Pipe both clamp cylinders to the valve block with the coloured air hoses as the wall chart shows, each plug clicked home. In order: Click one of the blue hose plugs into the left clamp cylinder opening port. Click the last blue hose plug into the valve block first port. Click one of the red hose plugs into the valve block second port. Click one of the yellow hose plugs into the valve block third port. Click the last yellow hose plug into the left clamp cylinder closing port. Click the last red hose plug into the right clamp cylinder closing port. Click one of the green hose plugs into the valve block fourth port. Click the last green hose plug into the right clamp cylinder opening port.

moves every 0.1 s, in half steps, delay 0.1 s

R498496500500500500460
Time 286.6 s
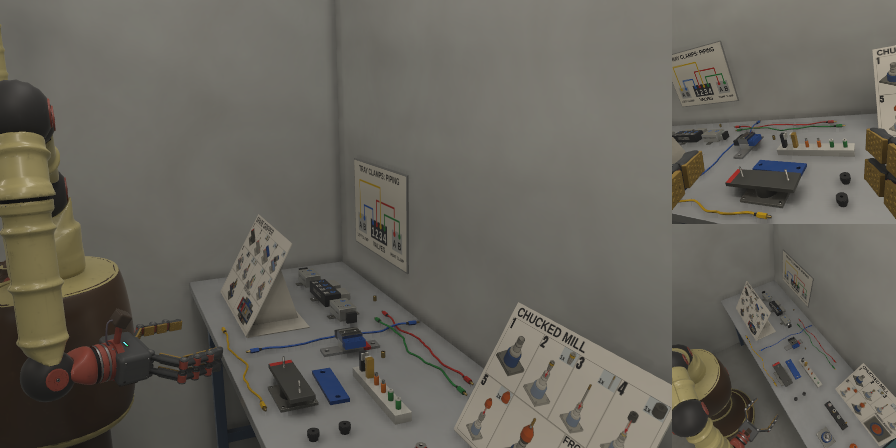C513 R436613537573510568566517427132e375505514

R506488507490498500460
R520476516473496499460
R543474532459494498500
R565486546451492498460
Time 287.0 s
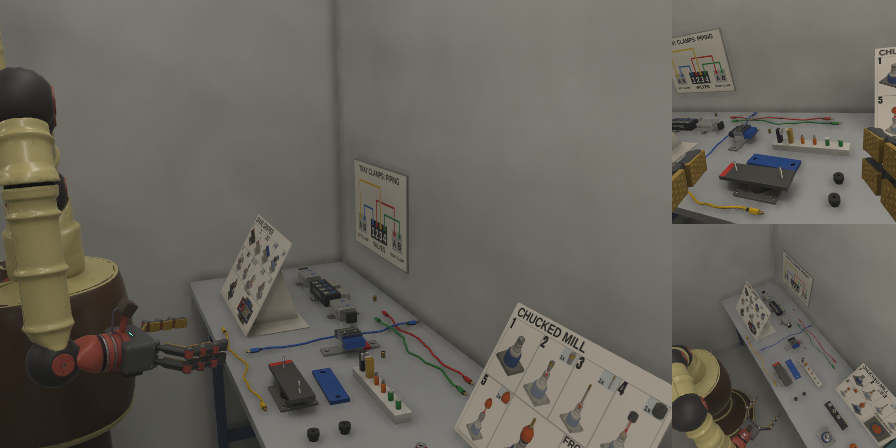C513 R441610540571520567568505426122e378496521

R583500556444490497460
R595510562442490496460
R597518566442488496460
R596522568442486496460
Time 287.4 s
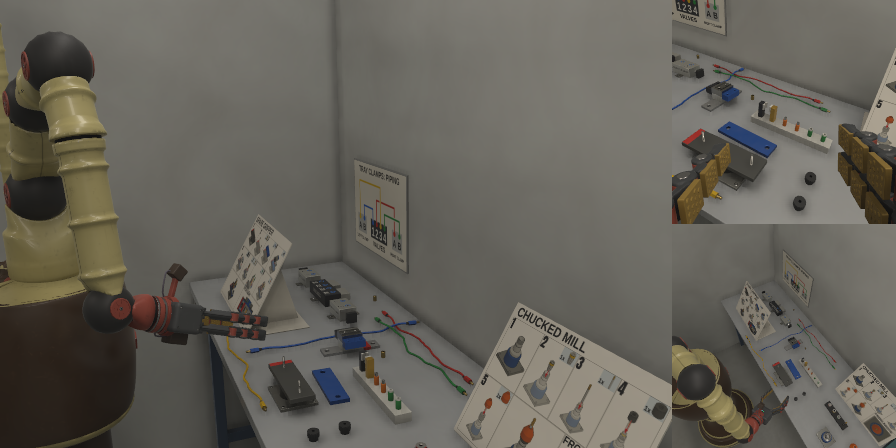C513 R460613553568543560573475436086e389485539

R594524568442484496460
R594524568444480495460
R592526571444476495460
R593526573443470493500
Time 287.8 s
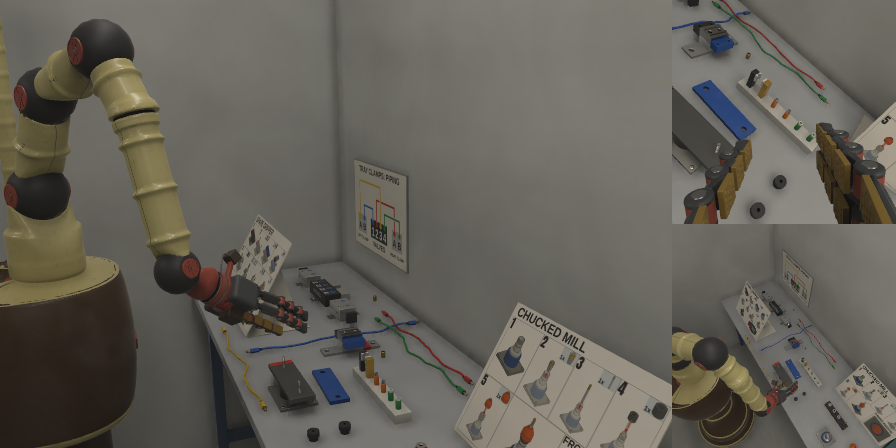C513 R480619567562563548579452462050e400481558

R589526574443464493500
R587528576445456493500
R585528576447450492500
R586530578449444492500
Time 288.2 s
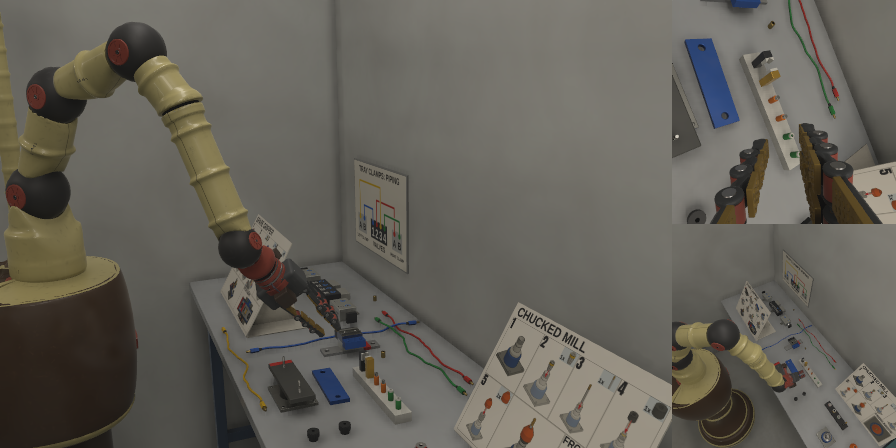C513 R498626583552576538581441507028e411483574

R584530579454440493500
R582532581460436492500
R582534579466436493500
R578536580470436494500
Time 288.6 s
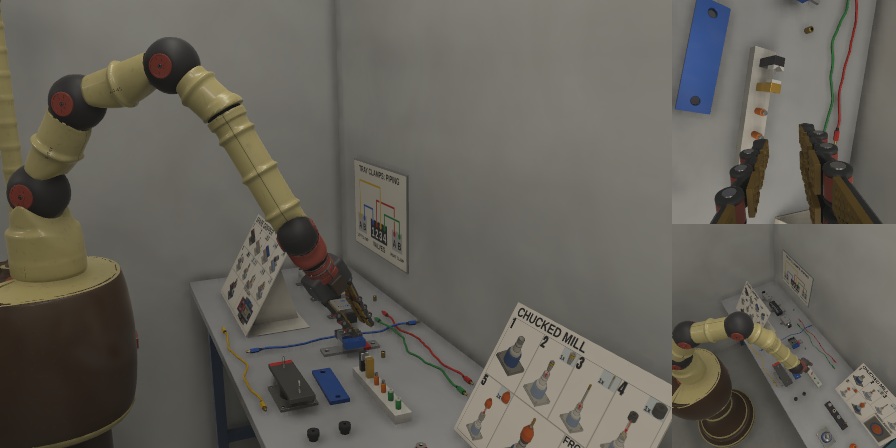C513 R516633599539585535563447557028e425491586

R574538581472438493500
R568538584473438495500
R564542585473438497500
R562544585471438500500
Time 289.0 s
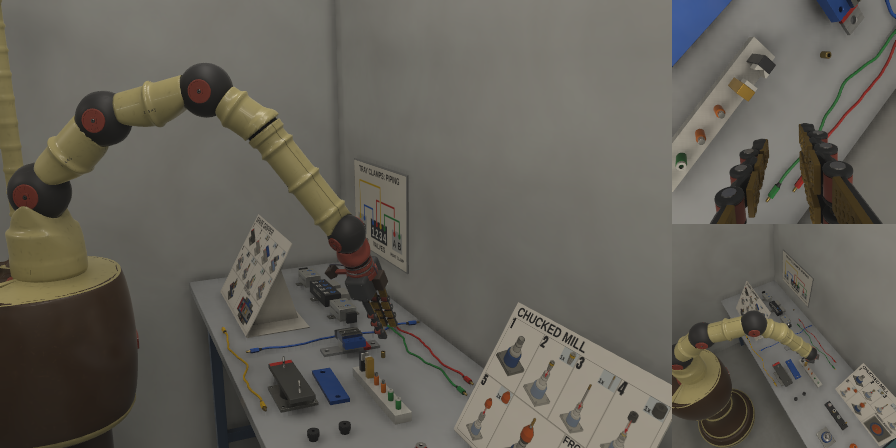C513 R529641614527590533534459584028e434500593

R553550579469440500500
R545552570471444500500
R536552556473450499500
R527550543475454499500
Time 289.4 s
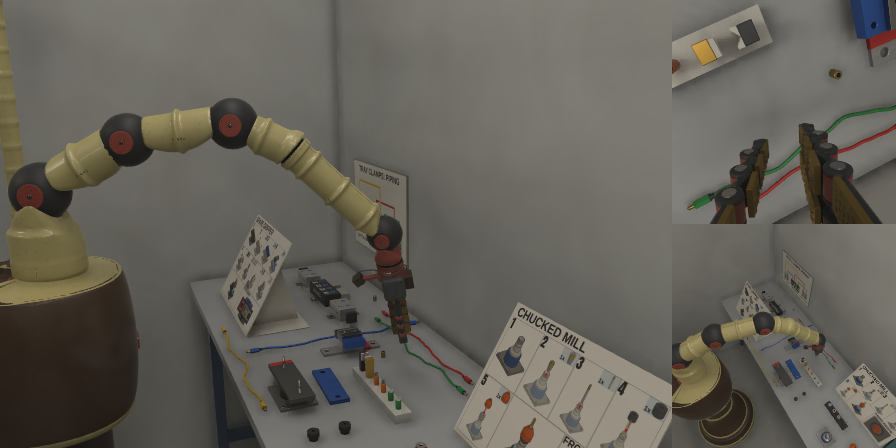C513 R541654630513597521491480598028e446524609

R517544531479462498500
R508542521484468499500
R502528510487478499500
R499512504
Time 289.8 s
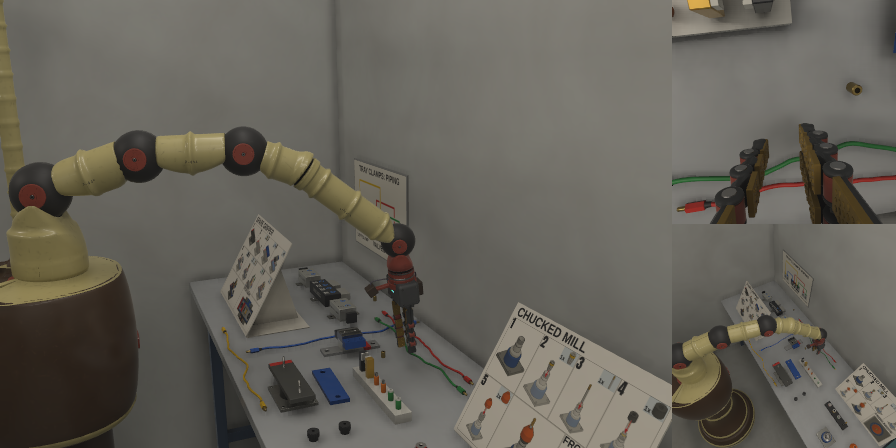C513 R544663635509599511469492595028e449537615

hold
hold
hold
hold
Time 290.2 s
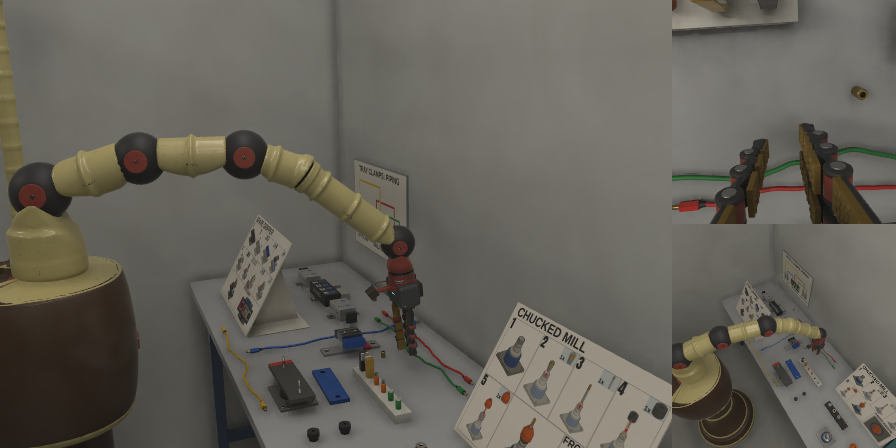C513 R544663635509599510468493594028e448537615

R496494501
R494492501
hold
hold
hold
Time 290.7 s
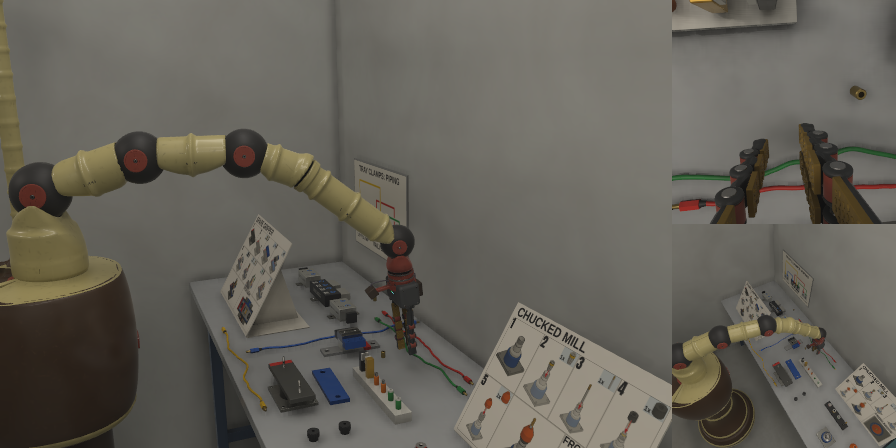C513 R543662635510599510468493594028e448536615

hold
B501503500
B505510500
B510521500
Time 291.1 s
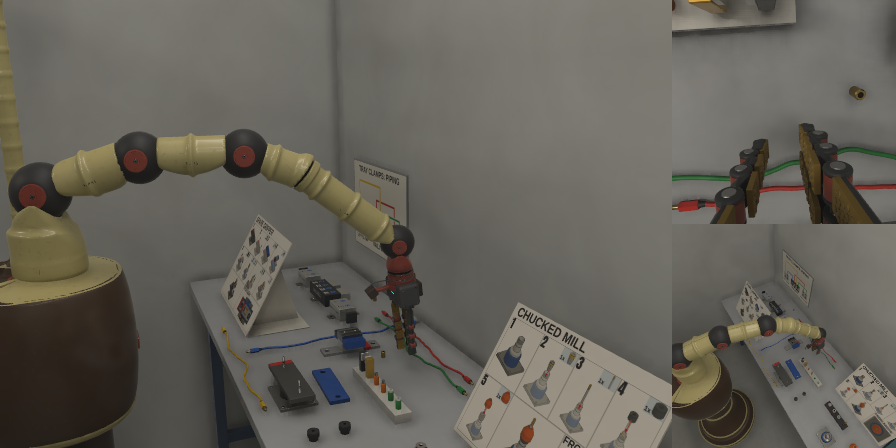C513 R543662636509599511468493594028e448536617

B515533499
B519544499
B523552500
B526558500
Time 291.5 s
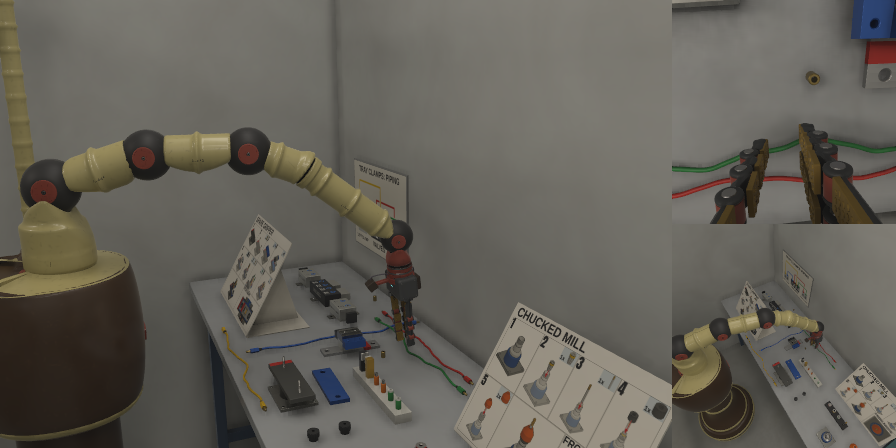C513 R544663652509599510468493594028e449537630

B527562499
B528563499
B527562500
B526558500
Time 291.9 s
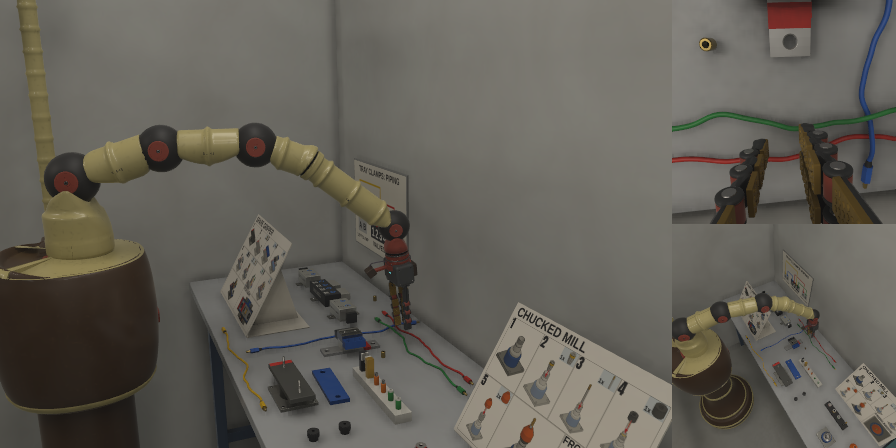C513 R545662682510599510468493595028e450536662

B523551500
B519543500
B514533500
B509521499
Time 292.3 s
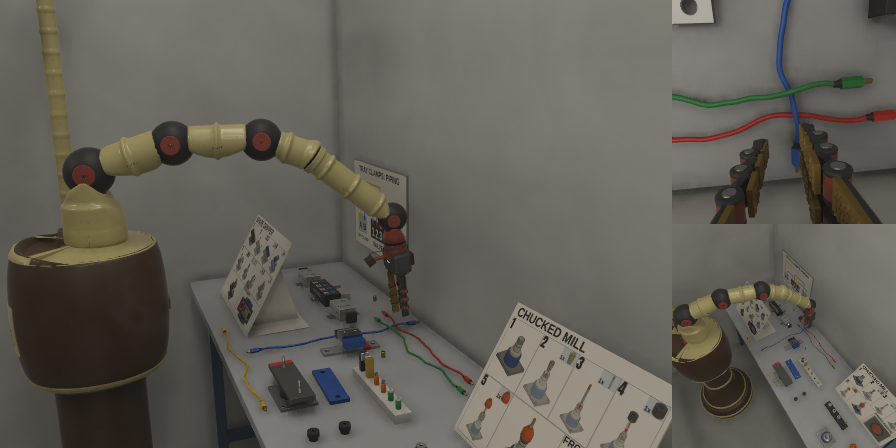C513 R546663702509599510468494595028e451536682

B504509500
hold
hold
hold
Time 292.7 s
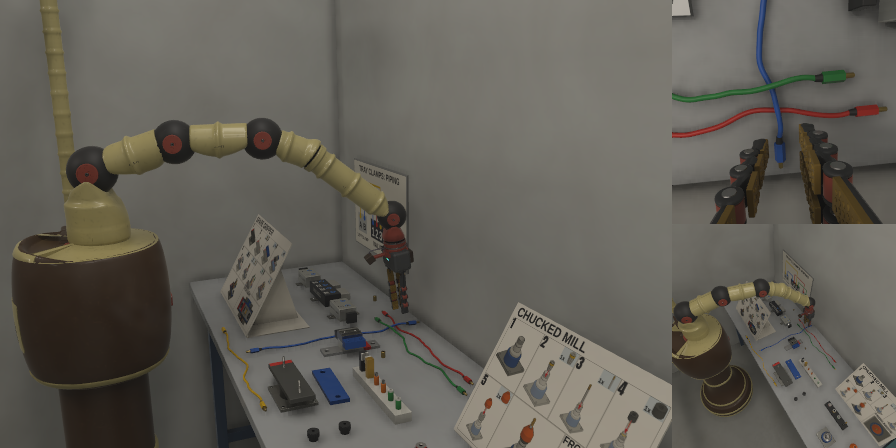C513 R546662704510599510468493595028e451536684

hold
R505514505
R513530503
R515542503
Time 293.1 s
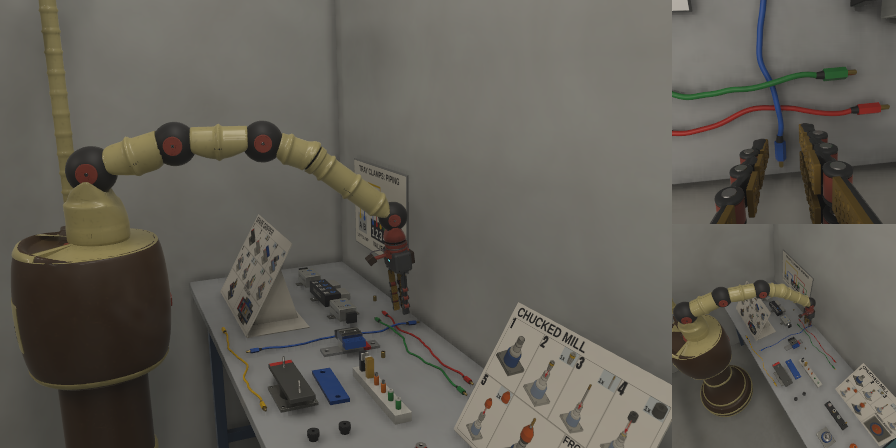C513 R548666705509599510468493595028e452541685

R517540505
R511534506
R503532504
R498520502
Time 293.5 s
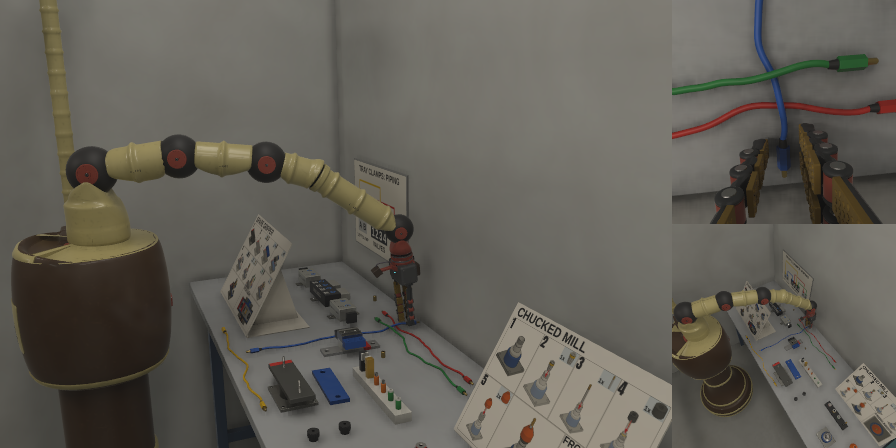C513 R551673705509599510468493595028e453551685

R496514503
R496514503
R496516503500500500472
R496518503
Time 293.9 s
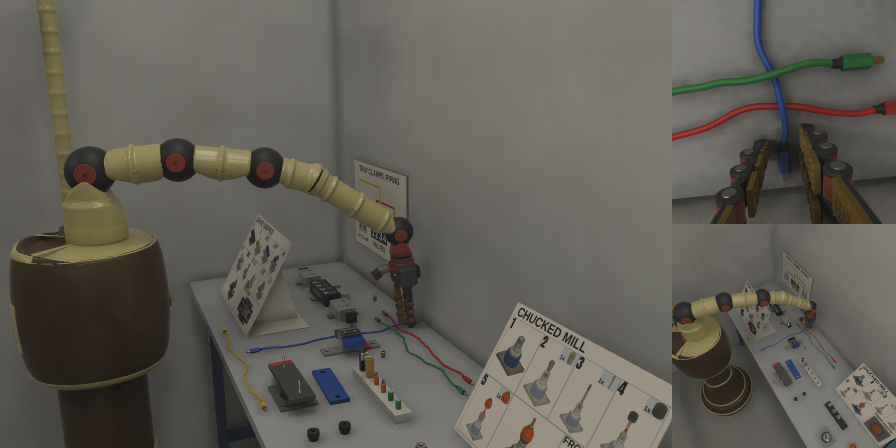C513 R551674705509599509469494595028e453556685

hold
hold
hold
R496518503
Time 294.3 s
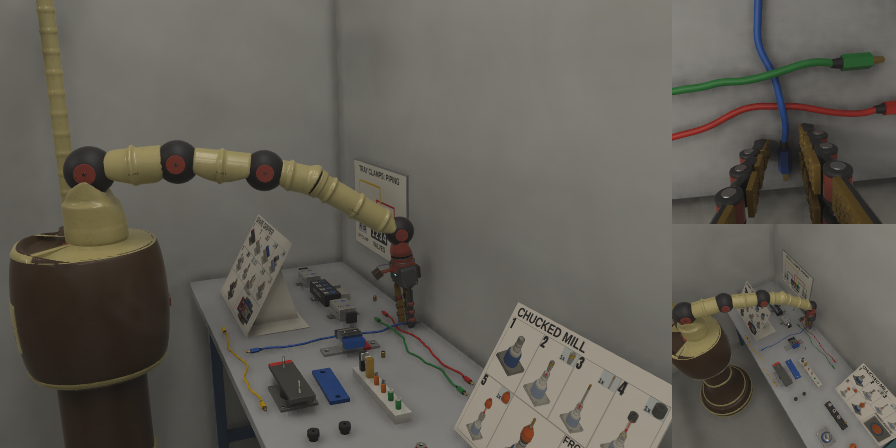C513 R551674705509599509469495595028e453557686

hold
hold
hold
hold
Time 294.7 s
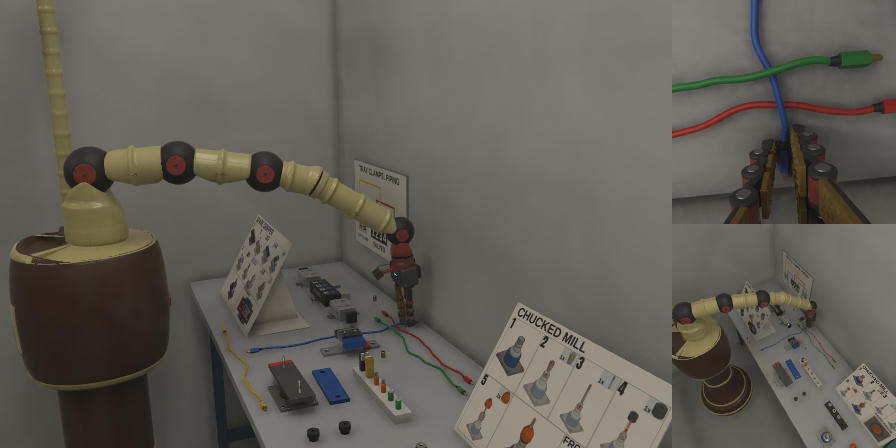C513 R551675706509599509468494595012e453558686

hold
hold
hold
hold
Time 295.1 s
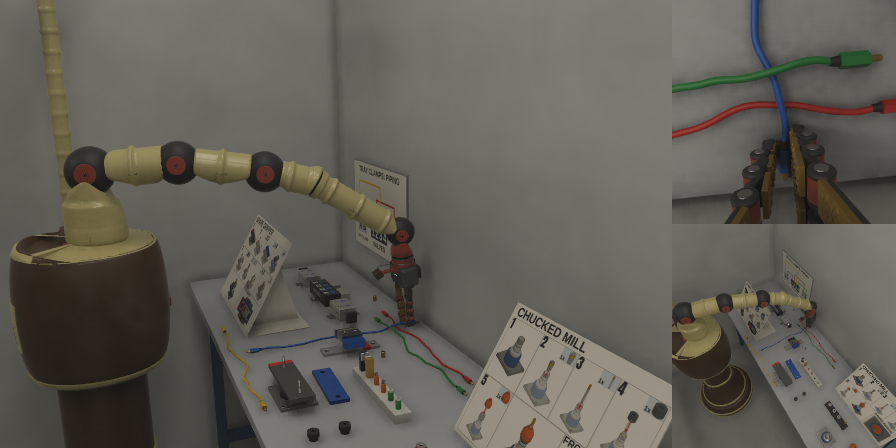C513 R551675706509599510469493595011e453558686

R496506499
R496496499500500498510
R496496499500500498508
hold
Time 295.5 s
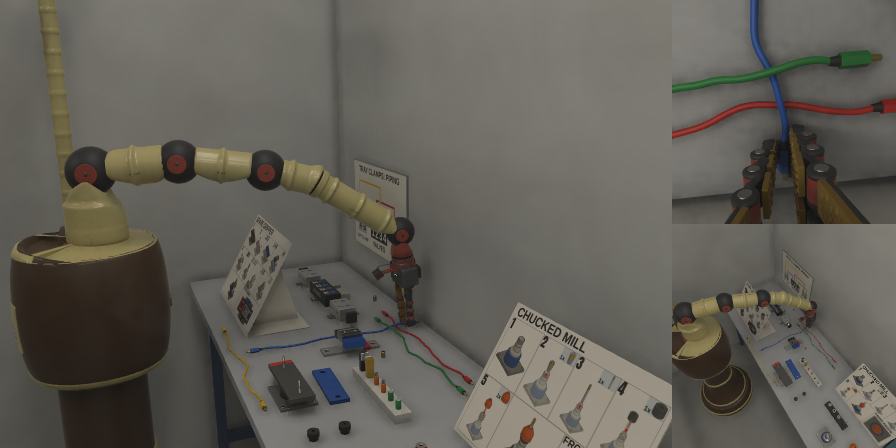C513 R551675706509599510469493595011e453556686

R493496497
hold
hold
R494496499
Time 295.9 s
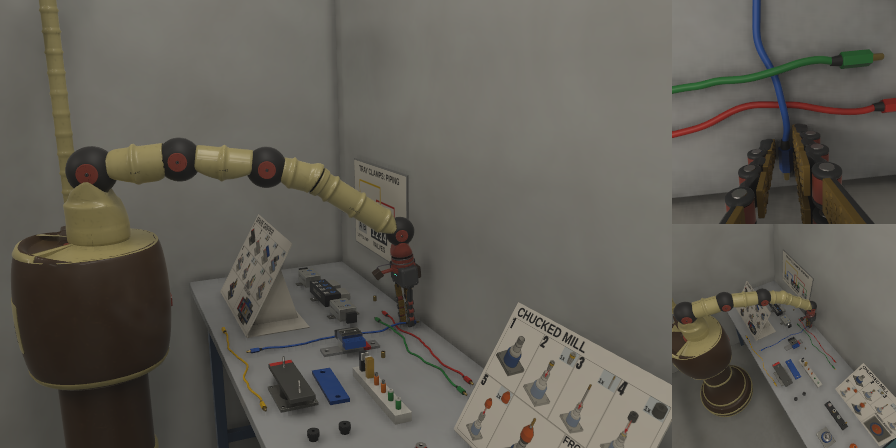C513 R551674706509599510469494595019e453555686

hold
hold
R491496498
R487498497500500500490
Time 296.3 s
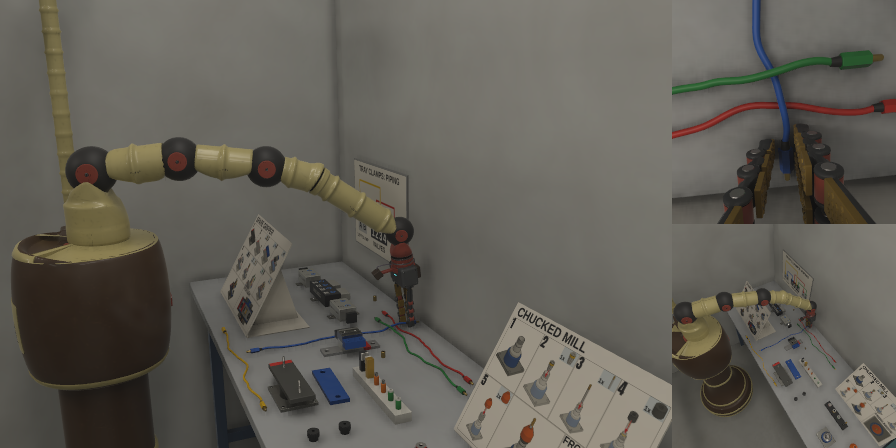C513 R551674706509599510468494595019e453554685

R487500499500500500481
R492504500
hold
hold
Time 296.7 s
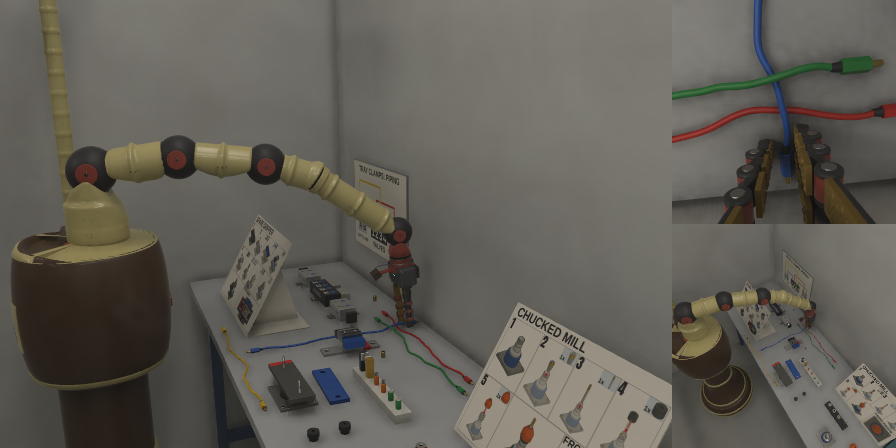C513 R550675705509599510468494595014e453553685

hold
hold
hold
hold
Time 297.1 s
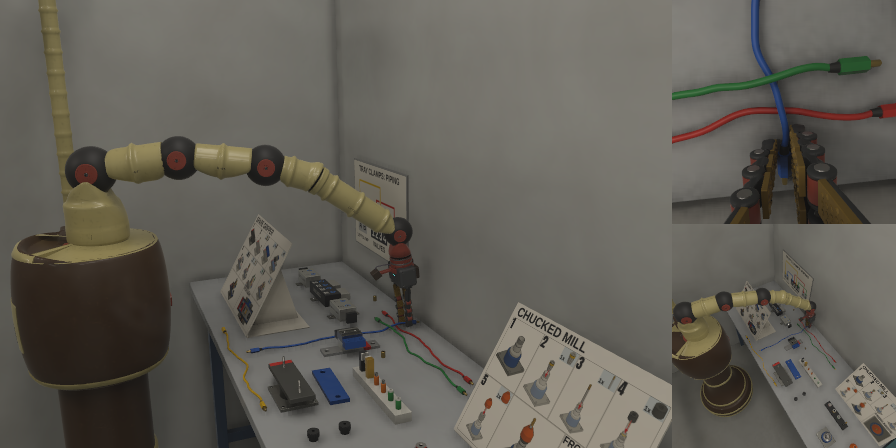C513 R550675706509599510469493595011e453554685

R489480506499488496500
R481458516498476492500
R468442541499462486500
R452446565497452484500
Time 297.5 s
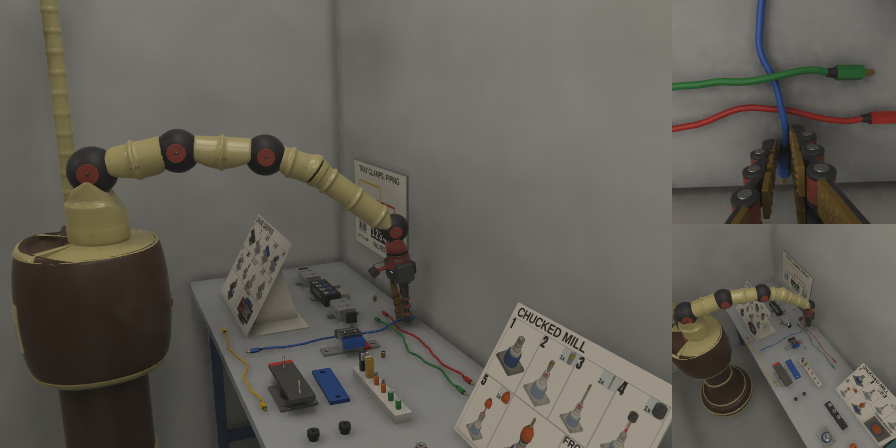C513 R547669709513599511454496589011e451541687

R437464591494442483500
R432476606492438483500
R430488617493436485500
R435490620491436486500
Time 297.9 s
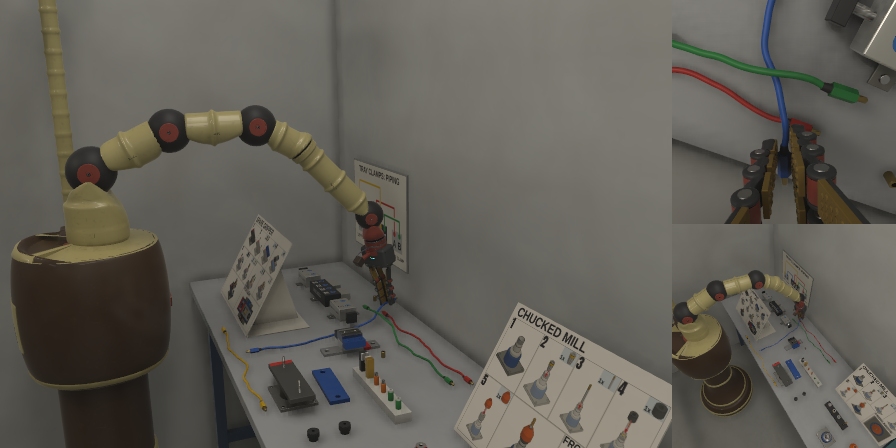C513 R534664730520597514422507562011e445526698

R440490623487436488500
R446484623482438490500
R454478626478442490500
R463474626471444490500
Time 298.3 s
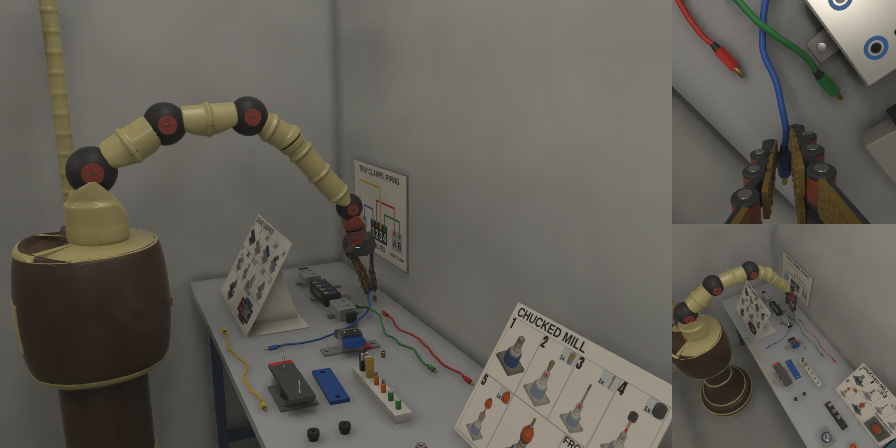C513 R523662755522597511404519521011e438522714

R471468625465446489500
R476466619460446486500
R478460613455446481500
R475462605450448476500
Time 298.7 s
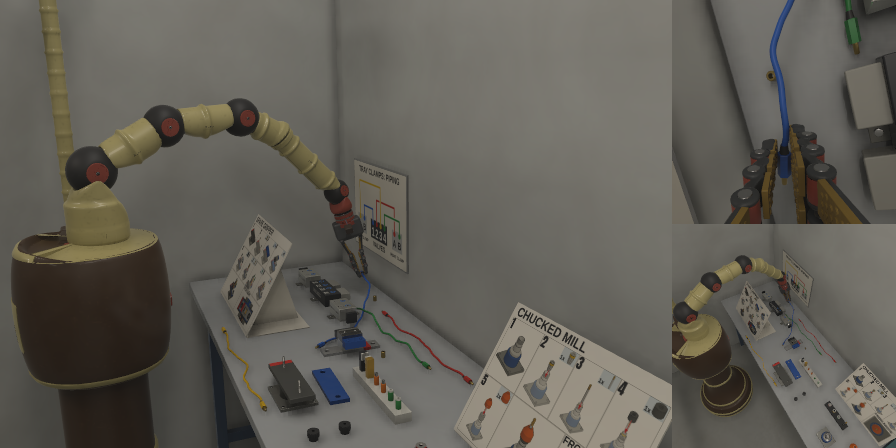C513 R518656780530595494407528476011e429526733

R464460593445450471500
R451464581444450465500
R432466565445452462500
R414468550447456460500
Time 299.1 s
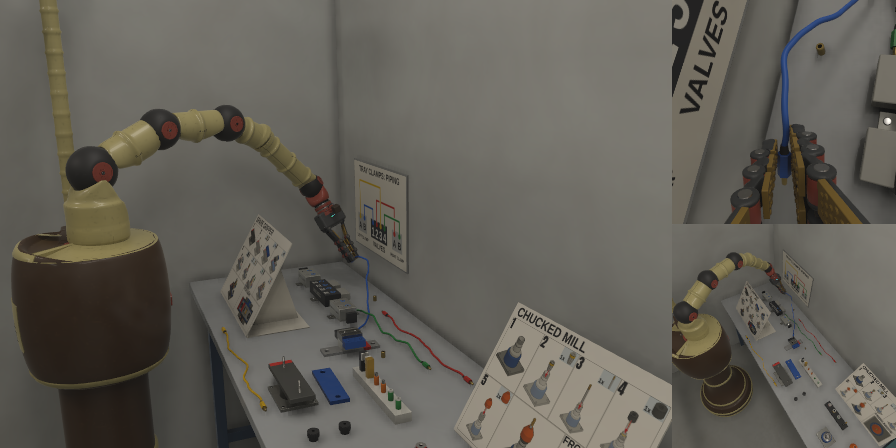C513 R509649798556579475430529435011e414530751

R397476536449458460500
R389484525451460459500
R393496514455462458500
R402508508457464460500
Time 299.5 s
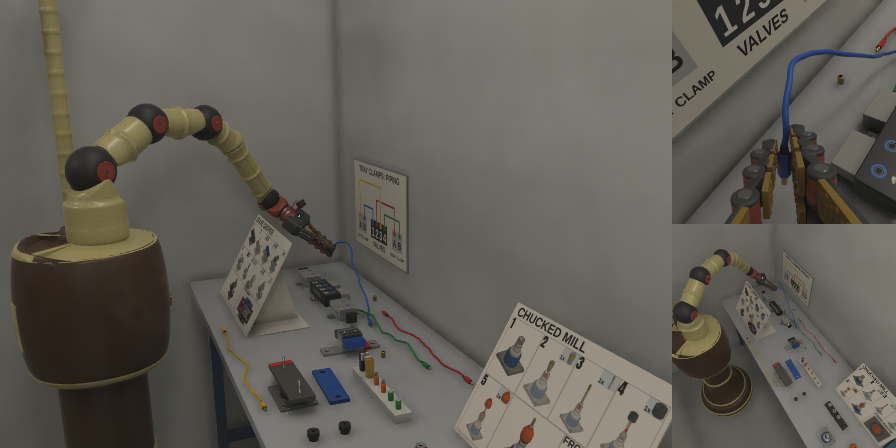C513 R488645805583550473460519410011e395532762

R421524502460468463500
R440532498464472466500
R464538493472476471500
R480538490479480478500
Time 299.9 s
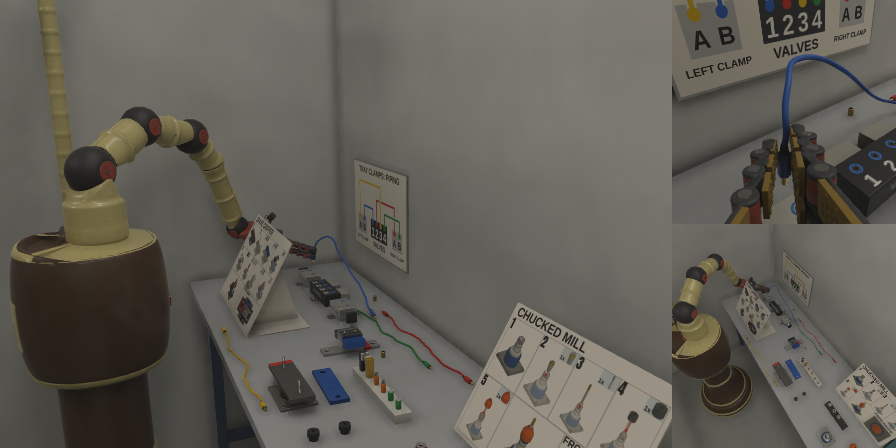C513 R475650807595525482480503402011e387541767

R492524489487488486500
R498508492
hold
hold
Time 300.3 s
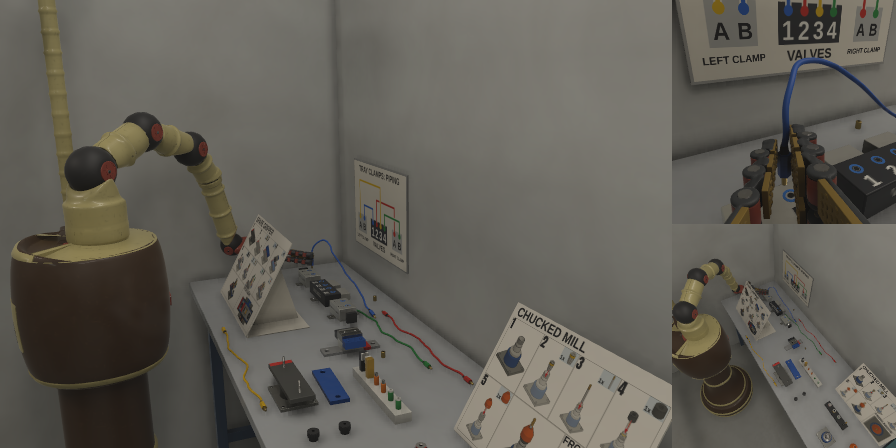C513 R474654806598516487488497401011e385551767

hold
hold
R501496494
R502496491
hold
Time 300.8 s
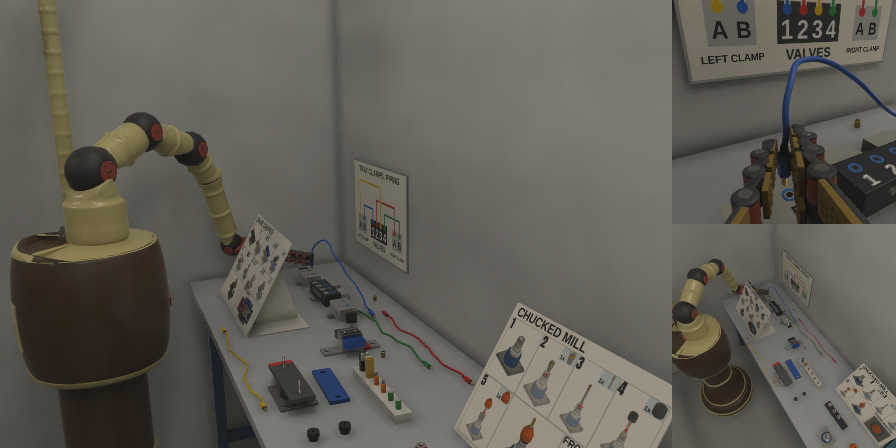C513 R474655806598516487487497401011e386551767

hold
hold
hold
R497508496498500500500
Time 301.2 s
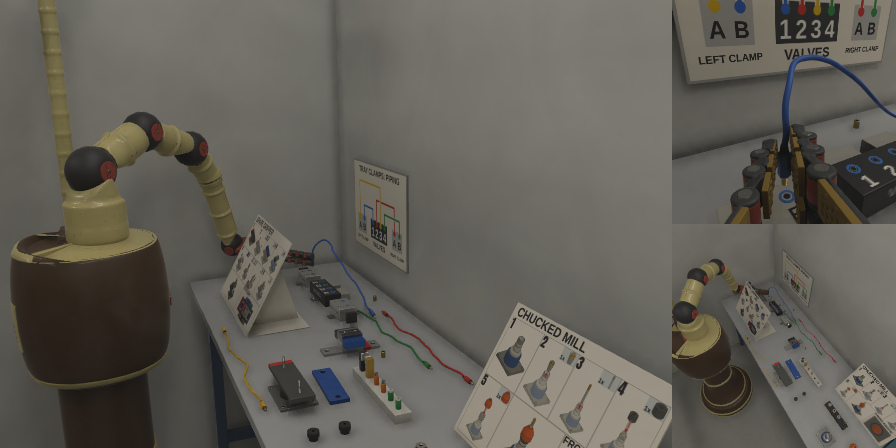C513 R474655805598516487487497401011e386551767

R499522494
R501524494
R505514497
R504508497
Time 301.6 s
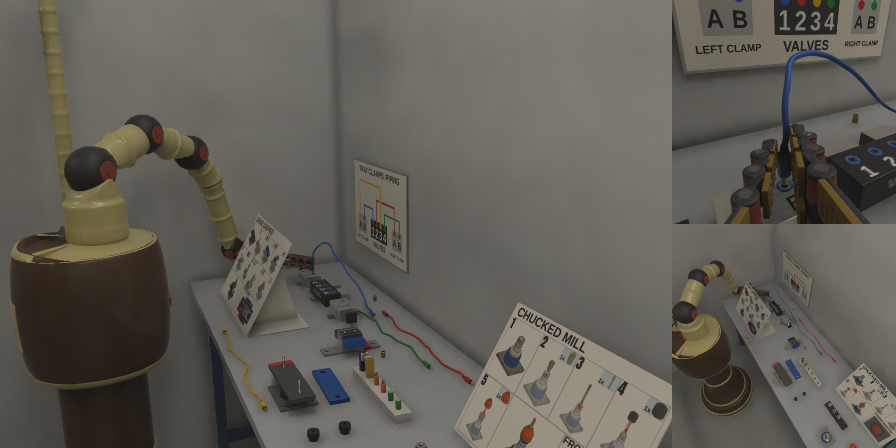C513 R475659805598516487487496401011e386555767

R499510496
R497510496
hold
hold
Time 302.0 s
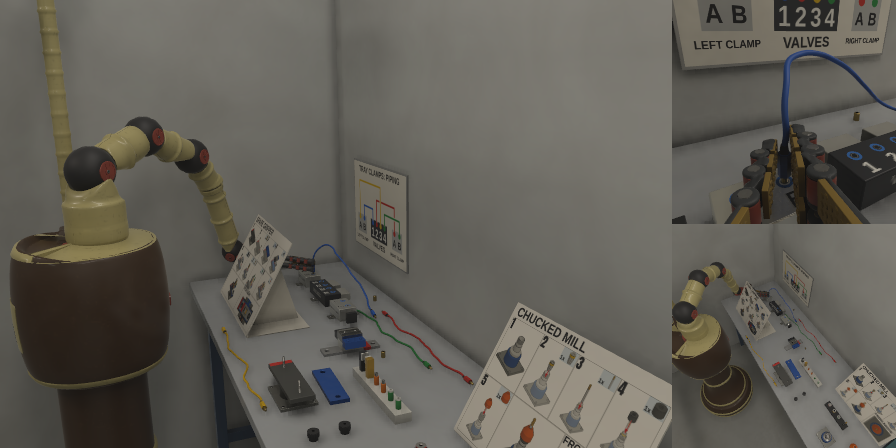C513 R475661805598515487487496401011e386558767

hold
R499512494
R498522492
R500528490
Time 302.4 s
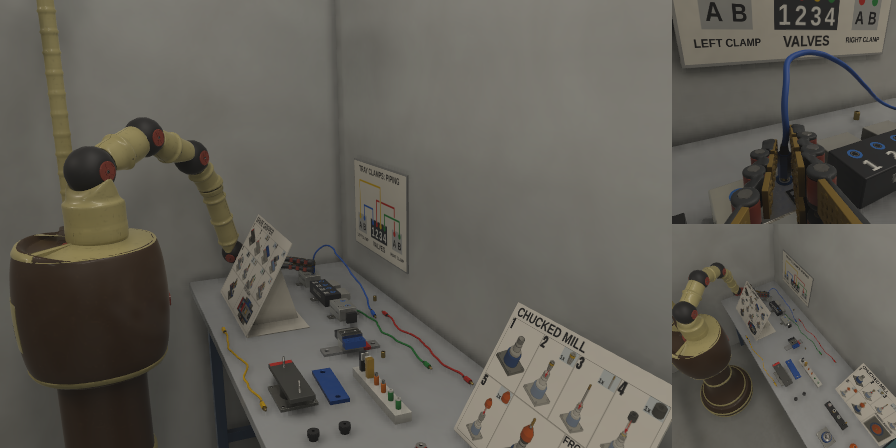C513 R475661805598515487487496401011e386559767

R500530488
R500524488
hold
R500516492
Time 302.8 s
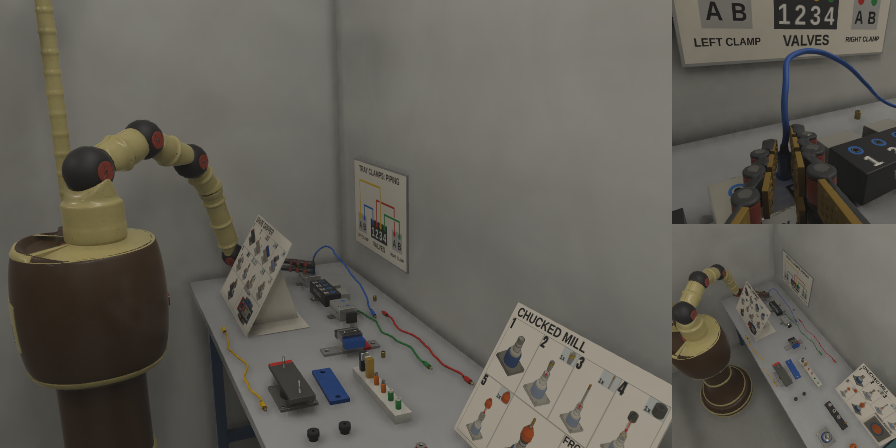C513 R475662805598513487487497401011e386561767

R499506496
R500500498
R500496498
R500496498
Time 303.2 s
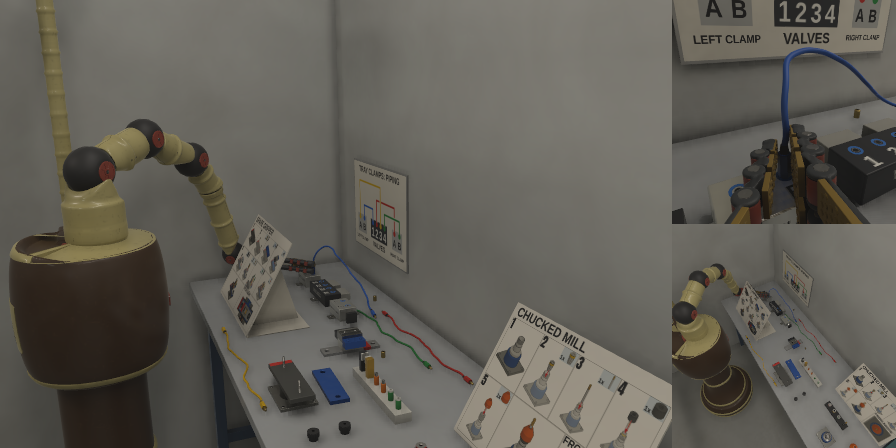C513 R475662805598516486487496401011e386559767

hold
hold
hold
R500496500
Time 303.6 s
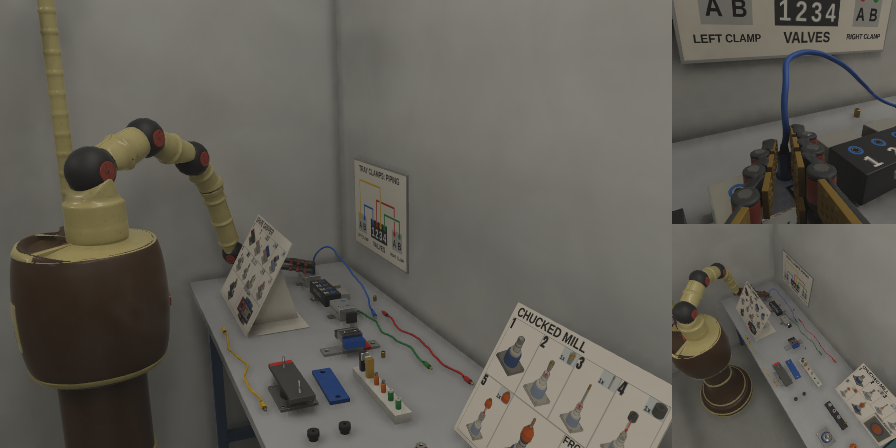C513 R475662805598516487487496401011e386559767

R502496500
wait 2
R500502498499500494500
R497506495500500490500
R496510493502498491500
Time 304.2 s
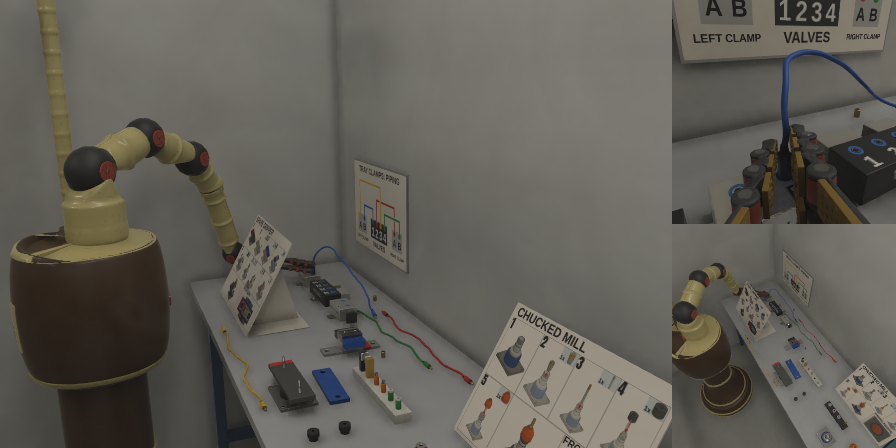C513 R475662805598515486487495401011e386560767

R500514490
R502516489504500507500
R502516489503500514500
R504518491502500518500
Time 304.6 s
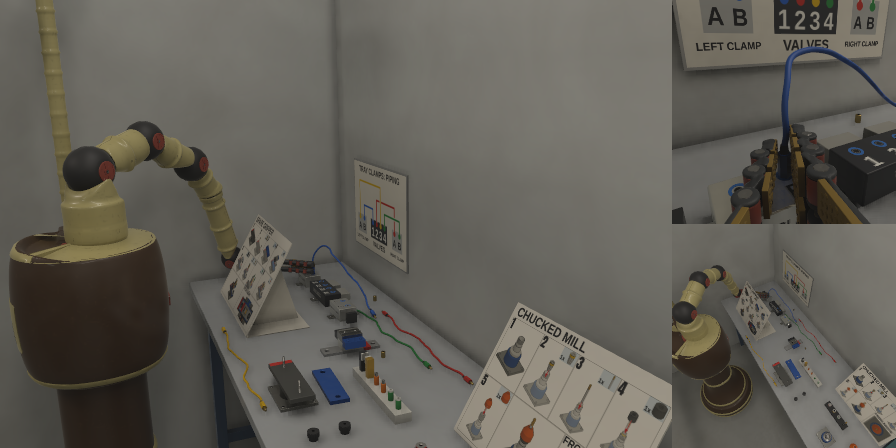C513 R475662804598512487487498401011e386561767

R504518491498500519500
R502520491493500514500
R500522492493500507500
R498526490496500501500
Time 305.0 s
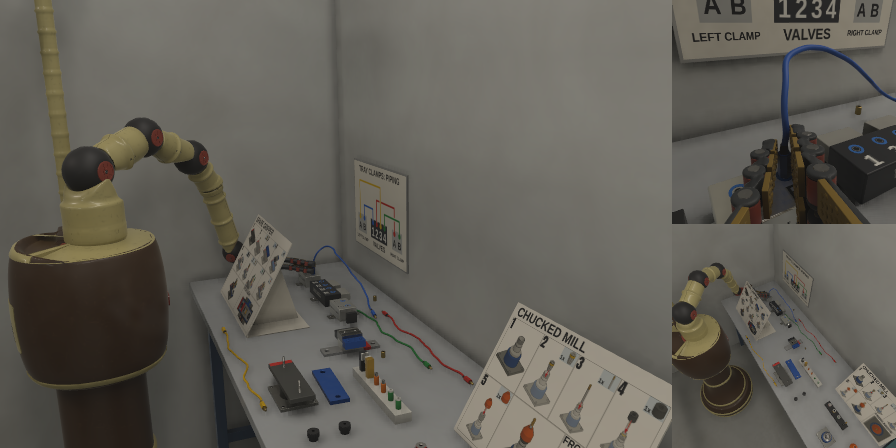C513 R475662805598518487488495401011e387559767

R498526488502500498500
R498516492
R501506496
R502500498
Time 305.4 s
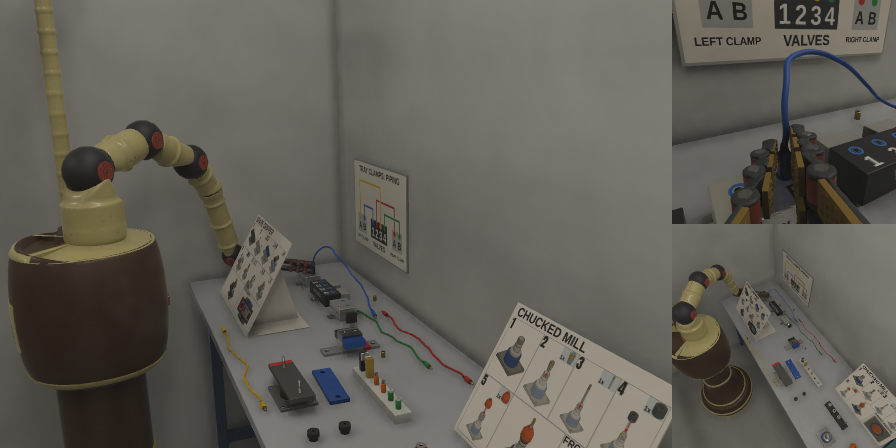C513 R475662805598514487487496401011e387561767

R502496500
R500494500
hold
hold
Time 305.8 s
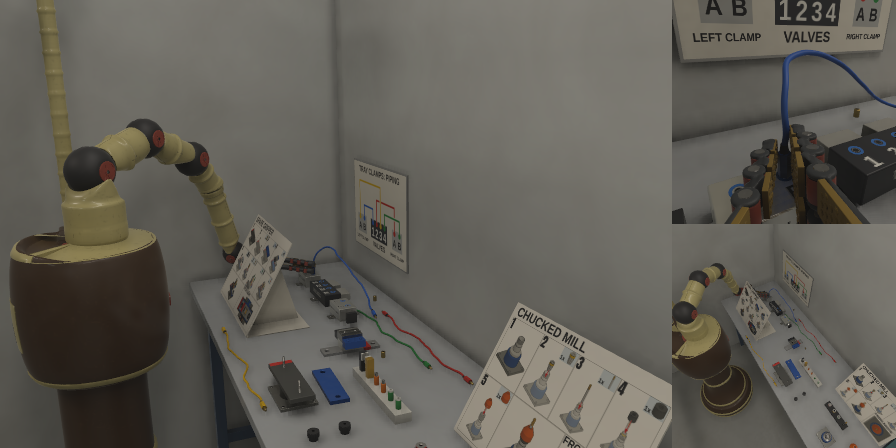C513 R475662805598516486487495401011e386559767

hold
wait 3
R500496500502500500510
R500496500502500500509
hold
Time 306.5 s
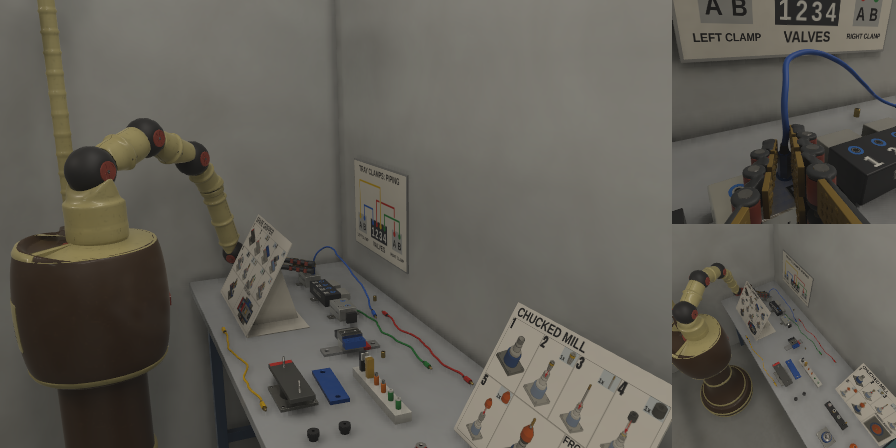C513 R475662805598516486487495401011e386559767

hold
hold
hold
R499494496
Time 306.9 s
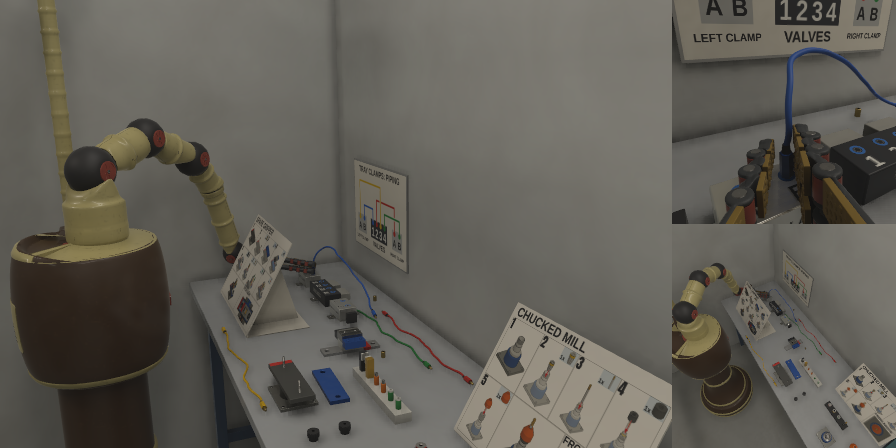C513 R475662805598516486487496401020e386559767

hold
R491494498
R476492501
R464482505501498504500
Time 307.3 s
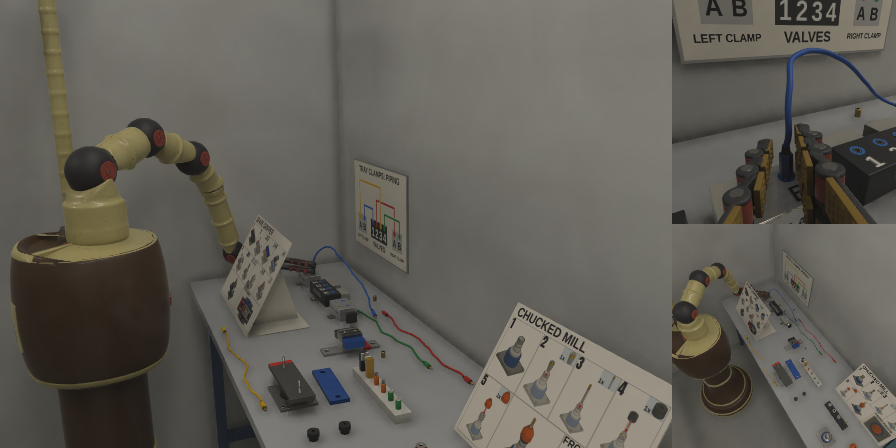C513 R475662805598516486487496401020e385558767

R459468510503498514500
R469454519505496525500
R488438529508496537500
R512426536512498547500
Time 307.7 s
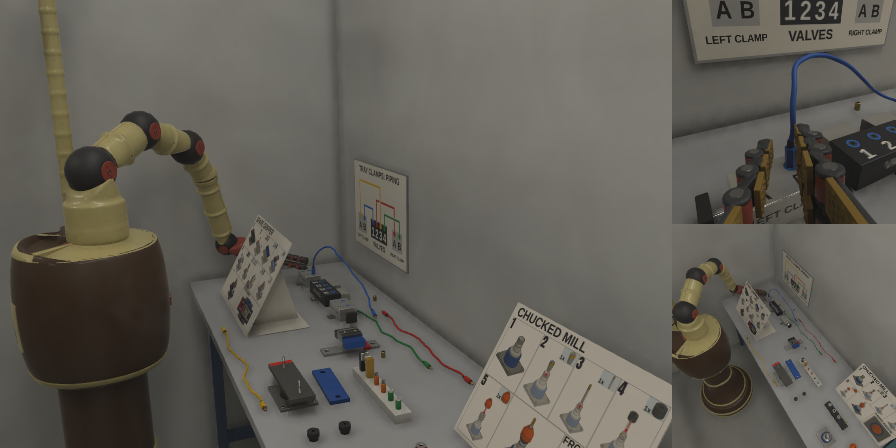C513 R468656809595528490490497401020e383540767

R535416542519500551500
R551414539525504554500
R564412532536510554500
R567414517547522550500
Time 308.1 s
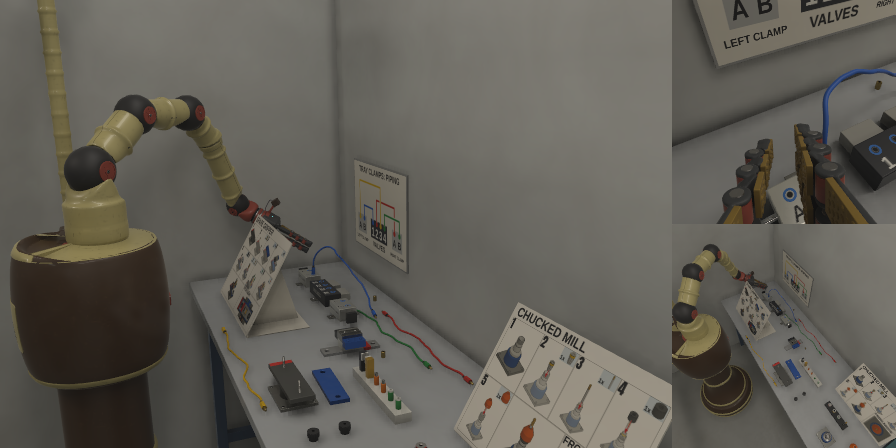C513 R475640817580560495489507401020e391514759

R564420495559538541500
R555434470566552531500
R543452450568562523500
R530468439562568516500
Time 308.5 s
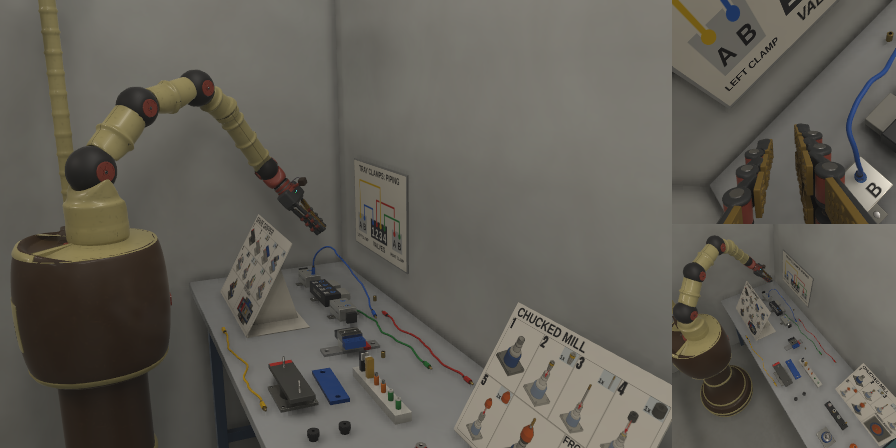C513 R487627815561579505457539419020e399500746

R523480434557570511500
R519490433553570508500
R519498433548572506500e515500474
R520500430546576507500e517502482
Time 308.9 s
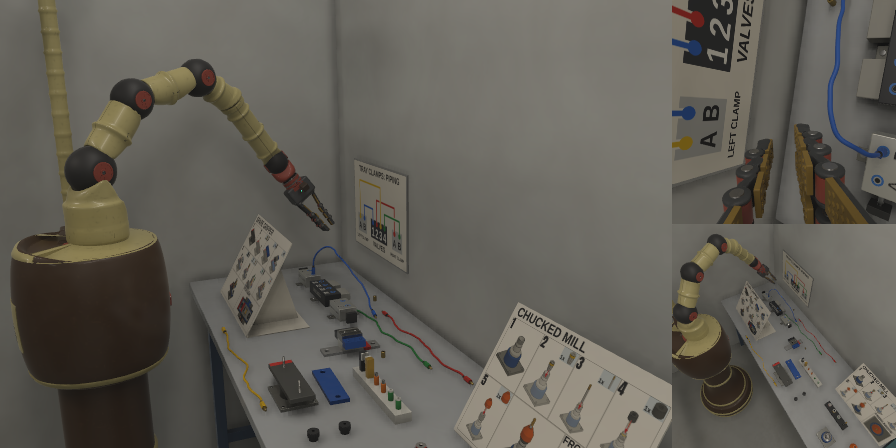C513 R492624802559580508425559469020e401496737

R522506430546580507500
R522510426546582507500
R523512426546584507500
R525516423544586507500
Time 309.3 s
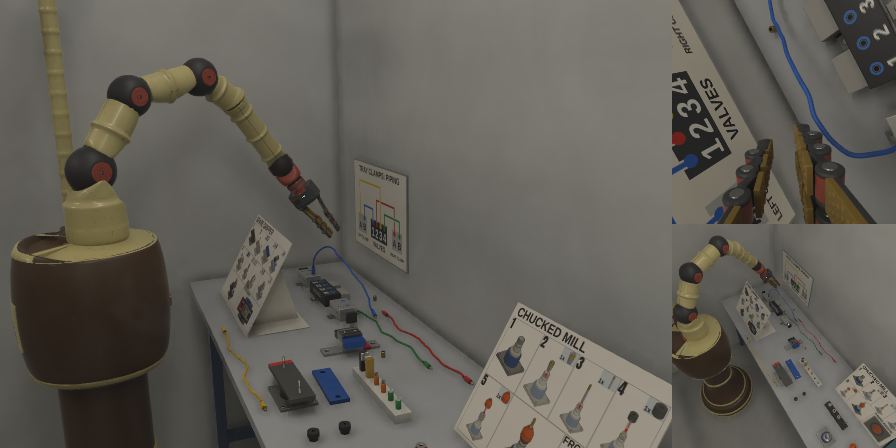C513 R497626788558581502423554533020e404496732

R527520423542588508500
R529524421540588508500
R531528420540588508500
R534532417538588508500
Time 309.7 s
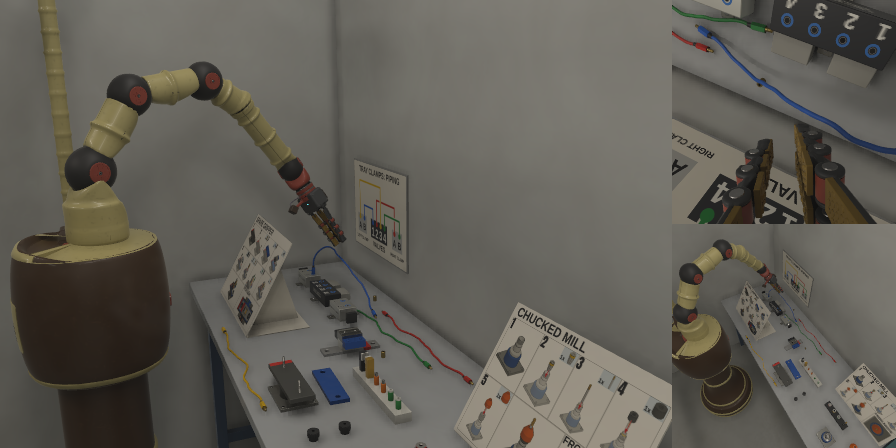C513 R503631773552585493459532585020e410500727

R537534413536588507500
R539538410532586508500
R541544410530586508500
R541548412528586508500
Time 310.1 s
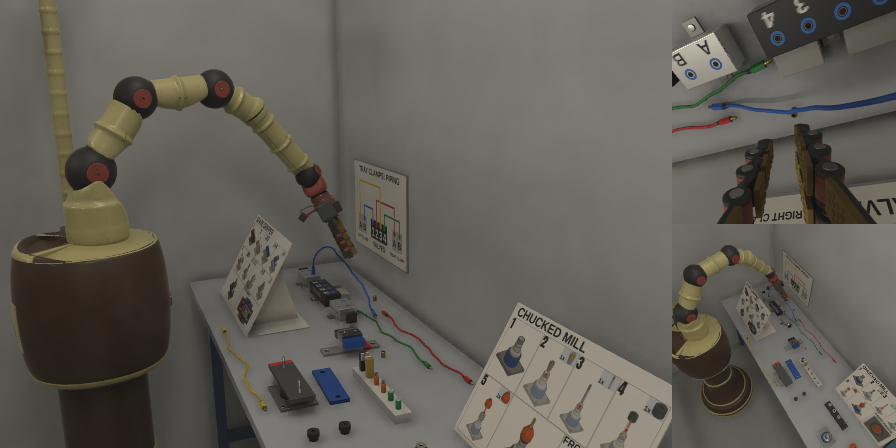C513 R511640755540591486518508598020e420507720

R541552414528586508500
R541554420526582509500
R536556427522578510500
R529552443520570508500
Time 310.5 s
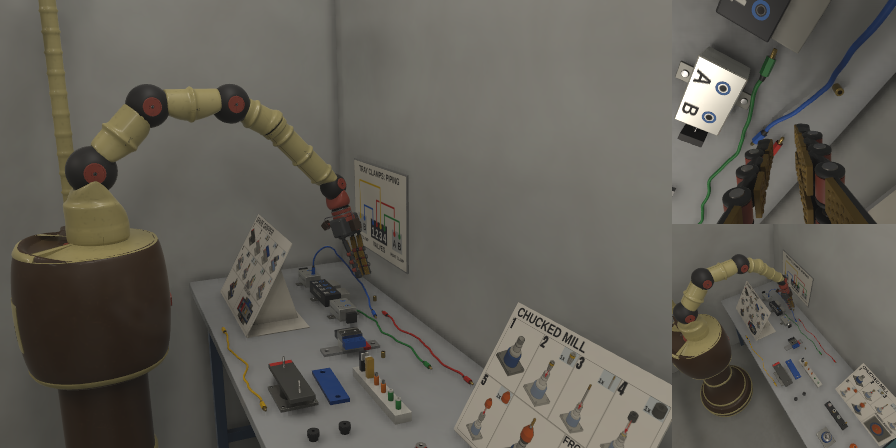C513 R520651739523596484570494571020e431519712

R522548457518562507500
R514542470515554505500
R508538480513544503500
R503526487509530502500
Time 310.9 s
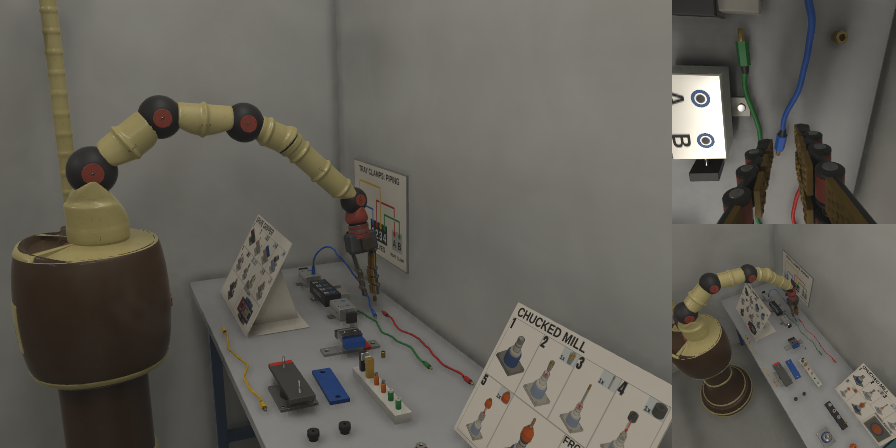C513 R524662731512599488594493534020e438530708

R501510494504514501500
hold
hold
hold
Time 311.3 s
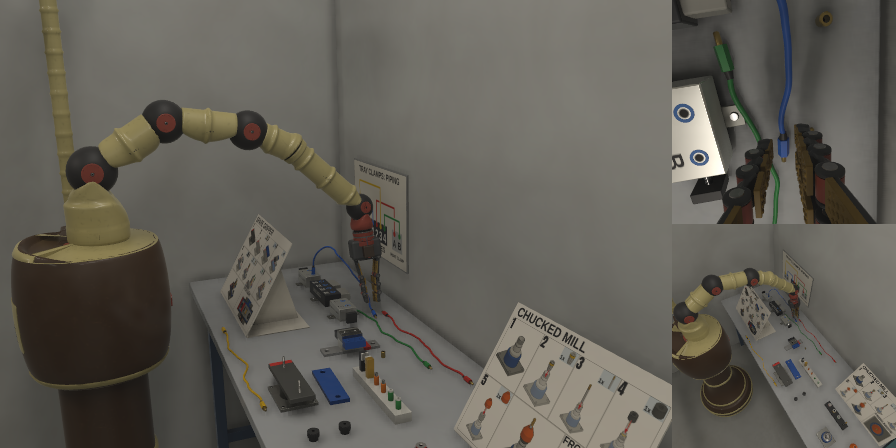C513 R525664730510599490597493524020e439532707

hold
hold
R498496500
hold
hold
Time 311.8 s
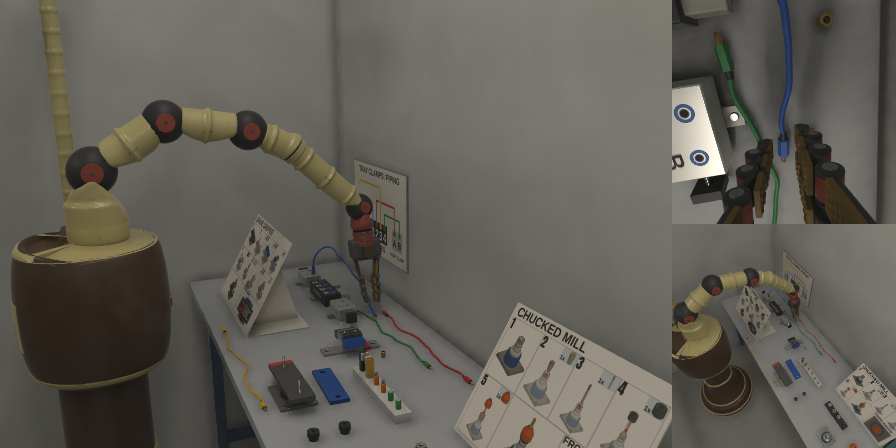C513 R525664731510599490597493524020e439532707

hold
R497516496
R499534496500502500500
R501544494
R503534495
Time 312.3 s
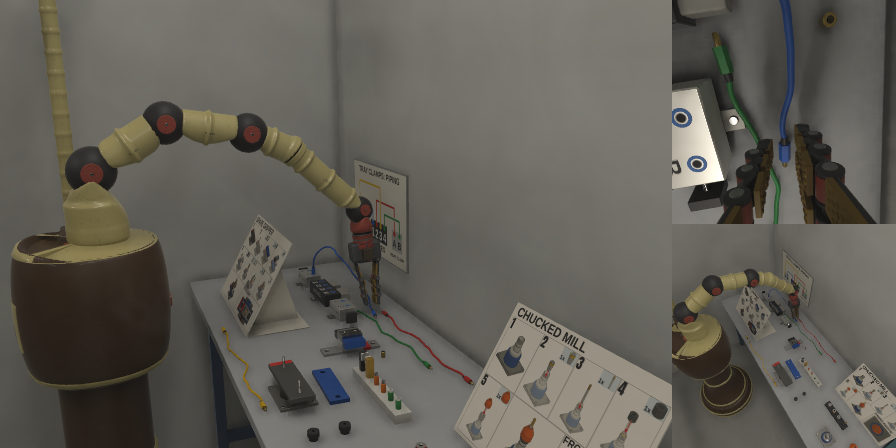C513 R525669731509599489597493524020e440537707

R501522494
R499512494
R499504496
R498504498500500500480
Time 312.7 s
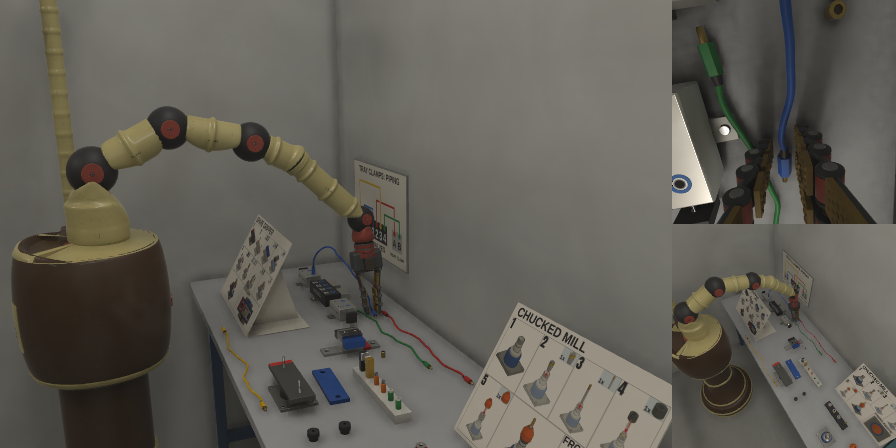C513 R526674730510599489597493524020e441541707

R498502498
hold
R498504498
hold
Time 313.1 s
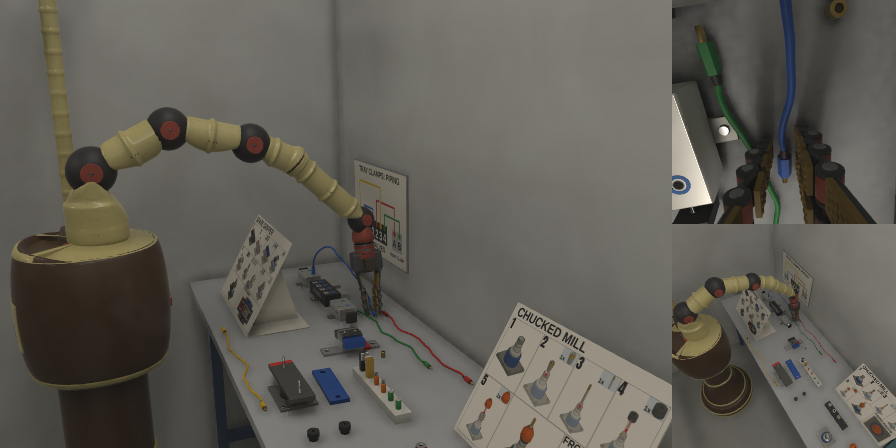C513 R526674730509599489597494524018e441541707

hold
hold
hold
hold
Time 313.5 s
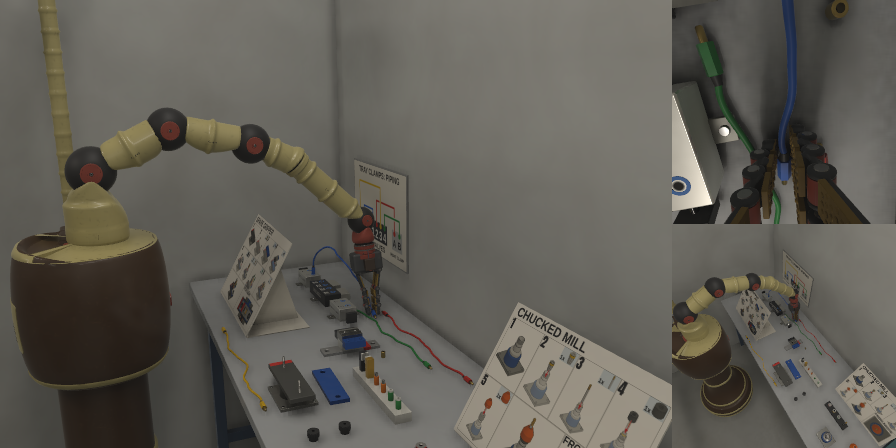C513 R526675730509599489597494524011e441542707

R498496498
hold
hold
hold
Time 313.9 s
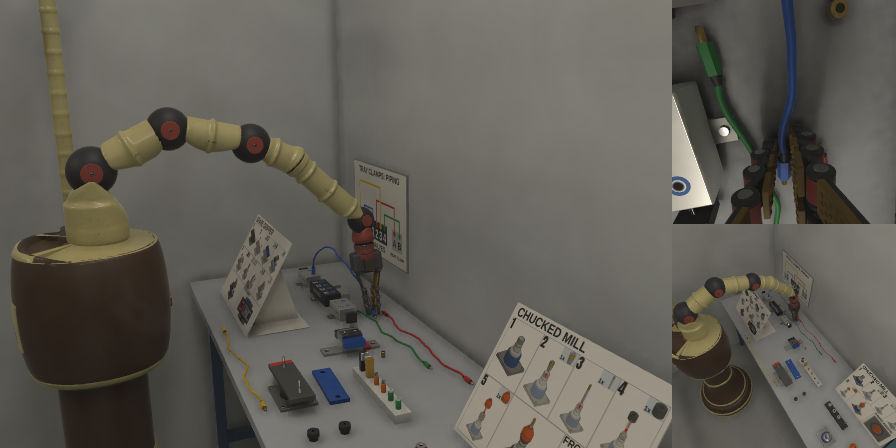C513 R526675730509599489597493524010e441541707

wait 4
R497496496500500500511
hold
hold
hold
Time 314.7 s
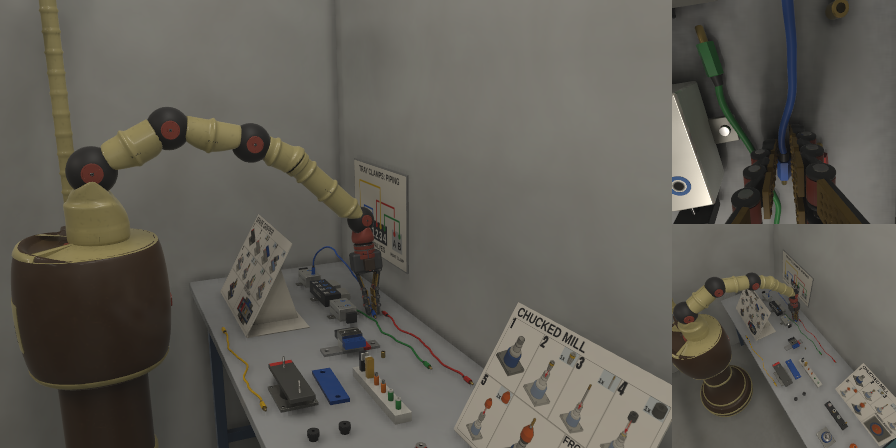C513 R526675730509599489597493524010e441541707

hold
R498496498
hold
hold
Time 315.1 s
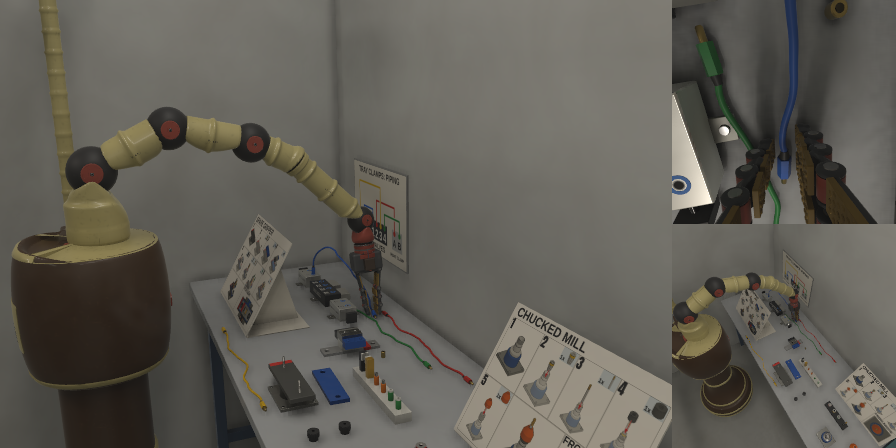C513 R526674730509599489597493524021e441541707

R498494498
R498484498
R498470498
R498448498
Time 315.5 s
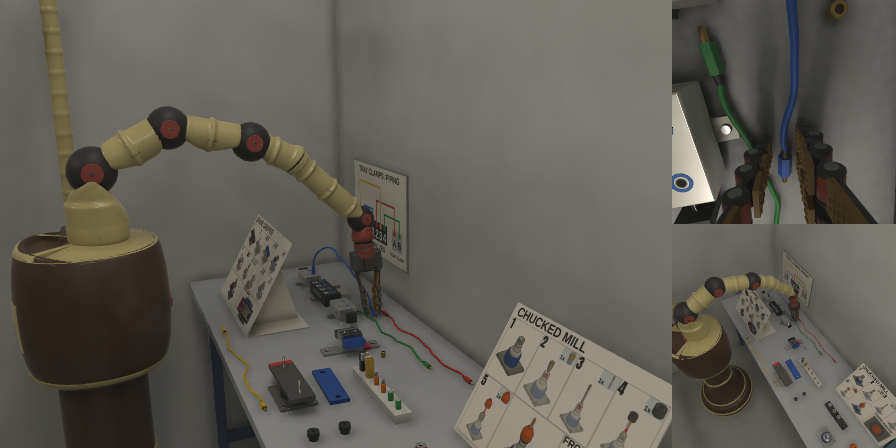C513 R526672730509599489597493524021e440539707

R493438497
R495456497
R495482495
hold
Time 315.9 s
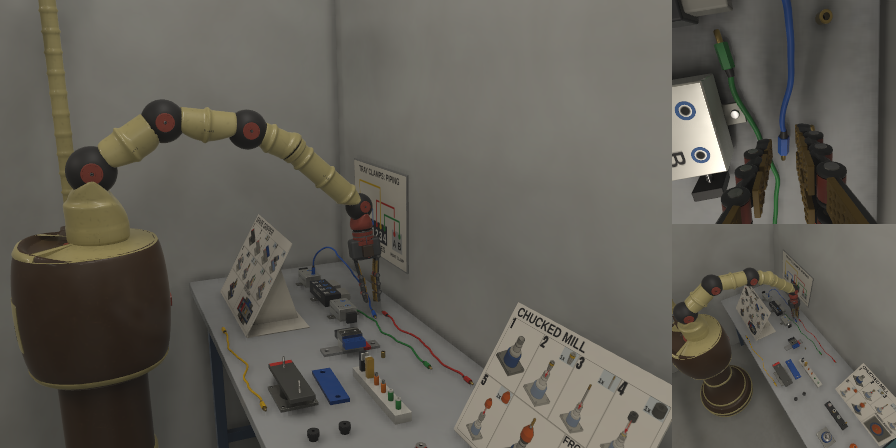C513 R525664730510599489597493524021e439532707

hold
hold
R498496498
R495494497
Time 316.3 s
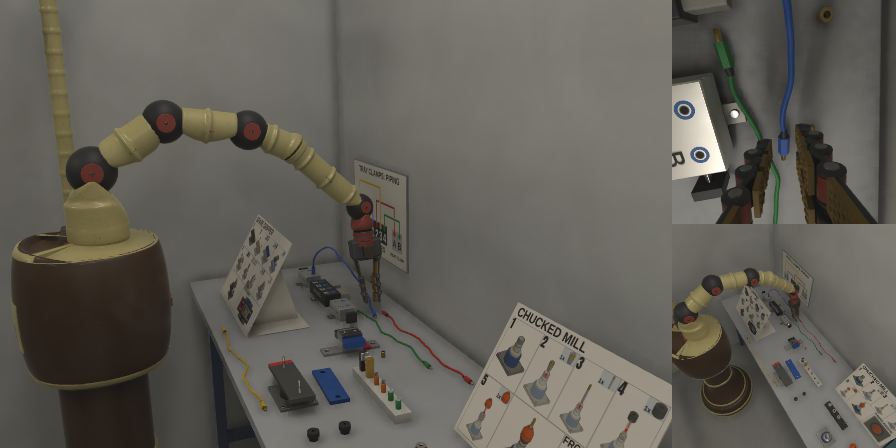C513 R525664730509599489597493524021e439532707

hold
hold
hold
R500516500502504500500
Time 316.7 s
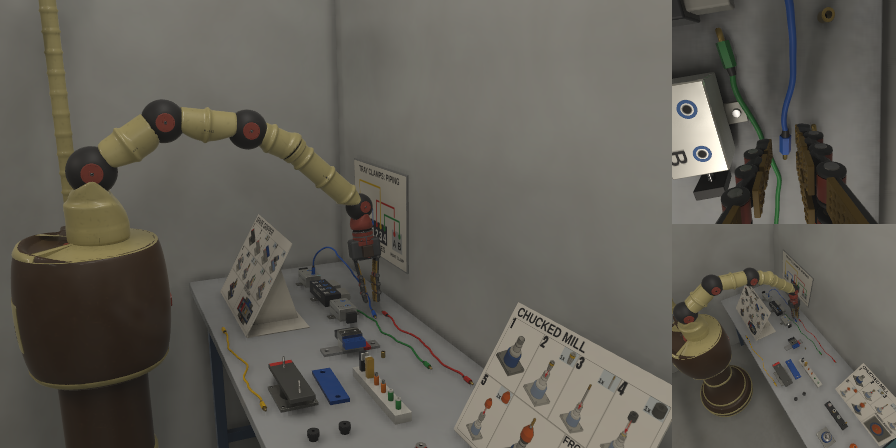C513 R525664730509599489597493524021e439532707

R500534502502506500500
R500544498
R502534498500502498500
R501522496
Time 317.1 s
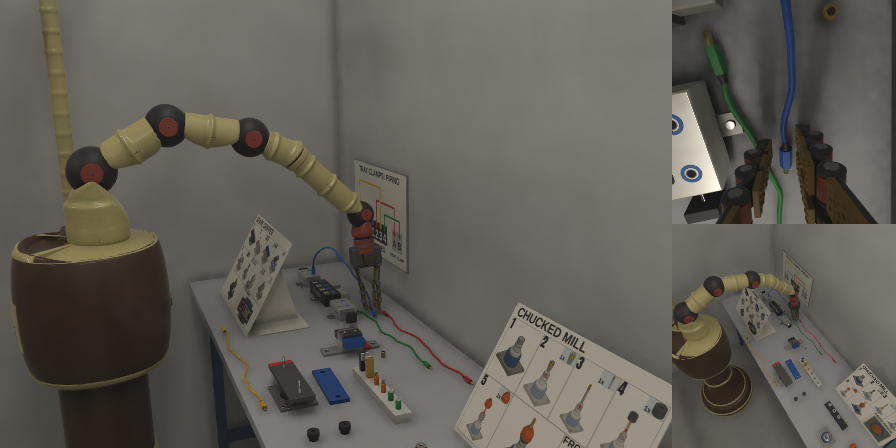C513 R525672730509599489598493521021e440538707

R499512496
R499506496
hold
R497500496
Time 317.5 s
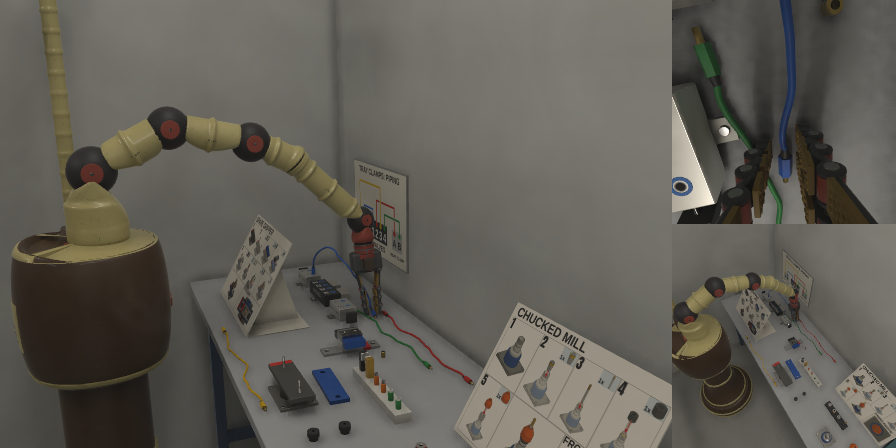C513 R526674730510599489598493520021e441540707

R497500496500500500479
R497502496
hold
hold
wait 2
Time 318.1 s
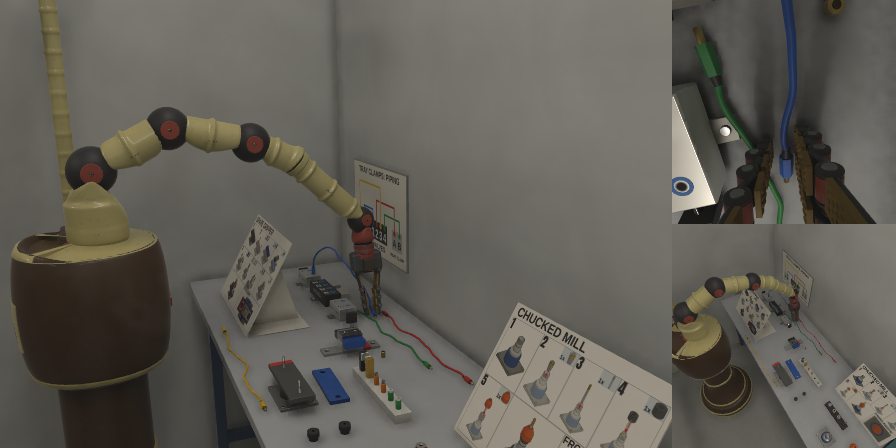C513 R525675730509599489598493521013e441541707

R500500498
hold
hold
hold
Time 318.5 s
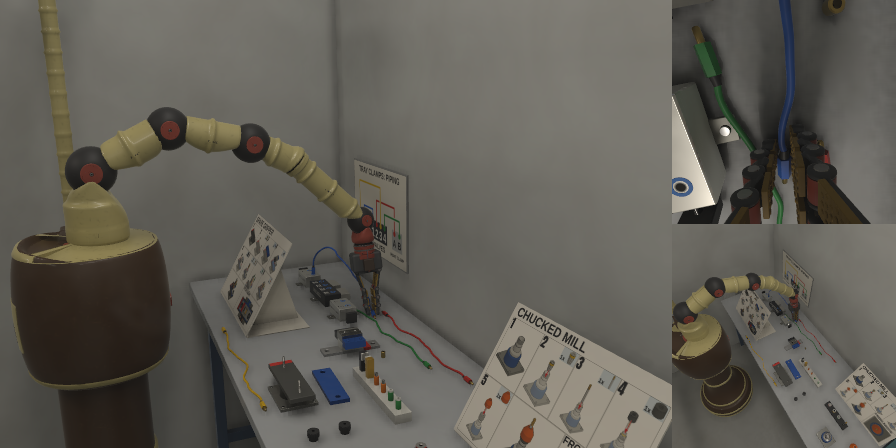C513 R525675730509599489598493520011e441541707

hold
hold
R495472503508500500500
R488444513518500500500
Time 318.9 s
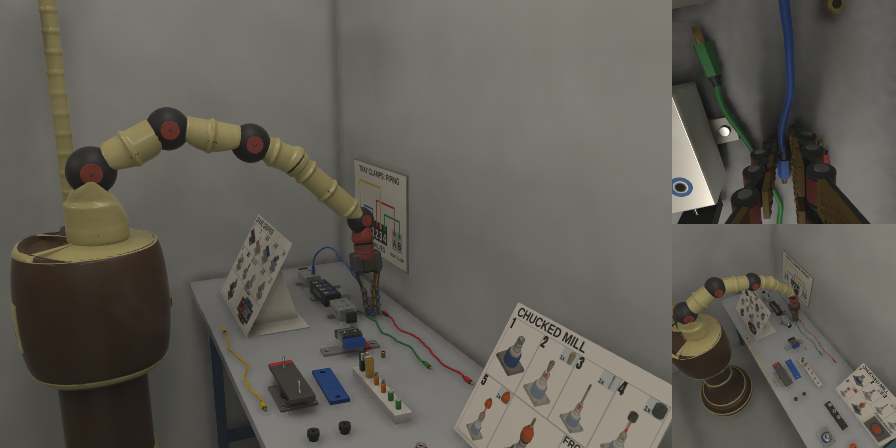C513 R525675730509599489598493520011e441540707

R480422531529498502500
R465424548536498505500
R456434566542498506500
R451446578546498507500
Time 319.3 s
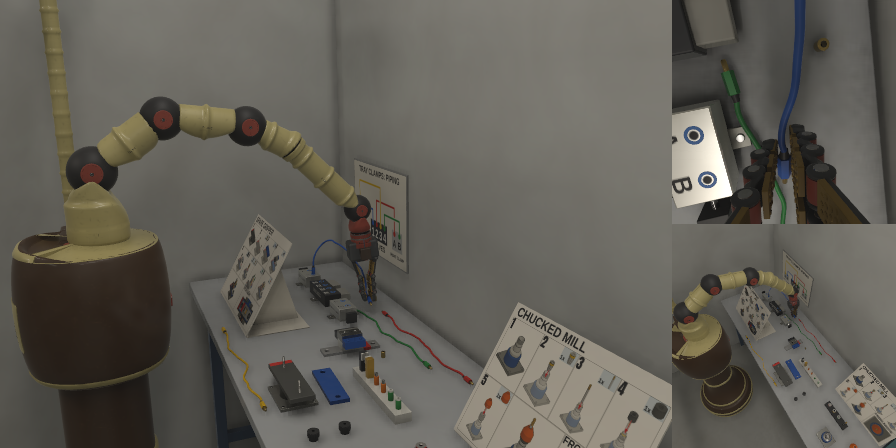C513 R521661737508599510598490520011e437524703

R448454584551496508500
R446458587551496508500
R442458584553492509500
R435456581553490511500
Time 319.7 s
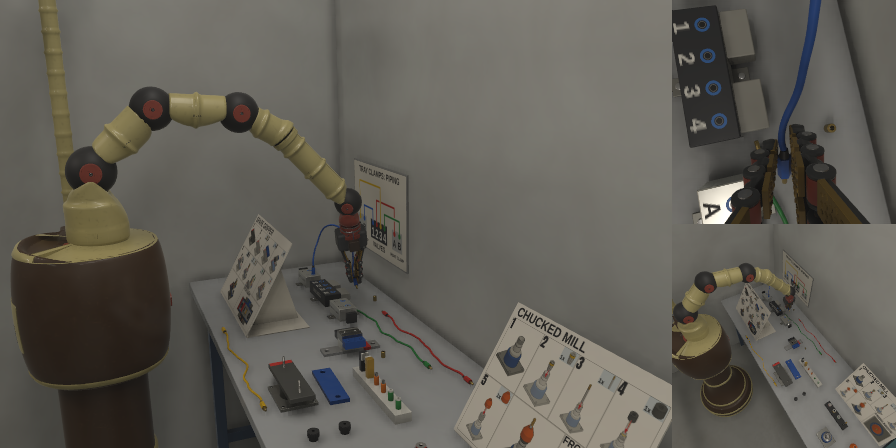C513 R510653755503591541598489518011e433519700

R430458578558488515500
R428466578559490518500
R429478574559492520500
R436490566555496521500
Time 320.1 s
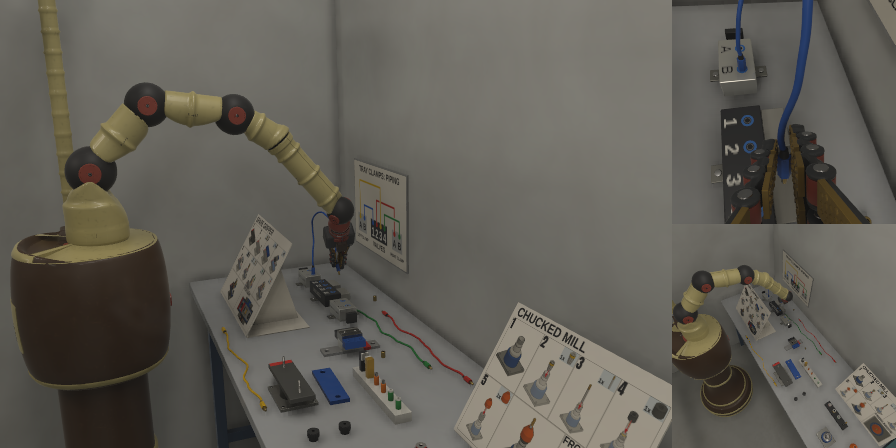C513 R496646771490569572597491521011e432524698

R449510549549498520500
R464528534540498516500
R479538517531498512500
R489536504522500508500
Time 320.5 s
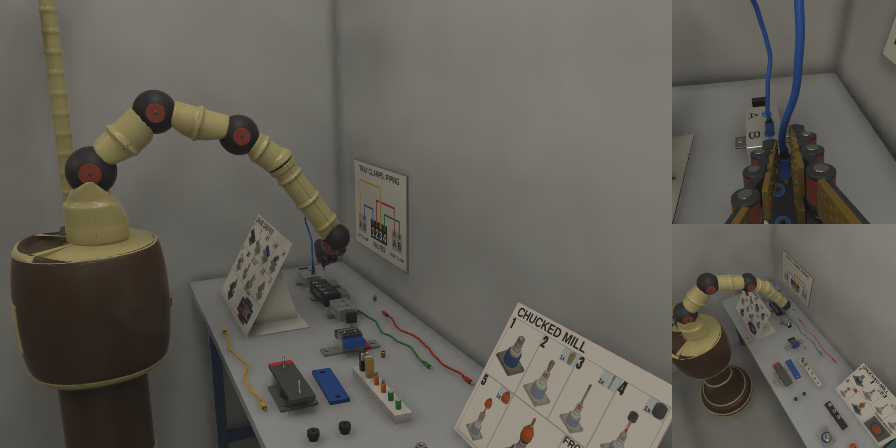C513 R488648780482545588598497522010e435537699

R494520499
R496504499
Re498520500
hold
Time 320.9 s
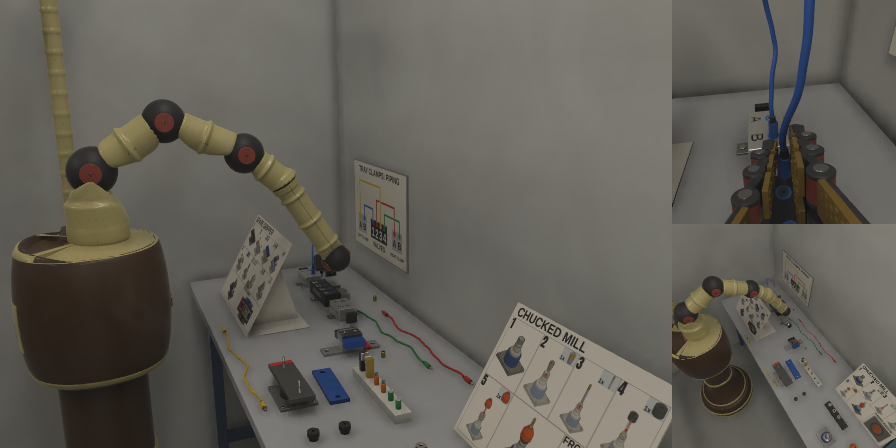C513 R486654781481535591598498521010e436547698

hold
hold
hold
R500496498
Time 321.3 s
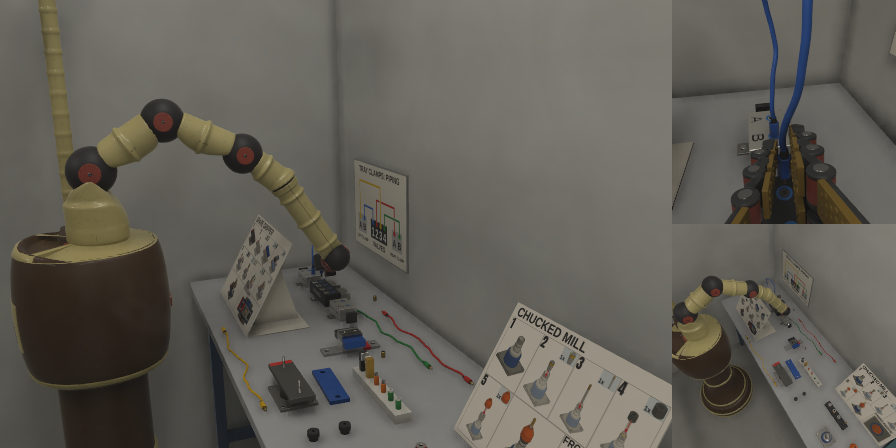C513 R486654781481536591598498521010e436547698

R500496498
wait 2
R497508496502500500500
R495520497502500498500
R494524499502500498500
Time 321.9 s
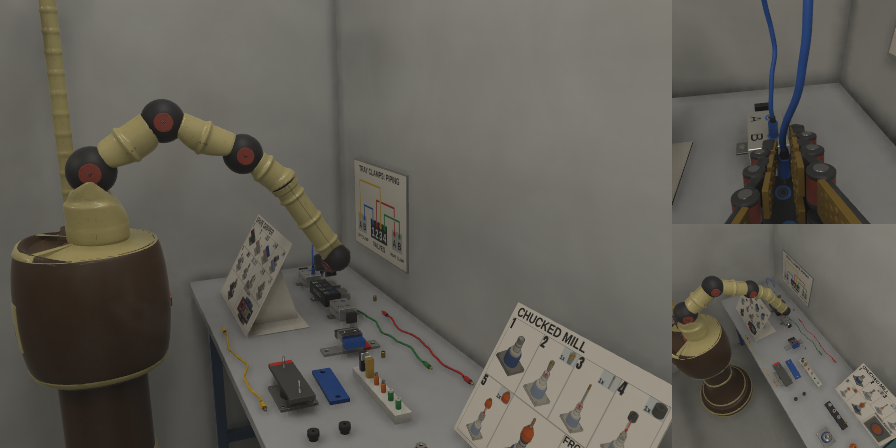C513 R486655781480535592598498522010e436550698

R494516501
R496506501
hold
hold
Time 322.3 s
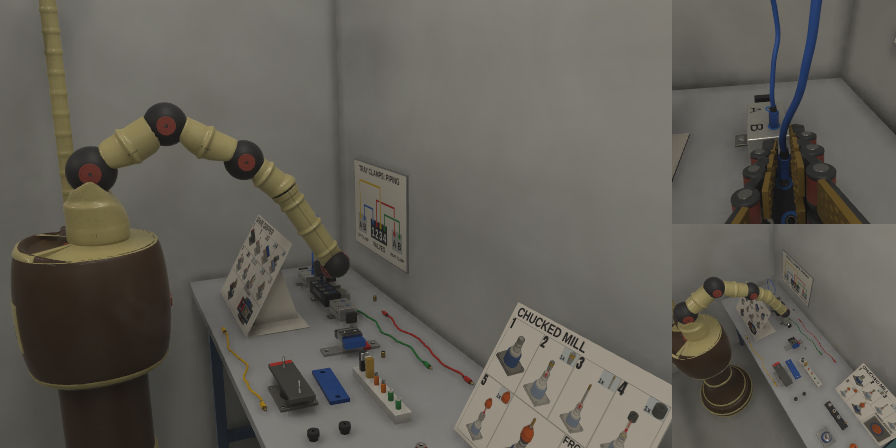C513 R486659781481535592598497522010e436552698

hold
R498502498
R498506498
hold
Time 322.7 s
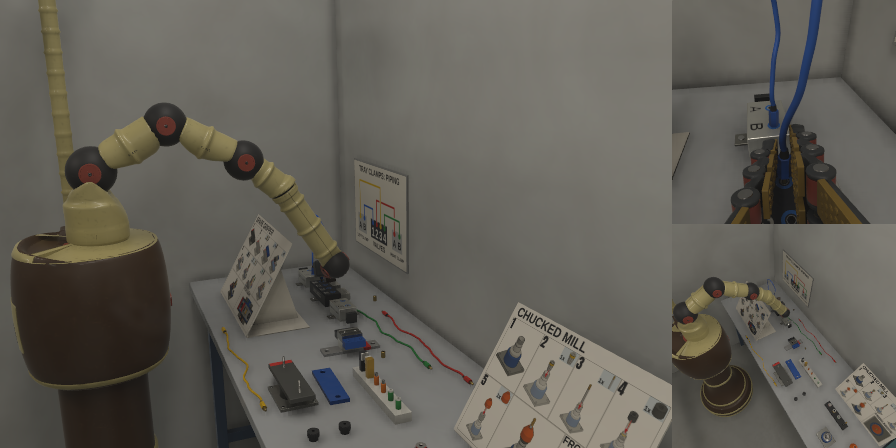C513 R486659781481535592598497522010e437552698

hold
hold
R496506499
R495510497
R495510497
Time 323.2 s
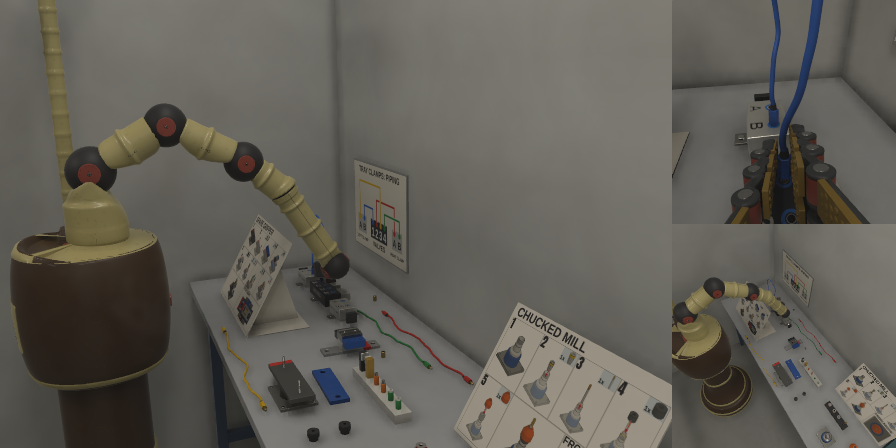C513 R486660781481535592598497521010e437553698

hold
hold
R493514497
R491520498498500500500
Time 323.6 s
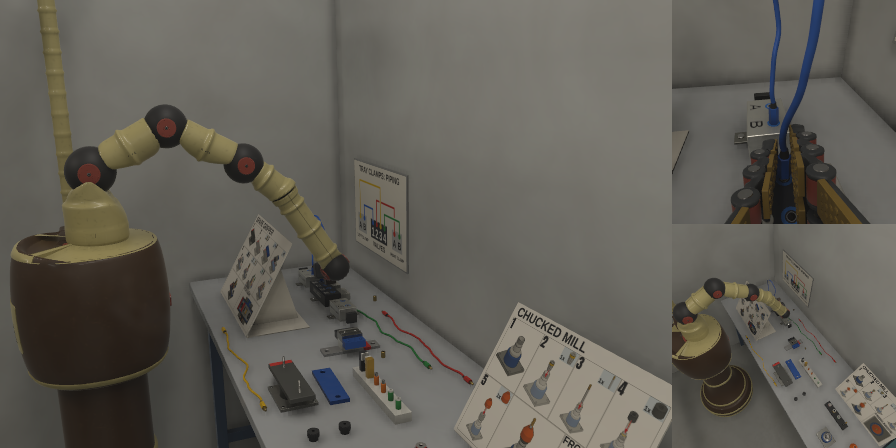C513 R486660781481534592598497521010e437554698

R489524498
R489524498
R489520498
hold
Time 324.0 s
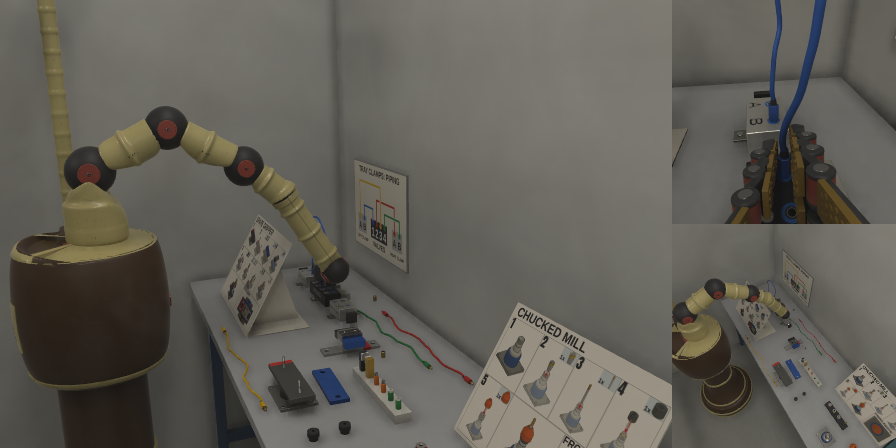C513 R486661781481533593598496521010e437556698

R494514499
R496506501
R498500500
R500494500
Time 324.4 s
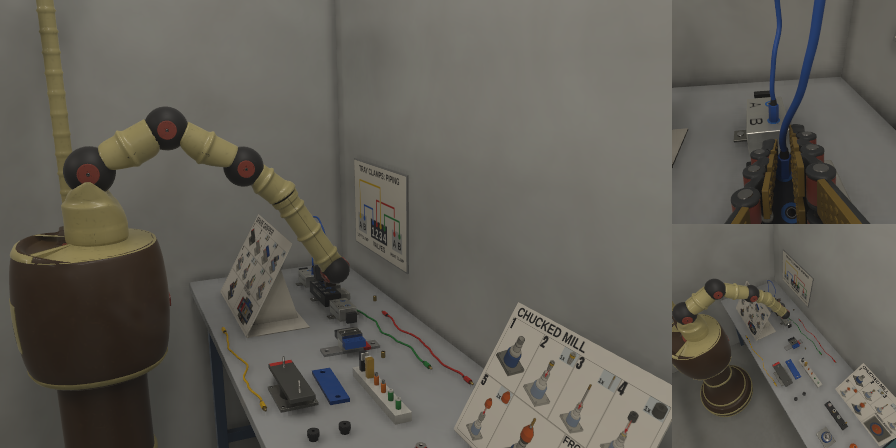C513 R486661781481533592598497522010e437556698

hold
R500494500
hold
hold
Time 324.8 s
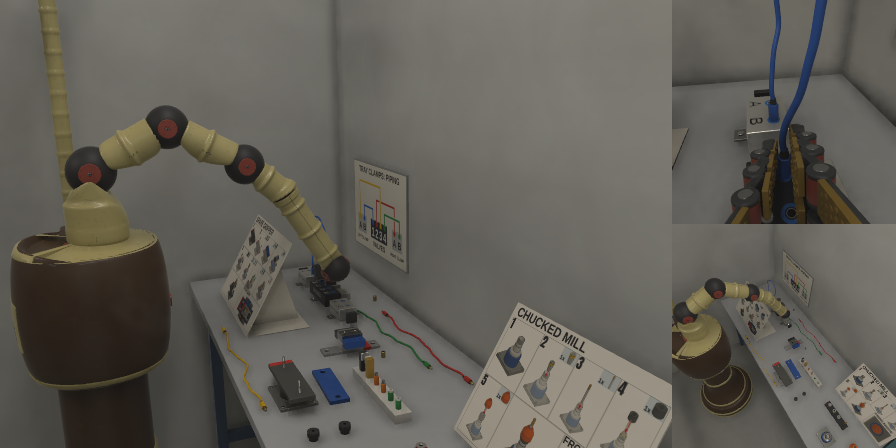C513 R486661781481535592598497522010e437554698

R500494500500500500510
R500494500502500500509
hold
hold
R500494500500500498500
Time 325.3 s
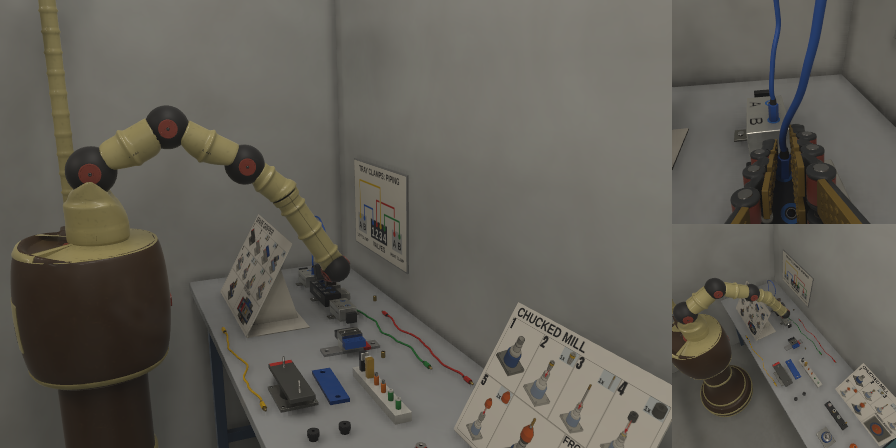C513 R486661781481534592598497522014e437555698

R498496498
R498492490
R501488475
R507480464497500495508
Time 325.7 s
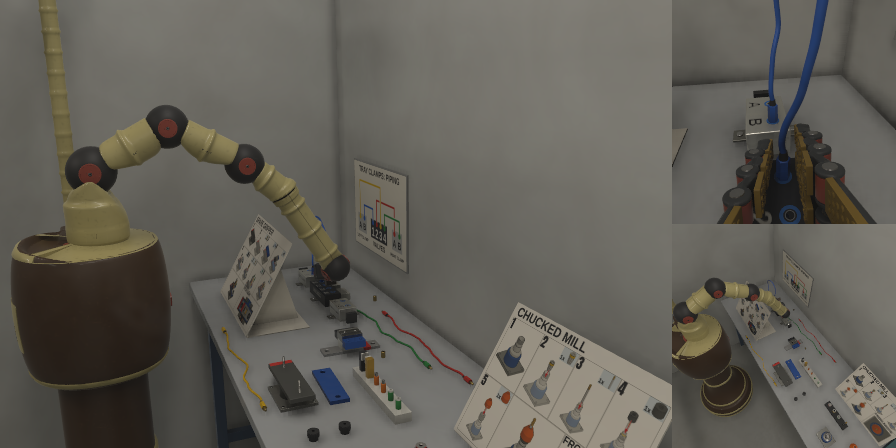C513 R486661780481535592598497522020e437553697

R510474457489498484500
R513468456478496472500
R518468459467494460500
R523470465459492449500
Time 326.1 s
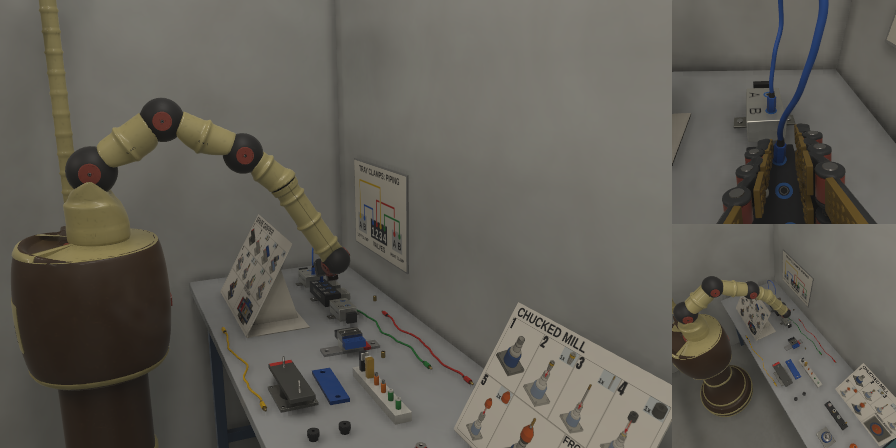C513 R489656772486546588596486523025e435539694

R529476472451488441500e455412519
R534482475448486435500
R535486481445484432500
R535490481443482432500
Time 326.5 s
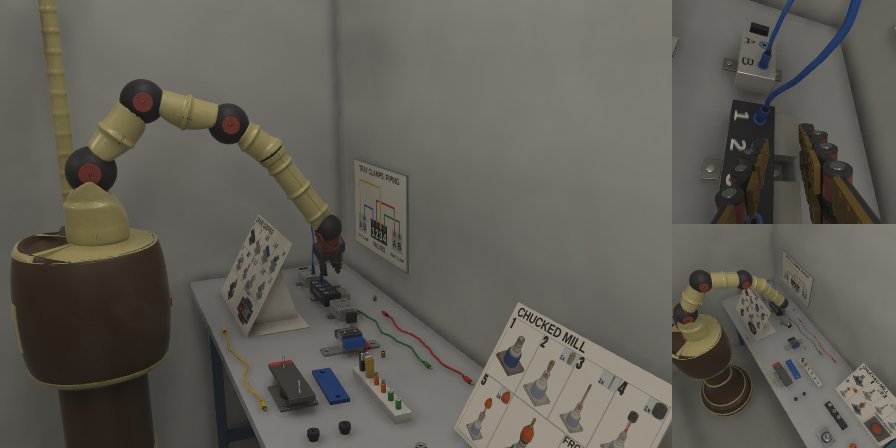C513 R495653767502571571584461537028e427525697

R537492480443478432500
R540492475441472432500
R545492468440464435500
R549488461437456442500
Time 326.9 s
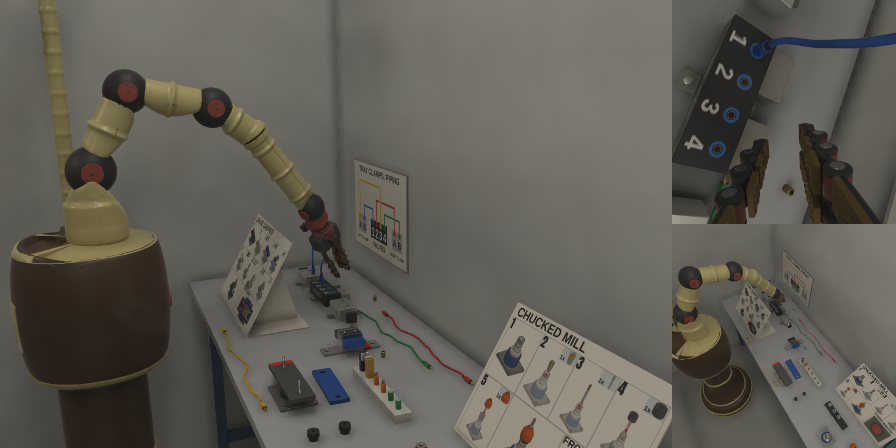C513 R503652763535585539548448570028e414515705

R553486450437450450500
R555486440441442459500
R553490432443438471500
R554492426447434480500
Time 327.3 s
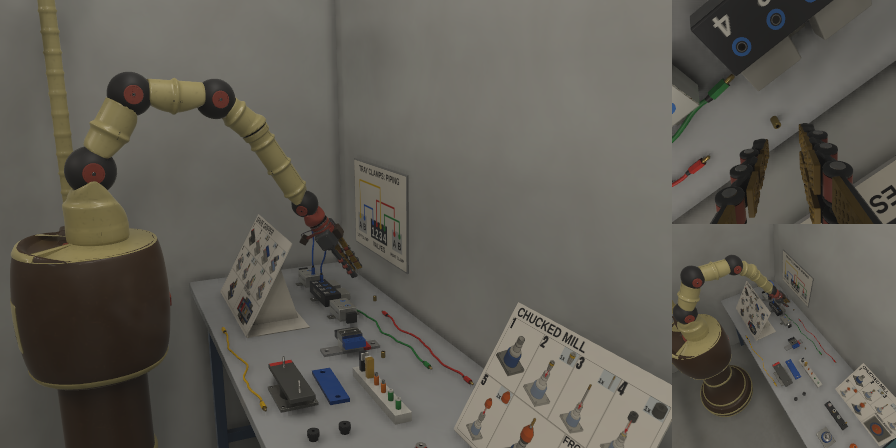C513 R515650752552583521501475597028e422509709

R554494424453434491500
R551502422459432500500
R550502424462428506500
R546506427466424511500
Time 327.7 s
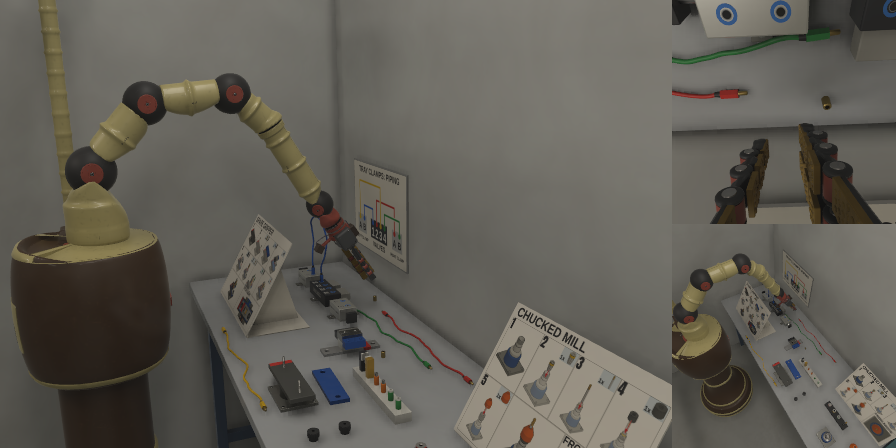C513 R525650740549585518460503592028e431507704

R542506434469420517500
R533512444474420522500
R528514456476420523500
R520520467480422522500
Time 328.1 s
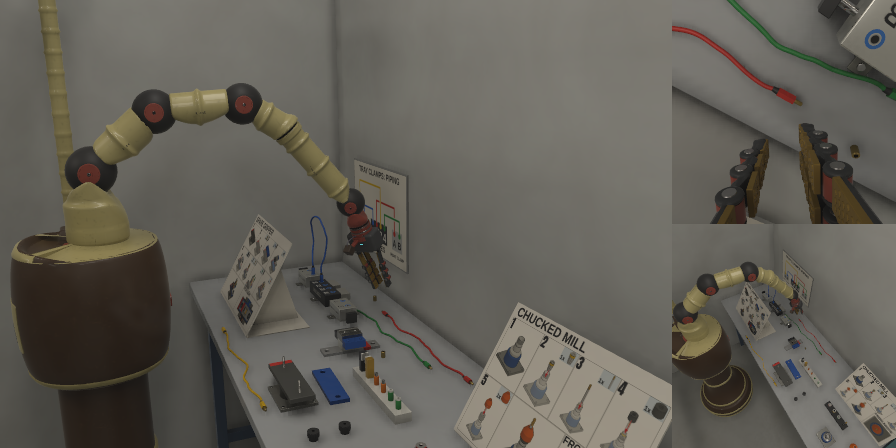C513 R534652727528594521417513554028e439515694

R514526479484428522500
R506534489486440521500
R501536496489452517500
R496532501492462512500e523604512
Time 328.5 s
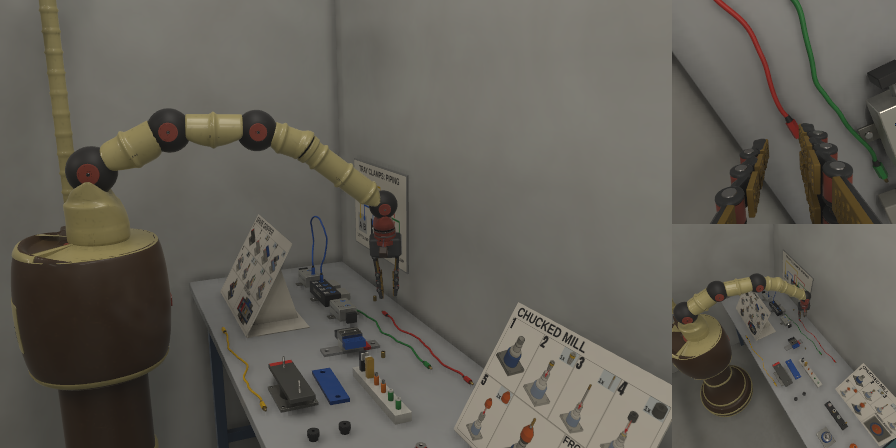C513 R538658721502599516400501505028e448534692

R494528501494472509500e519592512
R494518501495482505500
R494508501498492502500
hold
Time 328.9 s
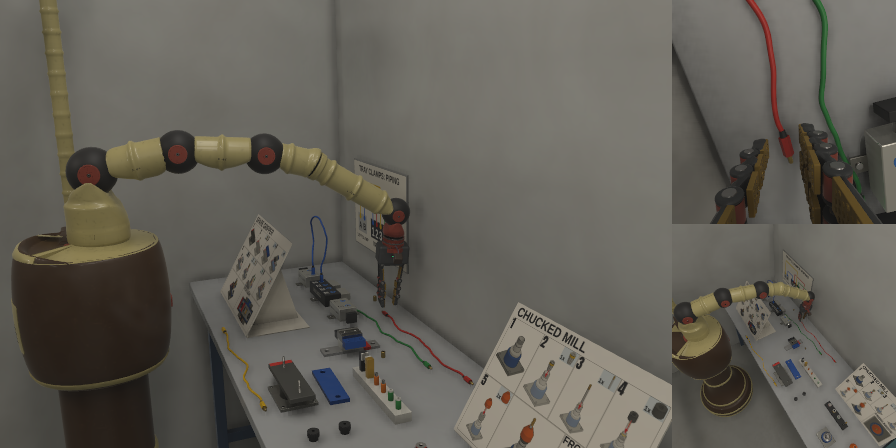C513 R538665722491599510402493483028e451548694

hold
hold
R496516503500498500500
R496536503500496500500
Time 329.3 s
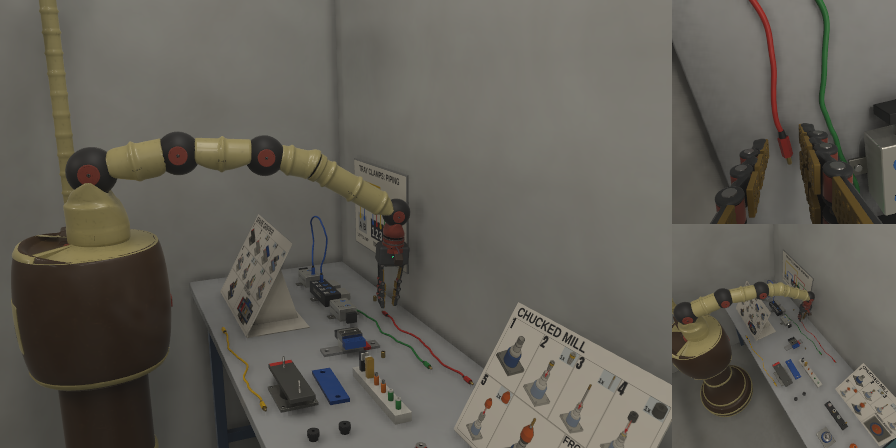C513 R538665722491599511402493483028e451550694

R493544504500496500500
R493534504
R493522504
R492514502
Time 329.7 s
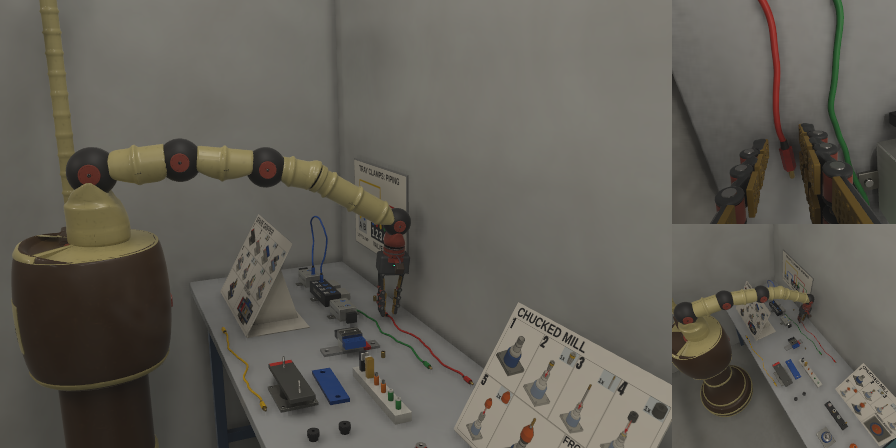C513 R538673723490599510402492480028e451558694

R494506499
R494504499500500500472
R492506500500500500500
R492506500
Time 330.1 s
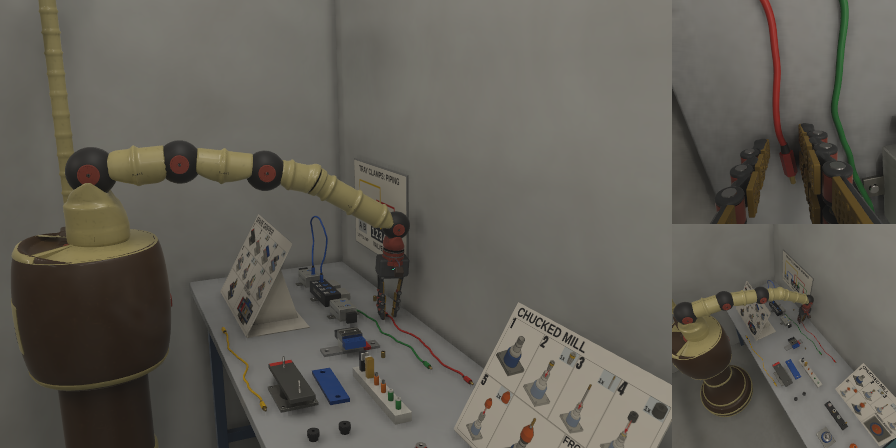C513 R538674723491599511402493481027e451559694

hold
hold
hold
hold
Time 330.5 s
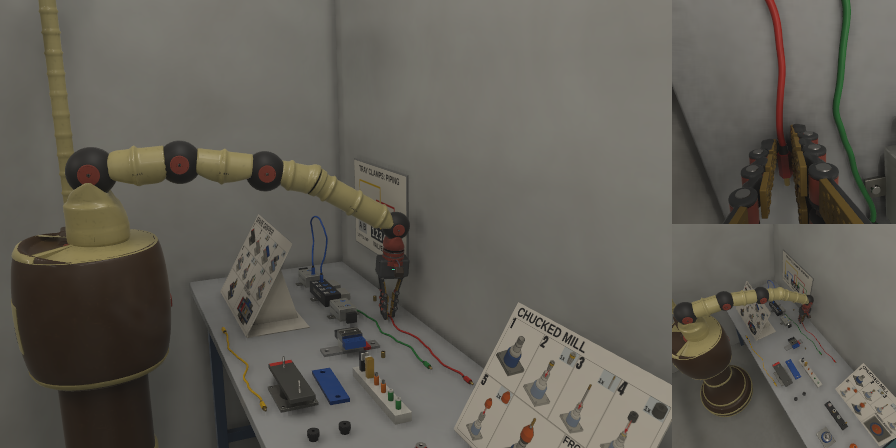C513 R538675723491599510402493480012e451559694

hold
hold
R485484497498496498500
R474464493493490495500
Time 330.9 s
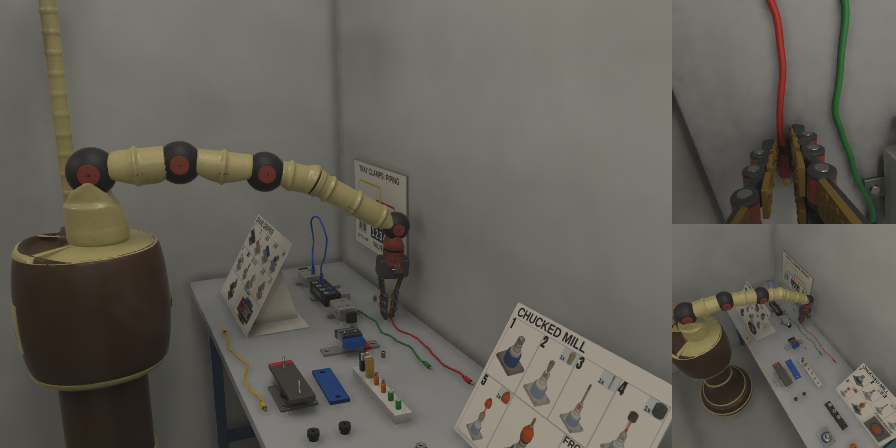C513 R538675723491599510402493480011e451557695

R465438489486484491500
R459416488483480487500
R454396487479476486500
R452388485474472485500
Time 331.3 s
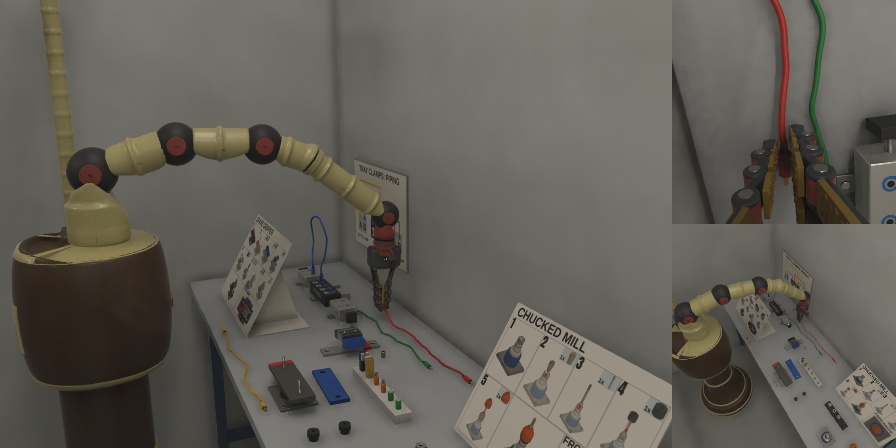C513 R531663721498600501405499469010e446529698

R452382487472468483500
R451382488472464483500
R449378490472462483500
R447378492474462483500
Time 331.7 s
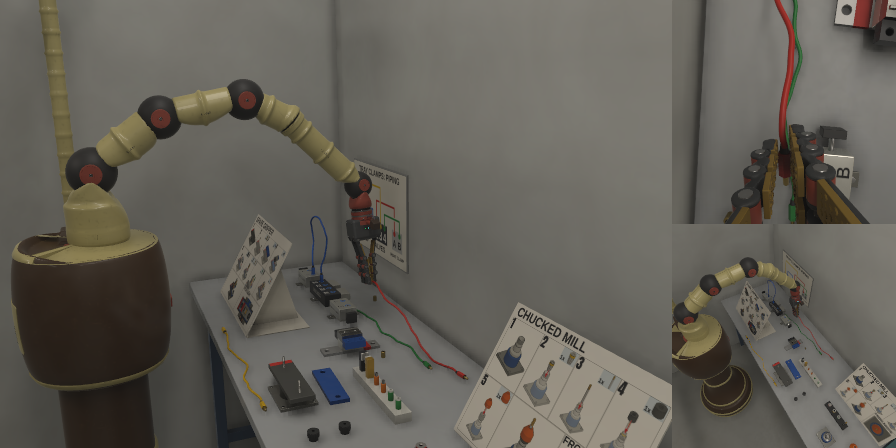C513 R521640718513598484415503448010e432501702

R446376495476462482500
R445376499478460482500
R444376505480458482500
R443378512484456483500
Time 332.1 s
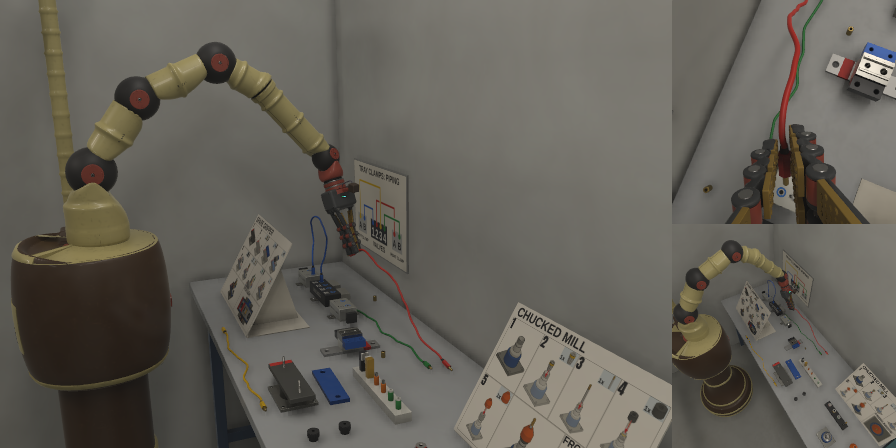C513 R510615718532592476433504426010e413478702

R441382520489454486500
R439388531493448487500
R439400543498438488500
R442420555501428487500
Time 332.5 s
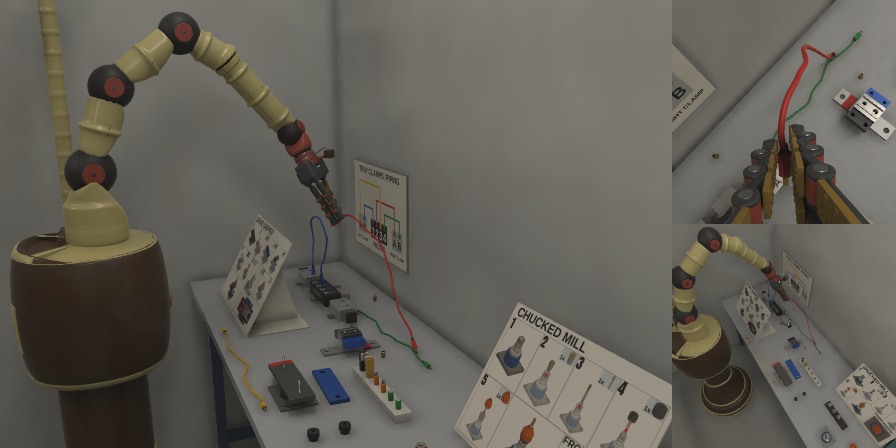C513 R498593723550585484464504407010e391461696

R453458561508420488500
R468496562513418491500
R485528554513424493500
R498546547513430493500
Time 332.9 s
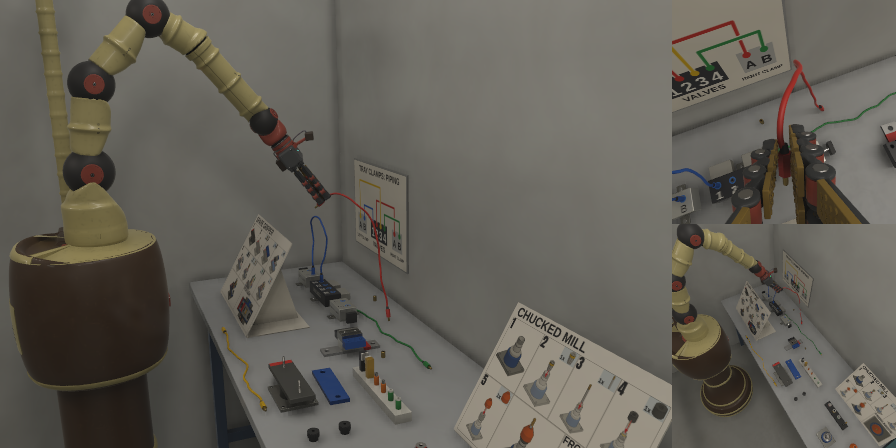C513 R489586736555581518518509402010e386455691

R502568549515428493500
R502578551516424490500
R504590548518424488500
R506596548520426488500
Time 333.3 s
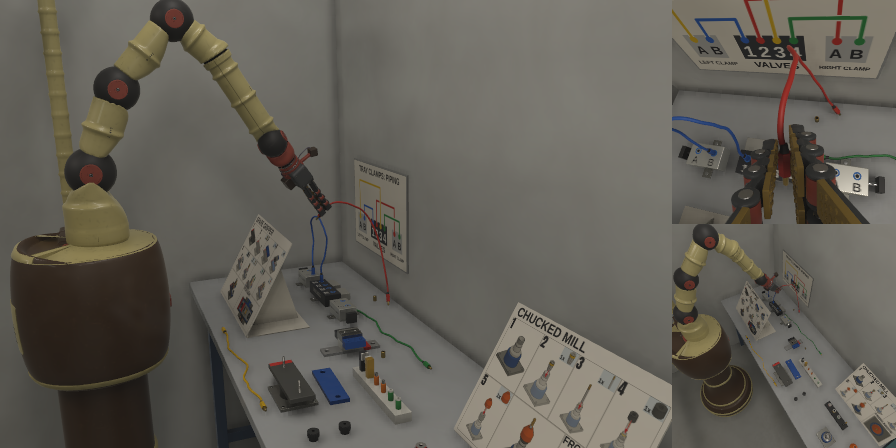C513 R490601747542576550564515425010e406465691

R508604547520428490500
R508608547522432489500
R504608550524438487500
R500606551523442485500
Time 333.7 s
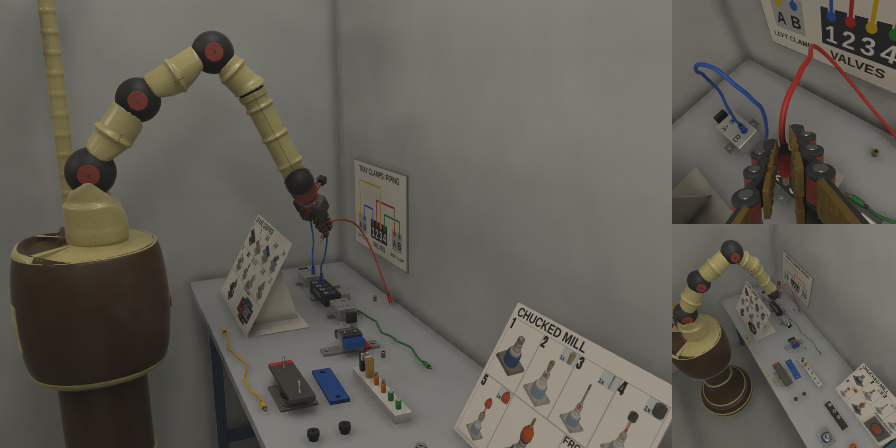C513 R491622757515565574593517467010e430491692

R494600550523450485500
R491592547525456485500
R490580541524464487500
R493568536522472487500
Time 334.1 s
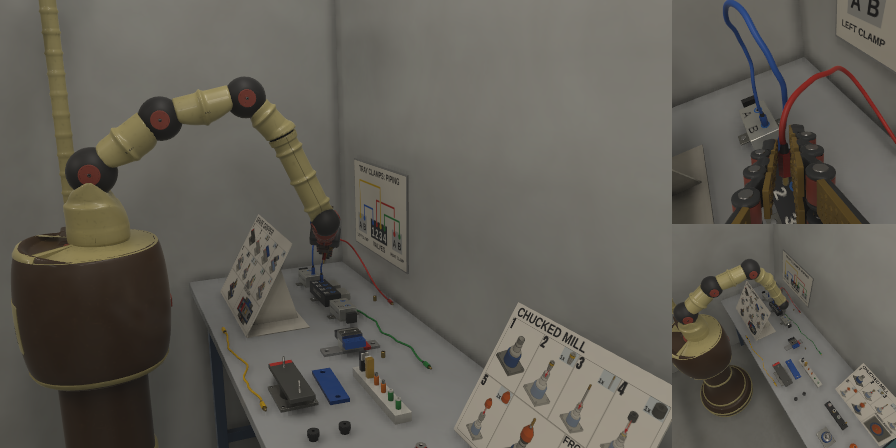C513 R490643768492552585599510504010e444519696

R496554531518478490500
R495544526515484493500
R497524515507492494500
R497508505504498497500
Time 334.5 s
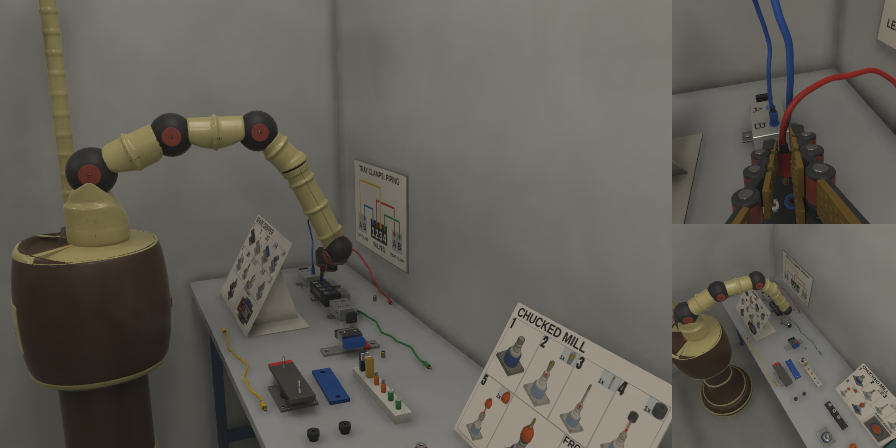C513 R489654774481542588598503520010e447535698

hold
R499498496500500500500
hold
hold
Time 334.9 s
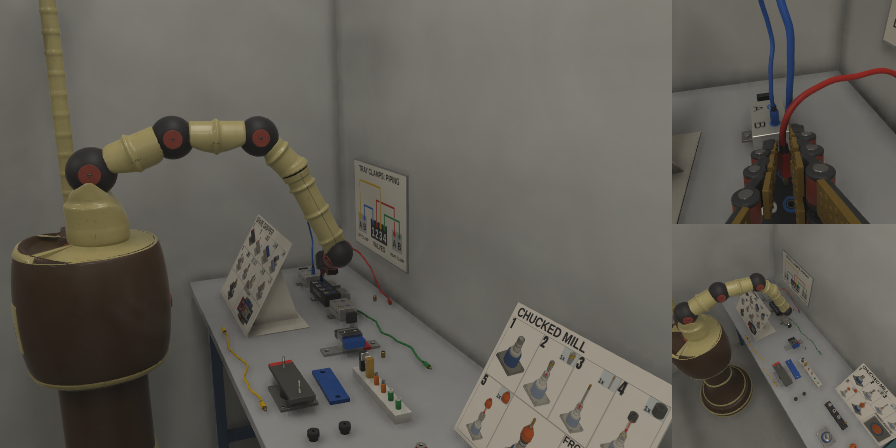C513 R489654775481542589598502520010e447536698

hold
hold
hold
R500504492502500498500
R503514485501500494500
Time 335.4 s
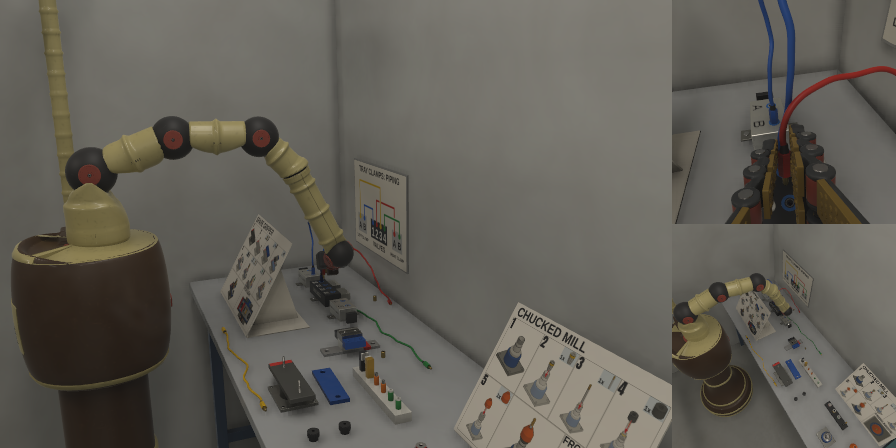C513 R489654775481542589598502520010e448536698

R501518485
R501512494
R498512500
R496512503
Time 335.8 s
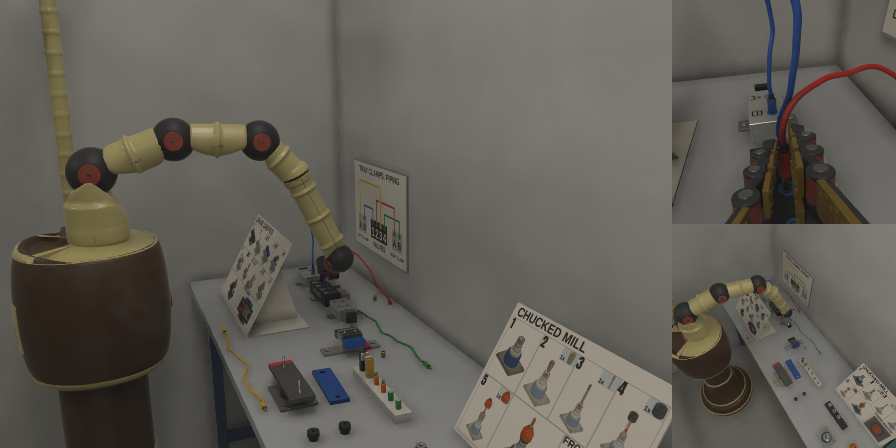C513 R490658773482542589598500520010e448539697

R496508501
hold
hold
hold
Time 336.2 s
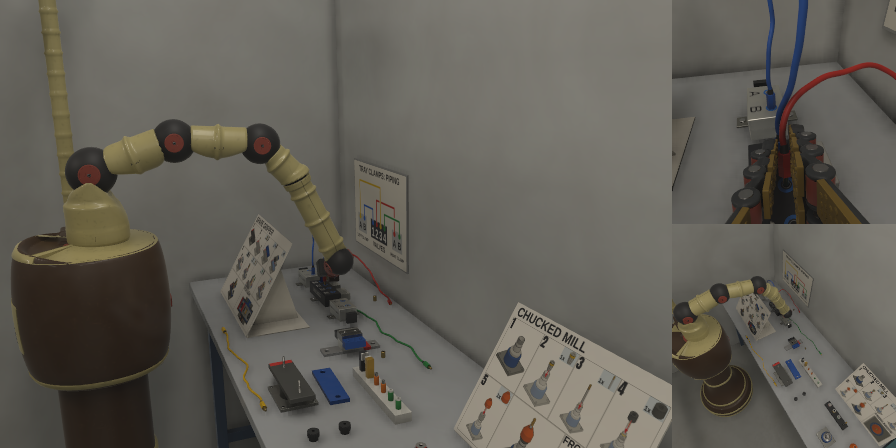C513 R490660773482542589598499520010e448541697

hold
R496502499
R496504499
R496504499
hold
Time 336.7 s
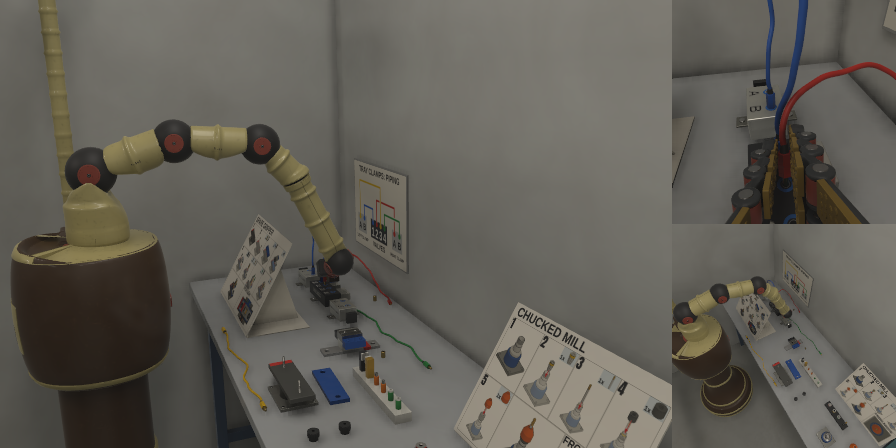C513 R490660773482542589598499520010e448541697

R496504499
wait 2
R496506493
R497508486
R498508482
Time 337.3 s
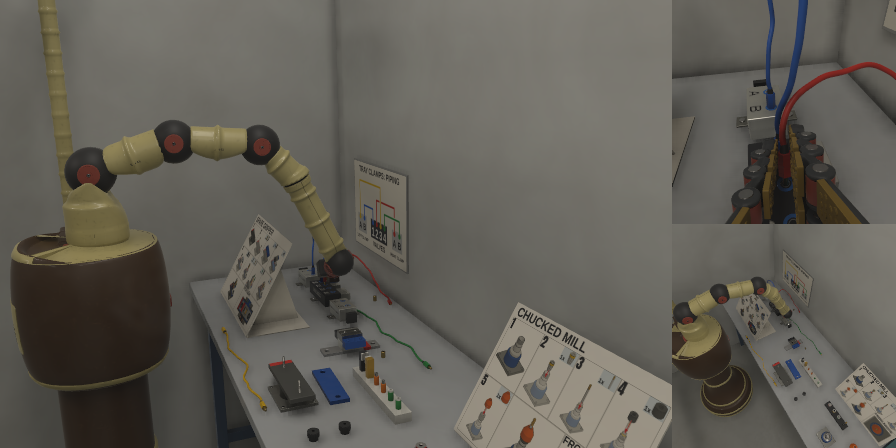C513 R490660773482542589598499520010e448541697

R498508480
R497510484
R496510489
R494508493
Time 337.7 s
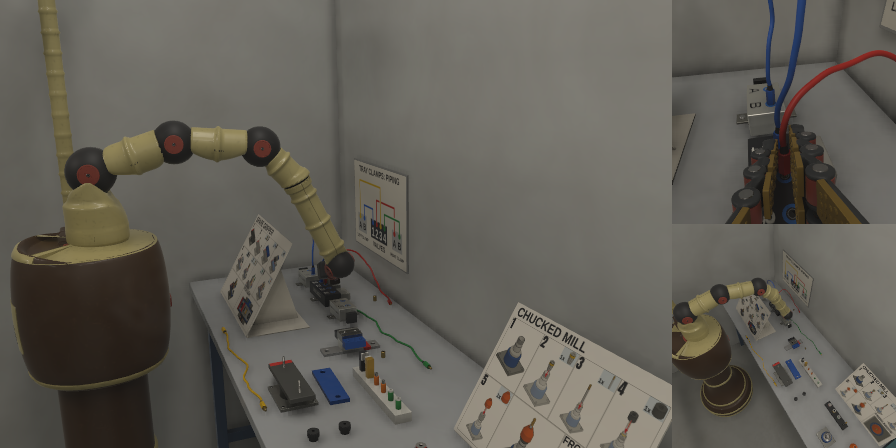C513 R490661771482541589598499520010e449543696

hold
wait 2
R497498496
R498488500
R500476500
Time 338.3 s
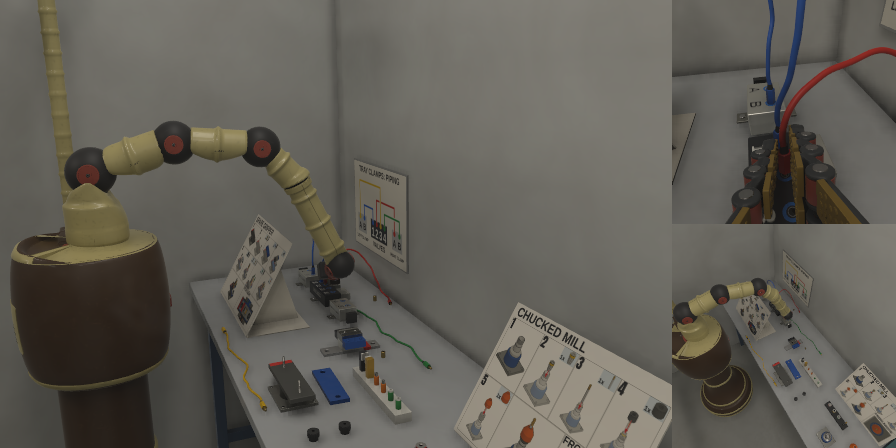C513 R490661771482541589598499520010e449542695

R500466498
R499472496
R495488497
hold
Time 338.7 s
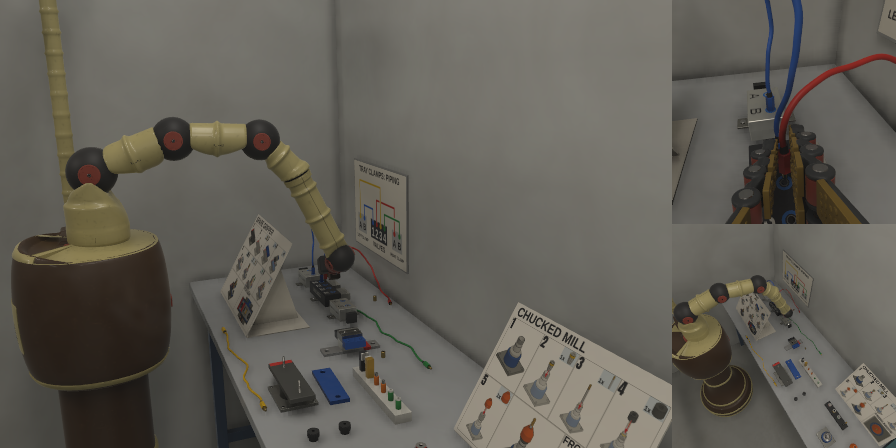C513 R491657771482543589598500520010e448537696

hold
hold
hold
R501494485515500501500
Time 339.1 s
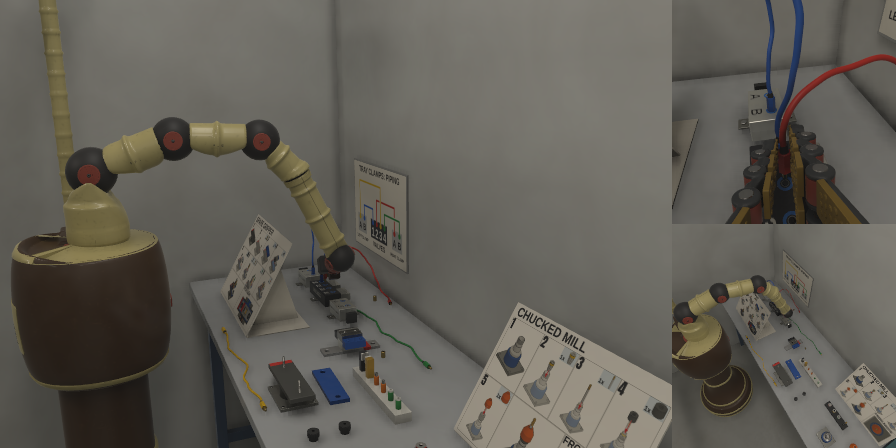C513 R491657771482543589598500520010e448538696

R505496474525500503500
R502504479521500504500
R500506498
R497504505
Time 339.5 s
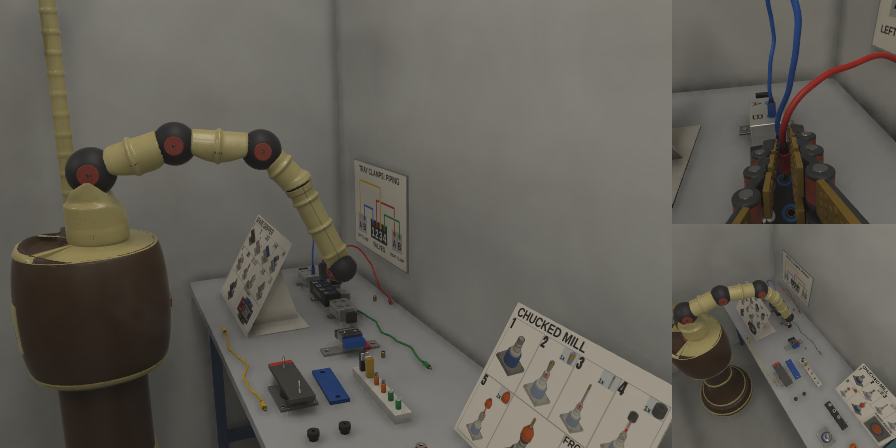C513 R491657768481531593598499520010e450546692

hold
hold
hold
hold
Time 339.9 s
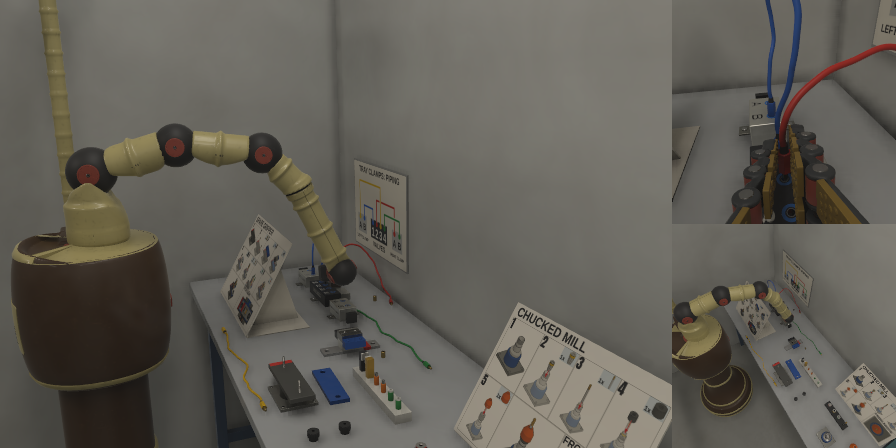C513 R491658769481532593598499520010e450546692

R498500502
R497502505
hold
hold
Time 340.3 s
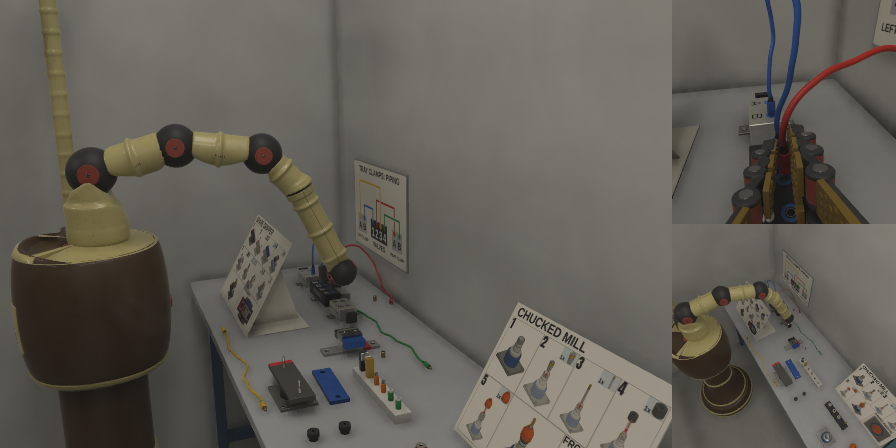C513 R491659769481532593598499520010e450547693

hold
hold
R498500500
R497502505
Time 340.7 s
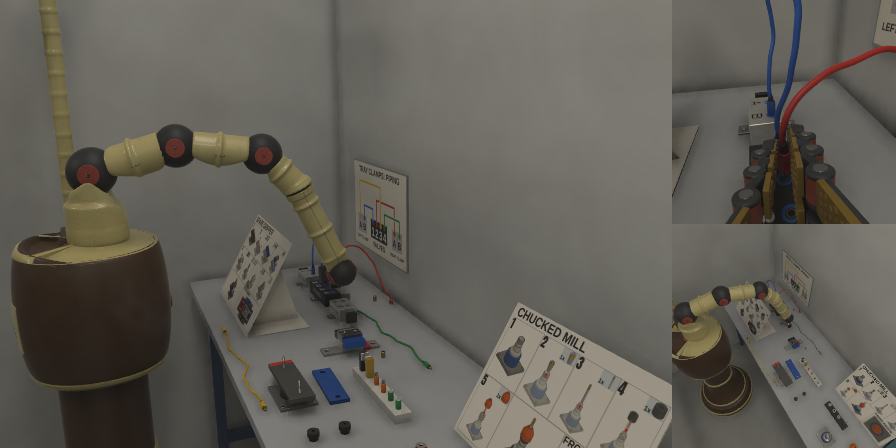C513 R491659769481532593598499520010e450547693

hold
R498498500
hold
hold
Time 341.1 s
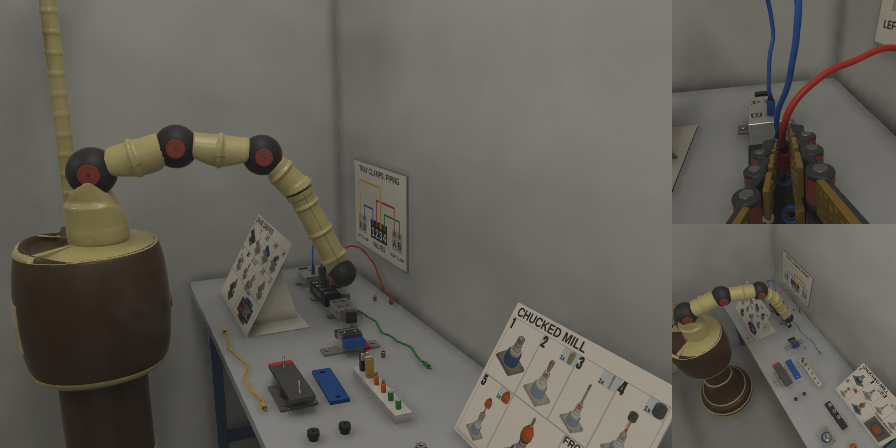C513 R491660770481532593598499520010e450548693

hold
R498498502
R497502505
hold
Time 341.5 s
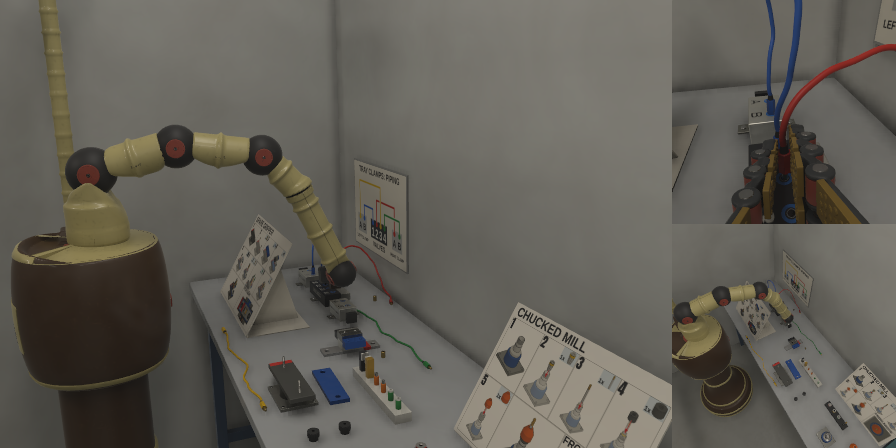C513 R491660770481532593598499520010e450548693

hold
hold
R498504500
R498506498
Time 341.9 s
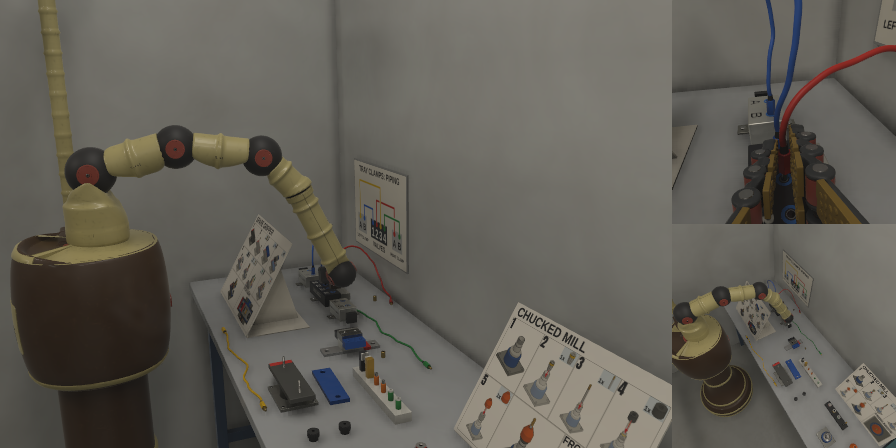C513 R491660770481531593598499520010e450549693

hold
hold
hold
hold
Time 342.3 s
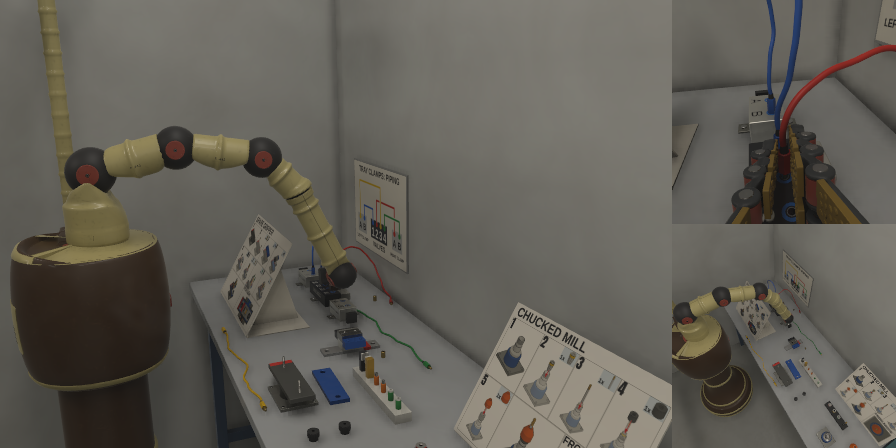C513 R491660770481531593598500521010e450549693

hold
R500498500
R502496502
R504496501
hold
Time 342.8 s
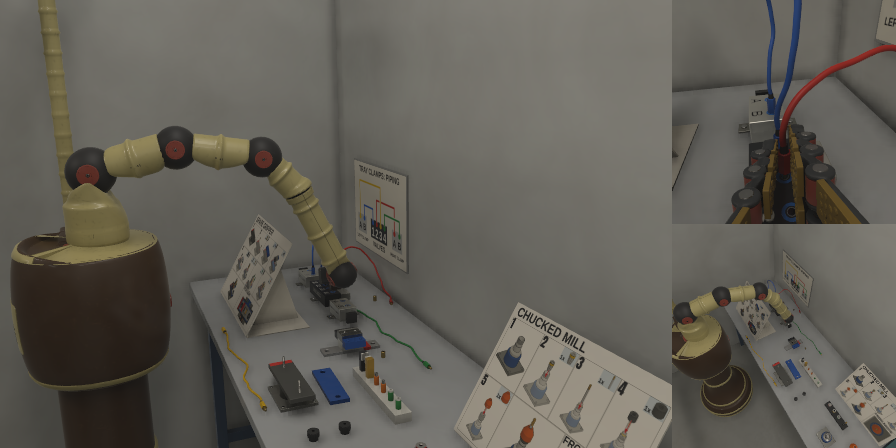C513 R491660770480532593598500521010e450549693

R502496500502502498500
hold
hold
R498498500
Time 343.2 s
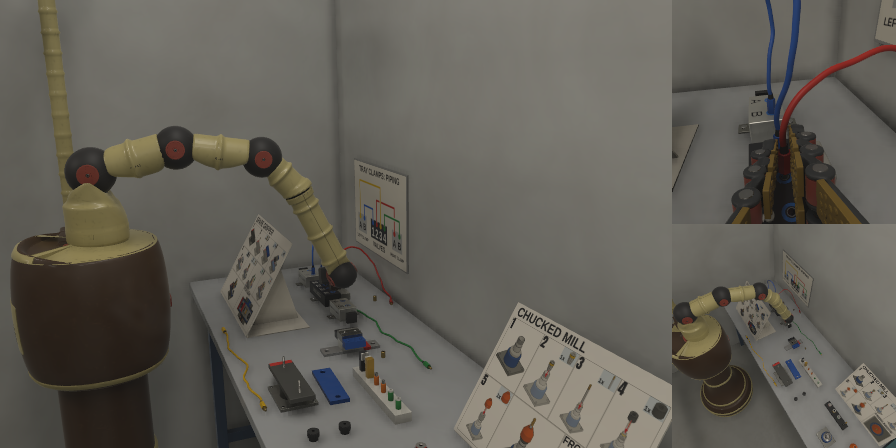C513 R491660770480531593598500520010e450549693

R496498499
hold
R496498499
hold
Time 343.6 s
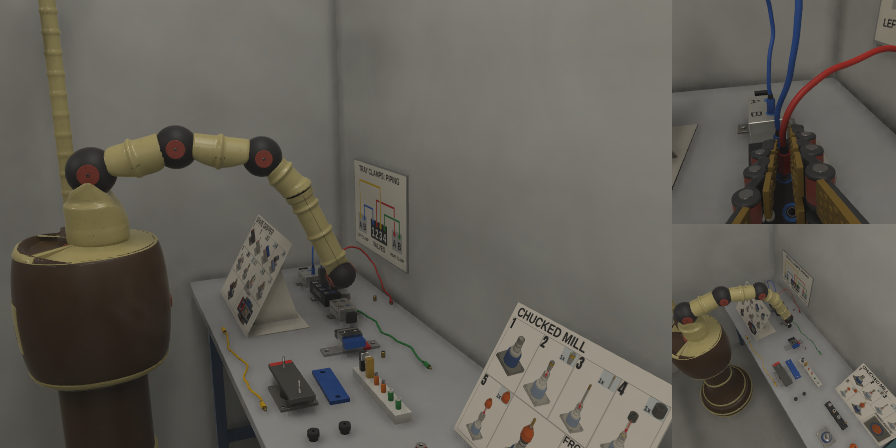C513 R491660770481531593598499520010e450549693

hold
R494510499
R494522499
R491526498
R491524498
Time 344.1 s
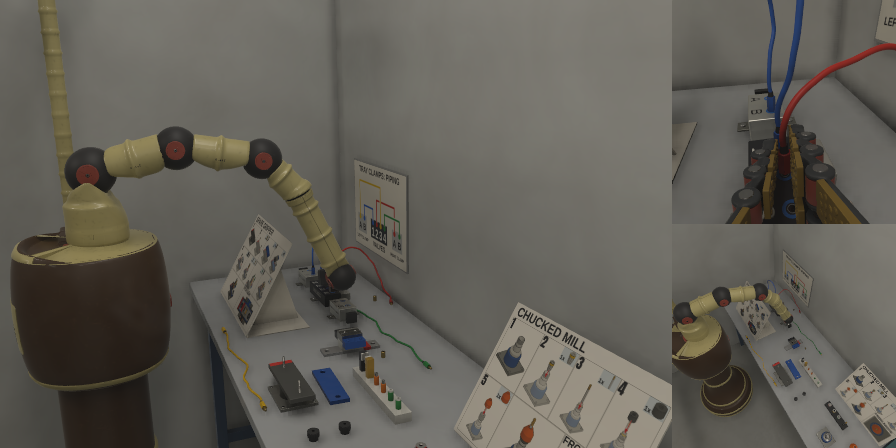C513 R491662770481530594598498520010e450552693

R492524500
R492516500
R494510501
R498500500
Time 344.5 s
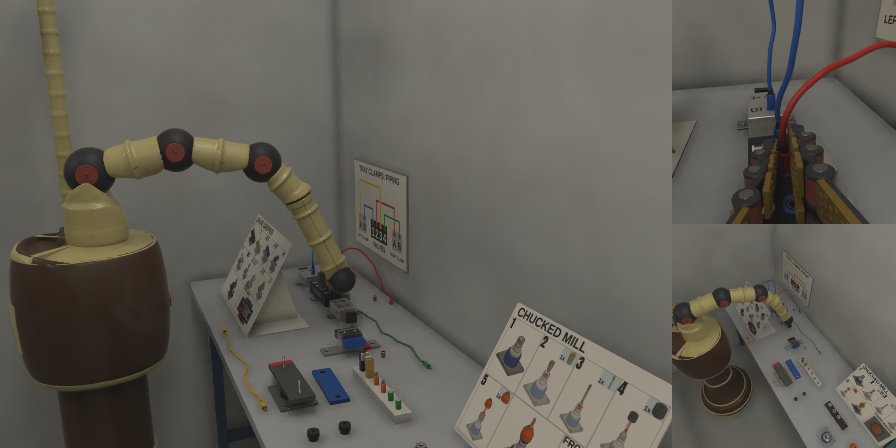C513 R490663770481529594598499520010e450553693

R498494502
R500490502
hold
R500490500
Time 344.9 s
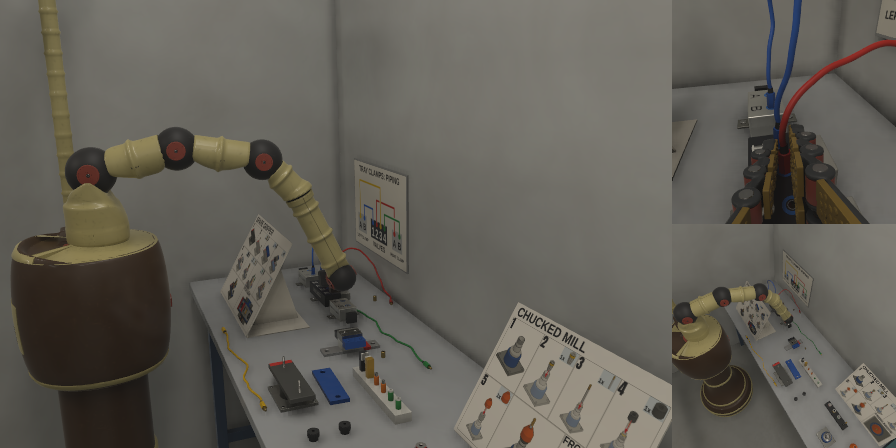C513 R491663770481532593598500520010e450551693

hold
hold
R498496498500500500500
hold
hold
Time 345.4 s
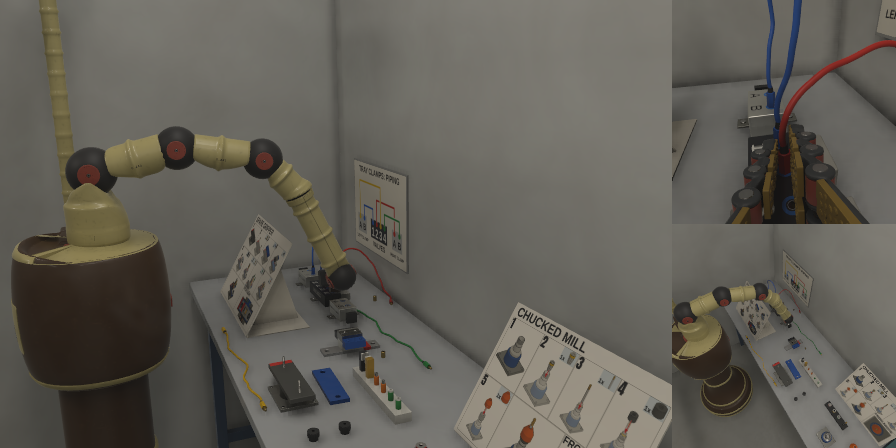C513 R491663770481532593598500520010e450550693

hold
R498496498500500500510
hold
hold
hold
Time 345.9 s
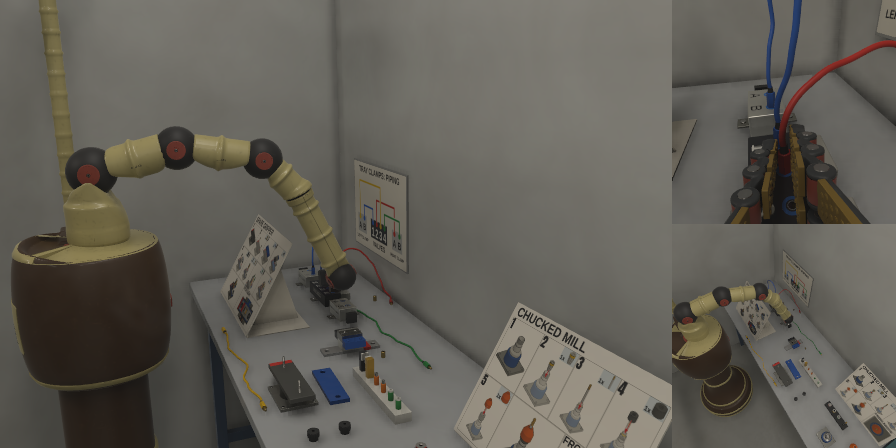C513 R491663770481532593598500520016e450550693

hold
hold
R499494494502500500500
R502486481
R505482474
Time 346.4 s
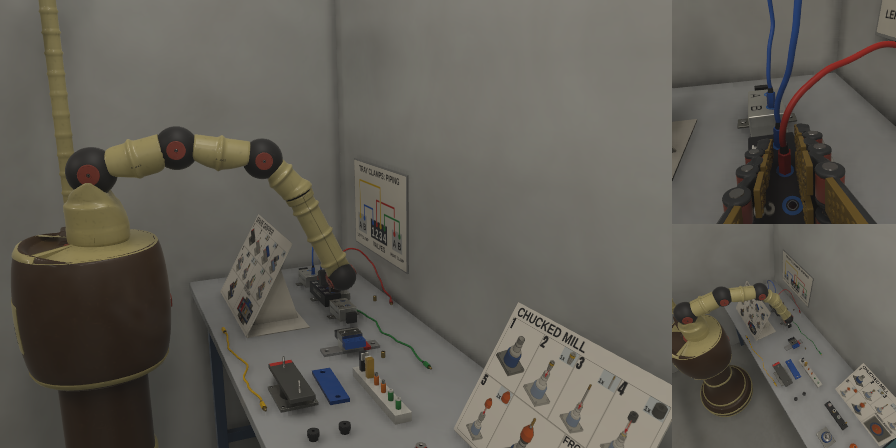C513 R491662769481531593598500520020e450550692

R504486481
Re491524494
hold
R498496500
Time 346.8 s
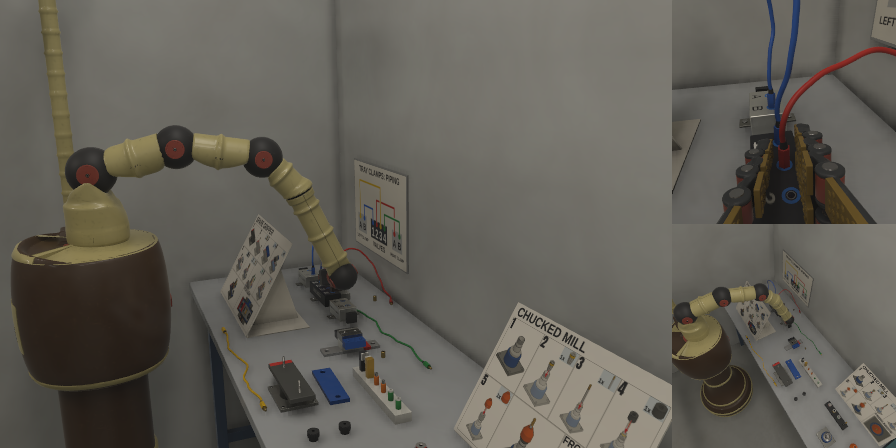C513 R492661766481531593598500520020e450549691

hold
Re474534495
R499494494500504502508
R505484473502514510500
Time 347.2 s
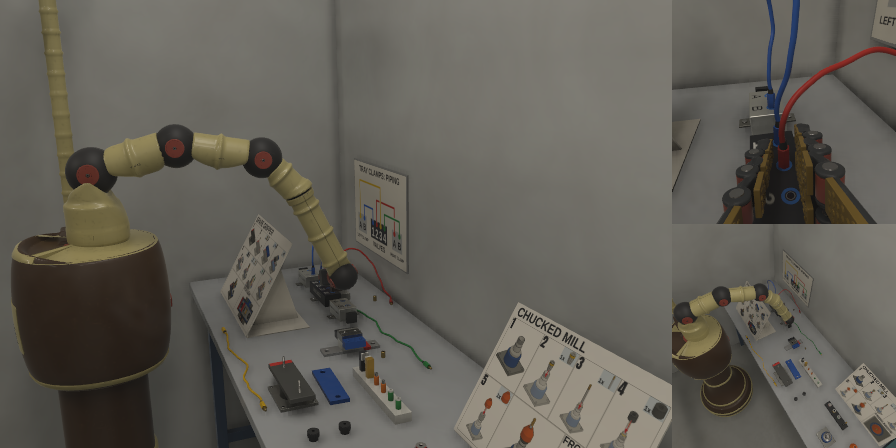C513 R492661766481531593598500520020e450549691

R510474449502528520500
R518472429504544530500
R525476421504554538500
R526484417505564546500
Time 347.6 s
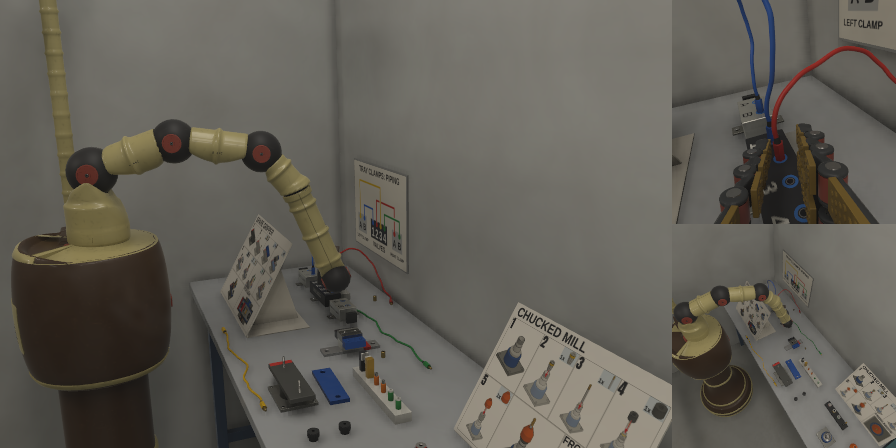C513 R495657756499528596599515497028e450541682

R530486416509570551500
R528490417509572553500
R526492417511572555500
R522494418514572556500
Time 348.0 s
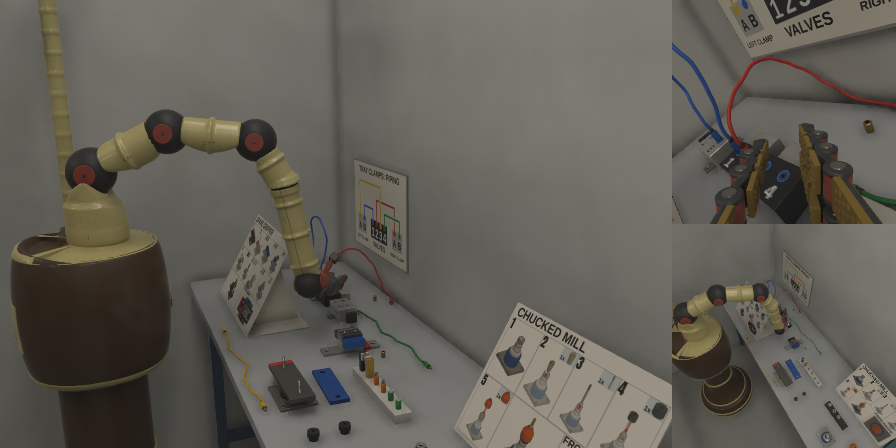C513 R501654738535529589574549455028e447532674

R518496417518574556500
R513496414522572555500
R504496409525570554500
R497492405531570551500
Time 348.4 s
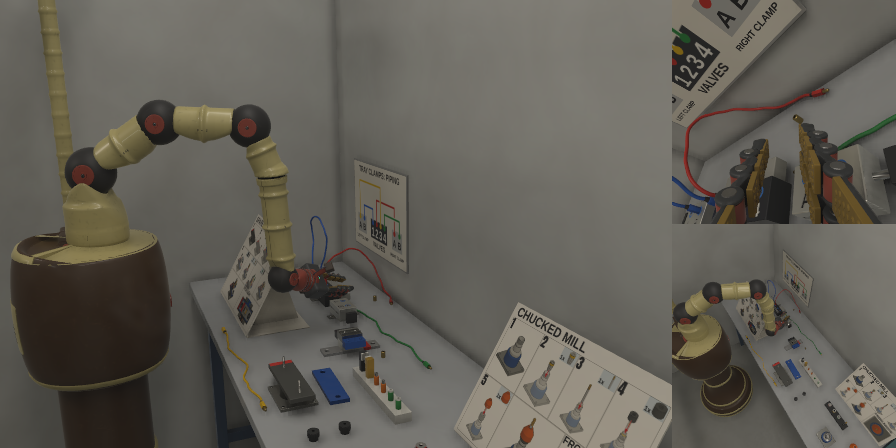C513 R504654720562538568520576439028e444523672

R490492402534568548500
R482492402538566545500
R480490402541564543500
R474488401545564538500
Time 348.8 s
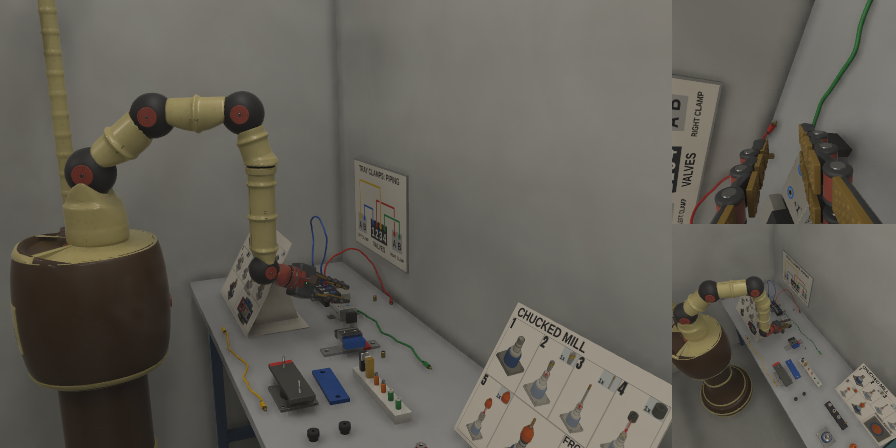C513 R501653700575548546467587463028e441515667

R472488404548564535500
R468488404550562533500
R468488406550562533500
R467486407551562530500
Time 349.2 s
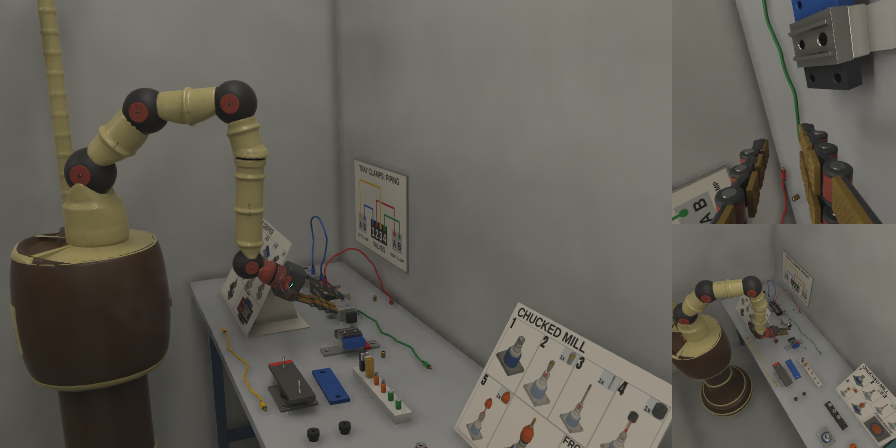C513 R495651680579554529440579513028e437508658

R465486409551564528500
R463488410550566526500
R461490408550566524500
R458492407548566523500
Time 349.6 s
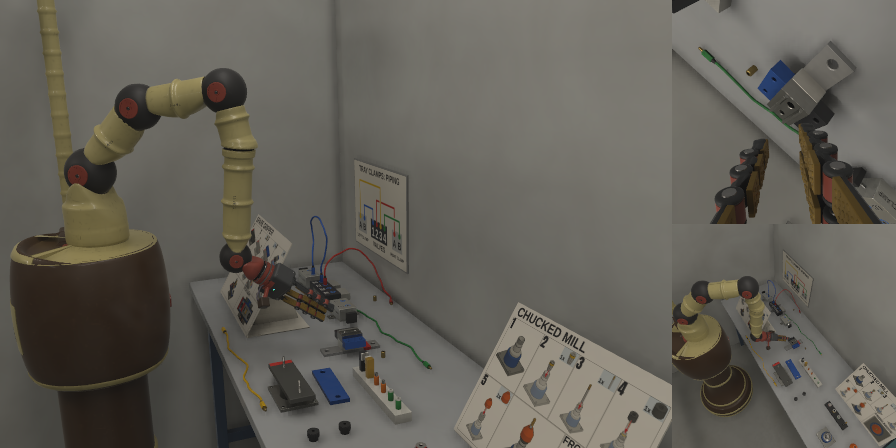C513 R489650663577561516443557559028e434503652

R454494405546566523500
R450494406544566524500
R448498405542568524500
R444502405537568523500
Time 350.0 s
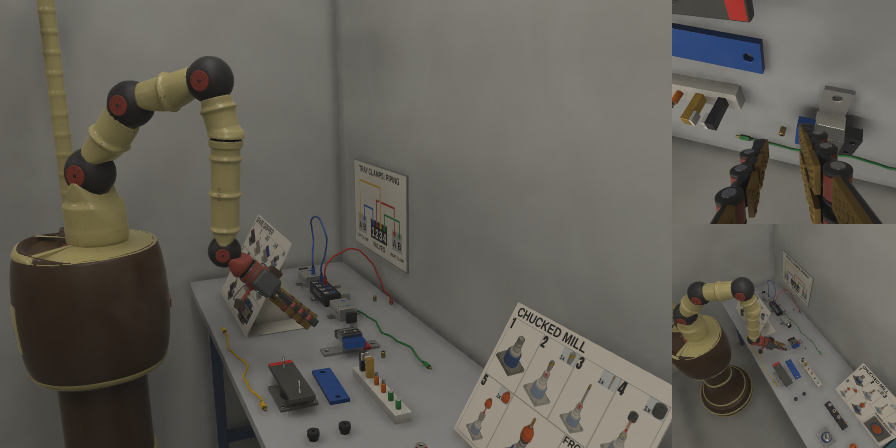C513 R479649641569572502478519596028e425494639

R441504404533568524500
R441508404532568524500
R441512404530570525500
R442518406528570527500
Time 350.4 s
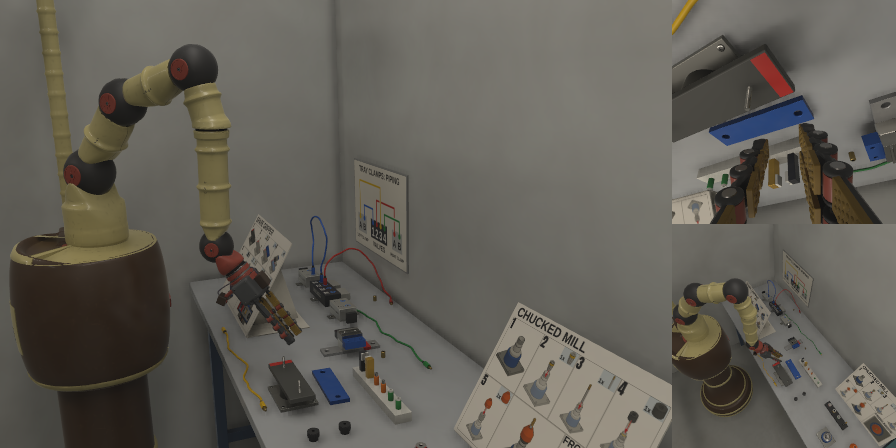C513 R467651621554584491524495597028e419489630

R443522412528570527500
R451526422526570527500
R460530433522566526500
R473534448519558525500
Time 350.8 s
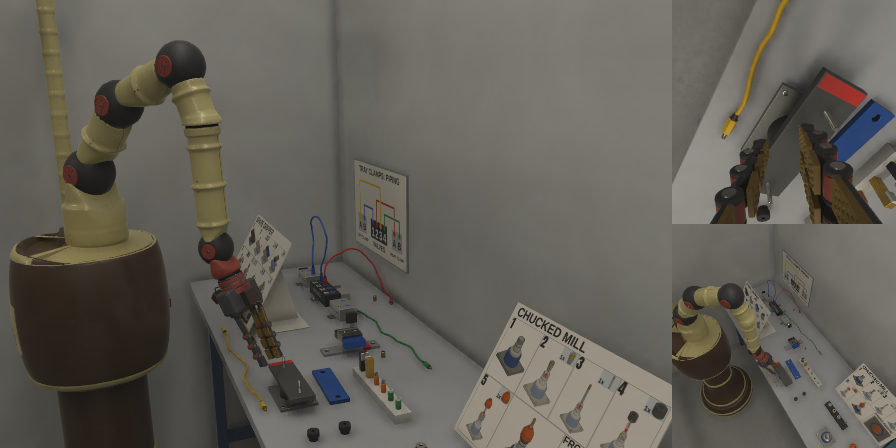C513 R456656604532594487569486571028e416489622

R484534462517552521500
R493530477514544518500
R497524486511534514500
R498512492506518509500
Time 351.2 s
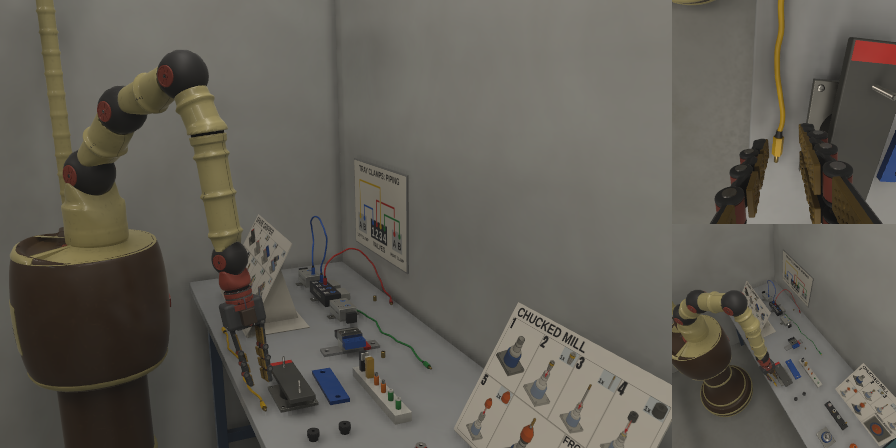C513 R453663597515598490589491545028e419494619

hold
hold
hold
hold
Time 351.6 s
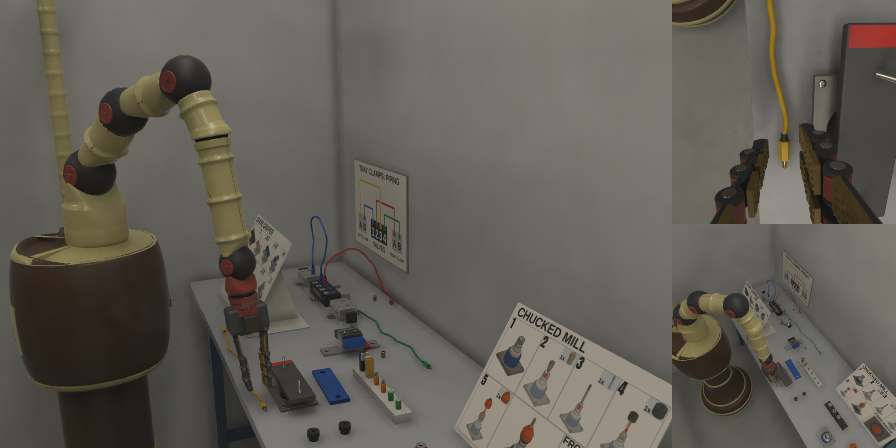C513 R453665596511599492593493537028e419496618

hold
R498498502
R499498504
hold
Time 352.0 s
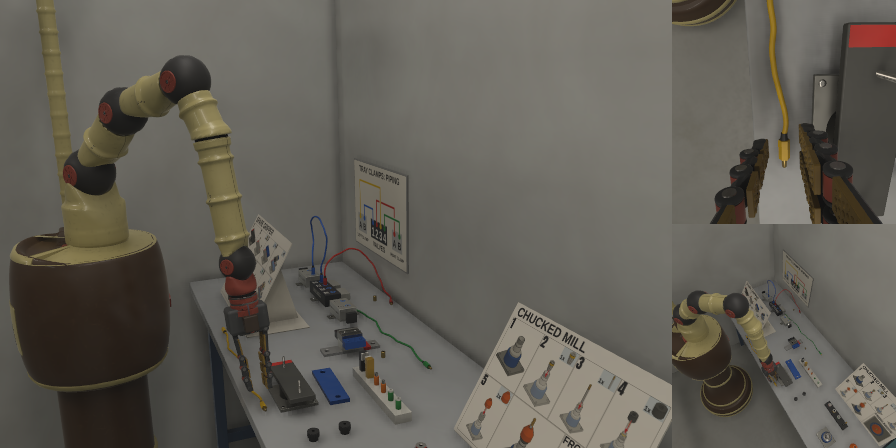C513 R453665596511599492593493537028e419496619

hold
hold
R498500500
R499514496500506500500
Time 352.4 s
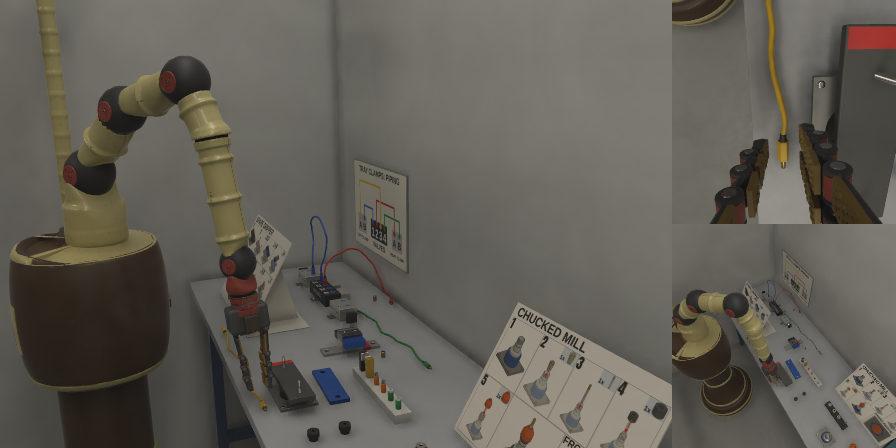C513 R453665597511599492593493537028e419497619

R503530493500508498500
R505536493500506498500
R503534495
R502524498
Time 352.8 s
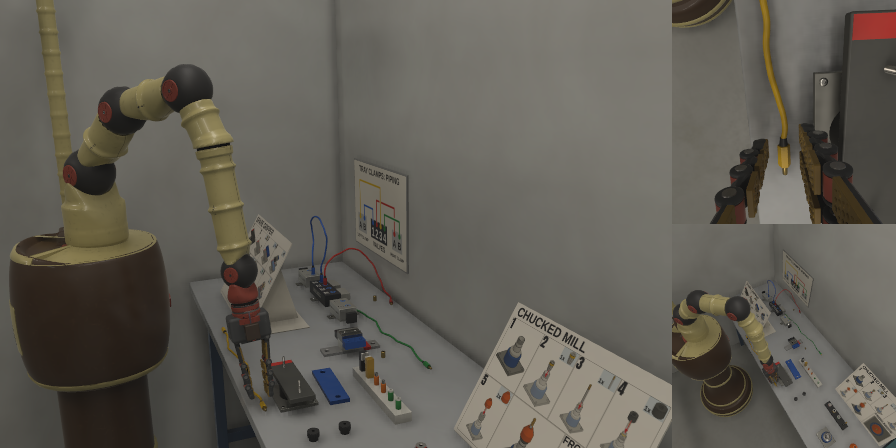C513 R454672595511599491594493534028e421503618

R498514500
R498504500
R498504500
hold
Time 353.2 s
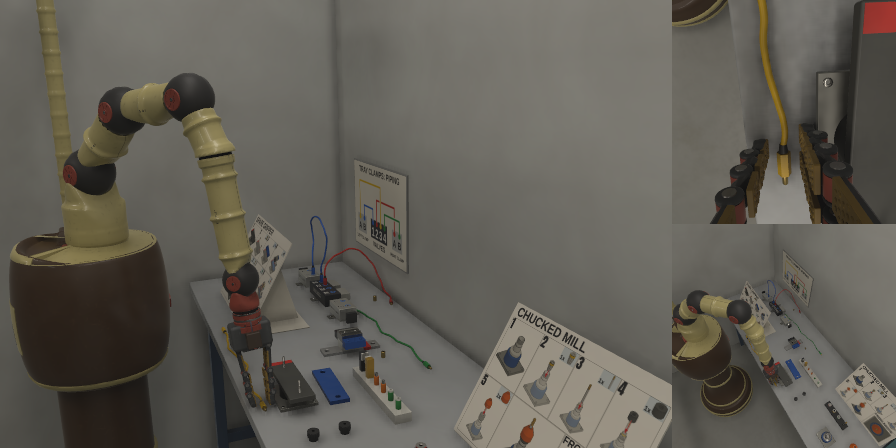C513 R455674595511599491594493533028e421506618

hold
R498504502500500500472
hold
R498506500
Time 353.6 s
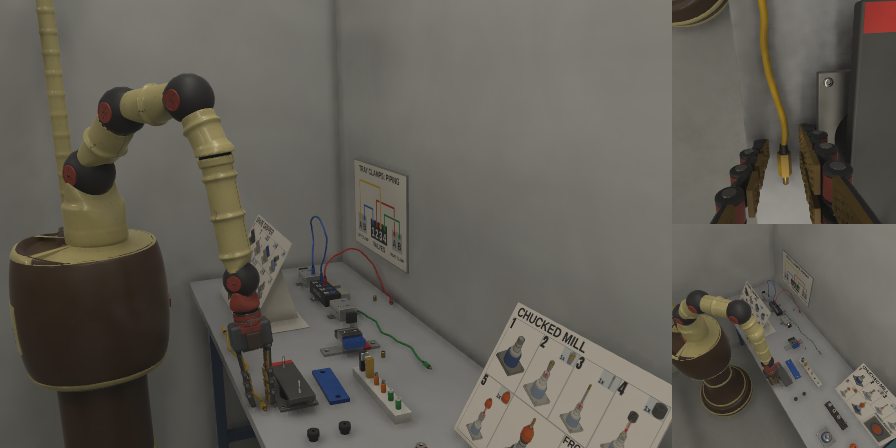C513 R455674595510599491594494533028e421506618

R498506500
hold
hold
hold
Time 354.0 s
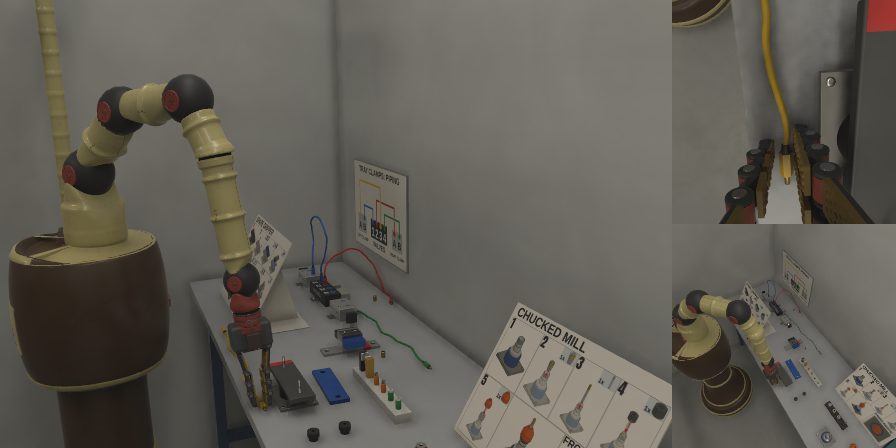C513 R454675595510599491594494533012e421506618

hold
hold
hold
hold
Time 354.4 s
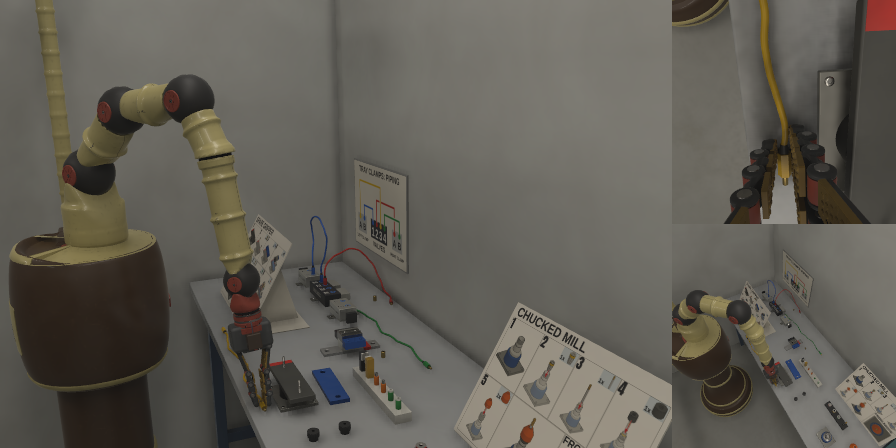C513 R455675595510599491594494533011e421506618

hold
R497472505499504496500
R495438505496506493500
R491404504496508491500
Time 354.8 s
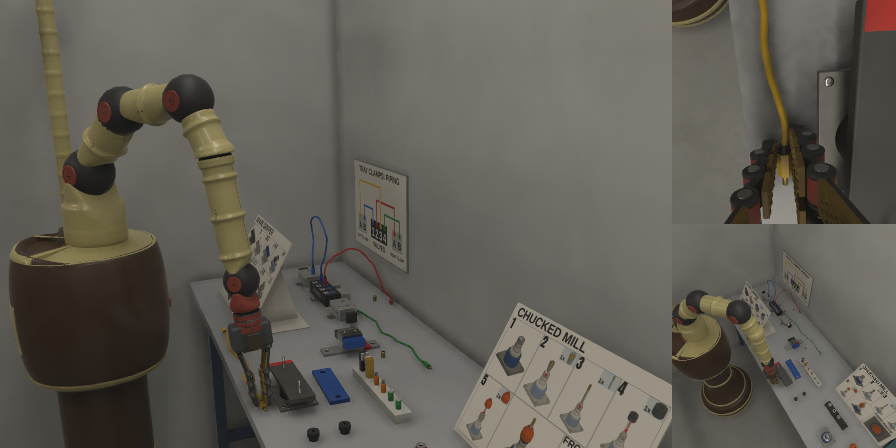C513 R455674595511599491594493533011e421505618

R483388508496508493500
R484374511499510494500
R486368513499508494500
R487364517499508494500
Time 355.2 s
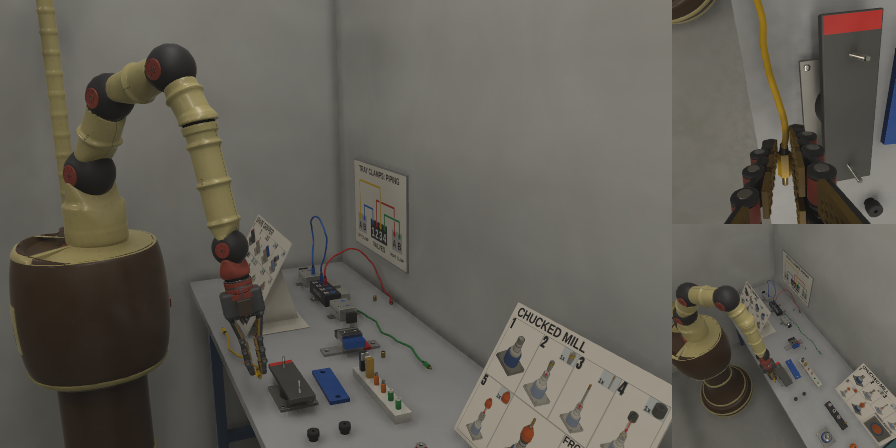C513 R452649596517598487596487526011e407481627

R484364522499508494500
R483362528501506496500
R482362532501506496500
R485362536501506496500
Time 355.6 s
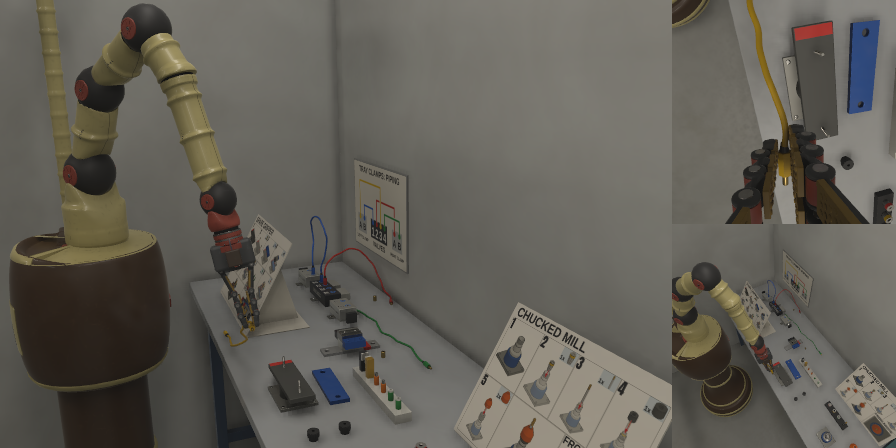C513 R450621601521597485596482522010e389461640

R486366542501504496500
R485368548504502497500
R485370554504502497500
R484372562504502497500
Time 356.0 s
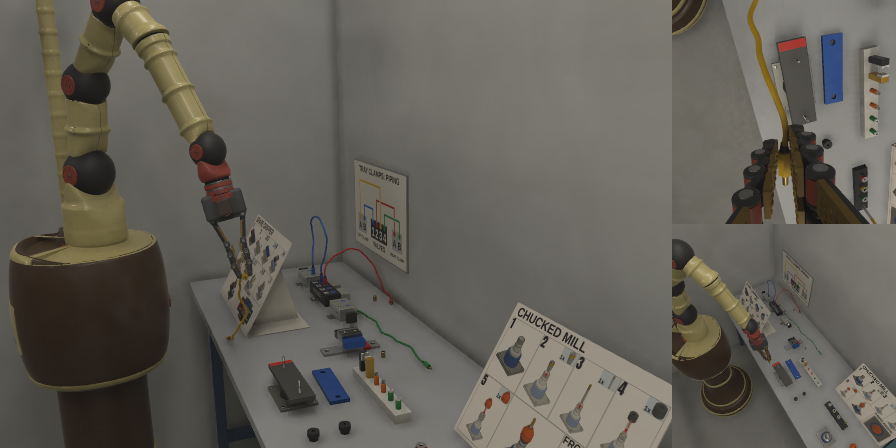C513 R447598608524596485596479519010e373450652

R484376571506500499500
R486382579508498498500
R487388586508496500500
R487394595508494500500
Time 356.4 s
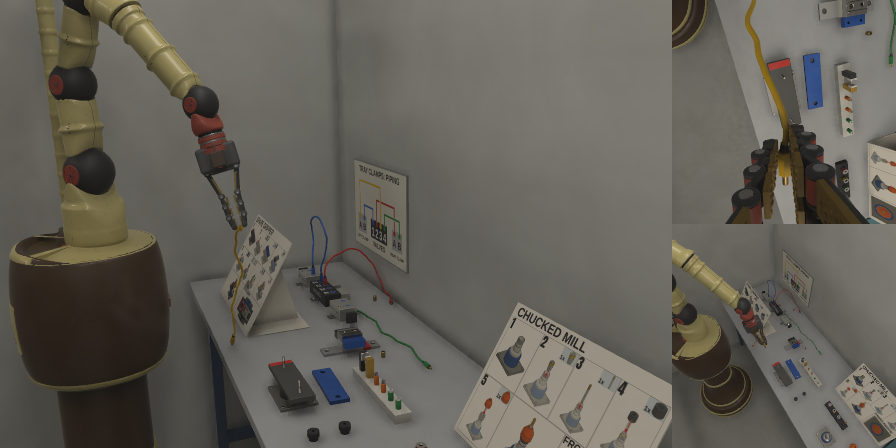C513 R444571624526596487595476518010e346442669

R487402605509494502500
R489414613511492504500e432492518
R490424619513490503500
R492434622513488505500
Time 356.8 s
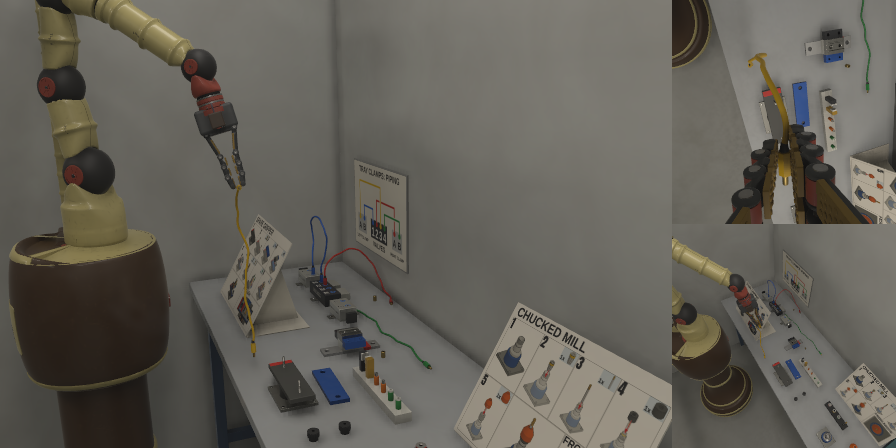C513 R441552645526596492595476521010e330441673

R491444626515486505500
R494452630516484507500
R493458632516484507500
R495464634516484507500
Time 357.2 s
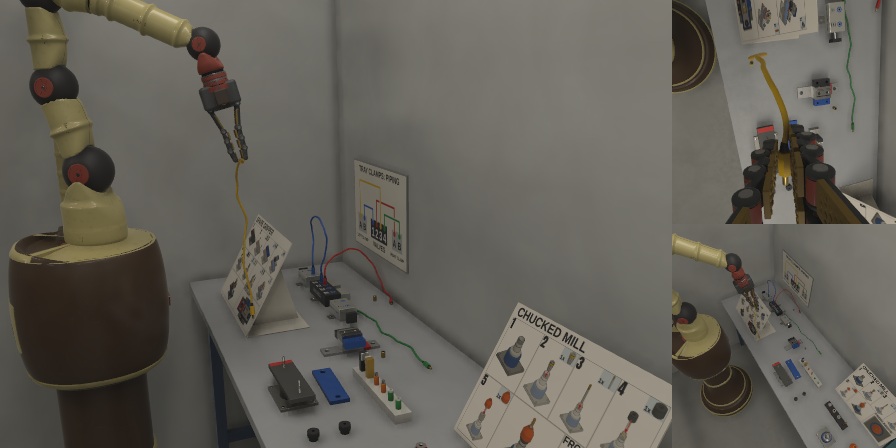C513 R440541671523597502593478528010e325442671

R495470634518484507500
R495478636518482509500
R496482638518482509500
R498488637518482509500
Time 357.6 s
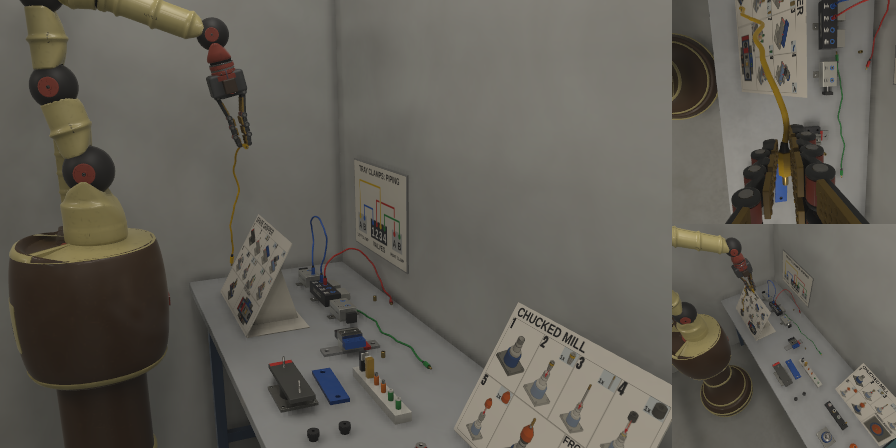C513 R439536698517598512591479536010e330441668

R498492637518482509500
R498496639518480510500
R500498639518480510500
R502504638520480510500
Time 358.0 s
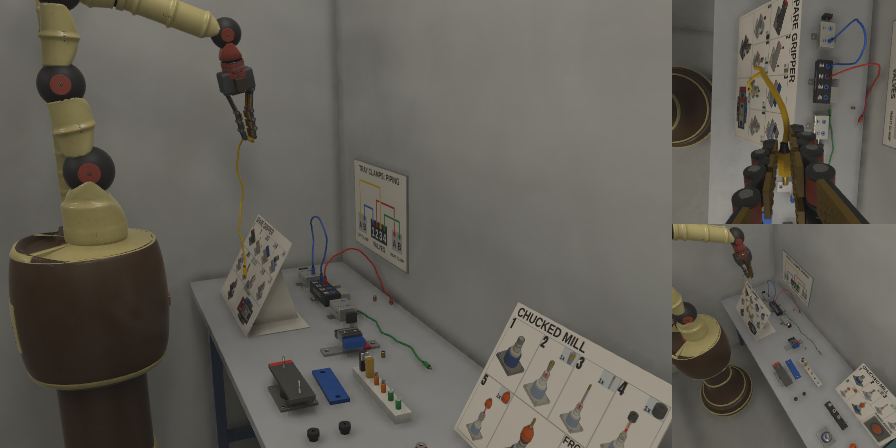C513 R439535726509597524587481546010e342440671

R502508638520482510500
R502512638521480512500
R504516636521480512500
R507522633523480512500
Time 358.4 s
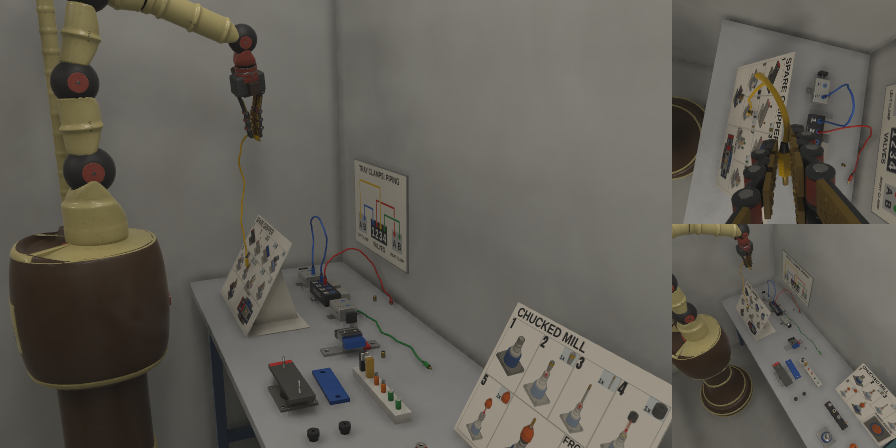C513 R440538754497594535582482555010e358442680

R509528633523482512500
R511534631523482512500
R514540628523480514500
R519550621526480515500
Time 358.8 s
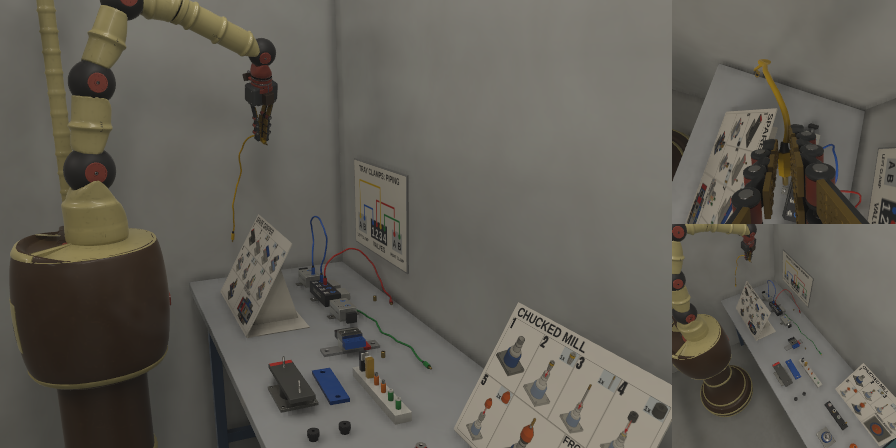C513 R442543778486589544576481562010e370446690

R527564609528482519500
R539584578531486520500
R550598543531492522500
R556604493531498522500
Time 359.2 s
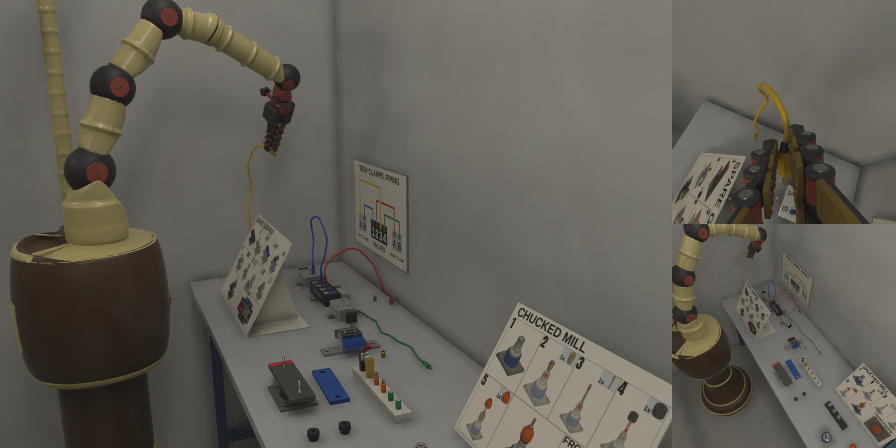C513 R449559802467576557570480568010e396463708

R556604454527502521500
R554600426522508518500
R552596414515510515500
R551592410513512514500
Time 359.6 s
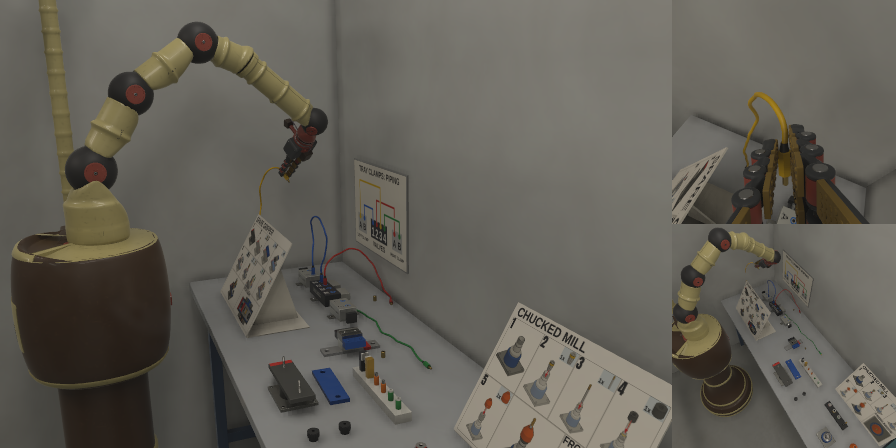C513 R461581793459559569575479563010e415478705

R549592410511514514500
R552594414509516514500
R552596418509516513500
R555600429509518513500
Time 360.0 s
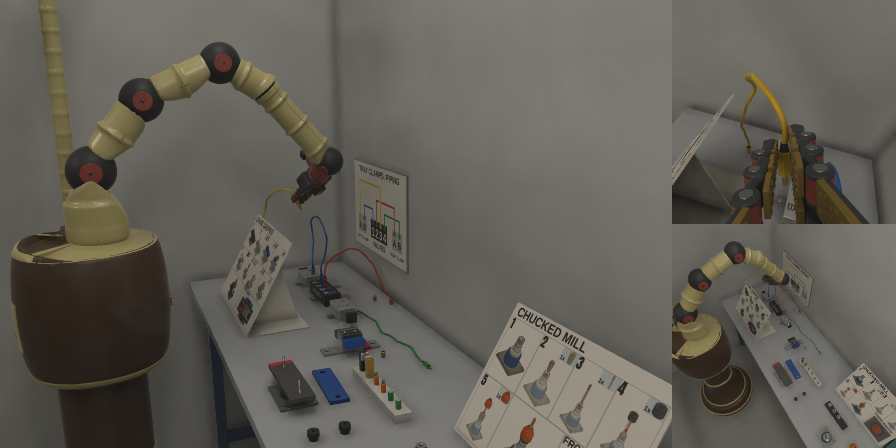C513 R472600775460550577583483554010e430493697

R555608440507520513500
R554616456507522513500
R552618473507524513500
R547614488506524511500
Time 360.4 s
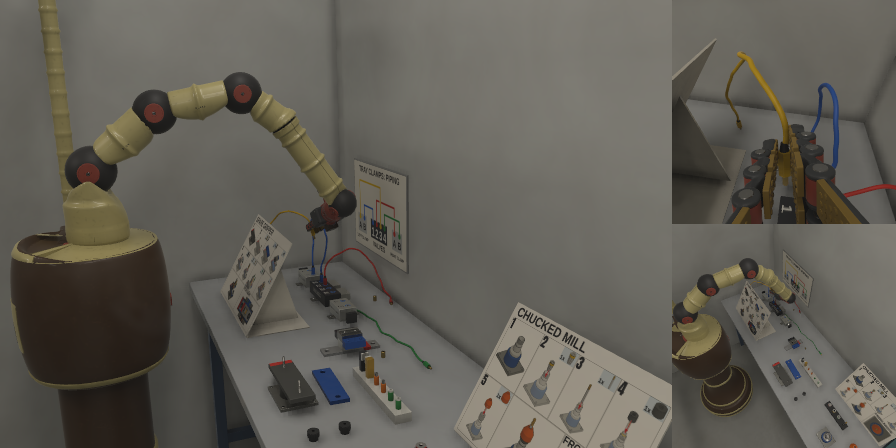C513 R484623764467542585590488541010e442516691

R542608497504526509500
R531596504504524507500
R522584506504524507500
R511568506502520508500
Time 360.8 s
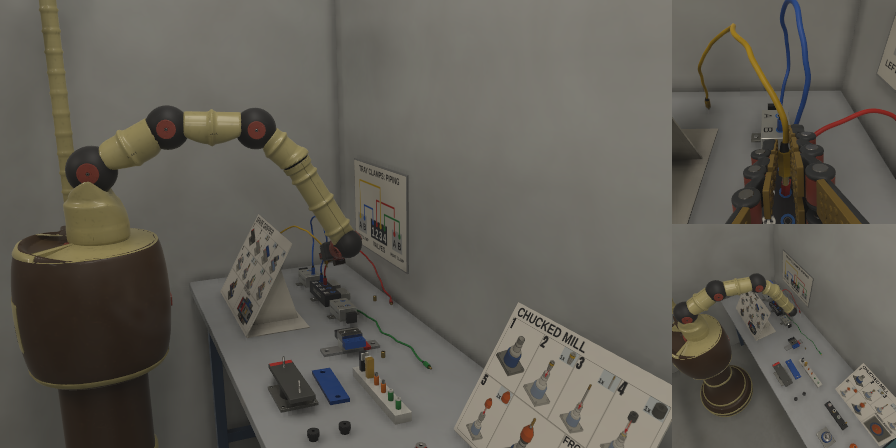C513 R492645764477536590596494527010e448535689

R505556505501518506500
R501530504
R498510502
R500494502500502500500
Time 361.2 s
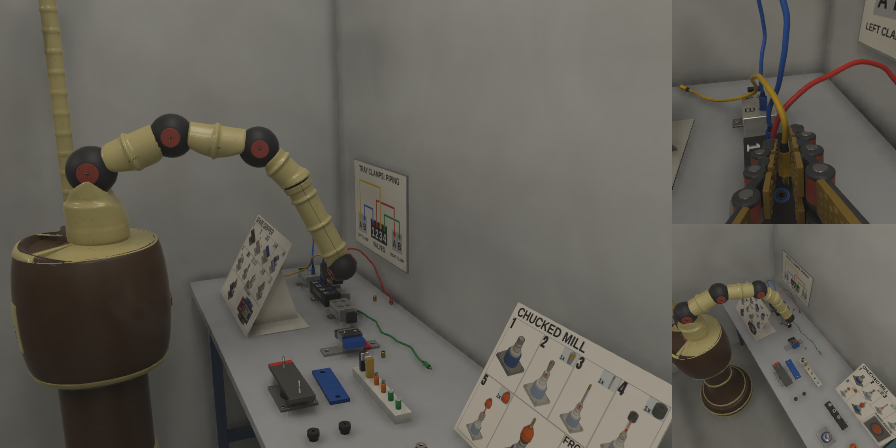C513 R494655764485534593599498517010e448542689

hold
hold
hold
hold
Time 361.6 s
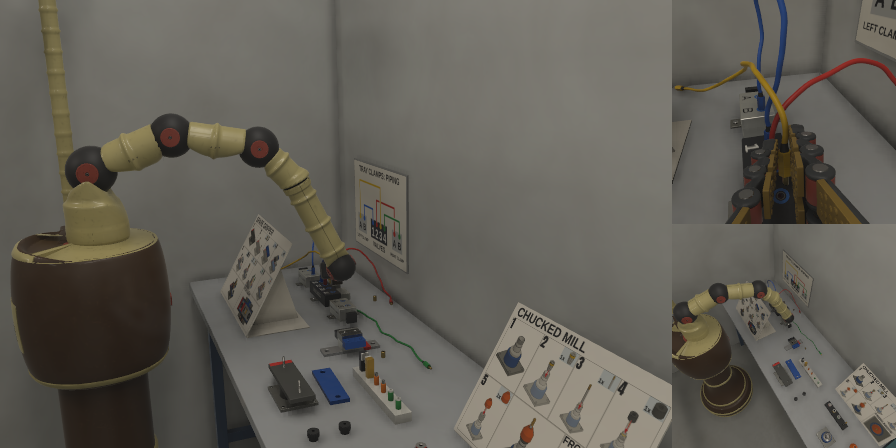C513 R494655765486534593599498516010e448542689

R498496498
hold
hold
hold
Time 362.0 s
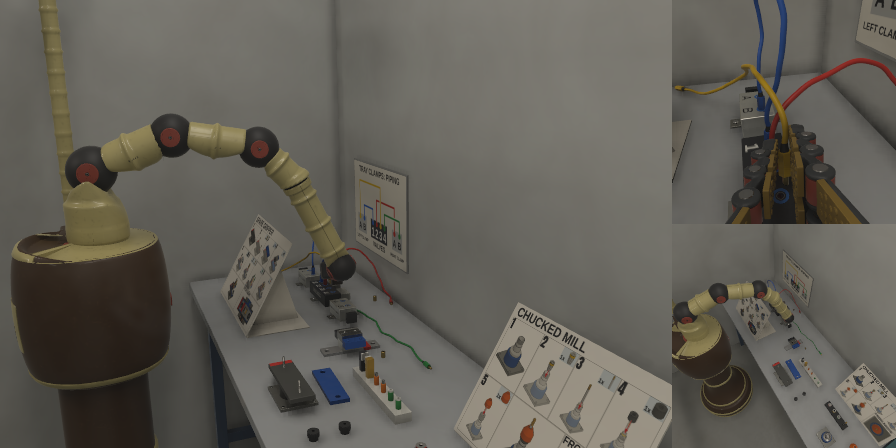C513 R494655764486534593599498516010e448542689

hold
hold
hold
hold
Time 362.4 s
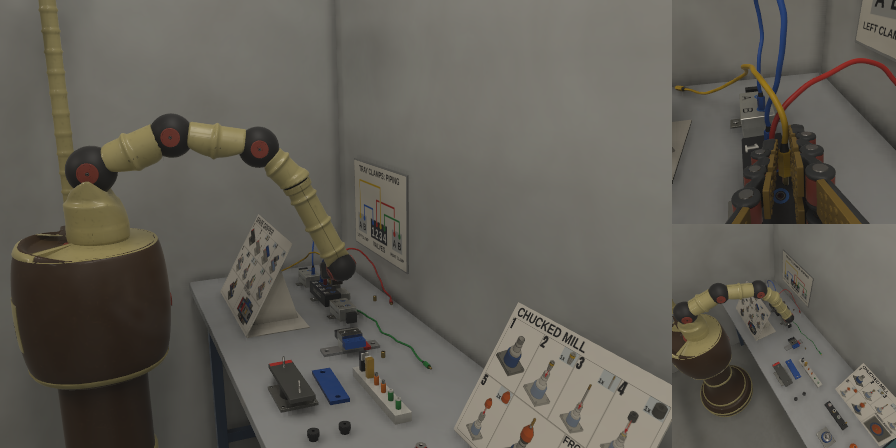C513 R494655764486534593599498516010e448542689

hold
hold
hold
hold
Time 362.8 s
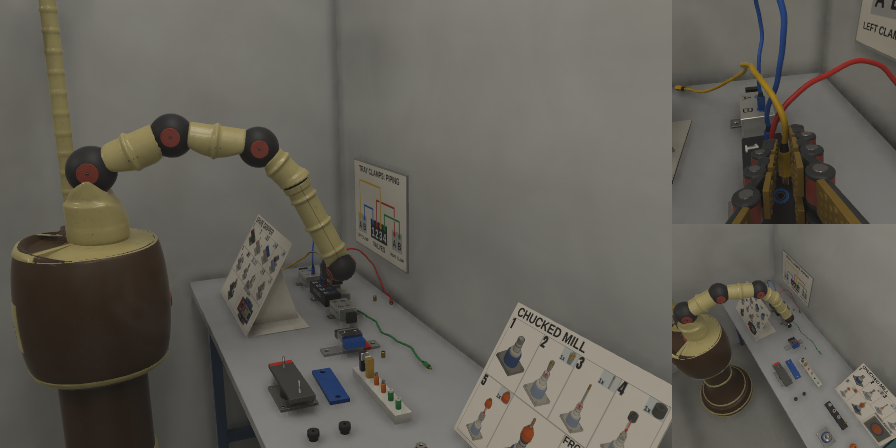C513 R494655764486534593599498516010e448542689

hold
hold
hold
hold
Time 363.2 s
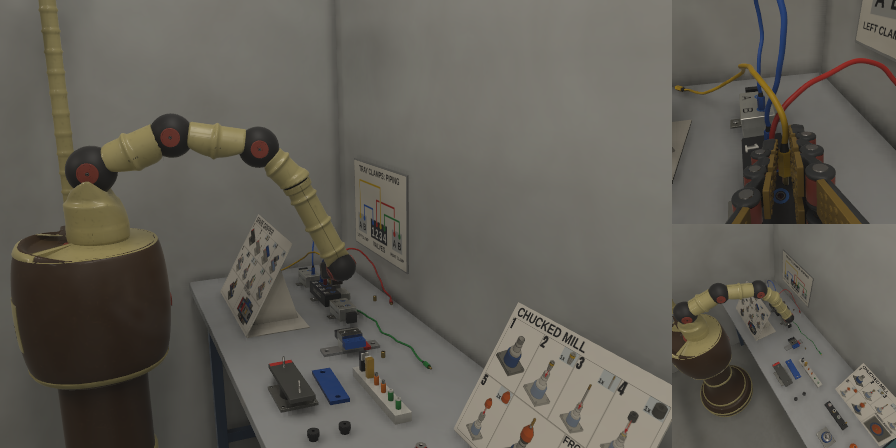C513 R494655764486534593599498516010e448542689

hold
hold
hold
hold
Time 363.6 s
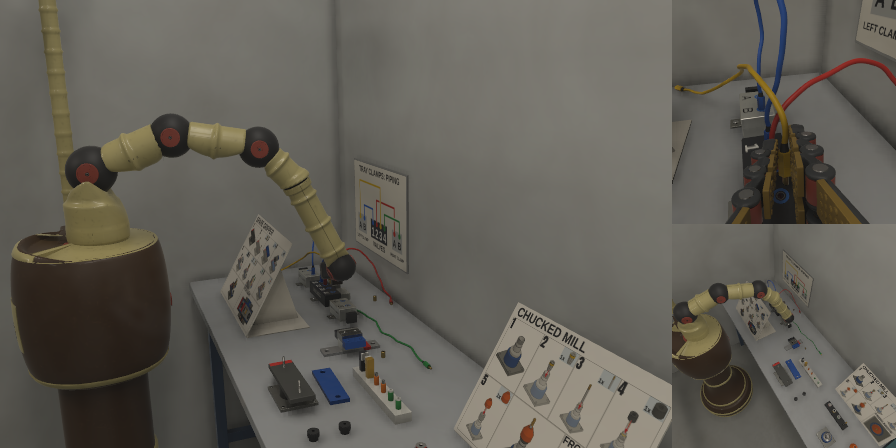C513 R494655764486534593599498516010e448542689

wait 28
R495506495500500502500
R490516492
R491520494500500502500
R494516499
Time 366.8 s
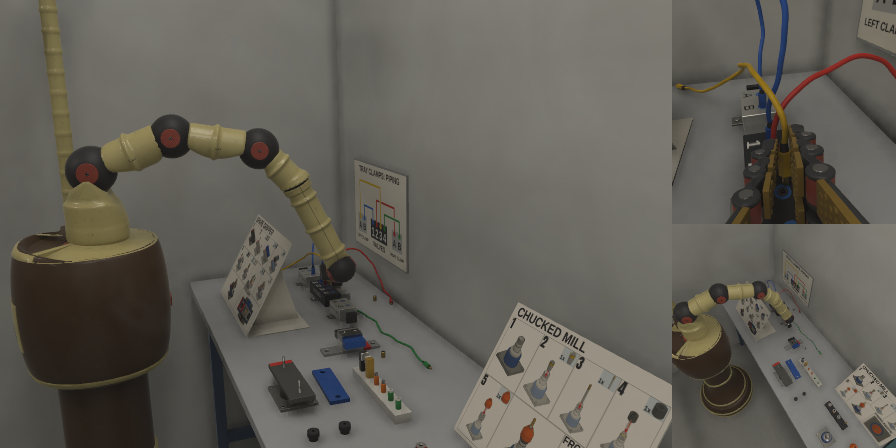C513 R493657764485534593599499516010e448544689

R496508501
hold
R496500499498500500500
hold
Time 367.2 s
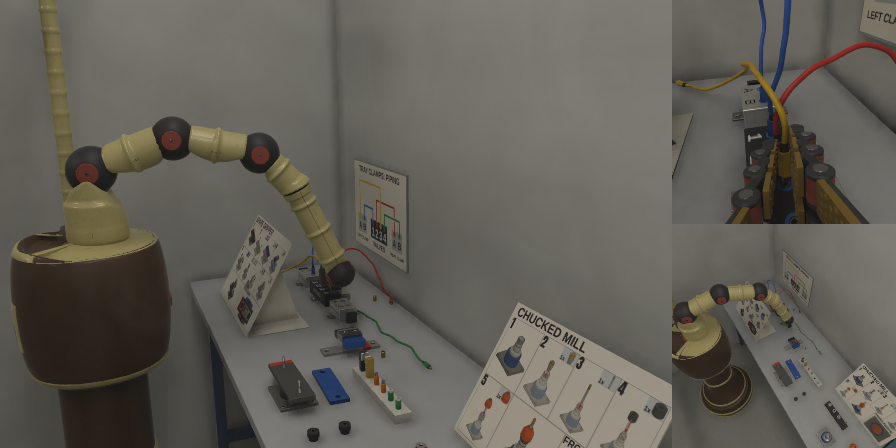C513 R492659764485534593599499516010e448546689

hold
hold
R497504495
R498506492
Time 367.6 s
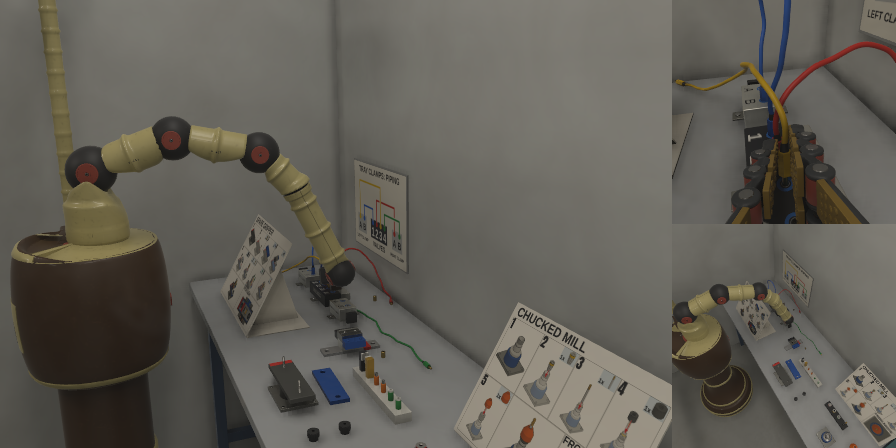C513 R493659764485534593599499516010e448546689

R498508488
R497508486
R499508484
R497508484
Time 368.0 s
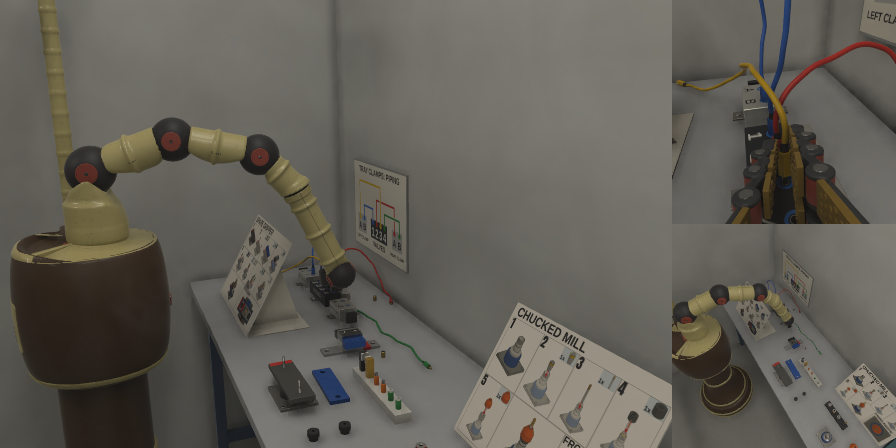C513 R493659763485533593599499517010e449547688

R497510486
hold
R497508495
hold
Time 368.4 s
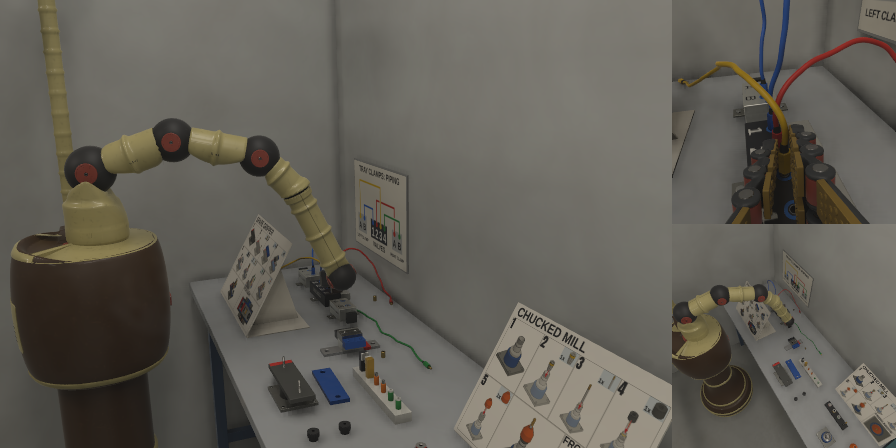C513 R493660761485533593599499516010e449548687

hold
hold
R495512495502500502500
R493520495506500501500
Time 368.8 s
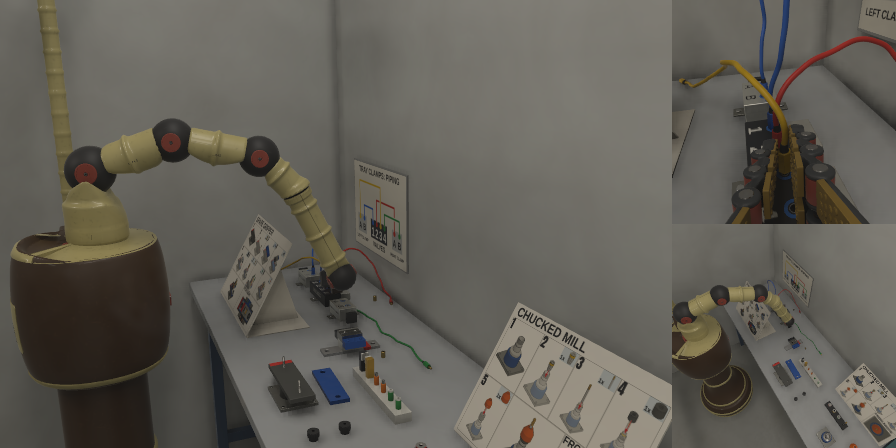C513 R493660761484533593599499517010e449549687

R493524495504502501500
R491526498
R490518500492500500500
R490520502485500499500
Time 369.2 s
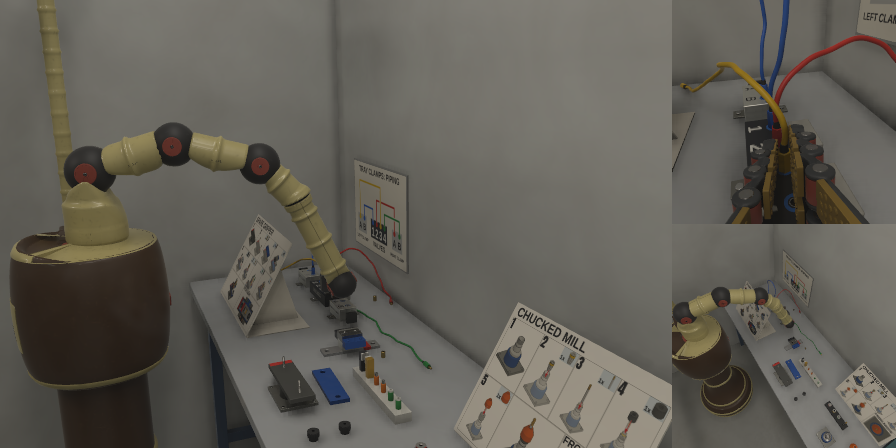C513 R493662761485528595599499516010e449553687

R490522500
R490522500494500501500
R494516499
R496508501496500501500
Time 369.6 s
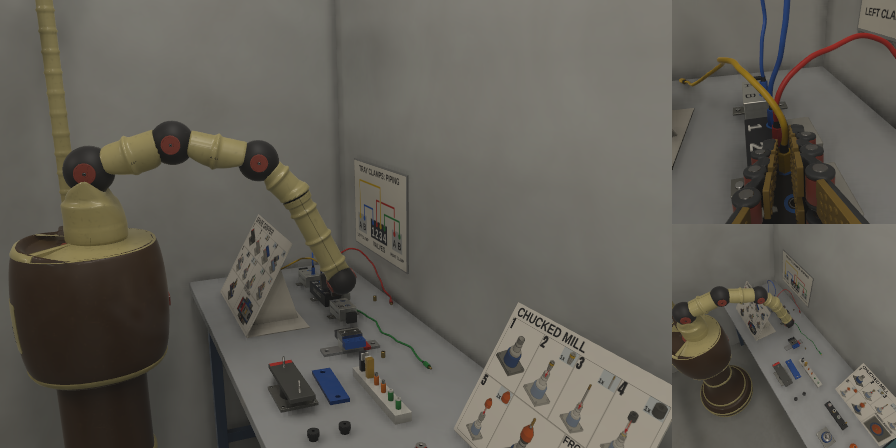C513 R493662761485530594599499517010e449552687

R498502500
R500498500
R500496500
hold
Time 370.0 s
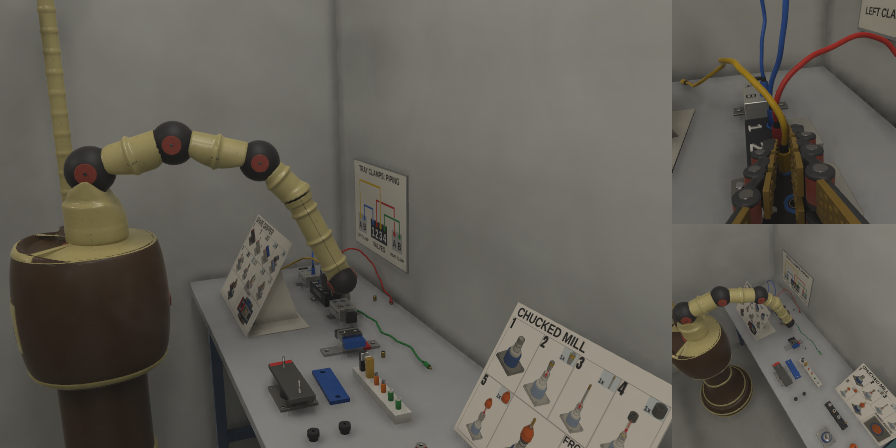C513 R493662761484532594599500517010e449550687

hold
R500494500
hold
R500492500
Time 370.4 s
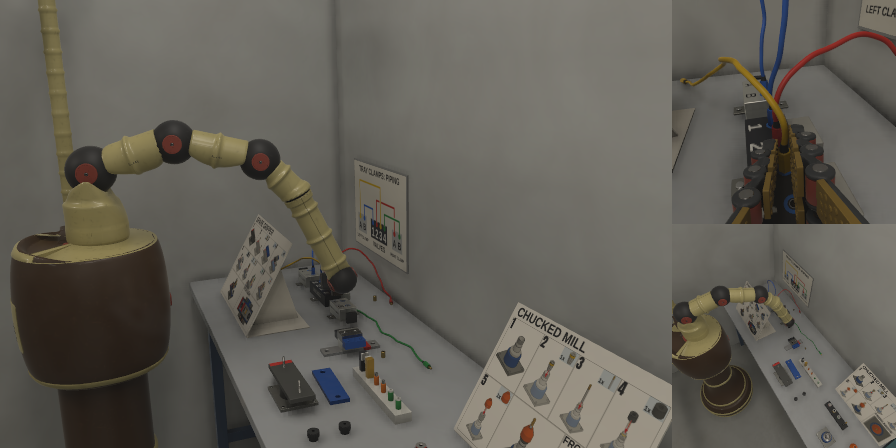C513 R493662761484532593599500517010e449550687

hold
hold
R498496498
hold
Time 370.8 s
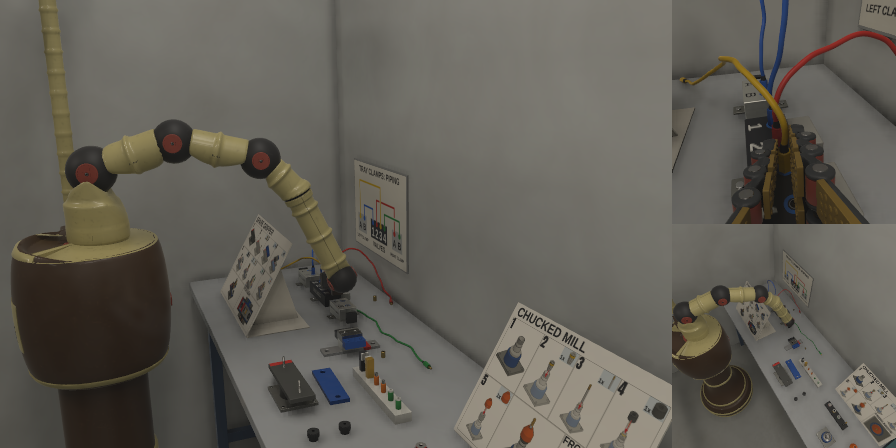C513 R493662761484533593599500517010e449549687

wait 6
R498496498500500500510
hold
hold
hold
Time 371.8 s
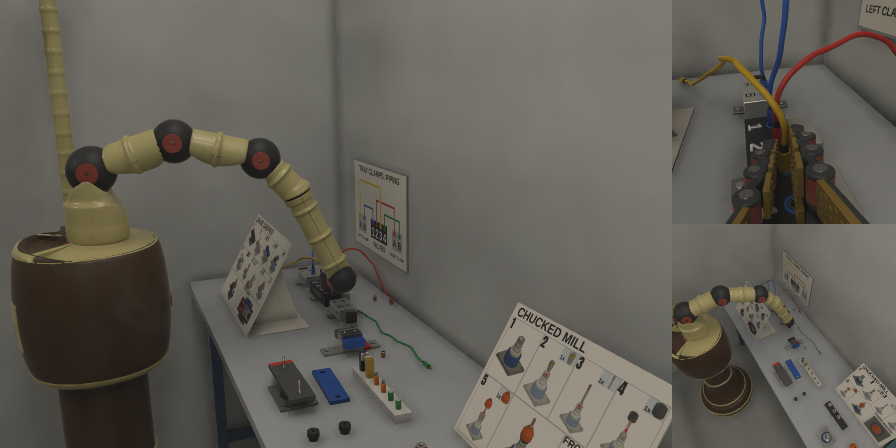C513 R493662761485532593599499517010e449549687

hold
hold
R499496496
R501490485
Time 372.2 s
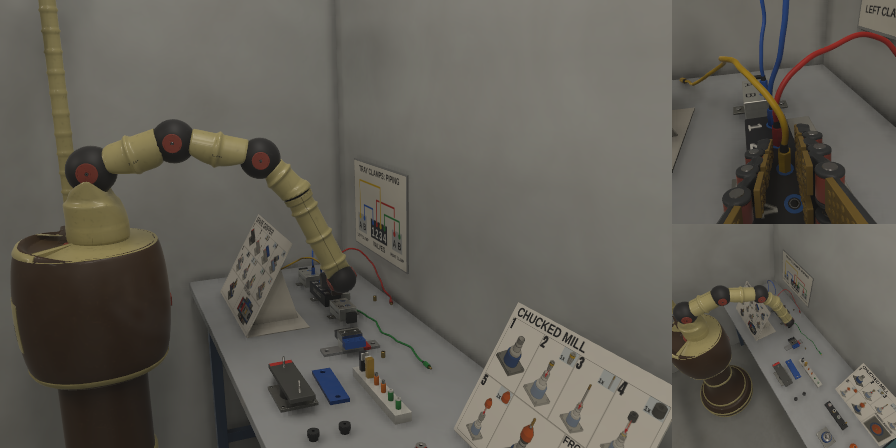C513 R493662761485532593599500517020e449549687

R504480471500498498508
R504466460493490485500
R500452461484480473500
R491438475477470460500
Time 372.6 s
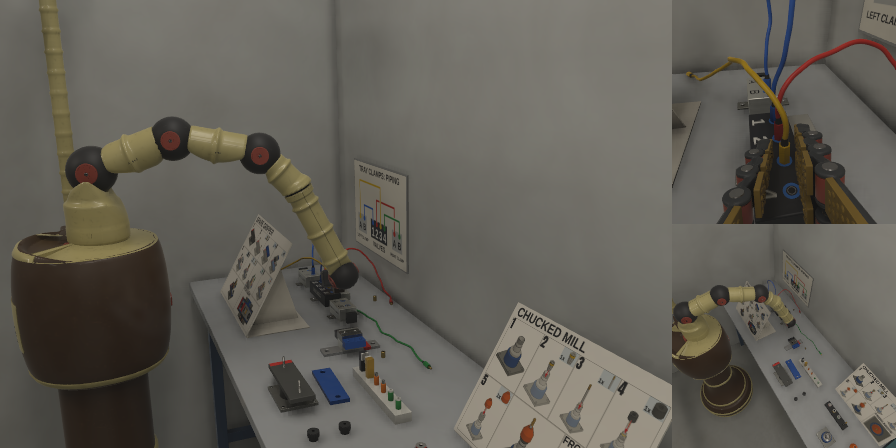C513 R494656754482538591597491523022e449541684

R478430492471460451500
R470424512467452441500
R463424528466448435500
R455426540470442433500
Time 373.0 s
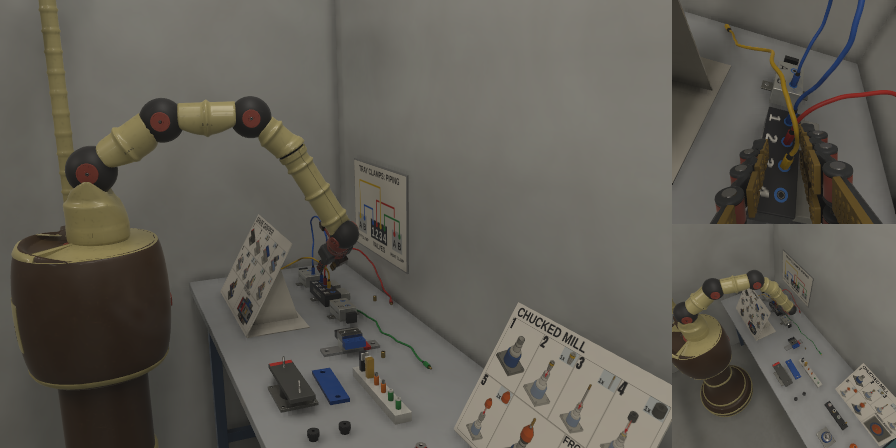C513 R489642755478564574576464554028e441514690

R451428549472438432500
R448432556478434435500
R447438562485428438500
R448446564493422444500
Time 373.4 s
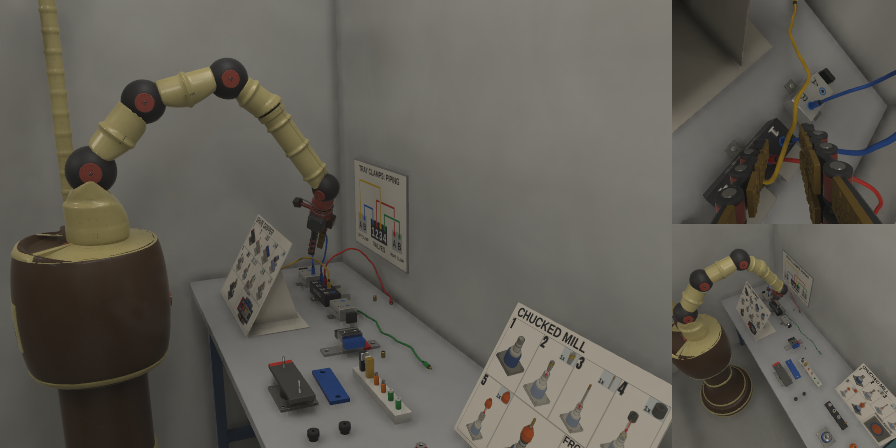C513 R479630766484582554524450583028e425493703

R449456568500418451500
R449464570508414462500
R450474574514412470500
R451482578520412478500
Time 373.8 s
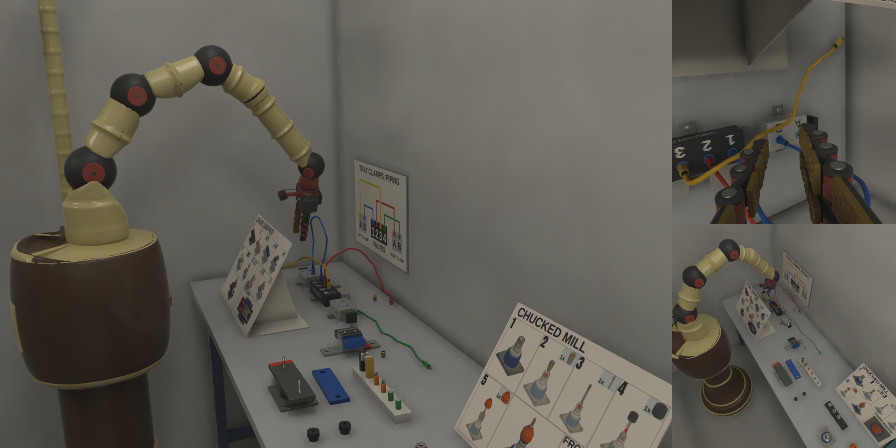C513 R468622781479586547458448575028e417489711

R448490582523412485500
R442498585527414490500
R439504590527416492500
R435516591525420493500
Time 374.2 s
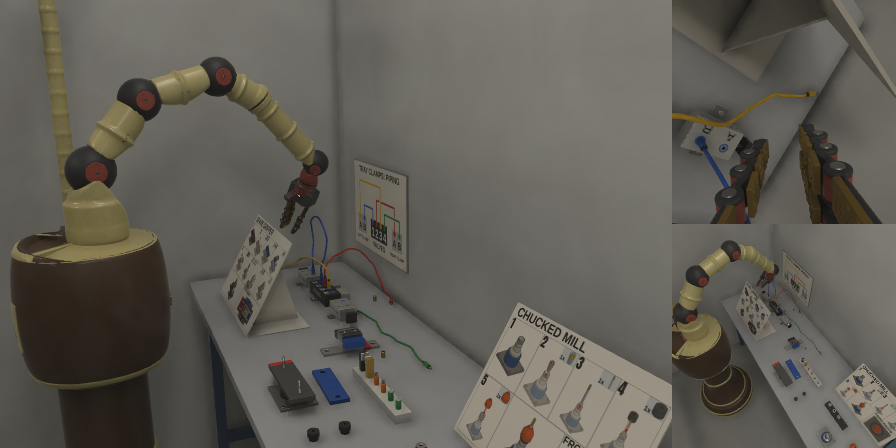C513 R457622799458580542421445527028e419499723

R431530592523426491500
R426548587516434487500
R422564579510442478500
R424576567502452469500
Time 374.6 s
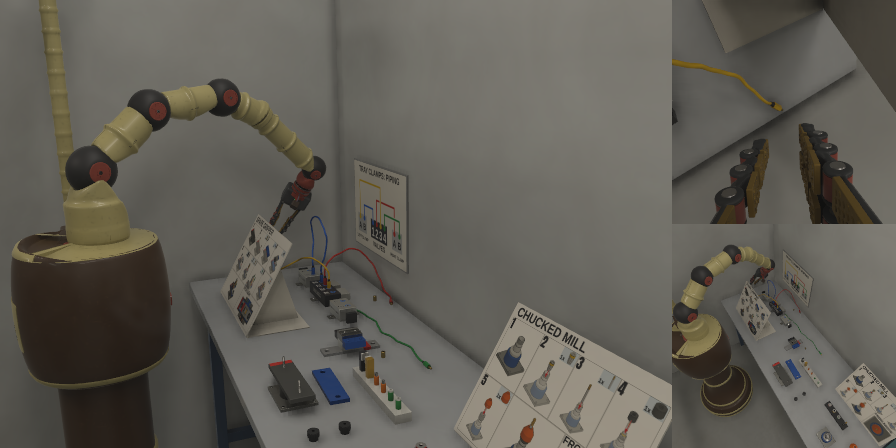C513 R443632817449581527414453480028e416513739

R428586556499462464500
R436586544496470460500
R445586532494478460500
R458576523494484462500
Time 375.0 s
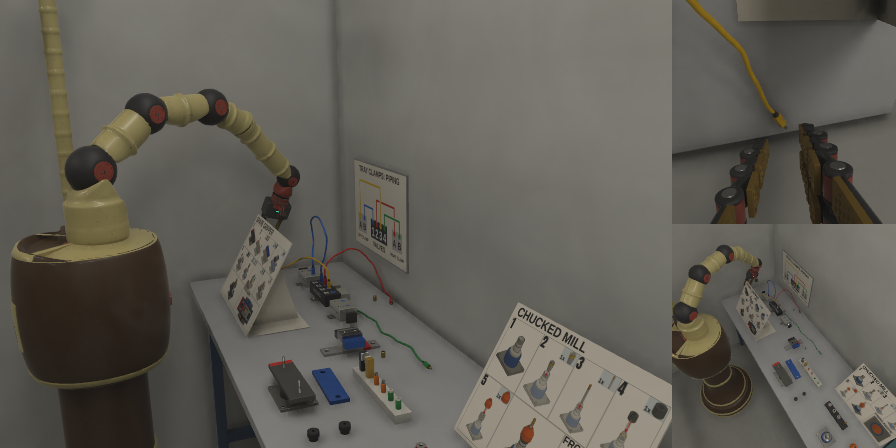C513 R429651827466593514412474459028e404519752

R468568515495488464500
R479554508494490469500
R487540505495492476500
R492520502499496486500
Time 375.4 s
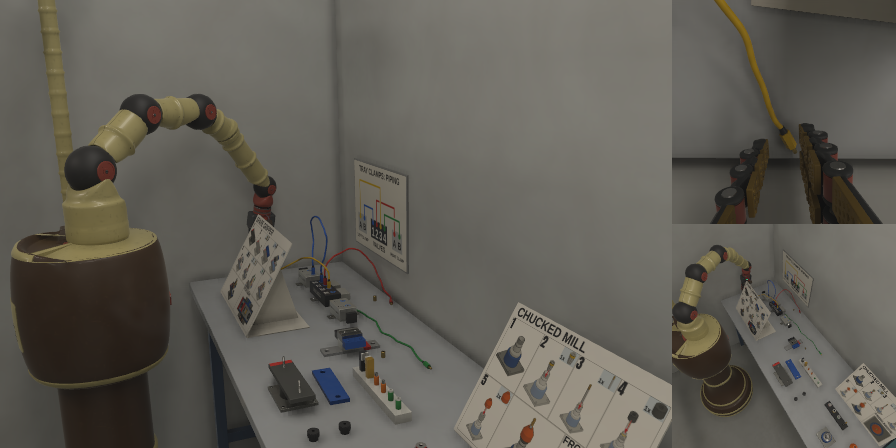C513 R424664830485599507412491453028e395523758

hold
hold
hold
hold
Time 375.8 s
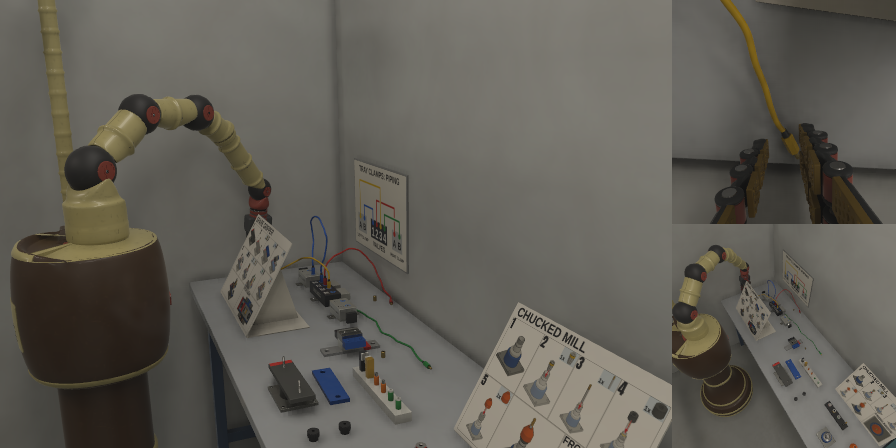C513 R424665830488599508412493452028e394522759

hold
R499498496
R499498494
hold
hold
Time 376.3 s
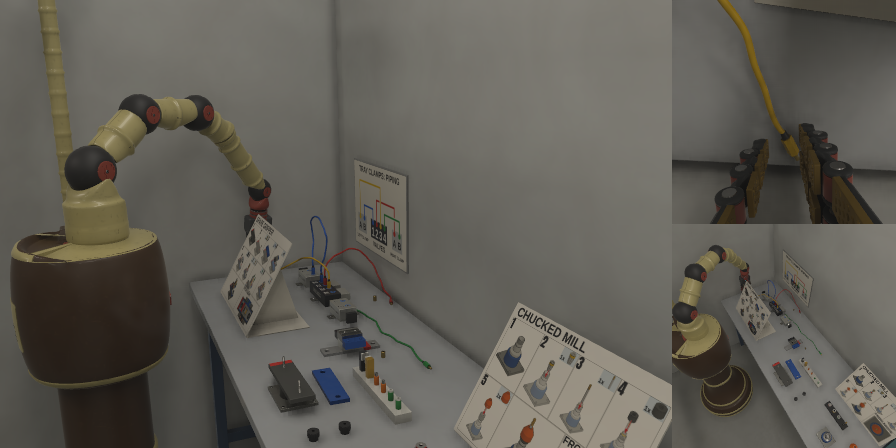C513 R424665830488599508412493452028e394523759

R499496496500498500500
R497504496502490502500
R497514496505478503500
R497520495507472505500
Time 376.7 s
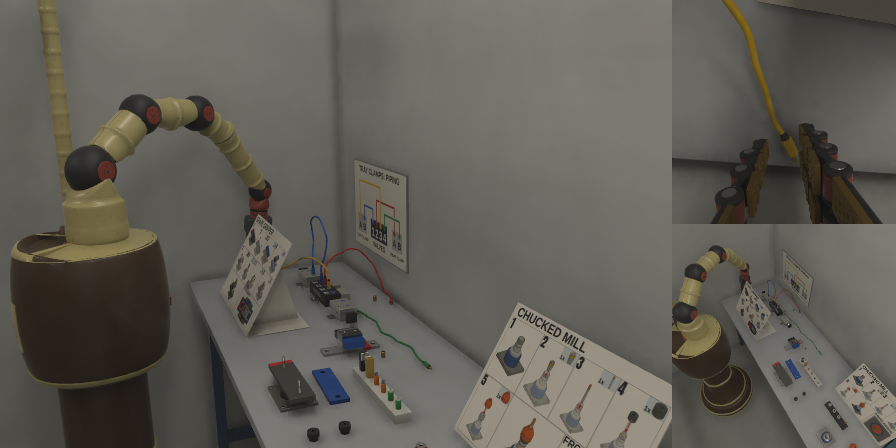C513 R424667830486599508416493446028e395524759

R497520495507472505500
R495522497
R493526497502494500500
R494522499
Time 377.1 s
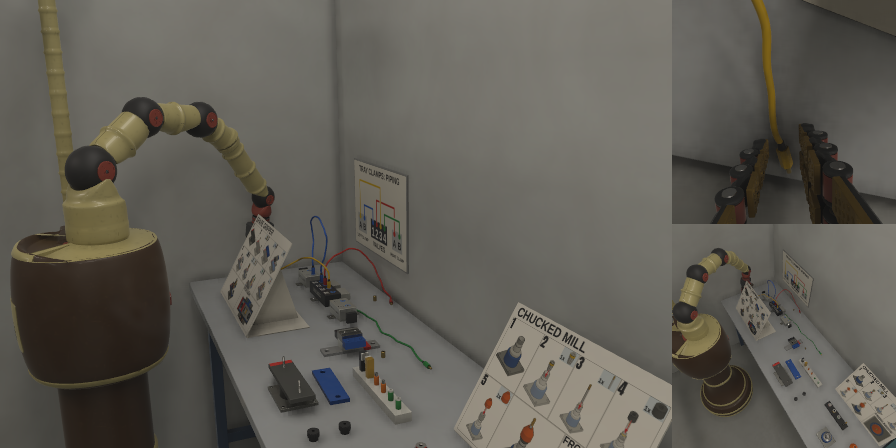C513 R423673829483598509424492436028e396529759

R496514501
R498506498
R497506496500500500490
R498506498500500502490
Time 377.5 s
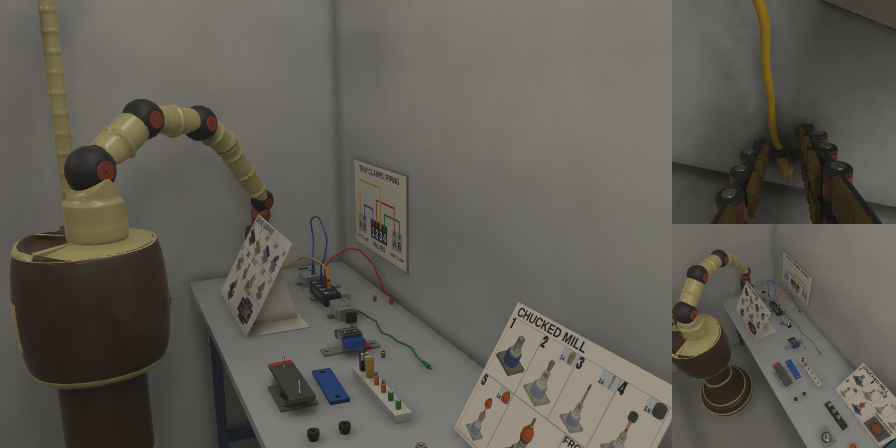C513 R423674830484598509424493435028e396531760

R498508498500500502490
hold
R495508497500500500474
hold
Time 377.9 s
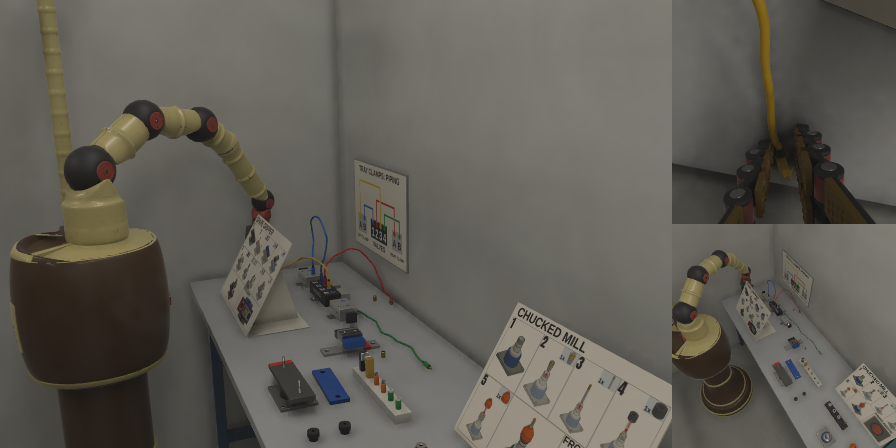C513 R423674830483598508424492436018e396532760

hold
hold
hold
hold
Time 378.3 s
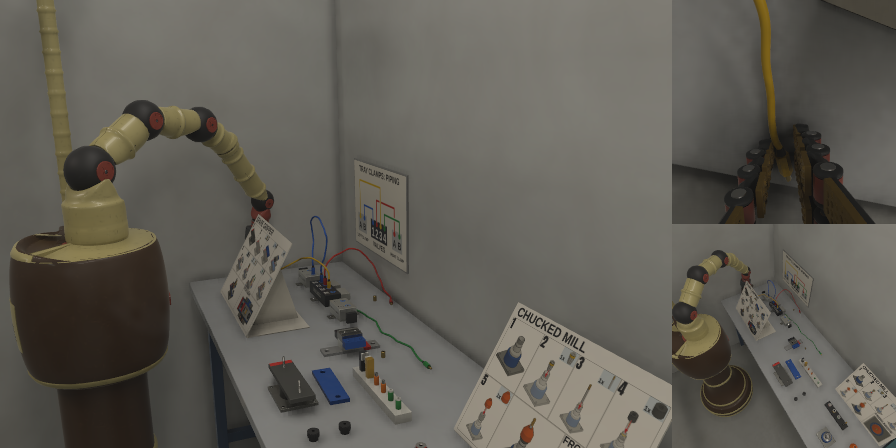C513 R422674829482598508424491436013e396532760

hold
hold
hold
hold
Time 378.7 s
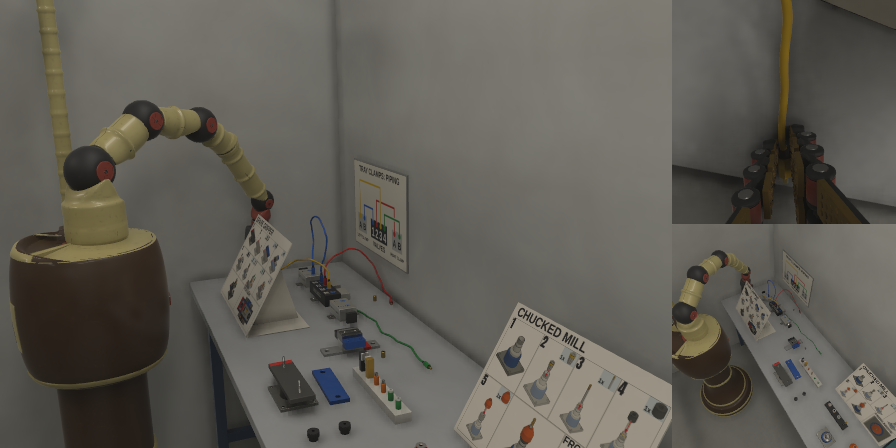C513 R422674830483598508424491436010e396532760

hold
hold
R508478488505496495500
R516450480508490488500
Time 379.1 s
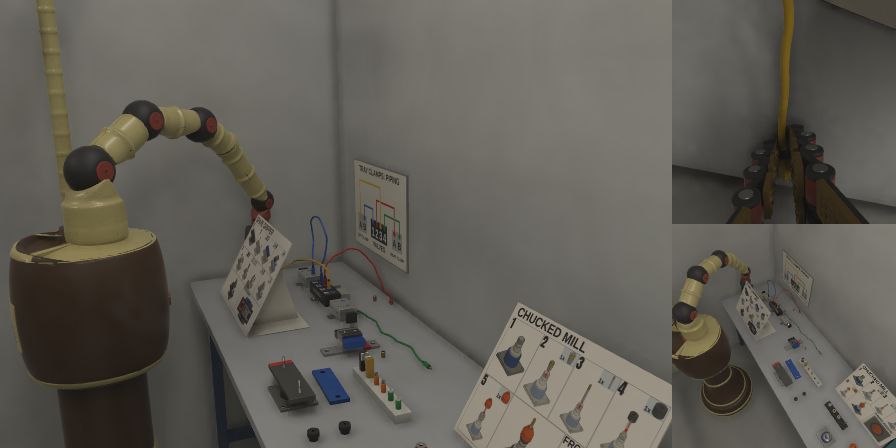C513 R423674829484598508424493435009e396531759

R535426481509482476500
R554424487507474464500
R579446498505468454500
R601472504500466451500
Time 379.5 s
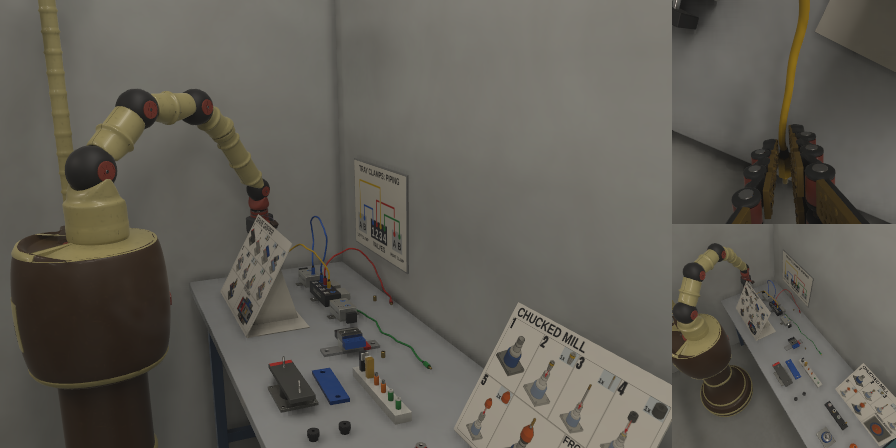C513 R434661827504599514437513423009e394516755

R612482497495468454500
R614470489489470457500
R594448481485474458500
R569432478481476455500
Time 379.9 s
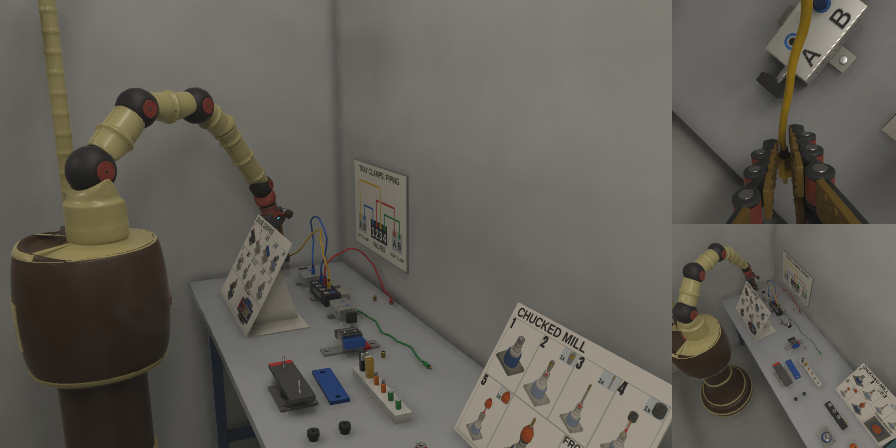C513 R456656826529595511461523411009e395516753

R542436475478480451500
R527456472475484448500
R520476469474486444500
R522488469475486440500
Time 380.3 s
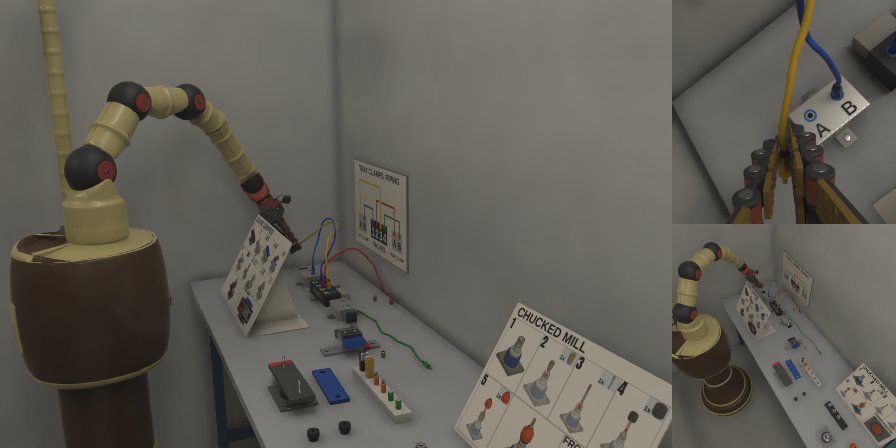C513 R463647820559581503480518404009e387516753

R522502469477486437500
R525512472479488439500
R525520481480490443500
R524526487484490450500
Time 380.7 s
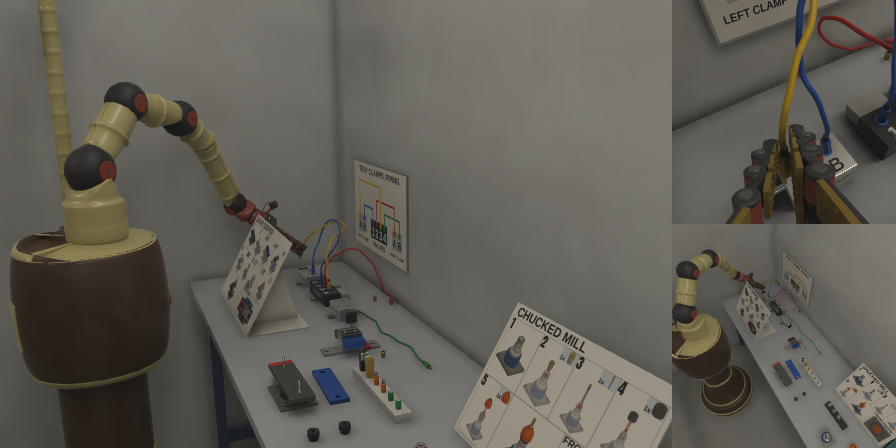C513 R468650815586552498494507400009e381531756

R519526492488492460500
R515522493492494469500
R509510494496496480500
hold
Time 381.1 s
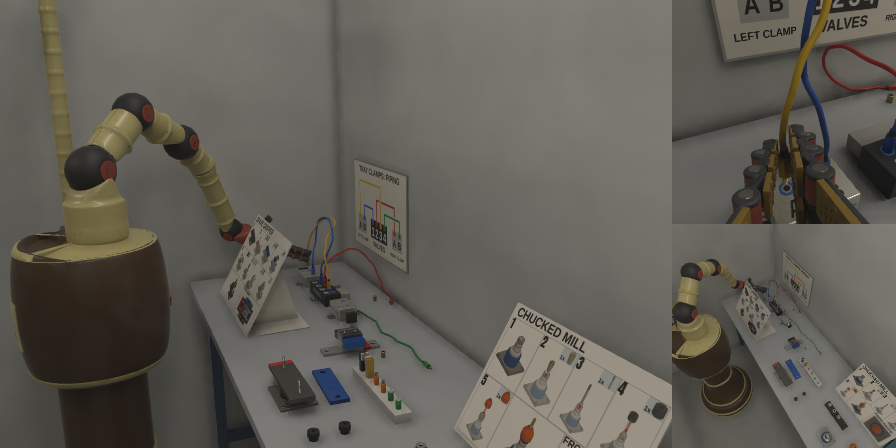C513 R471655814594533499499500400009e381545758

hold
R498494498
hold
hold
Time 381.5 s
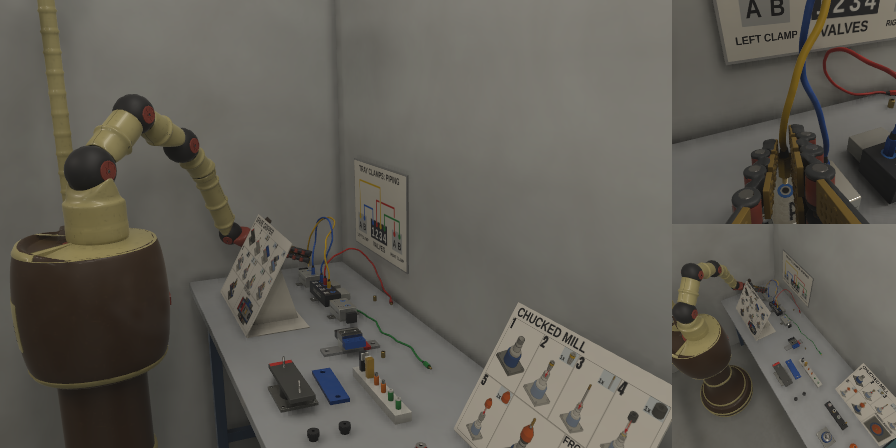C513 R471655814595531500500501400009e381547758

R502496500
hold
hold
hold
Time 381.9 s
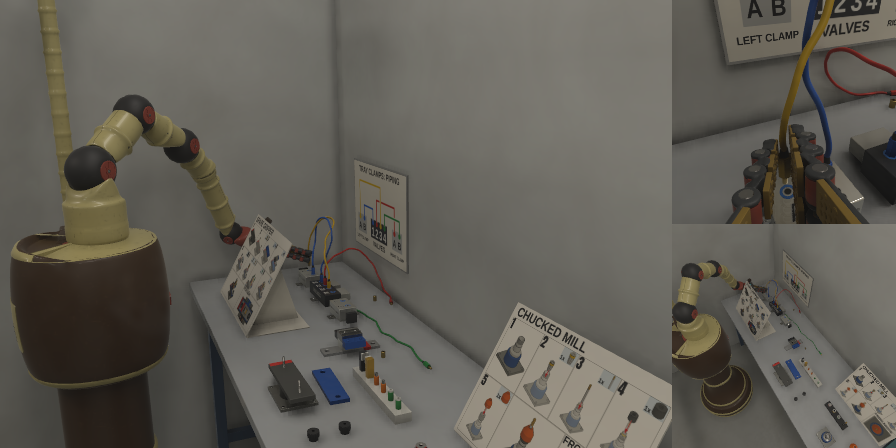C513 R472655815595531500499501400009e381547758

R497506496498500500500
R497518496496500501500
R502520498
R504512499
R504510497
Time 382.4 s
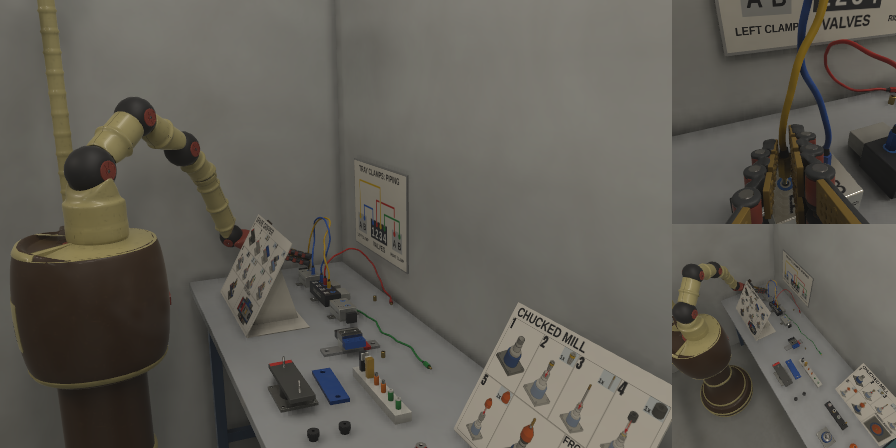C513 R472658814595531499499499400009e381550759

R499512496
R499512496
R499508496
hold
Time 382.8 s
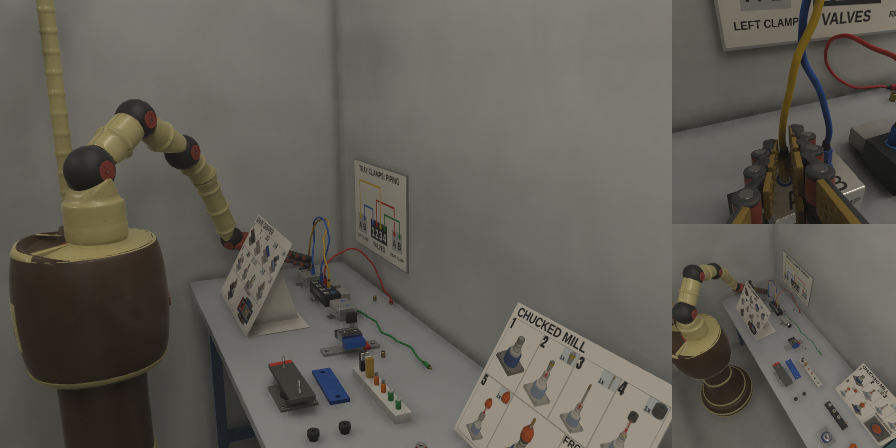C513 R472660814595531499499499400009e382553759

hold
R499514494
R498524490
R498530488
R498532488
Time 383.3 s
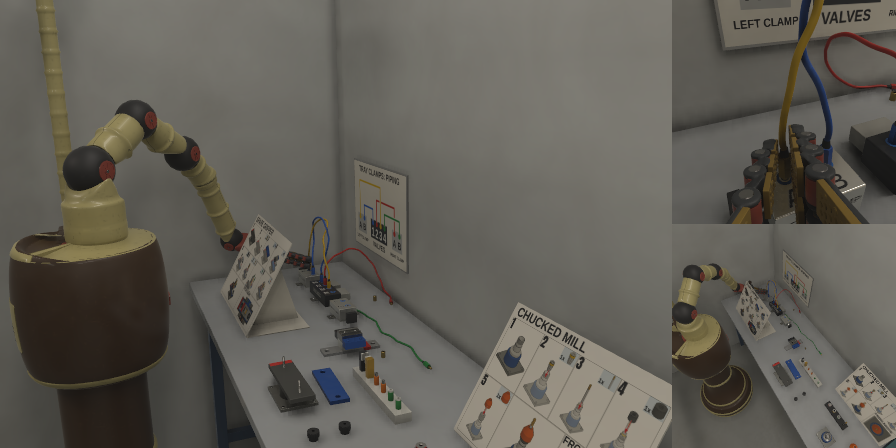C513 R472661814595530499499499400009e382555759

R498526488
hold
R498518492
R499506496
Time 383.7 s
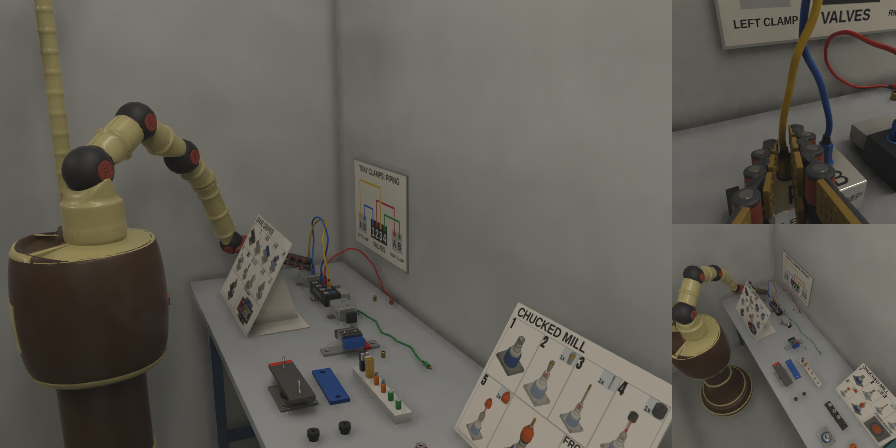C513 R472662814596529499499499400009e382556759

R500500498
R500494500
hold
hold
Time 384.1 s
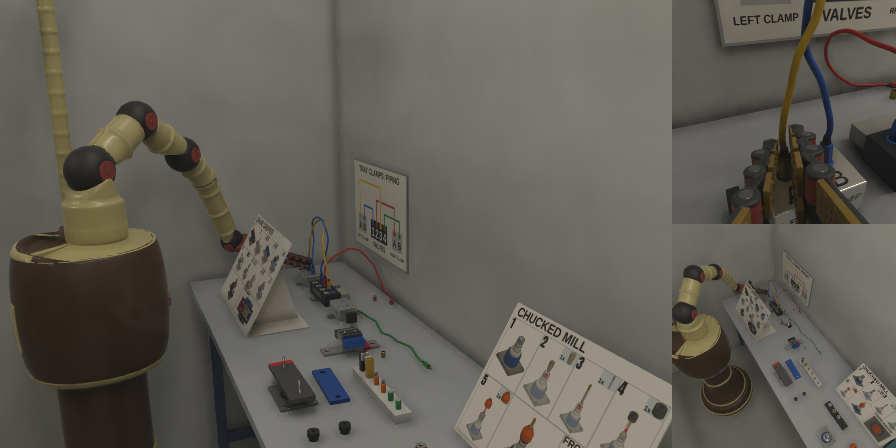C513 R472661814595531498499498400009e382554759

R500492500
hold
hold
R497494496500500500500
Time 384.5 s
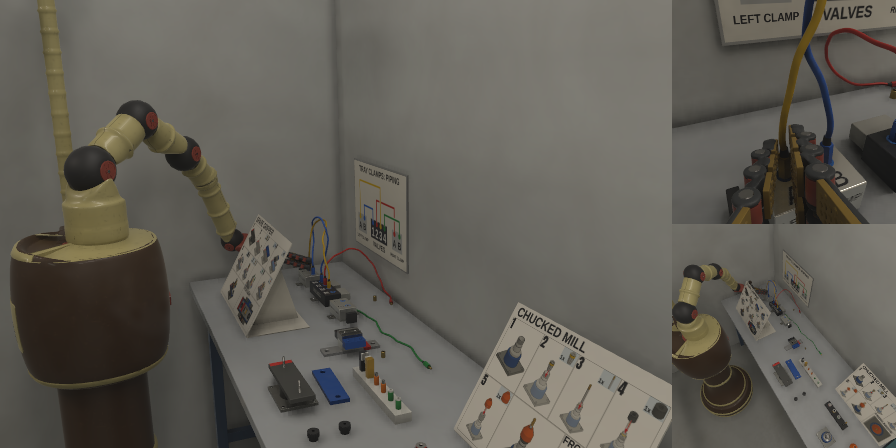C513 R472661814595532499499498400009e382553759

hold
hold
hold
R497494496502500500510
hold
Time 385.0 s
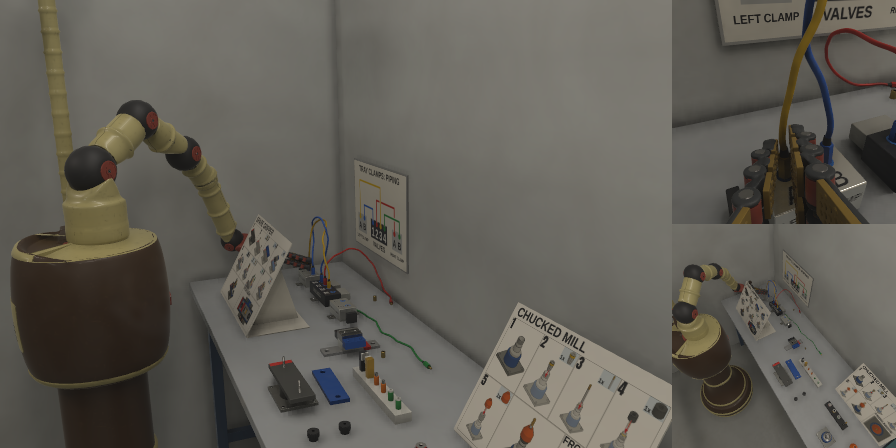C513 R472661814595531499499498400009e382553759

R497494496500500500500
hold
hold
R500498498
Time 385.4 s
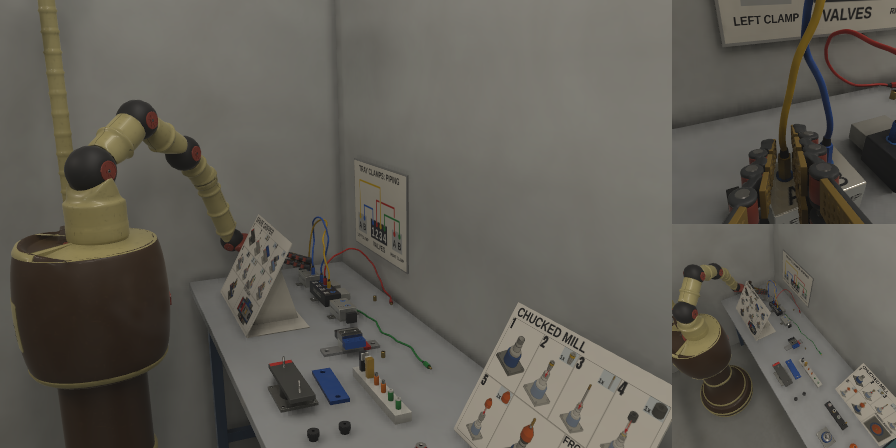C513 R472661814595531499499498400020e382553759

R496496499
R482490500
R469478500505500503508
R466464503510500510500
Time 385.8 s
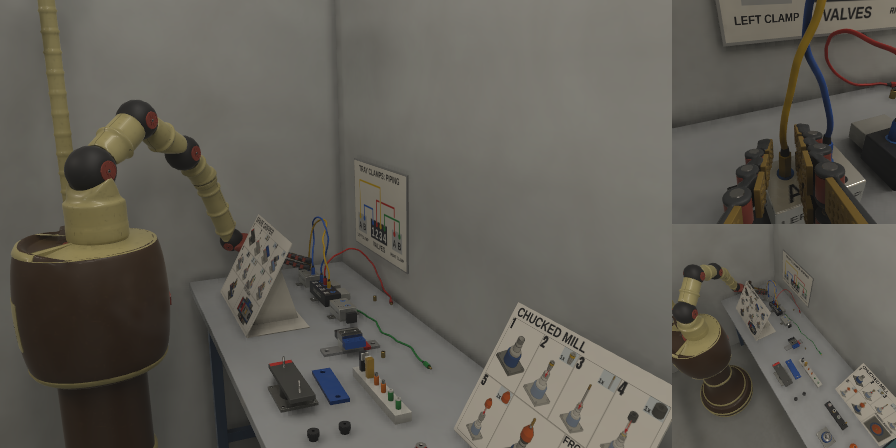C513 R470661815595532499499498400020e380551759

R475446507519502521500
R491430516526506529500
R513414524532508536500
R533402530539510543500
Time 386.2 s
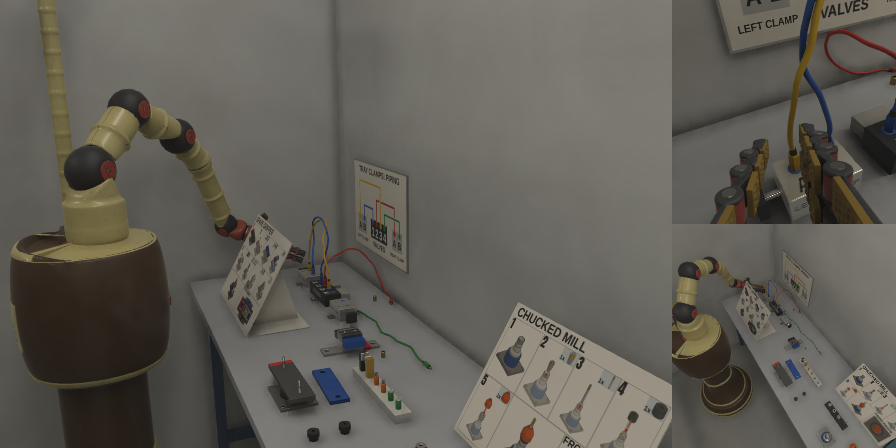C513 R466650817589545503497513401028e380531755

R548394533544514546500
R558392533547518548500
R561398528548520545500
R562404524550522543500
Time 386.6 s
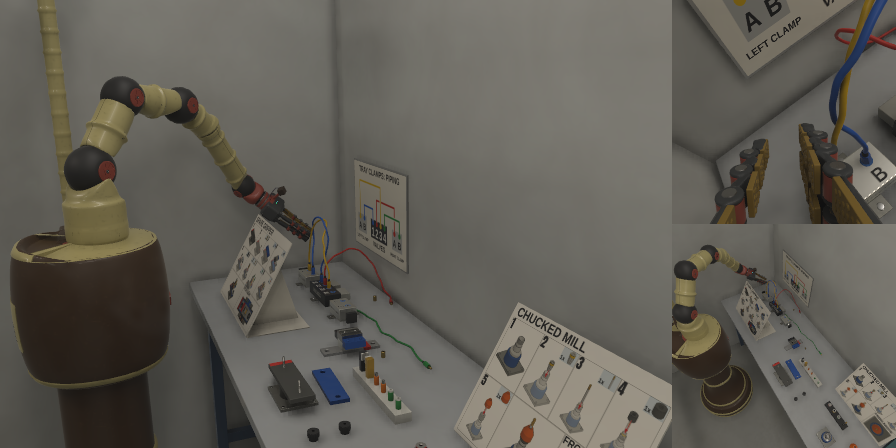C513 R476630824572569512479538410028e388509747

R561412516549526541500
R557422509547530539500
R549434500547534537500
R542442493548540535500
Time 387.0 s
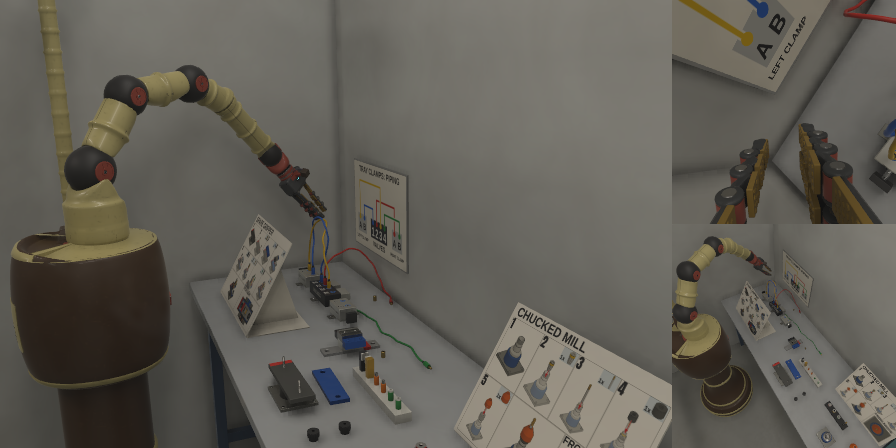C513 R487615827554580525450554433028e398497740

R538450484548546535500
R532456475548552537500
R528464466551560539500
R524470456551568540500
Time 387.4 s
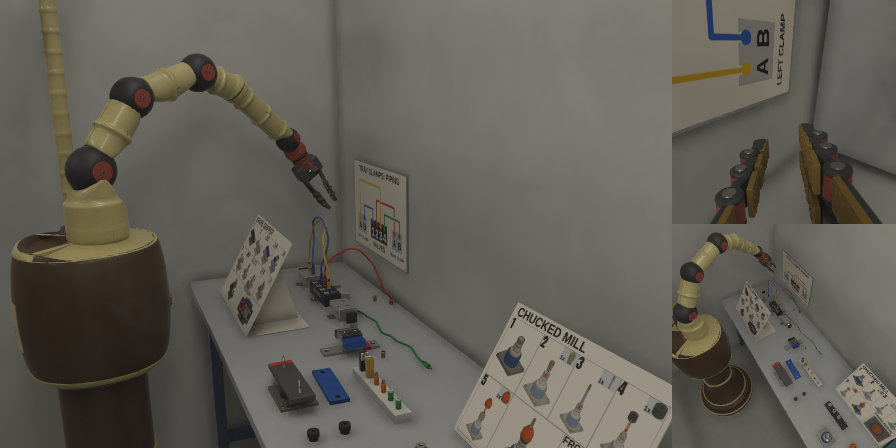C513 R494606824543582536420554474028e403490733

R518478449549574541500
R513484444547578539500
R506492438545578538500
R503498434540576537500
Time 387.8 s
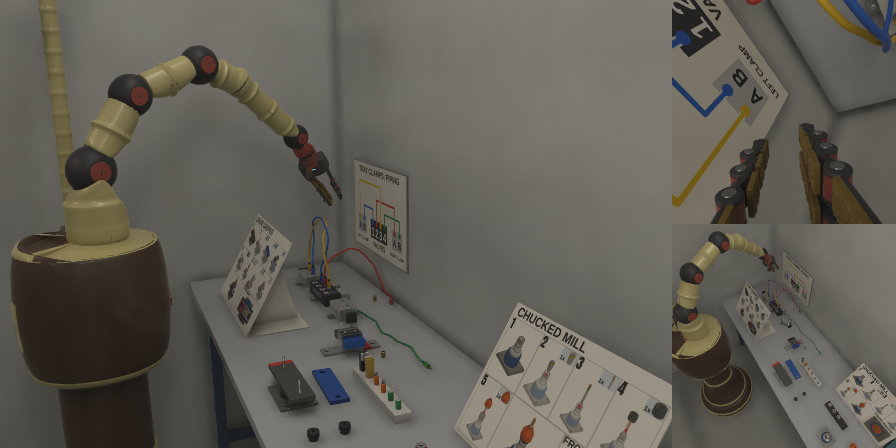C513 R498603815542580542411527536028e404485726

R500502431534574536500
R500504433527570533500
R502508432523566530500
R503512434520560527500
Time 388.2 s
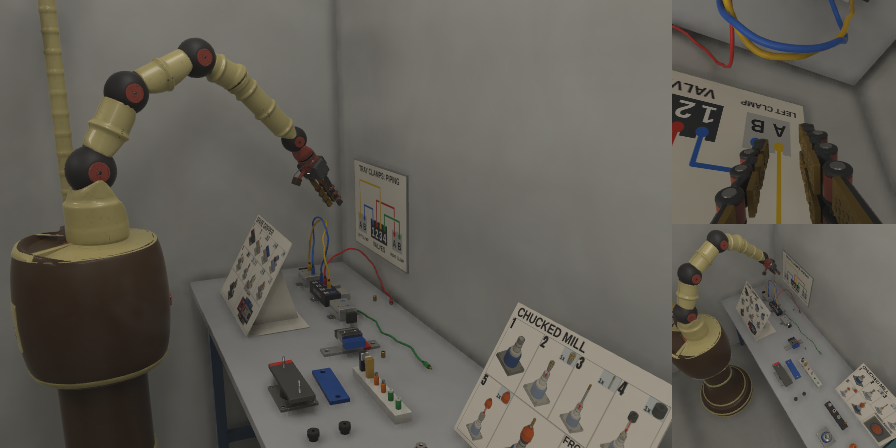C513 R498604801543581539439495579028e405481721

R506518431517560525500
R512526428515560525500
R519536425513562524500
R529550425511564524500
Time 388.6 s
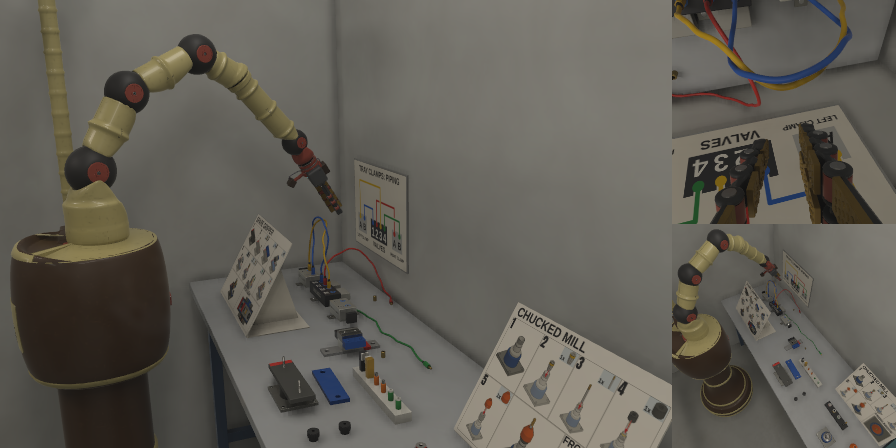C513 R500609788543585530480476595028e407481718

R540562424511564522500
R551572428510562520500
R557578431510562518500
R562584434509560514500
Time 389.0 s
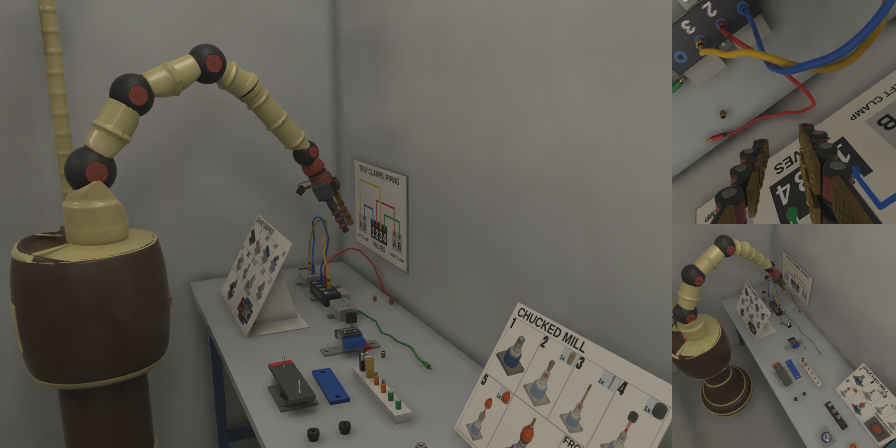C513 R510623773540590518526470592028e417492717

R565588440509558513500
R566592445508556511500
R566590452508556509500
R559586459507554507500
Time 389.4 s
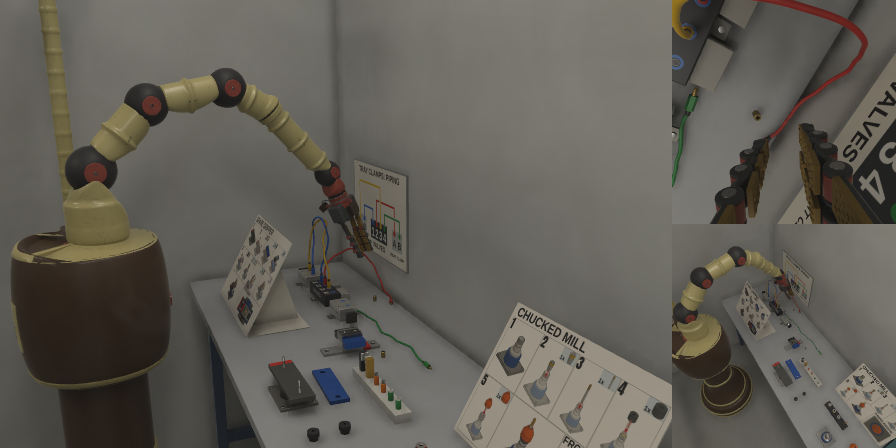C513 R524642762536593507564470571028e429511717

R553576469507550507500
R544566475507544505500
R533556483507540503500
R522546489505534503500
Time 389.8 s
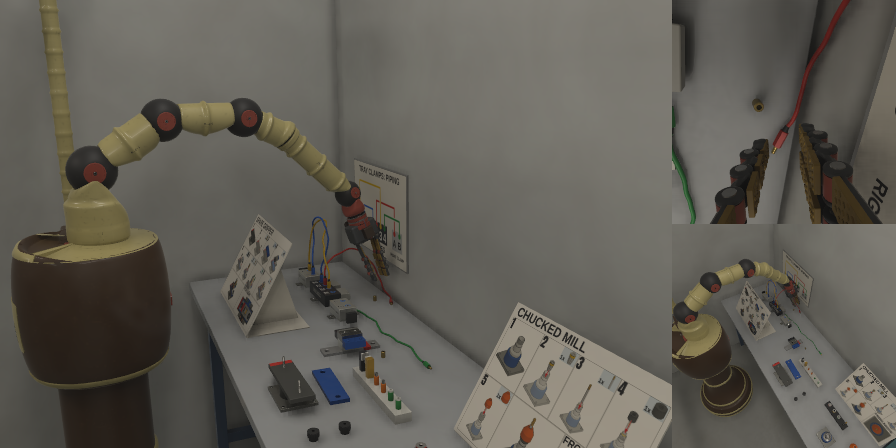C513 R534658755532595499585472544028e437530717

R513530495505526503500
R505514497
R500500498502504498500
hold
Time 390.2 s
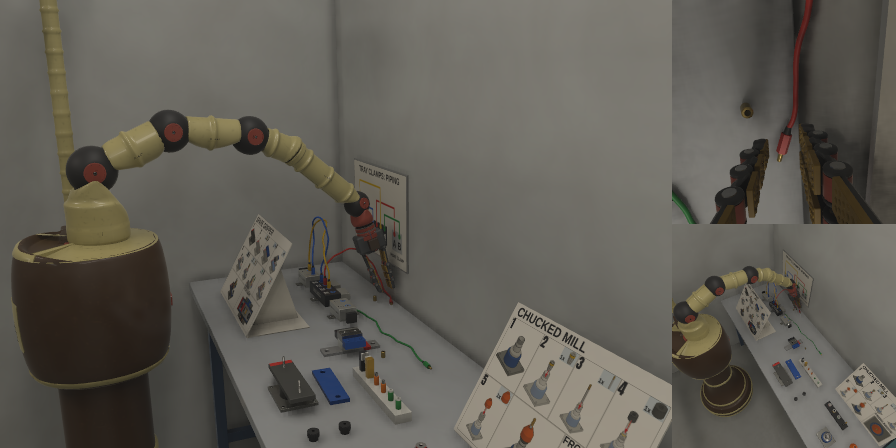C513 R537664755529596497592473530028e439537718

hold
R506516491502502502500
R513534485503502505500
R515544485504502507500
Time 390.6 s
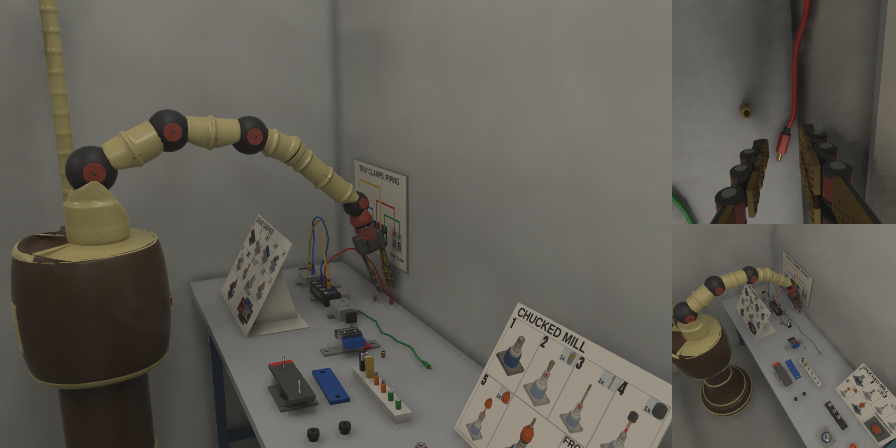C513 R538666754529596497592473528028e440541717

R513534491504500507500
R505522495501500506500
R501510496
R495502497499502504500
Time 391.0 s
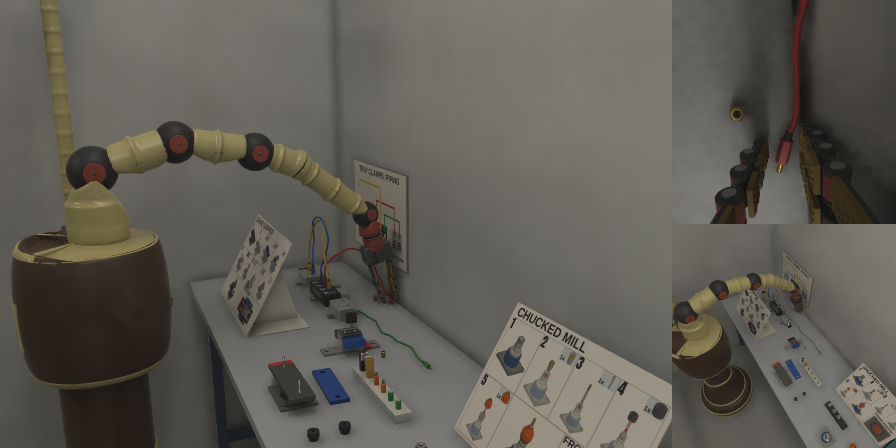C513 R540673753524597498593478528028e442550716

R493500495499504506500
R486502491496510509500
R480502490494516511500
R471502490492522512500
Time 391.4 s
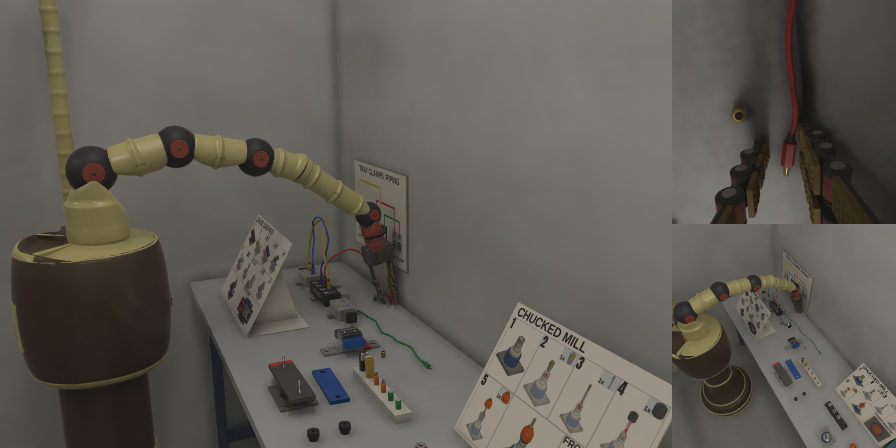C513 R539674752519598495596483524027e442554717

R469500490494524509500
R476500495495516505500
R488496500498506502500
hold
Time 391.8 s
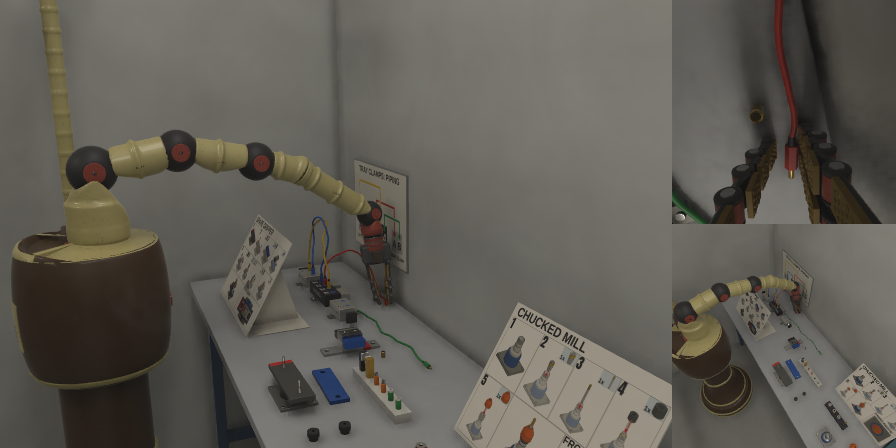C513 R535674751512599489599489511027e442556718

hold
hold
hold
R499494504500502500500
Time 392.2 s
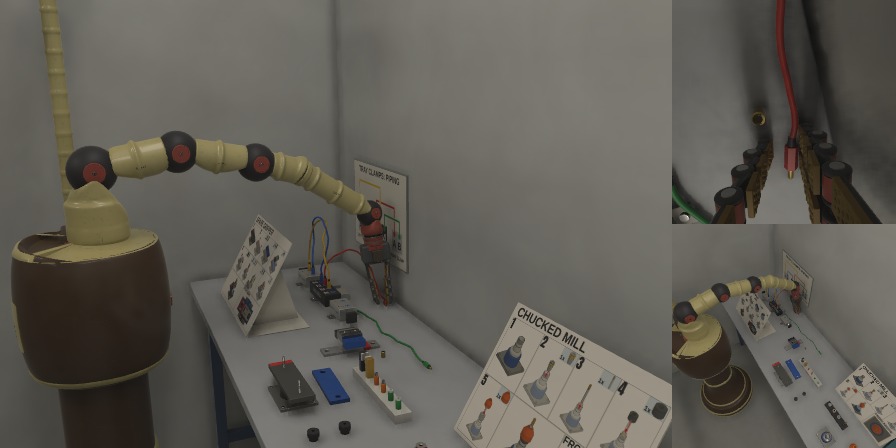C513 R535674752512599489599489512027e442556718

R502492510500504498500
R502494510
R500500502502500498472
R497502495502500500500
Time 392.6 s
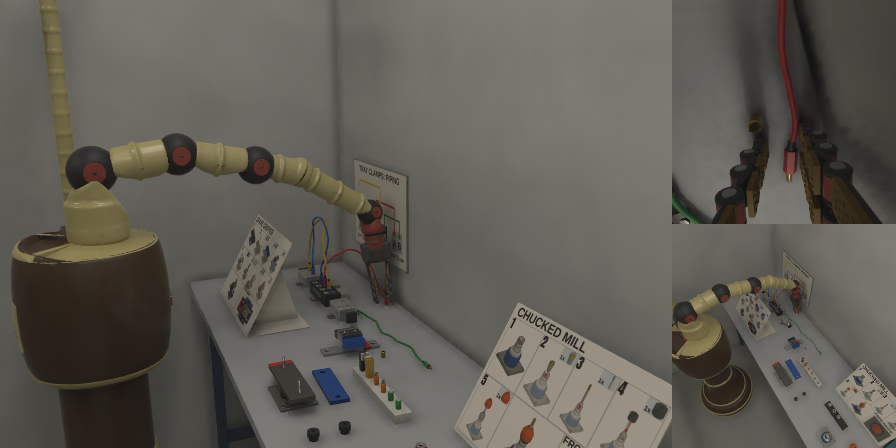C513 R536674754512599488599489510028e442559719

R496504493
hold
hold
hold
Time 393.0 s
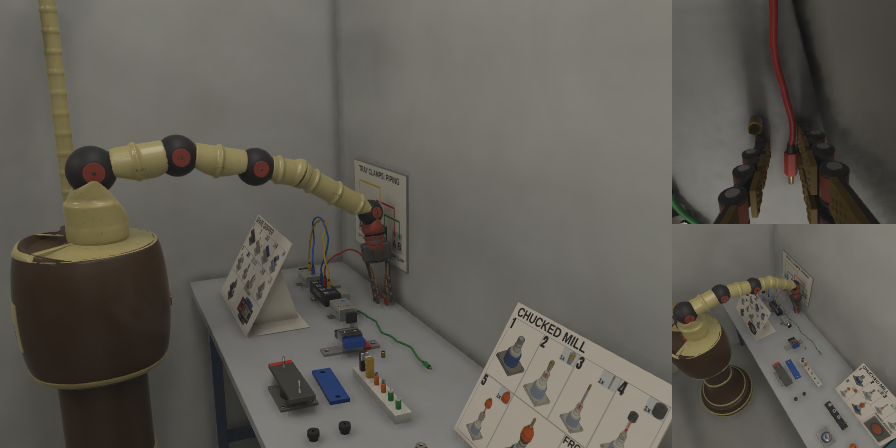C513 R536674754512599489599489510017e442560719

hold
hold
hold
hold
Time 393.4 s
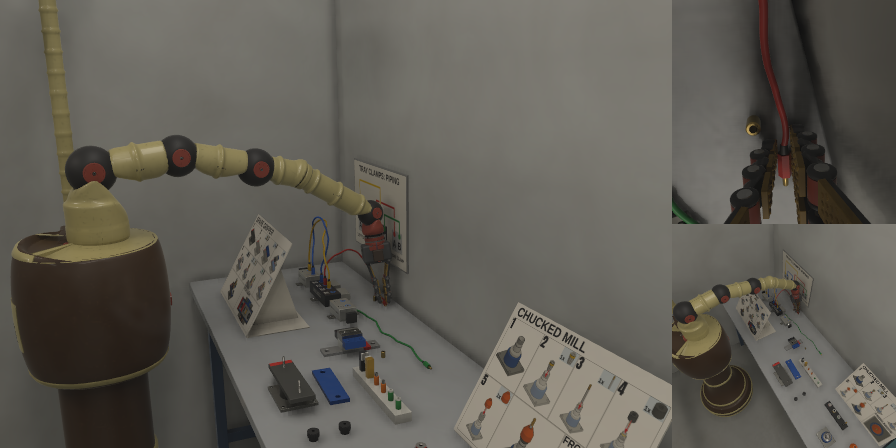C513 R536674753512599489599489510011e442560719

R495496495
R494480491508500500500
R492458483517502503500
R488436474530502506500
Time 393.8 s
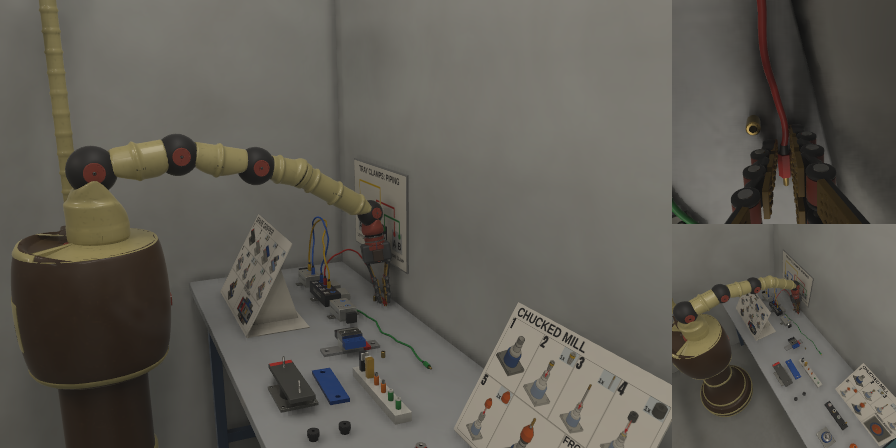C513 R536674753512599490599489510010e442557718

R483430467539502510500
R477436458547502511500
R474446454553504511500
R470452455557504511500
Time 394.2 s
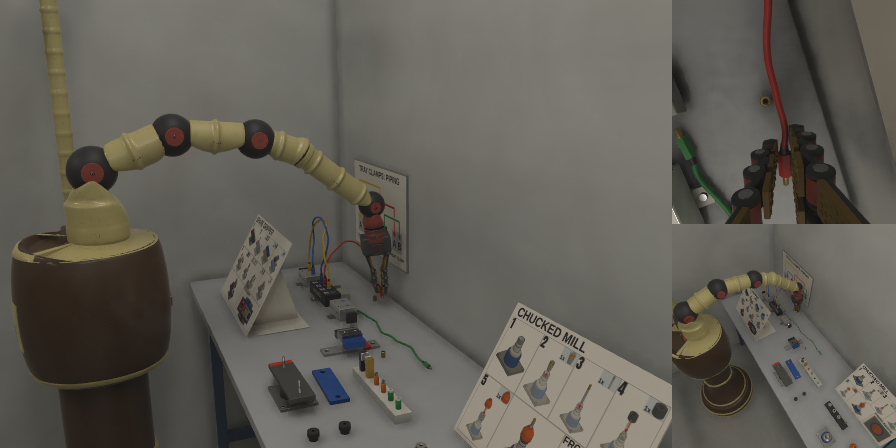C513 R532661746507598519600492505010e444532702

R465454458557504511500
R456450464558504506500
R445446471560504502500
R431440482558506496500
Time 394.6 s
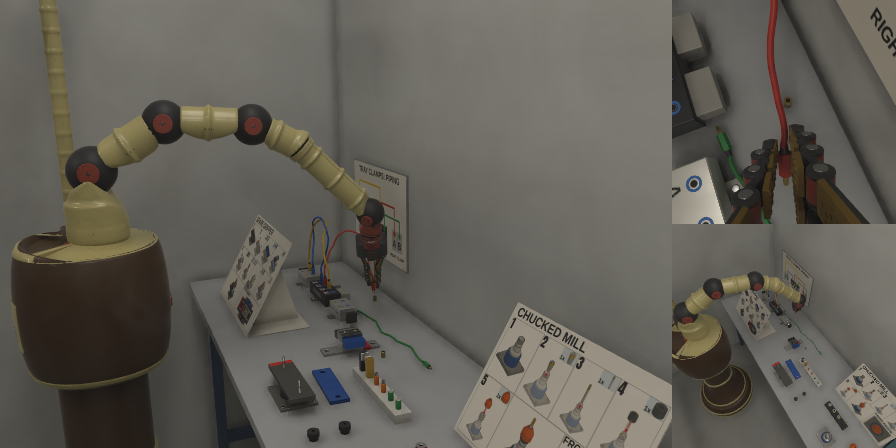C513 R525652739503583556600496500010e443524685

R423438493558508494500
R422450498560512492500
R429470494562516491500
R445498483559524490500
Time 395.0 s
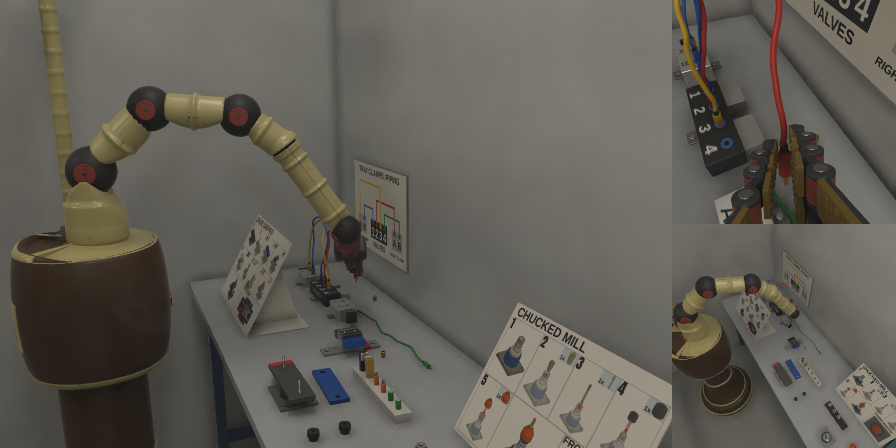C513 R510642737512554583599493490010e437521674

R460518474553530491500
R472538473545528493500
R481548479538526494500
R488550490528520496500
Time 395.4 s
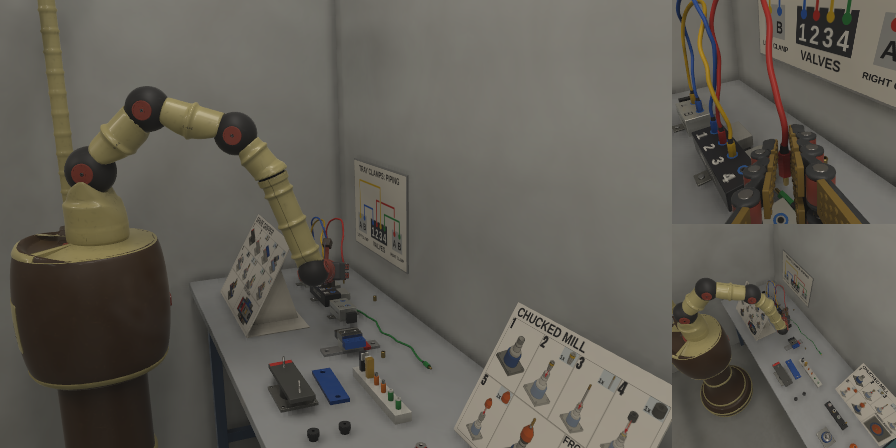C513 R503647732531523592595495469010e437538668

R491544496518516496500
R496524501510508498500
R496508501
hold
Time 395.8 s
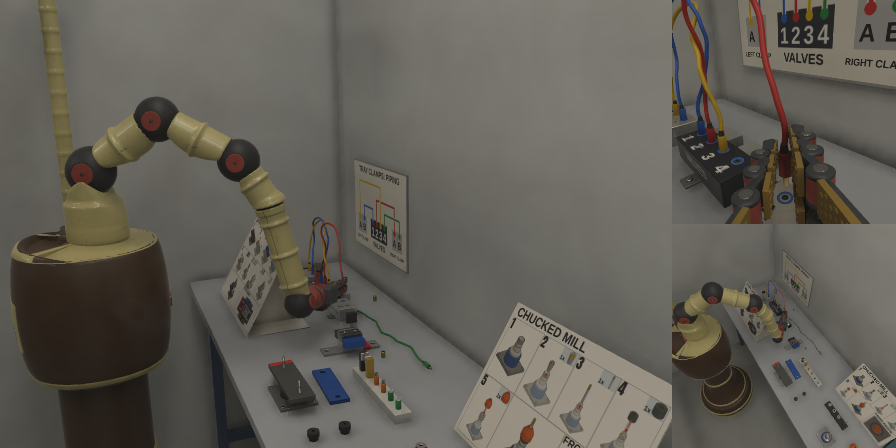C513 R502655731539511591592498461010e438549668

hold
hold
hold
R496496503
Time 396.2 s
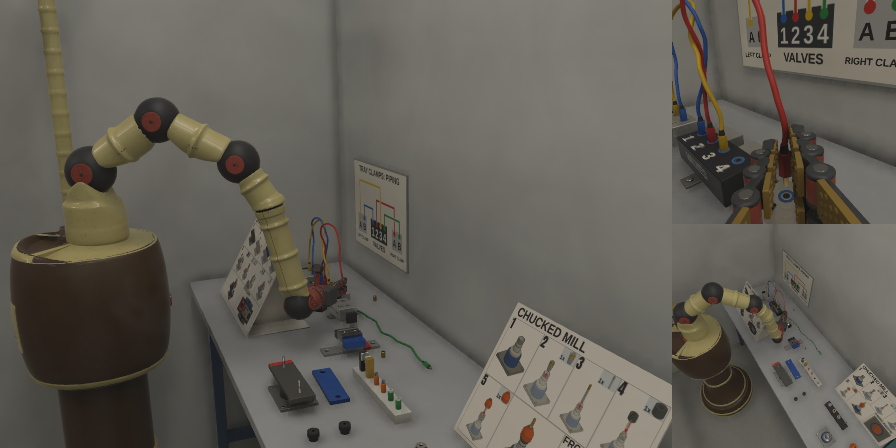C513 R502655731539512591592498461010e438548668

hold
R496496503
hold
hold
R500508500502500502500
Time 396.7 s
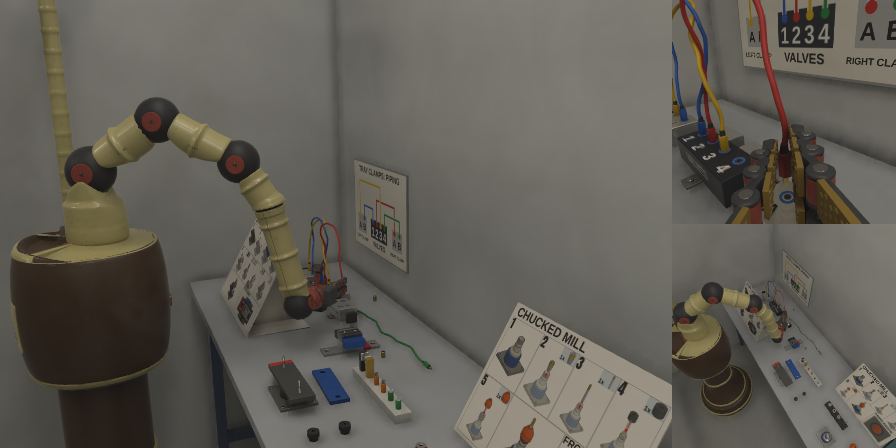C513 R502655731539512591592498461010e438548668

R500520500
R500522502502500502500
R501514504
R499510504
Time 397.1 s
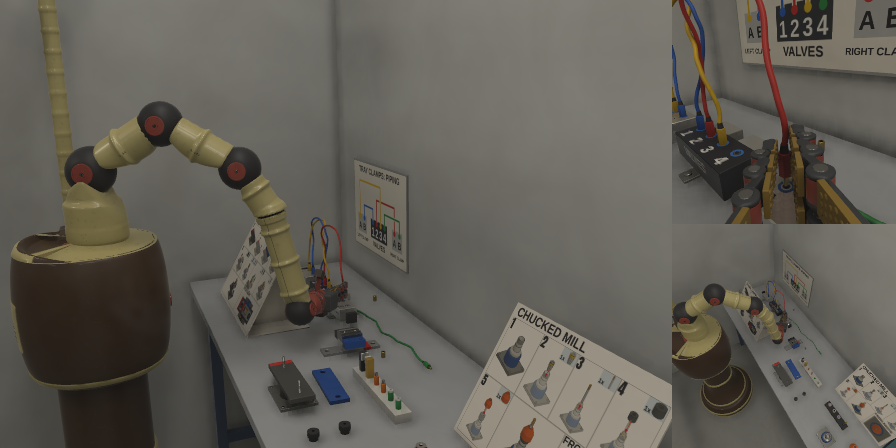C513 R502659731539511592592500461010e438553668

R495514503
hold
R496514503
hold
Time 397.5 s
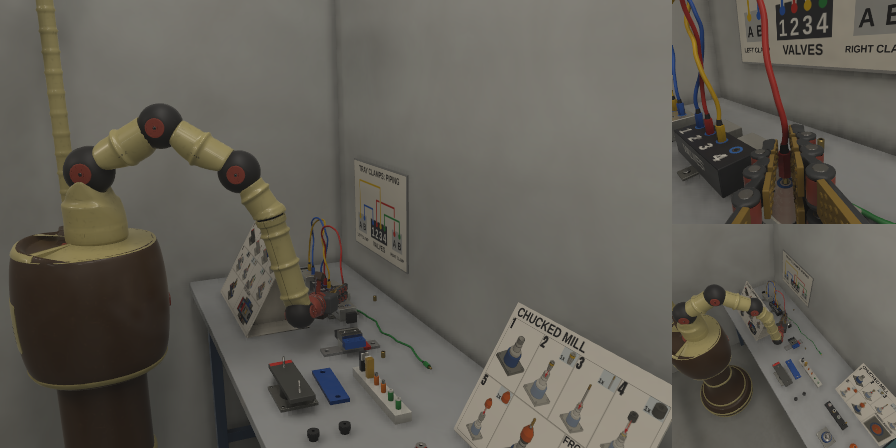C513 R502660731539510591592500461010e438555668

hold
hold
R495512503
R493520504
R491524504
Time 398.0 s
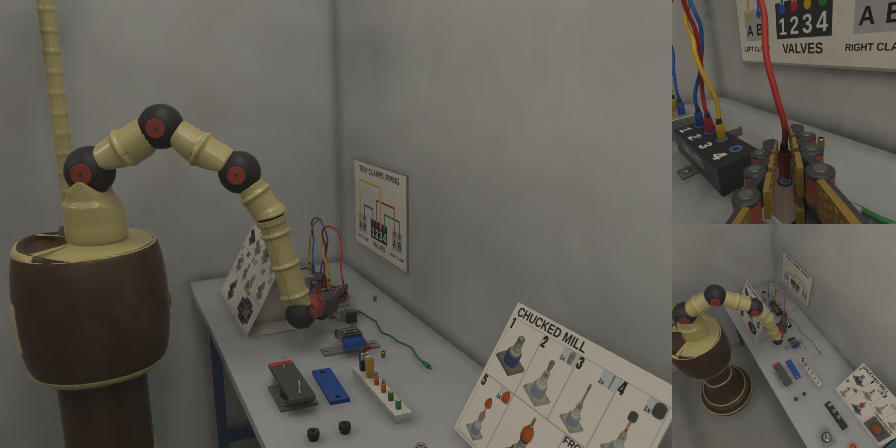C513 R502661731539510592592500461010e439556668

R491526506
R491524506
hold
R493512506
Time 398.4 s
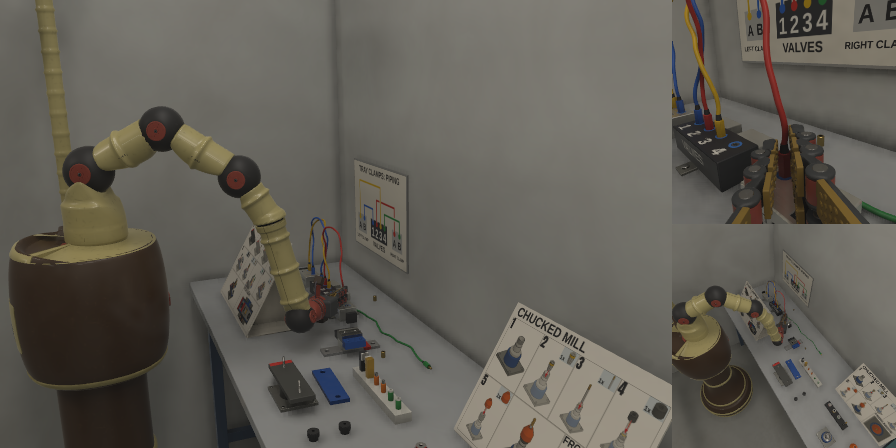C513 R502662731539508592592499461010e439559668

R497504505
R499500504
R498496502
R498494502
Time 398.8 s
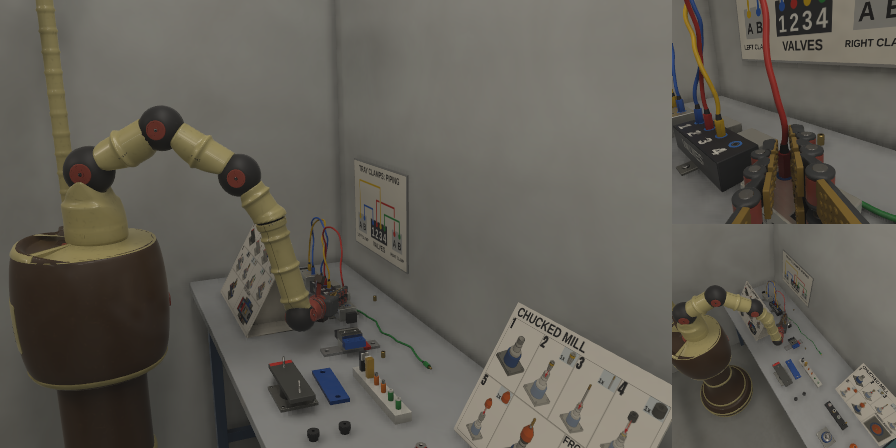C513 R502662731539510592592500461010e439557668

hold
hold
hold
R498494500
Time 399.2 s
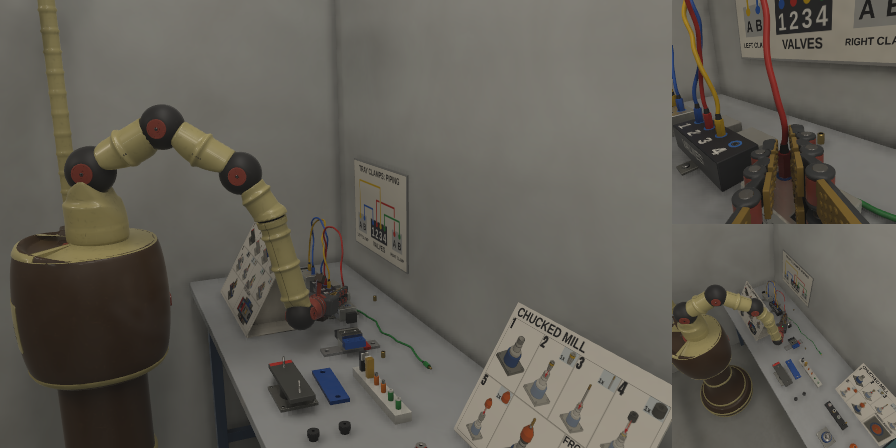C513 R502662731539511591592500461010e438556668

hold
hold
R498494500500500500510
hold
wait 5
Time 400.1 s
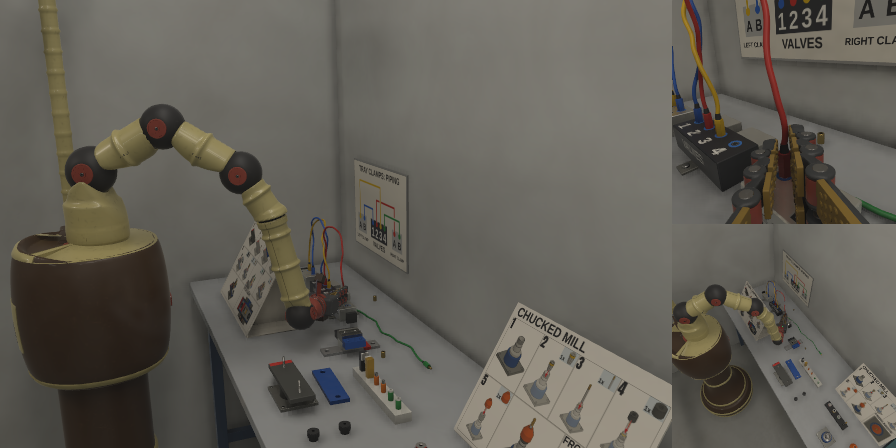C513 R502662731539511591592500461010e438555668

R498494500
hold
hold
R494498493
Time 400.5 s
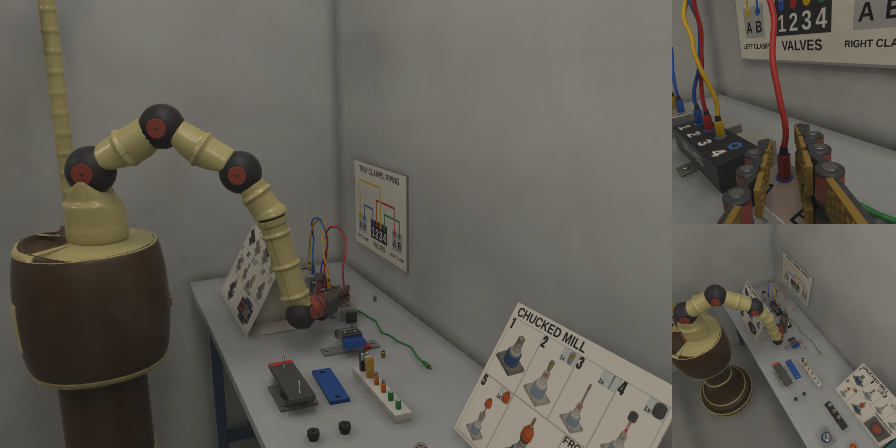C513 R502661731539511591592500461020e439555668

R488494480
R484488462496500499508
R483478446487500499500
R494470430478500501500
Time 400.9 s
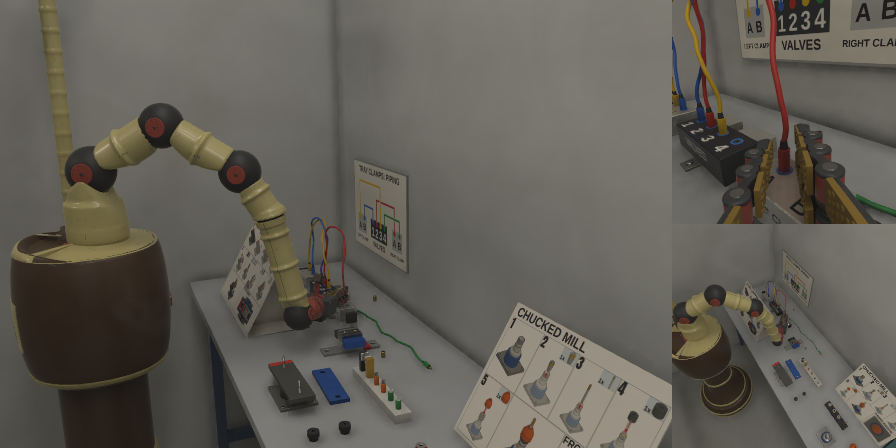C513 R500661726539513591592499461020e438551663

R508466419465498501500
R527468411455496501500
R543470403447494501500
R555472401441494500500
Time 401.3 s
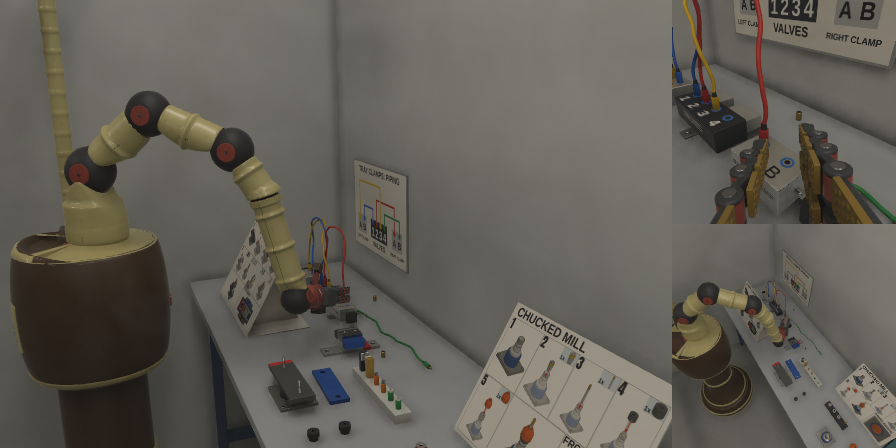C513 R502655711539531587592491462028e436537656

R566472403436492499500
R570474406434488495500
R573476407435484493500
R575480407437480493500
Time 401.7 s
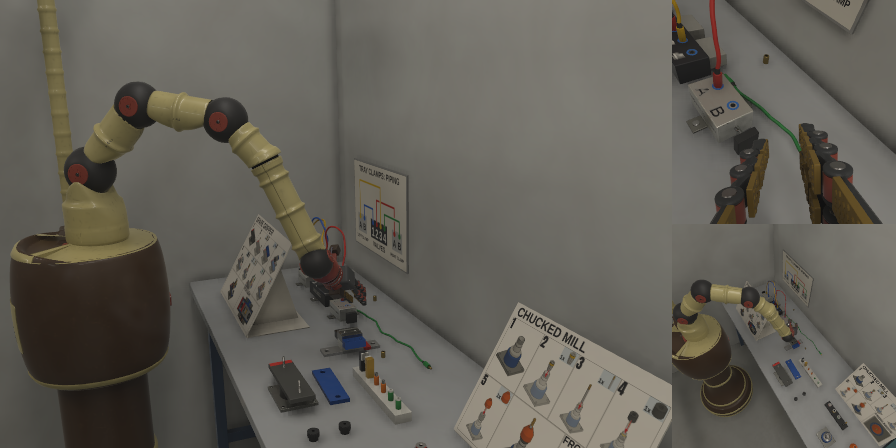C513 R517651689535567566594474477028e434516654

R574484405443480493500
R572492405449480498500
R568500406453482501500
R569506408456484505500
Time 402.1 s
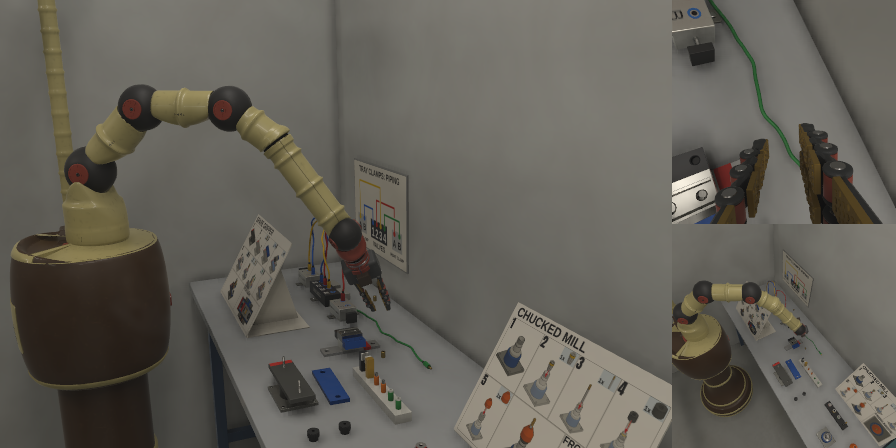C513 R531649670529586542595468502028e439515653

R563512409457484507500
R560518416457484507500
R554526424457482509500
R546532437457484509500
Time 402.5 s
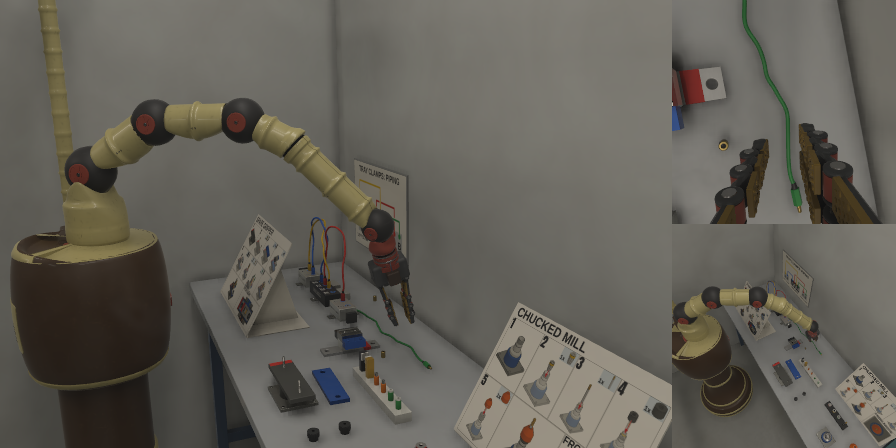C513 R544653652520596519595476522028e447527653

R535536450461486508500
R524538468464488505500
R514536481470490504500
R509528492478492502500
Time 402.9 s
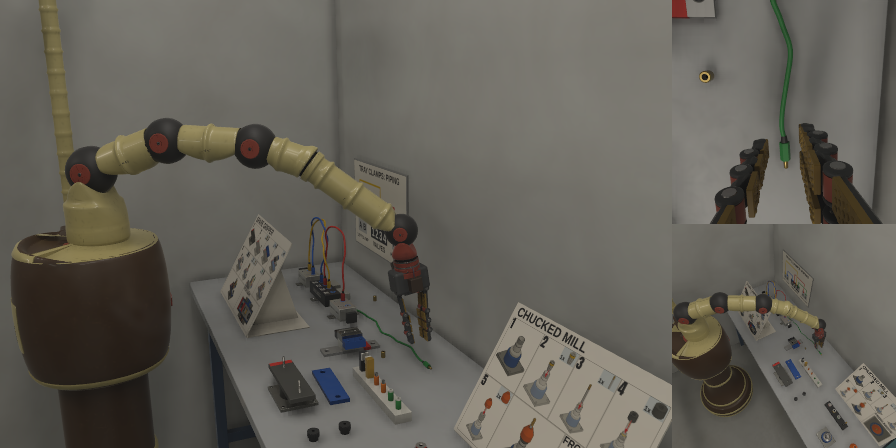C513 R552662643513599496593489535028e451542657

hold
hold
hold
hold
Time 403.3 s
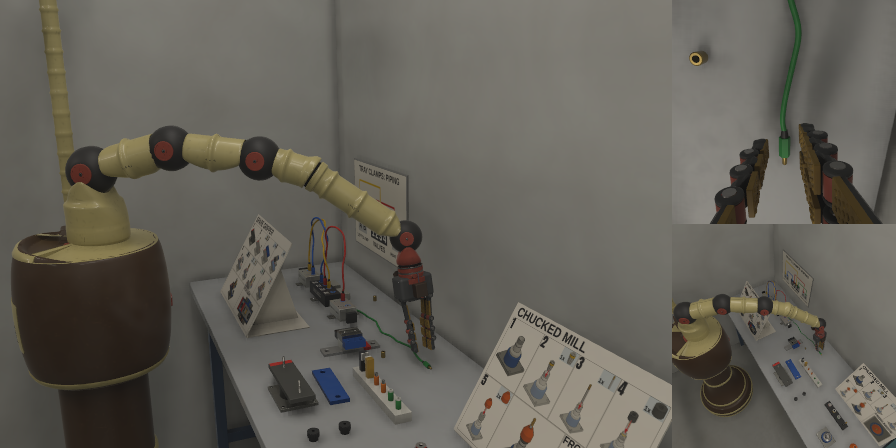C513 R553665642512599489592493538028e452545658

hold
hold
R495498503
hold
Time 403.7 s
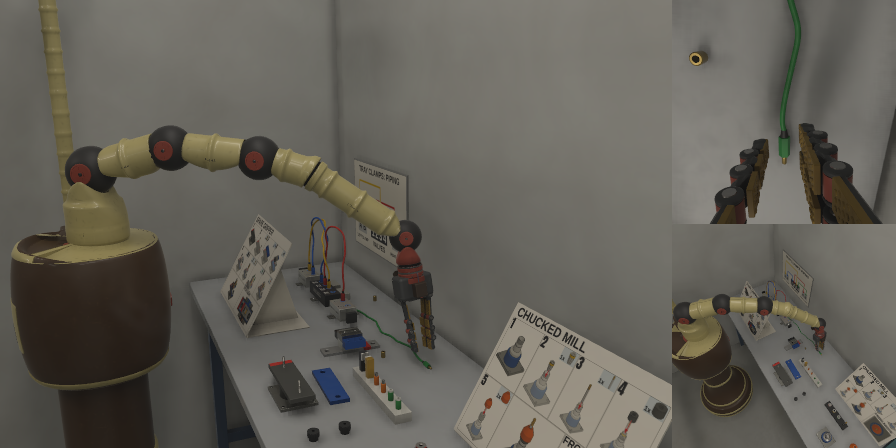C513 R553665642512599489592493538028e452545659

hold
R496494501
hold
R496498501
R498514500500504500500
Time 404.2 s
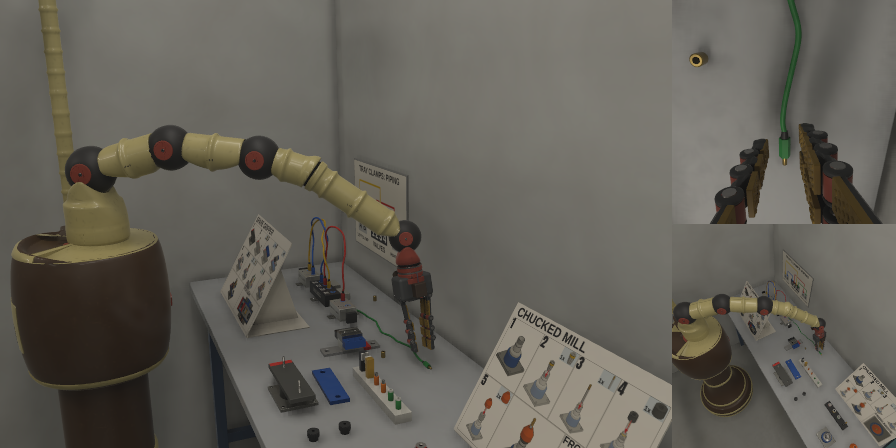C513 R552665642512599489592493538028e452545659

R502530498500508500500
R502538498
R501532496
R500522498
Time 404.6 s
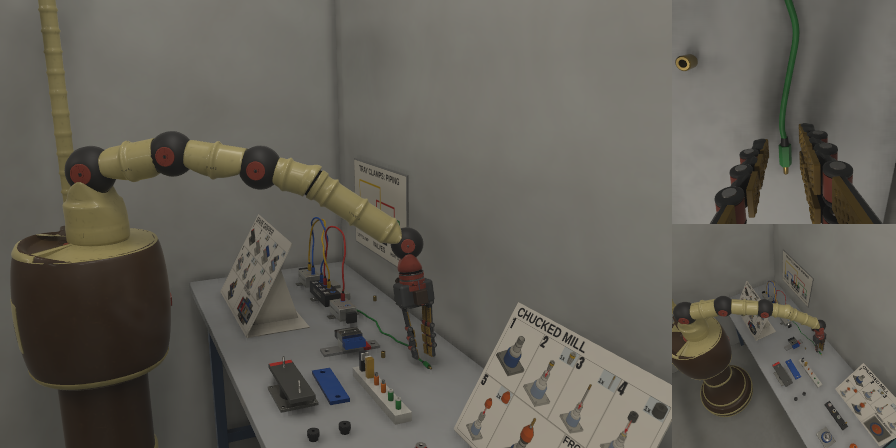C513 R554671642511599489593493535028e452554658

R498512498
R498504500
R496504499500500500472
hold
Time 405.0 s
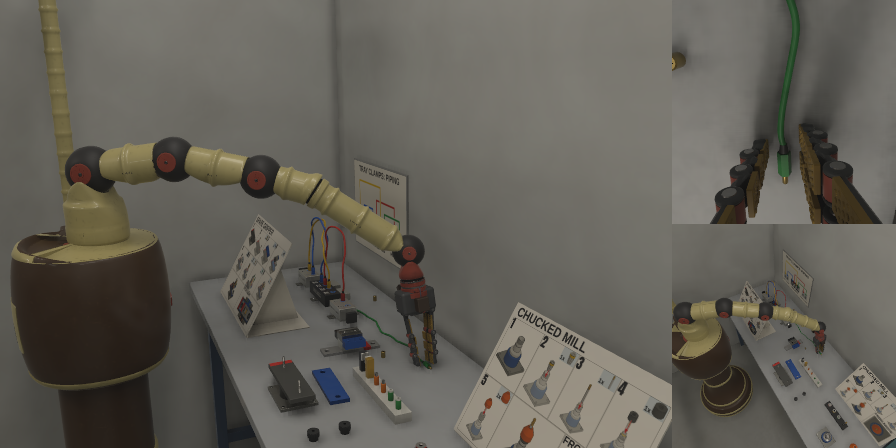C513 R554674641512599489593493535028e452558658

R496506499
R496506501500500498500
hold
hold
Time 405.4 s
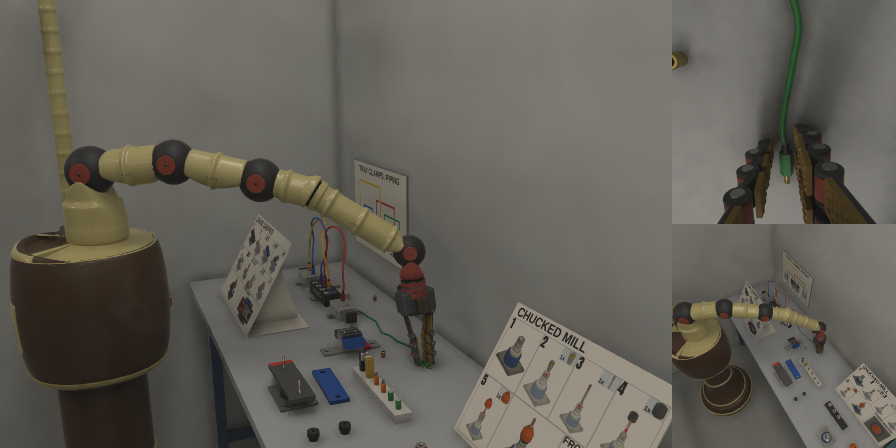C513 R554675641511599489593493535012e452559658

hold
hold
hold
R492472500502502502500
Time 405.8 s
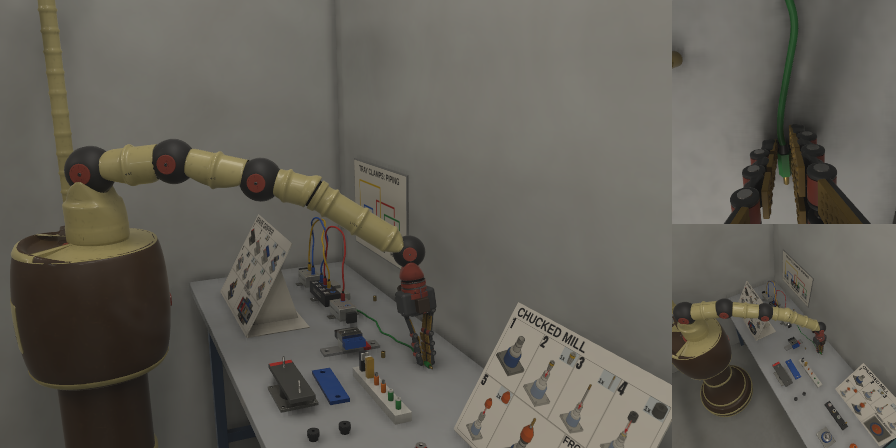C513 R554675641512599489593493535011e452558658

R489438496505506503500
R489404494507508505500
R486384491510512508500
R483370489512516510500
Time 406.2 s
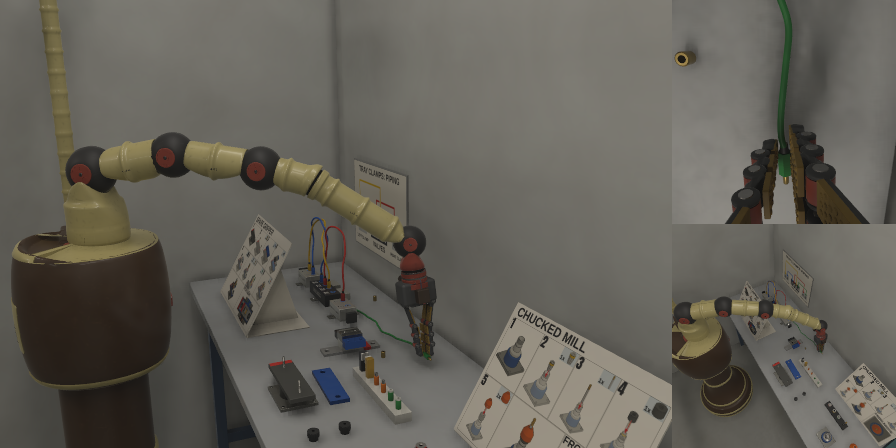C513 R553662640509599492595494531010e452545656

R481362488515520511500
R480358490517522511500
R478358490518526510500
R476358495520530508500
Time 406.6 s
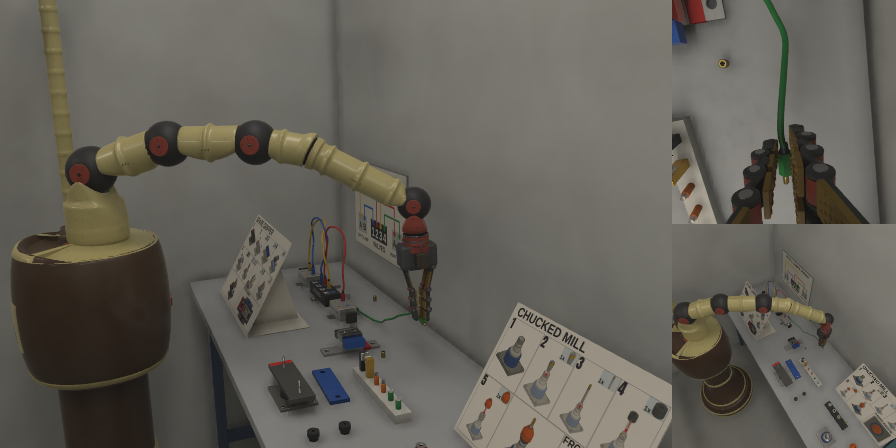C513 R550636638503600501599497517010e449529652

R473358499522534508500
R470358504524540507500
R467362507524544507500
R464364512526548507500
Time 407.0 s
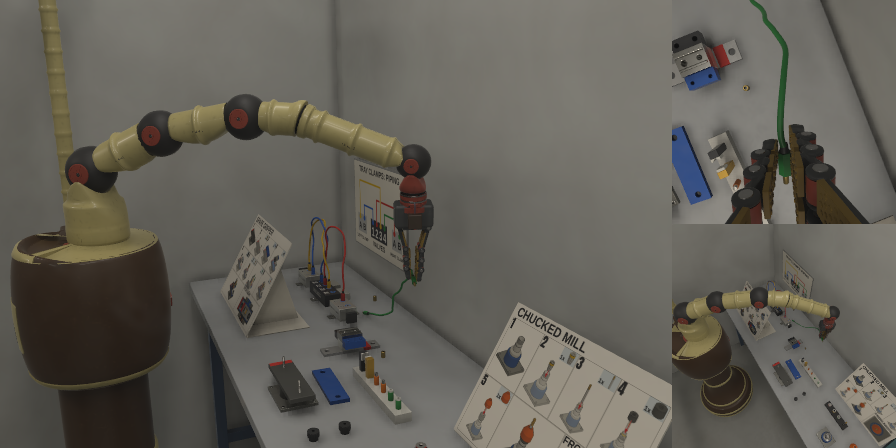C513 R546608637500599516600501491010e443512647

R459370519530552508500
R454378526535560509500
R449388531537564511500
R443402538542568514500
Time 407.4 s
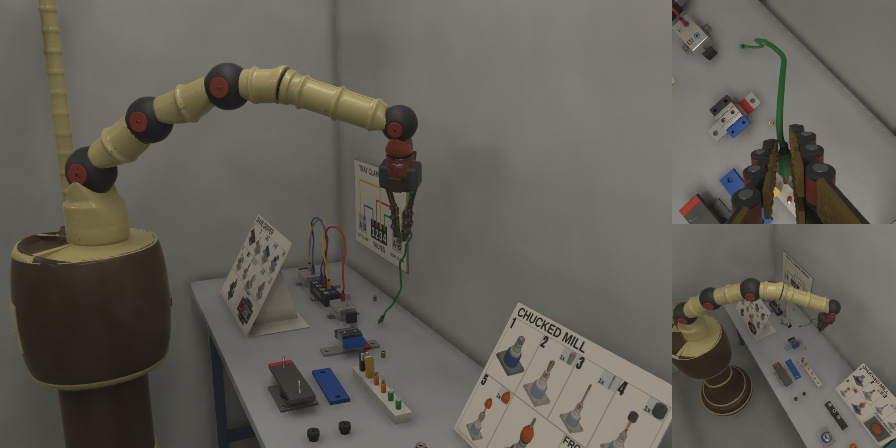C513 R538584641505594535588512455010e432493644

R438418545546570517500
R433440553551570520500
R431460559553568522500
R425486564558564523500
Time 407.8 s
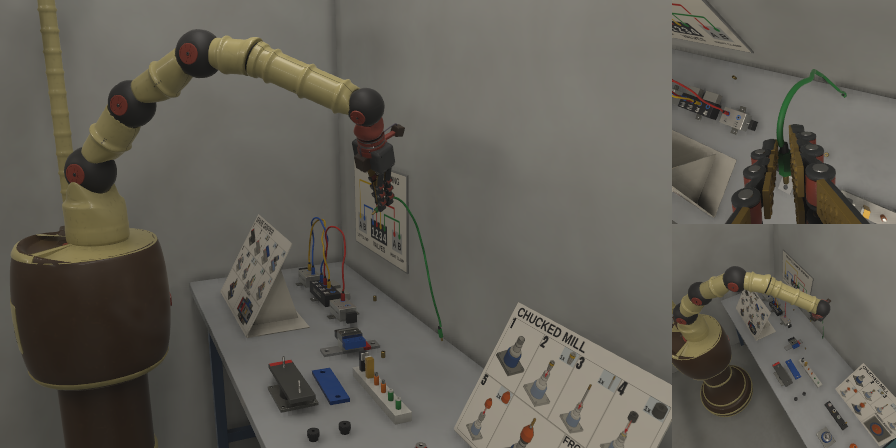C513 R526570650518580557555540427010e417476643

R420506570560556522500
R419534572562546522500
R421552571559538520500
R425572573557528517500
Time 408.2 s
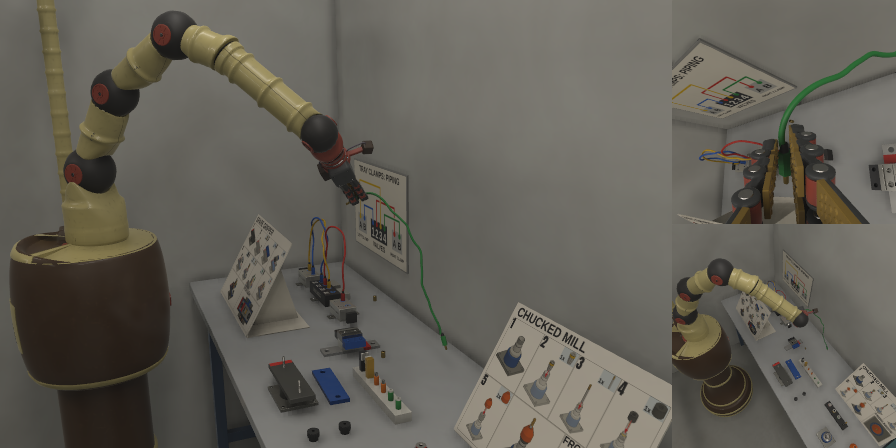C513 R510573664533556576520575436010e409472643

R429582572551520512500
R433594571546510505500
R437598570541504500500
R441600569533496493500
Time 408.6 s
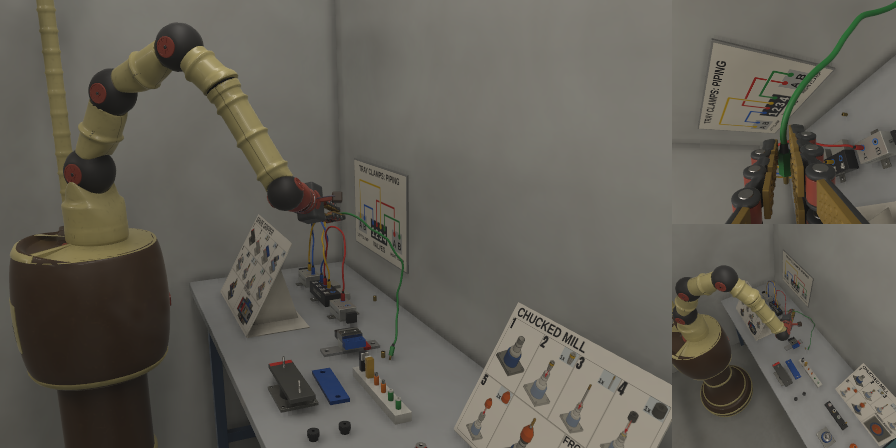C513 R497591678539530587507593464010e417485639

R445602569526492488500
R451602569521488481500
R456604572515486474500
R462604573509484465500
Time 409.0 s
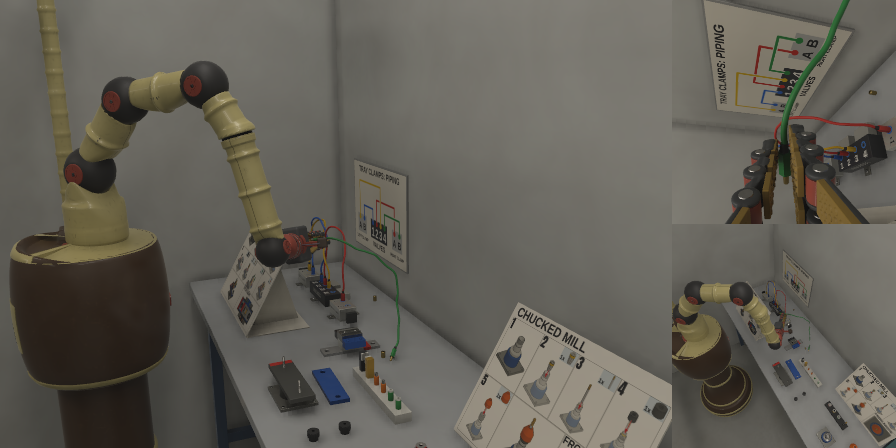C513 R487612692535510593518597482010e431509639

R466602574504484458500
R473598577498486451500
R480594582493488446500
R487586586489490439500
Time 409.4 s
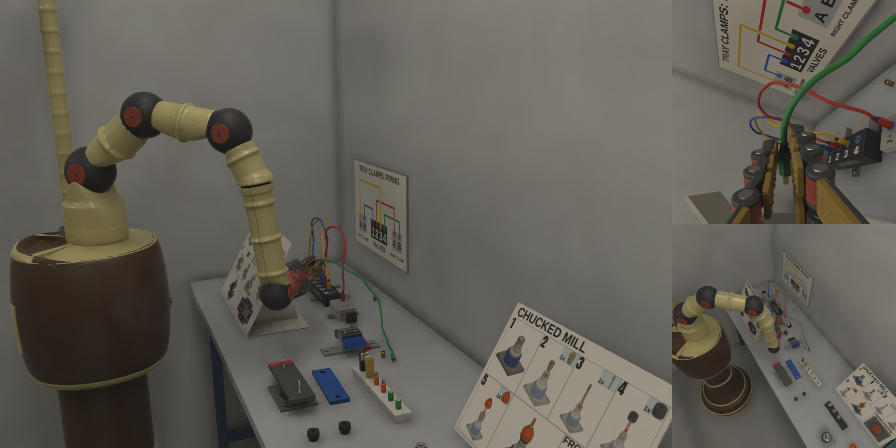C513 R482631705527500596544589488010e438529645

R496576591484492432500
R509562594479494429500
R520548596475498430500
R530528596472500434500
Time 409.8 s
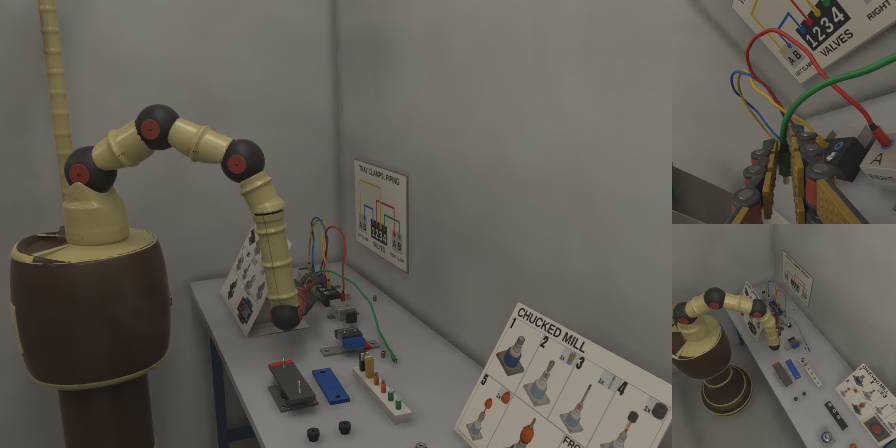C513 R481648724520497598580559486010e442548658

R536512595471500441500
R540502586472502453500
R542500573476502464500
R538504557480504473500
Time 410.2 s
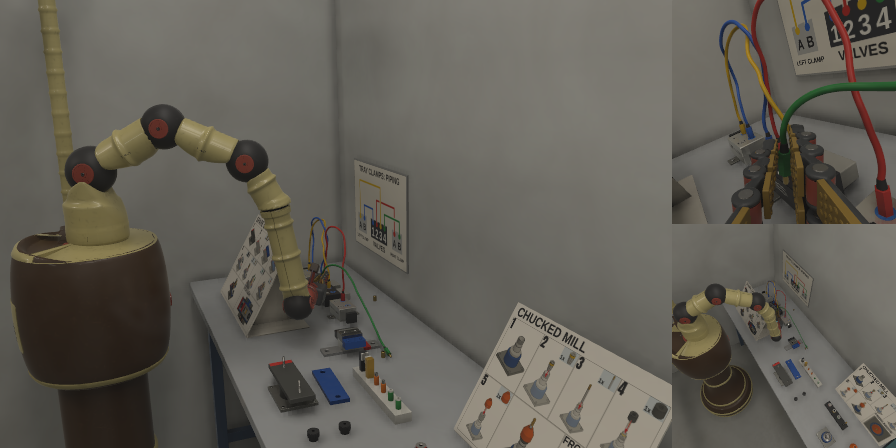C513 R488653743520506598596518479010e442548673

R533510542484504481500
R519506523490502490500
hold
R500494498498500498500
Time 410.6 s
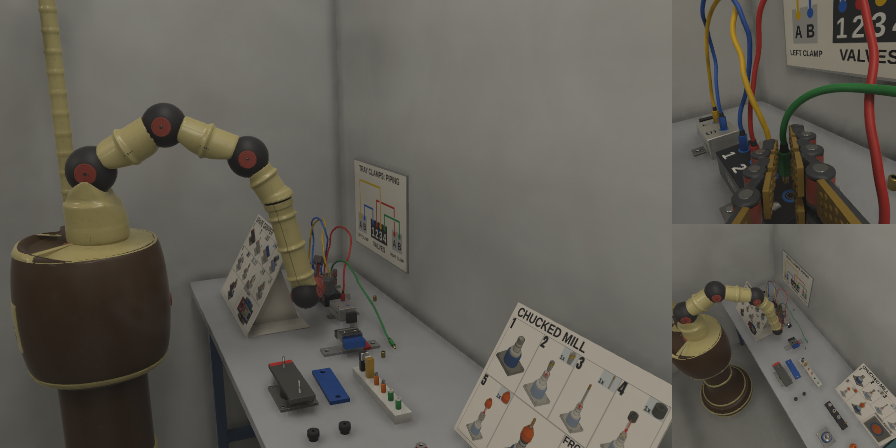C513 R494655753523514596597502477010e442547681

hold
hold
hold
hold
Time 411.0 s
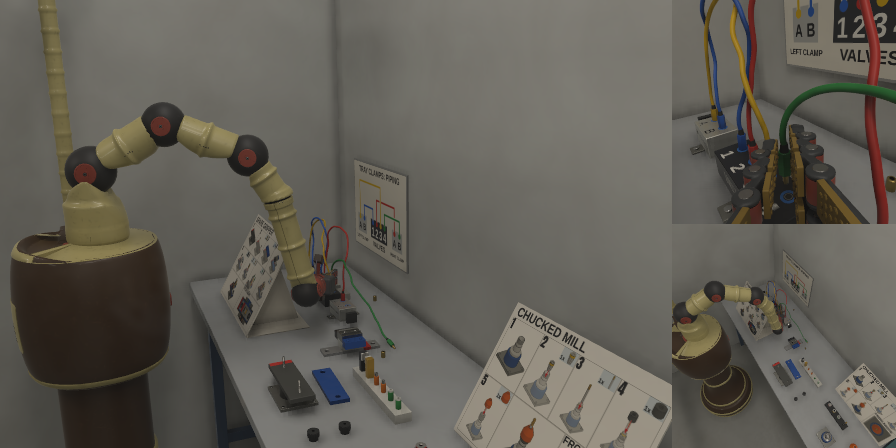C513 R495655753523514596597501477010e442546681

R500496498
R499496496
hold
hold
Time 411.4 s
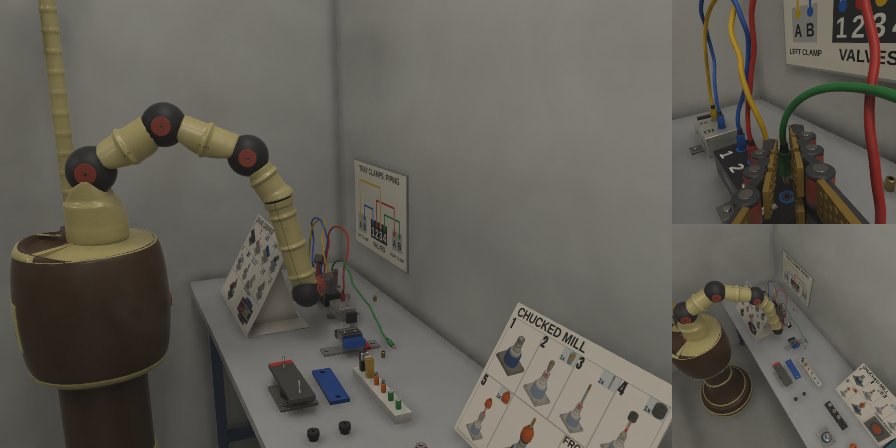C513 R495655752523514596597501477010e442546681

hold
hold
hold
hold
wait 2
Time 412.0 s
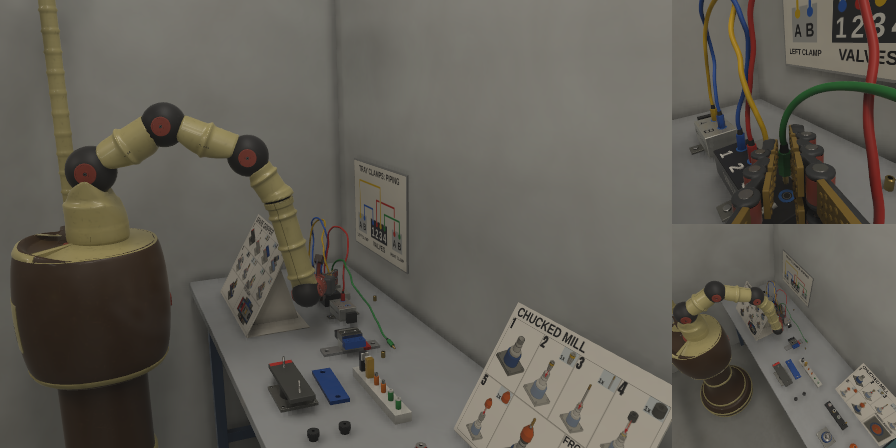C513 R495655752523514596597501477010e442546681

hold
R497508496
R497518495502500502500
R498520498
R498512502500502500500
R499510504
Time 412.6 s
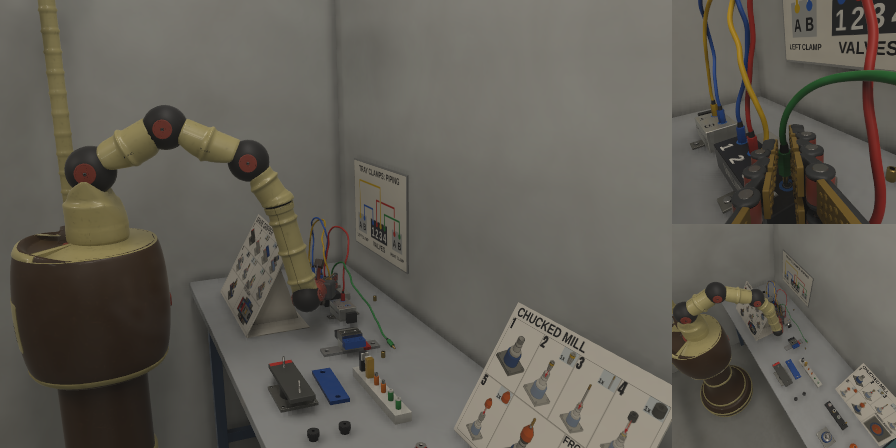C513 R495658752523513596597502477010e442551681

R496510501
R494508499
hold
R496504501
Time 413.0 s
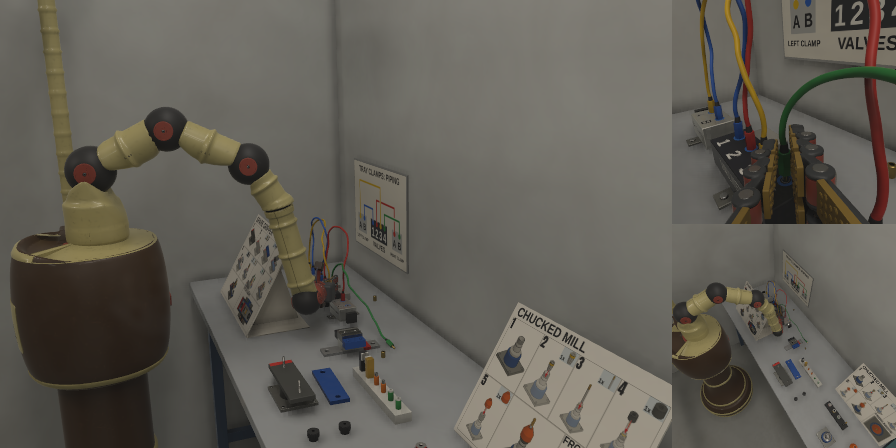C513 R495660752524513596597501476010e442552681

hold
R496504501
R494512501
R494520501
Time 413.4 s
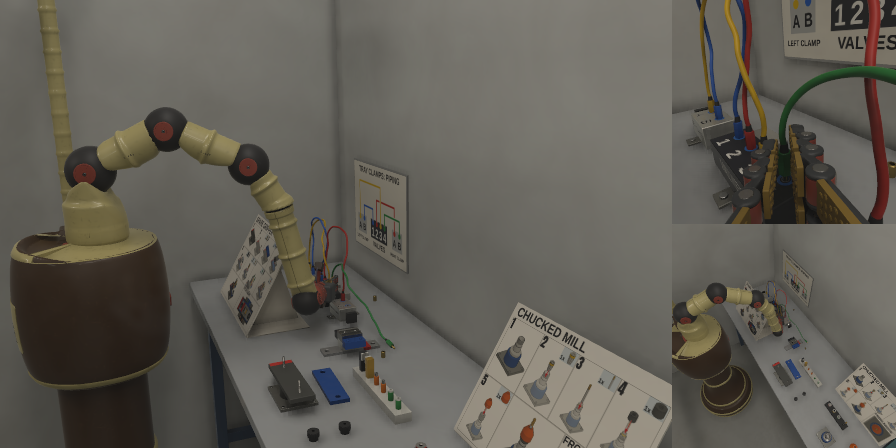C513 R495660752524513596597502476010e443553681

R492522502
R492524502
R492522502
R492516502
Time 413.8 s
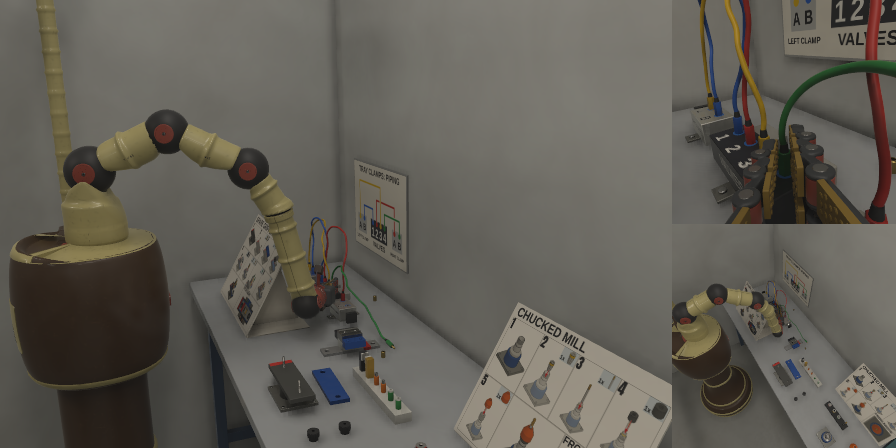C513 R495662752524512596597501476010e443556681

R494510501
R498502500
R500496500
R500492500
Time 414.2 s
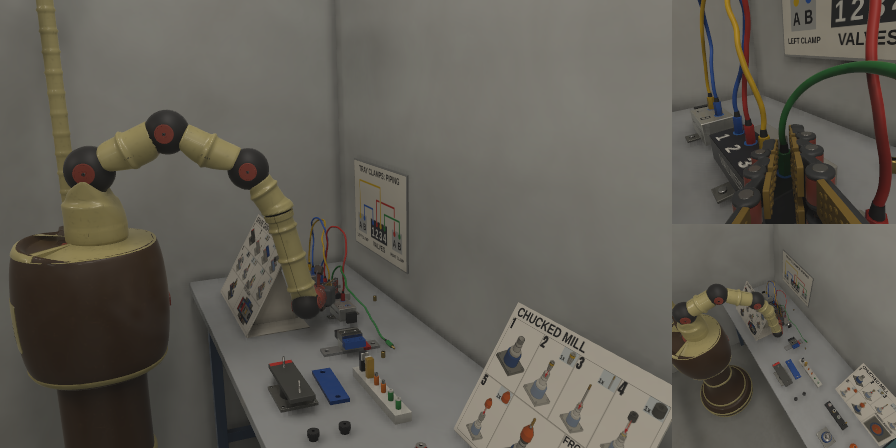C513 R495662752524513596597502476010e443554681

hold
hold
R500492498502500500510
hold
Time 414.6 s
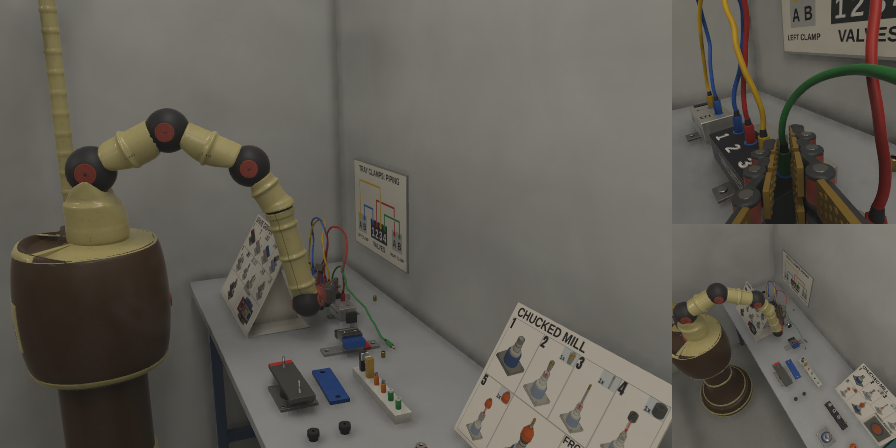C513 R495662752523514596597502476010e443553681

hold
R500492498500500498500
hold
R496498501
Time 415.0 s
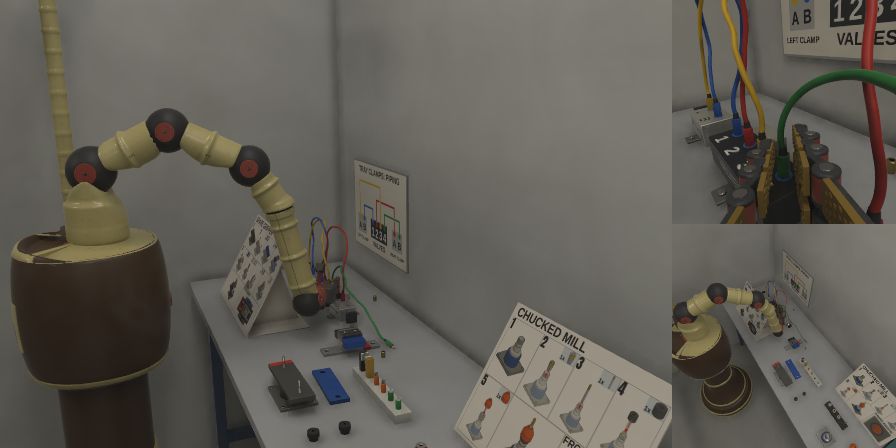C513 R495661752523514596597502476020e443553681

R496498499
R493494485
R489490468500500500508
R481482449496498503500
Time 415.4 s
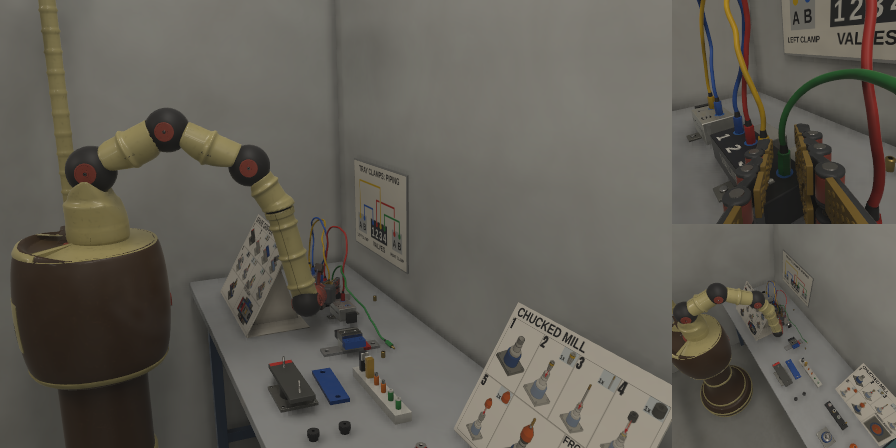C513 R494661749524514596597502476020e443552678

R472476434491496504500
R461468420485494505500
R448468409477490507500
R442470398467488507500
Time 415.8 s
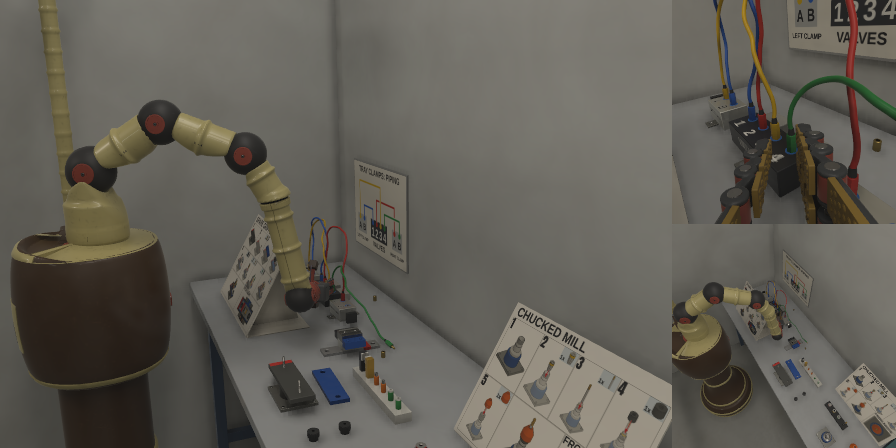C513 R487656733520524595598503479028e441539668

R445474391456488505500
R475476391447490499500
R511478396439490492500
R550480406436490485500
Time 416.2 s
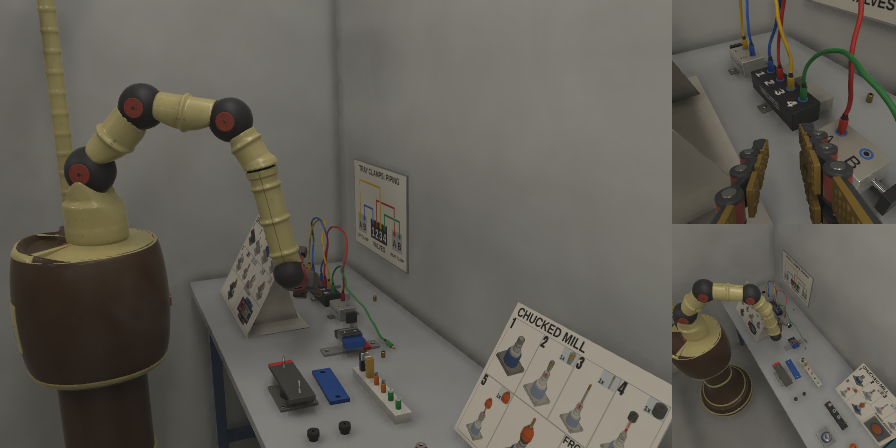C513 R482652711515555582599496485028e434515659

R577482417435488481500
R593482428435486481500
R598482433435484481500
R595486437438480484500
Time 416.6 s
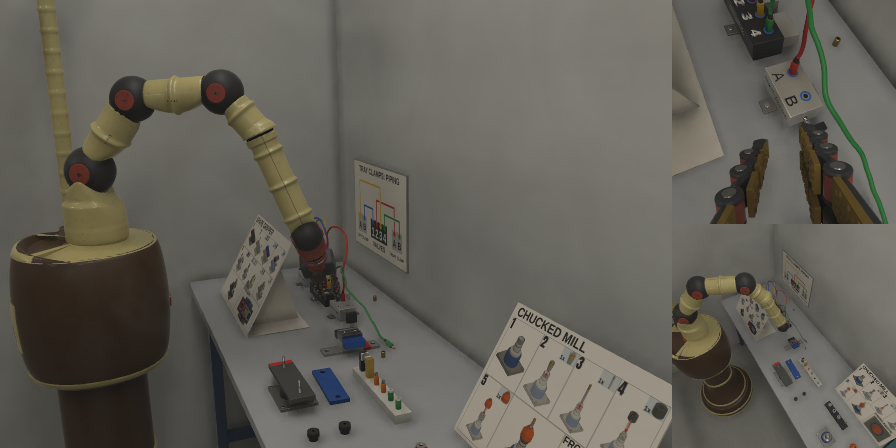C513 R499649696518583553598479499028e431502663

R592490440442478487500
R588498443449476490500
R580506445454474493500
R573518448456472497500
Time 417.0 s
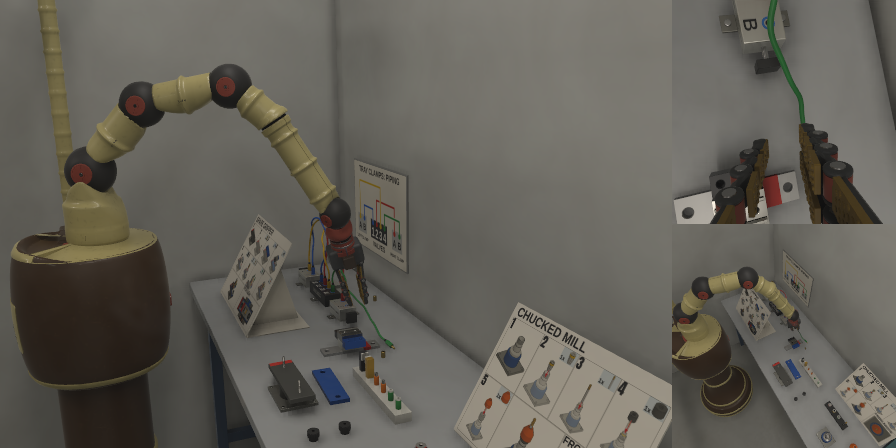C513 R517650683517596524594477524028e437502668

R566528452459472500500
R553540459464472501500
R541548469468474503500
R527550482474478501500
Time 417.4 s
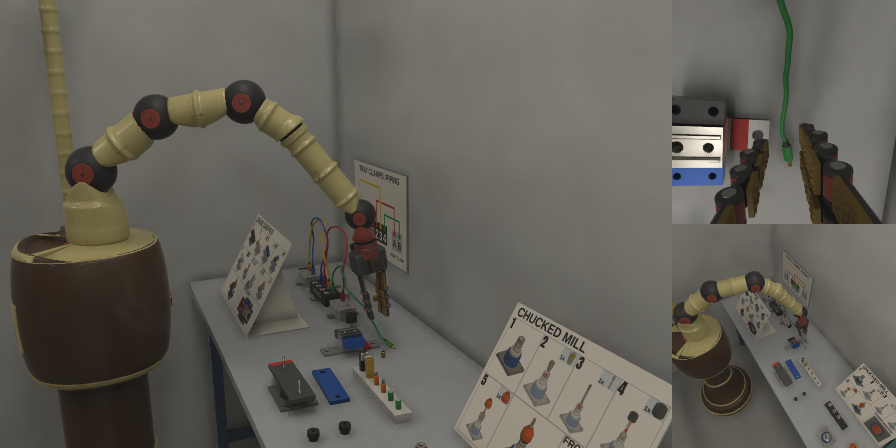C513 R528658674512599503588488547028e444514671

R516544490478482501500
R505526497
R500508500493496497500
hold
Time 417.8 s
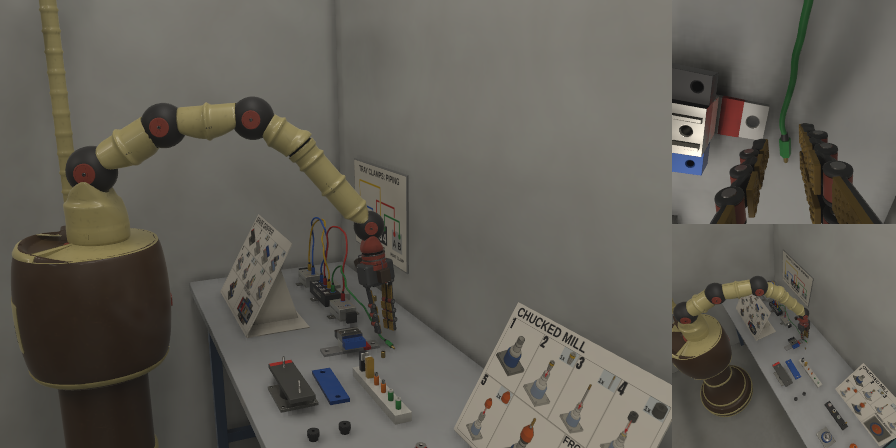C513 R531665673512599494584493554028e447521674

hold
R498496502500500500500
hold
R503506504500508502500
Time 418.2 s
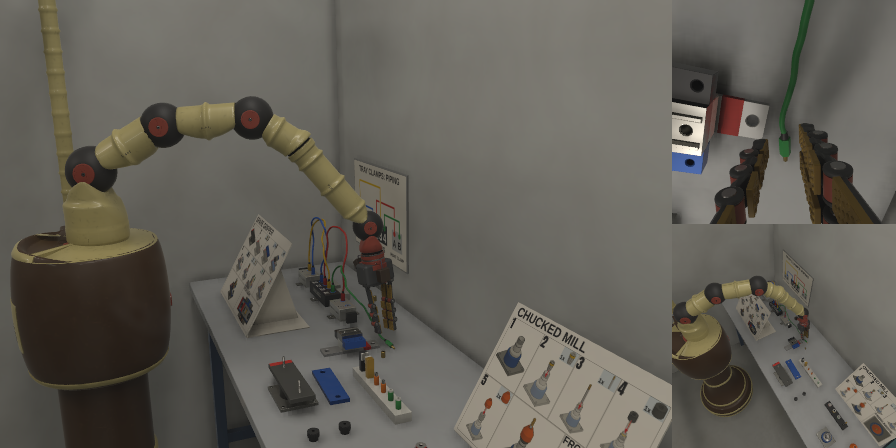C513 R531665673512599494583493555028e447521674

R509524506499524504500
R511536506497528505500
R511534504
R506524501
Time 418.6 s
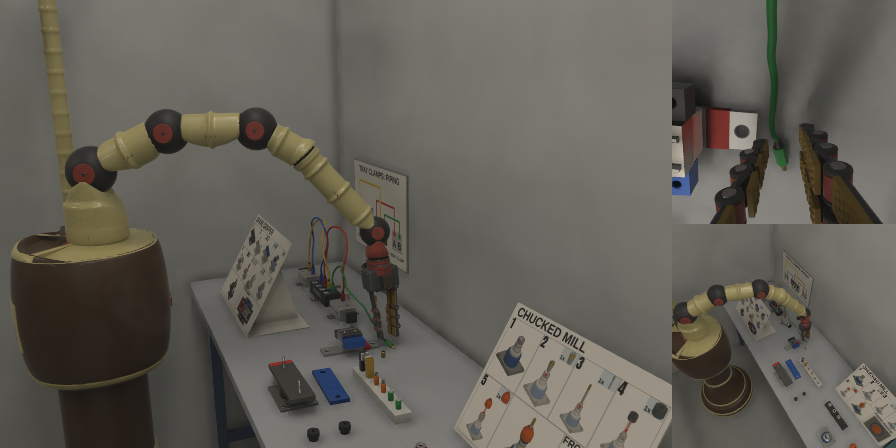C513 R533671674508599491591497542028e450531676

R504514501
R502508500
R502506502
R500504502500500498472
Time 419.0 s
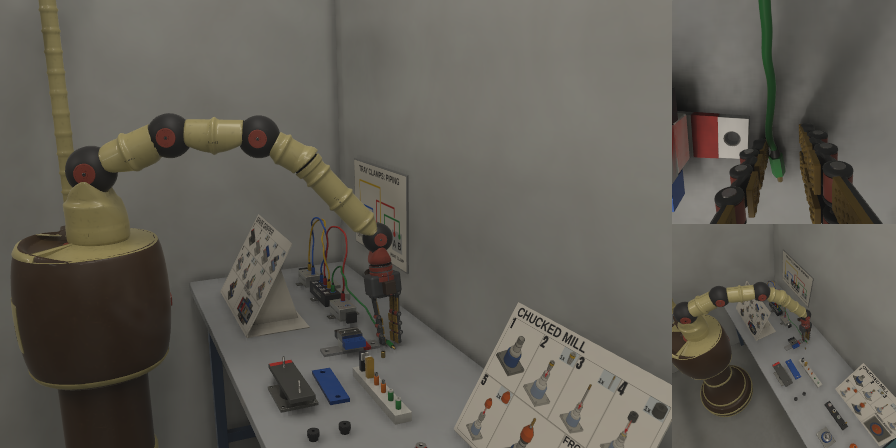C513 R535674674509599491590496542028e450534675

R498502502
R498504500
hold
hold
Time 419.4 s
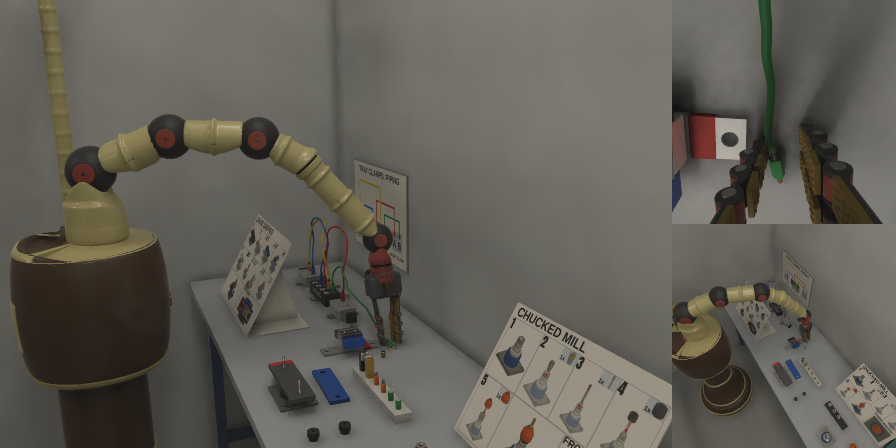C513 R535674674509599491590496542024e450535676

hold
hold
hold
hold
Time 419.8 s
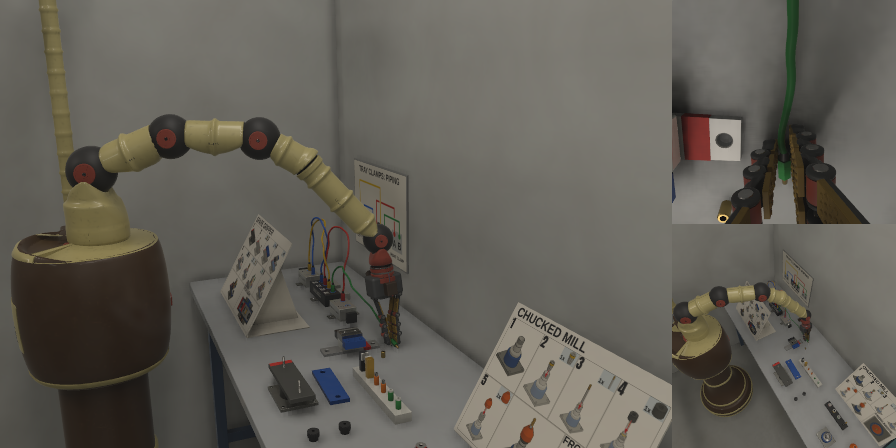C513 R535675674510599491590495542010e450534675

hold
R492496500500500502500
R491472504508502500500
R488442511516502499500
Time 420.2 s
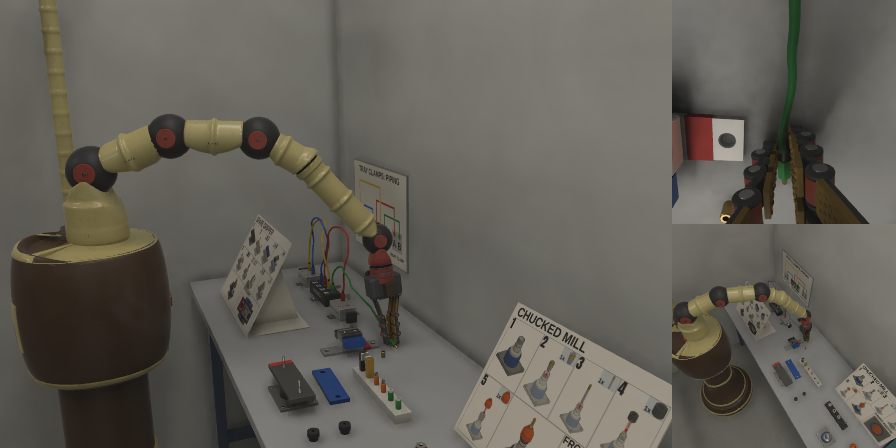C513 R534674674509599493591495542009e450533675

R488416523526502497500
R479412537534504497500
R472416551540506498500
R468422562545506499500
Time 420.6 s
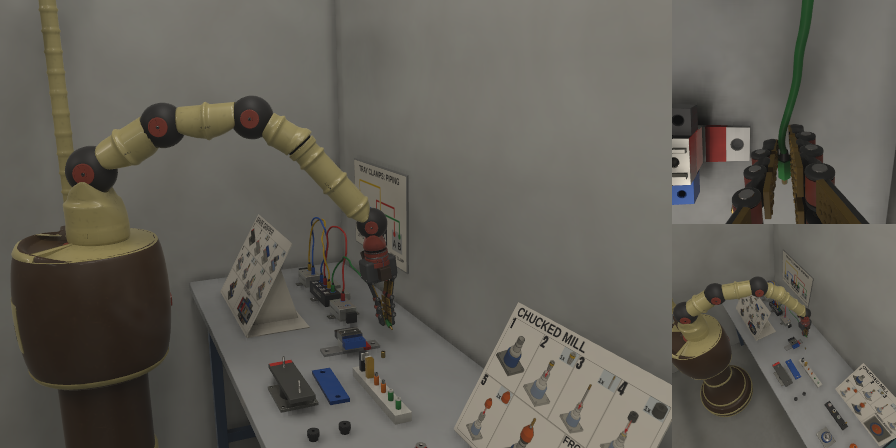C513 R531658681512598514592484537009e445517670

R464428571549506498500
R460434576551508498500
R455440581553514499500
R450446584556520503500
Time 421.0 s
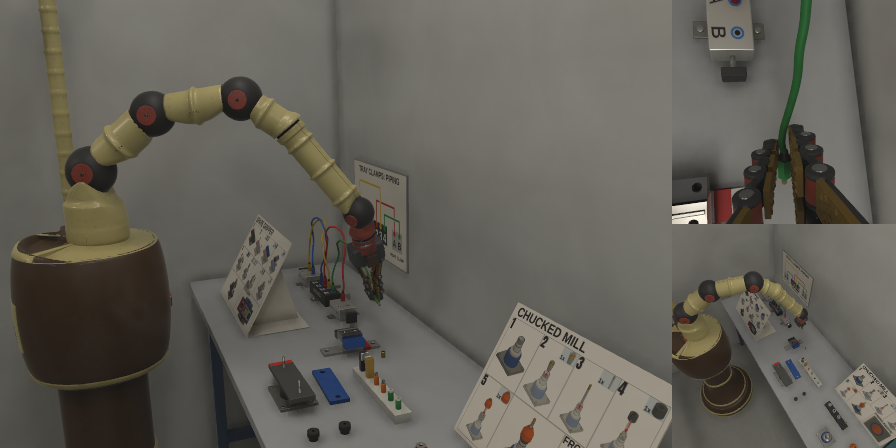C513 R523645696515588544593472523009e440507667

R446460587561526510500
R444476587565530517500
R446500585564532522500
R451518578559530520500
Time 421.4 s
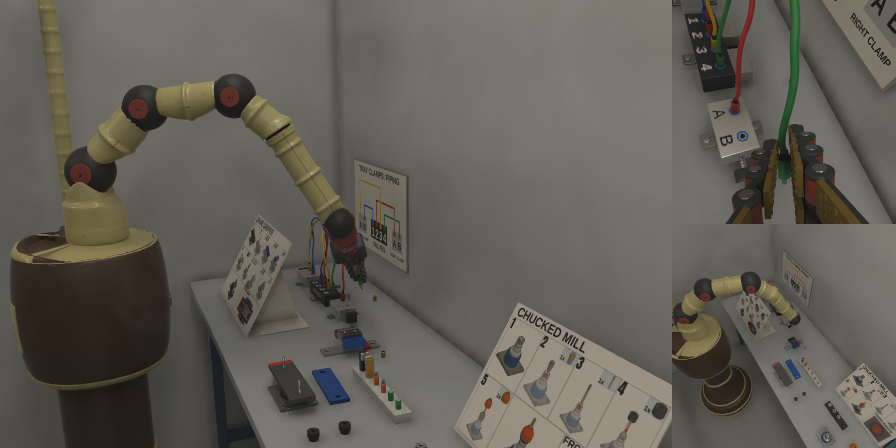C513 R513640713519565573598479493009e438509665

R459538559553528518500
R468550541544524513500
R481552524533520510500
R488546513524514507500
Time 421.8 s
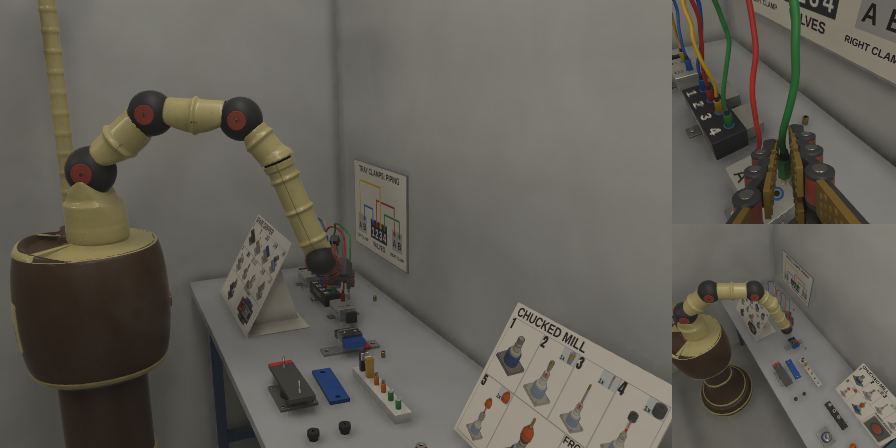C513 R507650722527543586596495472009e442525664

R493528504513508503500
R494510501504504501500
hold
hold
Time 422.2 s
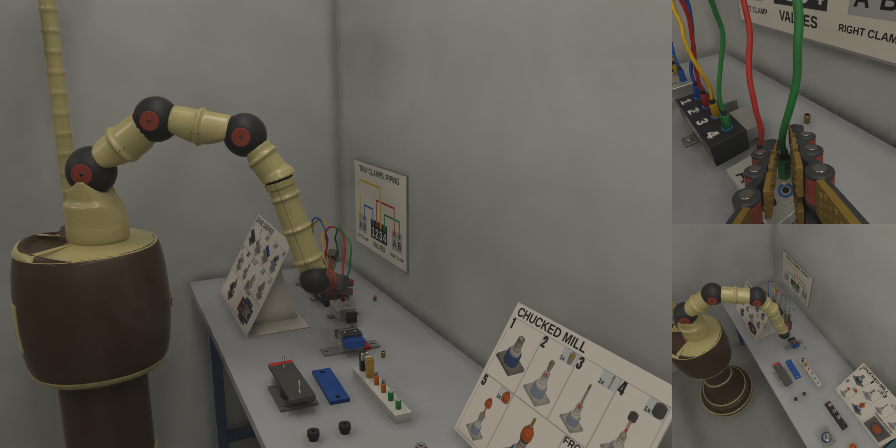C513 R507654722529539587595499469009e443531664

hold
hold
R498498502
hold
R496496503
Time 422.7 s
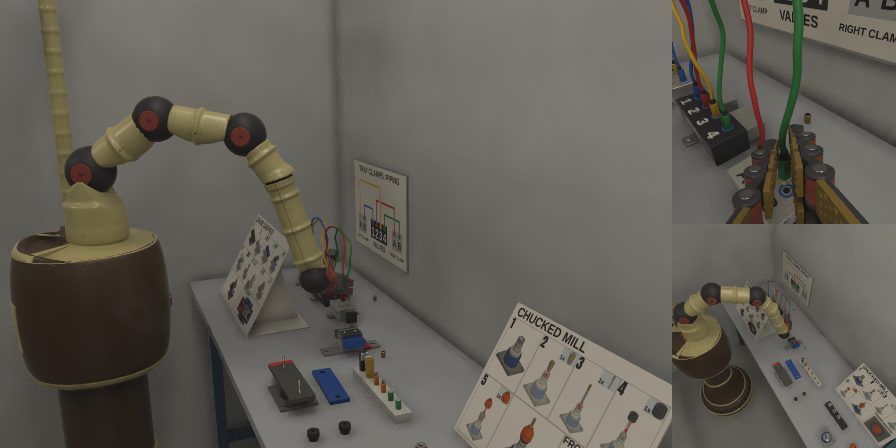C513 R507654723529539587595499469009e443531664

hold
hold
R498508500501500496500
R498518498503500493500
R498520500
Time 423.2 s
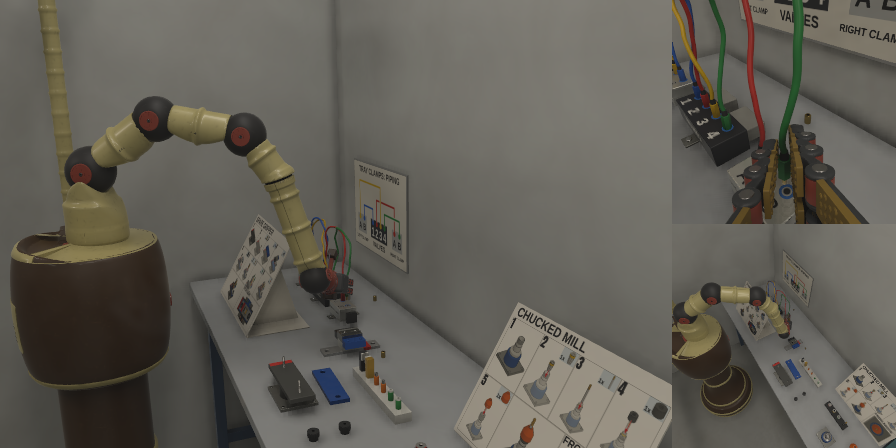C513 R506655723530538588595497469009e443534664

R501512504
R497512507
R495512503
R496506501
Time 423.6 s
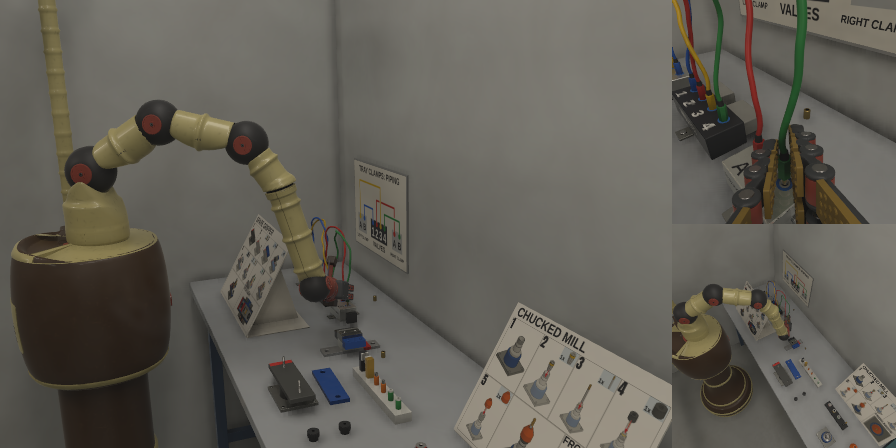C513 R507659723531537588595496469009e444537664

hold
hold
R495512503
R493520504
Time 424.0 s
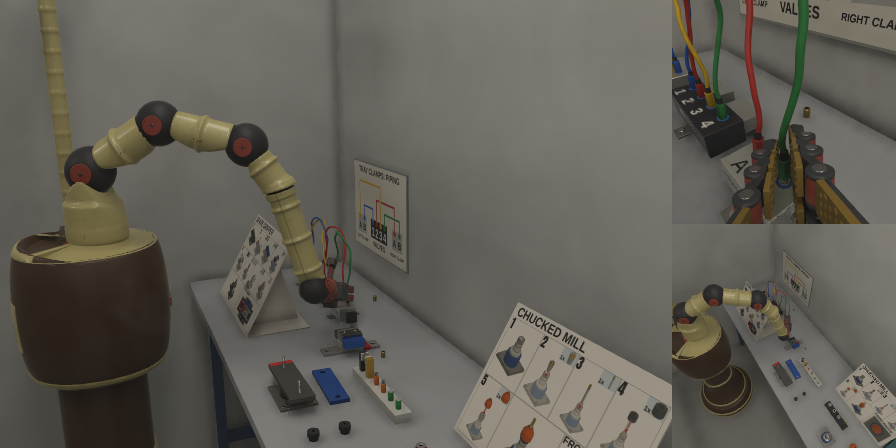C513 R507659723531537588595496469009e444538664

R491522504
R489522504
R489522504
hold
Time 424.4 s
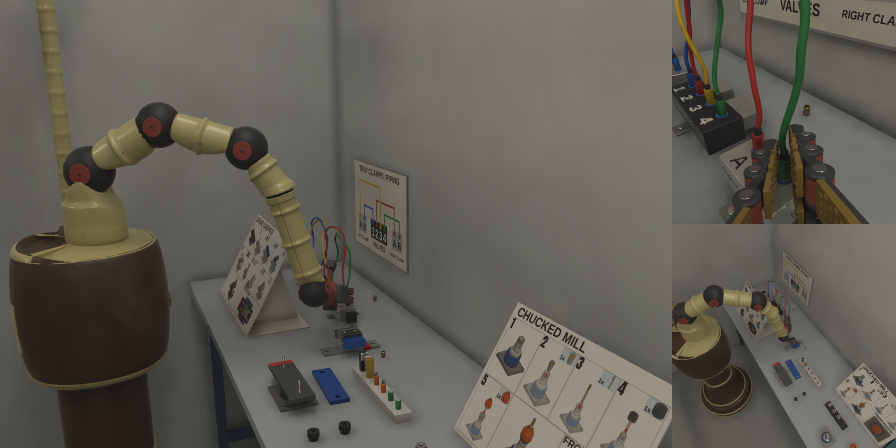C513 R507661723531536588595495468009e444540664

R493508504
R496500503
R496494503
R498490502
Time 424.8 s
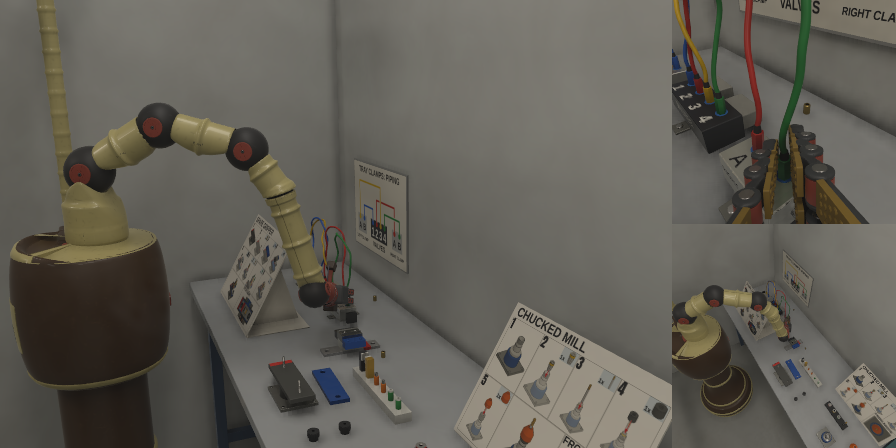C513 R507661723531537588595496468009e444539664

hold
hold
R496494501
hold
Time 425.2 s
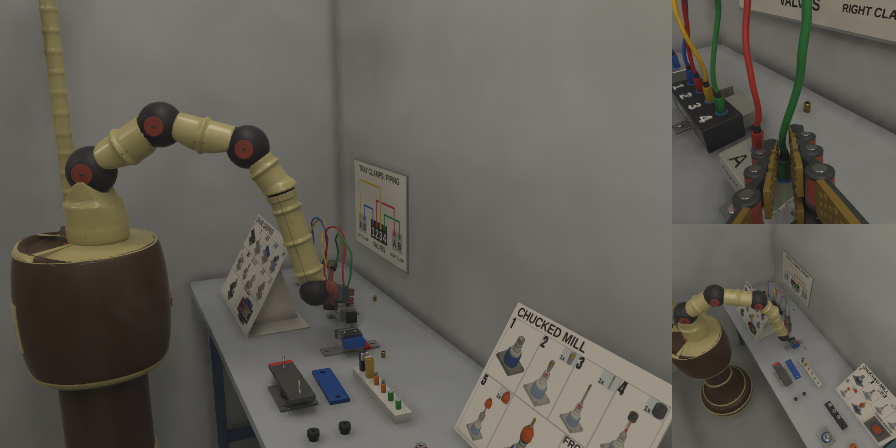C513 R507661723530538588595497468009e444538664

hold
R496494501500500500500
R496494501500500500510
hold
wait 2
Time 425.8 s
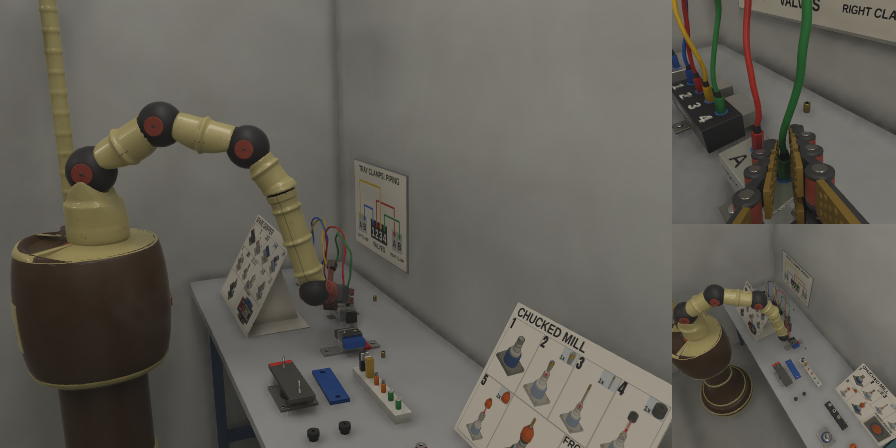C513 R507661723531537588595496468010e444538664

hold
hold
R497496495
R492488483
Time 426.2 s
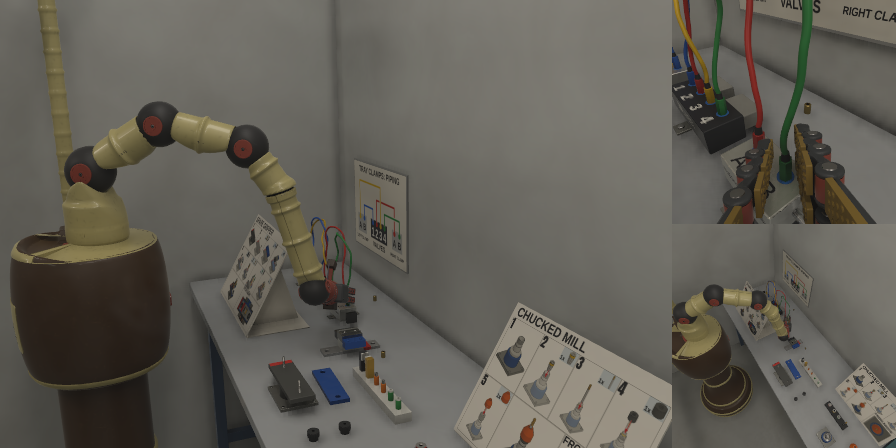C513 R507661723531537588595496468019e444538664

R487476468500500500540
R481464455498500500540
R478452441496502501540
R473444430493504504540
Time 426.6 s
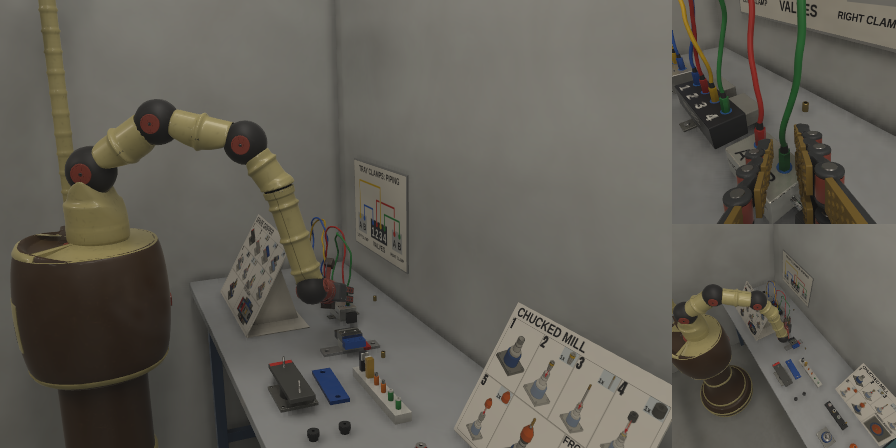C513 R505656716531538587595496468019e442531658

R469440421487504507540
R470438414484504510540
R470440416484502511539
R472446424486500509500
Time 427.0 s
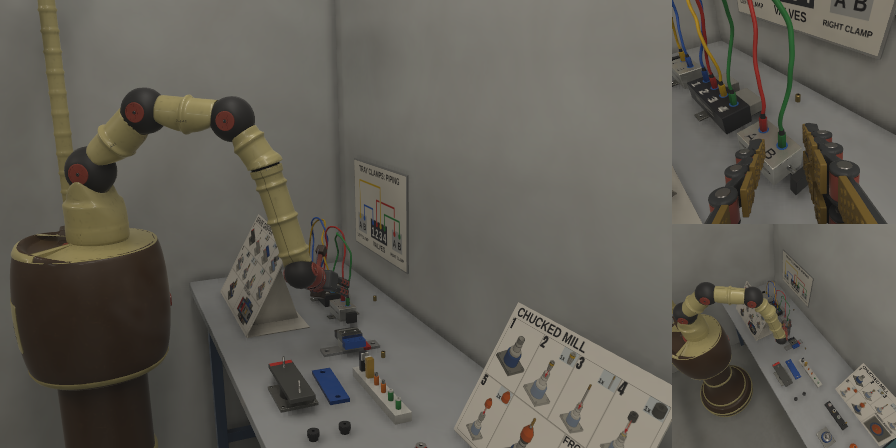C513 R499645699532547582593498465043e435513649

R476452433489498508500
R481460447493498506500
R486470460495498503500
R490482482
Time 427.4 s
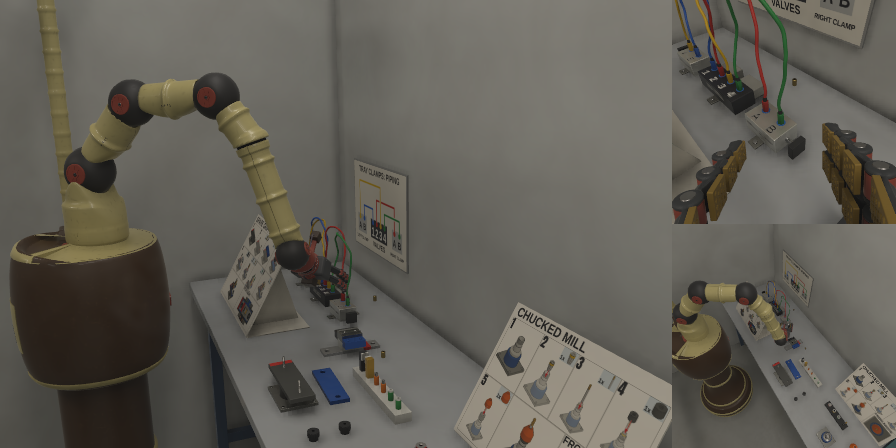C513 R495636686530554579594500465069e429504644

hold
hold
hold
hold
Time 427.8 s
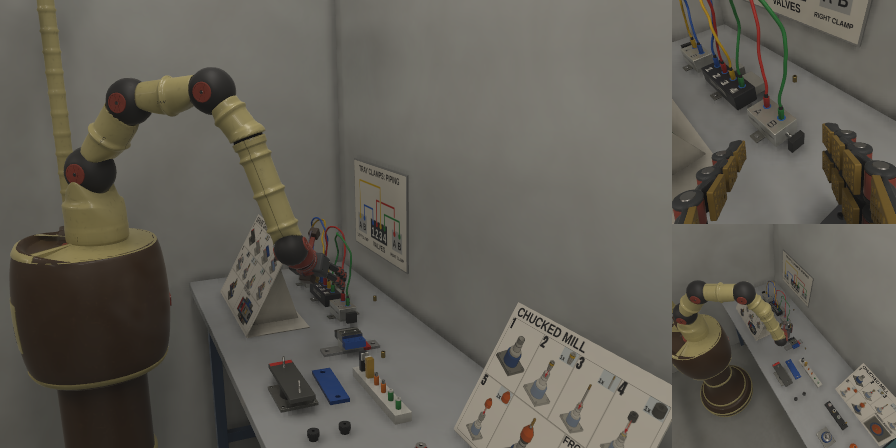C513 R494635685529555579594500465069e429503643

hold
hold
hold
hold
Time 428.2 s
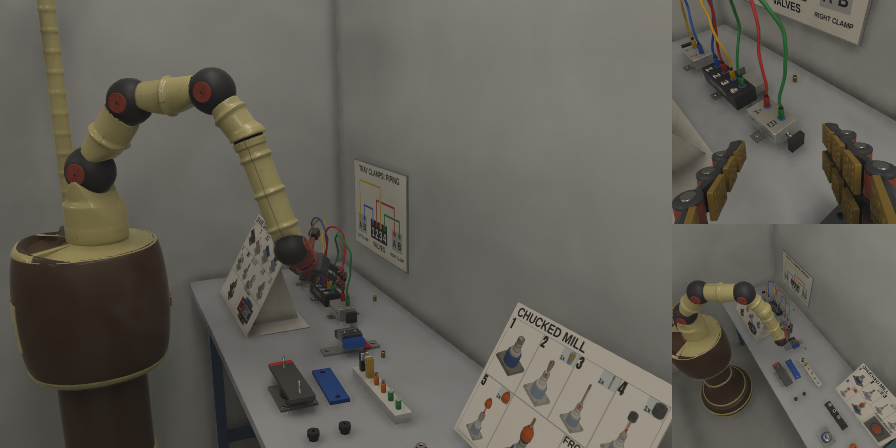C513 R494635684529555579594500465069e429503643

hold
hold
hold
hold
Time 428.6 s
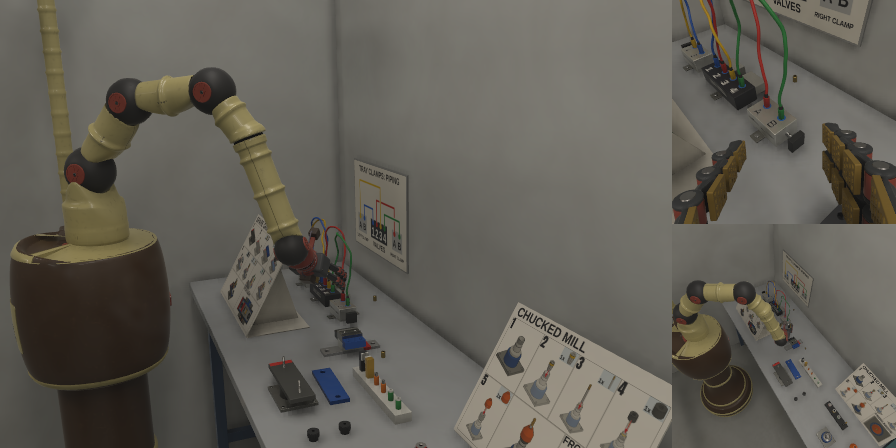C513 R494635684529555579594500465069e429503643

done
